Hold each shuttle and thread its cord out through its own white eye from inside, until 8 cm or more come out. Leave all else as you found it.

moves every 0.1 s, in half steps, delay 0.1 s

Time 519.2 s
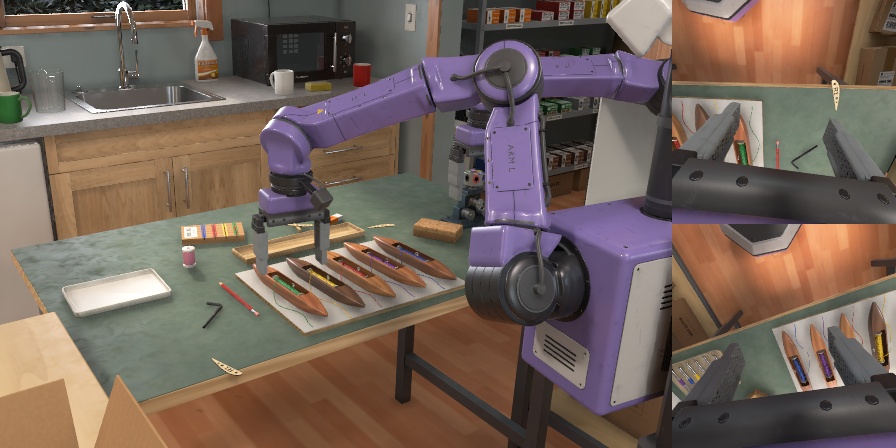C521 R569610561500600500409500460094e653558559 L483625513500600500409500459094e561545495

hold
R500496500 L500496500
R500488500e500488500 L500488500e500488500
R500476500e500476500 L500476500e500476500
R500462500e500460500 L500462500e500460500
R501450498e500450500 L500448500e500450500
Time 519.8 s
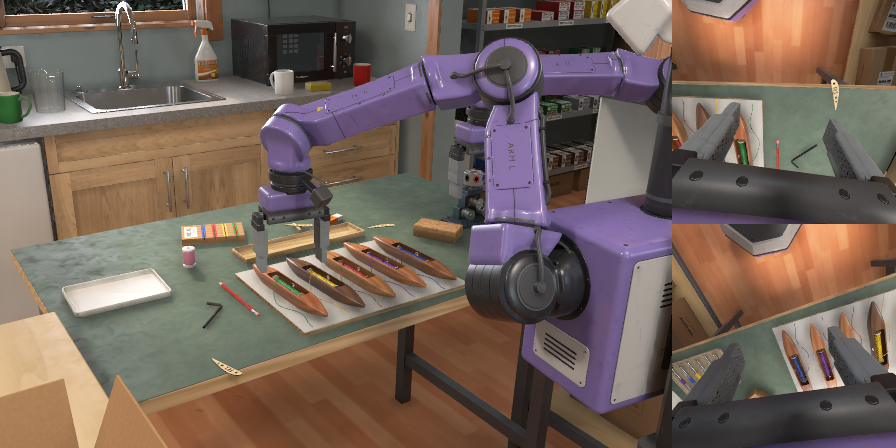C521 R569607561500600500409500460094e653555559 L483623513500600500409500459094e561542495

R501436498e501442498 L500436500e502444496
R500432500e500440496 L500432500e502442496
R500434500e499442497 L501436498e502444496
R500440500e501444498 L501442498e501444498
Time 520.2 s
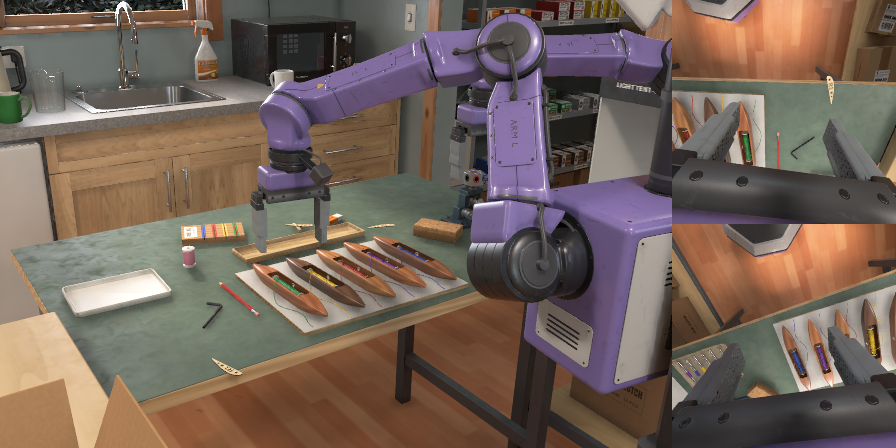C521 R569597561500600500409500460094e653546559 L483613513500600500409500459094e561532494

R500446500e502446501 L500446500e500446500
R500448500e500446500 L502446501e500446500
R500450500e501448503 L502448501e499446502
R500446500e500446500 L500446500e499446502
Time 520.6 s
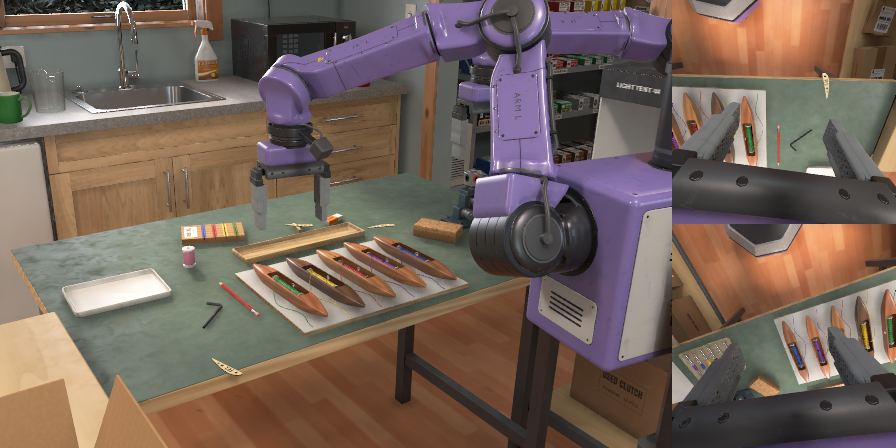C521 R569588561500600500409500460094e653537559 L483604513500600500409500459094e561523494

R500444500e500446500 L500446500e500446500
R500446500e500446500 L500448500e500446500
R500448500e500446500 L500448500e500446500
R500446500e500446500 L500444500e500446500
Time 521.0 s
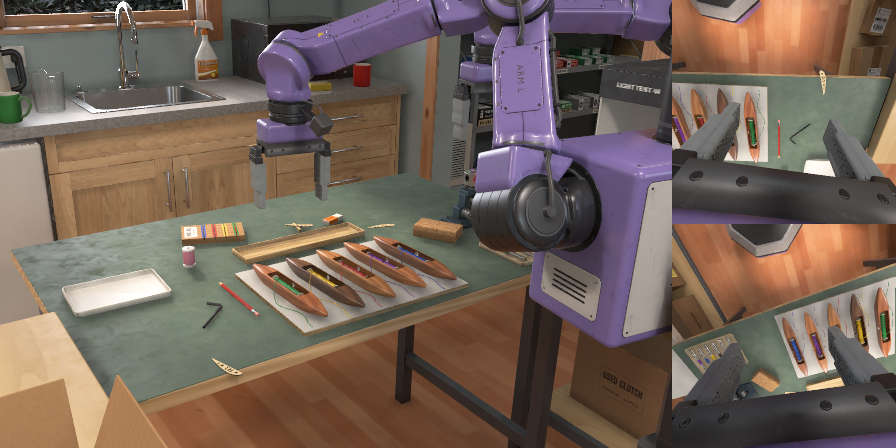C521 R569580561500600500409500460094e653530559 L483596513500600500409500459094e561517494

R502446501e500446500 L500444500e500446500
R502444501e500446500 L500444500e500446500
R502448501e502446501 L500448500e500446500
R500448500e500446500 L500448500e500446500
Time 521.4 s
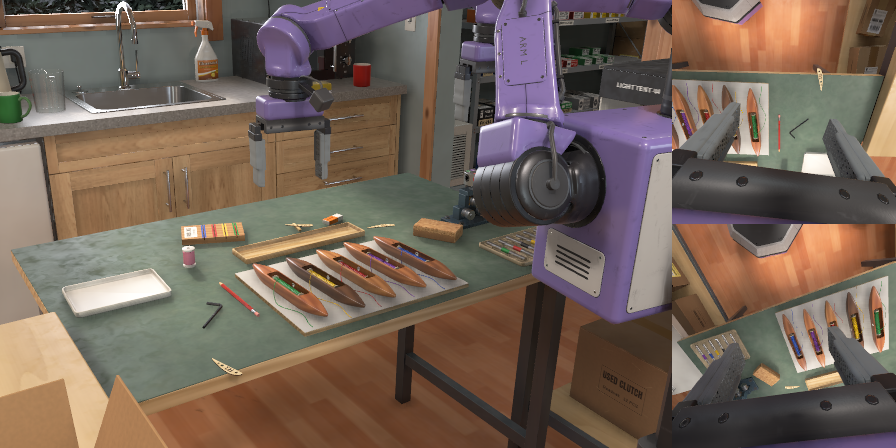C521 R569570561500600500409500460094e653519559 L483586513500600500409500459094e561506494

R500450500e499446502 L500450500e499446502
R500454500e500448504 L500456500e498446504
R500466500e500458504 L501466498e498456504
R500480500e501474503 L500480500e498472504
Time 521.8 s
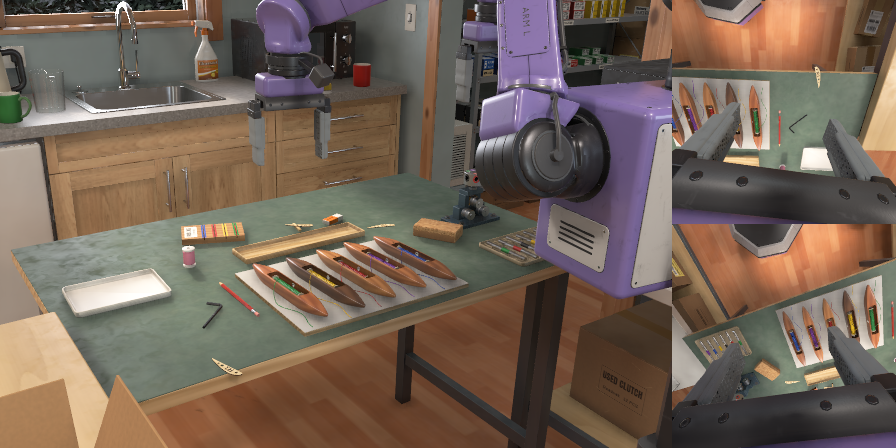C521 R569562561500600500409500460094e653511559 L483578513500600500409500459094e561497495

hold
hold
L500498500
hold
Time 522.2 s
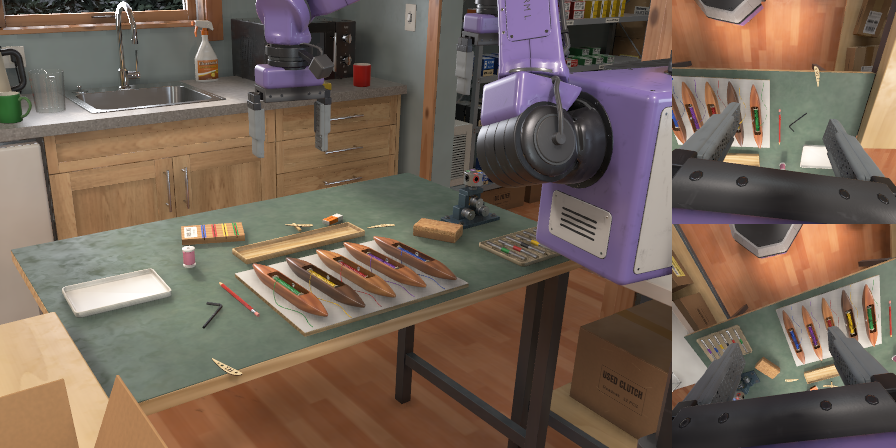C521 R569561561500600500409500460094e653509559 L483577513500600500409500459094e561496495

hold
B500500502
B500500510
B500500522
B500500537
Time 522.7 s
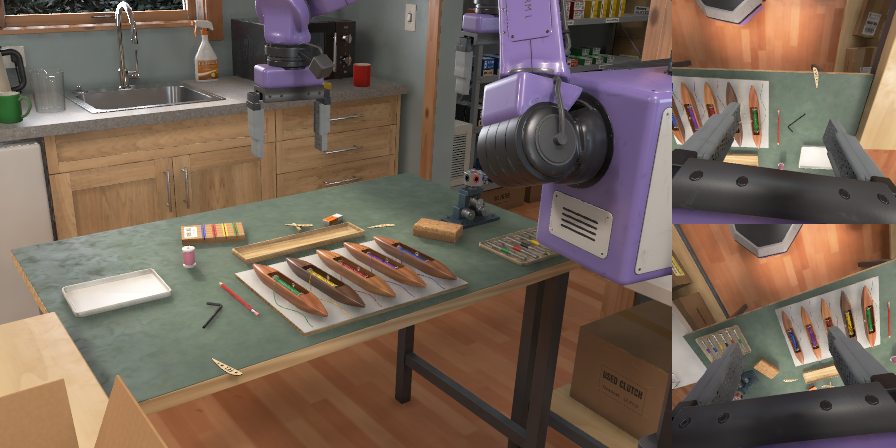C521 R567561560500600500410500457094e651509560 L482576510500600500410500457094e560496493

R497498497 L497500497 B500500550
L498500495 B500500561
R497498497 B500500570
R499500497 B500500576
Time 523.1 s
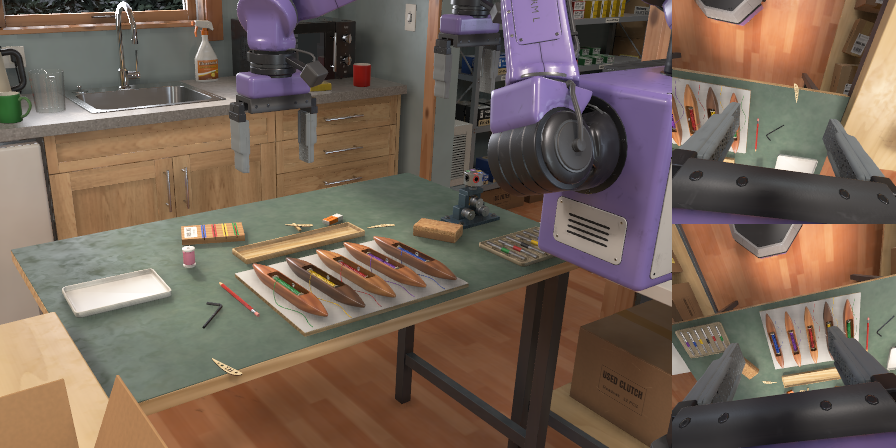C521 R555561551500600500416500446094e641509562 L478577490500600500416500445094e558496486

R499500497 L501498498 B500500580
B500500582
L501500498 B500500582
L501500498 B500500578
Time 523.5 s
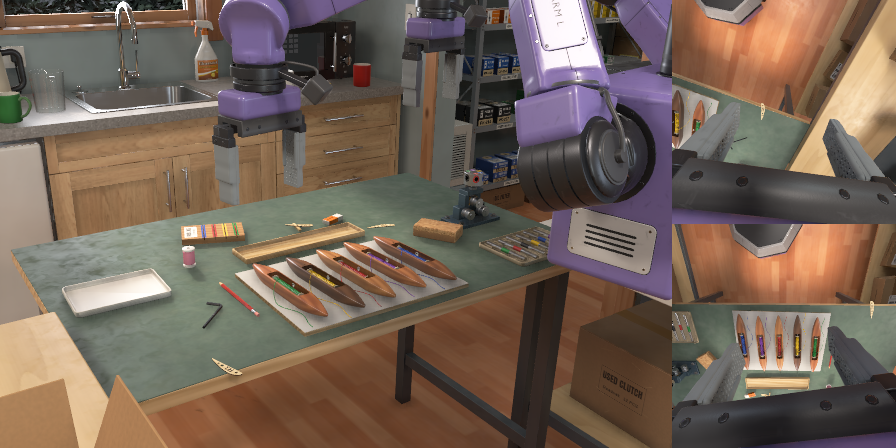C521 R536561531500600500433500426094e614509563 L477576453500600500433500426094e556496468

B500500572
B500500564
B500500554
R503498503 L501498503 B500500542
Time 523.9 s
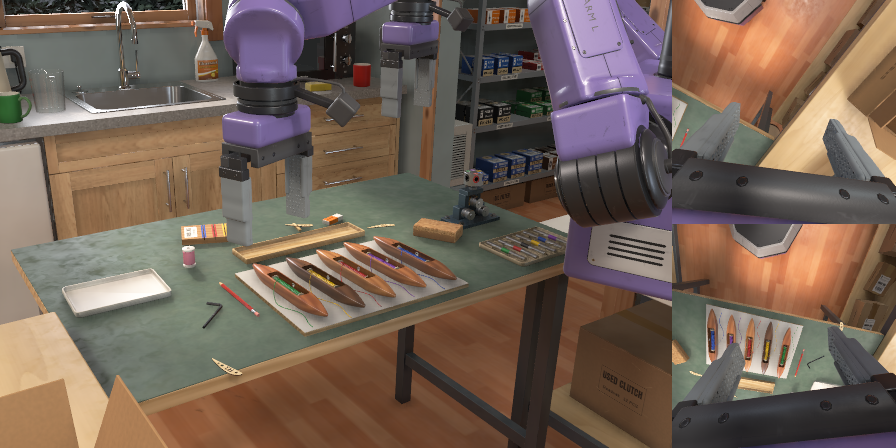C521 R527561514500600500447500415094e597509560 L483577426500600500447500415094e557496455

B500500529
L500498504 B500500515
R502500505 L499498506 B504500504
B513500499
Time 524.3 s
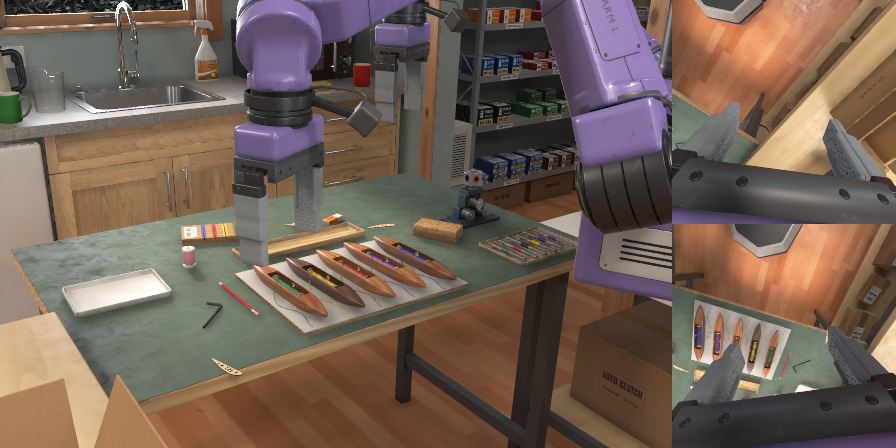C521 R525560508500600500452500412094e592509559 L486576418500600500452500412094e558496452

L498500506 B525500498
B537500498
B547500498
B556500499
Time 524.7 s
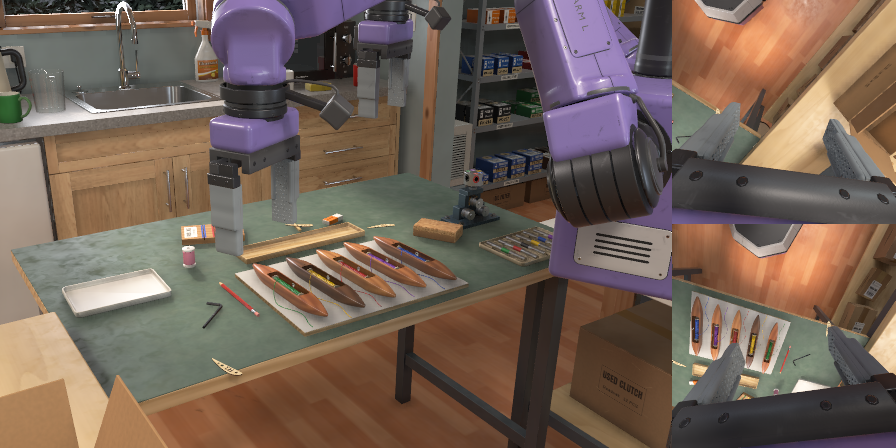C521 R514560516499600500452500412094e581509566 L474576426500600500452500412094e546496459

B563500499
B569500499
B571500498
B572500498
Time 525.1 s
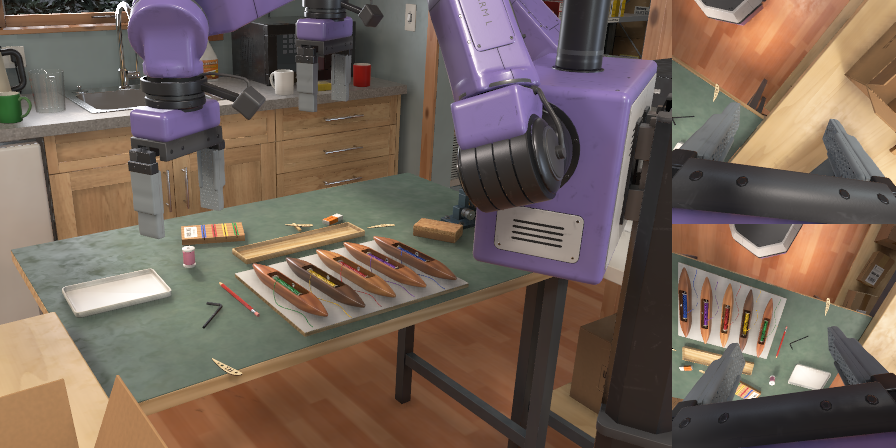C521 R490560529500600500451500413094e558509579 L450576439500600500452500412094e523496472

B570500498
B566500499
B558500499
B550500499
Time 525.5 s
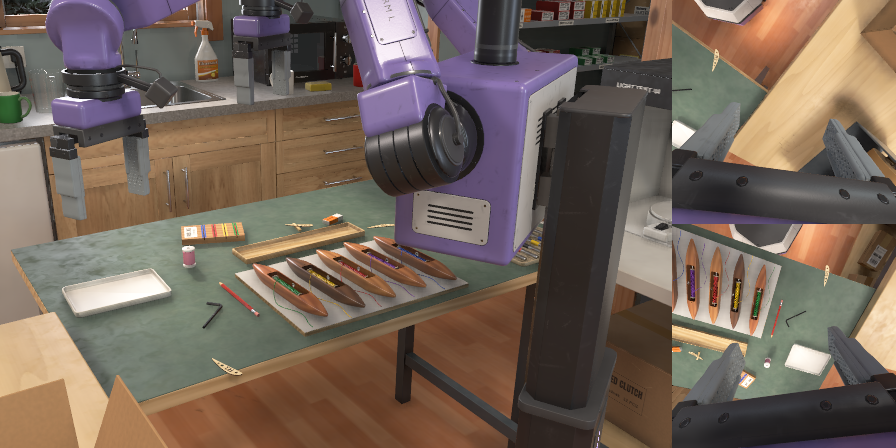C521 R466561543500600500451500413094e535509592 L426577453500600500451500413094e500496485

B540500499
B529500499
B517500500
B506500498
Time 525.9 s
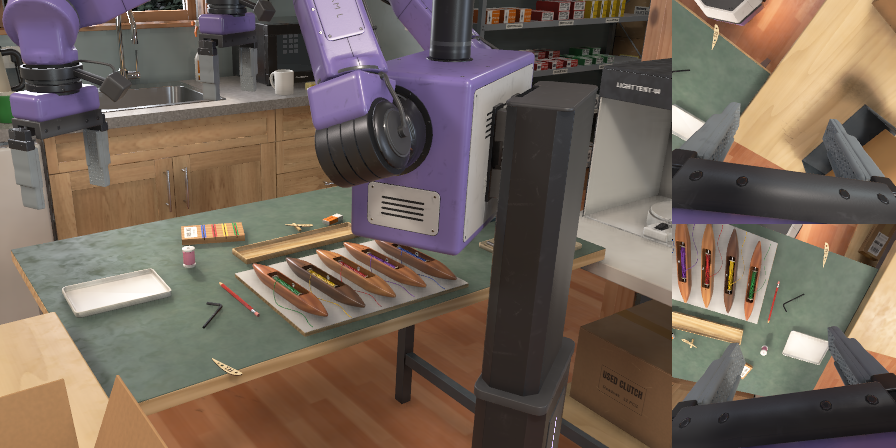C521 R455561549500600500451500413094e524509598 L414577460500600500451500413094e488496491

B501500493
B499500483
B500500472
R498502506 L498500506 B499500462
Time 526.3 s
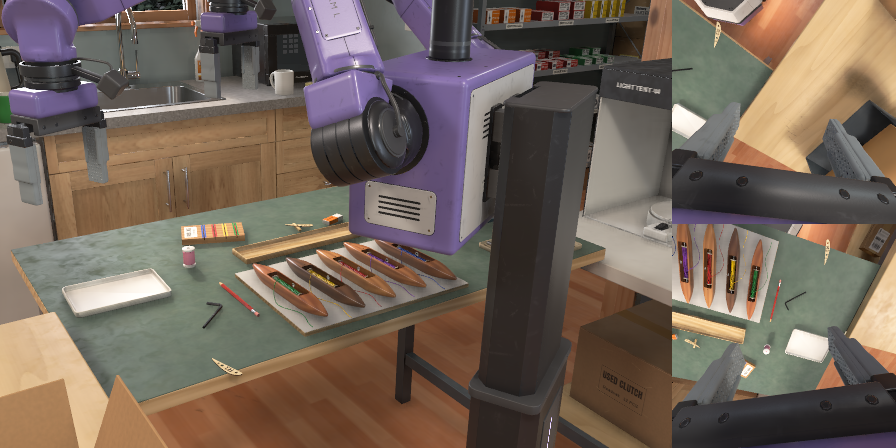C521 R457560552500600500447500415094e527509599 L413576465500600500448500415094e488496494

L497500507 B500500453
B500500444
B500500436
R504498500 L502498501 B500500430
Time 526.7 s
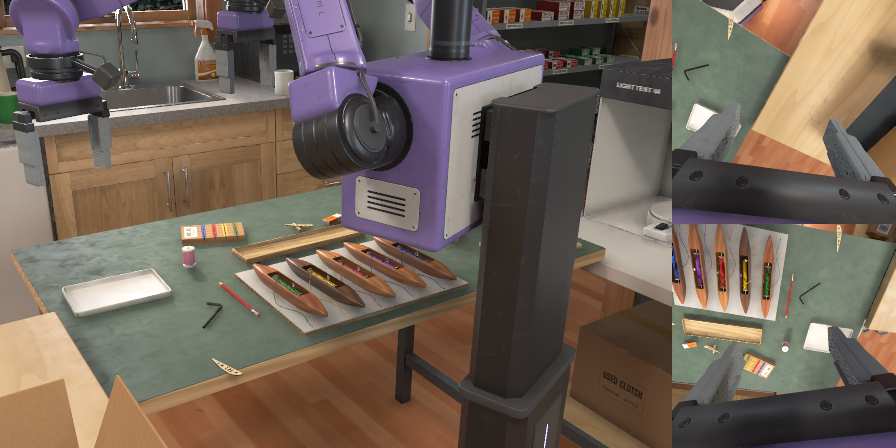C521 R465561567500600500435500424094e541509602 L408576487500600500435500424094e486496504

B500500424
R501500503 L501500503 B500500419
B500500416
B500500414
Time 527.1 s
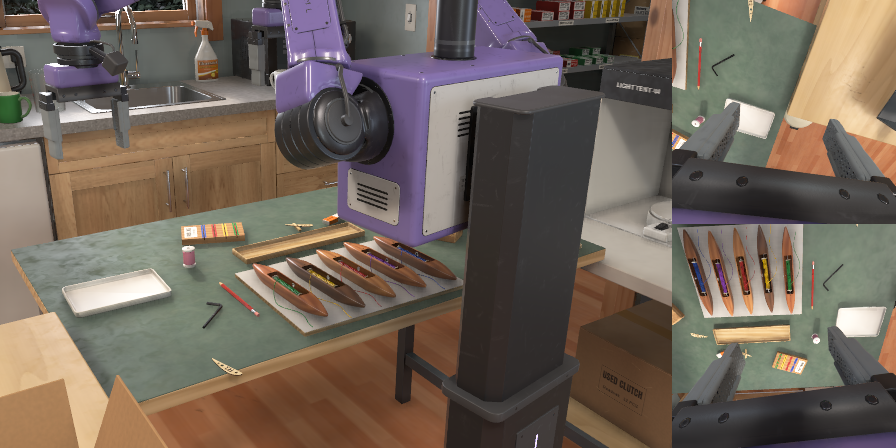C521 R478561583500600500422500438094e557509603 L407576515500600500422500437094e486496515

L502498501 B500500412
R503498499 B500500412
B500500413
L500500500 B500500416
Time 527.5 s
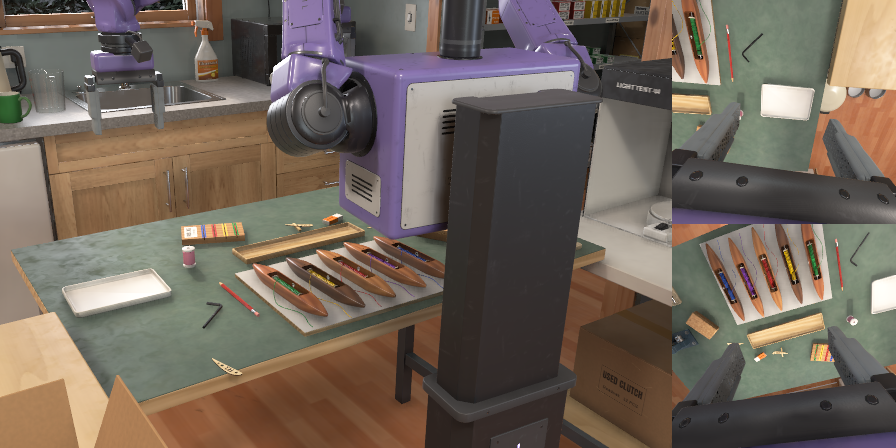C521 R501561601500600500408500461094e585509597 L414576555500600500408500461094e492496535

B500500419
B500500425
B500500431
L499500497 B500500438
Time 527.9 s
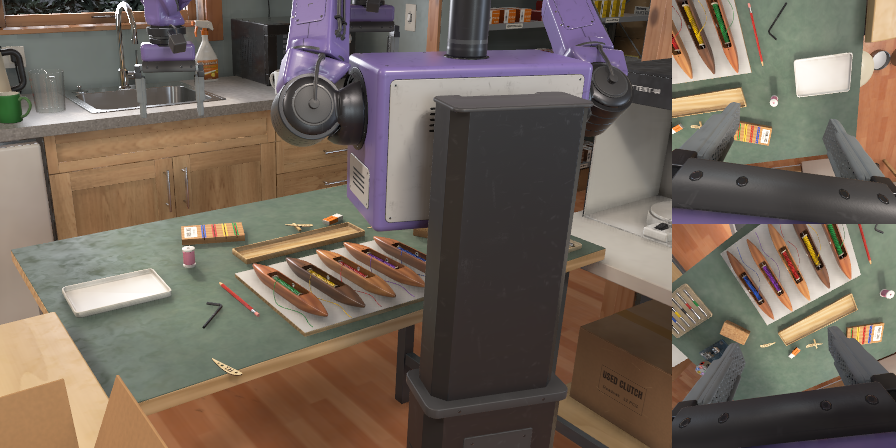C521 R520561609500600500402500479094e599509591 L426576581500600500402500479094e497496545

B500500445
R498500499 B500500454
L499500497 B500500463
R496500498 B500500473
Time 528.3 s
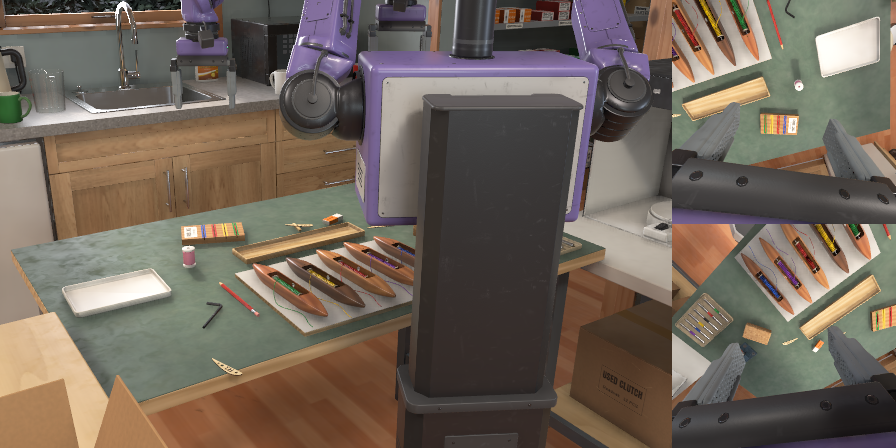C521 R536561613500600500400500495094e614509581 L439576600500600500400500495094e504496554

L497500497 B500500483
R496500498
hold
hold
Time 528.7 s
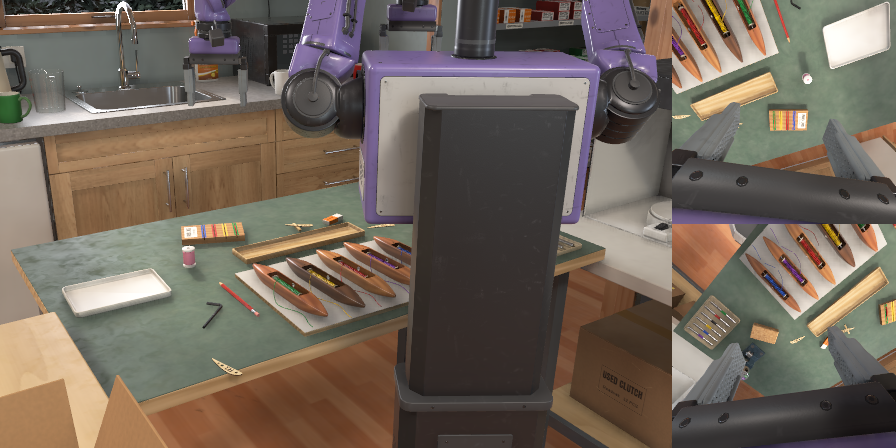C521 R539561613500600500400500498094e616509579 L441576603500600500400500498094e506496556

hold
hold
hold
Re503508508
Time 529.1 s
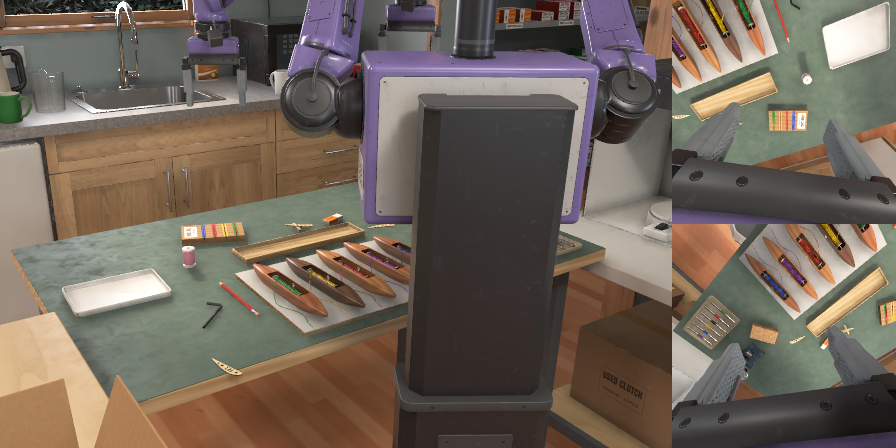C521 R539561613500600500400500498094e615509579 L441576603500600500400500498094e506496556

Re507524520
Re510538533
R501500503e510544537
R500506530516508503500e509536530
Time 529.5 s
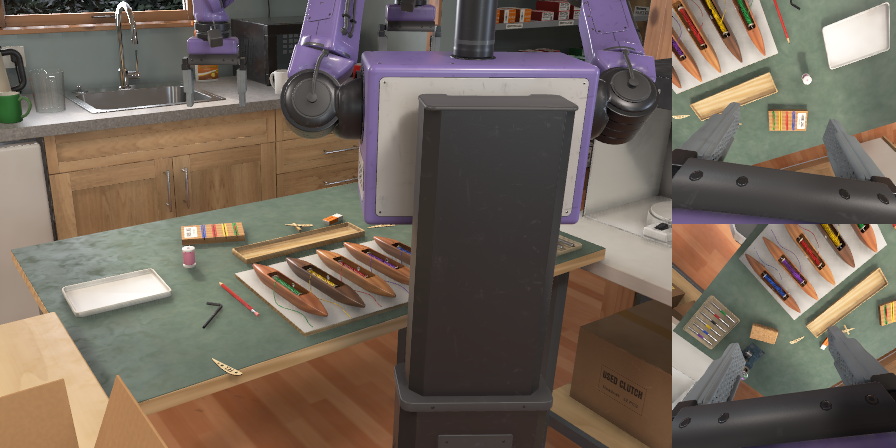C521 R538561613500600500400500498094e617514583 L441576603500600500400500498094e506496556

R496516566535518504500
R490518600554526510500
R483514615564528514500
R474502622569526523500
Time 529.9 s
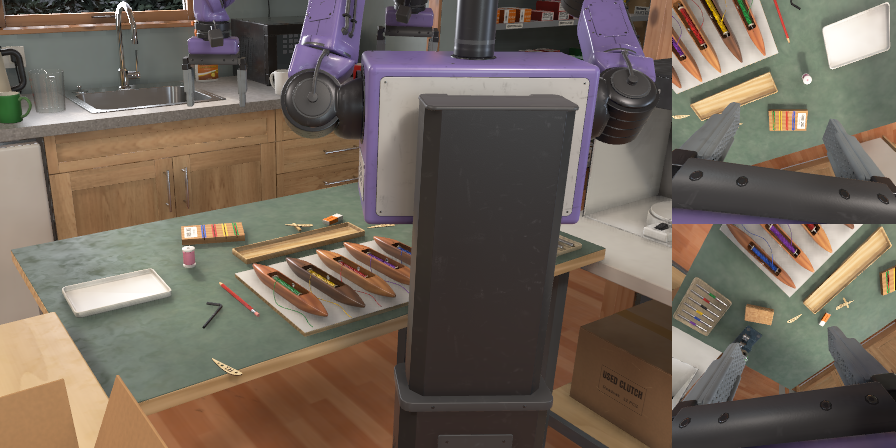C521 R537563626497597524401495509094e618517586 L441576603500600500400500498094e506496556

R464492619572522531500
R453480610570514541500
R440470598569508547500
R425460574563496555500
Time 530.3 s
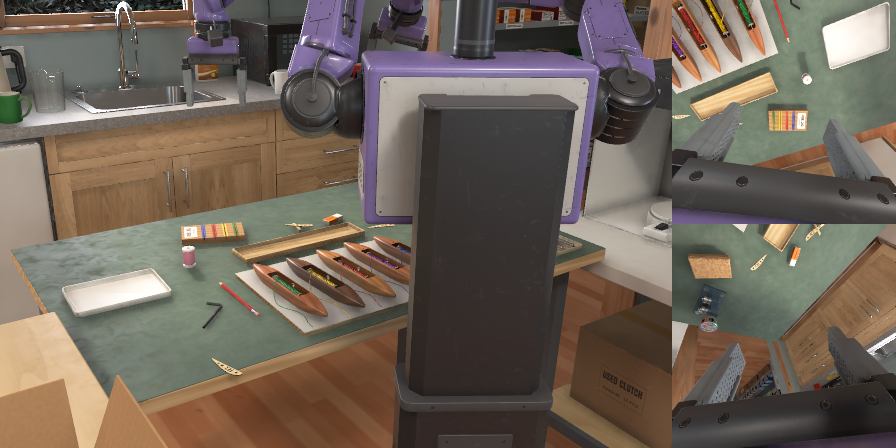C521 R531561645485579559405471513094e619520588 L441576603500600500400500498094e506496556

R411456551557486559500
R399454518547472564500e522558531
R391458490538462564500e523572534
R389470454526450561500e524588536
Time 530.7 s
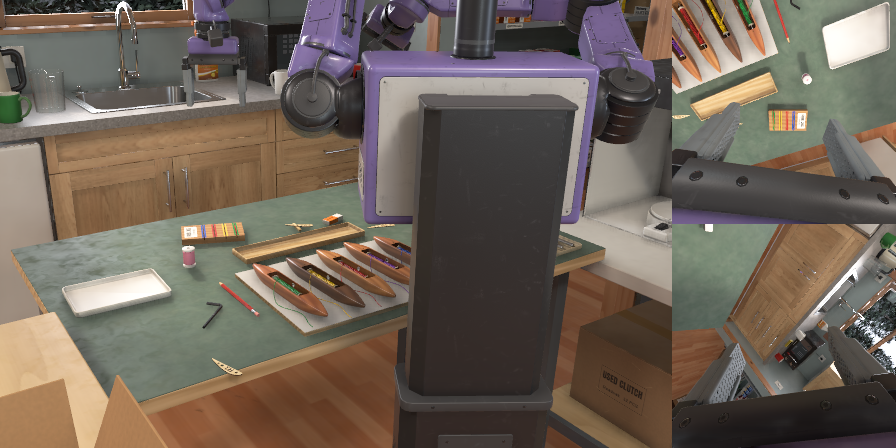C521 R515554651455550574420441491094e622528592 L441576603500600500400500498094e506495556

R390484422515440556500e521594533
R398504387499430548500e523594527
R410522359489424536500e517584520
R431548336478420521500e521560511
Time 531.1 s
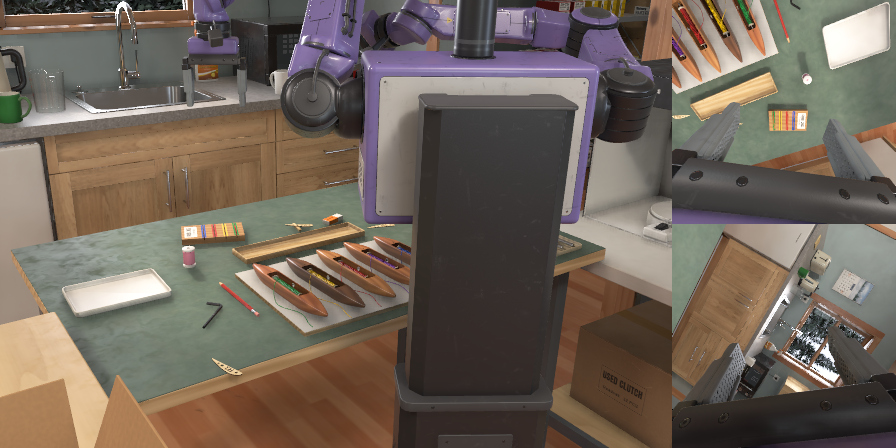C521 R498554636421530553447422466094e625542597 L441577603500600500400500498094e506496556

R455570322471418507500e518528503
R485594317465422491500e522524501
R514612316460426476500e521538502
R545628325461434459500
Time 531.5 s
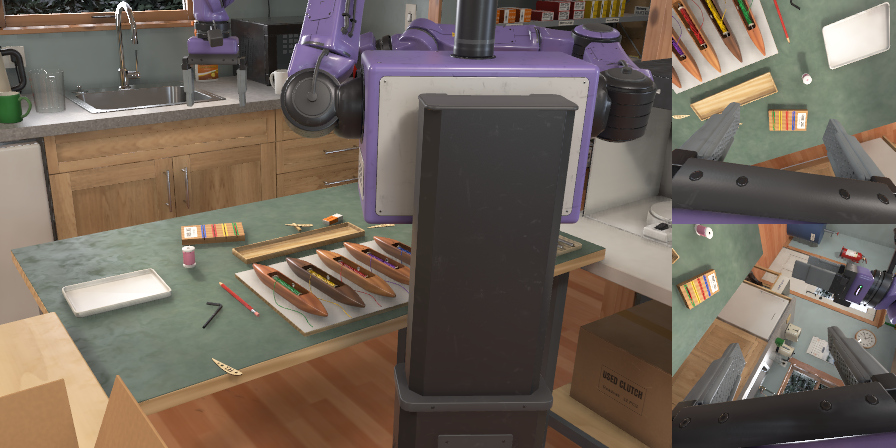C521 R493567607408537510462416461094e628548598 L441577603500600500400500498094e506496556

R570636336465438446500
R596642356471448435500
R617644380479456428500
R632640411488468421500
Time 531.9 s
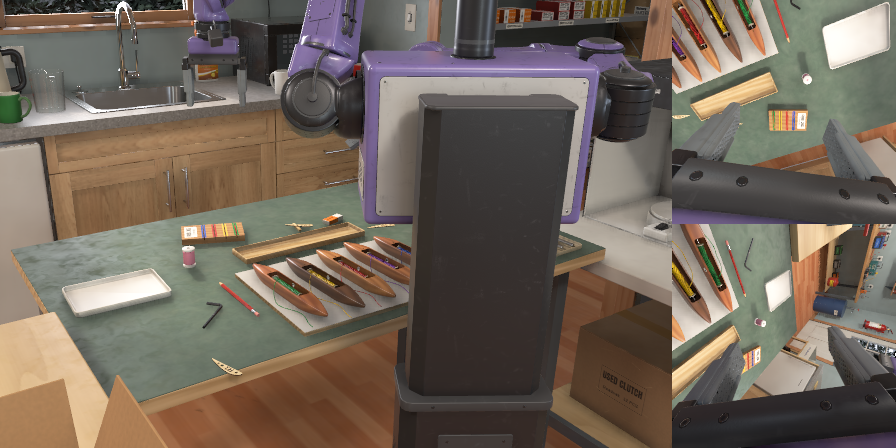C521 R504587586422559479450422462094e630553598 L441576603500600500400500498094e506496556

R641632441498478419500
R643618470509488419500
R642606494516496422500
R634588516526502429500e483420484
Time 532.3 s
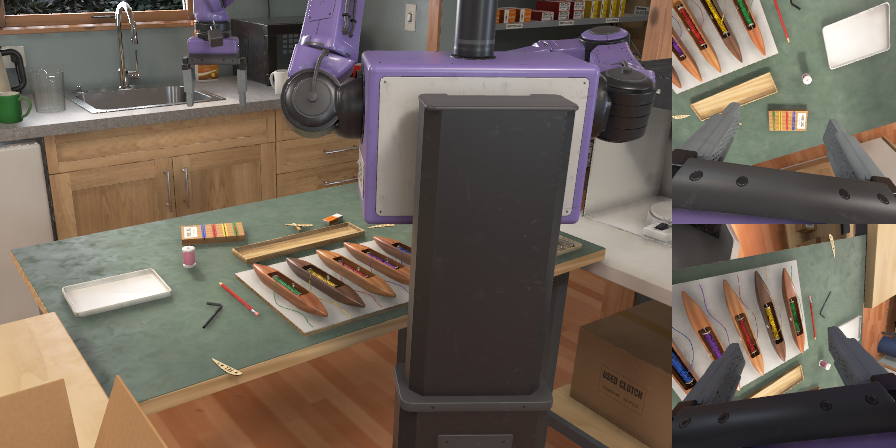C521 R529610576462588472424453455094e632545596 L441576603500600500400500498094e506496556

R626574532532506435500e477418482
R611556546537510444500
R597542553539512454500
R569526543531510468500
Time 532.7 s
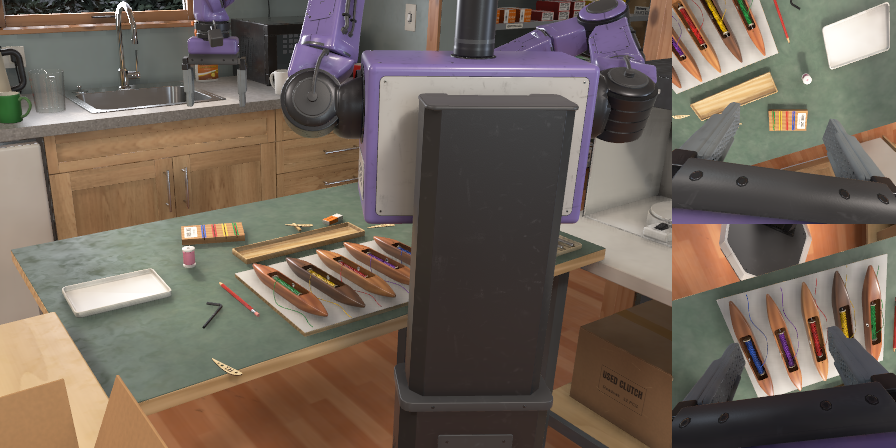C521 R548621582492599491412489454094e629533593 L441576603500600500400500498094e506495556

R541514526519506480500
hold
hold
hold
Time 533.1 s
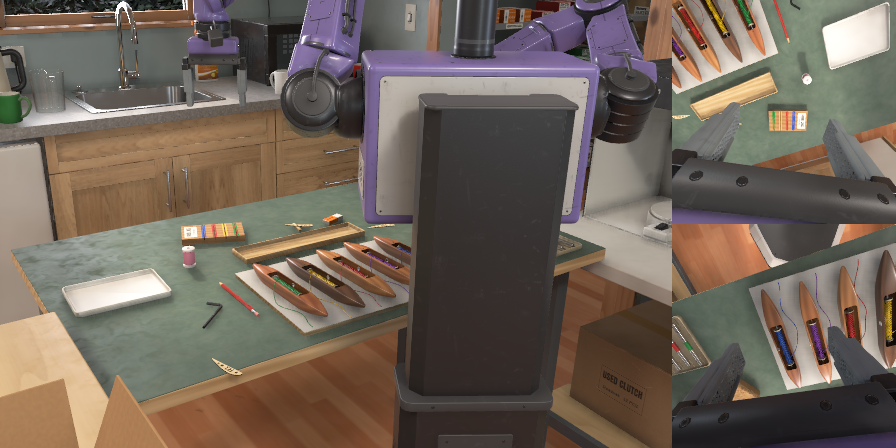C521 R553622586500600500410500455094e627529592 L441576603500600500400500498094e506495556

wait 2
R497498503501500503500
R490498509506502507500
R479498519510504511500
R468498528514508517500
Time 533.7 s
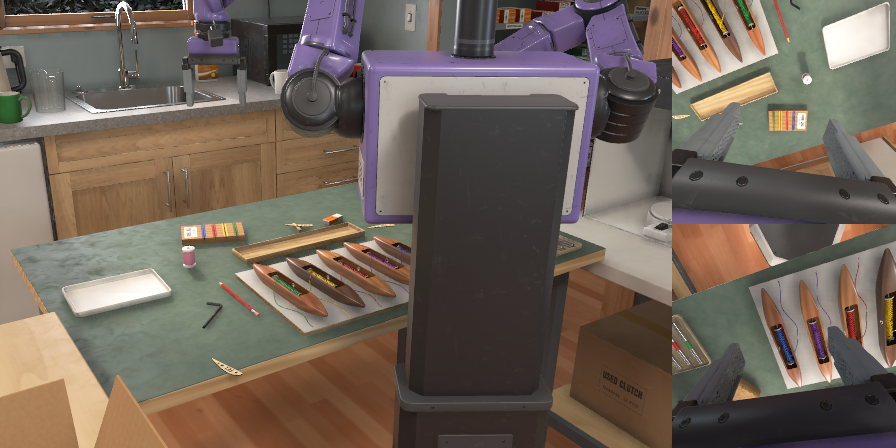C521 R552622586499600501410499456094e627529592 L441576603500600500400500498094e506495556

R456496538518512523500
R442490543522514531500e500500500
R430482546524514541500e501498498
R419474546523514547500e501498498
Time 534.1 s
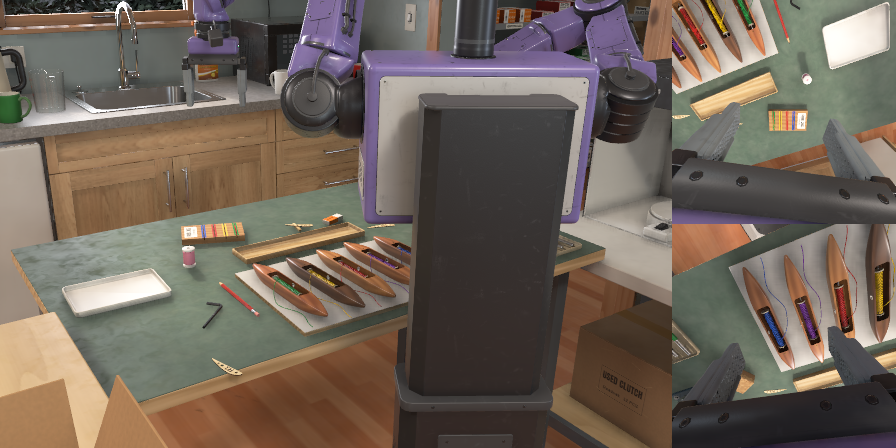C521 R544622593486598512408491461094e627529592 L441577603500600500400500498094e506496556

R409464544522512555500e503500499
R402452536518510560500e502502501
R396442525513506566500e502502501
R393432506505500570500e502502501
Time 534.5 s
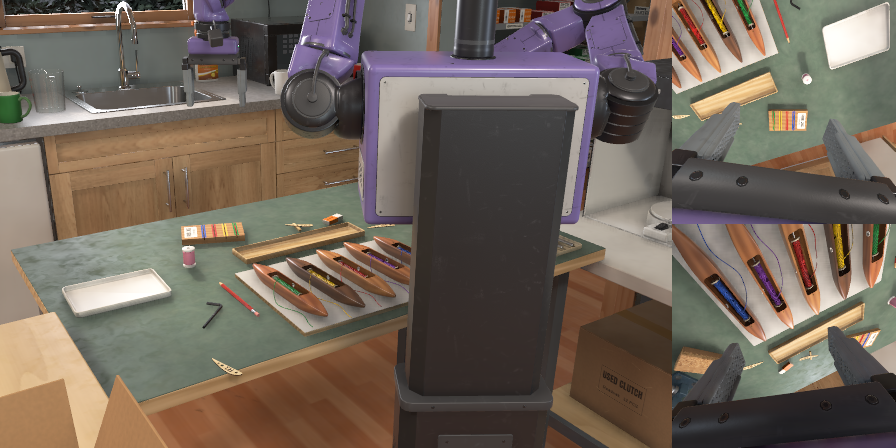C521 R532617599463590524411472465094e627529592 L441576603500600500400500498094e506496556

R395426485496492570500e504504502
R403422463488484569500e502506501
R415424440481474564500e504506502
R431430418474466554500e504506502
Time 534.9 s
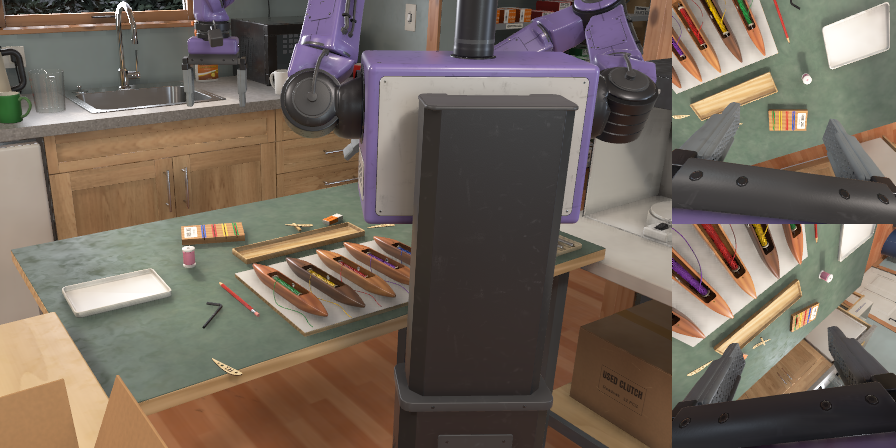C521 R513604597428566522431437464094e627529592 L441576603500600500400500498094e506496556

R450442398468458543500e504506502
R474458384464452528500e506506502
R498478377462446512500e503508503
R523500379465444496500e503508503
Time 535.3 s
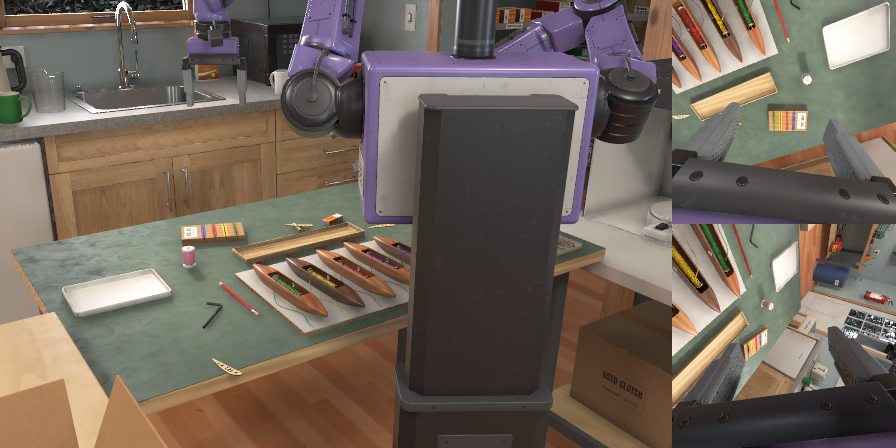C521 R504595581413548494457417464094e627530592 L441577603500600500400500498094e506496556

R546522387470446478500e503508503
R568542403476450464500e499508502
R585560423485456450500e501506503
R597572450493464440500e499504502
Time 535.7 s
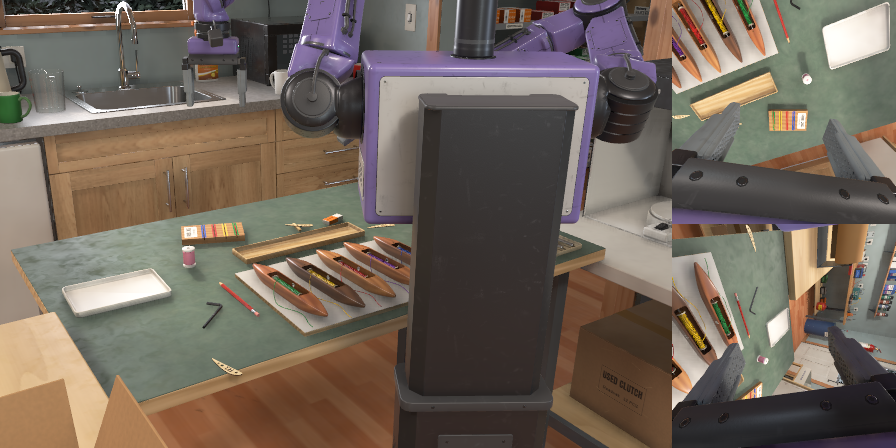C521 R510597565422552464460415466094e627531592 L441577603500600500400500498094e506496556

R604580475503472436500e499504502
R606582502514482432500e497502501
R604580527522490433500e497502501
R597572548530500435500e497502501
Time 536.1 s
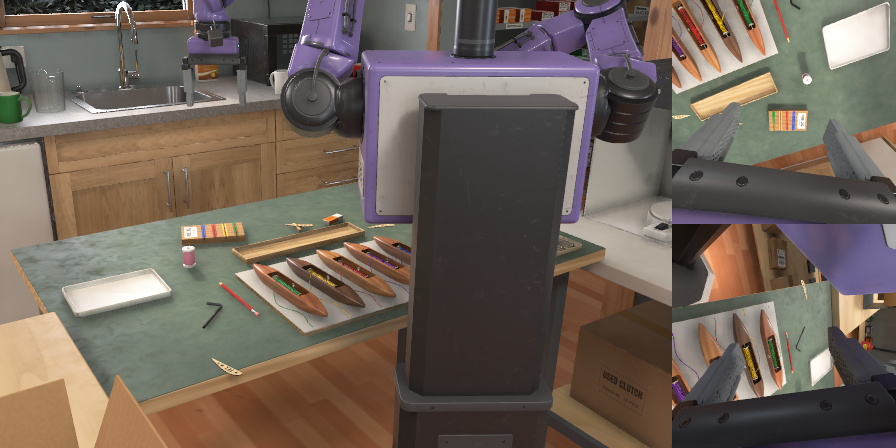C521 R528610559455575453438435456094e628532593 L441577603500600500400500498094e506496556

R591562563536506441500e496502500
R580550573540510448500e497500501
R571540578541514455500e497498501
R560530578540514463500e496498500
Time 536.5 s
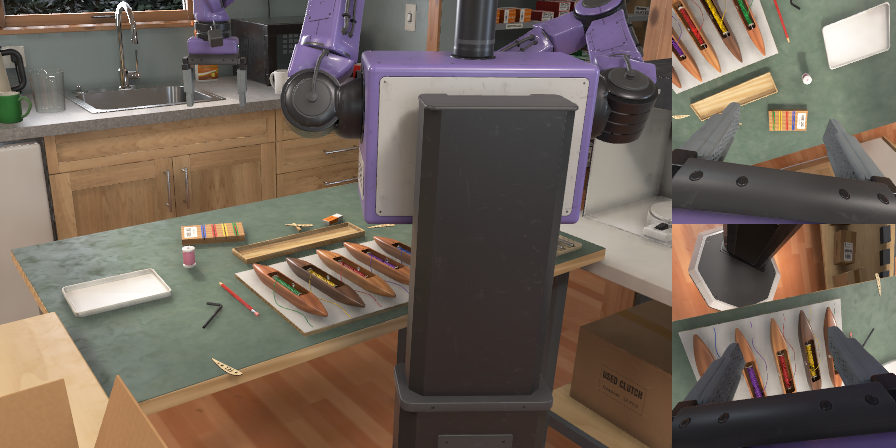C521 R541620567478592467422463450094e628532593 L441576603500600500400500498094e506496556

R549520573539516469500e496498500
R540512565536514476500e498500499
R529506554529512482500e498500499
R521504542523510488500e498500499
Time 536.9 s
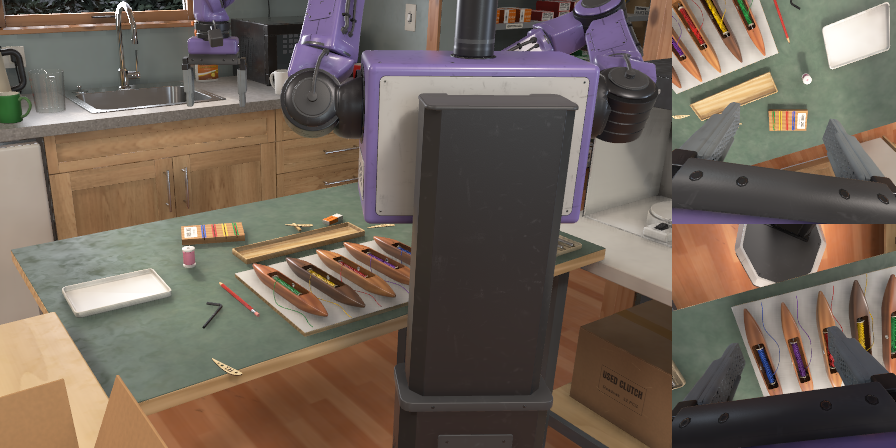C521 R550624580494599489413490452094e628532593 L441577603500600500400500498094e506495556

R513502530517506492500e497498501
hold
hold
hold
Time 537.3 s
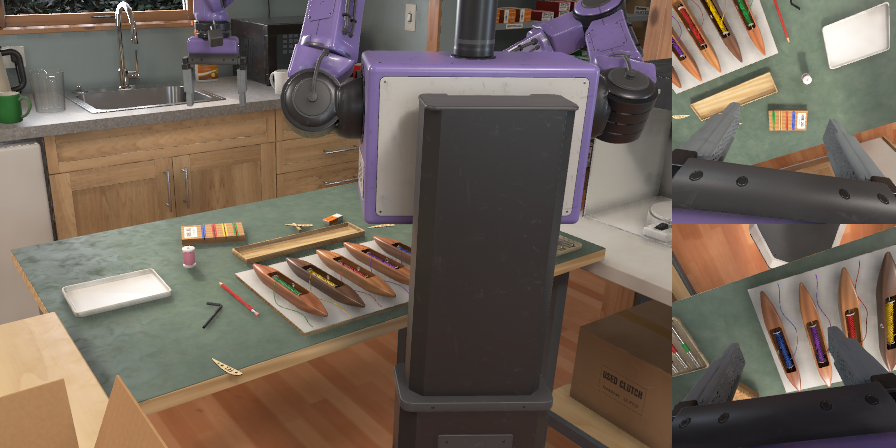C521 R552624585500600500411500455094e627532593 L441576603500600500400500498094e506495556

hold
L523518501486502498500
L549538503471504496500
L576560506457506494500e505524539
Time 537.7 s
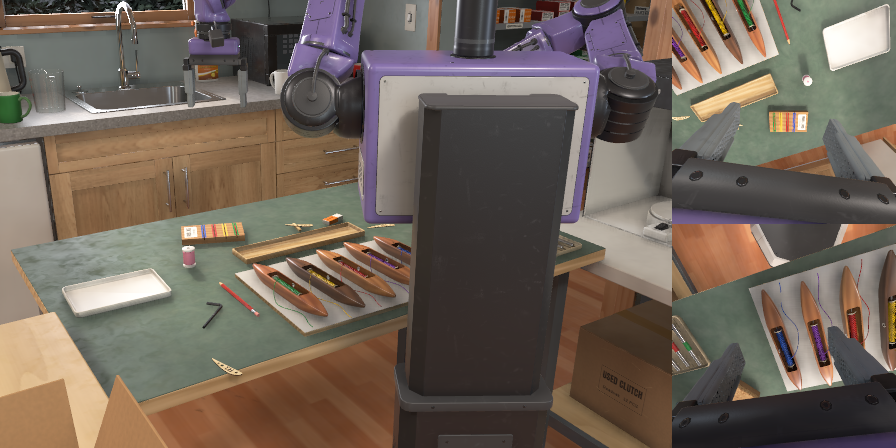C521 R552624585500600500411500455094e627532593 L444579603501600494400501499094e506497558

L591574511450506494500e488522538
L603582514448506495500e472520540
R500500500 L611588515449506498500e465526550
R500510500 L621594517451506497500e463536560
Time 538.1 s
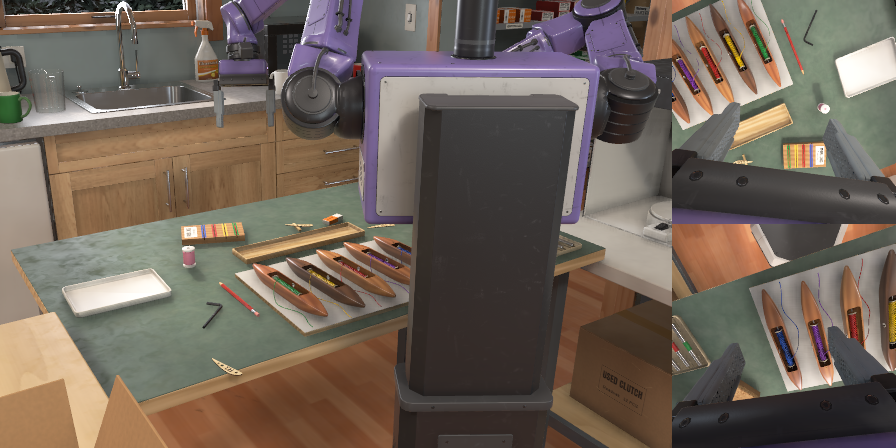C521 R553624586500600500411500455094e627532593 L460591605502594466400503502094e504501565

R500522500500500500460 L628600520454504496460e477554573
R502538501500500500460 L636606523459500495460e494572580
R502546501500500500460 L639610527465496496475e493582582
R500554500500500500460 L642612528472488494500e497588577
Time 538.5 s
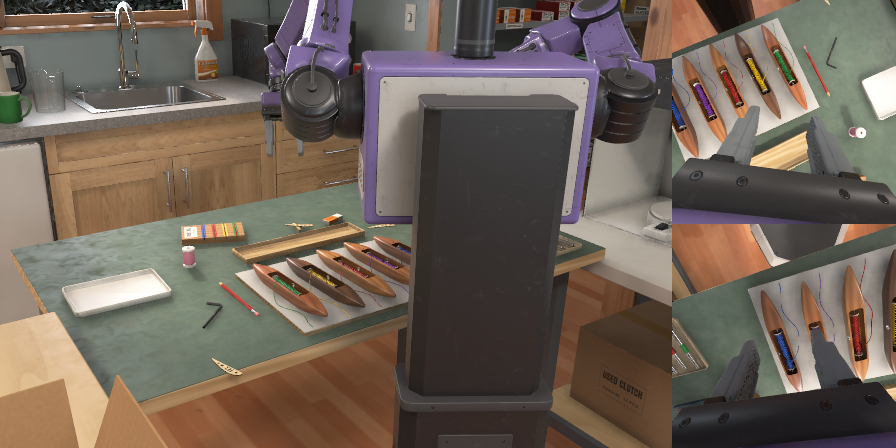C521 R553628586500600500411500455049e627534594 L478606608503584446400505502053e501507574

R500556500500500500464 L644612529478482495500
R500560500 L642610528483472495500
R500562500 L642610530485466494500
R501564498e484542513 L637606531488458497500
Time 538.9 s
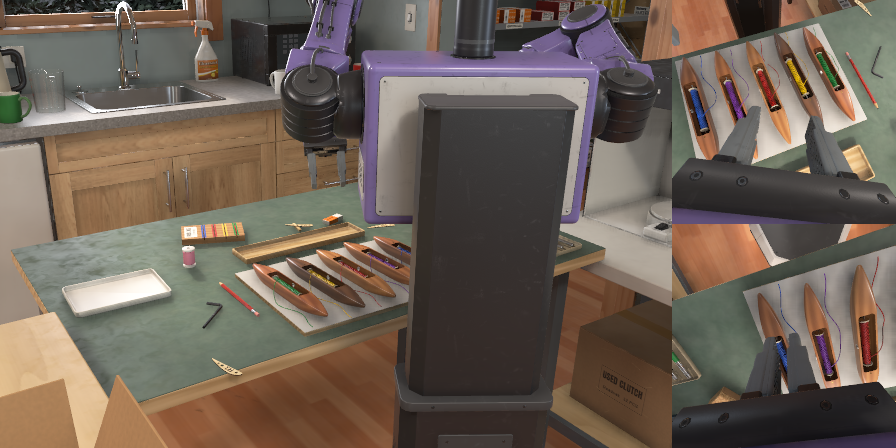C521 R553639586500600500411501455014e623540597 L504626613513575435401507489052e502527589

R500562500 L633602531490452498500
R500558500 L623594529490448502500
R500554500 L614586527490446502500
R501546498 L602576526489448504500
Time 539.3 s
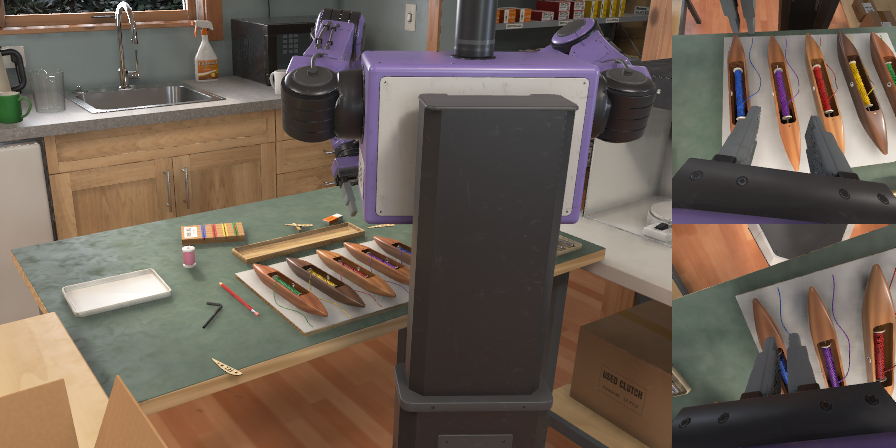C521 R553649586500600500411500455014e620546598 L525642618530570435407504462052e503544595

R501540498 L586566522489454504500
L558544516494468504500
R500512500
Re508510501 L509506504500492500500
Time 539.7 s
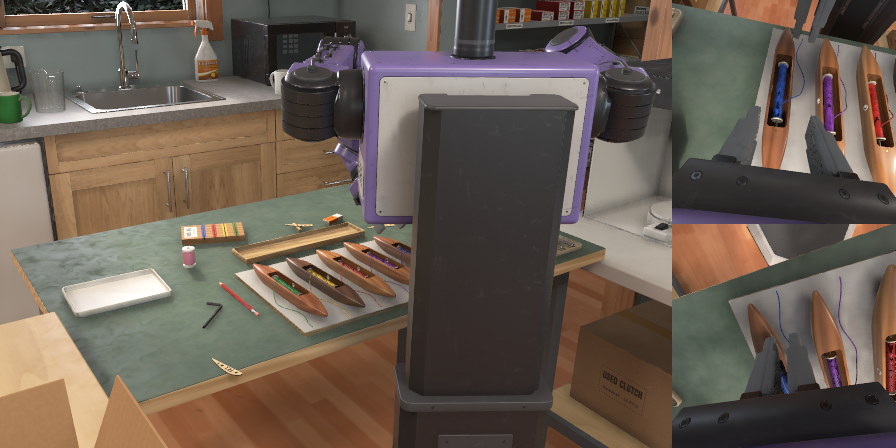C521 R553654586500600500411500455014e619549599 L536650621541568439417500444052e504553596

L502502501
hold
hold
hold
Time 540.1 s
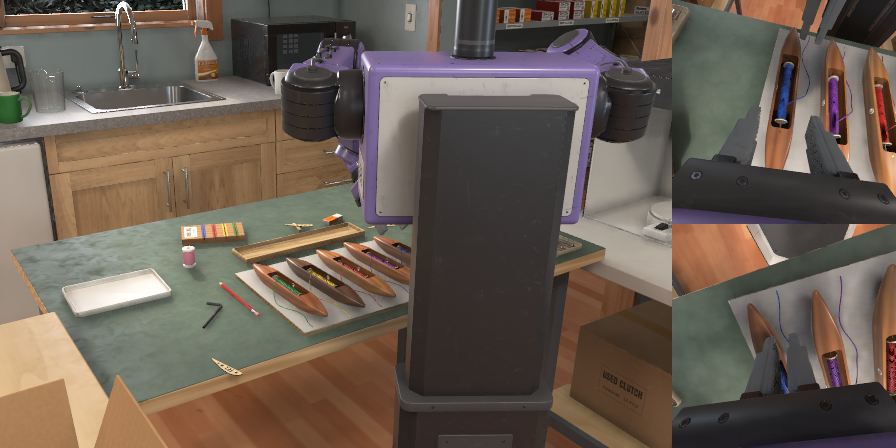C521 R553654586500600500411500455014e620550599 L537651621542568440418500443052e504554596

R502504496500502500500 L500522500502500501500
R504506495 L501540498
R505510493 L502550496
R506510496499502502500e498504499 L501546498e507542499
R506510496499504502500e500502500 L500538500
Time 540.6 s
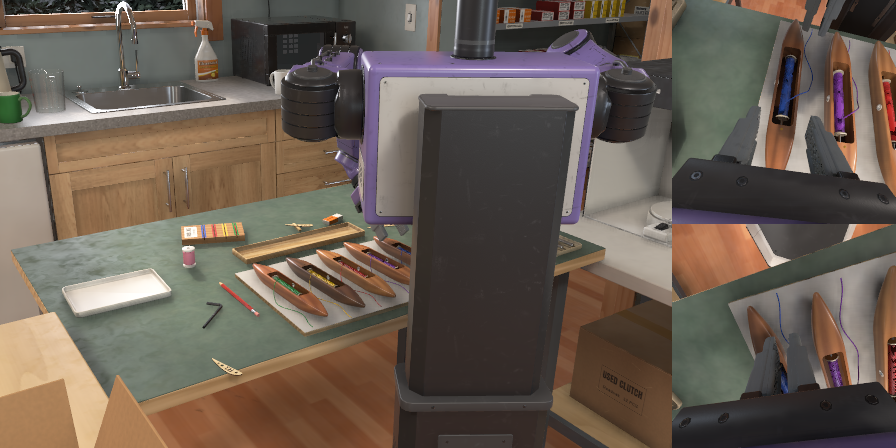C521 R553655585500600500410500456014e620551599 L537656621542568440418500443052e504559596

R507508494e504504500 L501534498
L501522498
hold
hold
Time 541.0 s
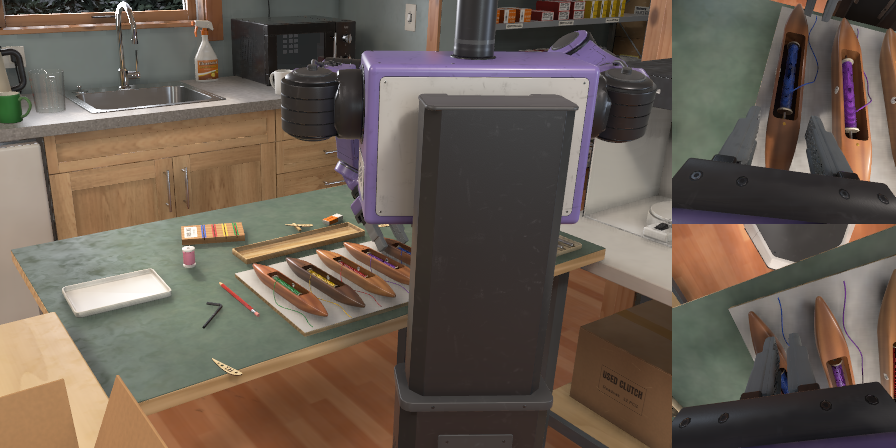C521 R554656584499600500410500457014e620551599 L537662620542568440418500443052e505564596

R500500500 L500500500500500500460
L500500500500500500460
L500500500500500500465
hold
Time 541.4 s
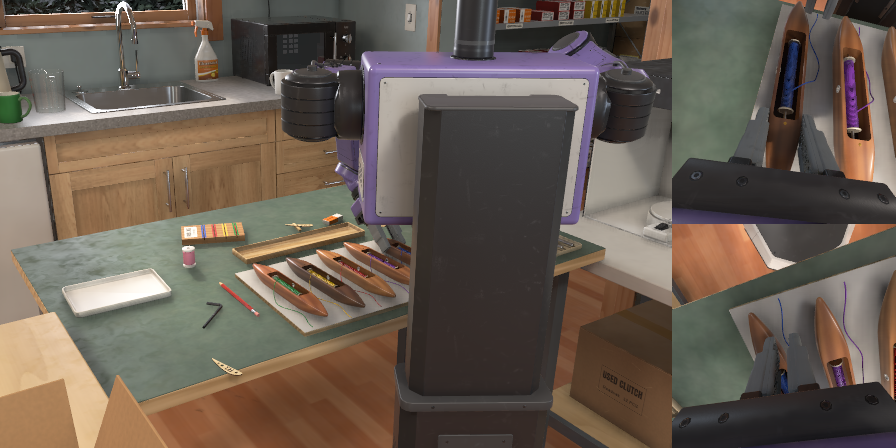C521 R554656584499600500410500457014e620551599 L537662621542568440418500443035e505564596

R500500500500500500495
R500504500 L502500501500496500500
R500508500 L501498503500490500500
R500510500 L501498503500486500500
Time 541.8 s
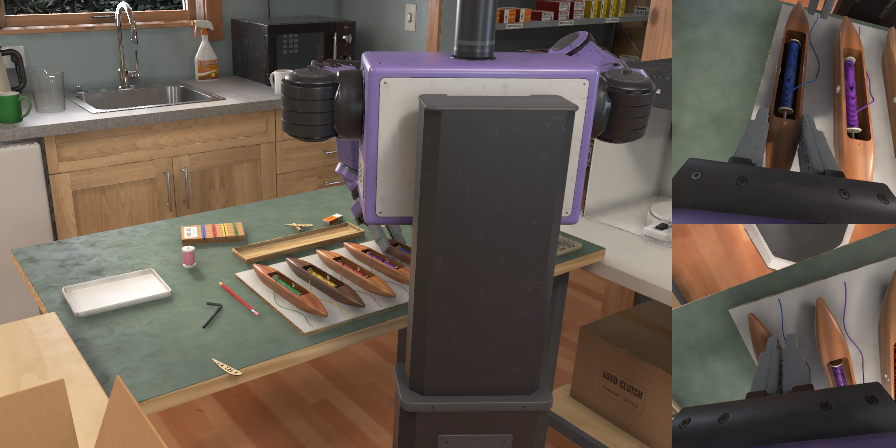C521 R554657584499600500410499457007e620552599 L537662621543568441419500442035e505563596

R500512500 L501498503500486500500
R500518500
R500528500
R500536500
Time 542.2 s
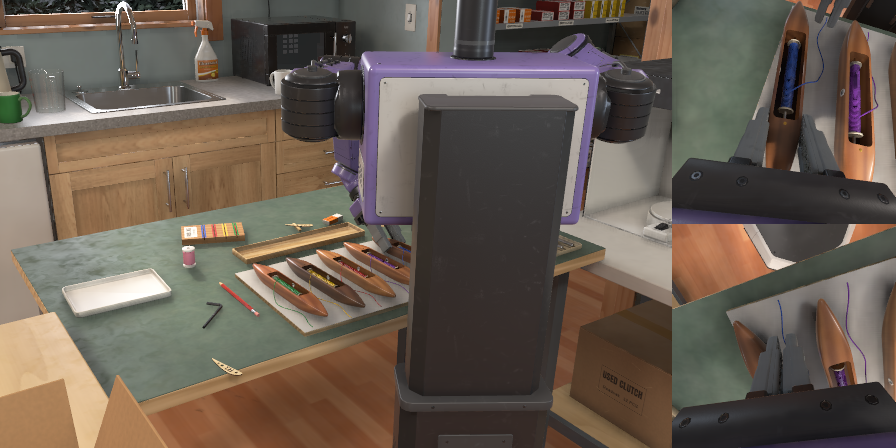C521 R554660584500600500410500457007e619553599 L537662621546569444422500437035e504562596

R501538498
R500532500
R501524498e497522501
hold
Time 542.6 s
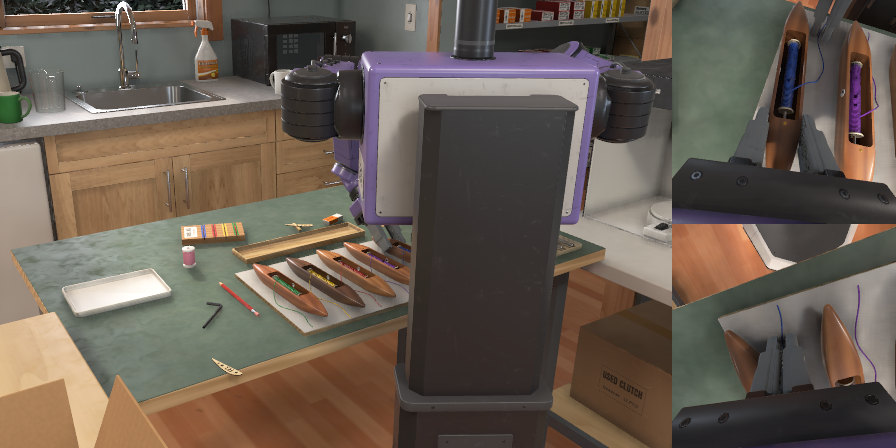C521 R554665584500600500410500457007e618556600 L537662621546569444422500437035e504562596

R500508500
hold
hold
R500504500
R500502500500500500493
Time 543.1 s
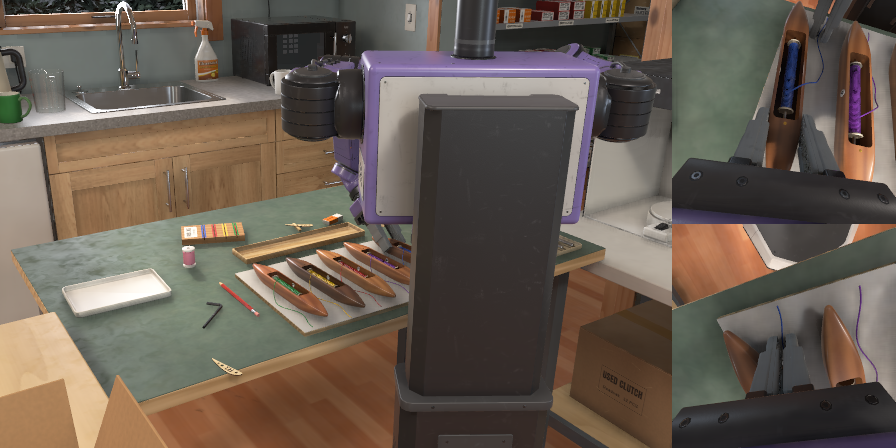C521 R554665584500600500410500457007e618558600 L537662621546569444422500437035e504562596

hold
hold
R500500500 L500500500
hold
hold
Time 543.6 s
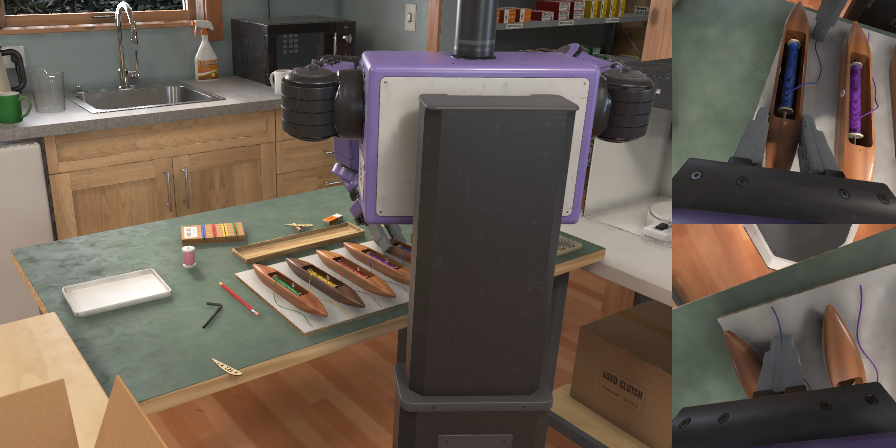C521 R554665584500600500410500457000e618557600 L537662621546569444422500437035e504562596

hold
hold
hold
R500496500
R497482503
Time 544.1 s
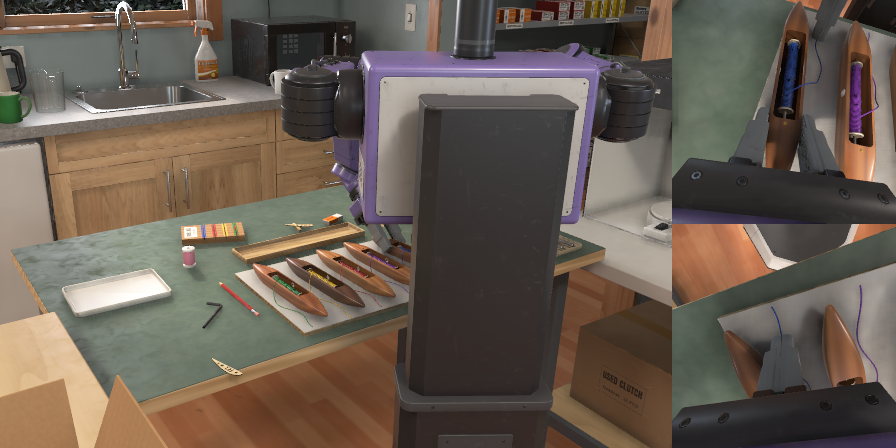C521 R554665584500600500410500457000e618557600 L537662621546568443422500437035e504562596

R494466508
R490452513
R490450513e508468497
R492462509e503480497
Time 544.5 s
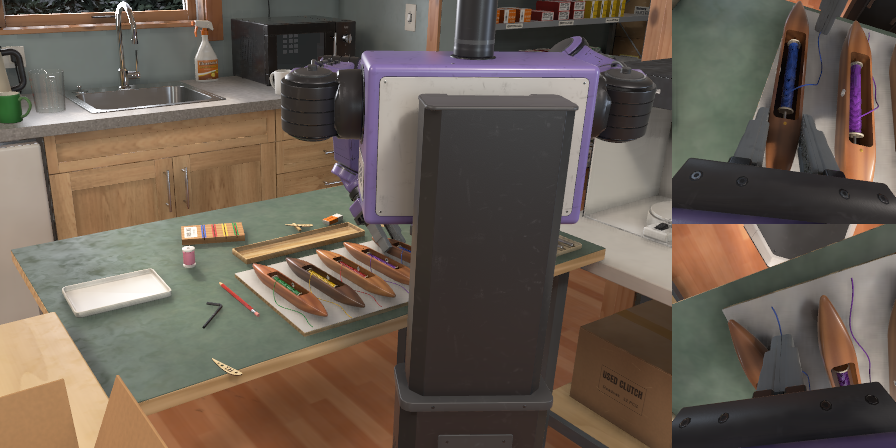C521 R553658586500600500410500457000e619553599 L537662621546568443422500437035e504562596

hold
hold
hold
hold
R489496510501470507500 L500500500500502500500
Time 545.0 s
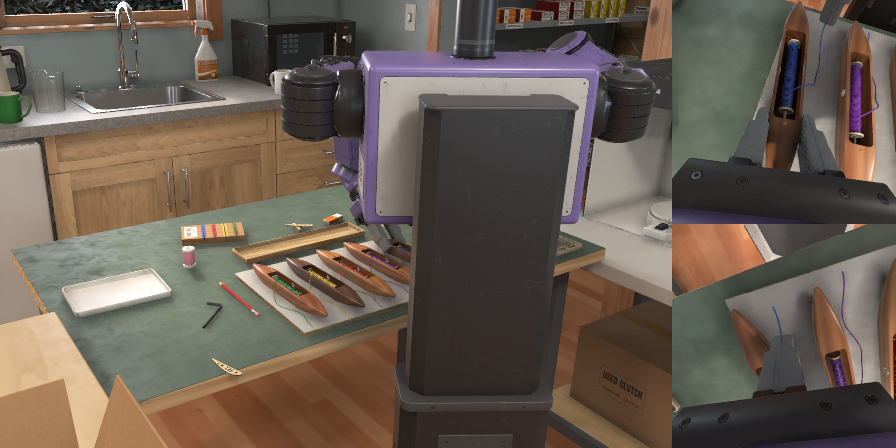C521 R553656587500600500410500457000e619551599 L537662621546568443422500437035e504562596

R478492521504440515500e529518499 L499500497500506500500
R468490528506416522500 L499500497500508500500
R466488529507408525500 L499500497500510500500
R466488529506406527500e541532496 L499500497500510500500
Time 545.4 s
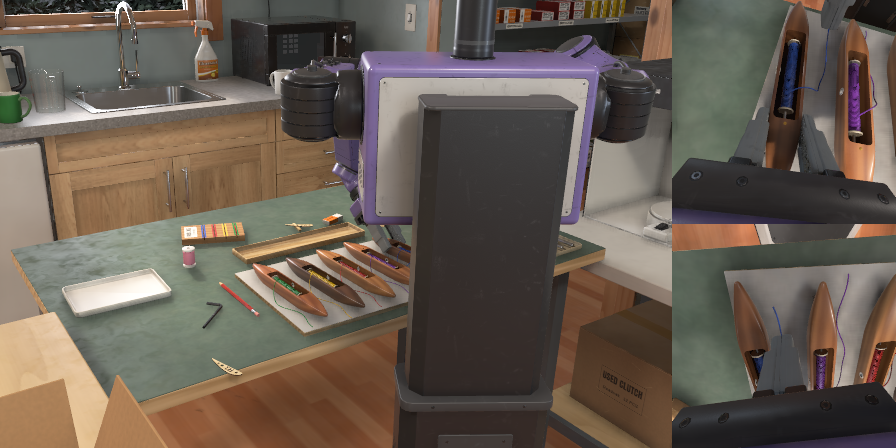C521 R549655590492600501428494431000e622553599 L537662621544568442421500439035e504562596

R464488528506404527500e539536495 L499500497500508500500
R465488526506404527500e535538495 L499500497500506500500
R467488527507404525500e528538495
R467486527507406525500e519540495
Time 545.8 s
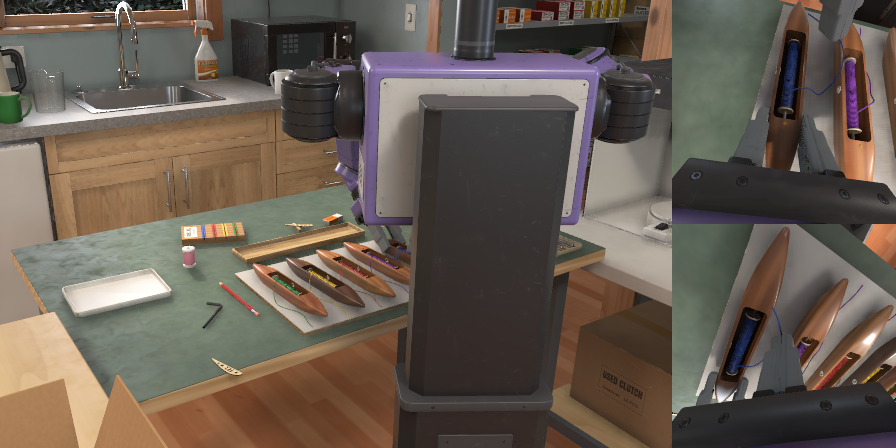C521 R543653594478597495475490404000e628559598 L537662621542568440418500443035e505563596

R467488525507406525500e513548495
R467488525506406527500e509546495
R471490522506408527500e500548496
R478502517505428519500e495542496
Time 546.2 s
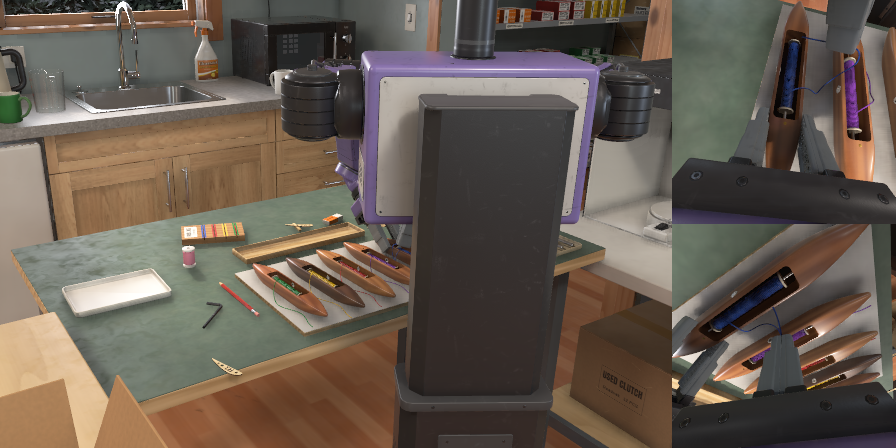C521 R537651599469594483535494406000e631567597 L537662621542568440418500443035e505564596

R484514511503454512500
R493516506
R497512503501492503500
hold
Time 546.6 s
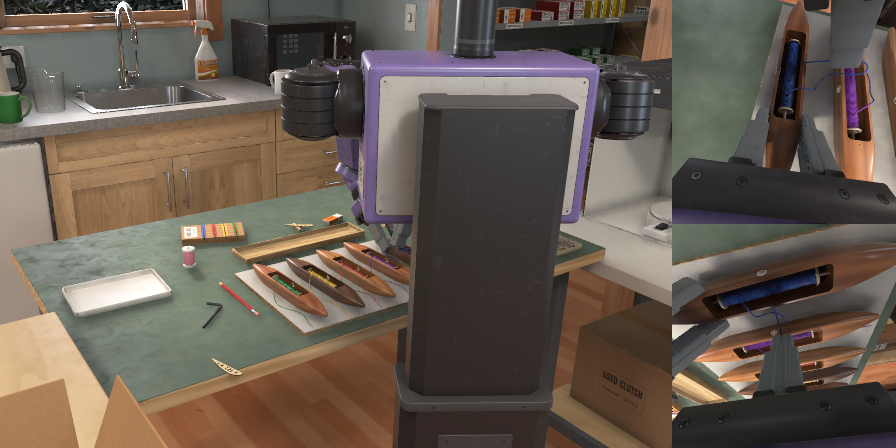C521 R536653600468592478553498415000e630572597 L537662621542568440418500443035e505564596

hold
hold
R507504505
R513510510
R520516515
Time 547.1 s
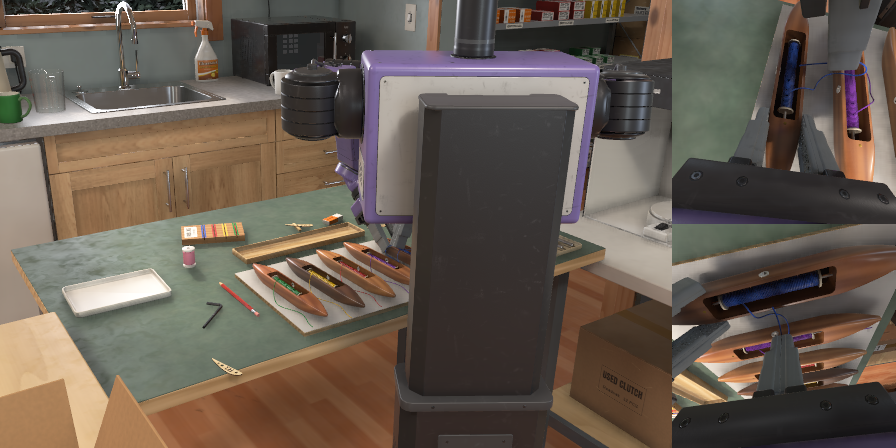C521 R536653601468592478554498416000e630572597 L537662621542568440418500443035e505564596

R520518513
hold
R507506503
hold
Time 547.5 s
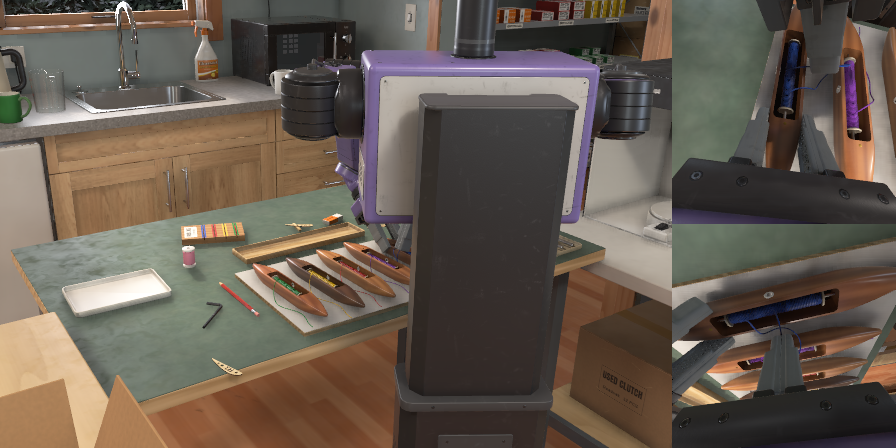C521 R539656603468592478554498416000e632573596 L537662621542568440418500443035e505564596

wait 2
R503500503
R507500505
R509500508
R510502507
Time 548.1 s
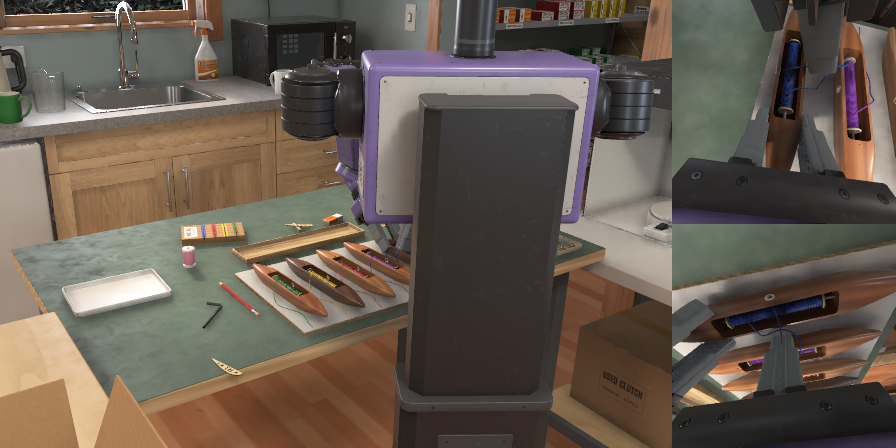C521 R539656603468592478553498416000e632573596 L537662621542568440418500443035e505564596

R510504507
R510506507
R513508510
R516510513
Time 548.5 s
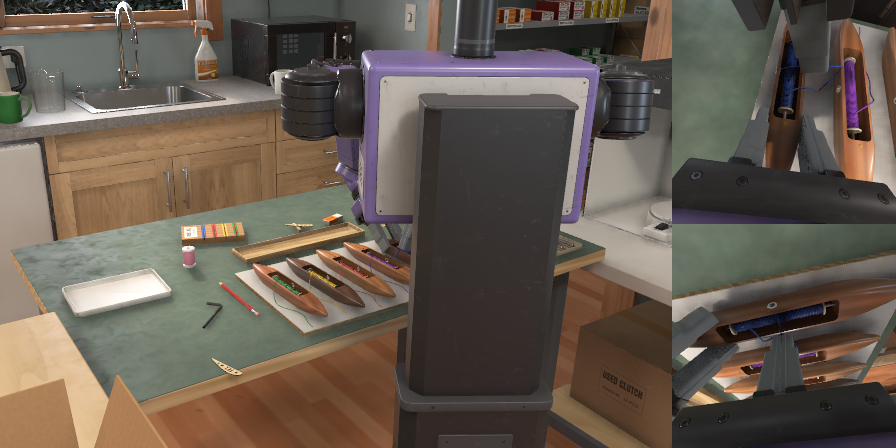C521 R541656605468592478553498416000e633573596 L537662621542568440418500443035e505564596

R519512517
R519512517
R514508513
hold
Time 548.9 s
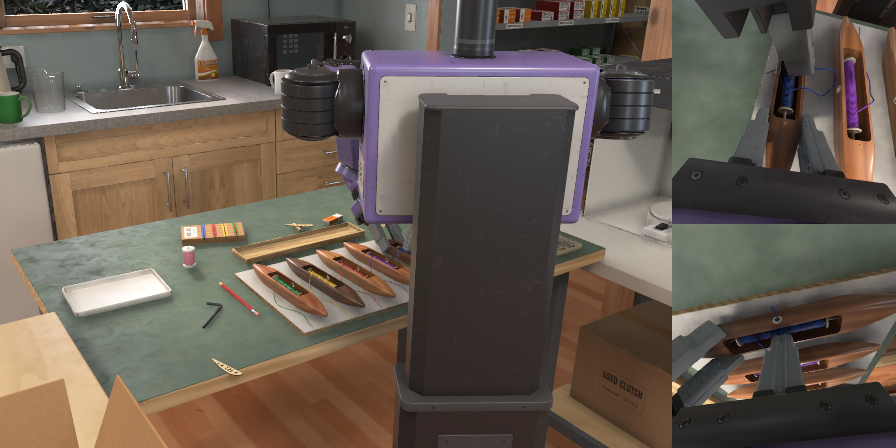C521 R544658607468592478554498416000e635574595 L537662621542568440418500443035e505564596

hold
hold
R500500500500500500516
hold
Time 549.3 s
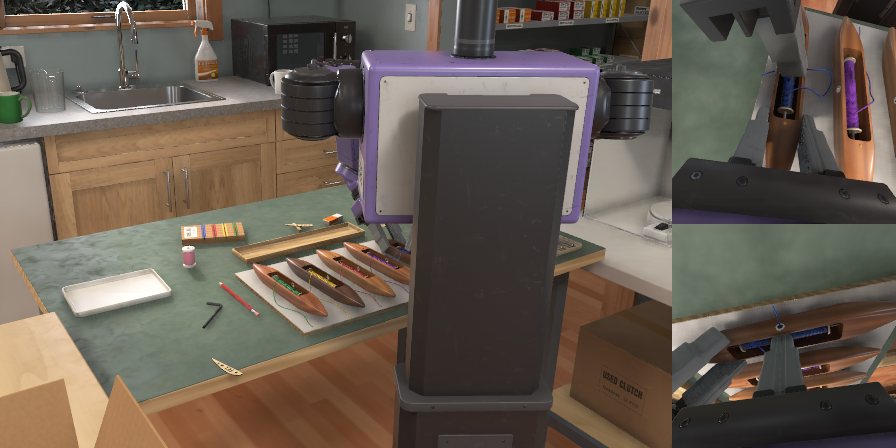C521 R545658608468592478553498416002e635574595 L537662621542568440418500443035e505564596

hold
hold
R500498500500500500520
R500486500
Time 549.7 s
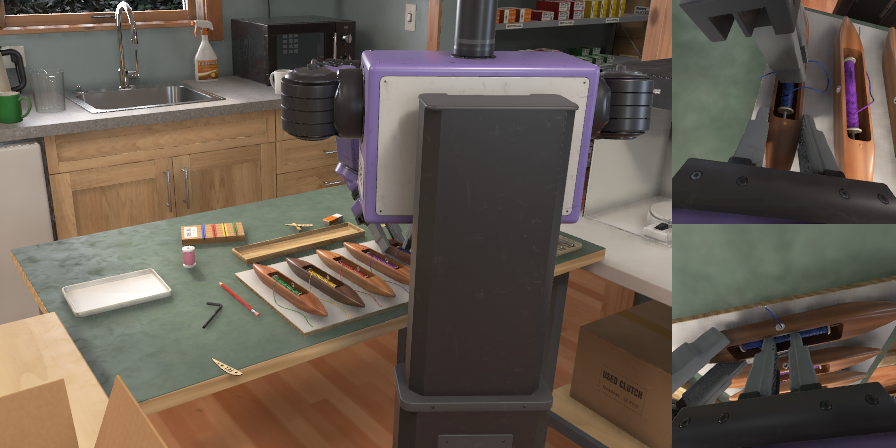C521 R545658608468592478553498416036e635574595 L537662621542568440418500443035e505564596

R504474502503500497500e506488501
R511476509511500485500
R521488518520500474500
R529500523527498464500
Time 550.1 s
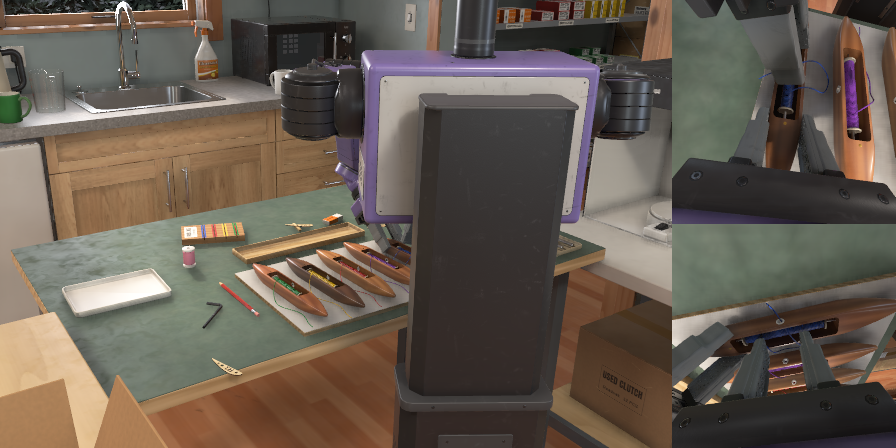C521 R546655609474595482553499415036e635571596 L537662620542568440418500443035e505564596

R532506527528498460500
R530510526527498462500
R527514523523498466500
R519522517516500478500e469494506
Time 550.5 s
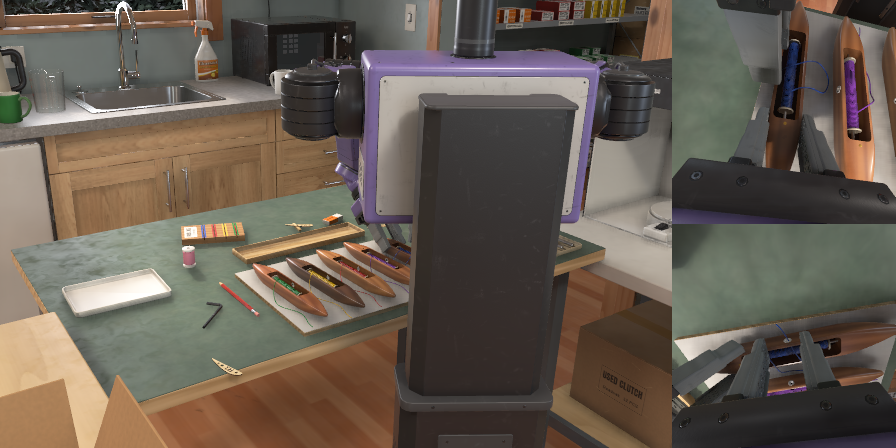C521 R551657613495600497554500416036e627564599 L537662620542568440418500443035e505564596

R511530509509500489500e484512502
R505536504
R502536501
R500526500
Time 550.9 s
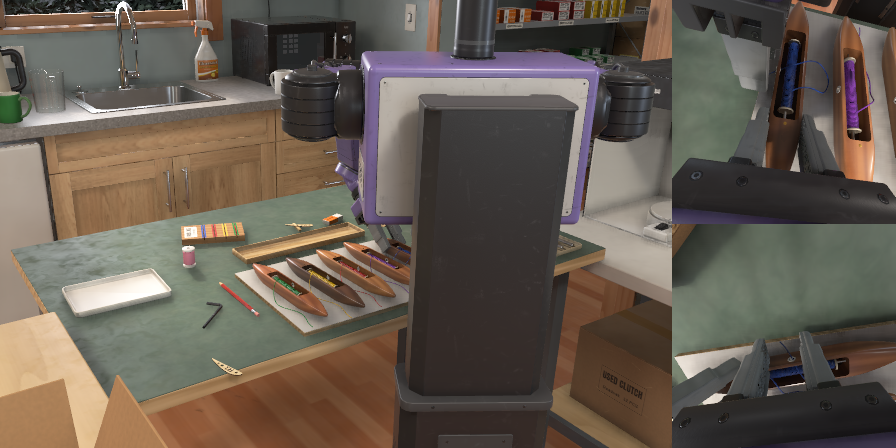C521 R553661614500600500554501416036e625565599 L537662621542568440418500443035e505564596

R499516497
hold
hold
hold
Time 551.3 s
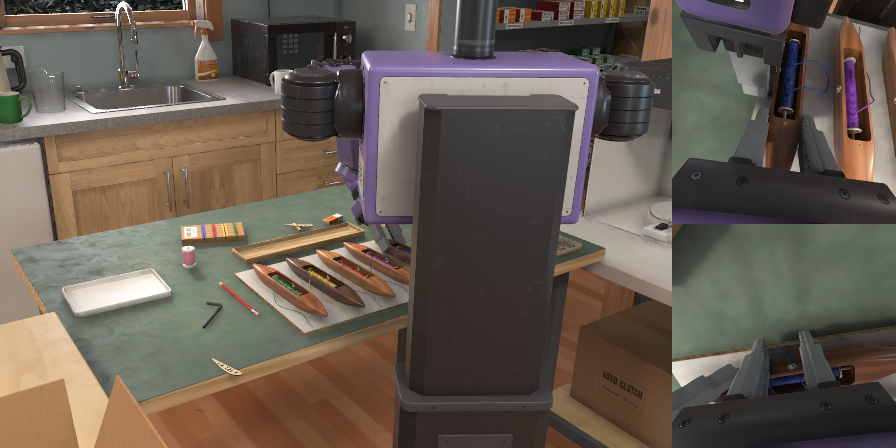C521 R552664614500600501554501416036e624567599 L537662621542568440418500443035e505564596

R500500500500500500464
hold
hold
hold
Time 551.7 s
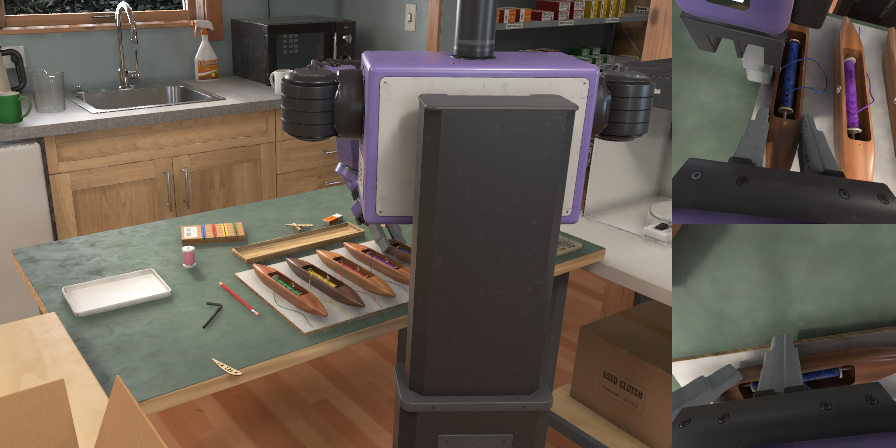C521 R552664614500600501554501416000e624567599 L537662621542568440418500443035e505564596

R502496501
R506484501500504500500
R511468500500508500500
R518460499498512499500
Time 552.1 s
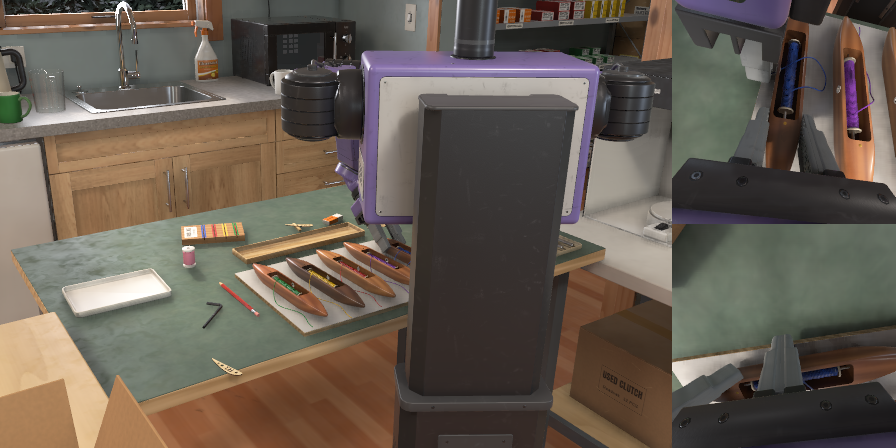C521 R553662614500600501553501415000e625565599 L537662621542568440418500443035e505564596

R524458495498516499500
R539470491498526499500e540476493
R554482482500538500500e552478490
R564492477500546500500e556484485
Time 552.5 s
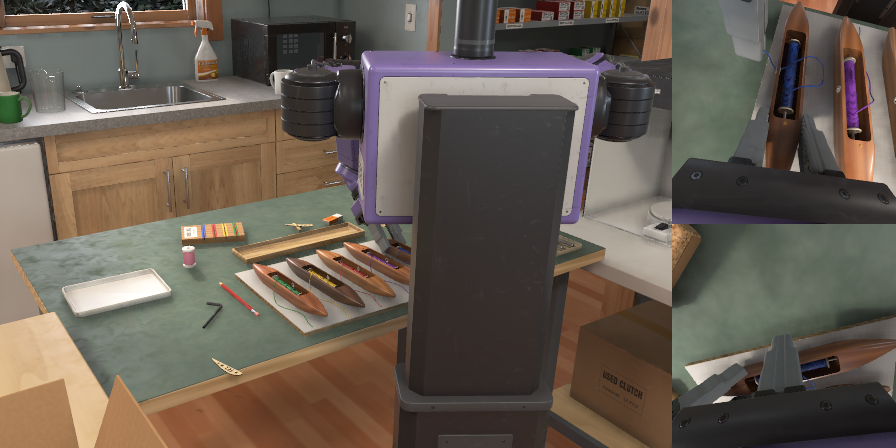C521 R559656613500600500541500409000e631561598 L537662621542568440418500443035e505564596

R566496472500550500500
R558498466500550500500
R548500455498550499500
R534500445498550499500e529486488
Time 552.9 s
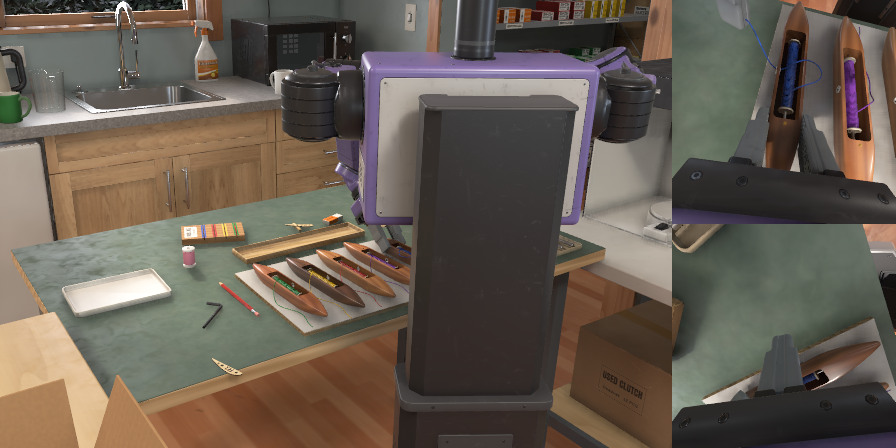C521 R569656608500600501514501401000e639557595 L537662621542568440418500443035e505564596

R521502435498550499500e518488493
R514504428500550500500e513492495
R508506425500550500500e505494498
R505512433500546500500e497500501
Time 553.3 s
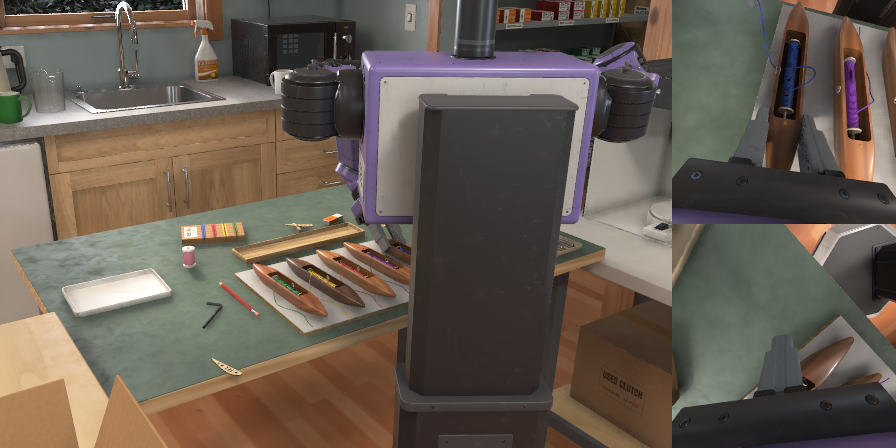C521 R572656597500600500485500401000e642555594 L537662621542568440418500443035e505564596

R502518449498544499500e492508503
R502528466498538499500e489520504
R500534480498534499500
R499526491
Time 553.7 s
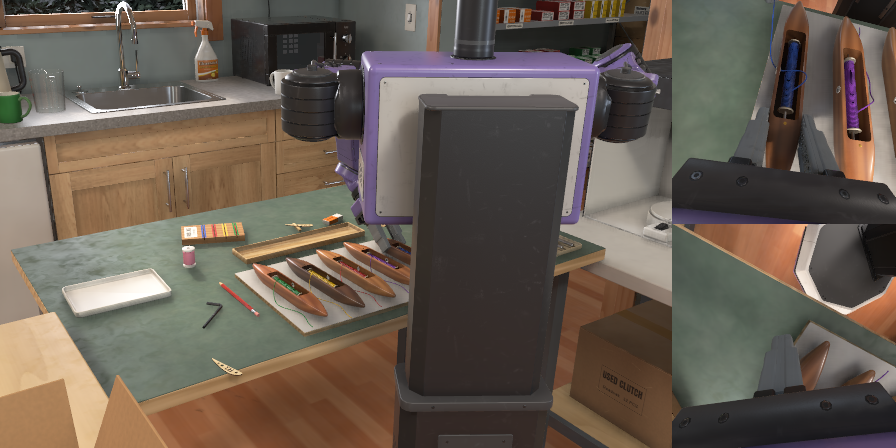C521 R572660590500600500463500407000e641558595 L537662620542568440418500443035e505564596

R499516497500512500500
hold
hold
hold
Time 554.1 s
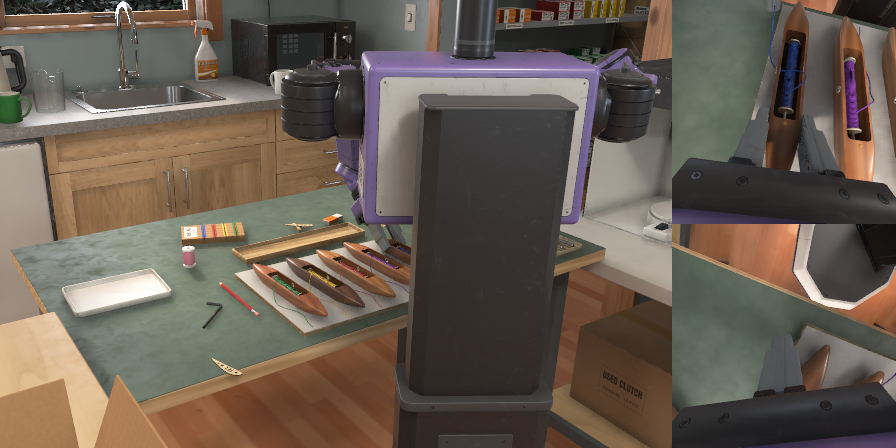C521 R572662589500600500458500409000e640559595 L537662620542568440418500443035e505564596

R500498500500500500514 L500500500500500500517
hold
hold
R500500500
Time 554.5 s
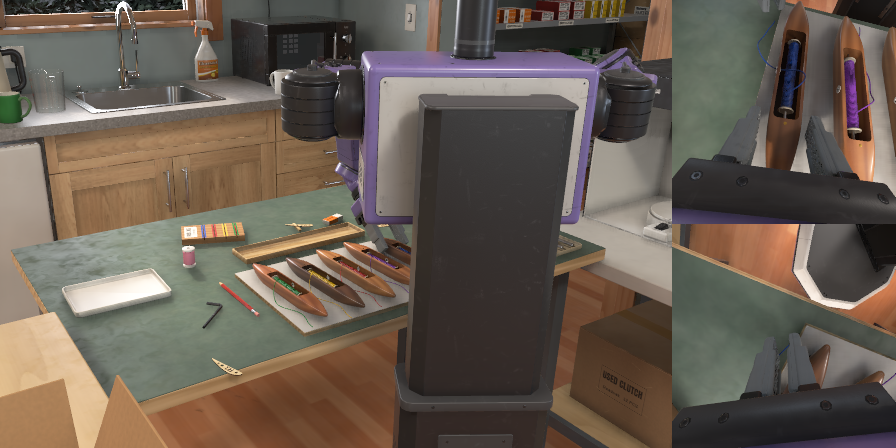C521 R572662589500600500458500409014e640559595 L537662621542568440418500443052e505564596

R500496500 L500494500
R498474499 L500470500
R493452497500502500500 L498444499
R470450489500514500500 L486436492
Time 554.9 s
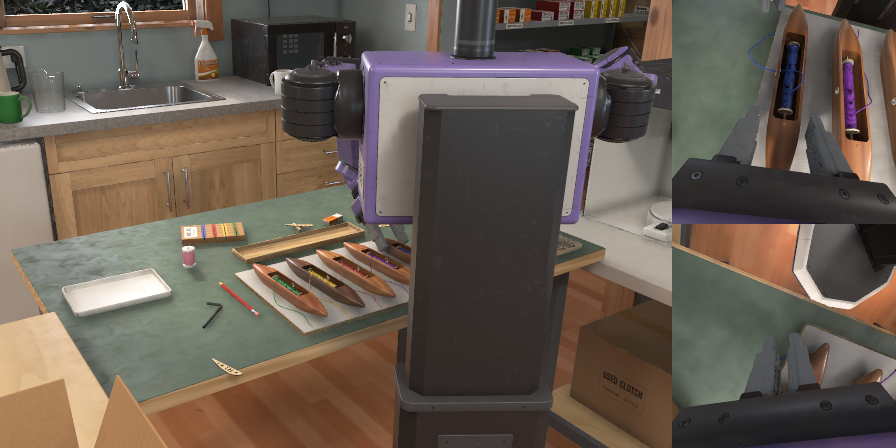C521 R572659589500600500458500409014e641556595 L537658621542568440418500443052e505560596

R447466482500528500500e452482514 L469446482
R425484472500540500500e428502521 L445468472
R414496472500546500500e414508522 L425486466
R409500469500548500500e409512520 L416498462
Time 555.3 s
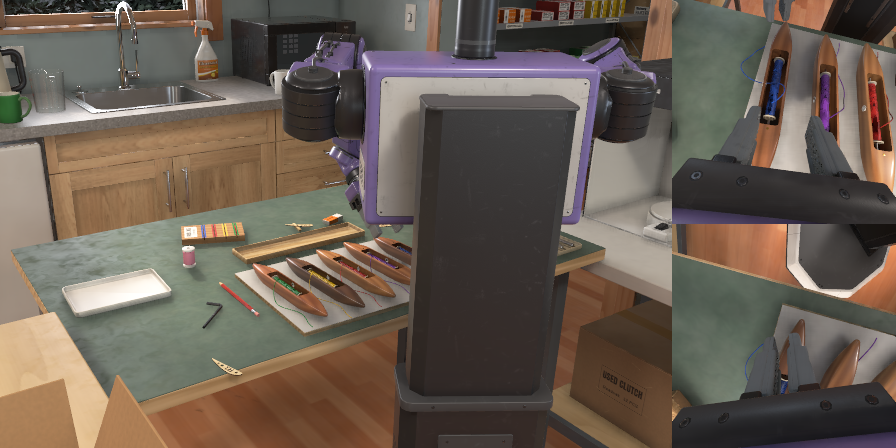C521 R564655586500600500445500417014e635554597 L531651618542569441418500443052e504551596

R409502469500548500500 L419502461
R409502468500546500500 L442502468
R409500468502546501500e404508505
R409500468501546503500e411510499
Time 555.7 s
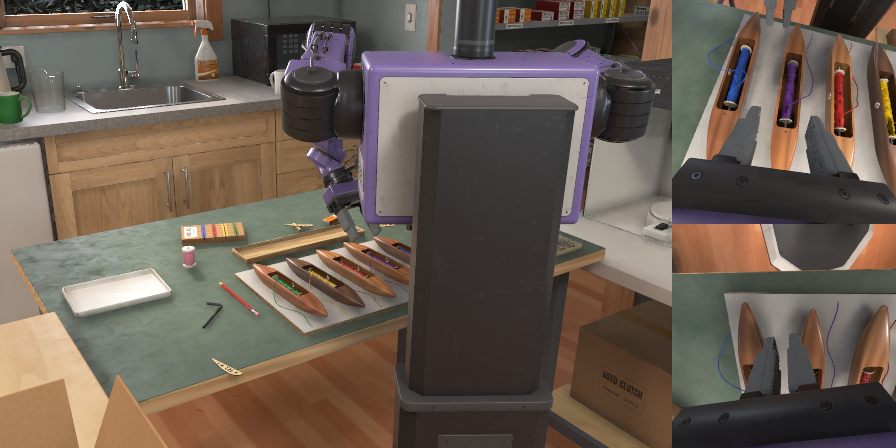C521 R547655581501600500422501437014e615556600 L519652612542568440418500443052e498546596

R415500470499546502500e417514495
R438502478499534502500
hold
hold
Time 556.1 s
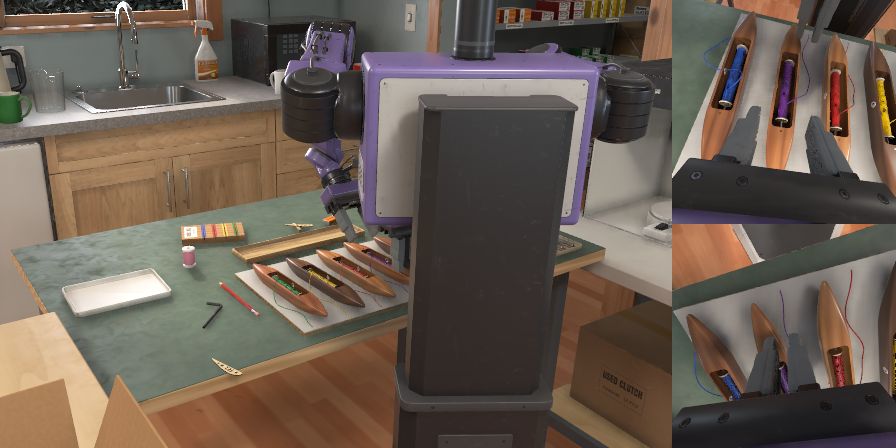C521 R535655577501600500411501455014e604557599 L519652612542568440418500443052e498546596

hold
hold
hold
R503500499 L500522500
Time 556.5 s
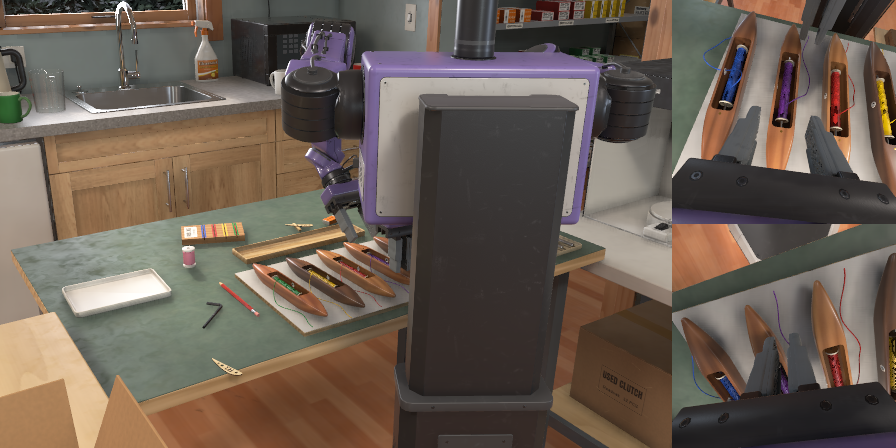C521 R535655577500600500411500455014e604557599 L519652612542568440418500443052e498546596

R504502495 L500542500500498500500
R507502494500498500500 L501556498
R507504494 L500552500
R509504495 L500536500
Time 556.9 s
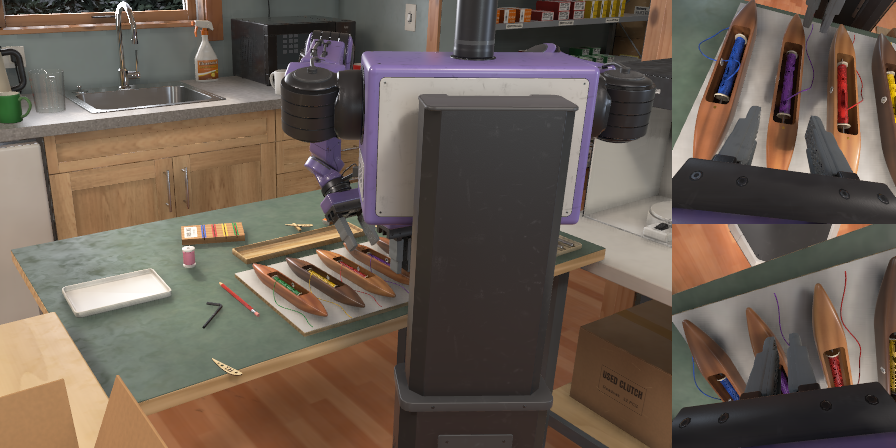C521 R536656576500600500411500455014e604557599 L519659612542568440418500442052e498552597

R508504492
R507502494
hold
hold
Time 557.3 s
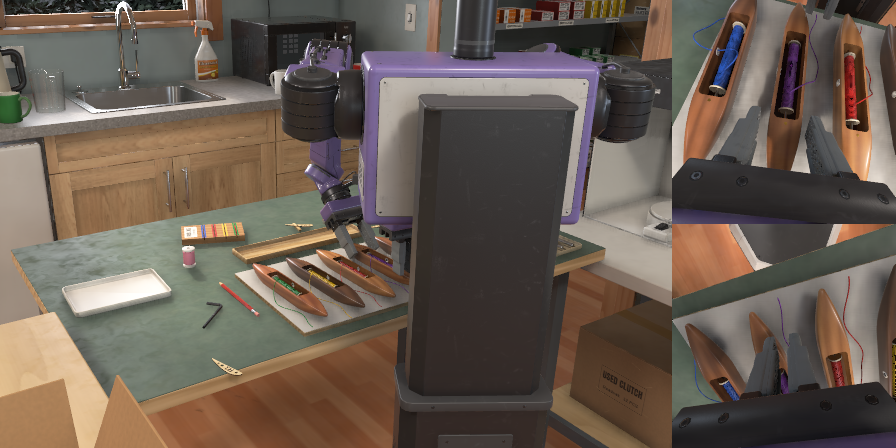C521 R537656575500600500411500454014e604557599 L519661612542568440418500442052e498555597

L500500500500500500460
L500500500500500500460
L500500500500500500465
hold
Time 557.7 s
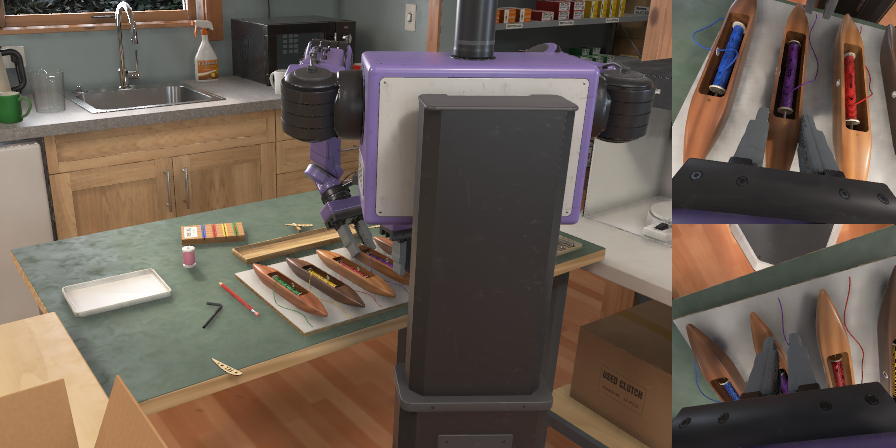C521 R537656575500600500411500454014e604557599 L519661612542568440418500442034e498555597

R500500500502500501495
R500502500 L500500500500496500500
R500506500 L500498500500492500500e503494499
R500510500 L502498501500488500500
R500512500 L502498501500488500500
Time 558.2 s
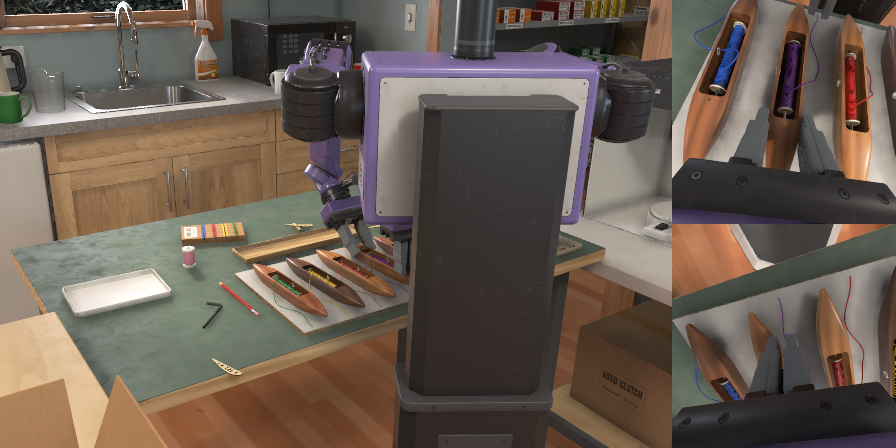C521 R537657575500600501411500454008e604557599 L519661612544568441420500440034e498554597

R501520498 L502498501500490500500
R501528498
R500536500
R500538500e498532499
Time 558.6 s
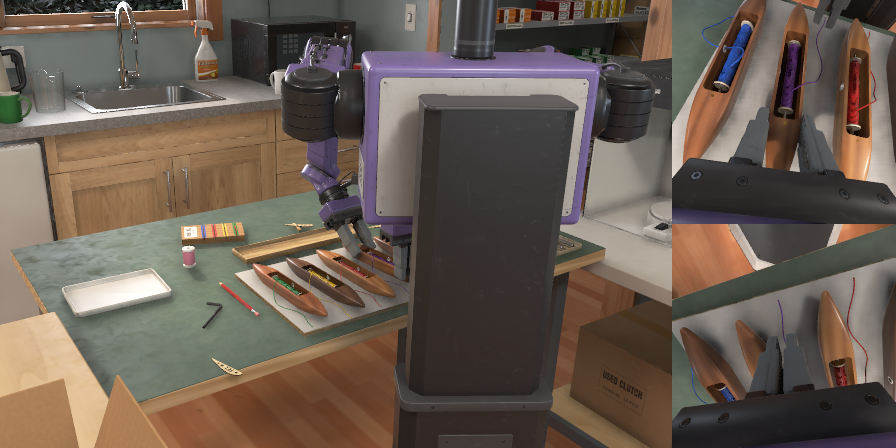C521 R537660575500600501411500454008e603560599 L519661612546569444423500436034e497553597

R500530500e498526499
R500522500
R500512500
hold
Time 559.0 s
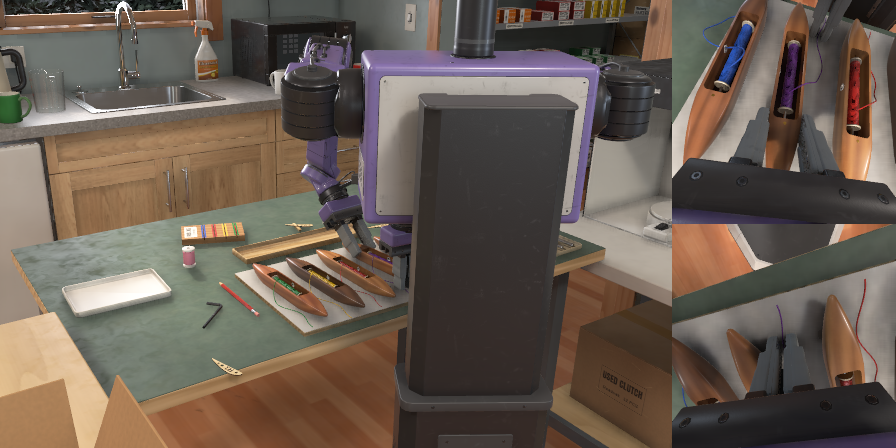C521 R537665575500600501411500454008e603563599 L519661612546569444423500436034e497553597

hold
R501502498500500500492
hold
hold
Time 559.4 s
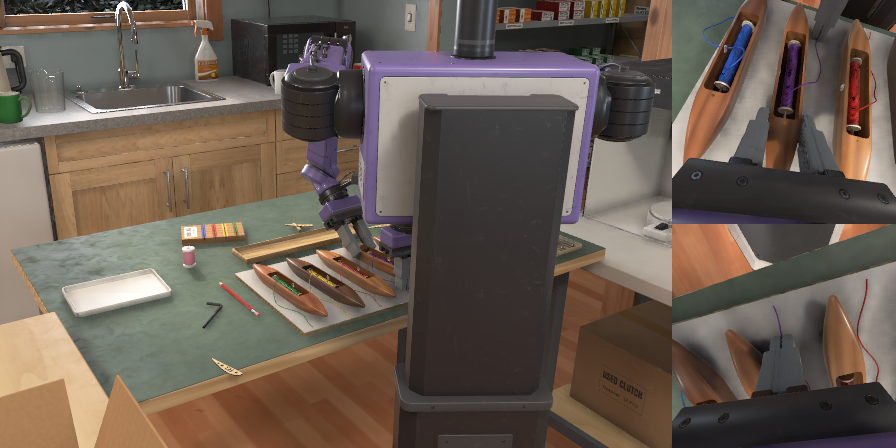C521 R537665575500600501411500454000e603563599 L519661612546569444423500436034e497553597

hold
R497500501
R496484505
R492466509
R490450513
R490446513e508468501
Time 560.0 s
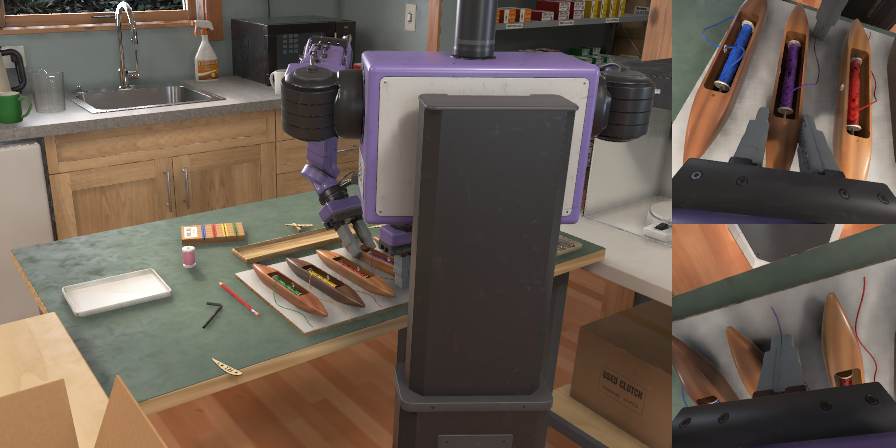C521 R537663576500600501411500454000e603562599 L519661612546569444423500436034e497553597

R493460510
hold
hold
hold
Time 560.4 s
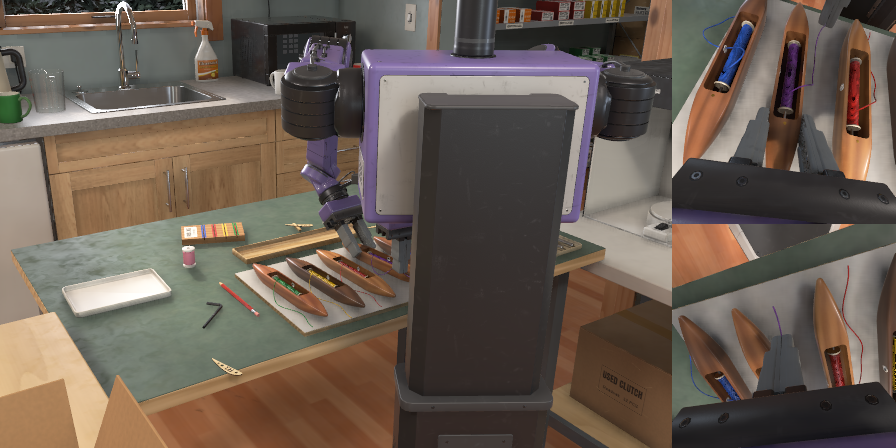C521 R535656577500600501411500454000e604557599 L519661612546569444423500436034e497553597

hold
R490496509501470507500 L500498500500504500500
R479492519503440514500e526520505 L500500500500506500500
R468488528506414522500 L500500500500508500500
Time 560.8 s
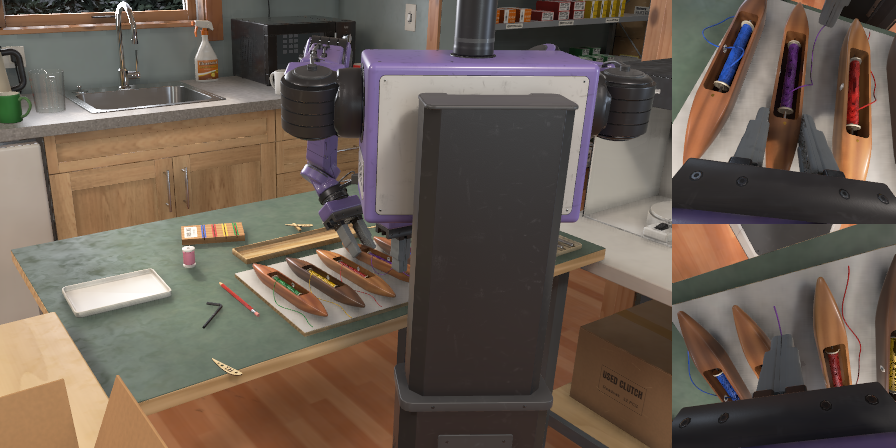C521 R534655579497600501418498444000e605558599 L519661612546569443422500437034e498553597

R466488529505406524500 L501502498498508499500
R464486528506406527500e540528502 L499500497498508499500
R464486528507406525500e543534501 L499500497500508500500
R465486526507406525500e539536500 L498500499500506500500
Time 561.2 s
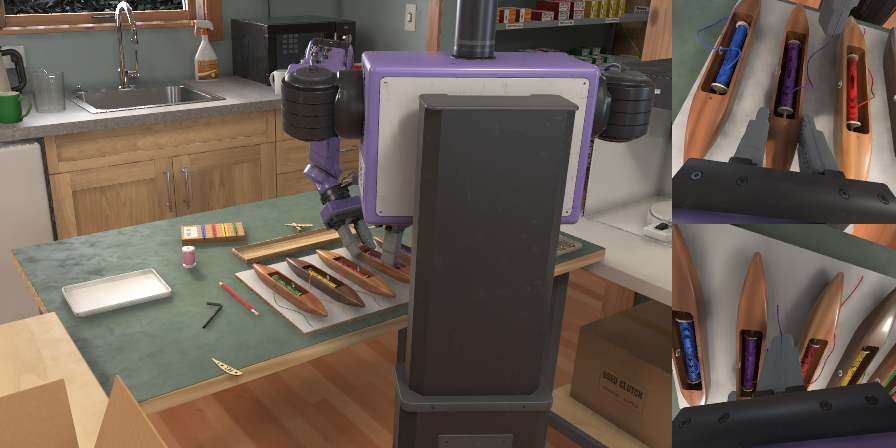C521 R528653583483599498458491410000e612563600 L519661612543568441419500441034e498554597

R467486527507404525500e534540497
R467488525507404525500e526540496
R467488525506404527500e518542494
R467486525506404527500e511542494
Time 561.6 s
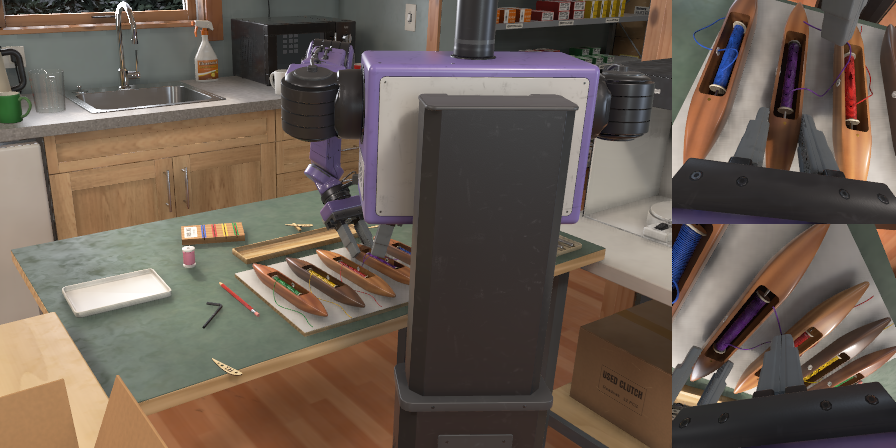C521 R523651587473596489512492401000e616569599 L519661612542568440418500442034e498555597

R470488524507408525500e503542493
R477494518505428519500e499538493
R484502513503450514500
R491512505501474507500
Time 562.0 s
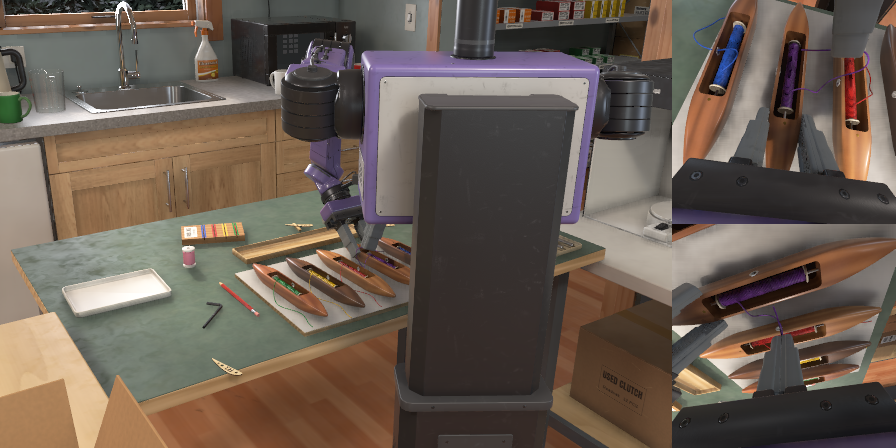C521 R518650591468592478554499416000e616576598 L519661612542568440418500442034e498555597

R497516503
hold
hold
R501502498
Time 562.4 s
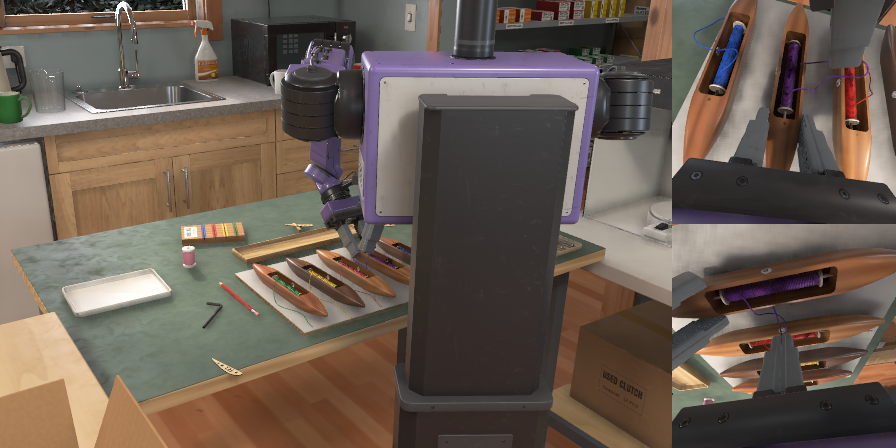C521 R518652591468592477558500418000e616577598 L519661612542568440419500442034e498555597

hold
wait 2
R507508505
R513516510
R520522515
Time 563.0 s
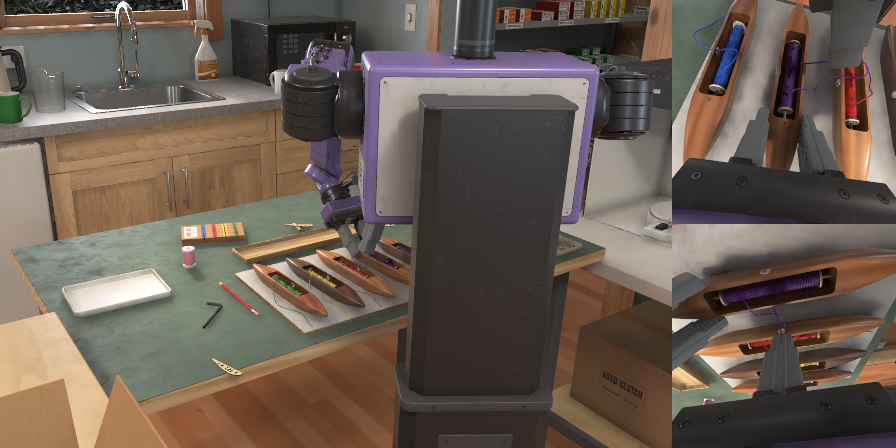C521 R518652591468592477558500418000e616577598 L519661612542568440419500442034e498555597

R520522515
R514514513
hold
R501502503
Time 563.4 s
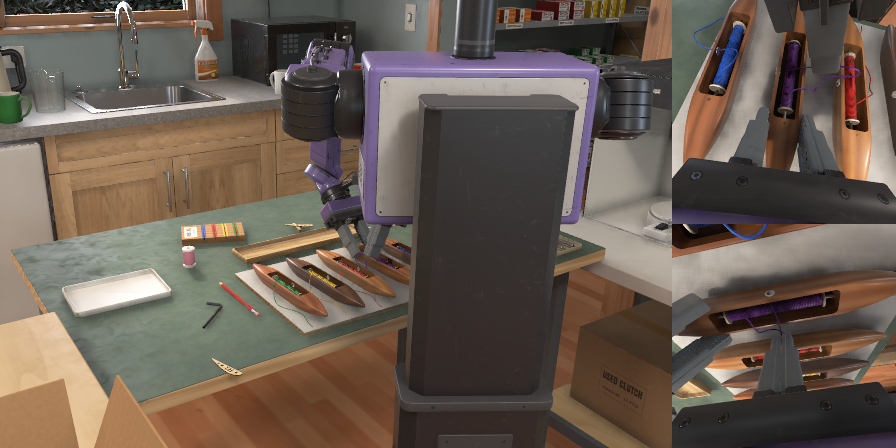C521 R521656594468592477558500418000e618579597 L519661612542568440419500442034e498555597

hold
hold
R502500501
R504498500
R506498501
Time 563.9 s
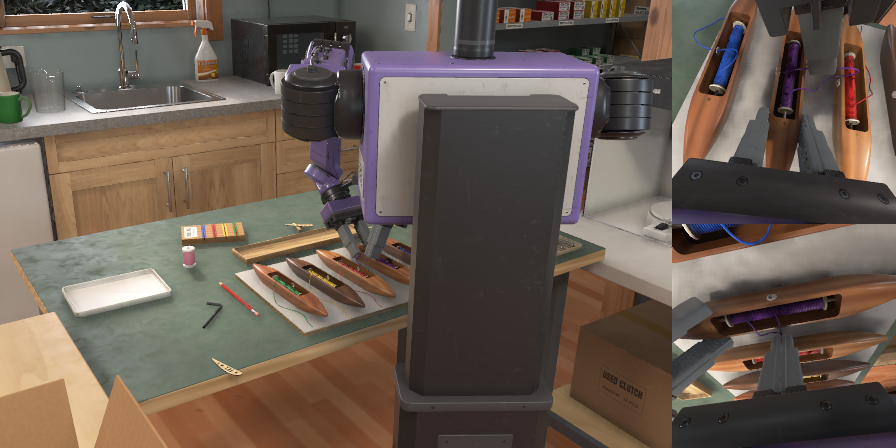C521 R521656594468592477558500418000e618579597 L519661612542568440419500442034e498555597

R506498501
R507500503
R509502504
R510504507
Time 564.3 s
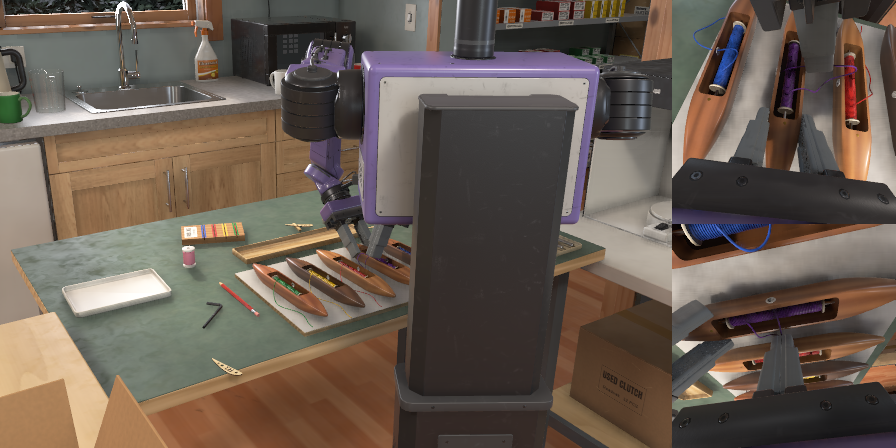C521 R523656594468592477558500418000e619579597 L519661612542568440419500442034e498555597

R510504507
R509506508
R511508509e511510496
R512508512
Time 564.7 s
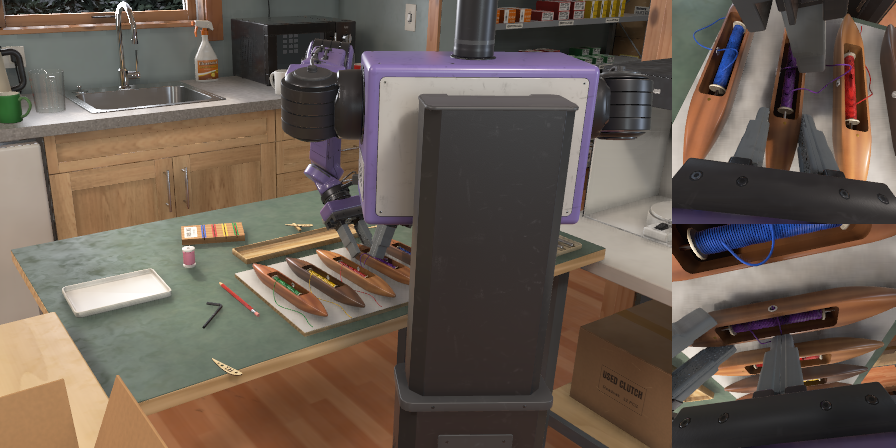C521 R524657596468592477558500418000e621579597 L519661612542568440419500442034e498555597

R514508513
R513508514
R512508514
R509506510
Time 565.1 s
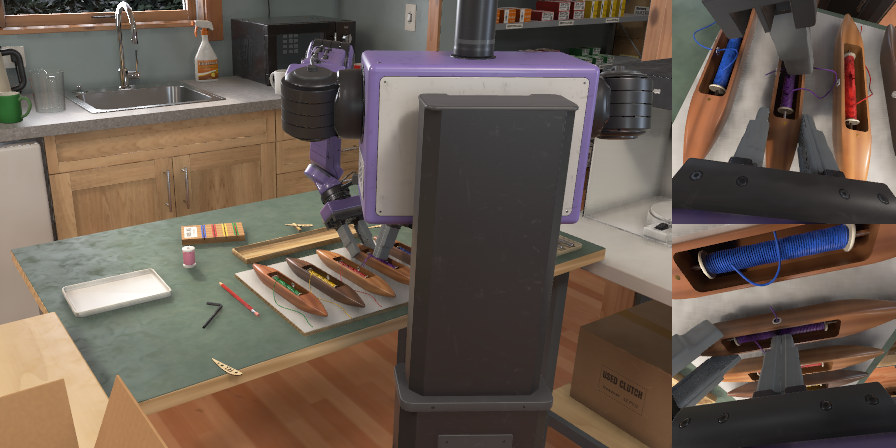C521 R527658598468592477558500418000e622580596 L519661612542568440419500442034e498555597

hold
hold
hold
R500500500500500500516
hold
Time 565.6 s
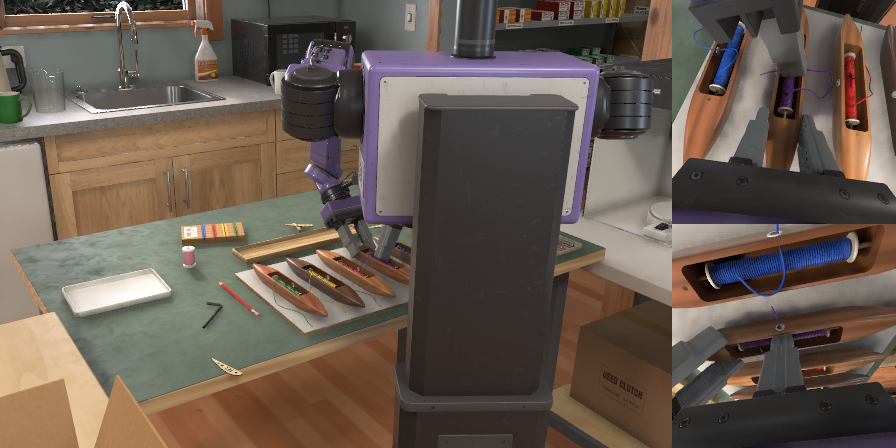C521 R527659598468592477558500418000e623580596 L519661612542568440419500442034e498555597

hold
hold
R501498498500500500520
R500484500
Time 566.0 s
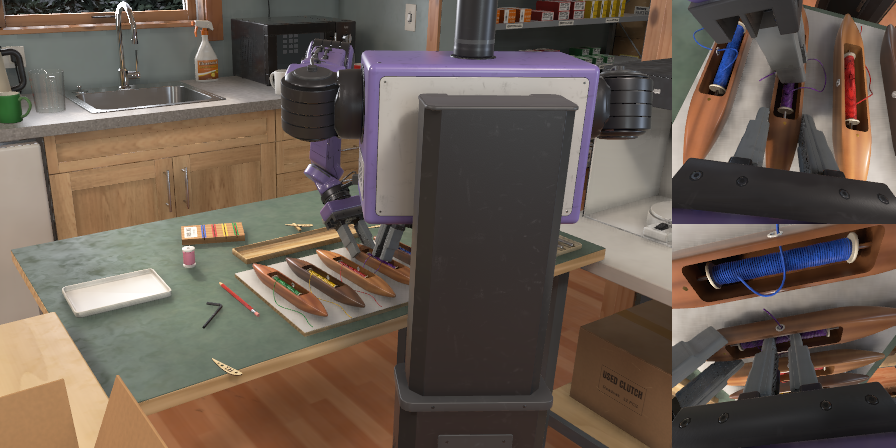C521 R527659599468592477558500418030e623580596 L519661612542568440419500442034e498555597

R504472502503500497500
R510474511511502485500
R521488518518502473500e473460512
R528502525525504463500
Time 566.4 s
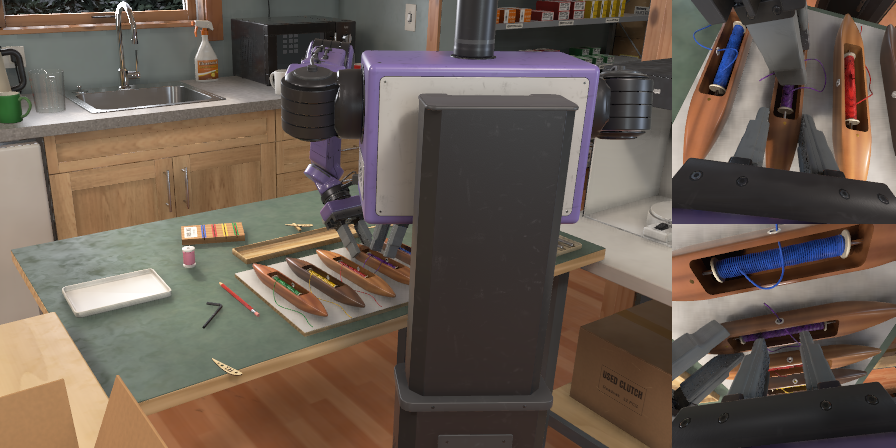C521 R528655599472594480557500418036e621575598 L519661612542568440418500442034e498555597

R532508527528504460500
R532510527527504462500
R527514523523504466500
R519522517517502477500
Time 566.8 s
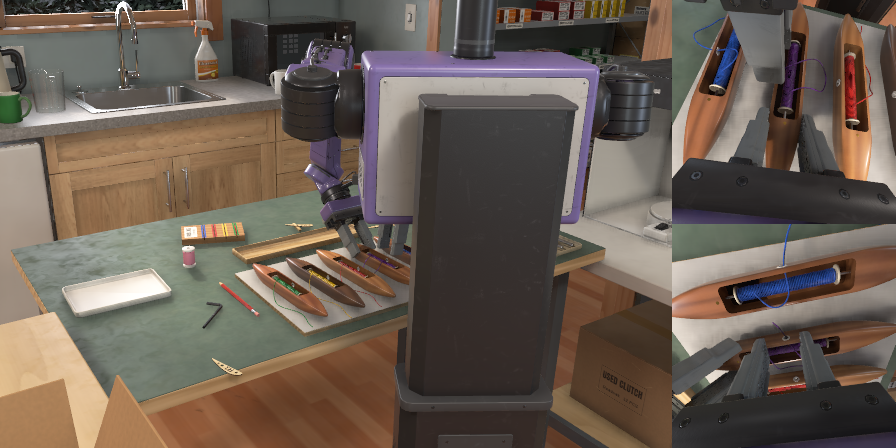C521 R533656603492600495556500417036e614569599 L519661612542568440419500442034e498555597

R509530508
R505536504e488520497
R500536500e495526496
R500526500
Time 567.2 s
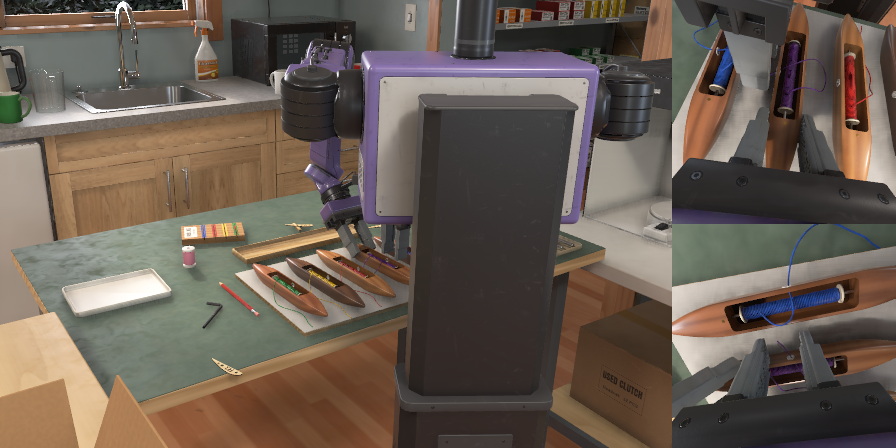C521 R535661605500600500555500416036e610570599 L519661612542568440419500442034e498555597

R501514498
hold
hold
R500500500
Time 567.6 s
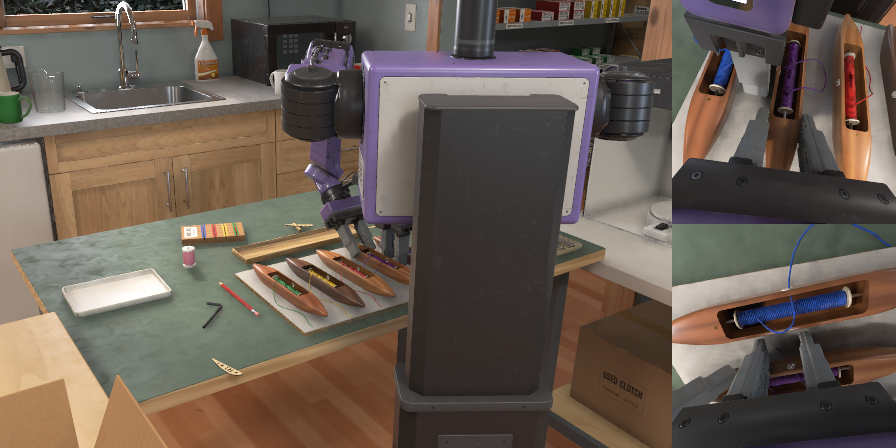C521 R535664605500600500555500417036e610572599 L519661612542568440419500442034e498555597

hold
R500500500500500500464
hold
hold
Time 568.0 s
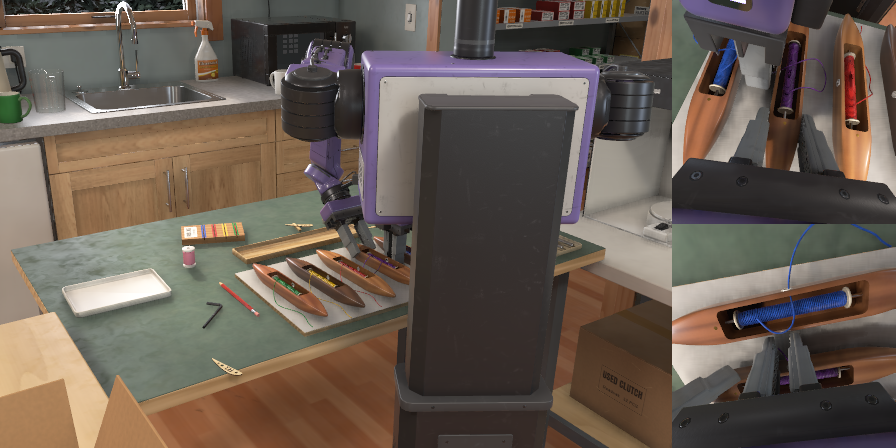C521 R535664605500600500555500417001e610572599 L519661612542568440419500442034e498555597

R500500500
R502492501500502500500
R506476501500506500500
R513464499500510500500
R520458498500514500500
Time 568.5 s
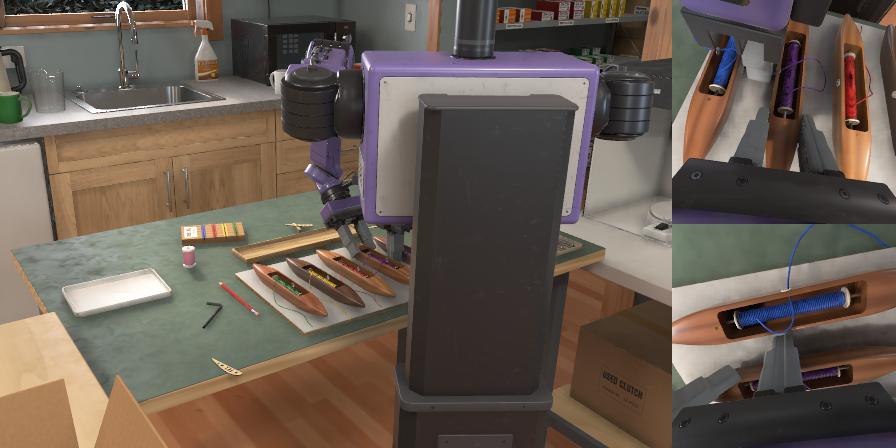C521 R535662605500600501554500416000e611569599 L519661612542568440419500442034e498555597

R534464493498522499500e533474503
R549476488498534499500
R561488480498544499500
R567494476500548500500
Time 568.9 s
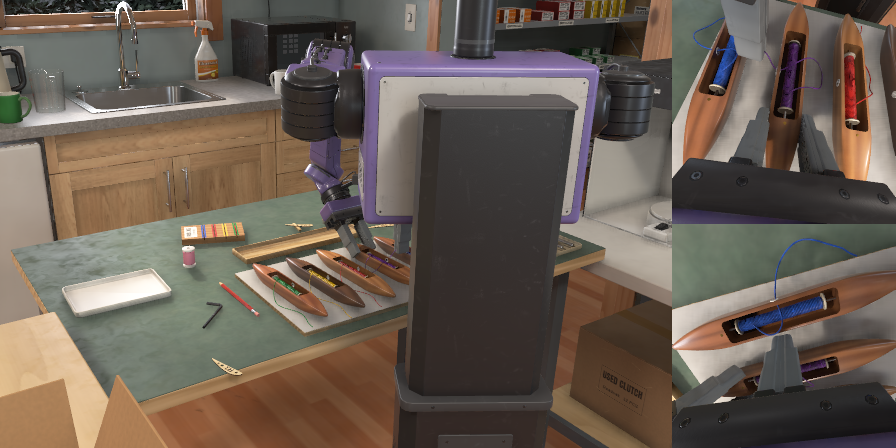C521 R541656604500600500541500409000e618565600 L519661612542568440419500442034e498555597

R562498468500550500500e552480496
R552498459500550500500
R539500449498550499500
R528500440498550499500
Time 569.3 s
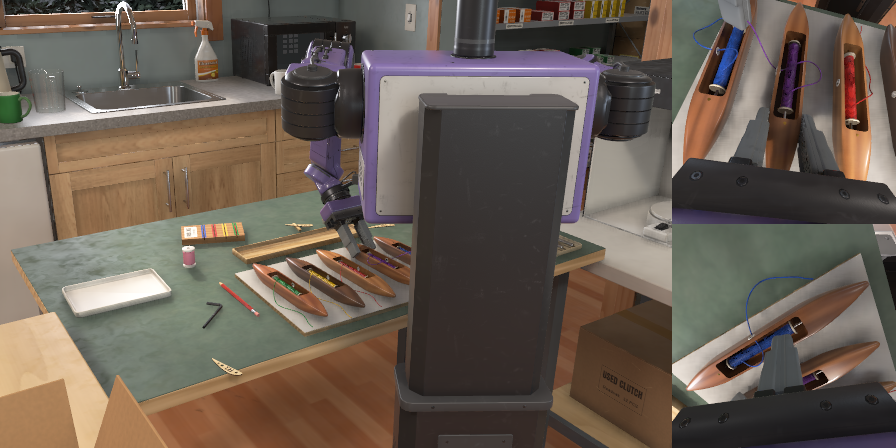C521 R550656599500600500518500402000e625562599 L519661612542568440418500442034e498555597

R518502432498550499500e503488499
R511504424500550500500e497492501
R508508430500548500500e487500501
R504514441500544500500e486504503
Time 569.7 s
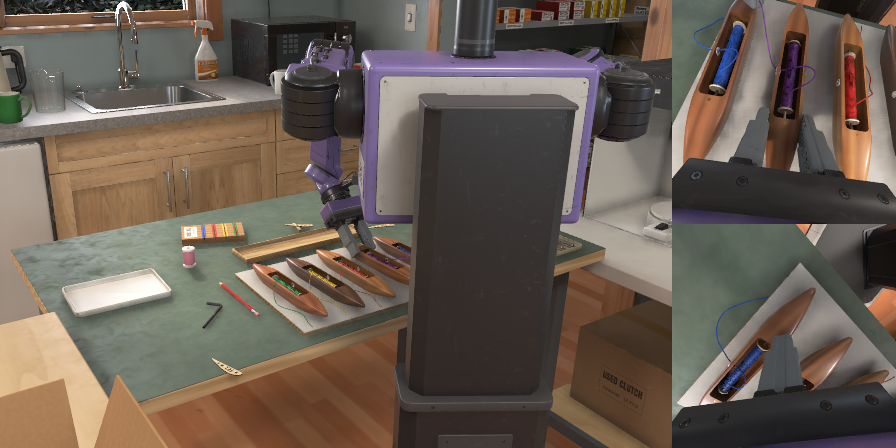C521 R554656587500600500486500401000e626559599 L519661612542568440419500442034e498555597

R503524458498540499500e482514501
R500534474498536499500e484520502
R499532487498528499500e487522501
hold
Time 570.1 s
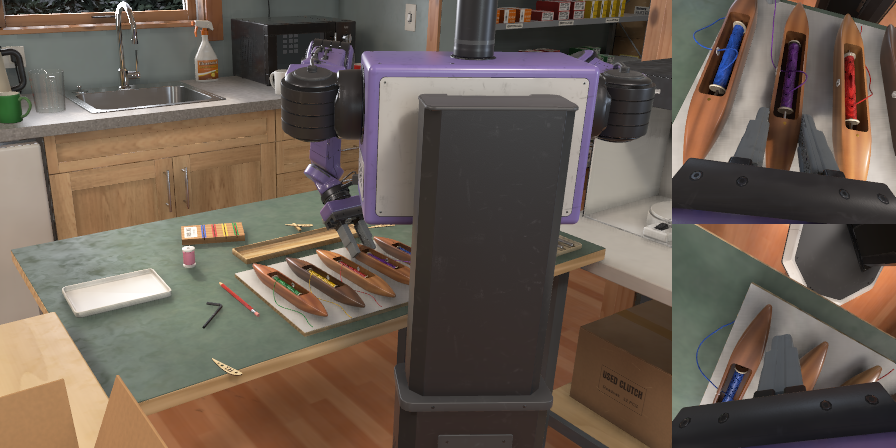C521 R554660581500600500466500406000e624561599 L519661612542568440419500442034e498555597

hold
hold
hold
R502500501502500501514 L500500500500500500518
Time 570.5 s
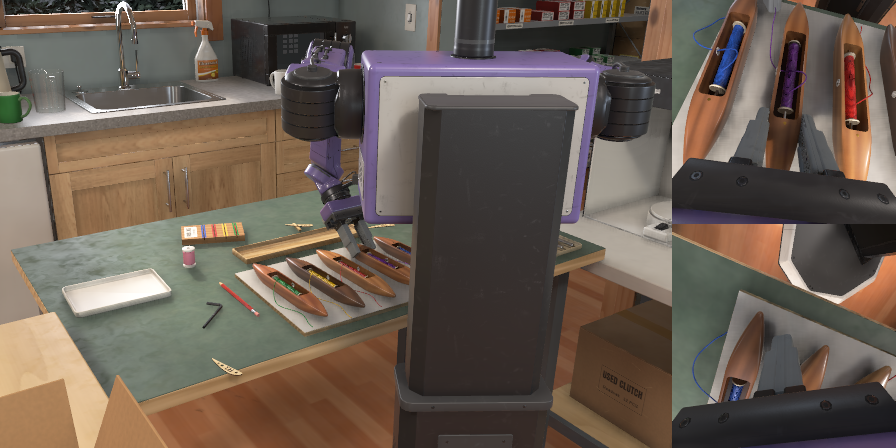C521 R554662580500600499459500409000e623563599 L519661612542568440418500442034e498555597

hold
hold
R500500500
R498496499 L500494500
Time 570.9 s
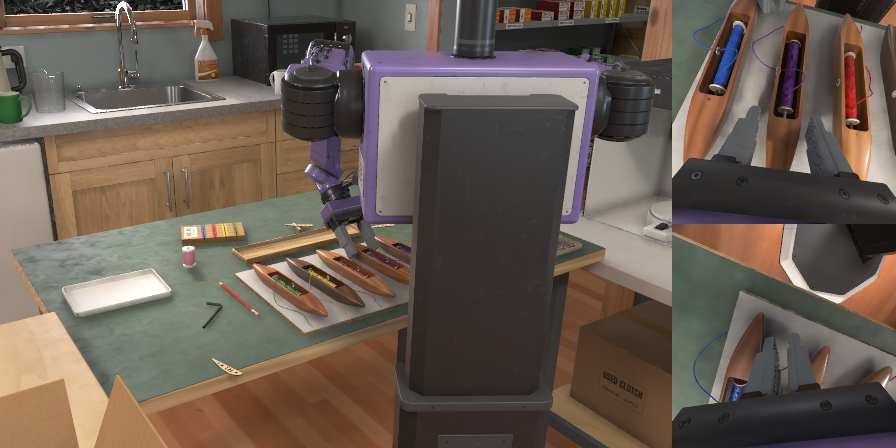C521 R555662580500600500459500409014e623563599 L519661612542568440418500442052e498555597

R496474498 L500470500
R491450496500504500500 L497446497
R472448488500516500500 L485438489
R449466476500530500500e453484504 L471450477500502500500
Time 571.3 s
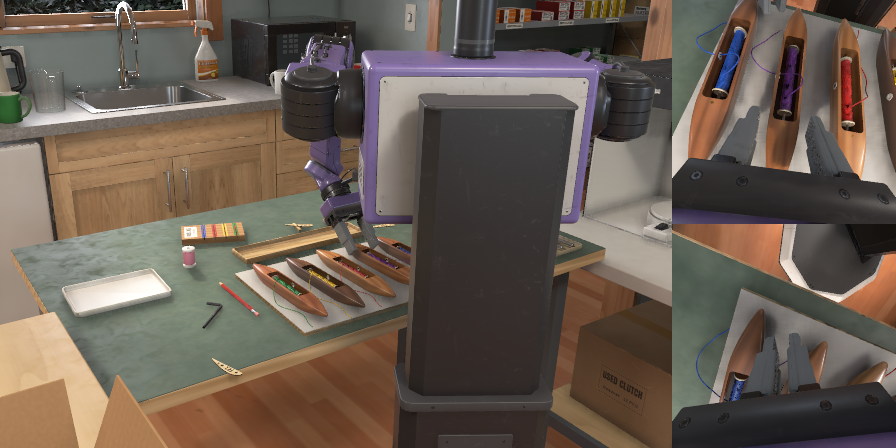C521 R554658580500600500458500409014e622558599 L519656612542568440419500442052e498548596

R427486467500542500500e427502503 L450472463
R417496464500546500500e415510500 L436490457
R413500465500548500500e410512496 L427500451498504499500
R412500462500548500500 L431502453
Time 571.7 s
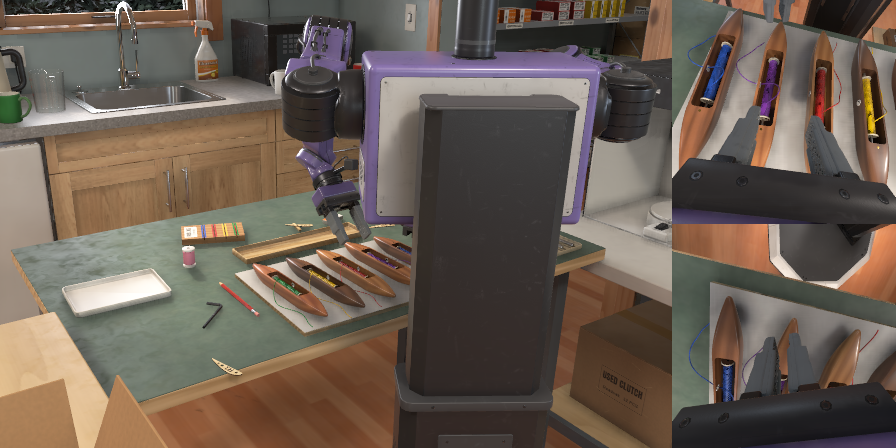C521 R543655575500600501439500421014e609559600 L511652606542568440418500443052e495542595

R412502462500550500500 L452500464
R413502460499550502500 L474500480
R414502461499550502500e412508477
R418500463499546502500e423510476
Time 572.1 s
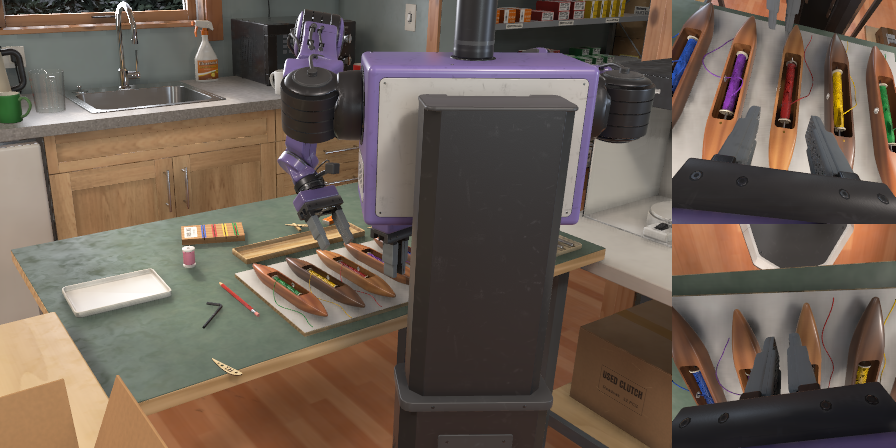C521 R530655570501600500421501438014e597559598 L503652601541568440417500444052e493541595

R442500473499532502500e447510482
R467500486e470506489
R491500496502506501500e493504497
Re500500500
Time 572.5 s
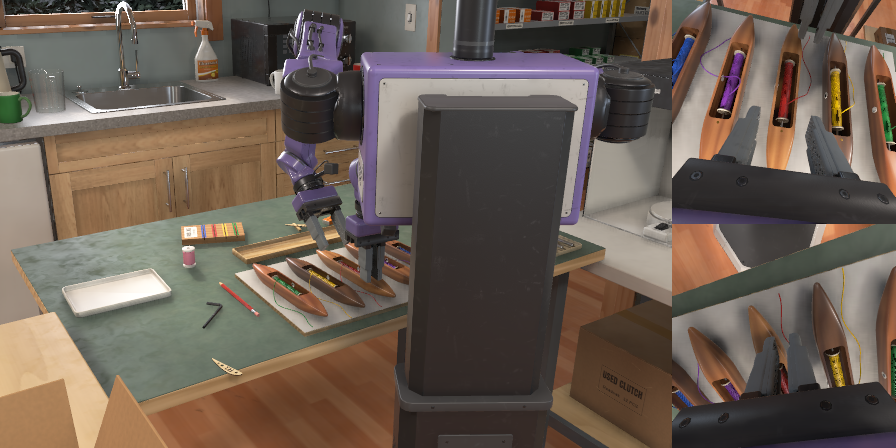C521 R519655565500600500410500456014e587561594 L503652600541568439417500444052e493541595

hold
hold
R501502498 L498520499
R503502497 L498540499500498500500
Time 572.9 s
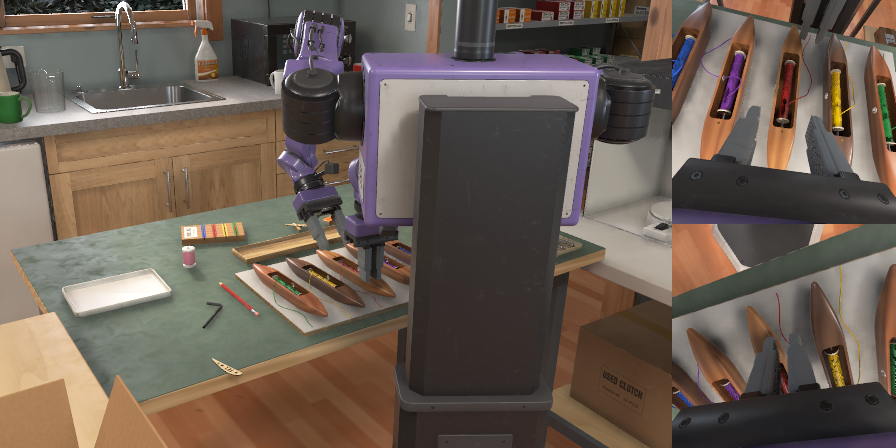C521 R519655565500600501410500457014e587561594 L503652601541568439417500444052e493542595

R506502496 L498554499e500544511
R505502498500498500500 L500554500
R505502498 L500538500
R506504496
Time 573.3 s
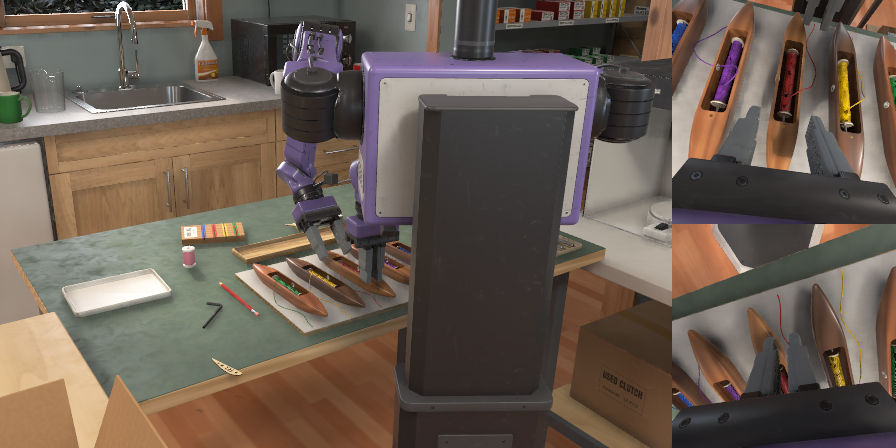C521 R520656565500600501410500456014e587560594 L503660601542568439418500443052e493549597

L499506497502500501500
hold
hold
L500498500500500500460
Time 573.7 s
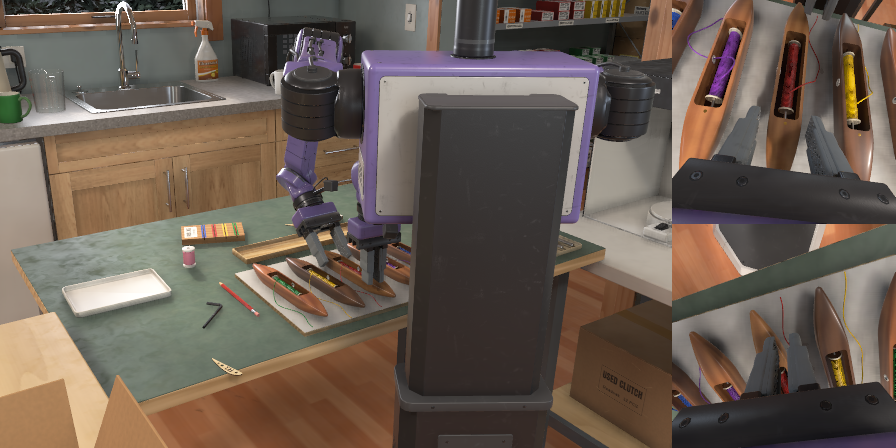C521 R520656564500600501410500456014e587560594 L503661600541568440418500443052e493549597

L500500500500500500460
L500500500500500500465
hold
R500500500500500500495
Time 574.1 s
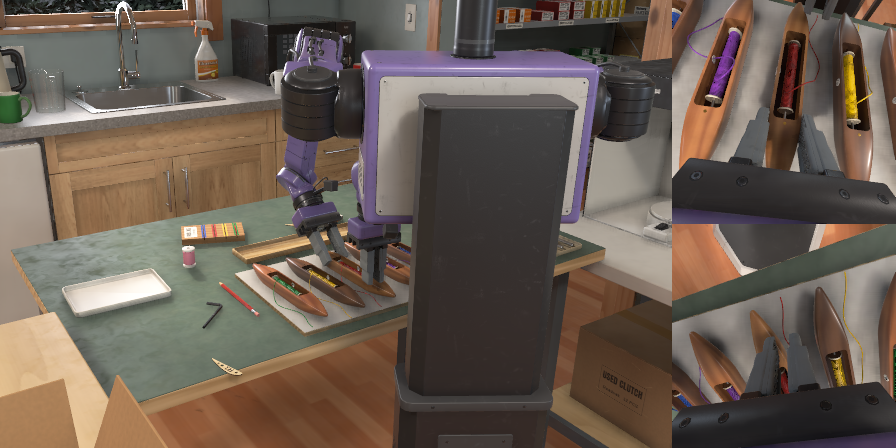C521 R520656564500600501410500456014e587560594 L503661600541568440418500443035e493549597

R500504500 L502498501500496500500
R500506500 L502498501500490500500
R501510498 L503498503500486500500
R501512498 L502496501500486500500
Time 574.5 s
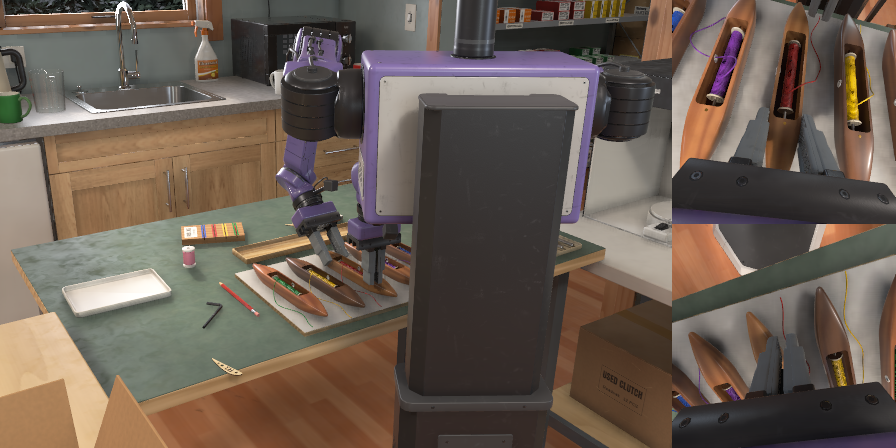C521 R520657564500600501410500456008e587561594 L503661600544568442420500440035e492549597

R501520498e500520500 L502498501500490500500
R500528500e508538501
R502536501e513554501
R501536503e513550499
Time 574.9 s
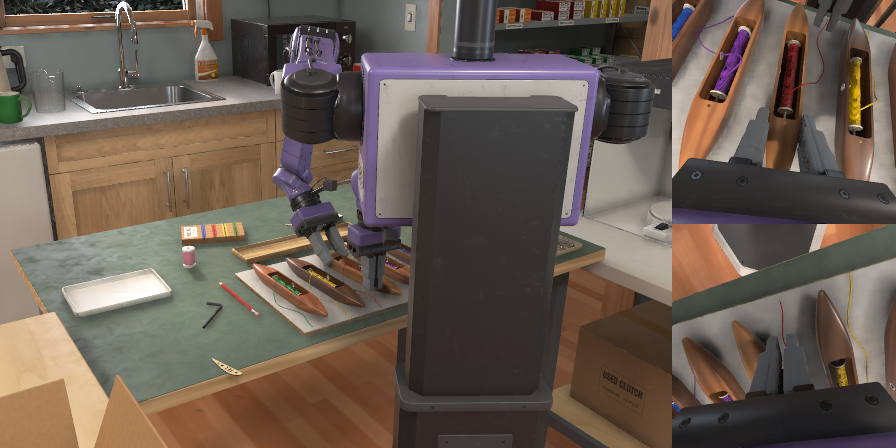C521 R520661564500600501410500456008e588566594 L503661601546569444423500436035e491548596

R502532501e503534497
R500522500 L500498500
hold
hold
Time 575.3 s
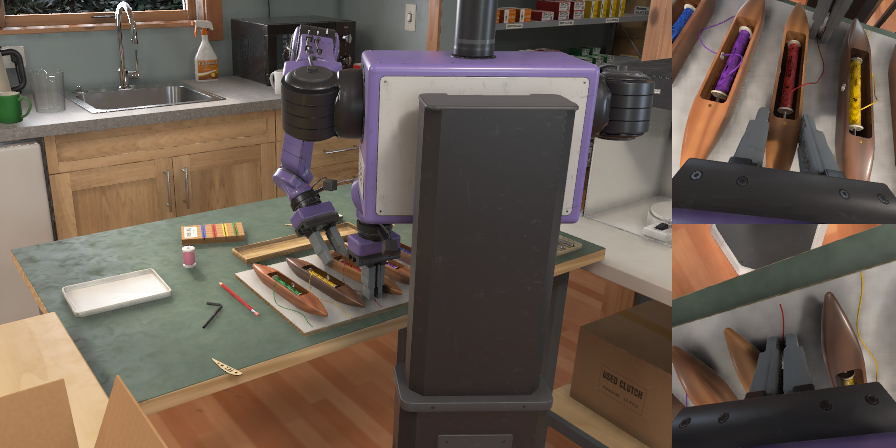C521 R520665564500600501410500456008e588570594 L503661601546569444423500436035e491548596

hold
L500500500
hold
hold
R500502500500500500492
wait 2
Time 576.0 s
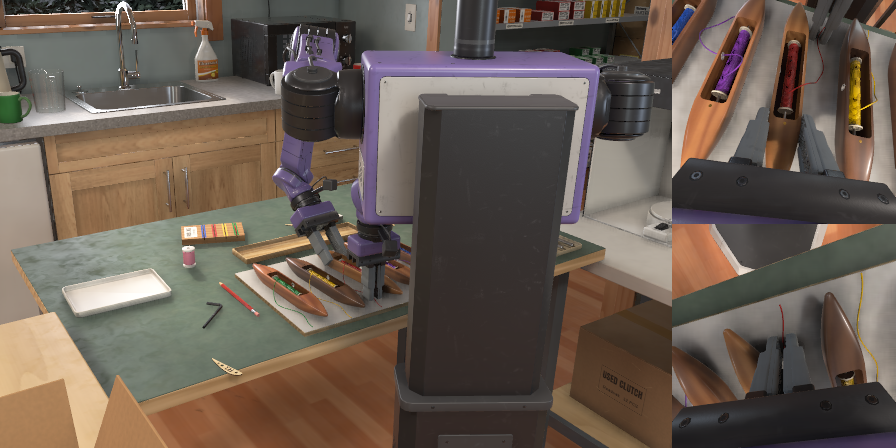C521 R520665564500600501410500456000e588570594 L503661601546569444423500437035e491548596

hold
R499494502
R495476507
R491458511
R490446513e510472507
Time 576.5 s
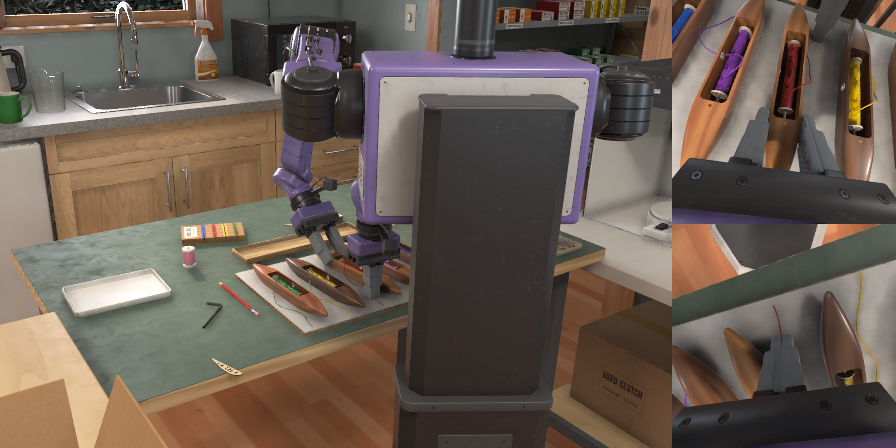C521 R520663565500600501410500456000e588568594 L503661601546569444423500437035e491548596

R493452512e508476506
R495470507
R498486504500500500500
hold
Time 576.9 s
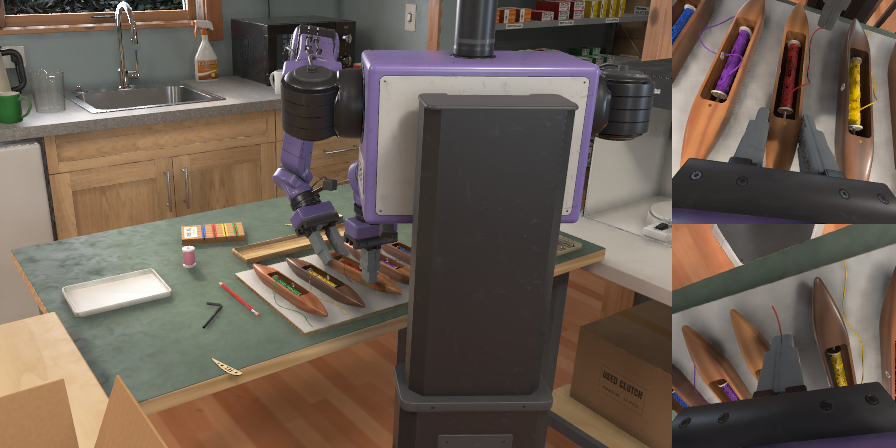C521 R519656567500600501410500456000e589565595 L503661601546569444423500437035e491548596

hold
hold
R488498508501470507500 L501500498500502500500
R477492518504440517500e525518507 L499500497500506500500
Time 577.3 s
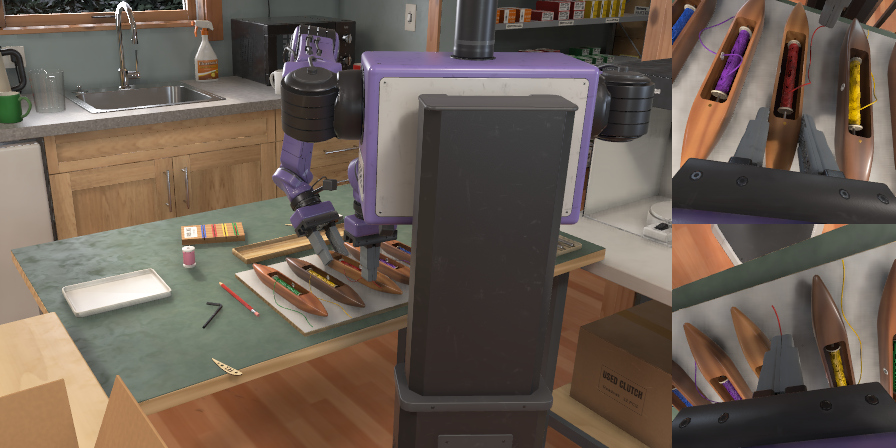C521 R518656567499600501411500453000e589565595 L503661601546569444423500437035e491548596

R467488527505416524500e537526509 L498500499500508500500
R465486531506408527500e542532509 L498500499498510499500
R463488530506406527500e538530508 L500502500498510499500
R463486530507404525500e537532505 L500502500500510500500
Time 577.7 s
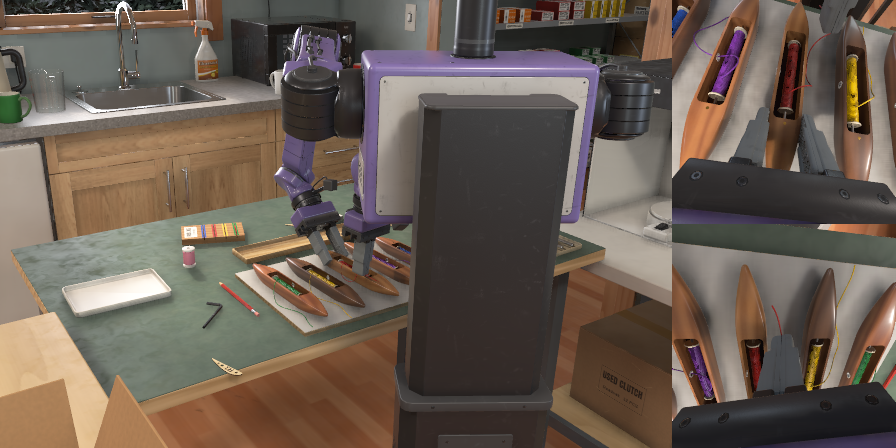C521 R514654571487599500439492421000e594568596 L503661601543568441420500440035e492548597

R462486527507404525500e532532503
R465486526507406525500e530534500
R465486526506406527500e527534498
R467486525506406527500e521538496
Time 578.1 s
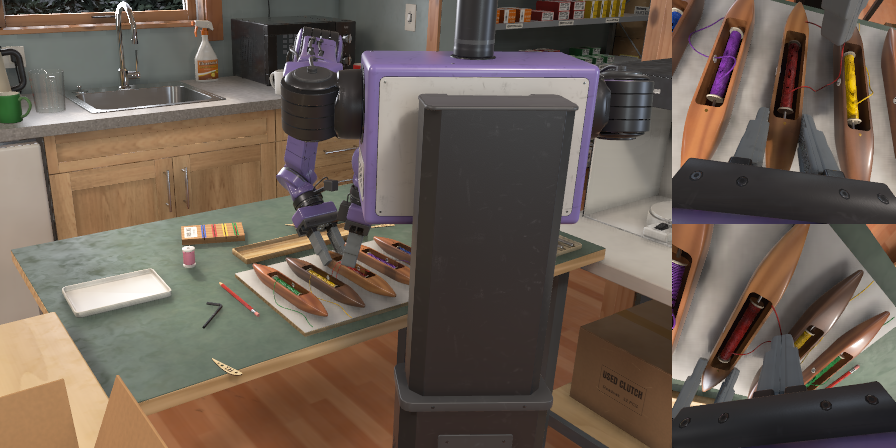C521 R507652576474596492496490401000e600575597 L503661601542568440418500443035e492549597

R467486525506404527500e514538493
R471490522507410525500e502540490
R478502517505432519500
R487516510503460512500
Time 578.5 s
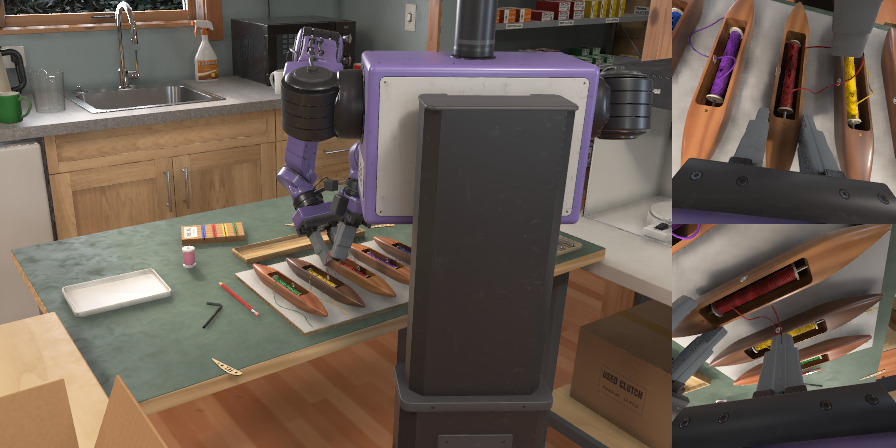C521 R502650579469593481542495409000e602580596 L503661601541568440418500443035e492549597

hold
R497510501
hold
hold
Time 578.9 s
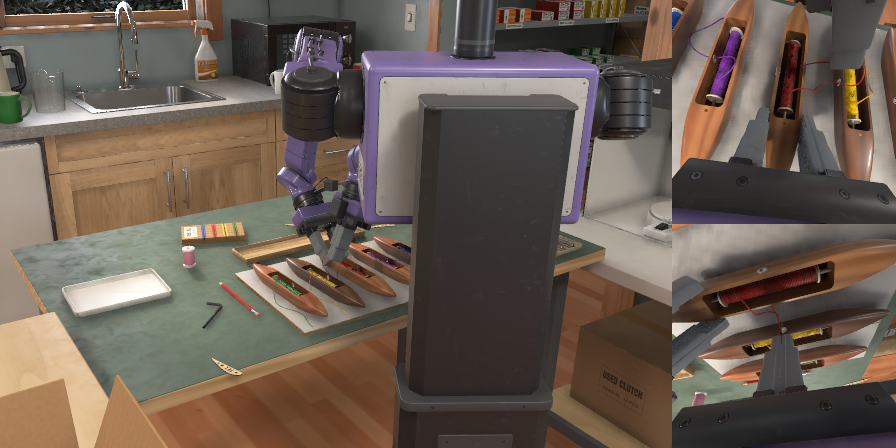C521 R501652580468592478552498415000e601583595 L503661601542568440418500443035e492549597

hold
hold
R508506506
R515512511
R523516517
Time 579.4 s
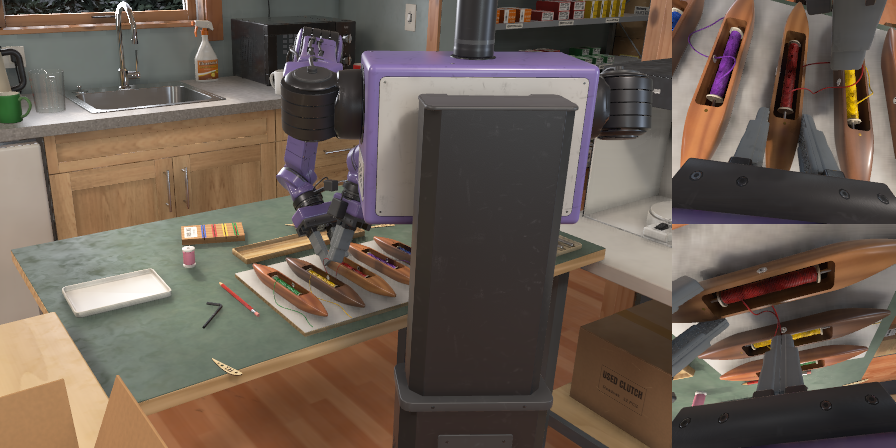C521 R501652580467592478552498415000e601583595 L503661601542568440418500443035e492549597

R523516517
R519512512
hold
hold
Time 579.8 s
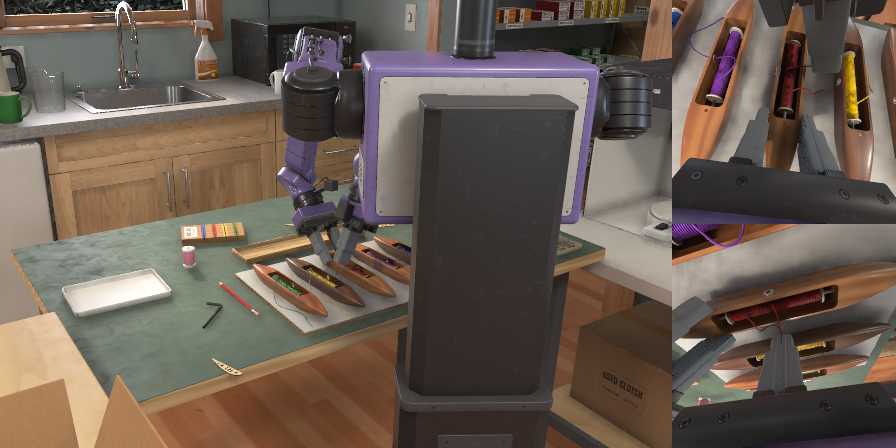C521 R505655583467592478552498415000e605584595 L503661601541568440418500443035e492549597

hold
R502502501
R504504502
R507504505
R508504506
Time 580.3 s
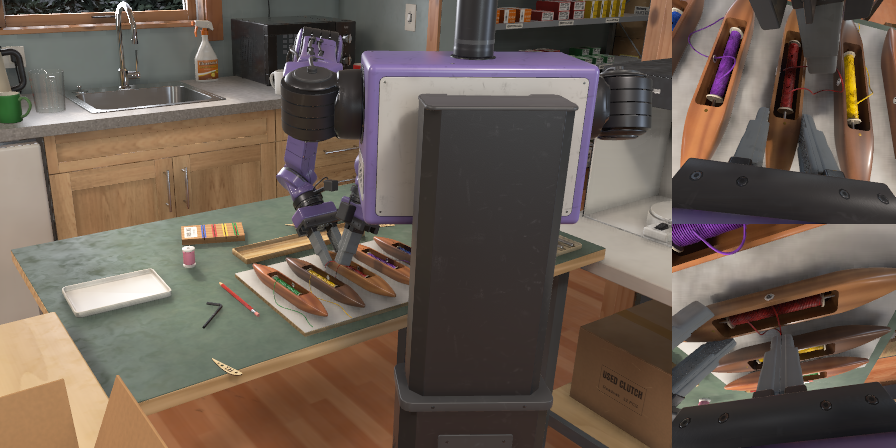C521 R505655583467592478552498415000e605584595 L503661601542568440418500443035e492549597

R510504507
R510504507
R511506509
R511508509
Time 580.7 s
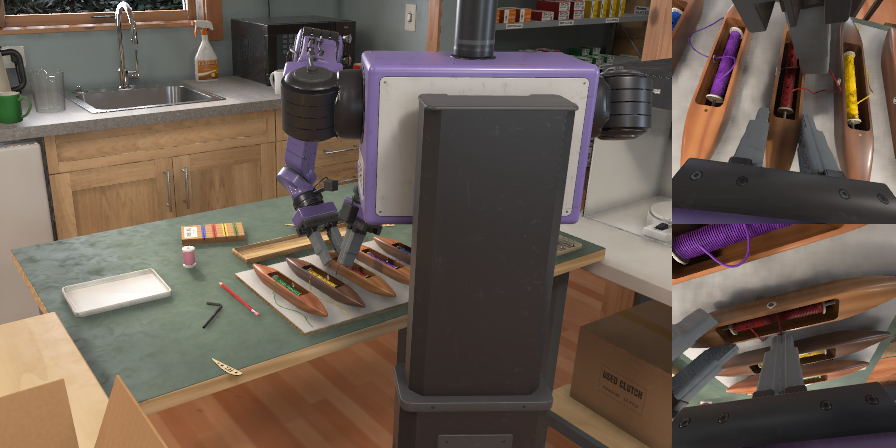C521 R507656584467592478552498415000e606584595 L503661601541568440418500443035e492549597

R513508510e512510498
R515508511
R514508513
R515508511
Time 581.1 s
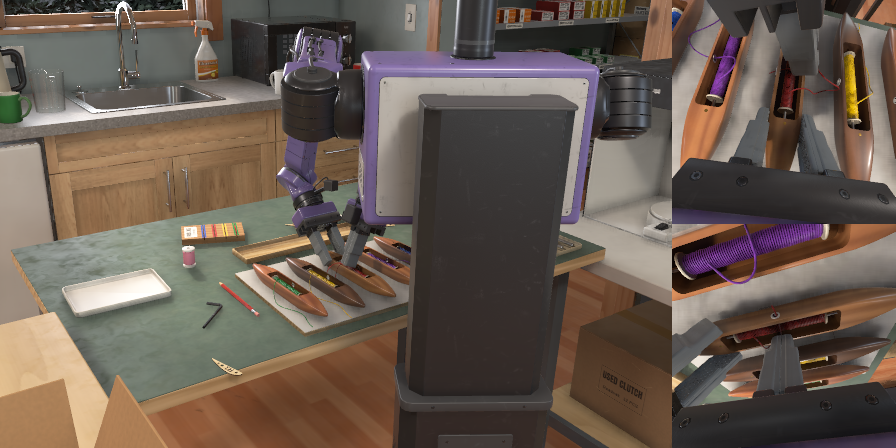C521 R509657586467592478552498415000e608585595 L503661601542568440418500443035e492549597

R509508508
hold
R502502501
hold
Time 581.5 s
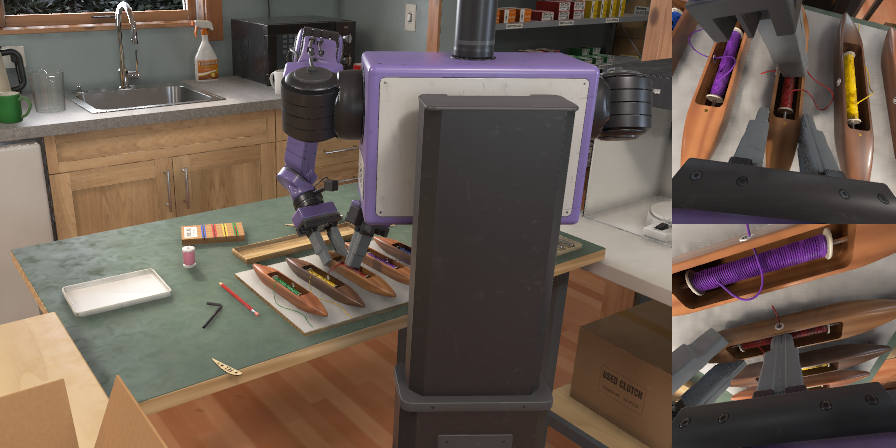C521 R511659587467592478552498415000e610586595 L503661601541568440418500443035e493549597

hold
R500500500500500500516
hold
hold
hold
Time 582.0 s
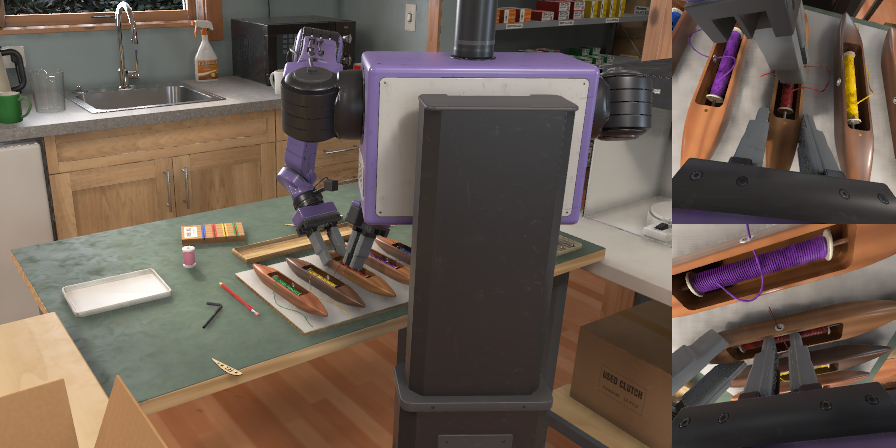C521 R511659587467592478552498415016e610586595 L503661601541568440418500443035e493549597

R502490501500500500520
R502476501501500498500
R508472506506500492500
R518482514514498478500e476464509
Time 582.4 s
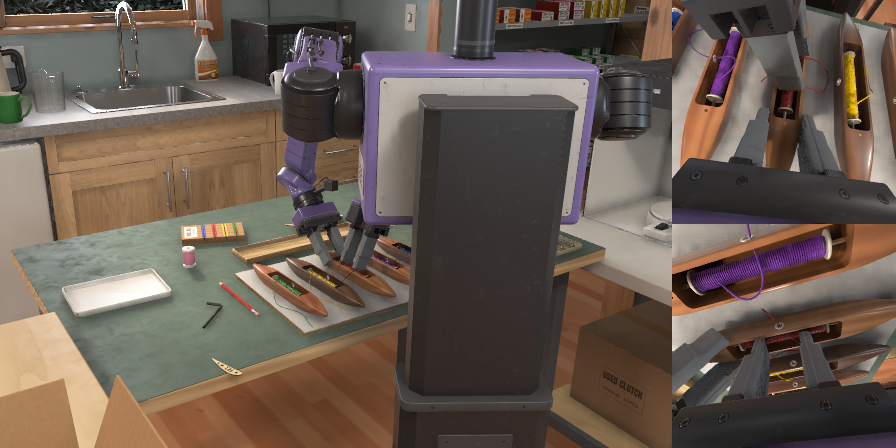C521 R511657588468592478552498415036e610584596 L503661601541568440418500443035e493549597

R526496520522498468500
R530504526527496462500
R530508526527496462500
R531512524525496463500
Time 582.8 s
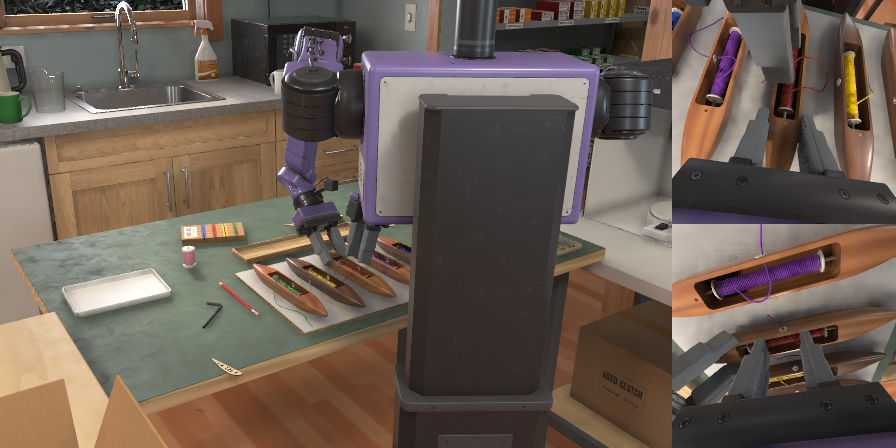C521 R515656591484598489553499415036e603576597 L503661601541568440418500443035e492549597

R524518519520498469500
R515526511e470500494
R507532505e483516493
R504538502e494524493
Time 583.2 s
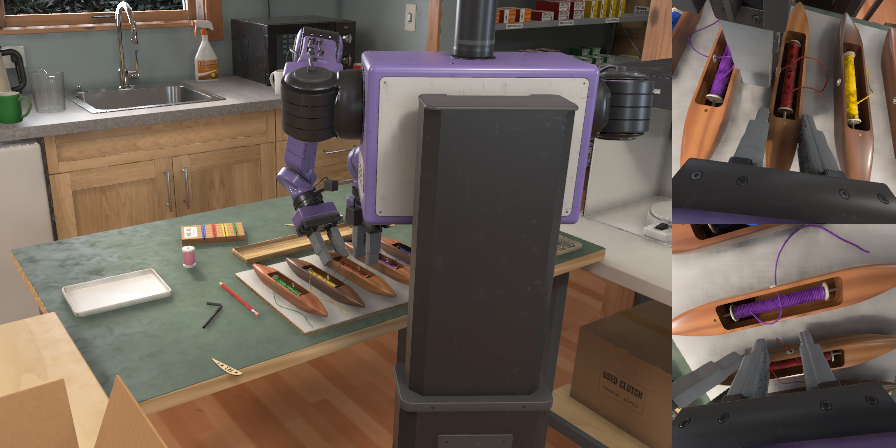C521 R518658594499600499554499416036e597574596 L503661601542568440418500443035e492549597

R500532500e494520493
hold
hold
hold
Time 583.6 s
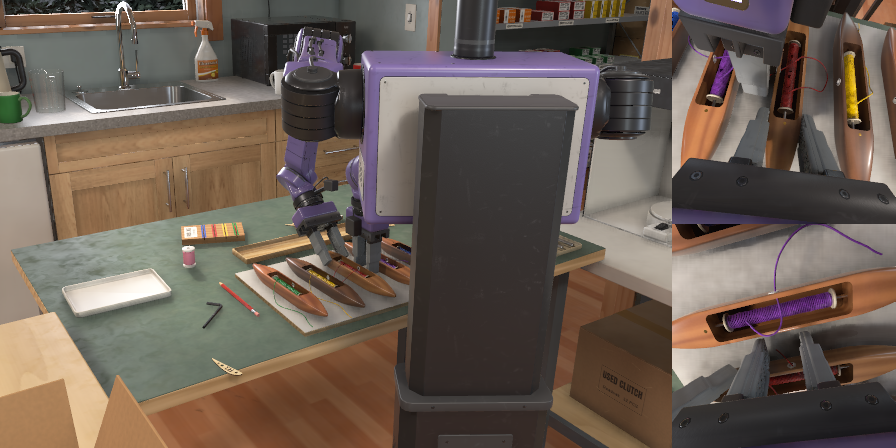C521 R519664594500600499554499416036e596577595 L503661601541568440418500443035e492549597

hold
R502500501502500501464
hold
hold
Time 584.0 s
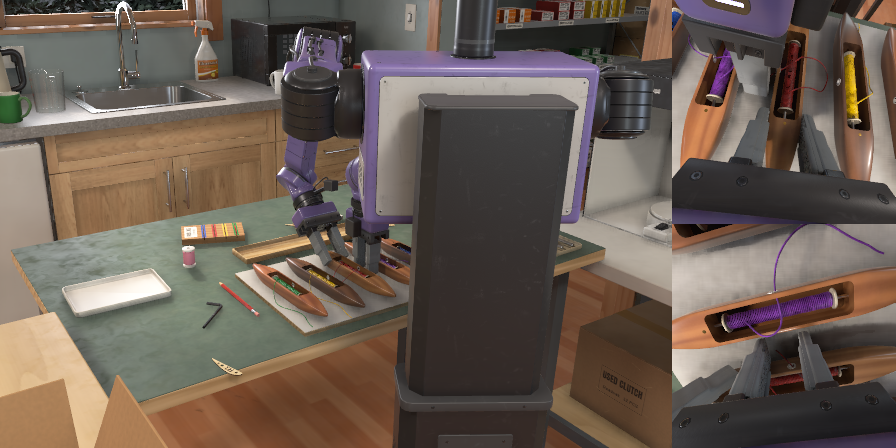C521 R519664594500600499554499416019e596577595 L503661601541568440418500443035e492549597

hold
R501498498
R505484498500504500500
R512470498500508500500
R518460499500512500500
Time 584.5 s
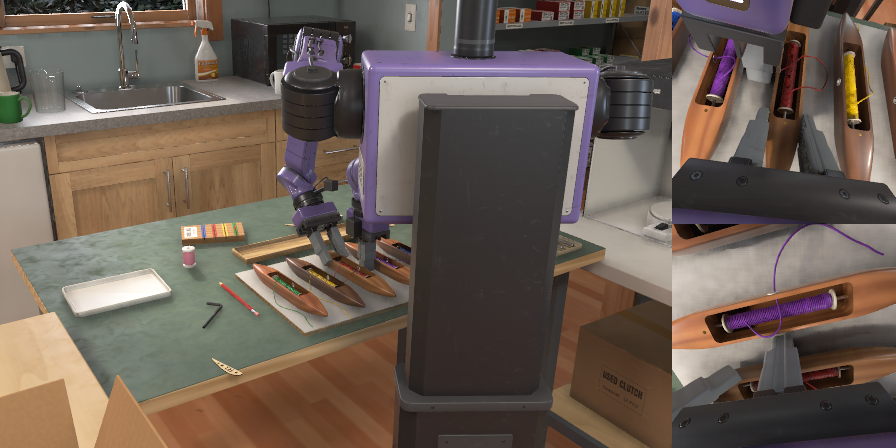C521 R519663594500600500553500415000e597576596 L503661601541568440418500443035e492549597

R526460496500516500500
R540470489500528500500e540472513
R555482482500538500500e549478512
R564492477498546499500e556478511
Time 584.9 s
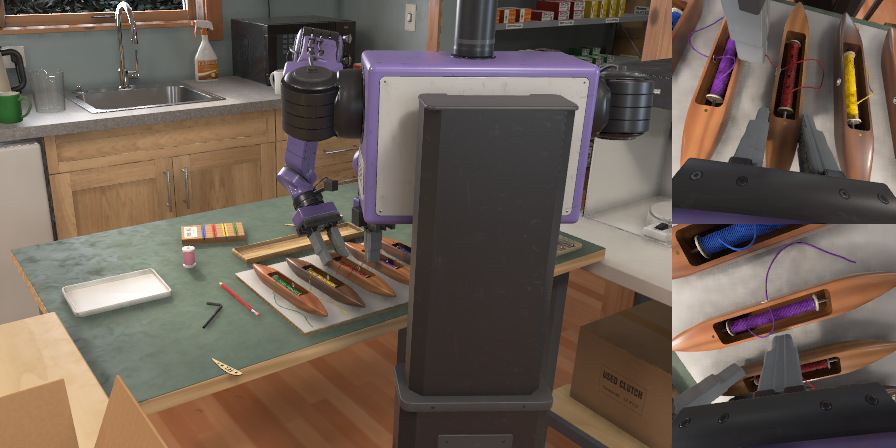C521 R524657593500600501543501410000e603571598 L503661601542568440418500443035e492549597

R566496474498550499500e551478509
R556498465498550499500e539478506
R548500455501550498500e529484504
R533500443501550498500
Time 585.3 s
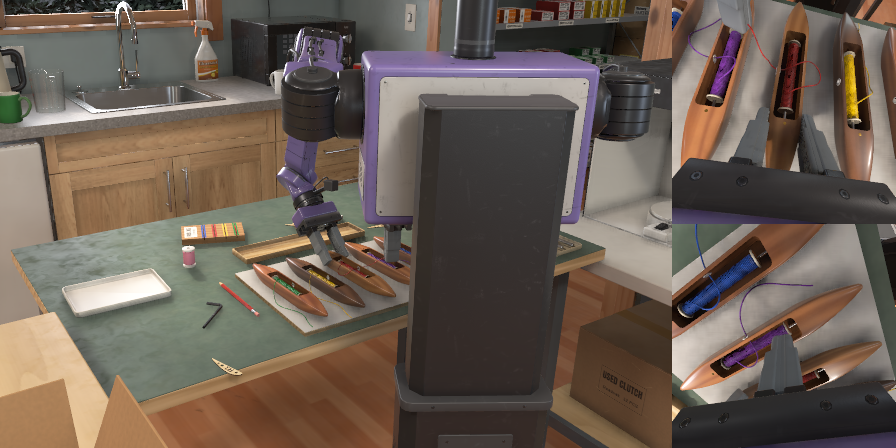C521 R534656588500600500517500401000e611567599 L503661601541568440418500443035e493549597

R522502433500550500500
R514502428498550499500
R508506425498550499500e478492499
R504510434498546499500e475500498
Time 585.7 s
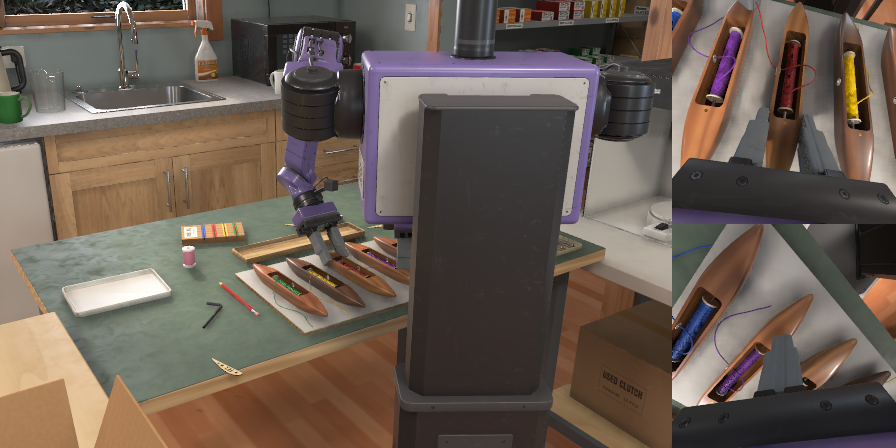C521 R538656578500600500488500401000e610565599 L503661601541568440418500443035e492549597

R505520448500544500500e477510497
R501528468500538500500e484516497
R502534481500532500500e486522496
R499526491500522500500
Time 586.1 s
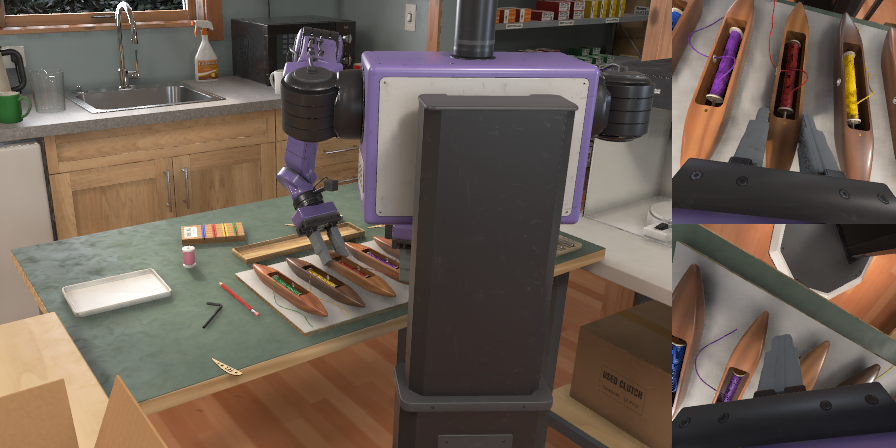C521 R538660569500600500465500406000e606567599 L503661601541569440418500443035e493549597

hold
R500504500
hold
hold
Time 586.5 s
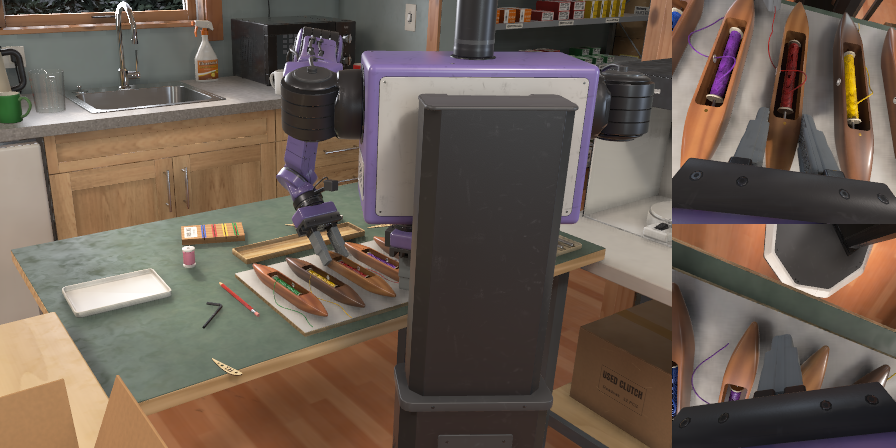C521 R538662569500600500458501409000e606568599 L503661601541568440418500443035e493549597

hold
R500500500500500500514 L500500500500500500518
hold
hold
hold
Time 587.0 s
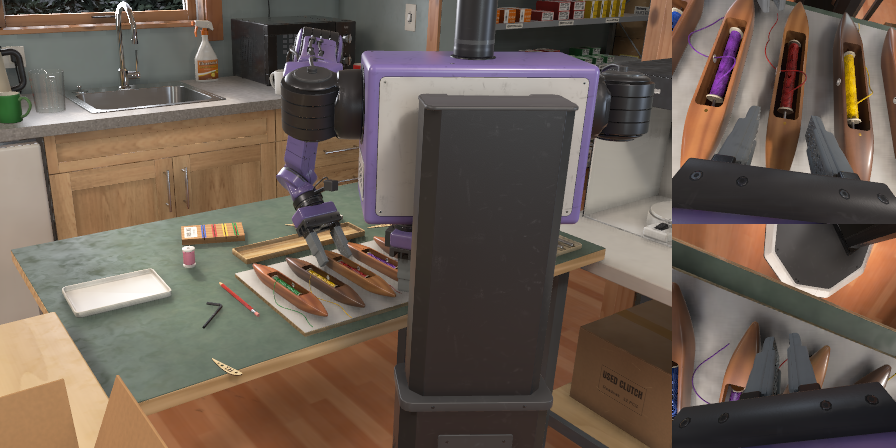C521 R538662569500600500458500409014e606568599 L503661601541568440418500443053e492549597

R500496500 L500496500
R500478500 L501478498
R500458500 L501456498
R500440500e509460504 L501438498
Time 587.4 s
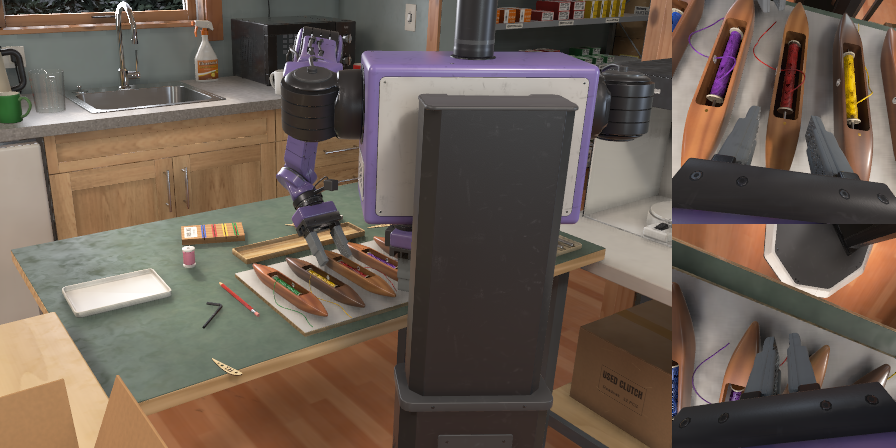C521 R538662569500600500458500409014e606567599 L503661601541568440418500443053e492549596

R501436498e514462504 L500436500
R501452498e512472503 L500452500
hold
hold
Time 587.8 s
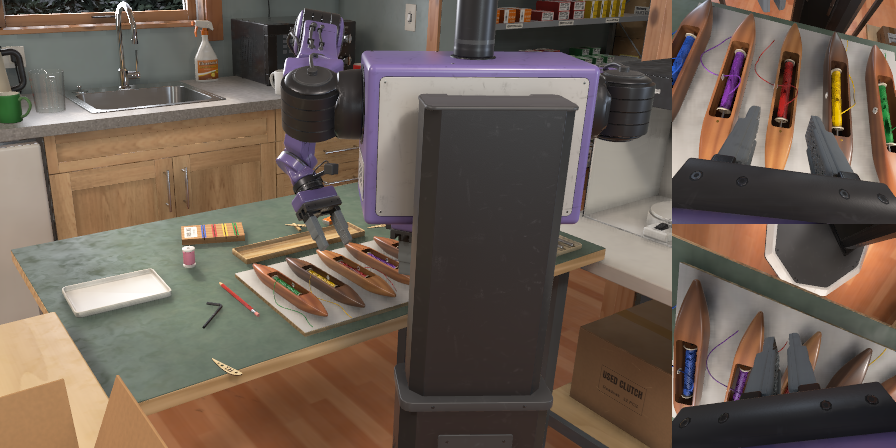C521 R538651569500600501458501409014e608561599 L503651600541569440418500443053e493539594

hold
hold
hold
B499500504
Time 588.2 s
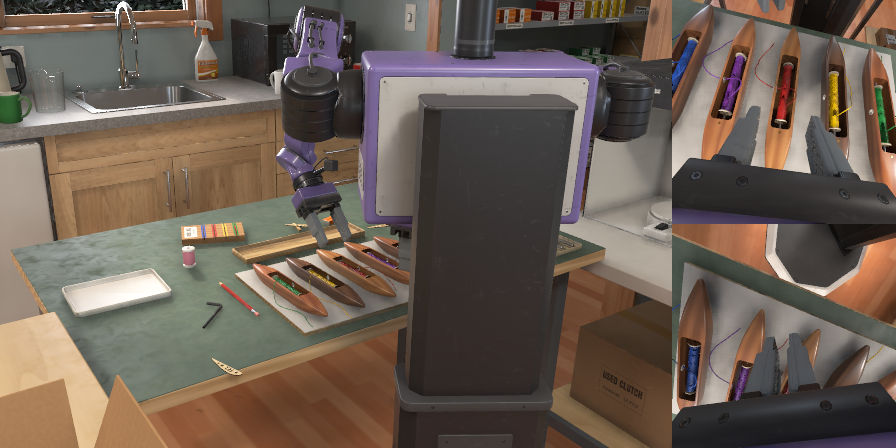C521 R538651569500600500458500409014e608561599 L503650601541568440418500443053e493539594

B496500516
B491500535
L497500497 B487499552
B484499565
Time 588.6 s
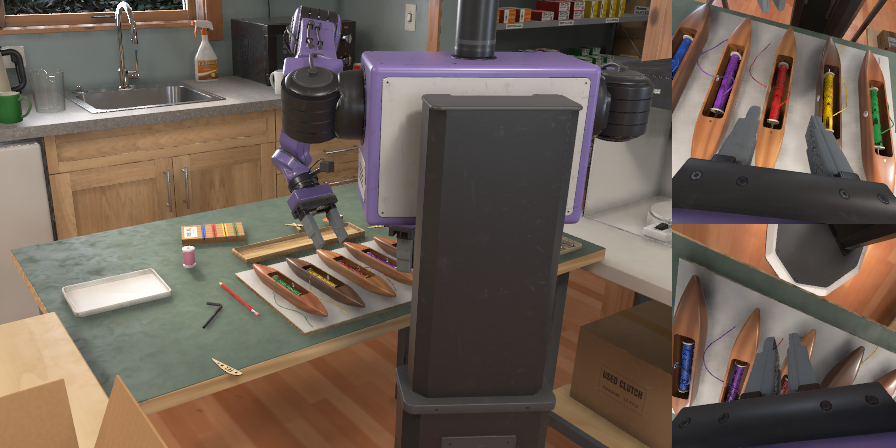C521 R535651566500600500463500407014e600561601 L498650596545568442421499438053e486539586

L496498494 B483499571
R499500497 B483499571
R500500500 B484499565
L502500501 B486499554
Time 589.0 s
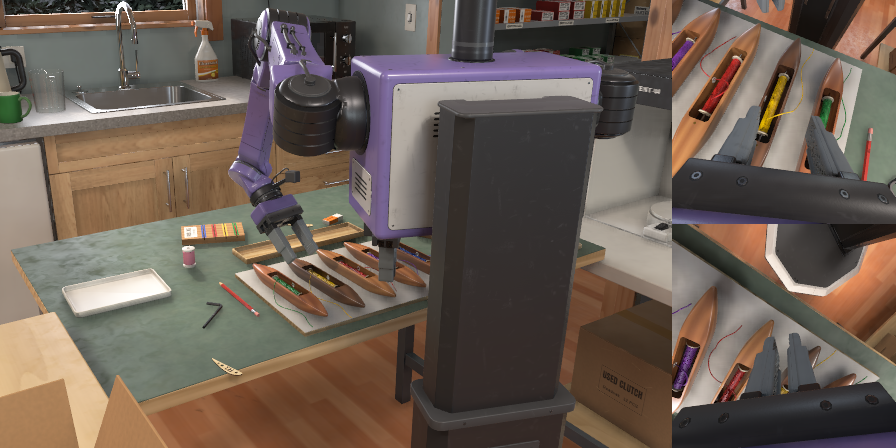C521 R526651555500600501480501402014e586561601 L484650578554568451433500426053e476539570

B490500539
R502500501 B495500521
R503500503 L503500503
hold
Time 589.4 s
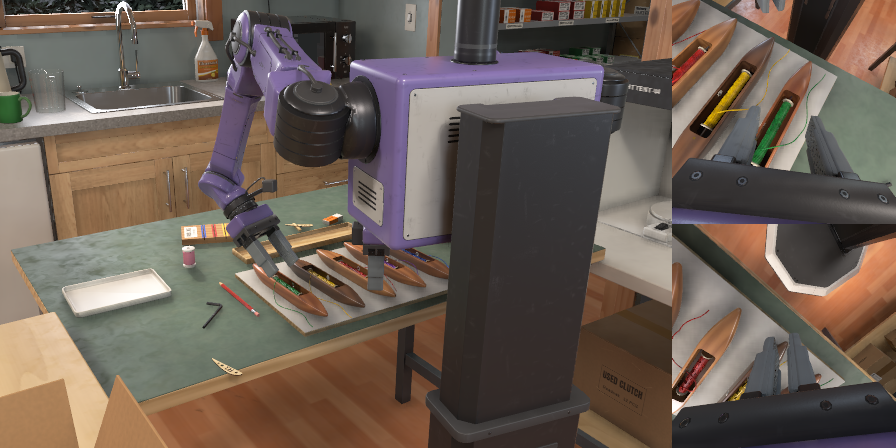C521 R520651547500600501492501400014e575561600 L476650564560569458443500418053e469539556

L502500505
hold
hold
hold
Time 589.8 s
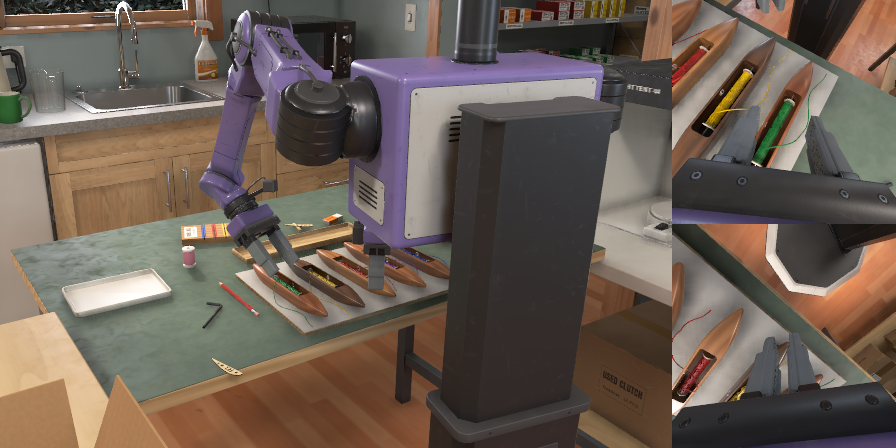C521 R521651548500600500492500400014e575560600 L477650565559568458442500418053e469539556

hold
hold
R492502503500514500500 L515502530500512500500
R482504506500528500500 L527504559500526500500
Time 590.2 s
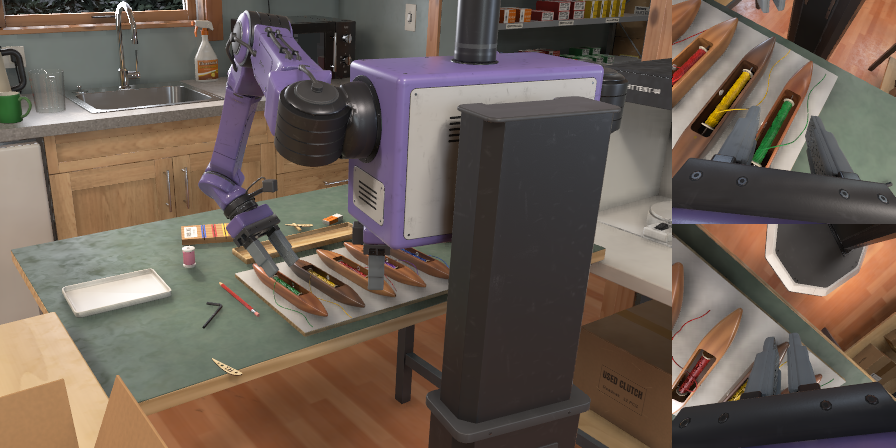C521 R521651548500600500492500400014e575560600 L477650566559568458442500418053e470539557

R475506507500540500500 L539506586500536500500
R474506510500544500500 L541508596500540500500
R474506510500544500500 L543508597500540500500
R474506510500544500500 L539508591500538500500
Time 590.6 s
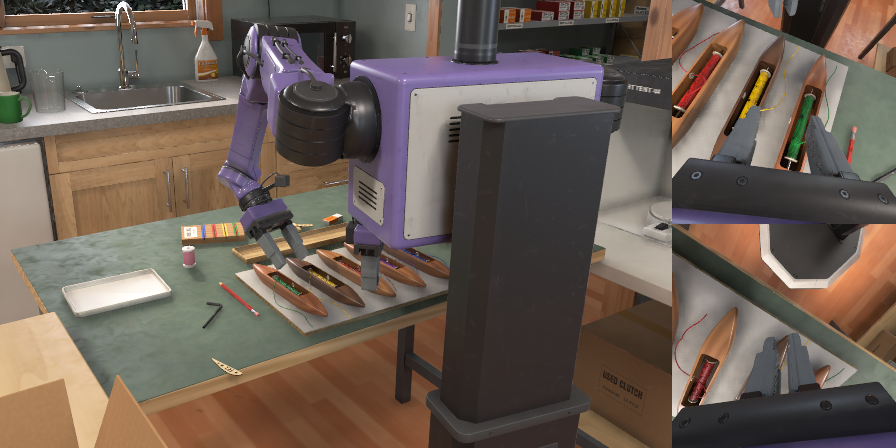C521 R517652549500600500471501404014e572560599 L482651579550568447428500431053e476549560

R473506508499544502500e489508495 L529506565500528500500
R473506508499544502500e493512495 L515504535
R474506510500546500500e490514493
R475504509500544500500
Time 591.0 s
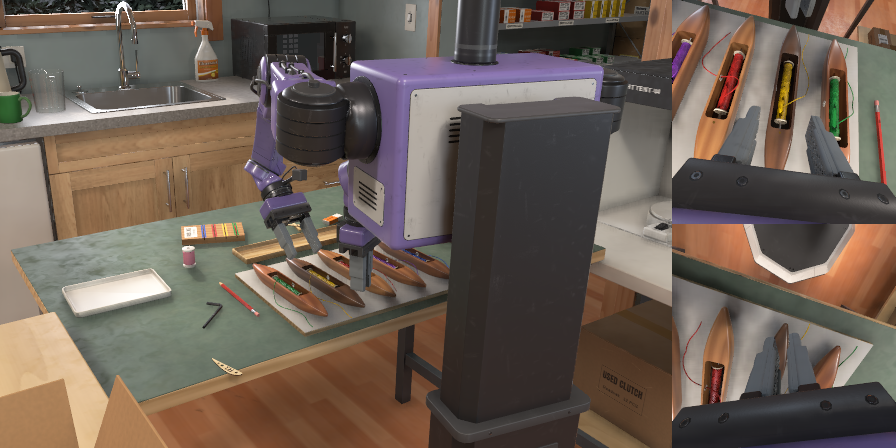C521 R513653551500600500448500415014e571561598 L487652589542568440418500443053e478558562

R473506508500544500500
R473506508499544502500
R472506510500544500500
R474506510500544500500e486500492
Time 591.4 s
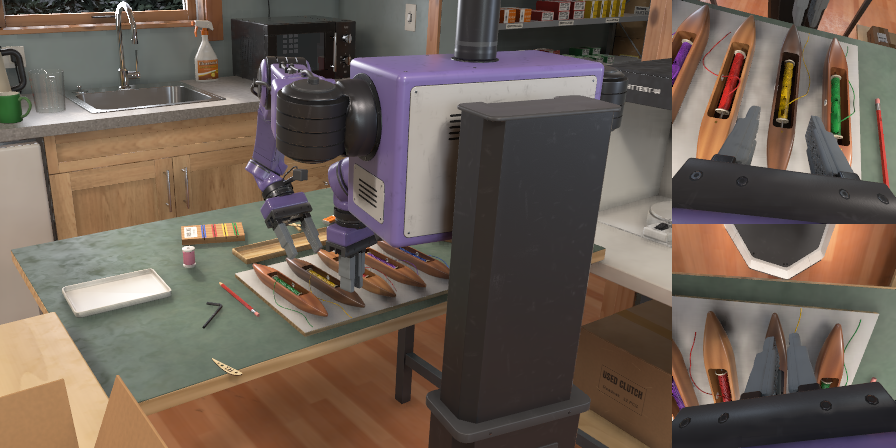C521 R508654552500600500428500431014e568560596 L487652589542568440418500443053e478558562

R475506509500544500500e483504488
R475506507500542500500e490504493
R482502506501530503500
R490502502
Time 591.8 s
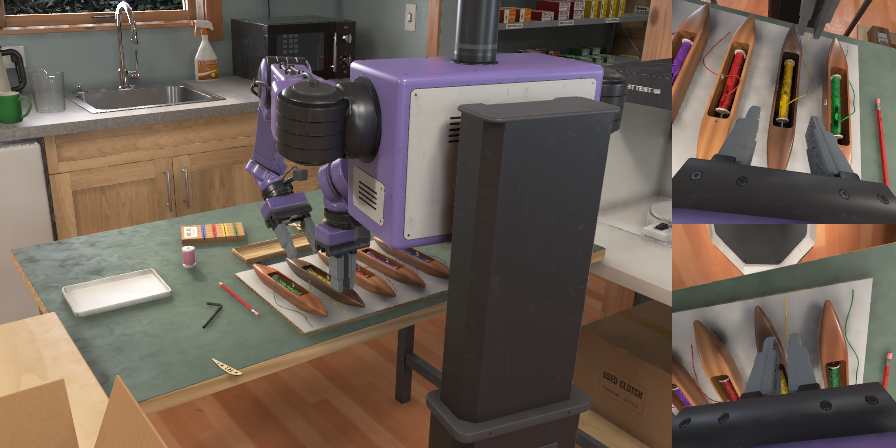C521 R504655554500600500413500451014e565561595 L487652589542568440418500443053e478558562

R497500503500506500500
R499500502500502500500
hold
hold
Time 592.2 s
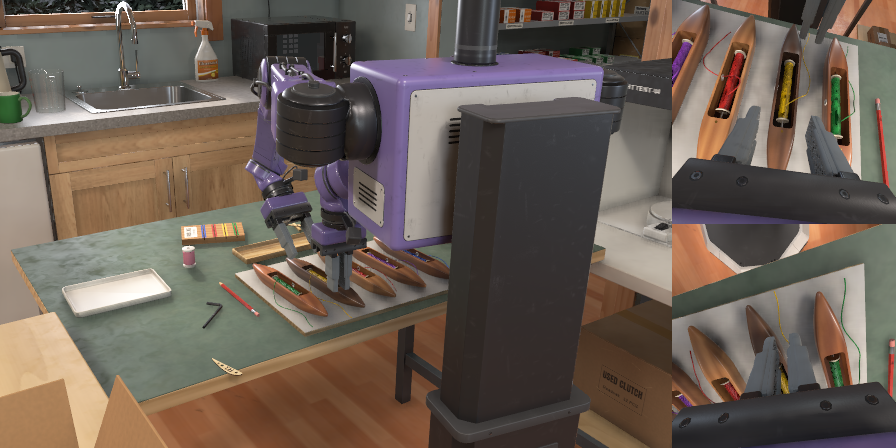C521 R503655554500600500411500455014e565561595 L487652589542568440418500443053e478558562

R503502497 L498520499
R504502495500498500500 L498540499500498500500
R507504494 L498554499
R504502495 L498552499
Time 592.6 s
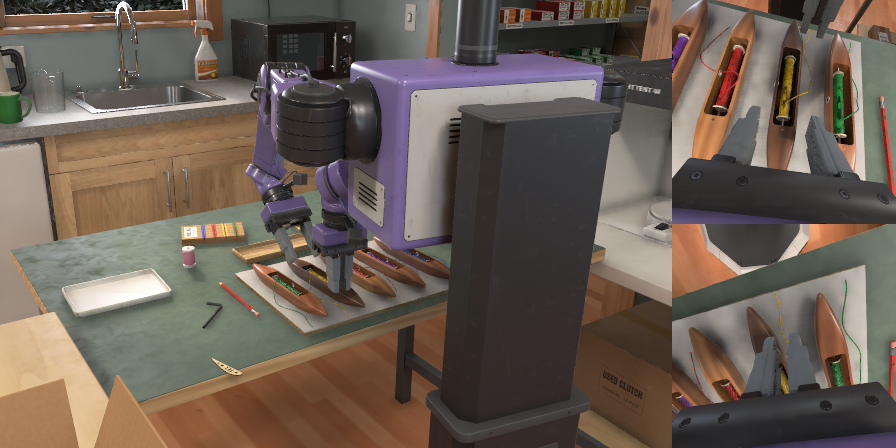C521 R504655553500600500411500454014e565561595 L487657589542568440418500442053e478563562

R506504496 L498536499
R504502495502498501500
R504502495
hold
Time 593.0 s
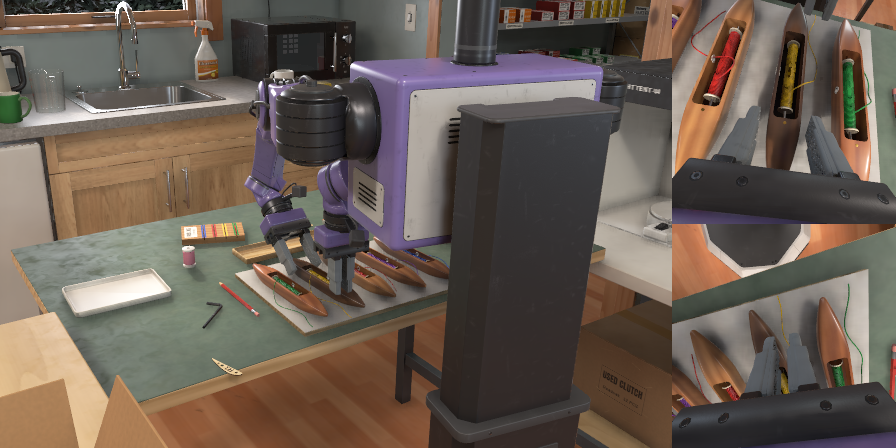C521 R504656553500600500411500454014e565561595 L486661589542568440418500442053e477567561

hold
L500500500500500500460
L502500501500500500460
L502500501500500500460
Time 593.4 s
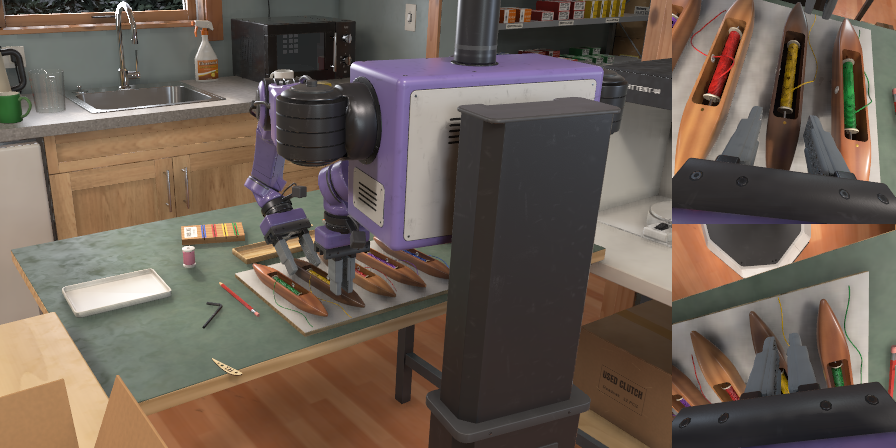C521 R504656553500600501412500453014e565561594 L486661589542568440418500442034e477567561

L502500501500500500490
R501500498500500500495 L500500500500498500490
R500504500 L500500500500494500490
R500506500 L502498501500490500500
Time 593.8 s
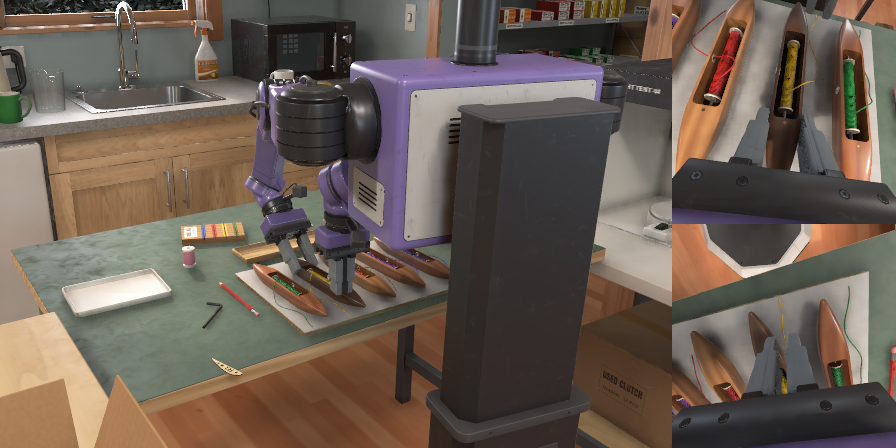C521 R505656552500600501412500453008e565561594 L487661589542568440419500442034e477568561

R500510500 L502498501500488500500
R500512500 L501498503500488500500
R502520501
R502528501e497526497
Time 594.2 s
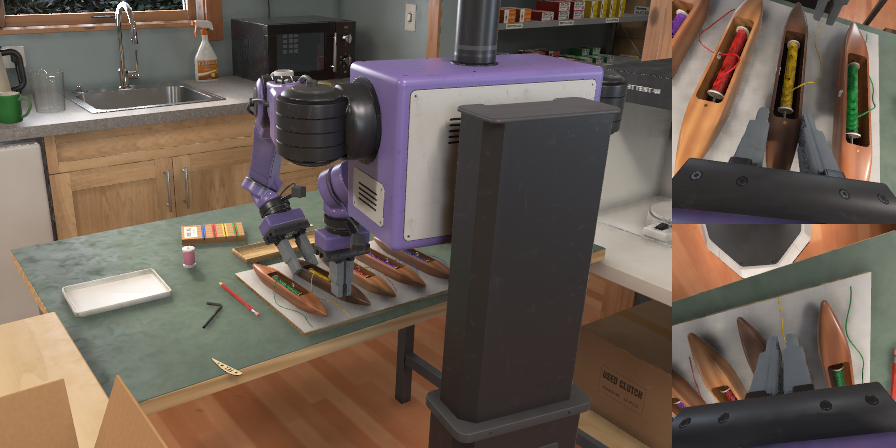C521 R504658553500600501411500453008e565562594 L487661589546568444423500436034e476566561

R502536501
R500536500
R501532498
R500522500 L501498498
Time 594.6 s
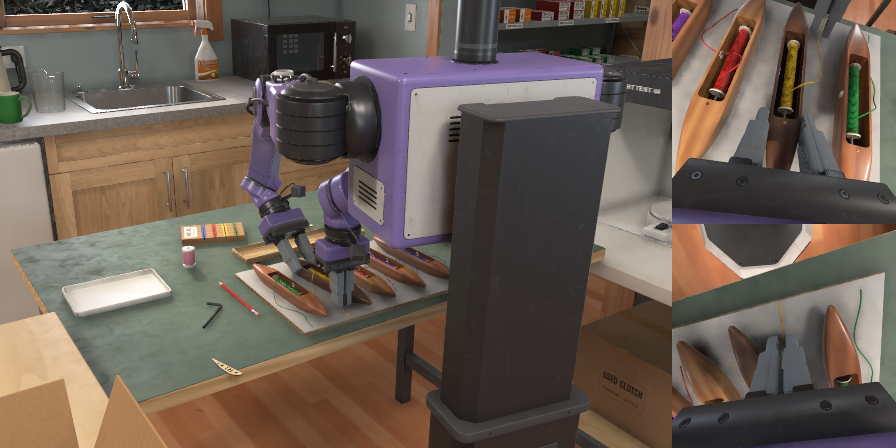C521 R505664553500600501412500453008e564566593 L487661589547568444423500436034e476566561

R501512498
hold
hold
hold
R500502500500500500492 L500500500
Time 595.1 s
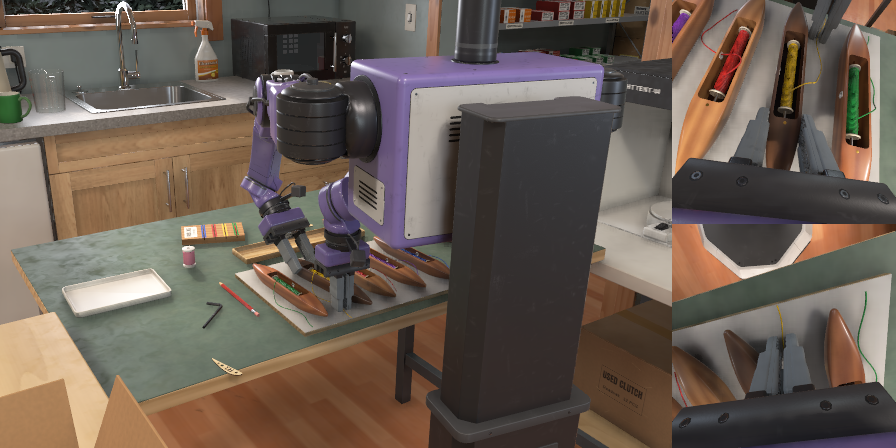C521 R505665552500600501412500453008e564567593 L487661589547568444423500436034e476566561

hold
hold
hold
R499500502
R496484505
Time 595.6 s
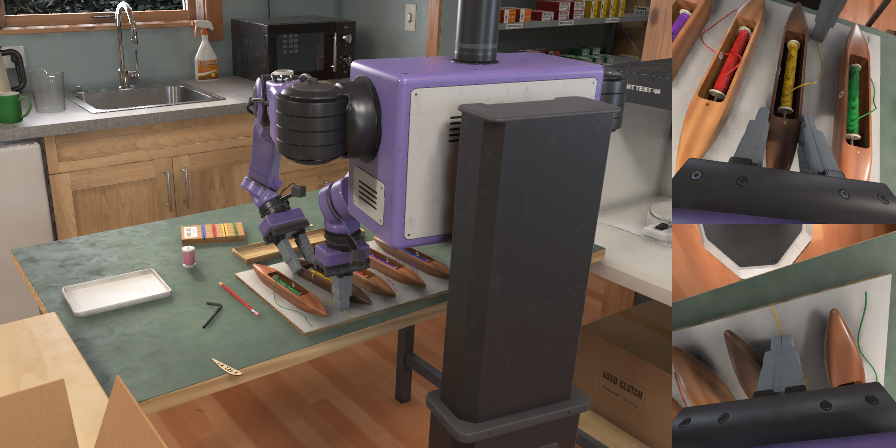C521 R505665552500600501412500453000e564567593 L487661589547568444423500436034e476566561

R493466510
R490450513e508474508
R492448514e509474508
R494460508
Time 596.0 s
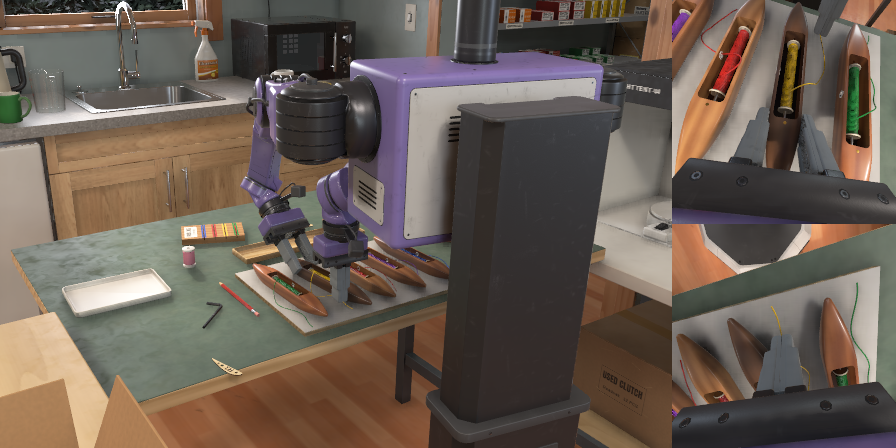C521 R503659554499600501412500453000e565563594 L487661589547568444423500436034e476566561

hold
hold
hold
hold
R486496512501470507500 L500500500500502500500
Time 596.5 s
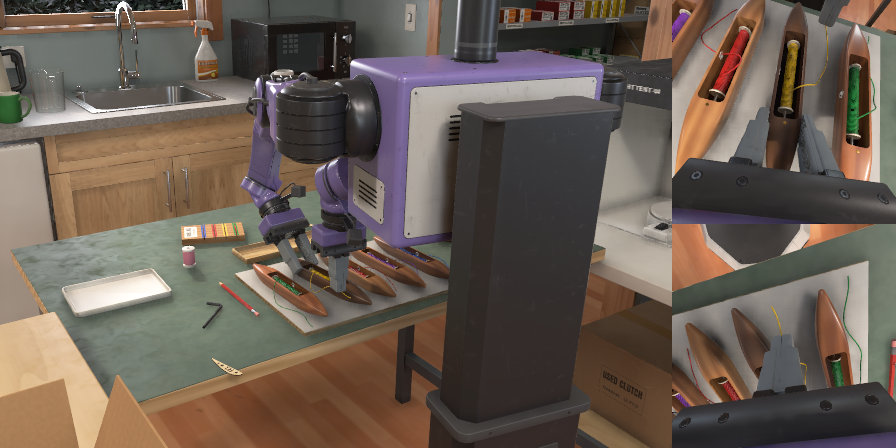C521 R503656555500600501412500453000e565561595 L487661589547568444423500436034e476566561

R473492521502440516500e522514514 L500500500500506500500
R463488530503416523500e536520522 L499500497500508500500
R462486532504408526500e542524524 L499500497500508500500
R462486532506406527500e543524523 L498500499500508500500
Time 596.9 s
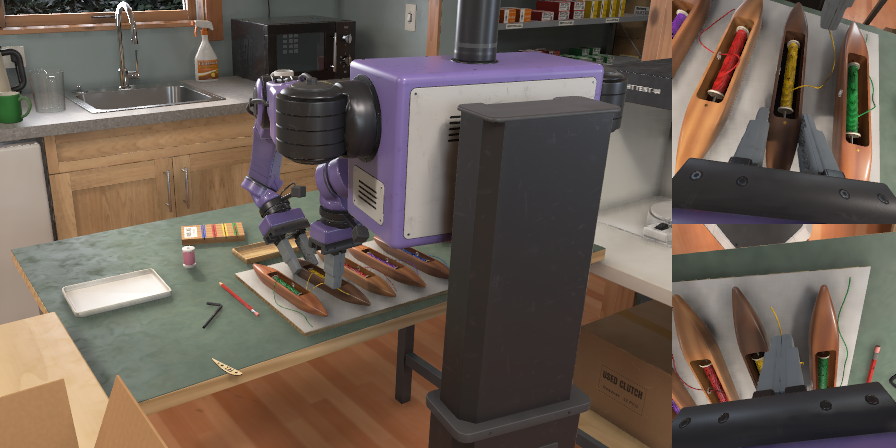C521 R499655558491600500431494428000e570564597 L487661589545568442421500438034e477566561

R463486530506406527500e541526520 L498500499500508500500
R462486527506406527500e540528517
R462486527504406526500e539532515
R464484528504404526500e536534511
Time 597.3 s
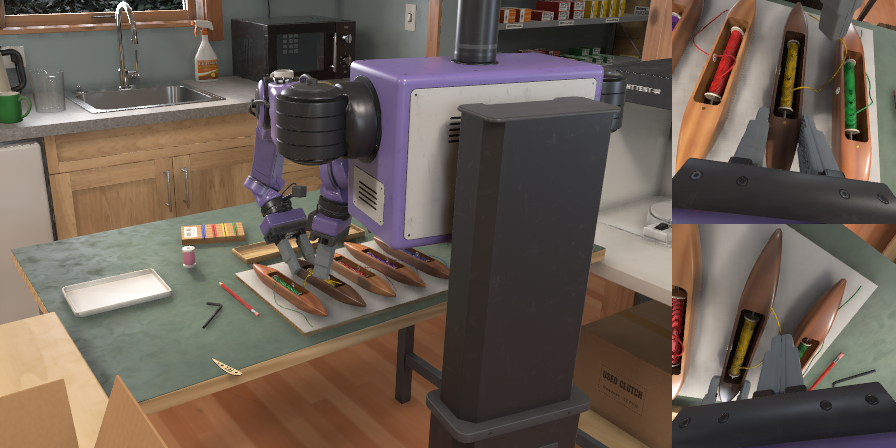C521 R494653562479598496472490405000e575567600 L486661589543568441419500441034e477567561

R466486529504406526500e534538508
R467488525506408527500e524536504
R469492522504416526500e518538499
R478502517503440519500e508530497 L500500500
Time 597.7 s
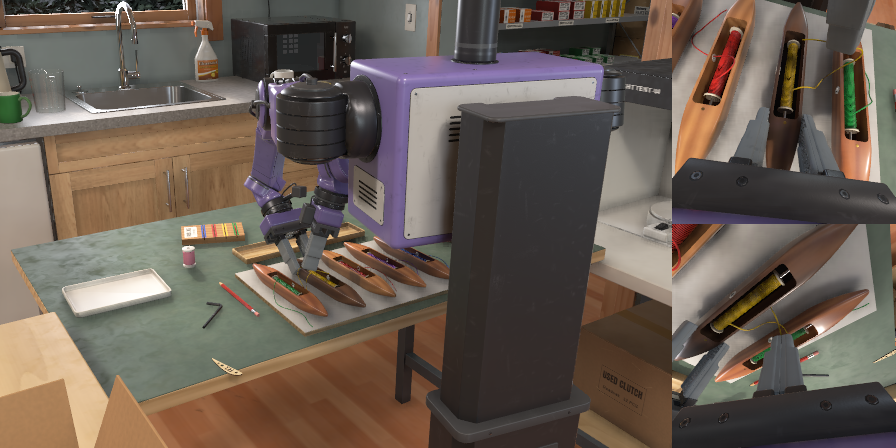C521 R488650567471594484526492404000e580573601 L486661589543568441419500442034e477567561

R490514509e504526495
R497518503
hold
hold
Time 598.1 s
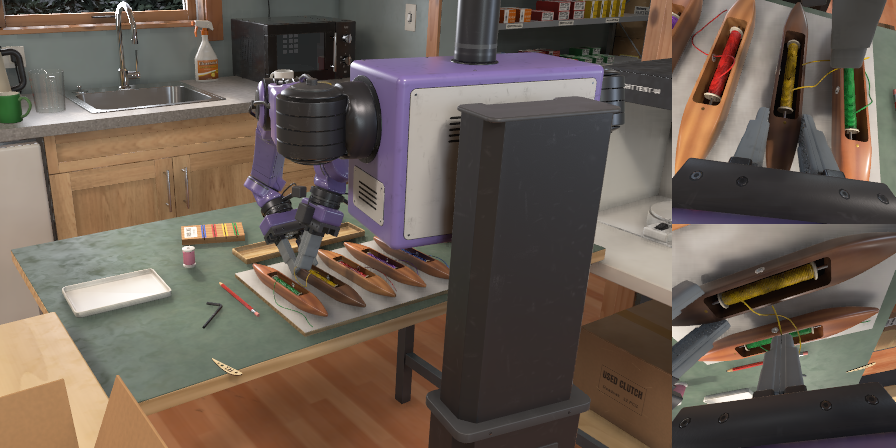C521 R485652569468592477550496414000e581578600 L486661589543568441419500442034e477567561

hold
hold
R509506504504498495500
R516514509508496491500
R520520513512494488500
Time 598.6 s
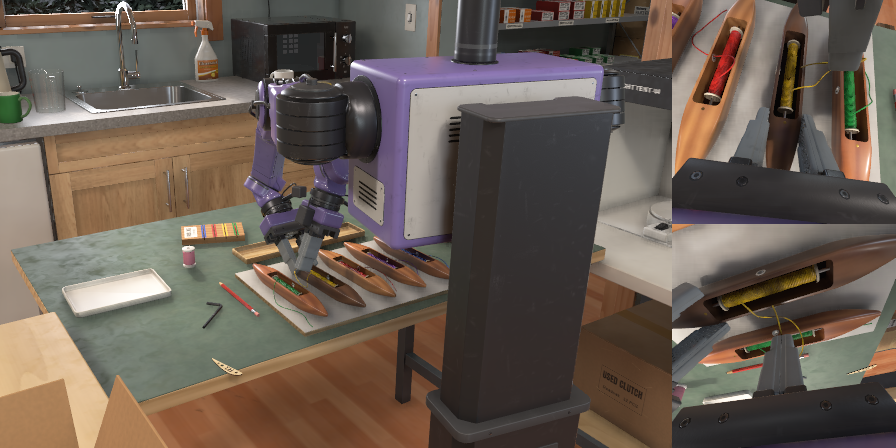C521 R486653570470593478551496414000e580577600 L486661589543568441419500442034e477567561

R522522514512494488500
R515514511508496491500
hold
hold
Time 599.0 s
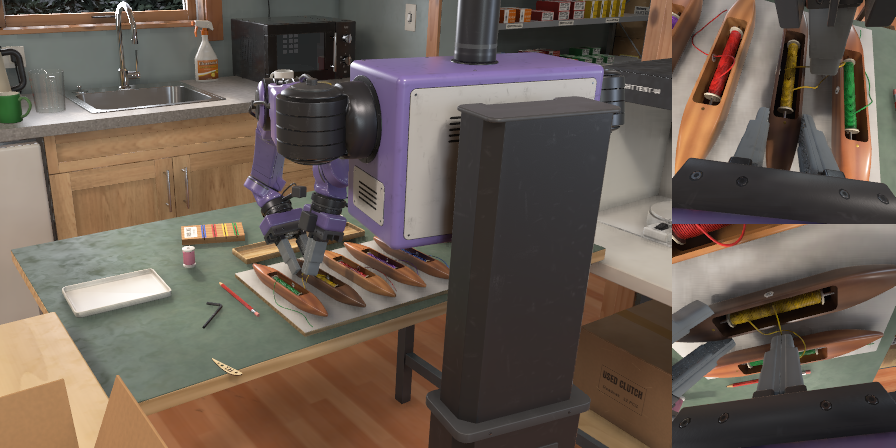C521 R489656571476596483553498415000e579576600 L486661589543568441419500442034e477567561

hold
R503502499
R504504500
R508504501
R509504504
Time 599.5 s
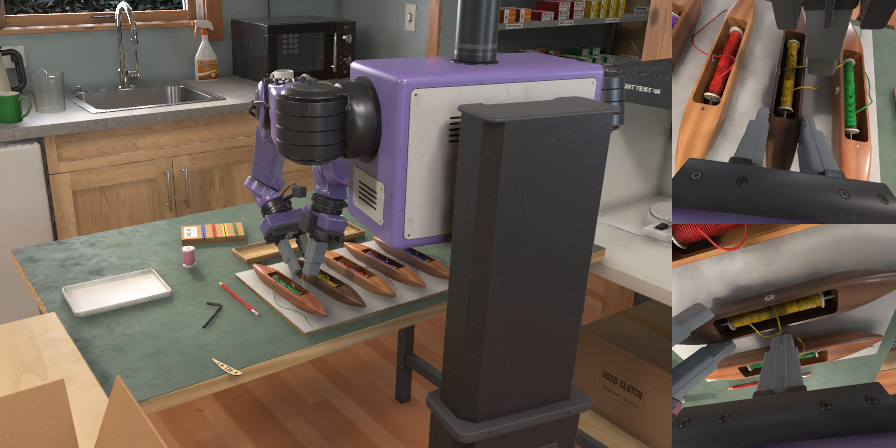C521 R489656572476596483553498415000e579576600 L486661589543568441419500442034e477567561

R508504506
R509504508500498500500
R511506509498496504500
R515506511497494507500e532516507
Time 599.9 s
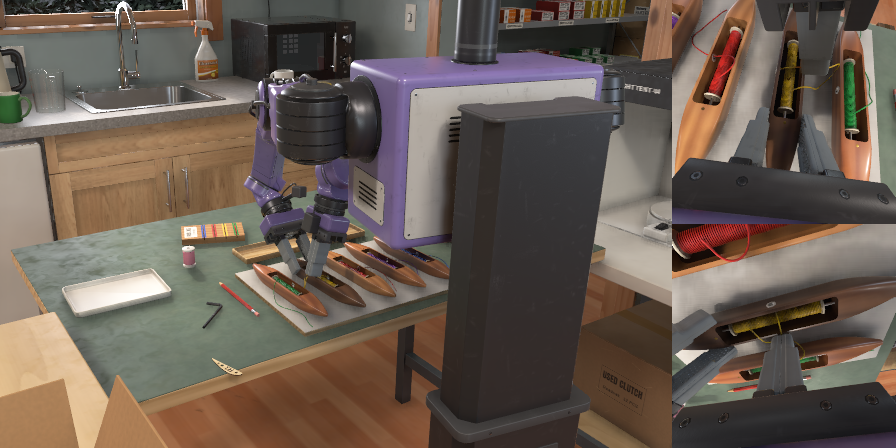C521 R491657573476596482554498416000e581576601 L486661589543568441419500442034e477567561

R517506512496492509500
R517506512495492511500
R518506510495492511500
R515506511495492511500
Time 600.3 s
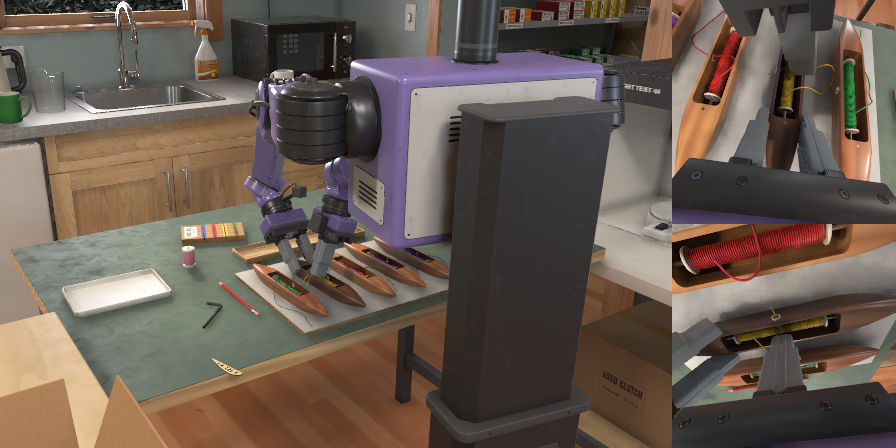C521 R493658574472594479557499418000e587579602 L486661589543568441419500442034e477567561

R511504509
R506502502498496506500
R502500501
hold
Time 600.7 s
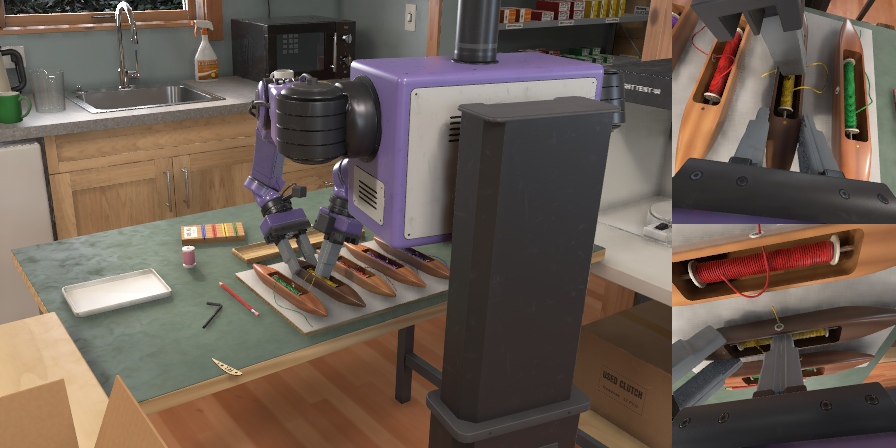C521 R495658575469592477560500420000e590580603 L486661589543568441419500442034e477567561

hold
R500500500
R500500500500500500516
hold
hold
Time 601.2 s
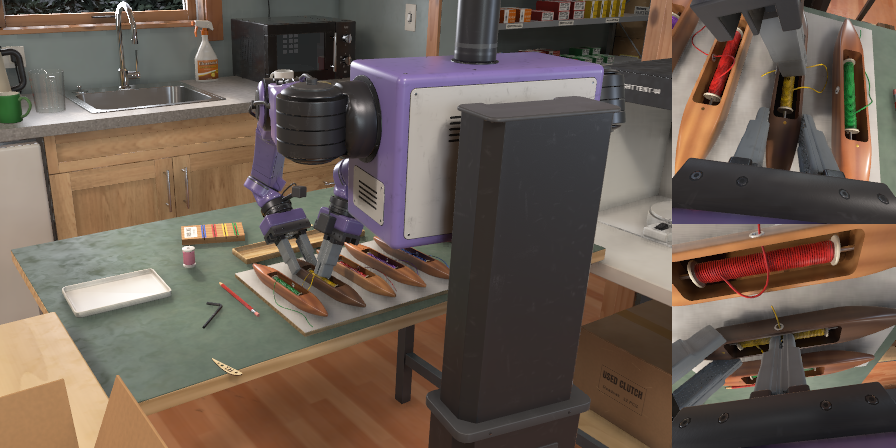C521 R495659576469592477560500420016e590580603 L486661589543568441419500442034e477567561

hold
R500492500501500498520
R502478501
R508472508506502492500
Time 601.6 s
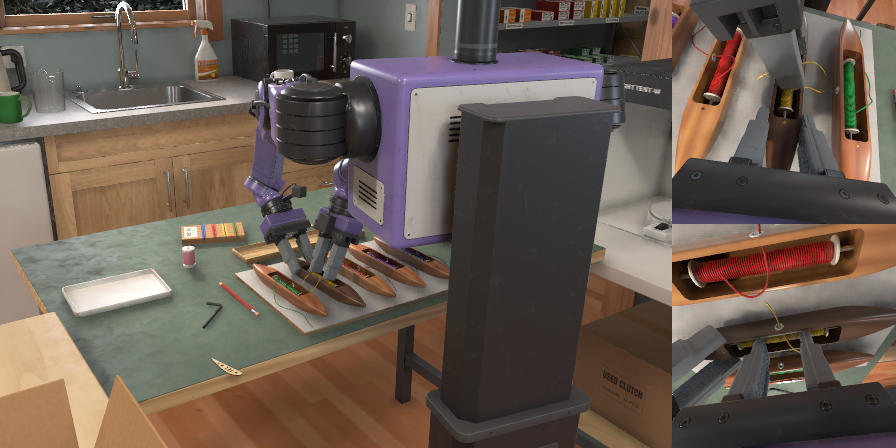C521 R495657576469592477560500420036e590579603 L486661589543568441419500442034e477567561

R517482516515502480500e477466503
R525496522522504468500e460462498
R530506526527504462500
R529508528528506460500
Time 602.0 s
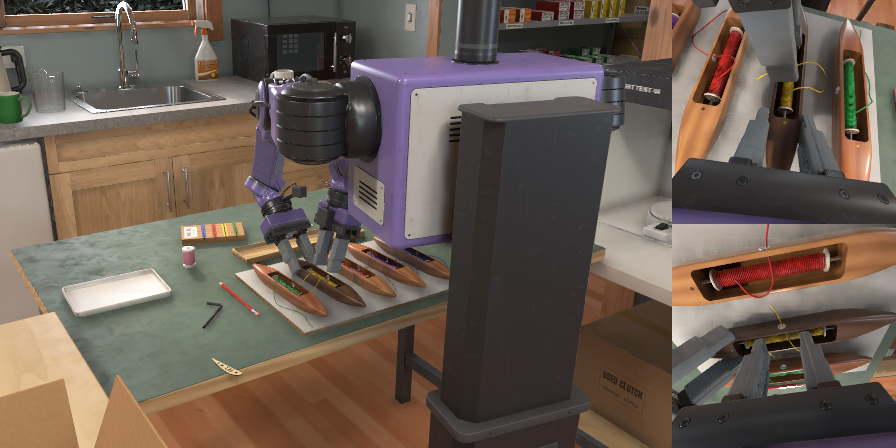C521 R498656578482597486558500419036e585574603 L486661589543568441419500442034e477567561

R528510527527504464500
R522516520522504470500
R514526513
R508534506e482516490
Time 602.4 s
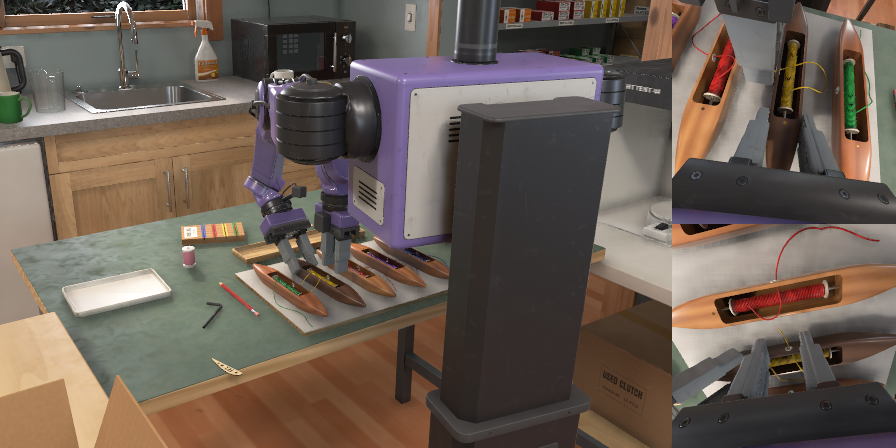C521 R502658582499600499556500417036e577569601 L486661589543568441419500441034e477567561

R504538502e494526493
R502534501e498526495
hold
hold
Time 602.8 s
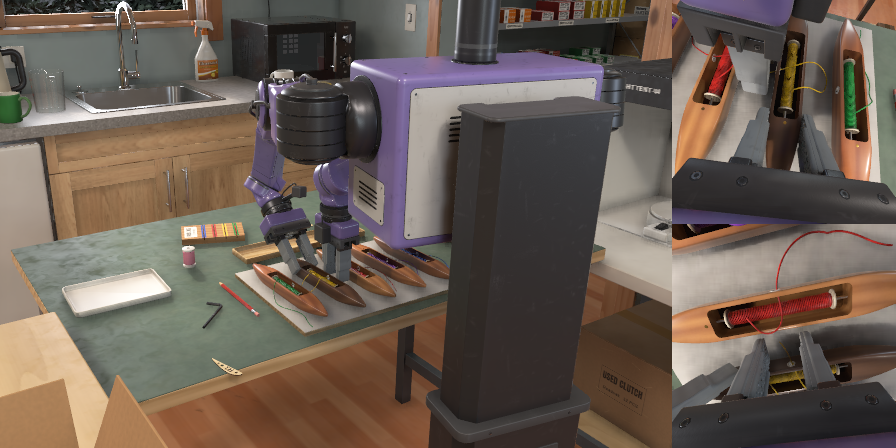C521 R503663582500600500556500417036e576572600 L486661589543568441419500442034e477567561

hold
hold
R500500500500500500464
hold
hold
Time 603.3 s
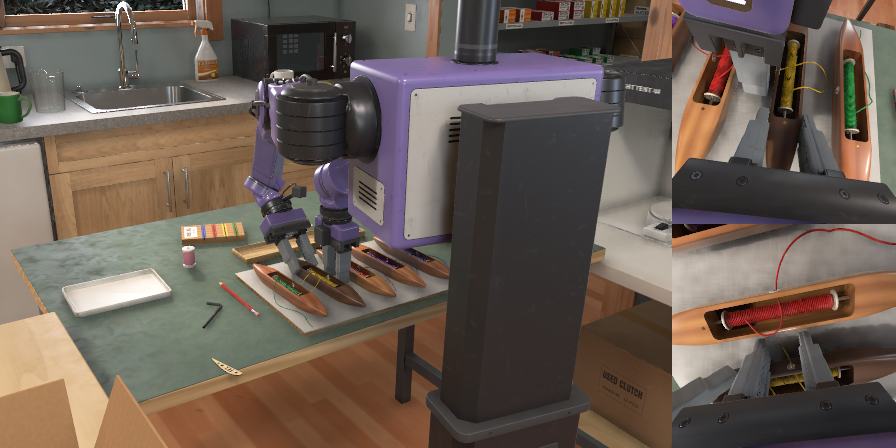C521 R502664582500600500556500417003e576573600 L486661589543568441419500442034e477567561

hold
R503492499500502500500
R509476499500506500500
R515462500500510500500
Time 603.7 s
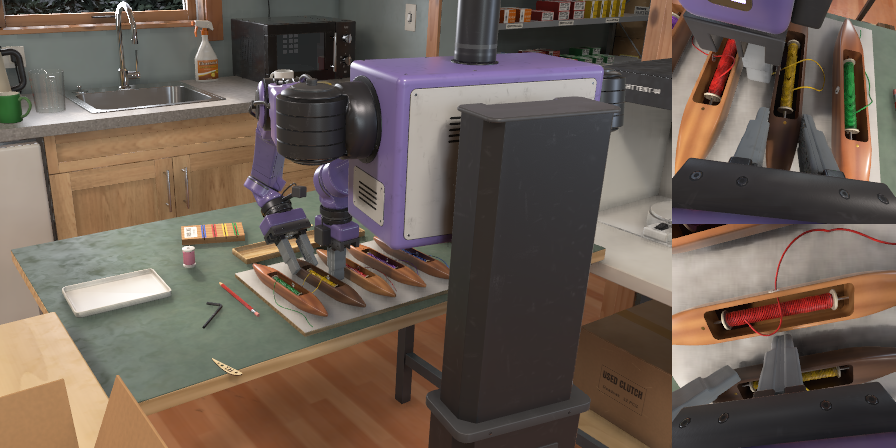C521 R503663582500600500556500417000e576573600 L486661589543568441419500442034e477567561

R520458498500514500500
R533464495500522500500
R547476487500534500500e534472517
R560488482500542500500e542474518
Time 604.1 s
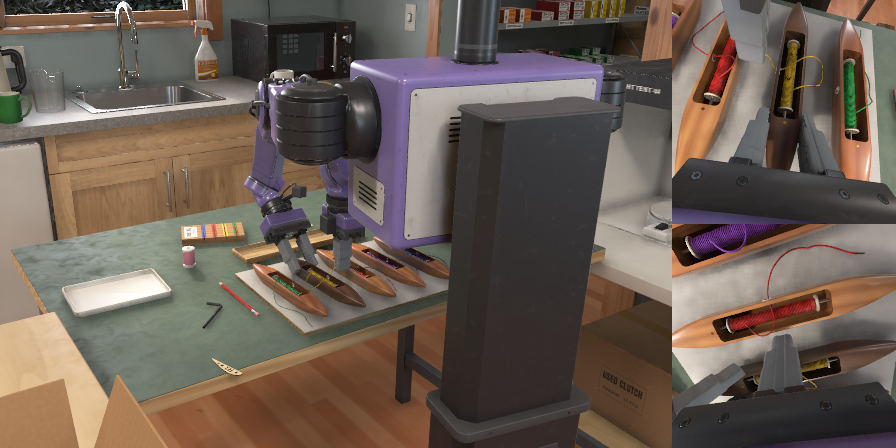C521 R508657582500600500546500411000e581566602 L486661589543568441419500442034e477567561

R567494476500548500500e543478516
R563498470498550499500e540482513
R553498462498550499500
R543500451498550499500
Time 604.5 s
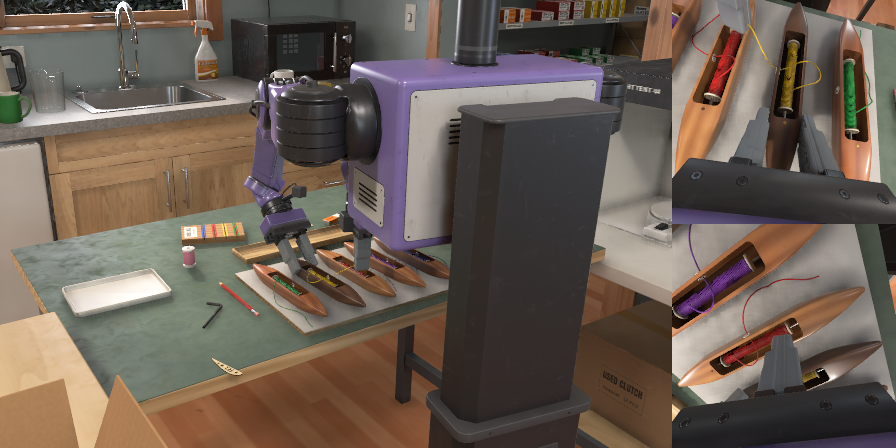C521 R518656577499600500519500402000e587563605 L486661589543568441419500442034e477567561

R531504439501550498500
R519502430500550500500e476488494 L500500500
R513504425500550500500e468492488
R508508430500548500500e469500491
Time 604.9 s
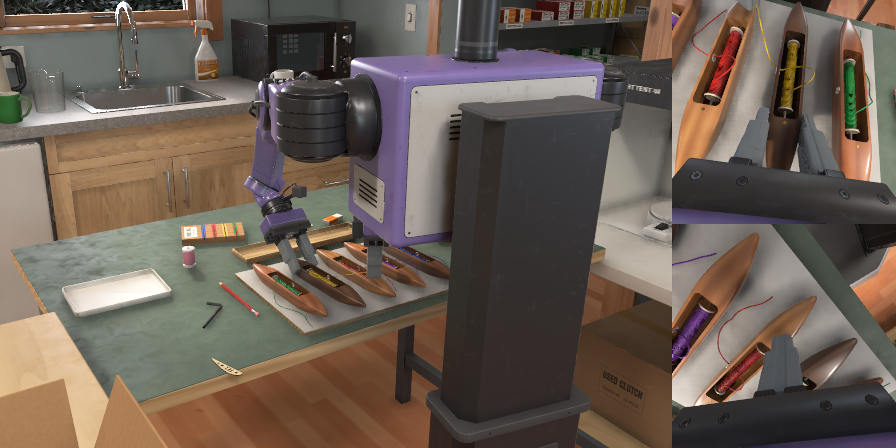C521 R522656567500600500491500400000e585560604 L486661589543568441419500441034e477567561

R506514441498546499500e468504488
R503524458498540499500e473512491
R500532474498536499500e480522491
R499532487500528500500
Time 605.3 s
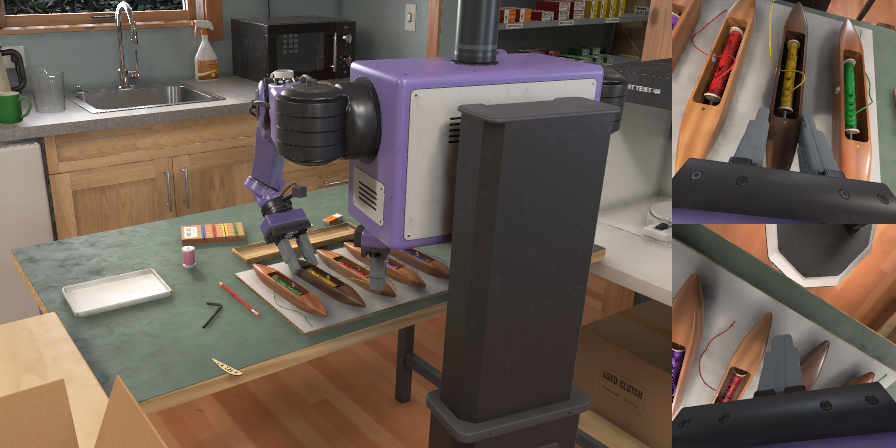C521 R522660559500600500467500405000e580562602 L486661589543568441419500442034e477567561

R500520496
hold
hold
hold
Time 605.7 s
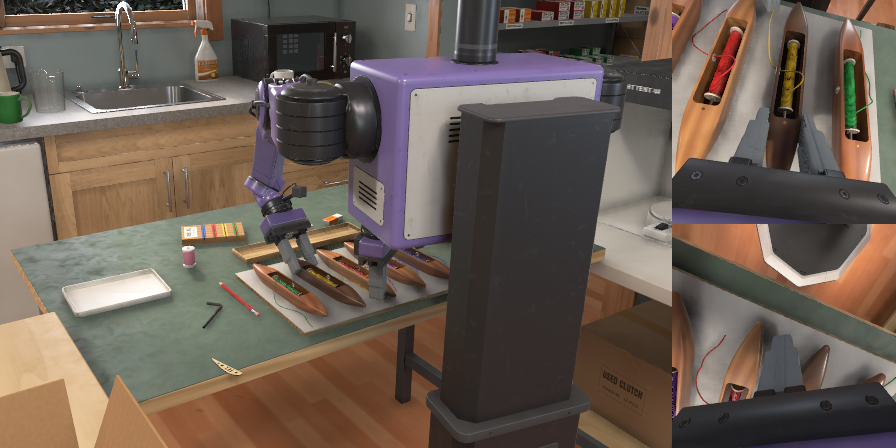C521 R522662558500600500460500408000e579564602 L486661589543568441419500442034e477567561

R500500500500500500514 L500500500500500500518
hold
hold
hold
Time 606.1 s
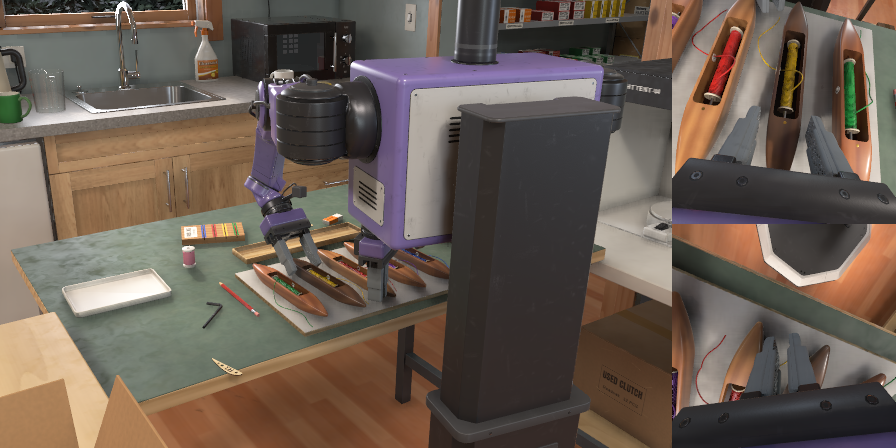C521 R522662558500600500460500408014e579564602 L486661589543568441419500442052e477567561

R500496500 L500496500
R498474499 L500470500
R491452496500502500500 L498446499
R470450489500514500500e481472494 L484438491500502500500
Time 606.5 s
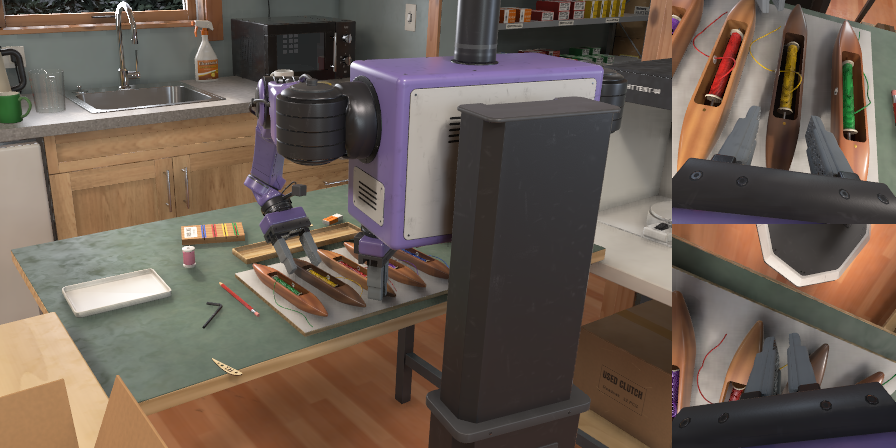C521 R522659558500600500460500408014e579561602 L486658589543568441419500441052e477563561

R446466479500530500500e458486482 L469450482e496444498
R425484472500542500500e436502471 L445472470
R411496468500548500500e427506462 L430488466500502500500
R408500467500550500500e426510455 L421498462500504500500
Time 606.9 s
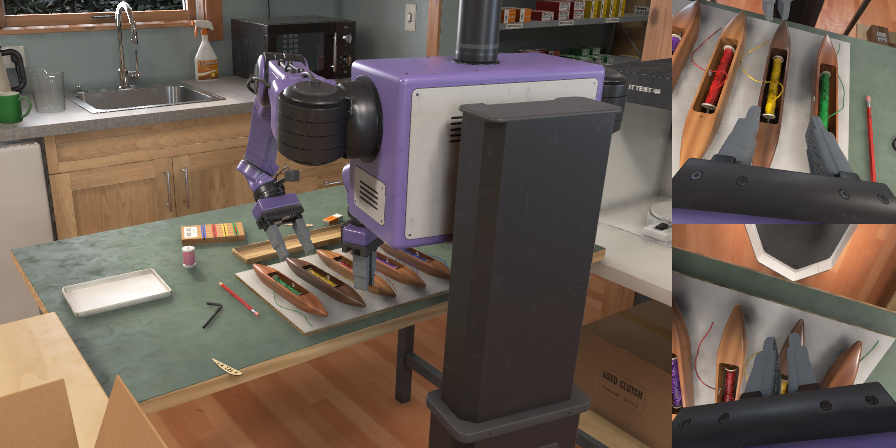C521 R512655554500600500443500418014e571560598 L479652585542568440418500442052e475556561

R408502467500550500500e427514451 L425502461
R410500466500550500500e433512449 L447502471
R410500466499550502500e434518446 L472502484498502499500
R408500467499550502500e444534448 L491500496
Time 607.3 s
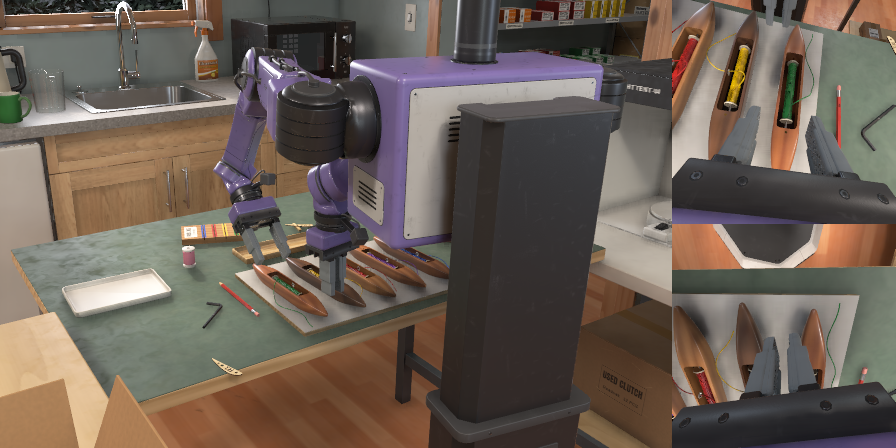C521 R499655550501600500424501434014e562561592 L470652581541569440418500443052e472554560

R413502469501546503500e454550450
R438502478499534502500e468544462 L500500500500500500500
Re485526480
hold
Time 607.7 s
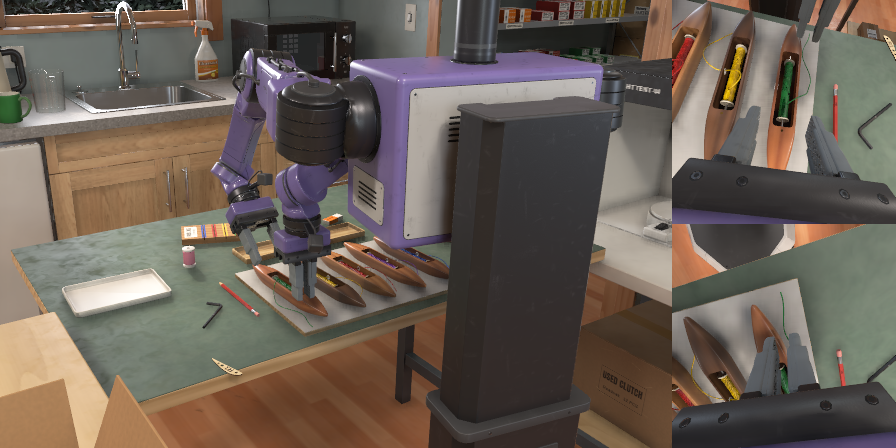C521 R485655545501600500410500455014e553568583 L469652580541568439417500444052e471555560

hold
hold
hold
R501500498e500508500 L500520500
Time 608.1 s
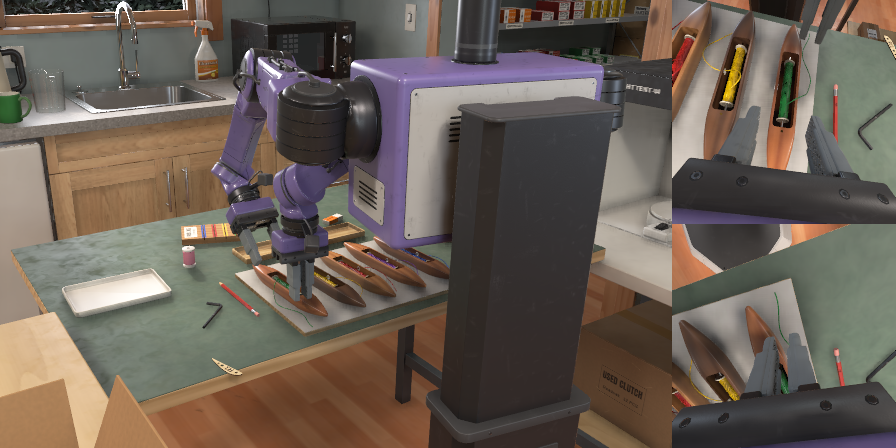C521 R485655545500600500410500456014e553569583 L469652580541568439417500444052e471555560

R503502497502498501500e504516502 L500540500500498500500
R506502496e506522502 L501554498
R508502497e508518506 L500552500
R508502497e507510505 L500536500
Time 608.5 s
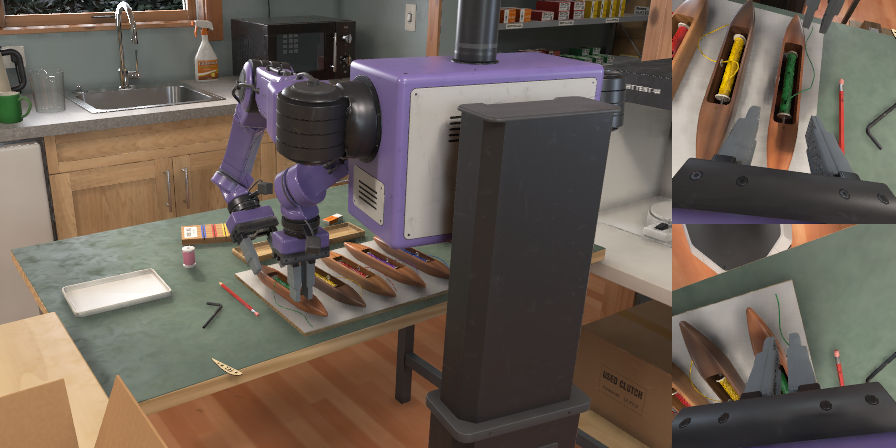C521 R486656544500600500411500455014e554571584 L469659580542568440418500443052e470562560

R506502496e502508501
R504502495
hold
hold
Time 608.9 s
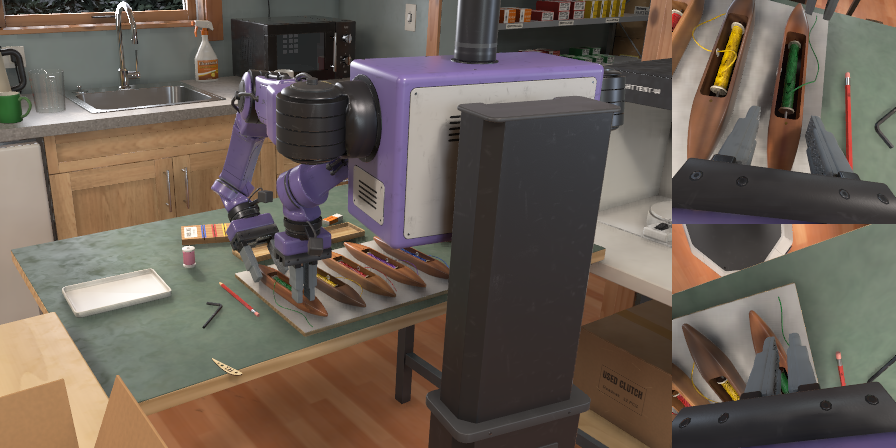C521 R487656544500600500411500455014e555572584 L469661580542568440418500443052e470564560

L500500500500500500460
L500500500500500500460
L500500500500500500460
hold
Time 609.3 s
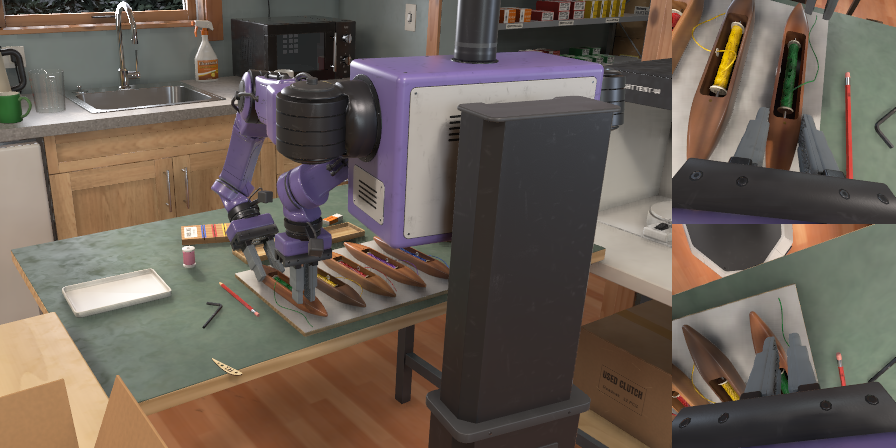C521 R487656544500600500411500455014e555572584 L469661580542568440418500443034e470564560

R500500500500500500495
R500502500 L500500500500496500500
R500506500 L502498501500490500500
R502510501 L502498501500486500500
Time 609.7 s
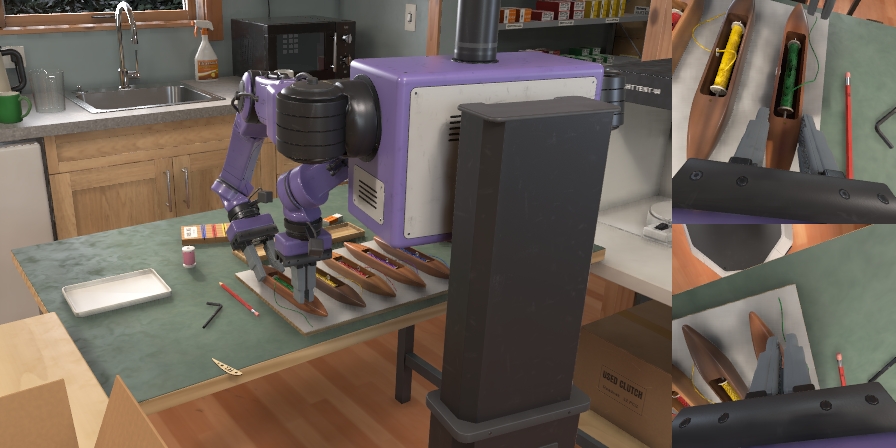C521 R487656544500600500411500455008e554572584 L469661580543568440419500442034e470564559

R500512500 L502498501500486500500
R500520500 L502498501
R500528500
R500536500e503534493 L502498501500498500500
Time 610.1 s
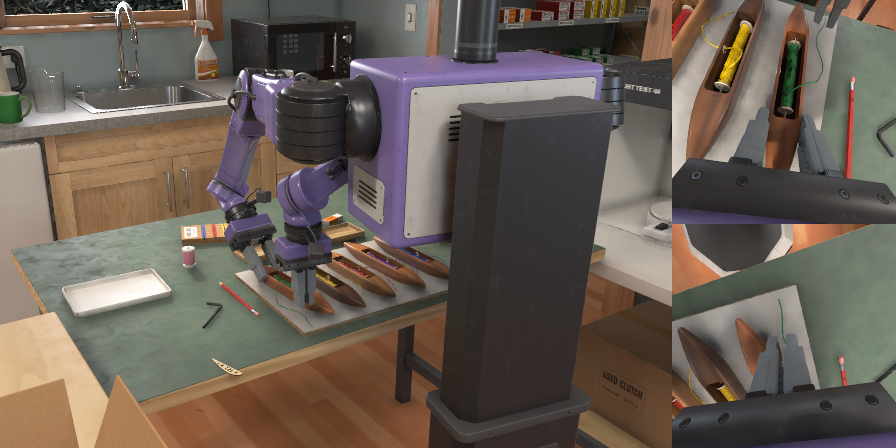C521 R487659544500600500411500455008e554574583 L469661580546568443423500437034e469563559

R502536501e506548492
R502532501e509544495 L500498500
R502522501e504528495
hold
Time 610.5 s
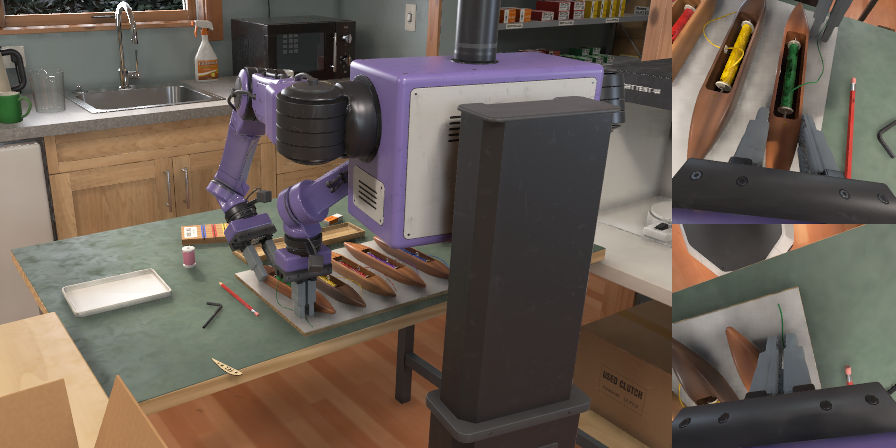C521 R487665544500600500411500455008e555580582 L469661581547568444423500436034e469563559

hold
hold
R500502500500500500492 L500500500
hold
hold
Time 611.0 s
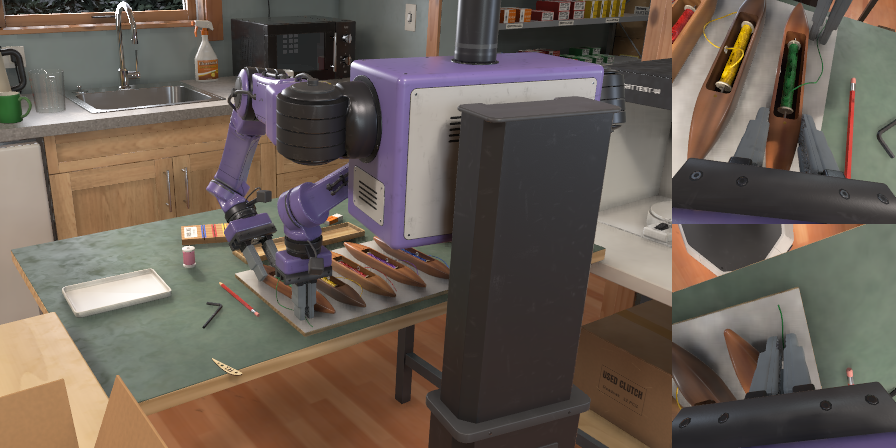C521 R487665544500600500411500455000e555581582 L469661580547568444423500436034e469563559

hold
R500500500
R496484505
R494466508
R490450513
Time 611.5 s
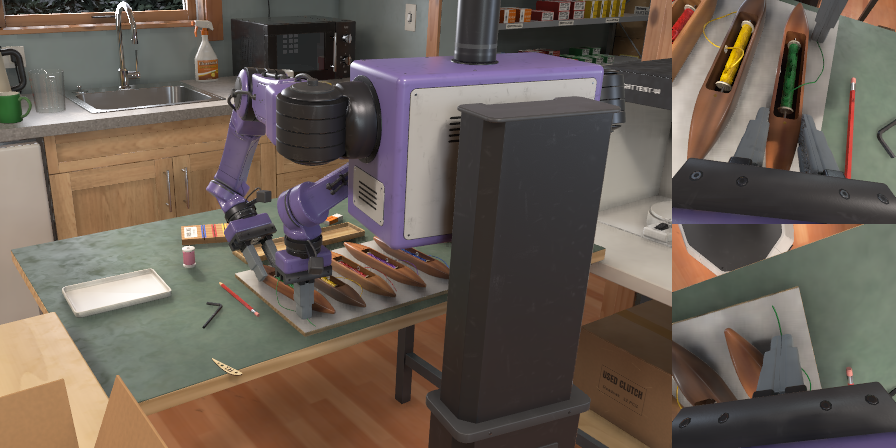C521 R486663544500600500411500455000e555579583 L469661581547568444423500436034e469563559

R492446514e502474512
R493462510
R496478505
hold
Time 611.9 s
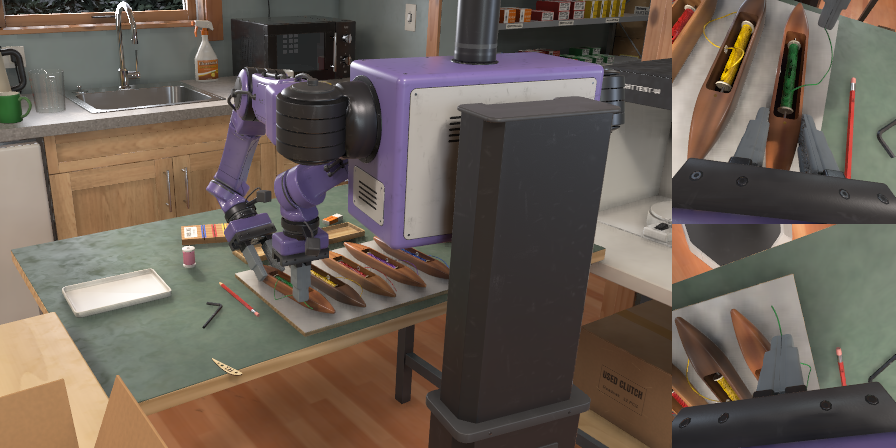C521 R485656546500600500411500455000e556576584 L469661581547568444423500436034e469563559

hold
hold
hold
R489496510503470508500 L500500500500504500500
R476492520504440517500e516508513 L500500500500506500500
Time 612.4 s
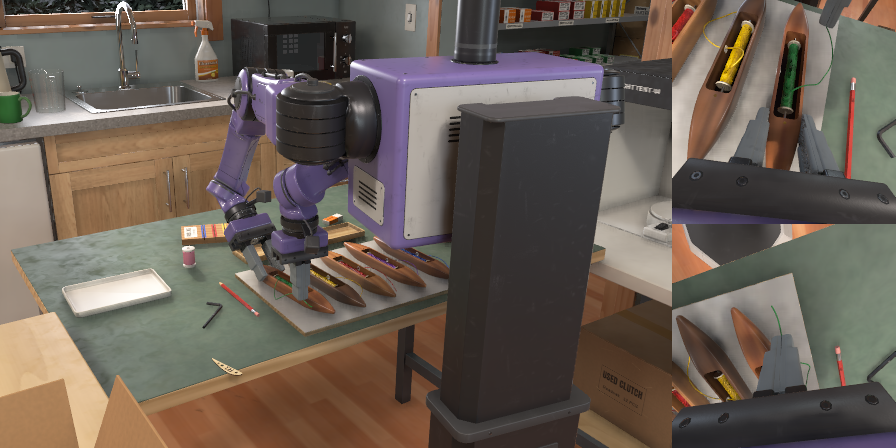C521 R485656546499600501412500453000e556576584 L469661581546568444423500436034e469563559

R466488529506414522500e526512520 L498500499500508500500
R465486531505406524500e530520522 L499500497500508500500
R463486530506406527500e530518522 L499500497500510500500
R463486530506406527500e531520520 L499502497500510500500
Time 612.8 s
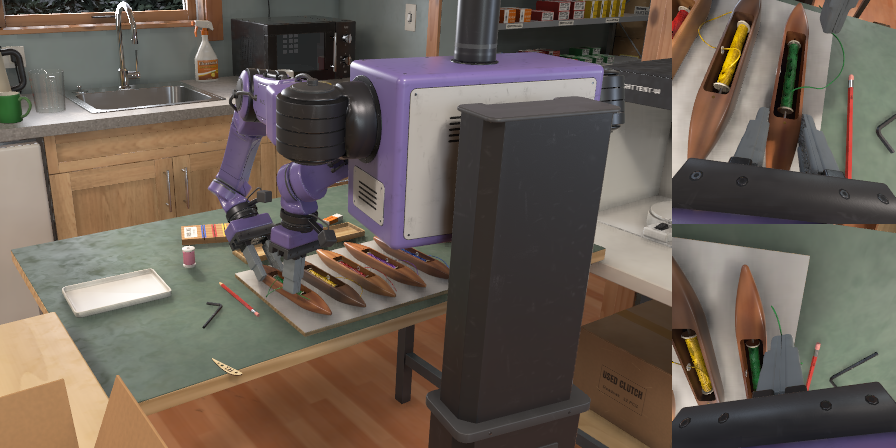C521 R479654551486599500446492416000e560578587 L469661580544568441420500440034e469563559

R464486528506406527500e530522517
R464486528505404524500e529526513
R464484528504404526500e526524511
R465486526504404526500e521524507
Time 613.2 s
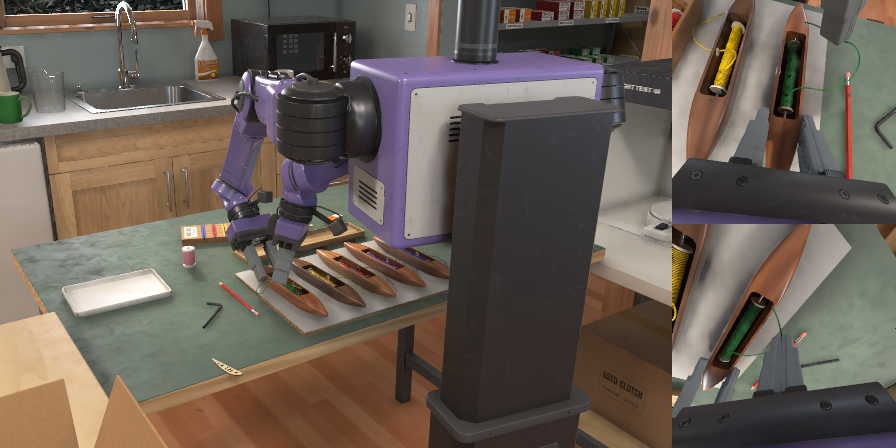C521 R474652555475597493491490401000e563581589 L469661580542568440418500443034e470564560

R467486525506406527500e516524503 L500500500
R471490522507412525500e511526496
R478502517505436519500
R487516510502464510500
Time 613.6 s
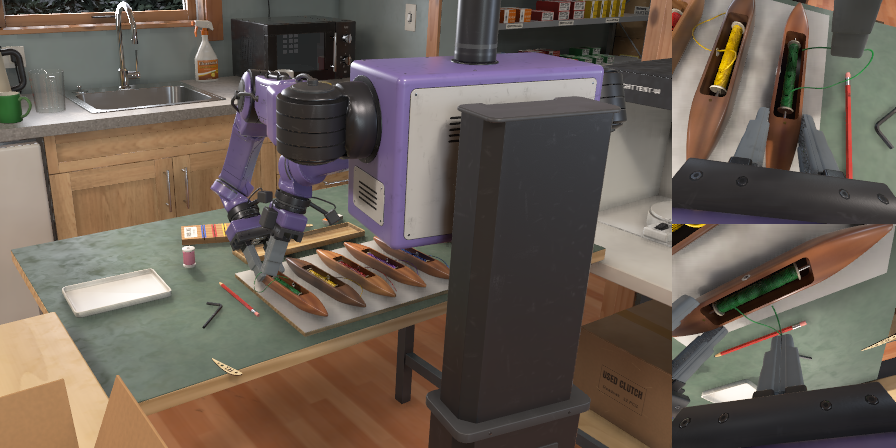C521 R468650560469593479546496411000e566586589 L469661580542568440418500443034e470564560

hold
R500510500
hold
hold
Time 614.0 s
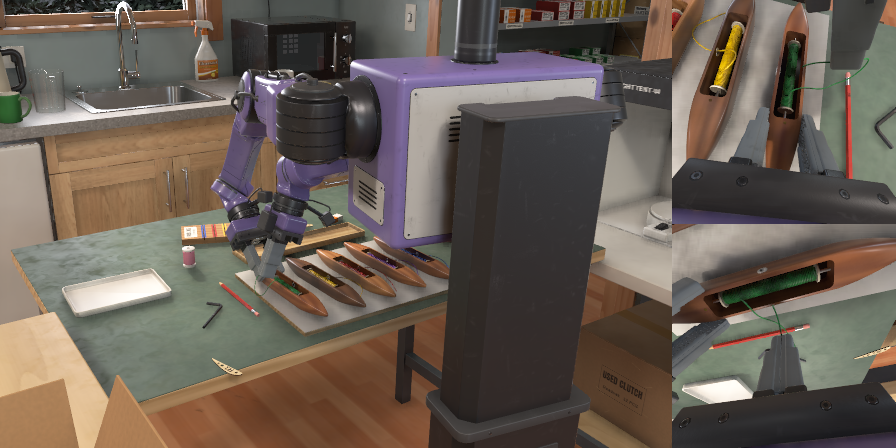C521 R467652560468592478552497414000e566587588 L469661580542568440418500443034e470564560

hold
R507508505503498497500
R513516510508498492500
R520522513510496487500
R520522513510496487500
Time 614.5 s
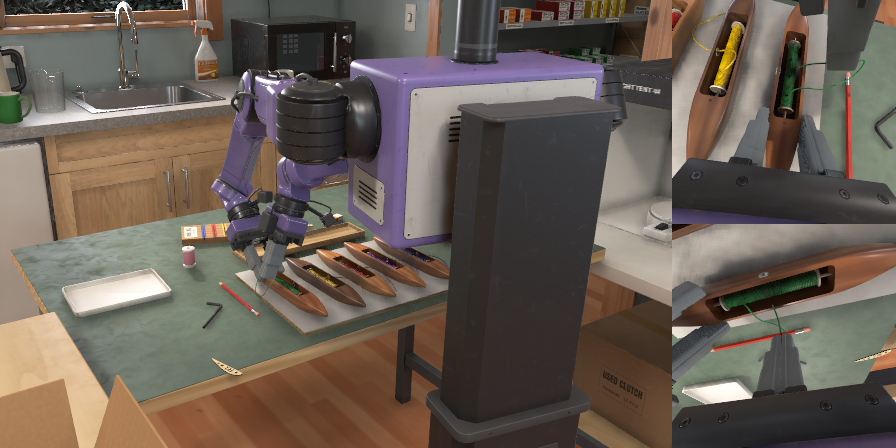C521 R469654561471593480552498415000e566587588 L469661580542568440418500443034e470564560

R515516511508496491500
hold
hold
R502500501
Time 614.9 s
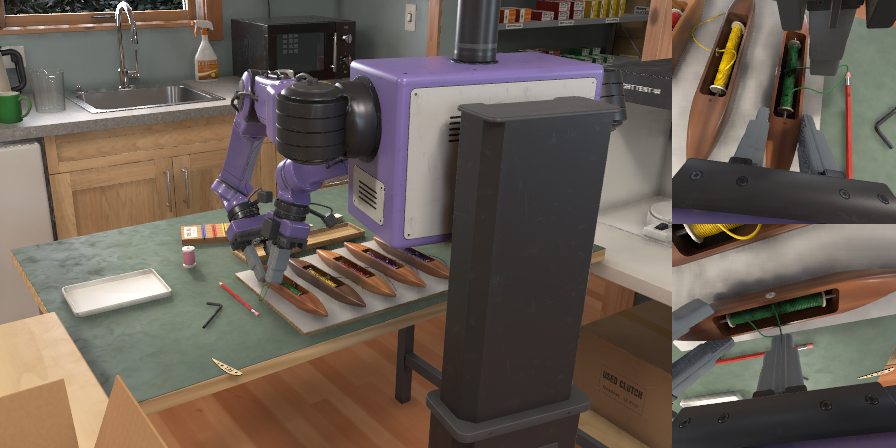C521 R471656562476596483554499416000e565586588 L469661580542568440418500443034e470564560

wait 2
R503500499
R504500500
R506502501
R509504504
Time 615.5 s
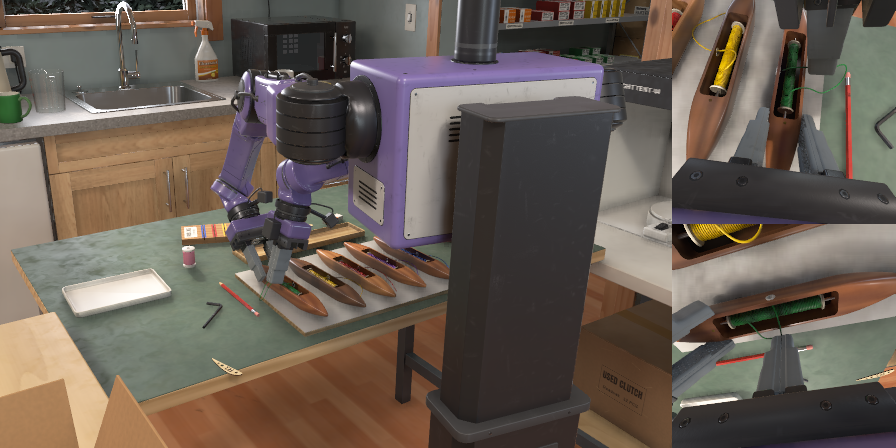C521 R472656562476596483554499416000e565586589 L469661580542568440418500443034e470564560

R508504506
R510504507
R511504509497498503500
R515506511495498507500
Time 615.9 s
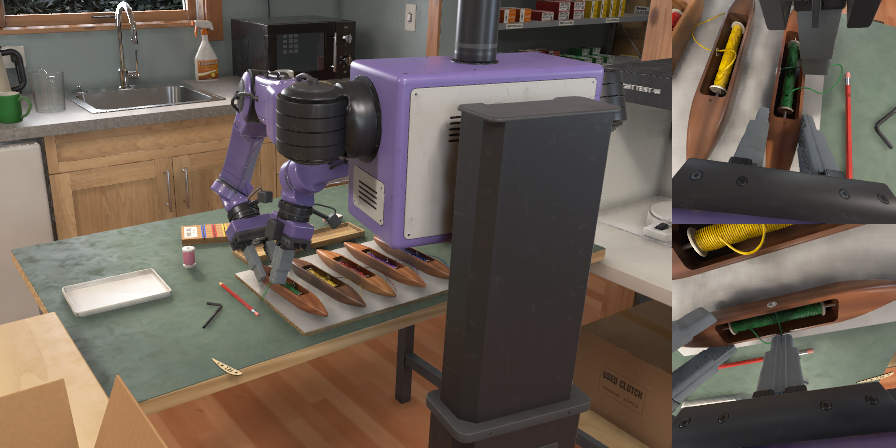C521 R473657563476596483554499416000e567586590 L469661580542568440418500443034e470564560

R517506512494496508500e536522513
R517506512495494511500e538520514
R517506512495494511500
R514506513495494511500
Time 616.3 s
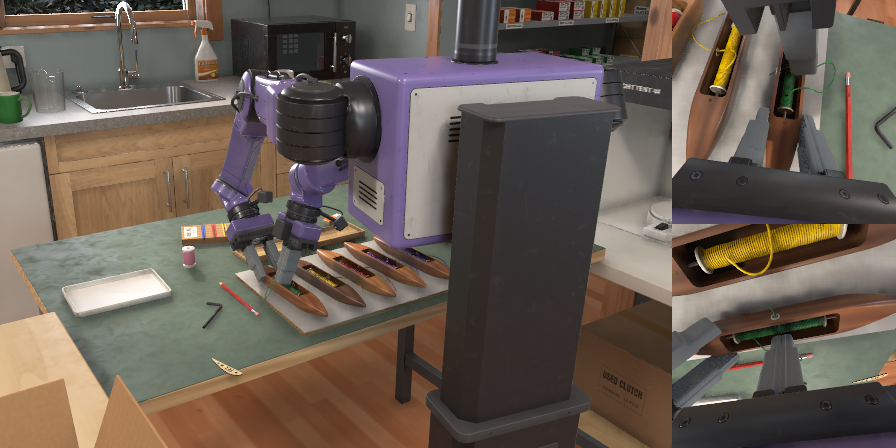C521 R476658566471593480556500417000e573589592 L469661580542568440418500443034e470564560

R512506507
hold
R502500501499500502500
hold
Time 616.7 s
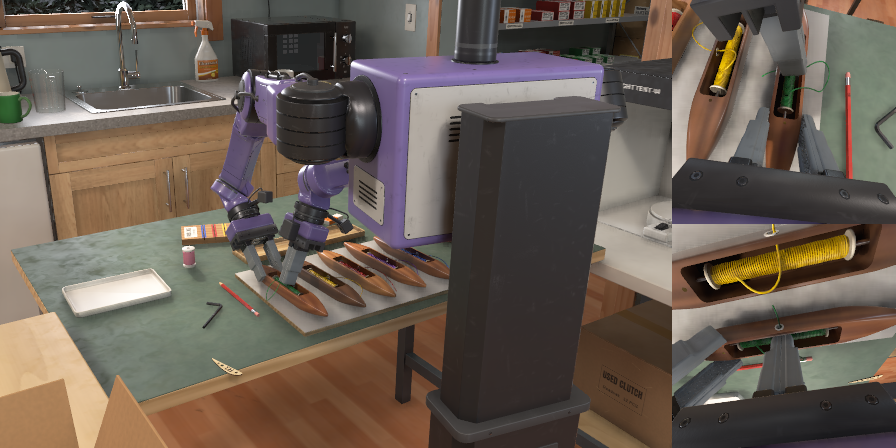C521 R477658567468592478558500418000e576590593 L469661580542568440418500443034e470564560

hold
R500500500
R500500500500500500516
hold
hold
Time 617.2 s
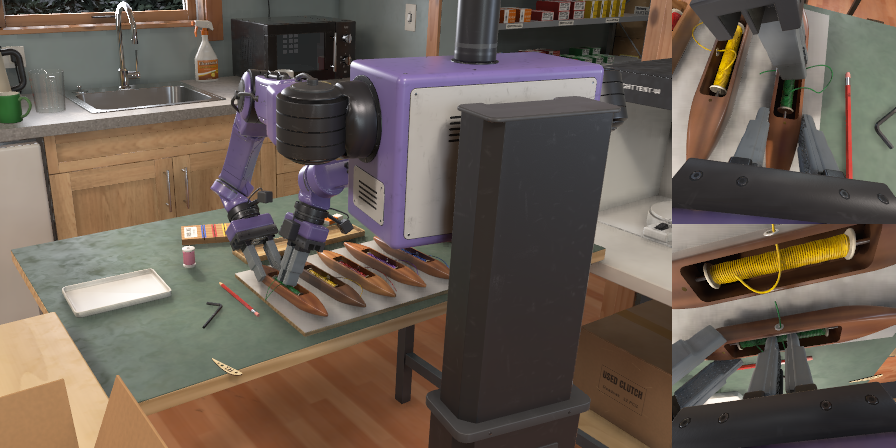C521 R477658567468592478558500418016e576590593 L469661580542568440418500443034e470564560

hold
R502492501500500500520
R502478501501500498500
R508472508506500492500
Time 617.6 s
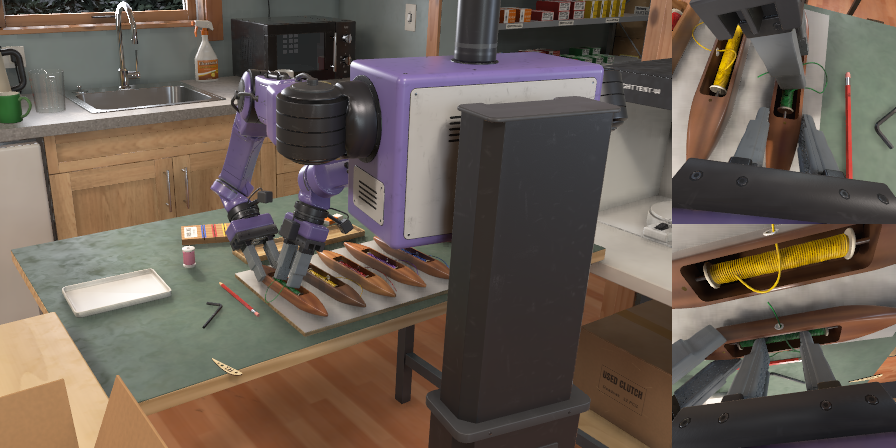C521 R477657567468592478558500418036e576589594 L469661580542568440418500443034e470564560

R516482513513502480500e477468503
R525496522522504468500e463464495
R532506527526506461500e453464488
R531508529528506460500e449464482
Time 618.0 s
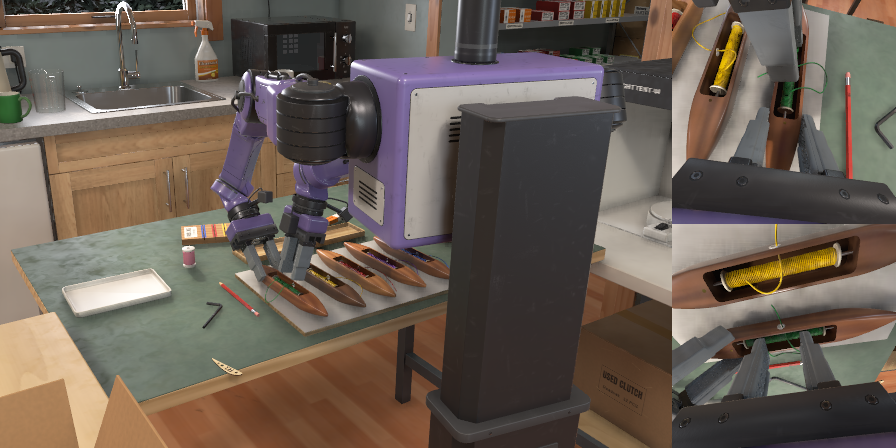C521 R481655569481597487556500417036e571584594 L469661580542568440418500443034e470564560

R530512526525504463500e450470479
R523518518520502469500e460484476
R514526513512502481500
R507534505
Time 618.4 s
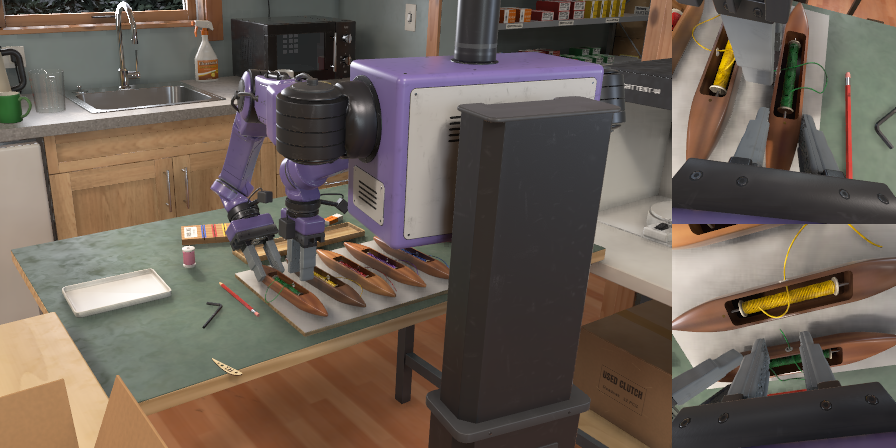C521 R485658573499600499555500416036e564581590 L469661580542568440418500443034e470564560

R504538502
R502532501
R500520500
R500508500
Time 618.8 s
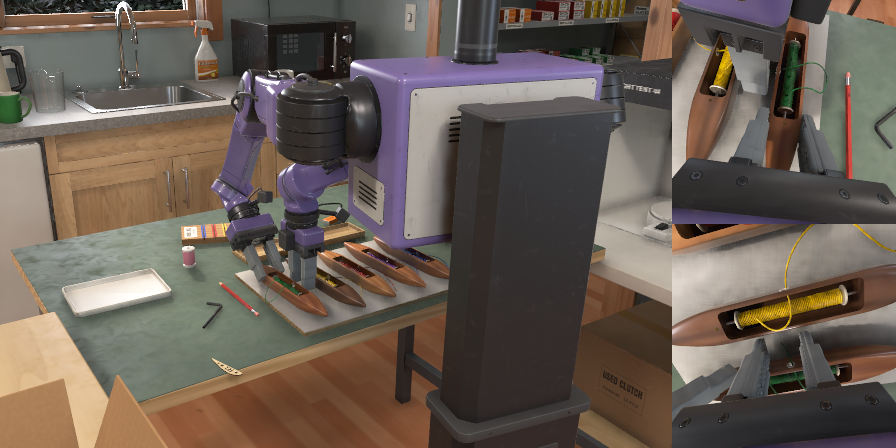C521 R485663573500600500554500416036e563582589 L469661580542568440418500443034e470564560

hold
hold
R500500500500500500464
hold
hold
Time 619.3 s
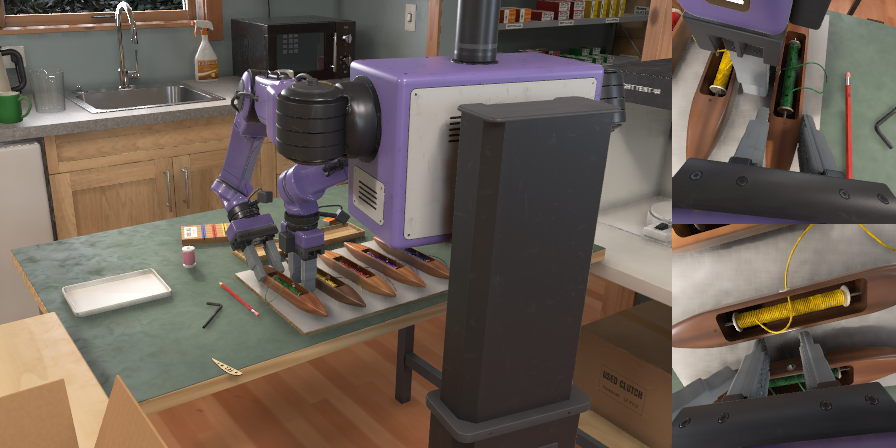C521 R485664573500600500554500416010e563583588 L469661580542568440418500443034e470564560

hold
R500498500
R506484501500504500500
R512470498500508500500e513484516
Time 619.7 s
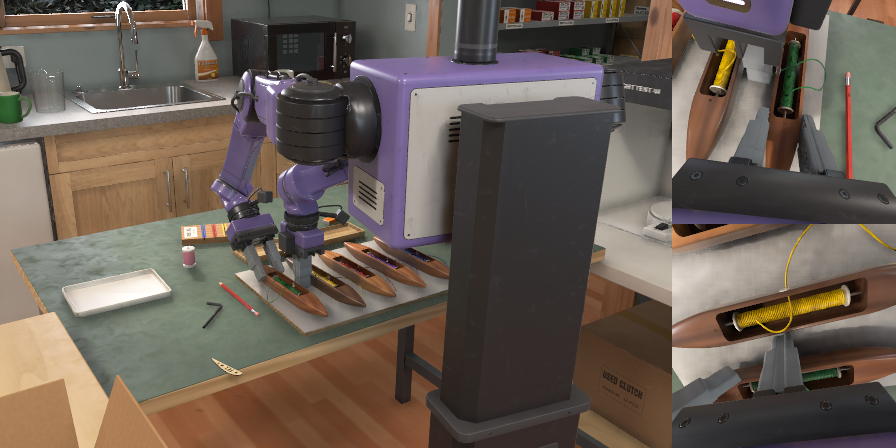C521 R485664573500600500554500416000e563583589 L469661580542568440418500443034e470564560

R518458499500512500500e521482522
R526458496500516500500e524478525
R541470491500528500500e535480530
R555482484500538500500
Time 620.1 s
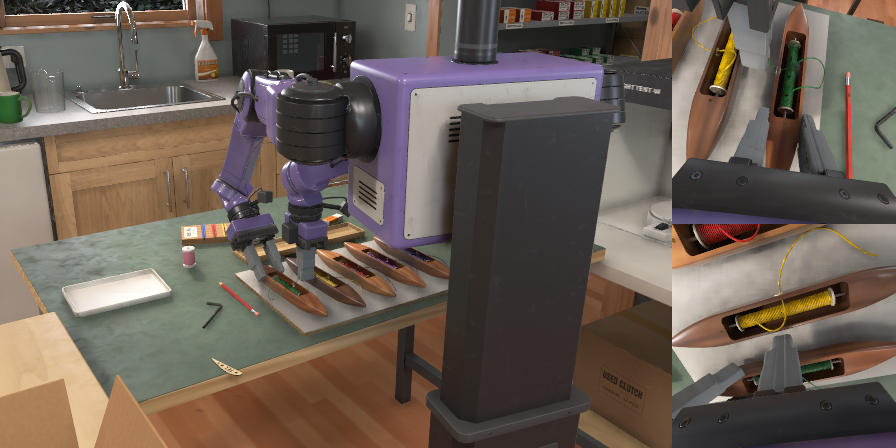C521 R488658573500600500548500412000e567579593 L469661580542568440418500443034e470564560

R564492477500546500500
R566496472498550499500
R559500464498550499500
R549500456499550497500e519488512
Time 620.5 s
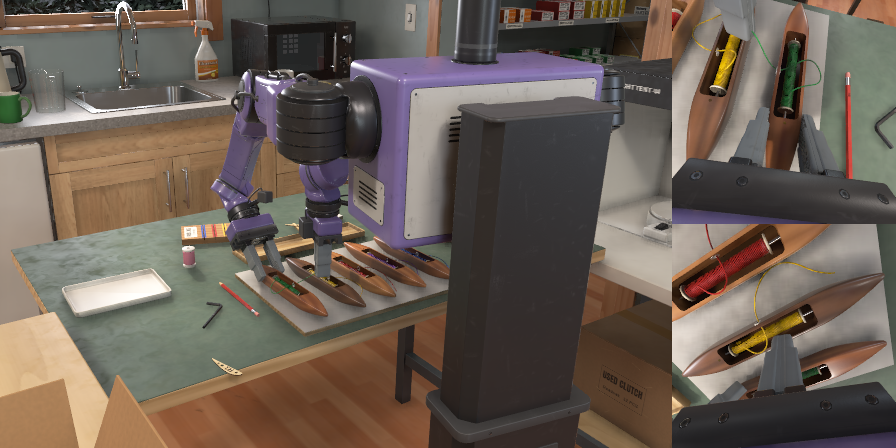C521 R497656570499600500528501404000e573576597 L469661580542568440418500443034e470564560

R533502444499550497500
R522502433501550498500
R514504428500550500500
R508504425500550500500e471496486
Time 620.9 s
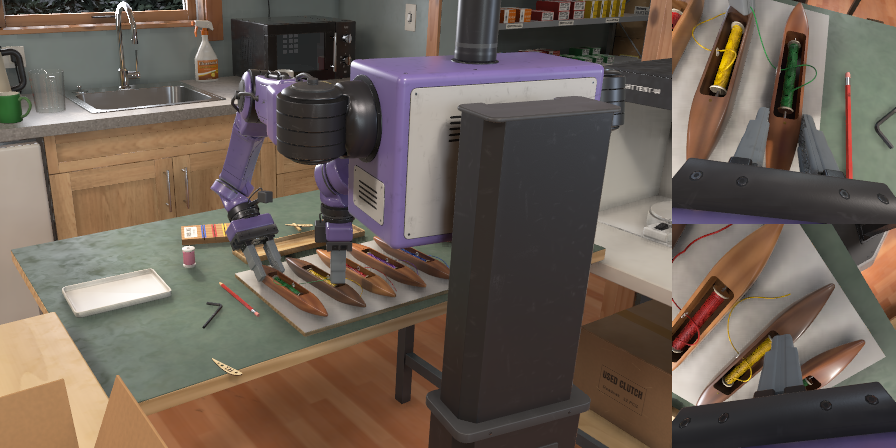C521 R504656560500600500496500400000e573573598 L469661580542568440418500443034e470564560

R506512435498548499500
R503518447498544499500
R502528466500538500500
R502534481500532500500
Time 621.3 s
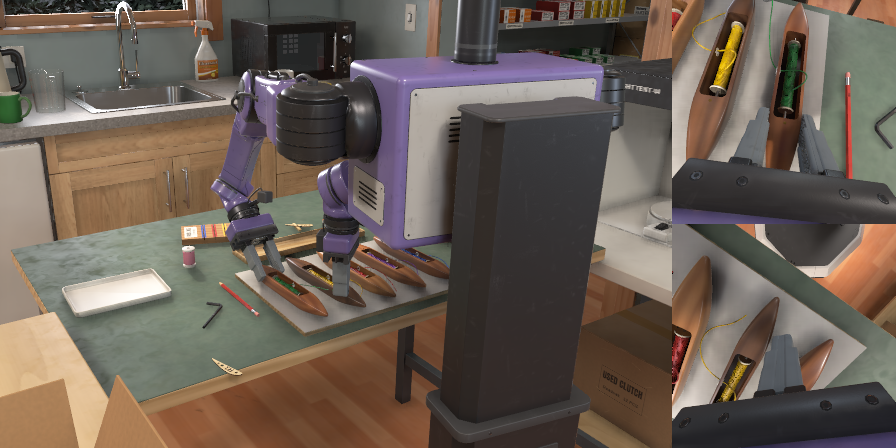C521 R504658550500600500470500405000e568574595 L469661580542568440418500443034e470564560

R499526491500522500500
R501516498
hold
hold
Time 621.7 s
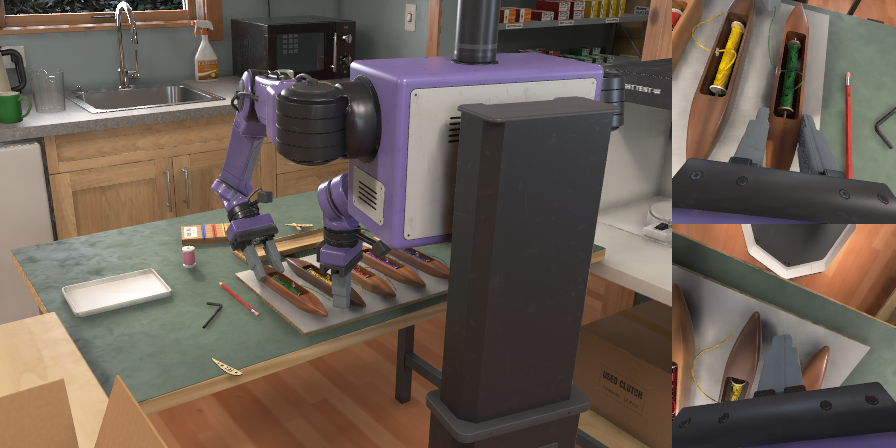C521 R504662548500600500458500409000e567575594 L469661580542568440418500443034e470564560

hold
R500500500500500500514 L500500500500500500518
hold
hold
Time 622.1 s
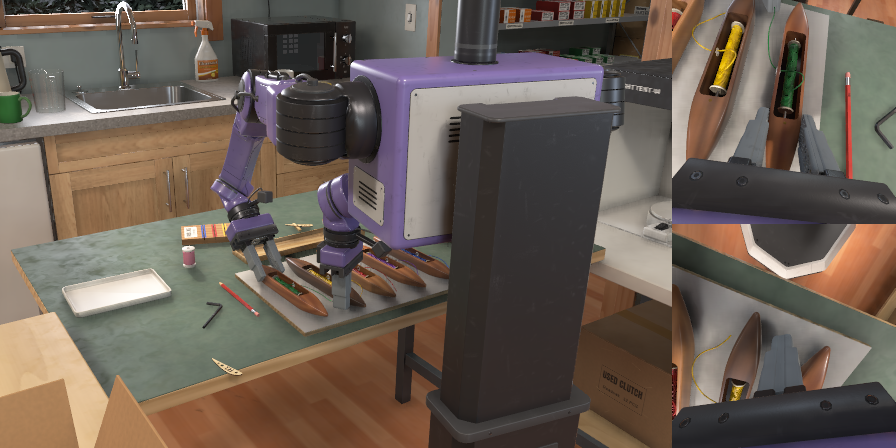C521 R505662548500600500458500409000e567575594 L469661580542568440418500443049e470564560

hold
R500492500e506504502 L500494500
R500464500e506486507 L500464500
R500430500e506466511 L500430500
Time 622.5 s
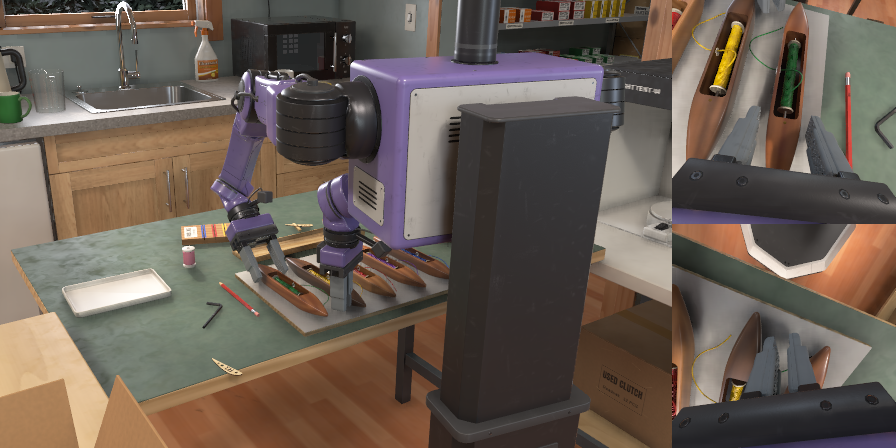C521 R504662548500600500458500409014e568575594 L469661580542568440418500443052e470563560

R500402500e508442517 L502400501
R501390498e508432517 L503390499
R501388498e506432511 L503386499
R501394498e507436509 L500392500
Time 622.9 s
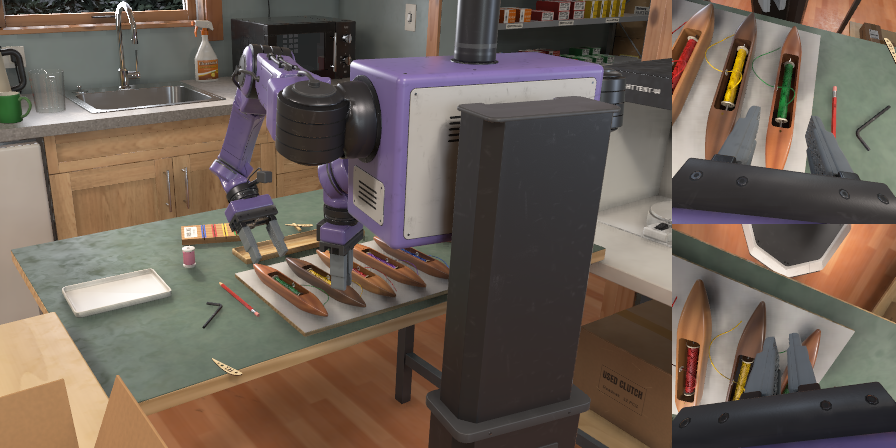C521 R505647548500600500458500409014e569566597 L469646580542569441418500442052e472547559

R500424500e506454507 L500422500
R500460500e503476503
Re500490500 L501486498
hold
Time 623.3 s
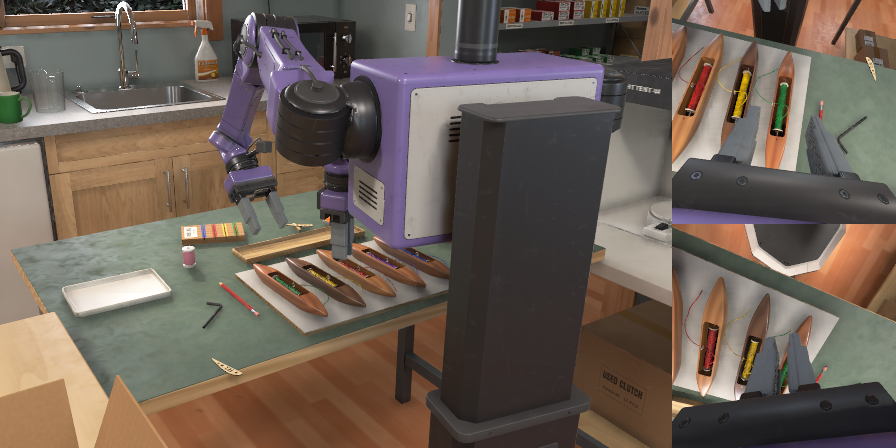C521 R505635548500600500458500409014e570560597 L469634580542569441418500442052e472540557

hold
hold
hold
L500500500
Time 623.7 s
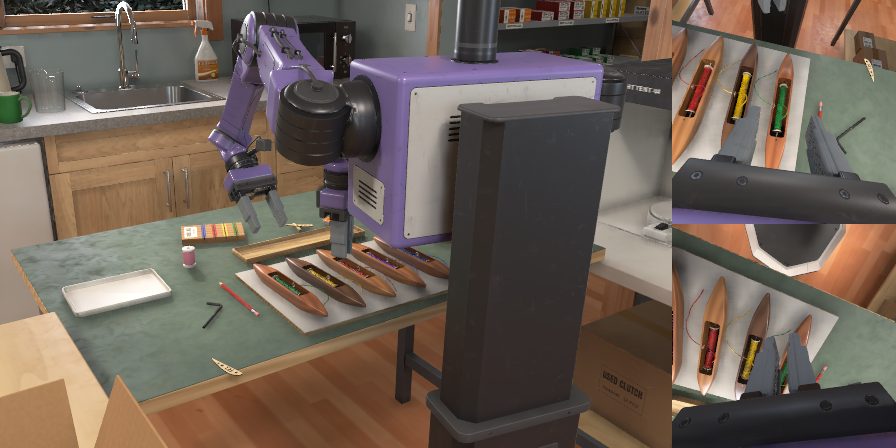C521 R504635548500600500458500409014e569559597 L469634580542568440418500443052e472539557

hold
hold
hold
hold
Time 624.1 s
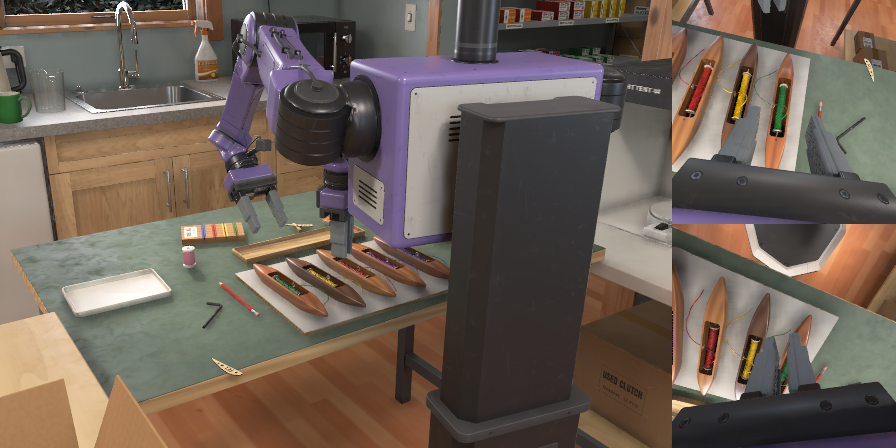C521 R504635548500600500458500409014e569559597 L469634580542568440418500443052e472539557

hold
hold
hold
hold
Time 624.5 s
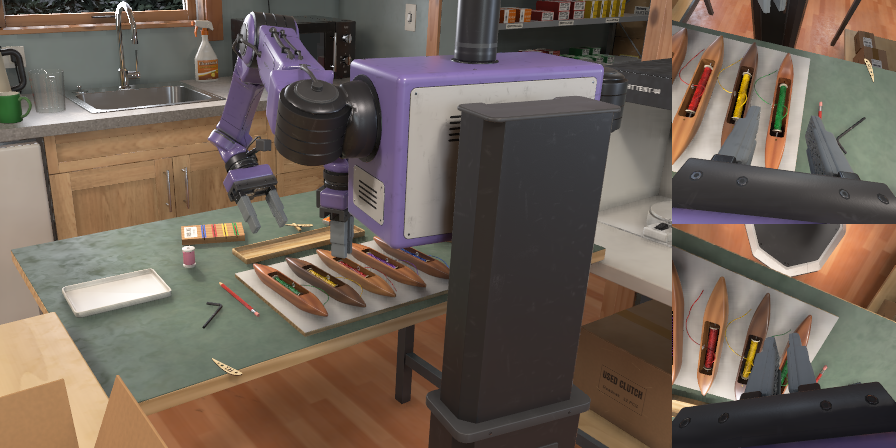C521 R504635548500600500458500409014e569559597 L469634580542568440418500443052e472539557

done
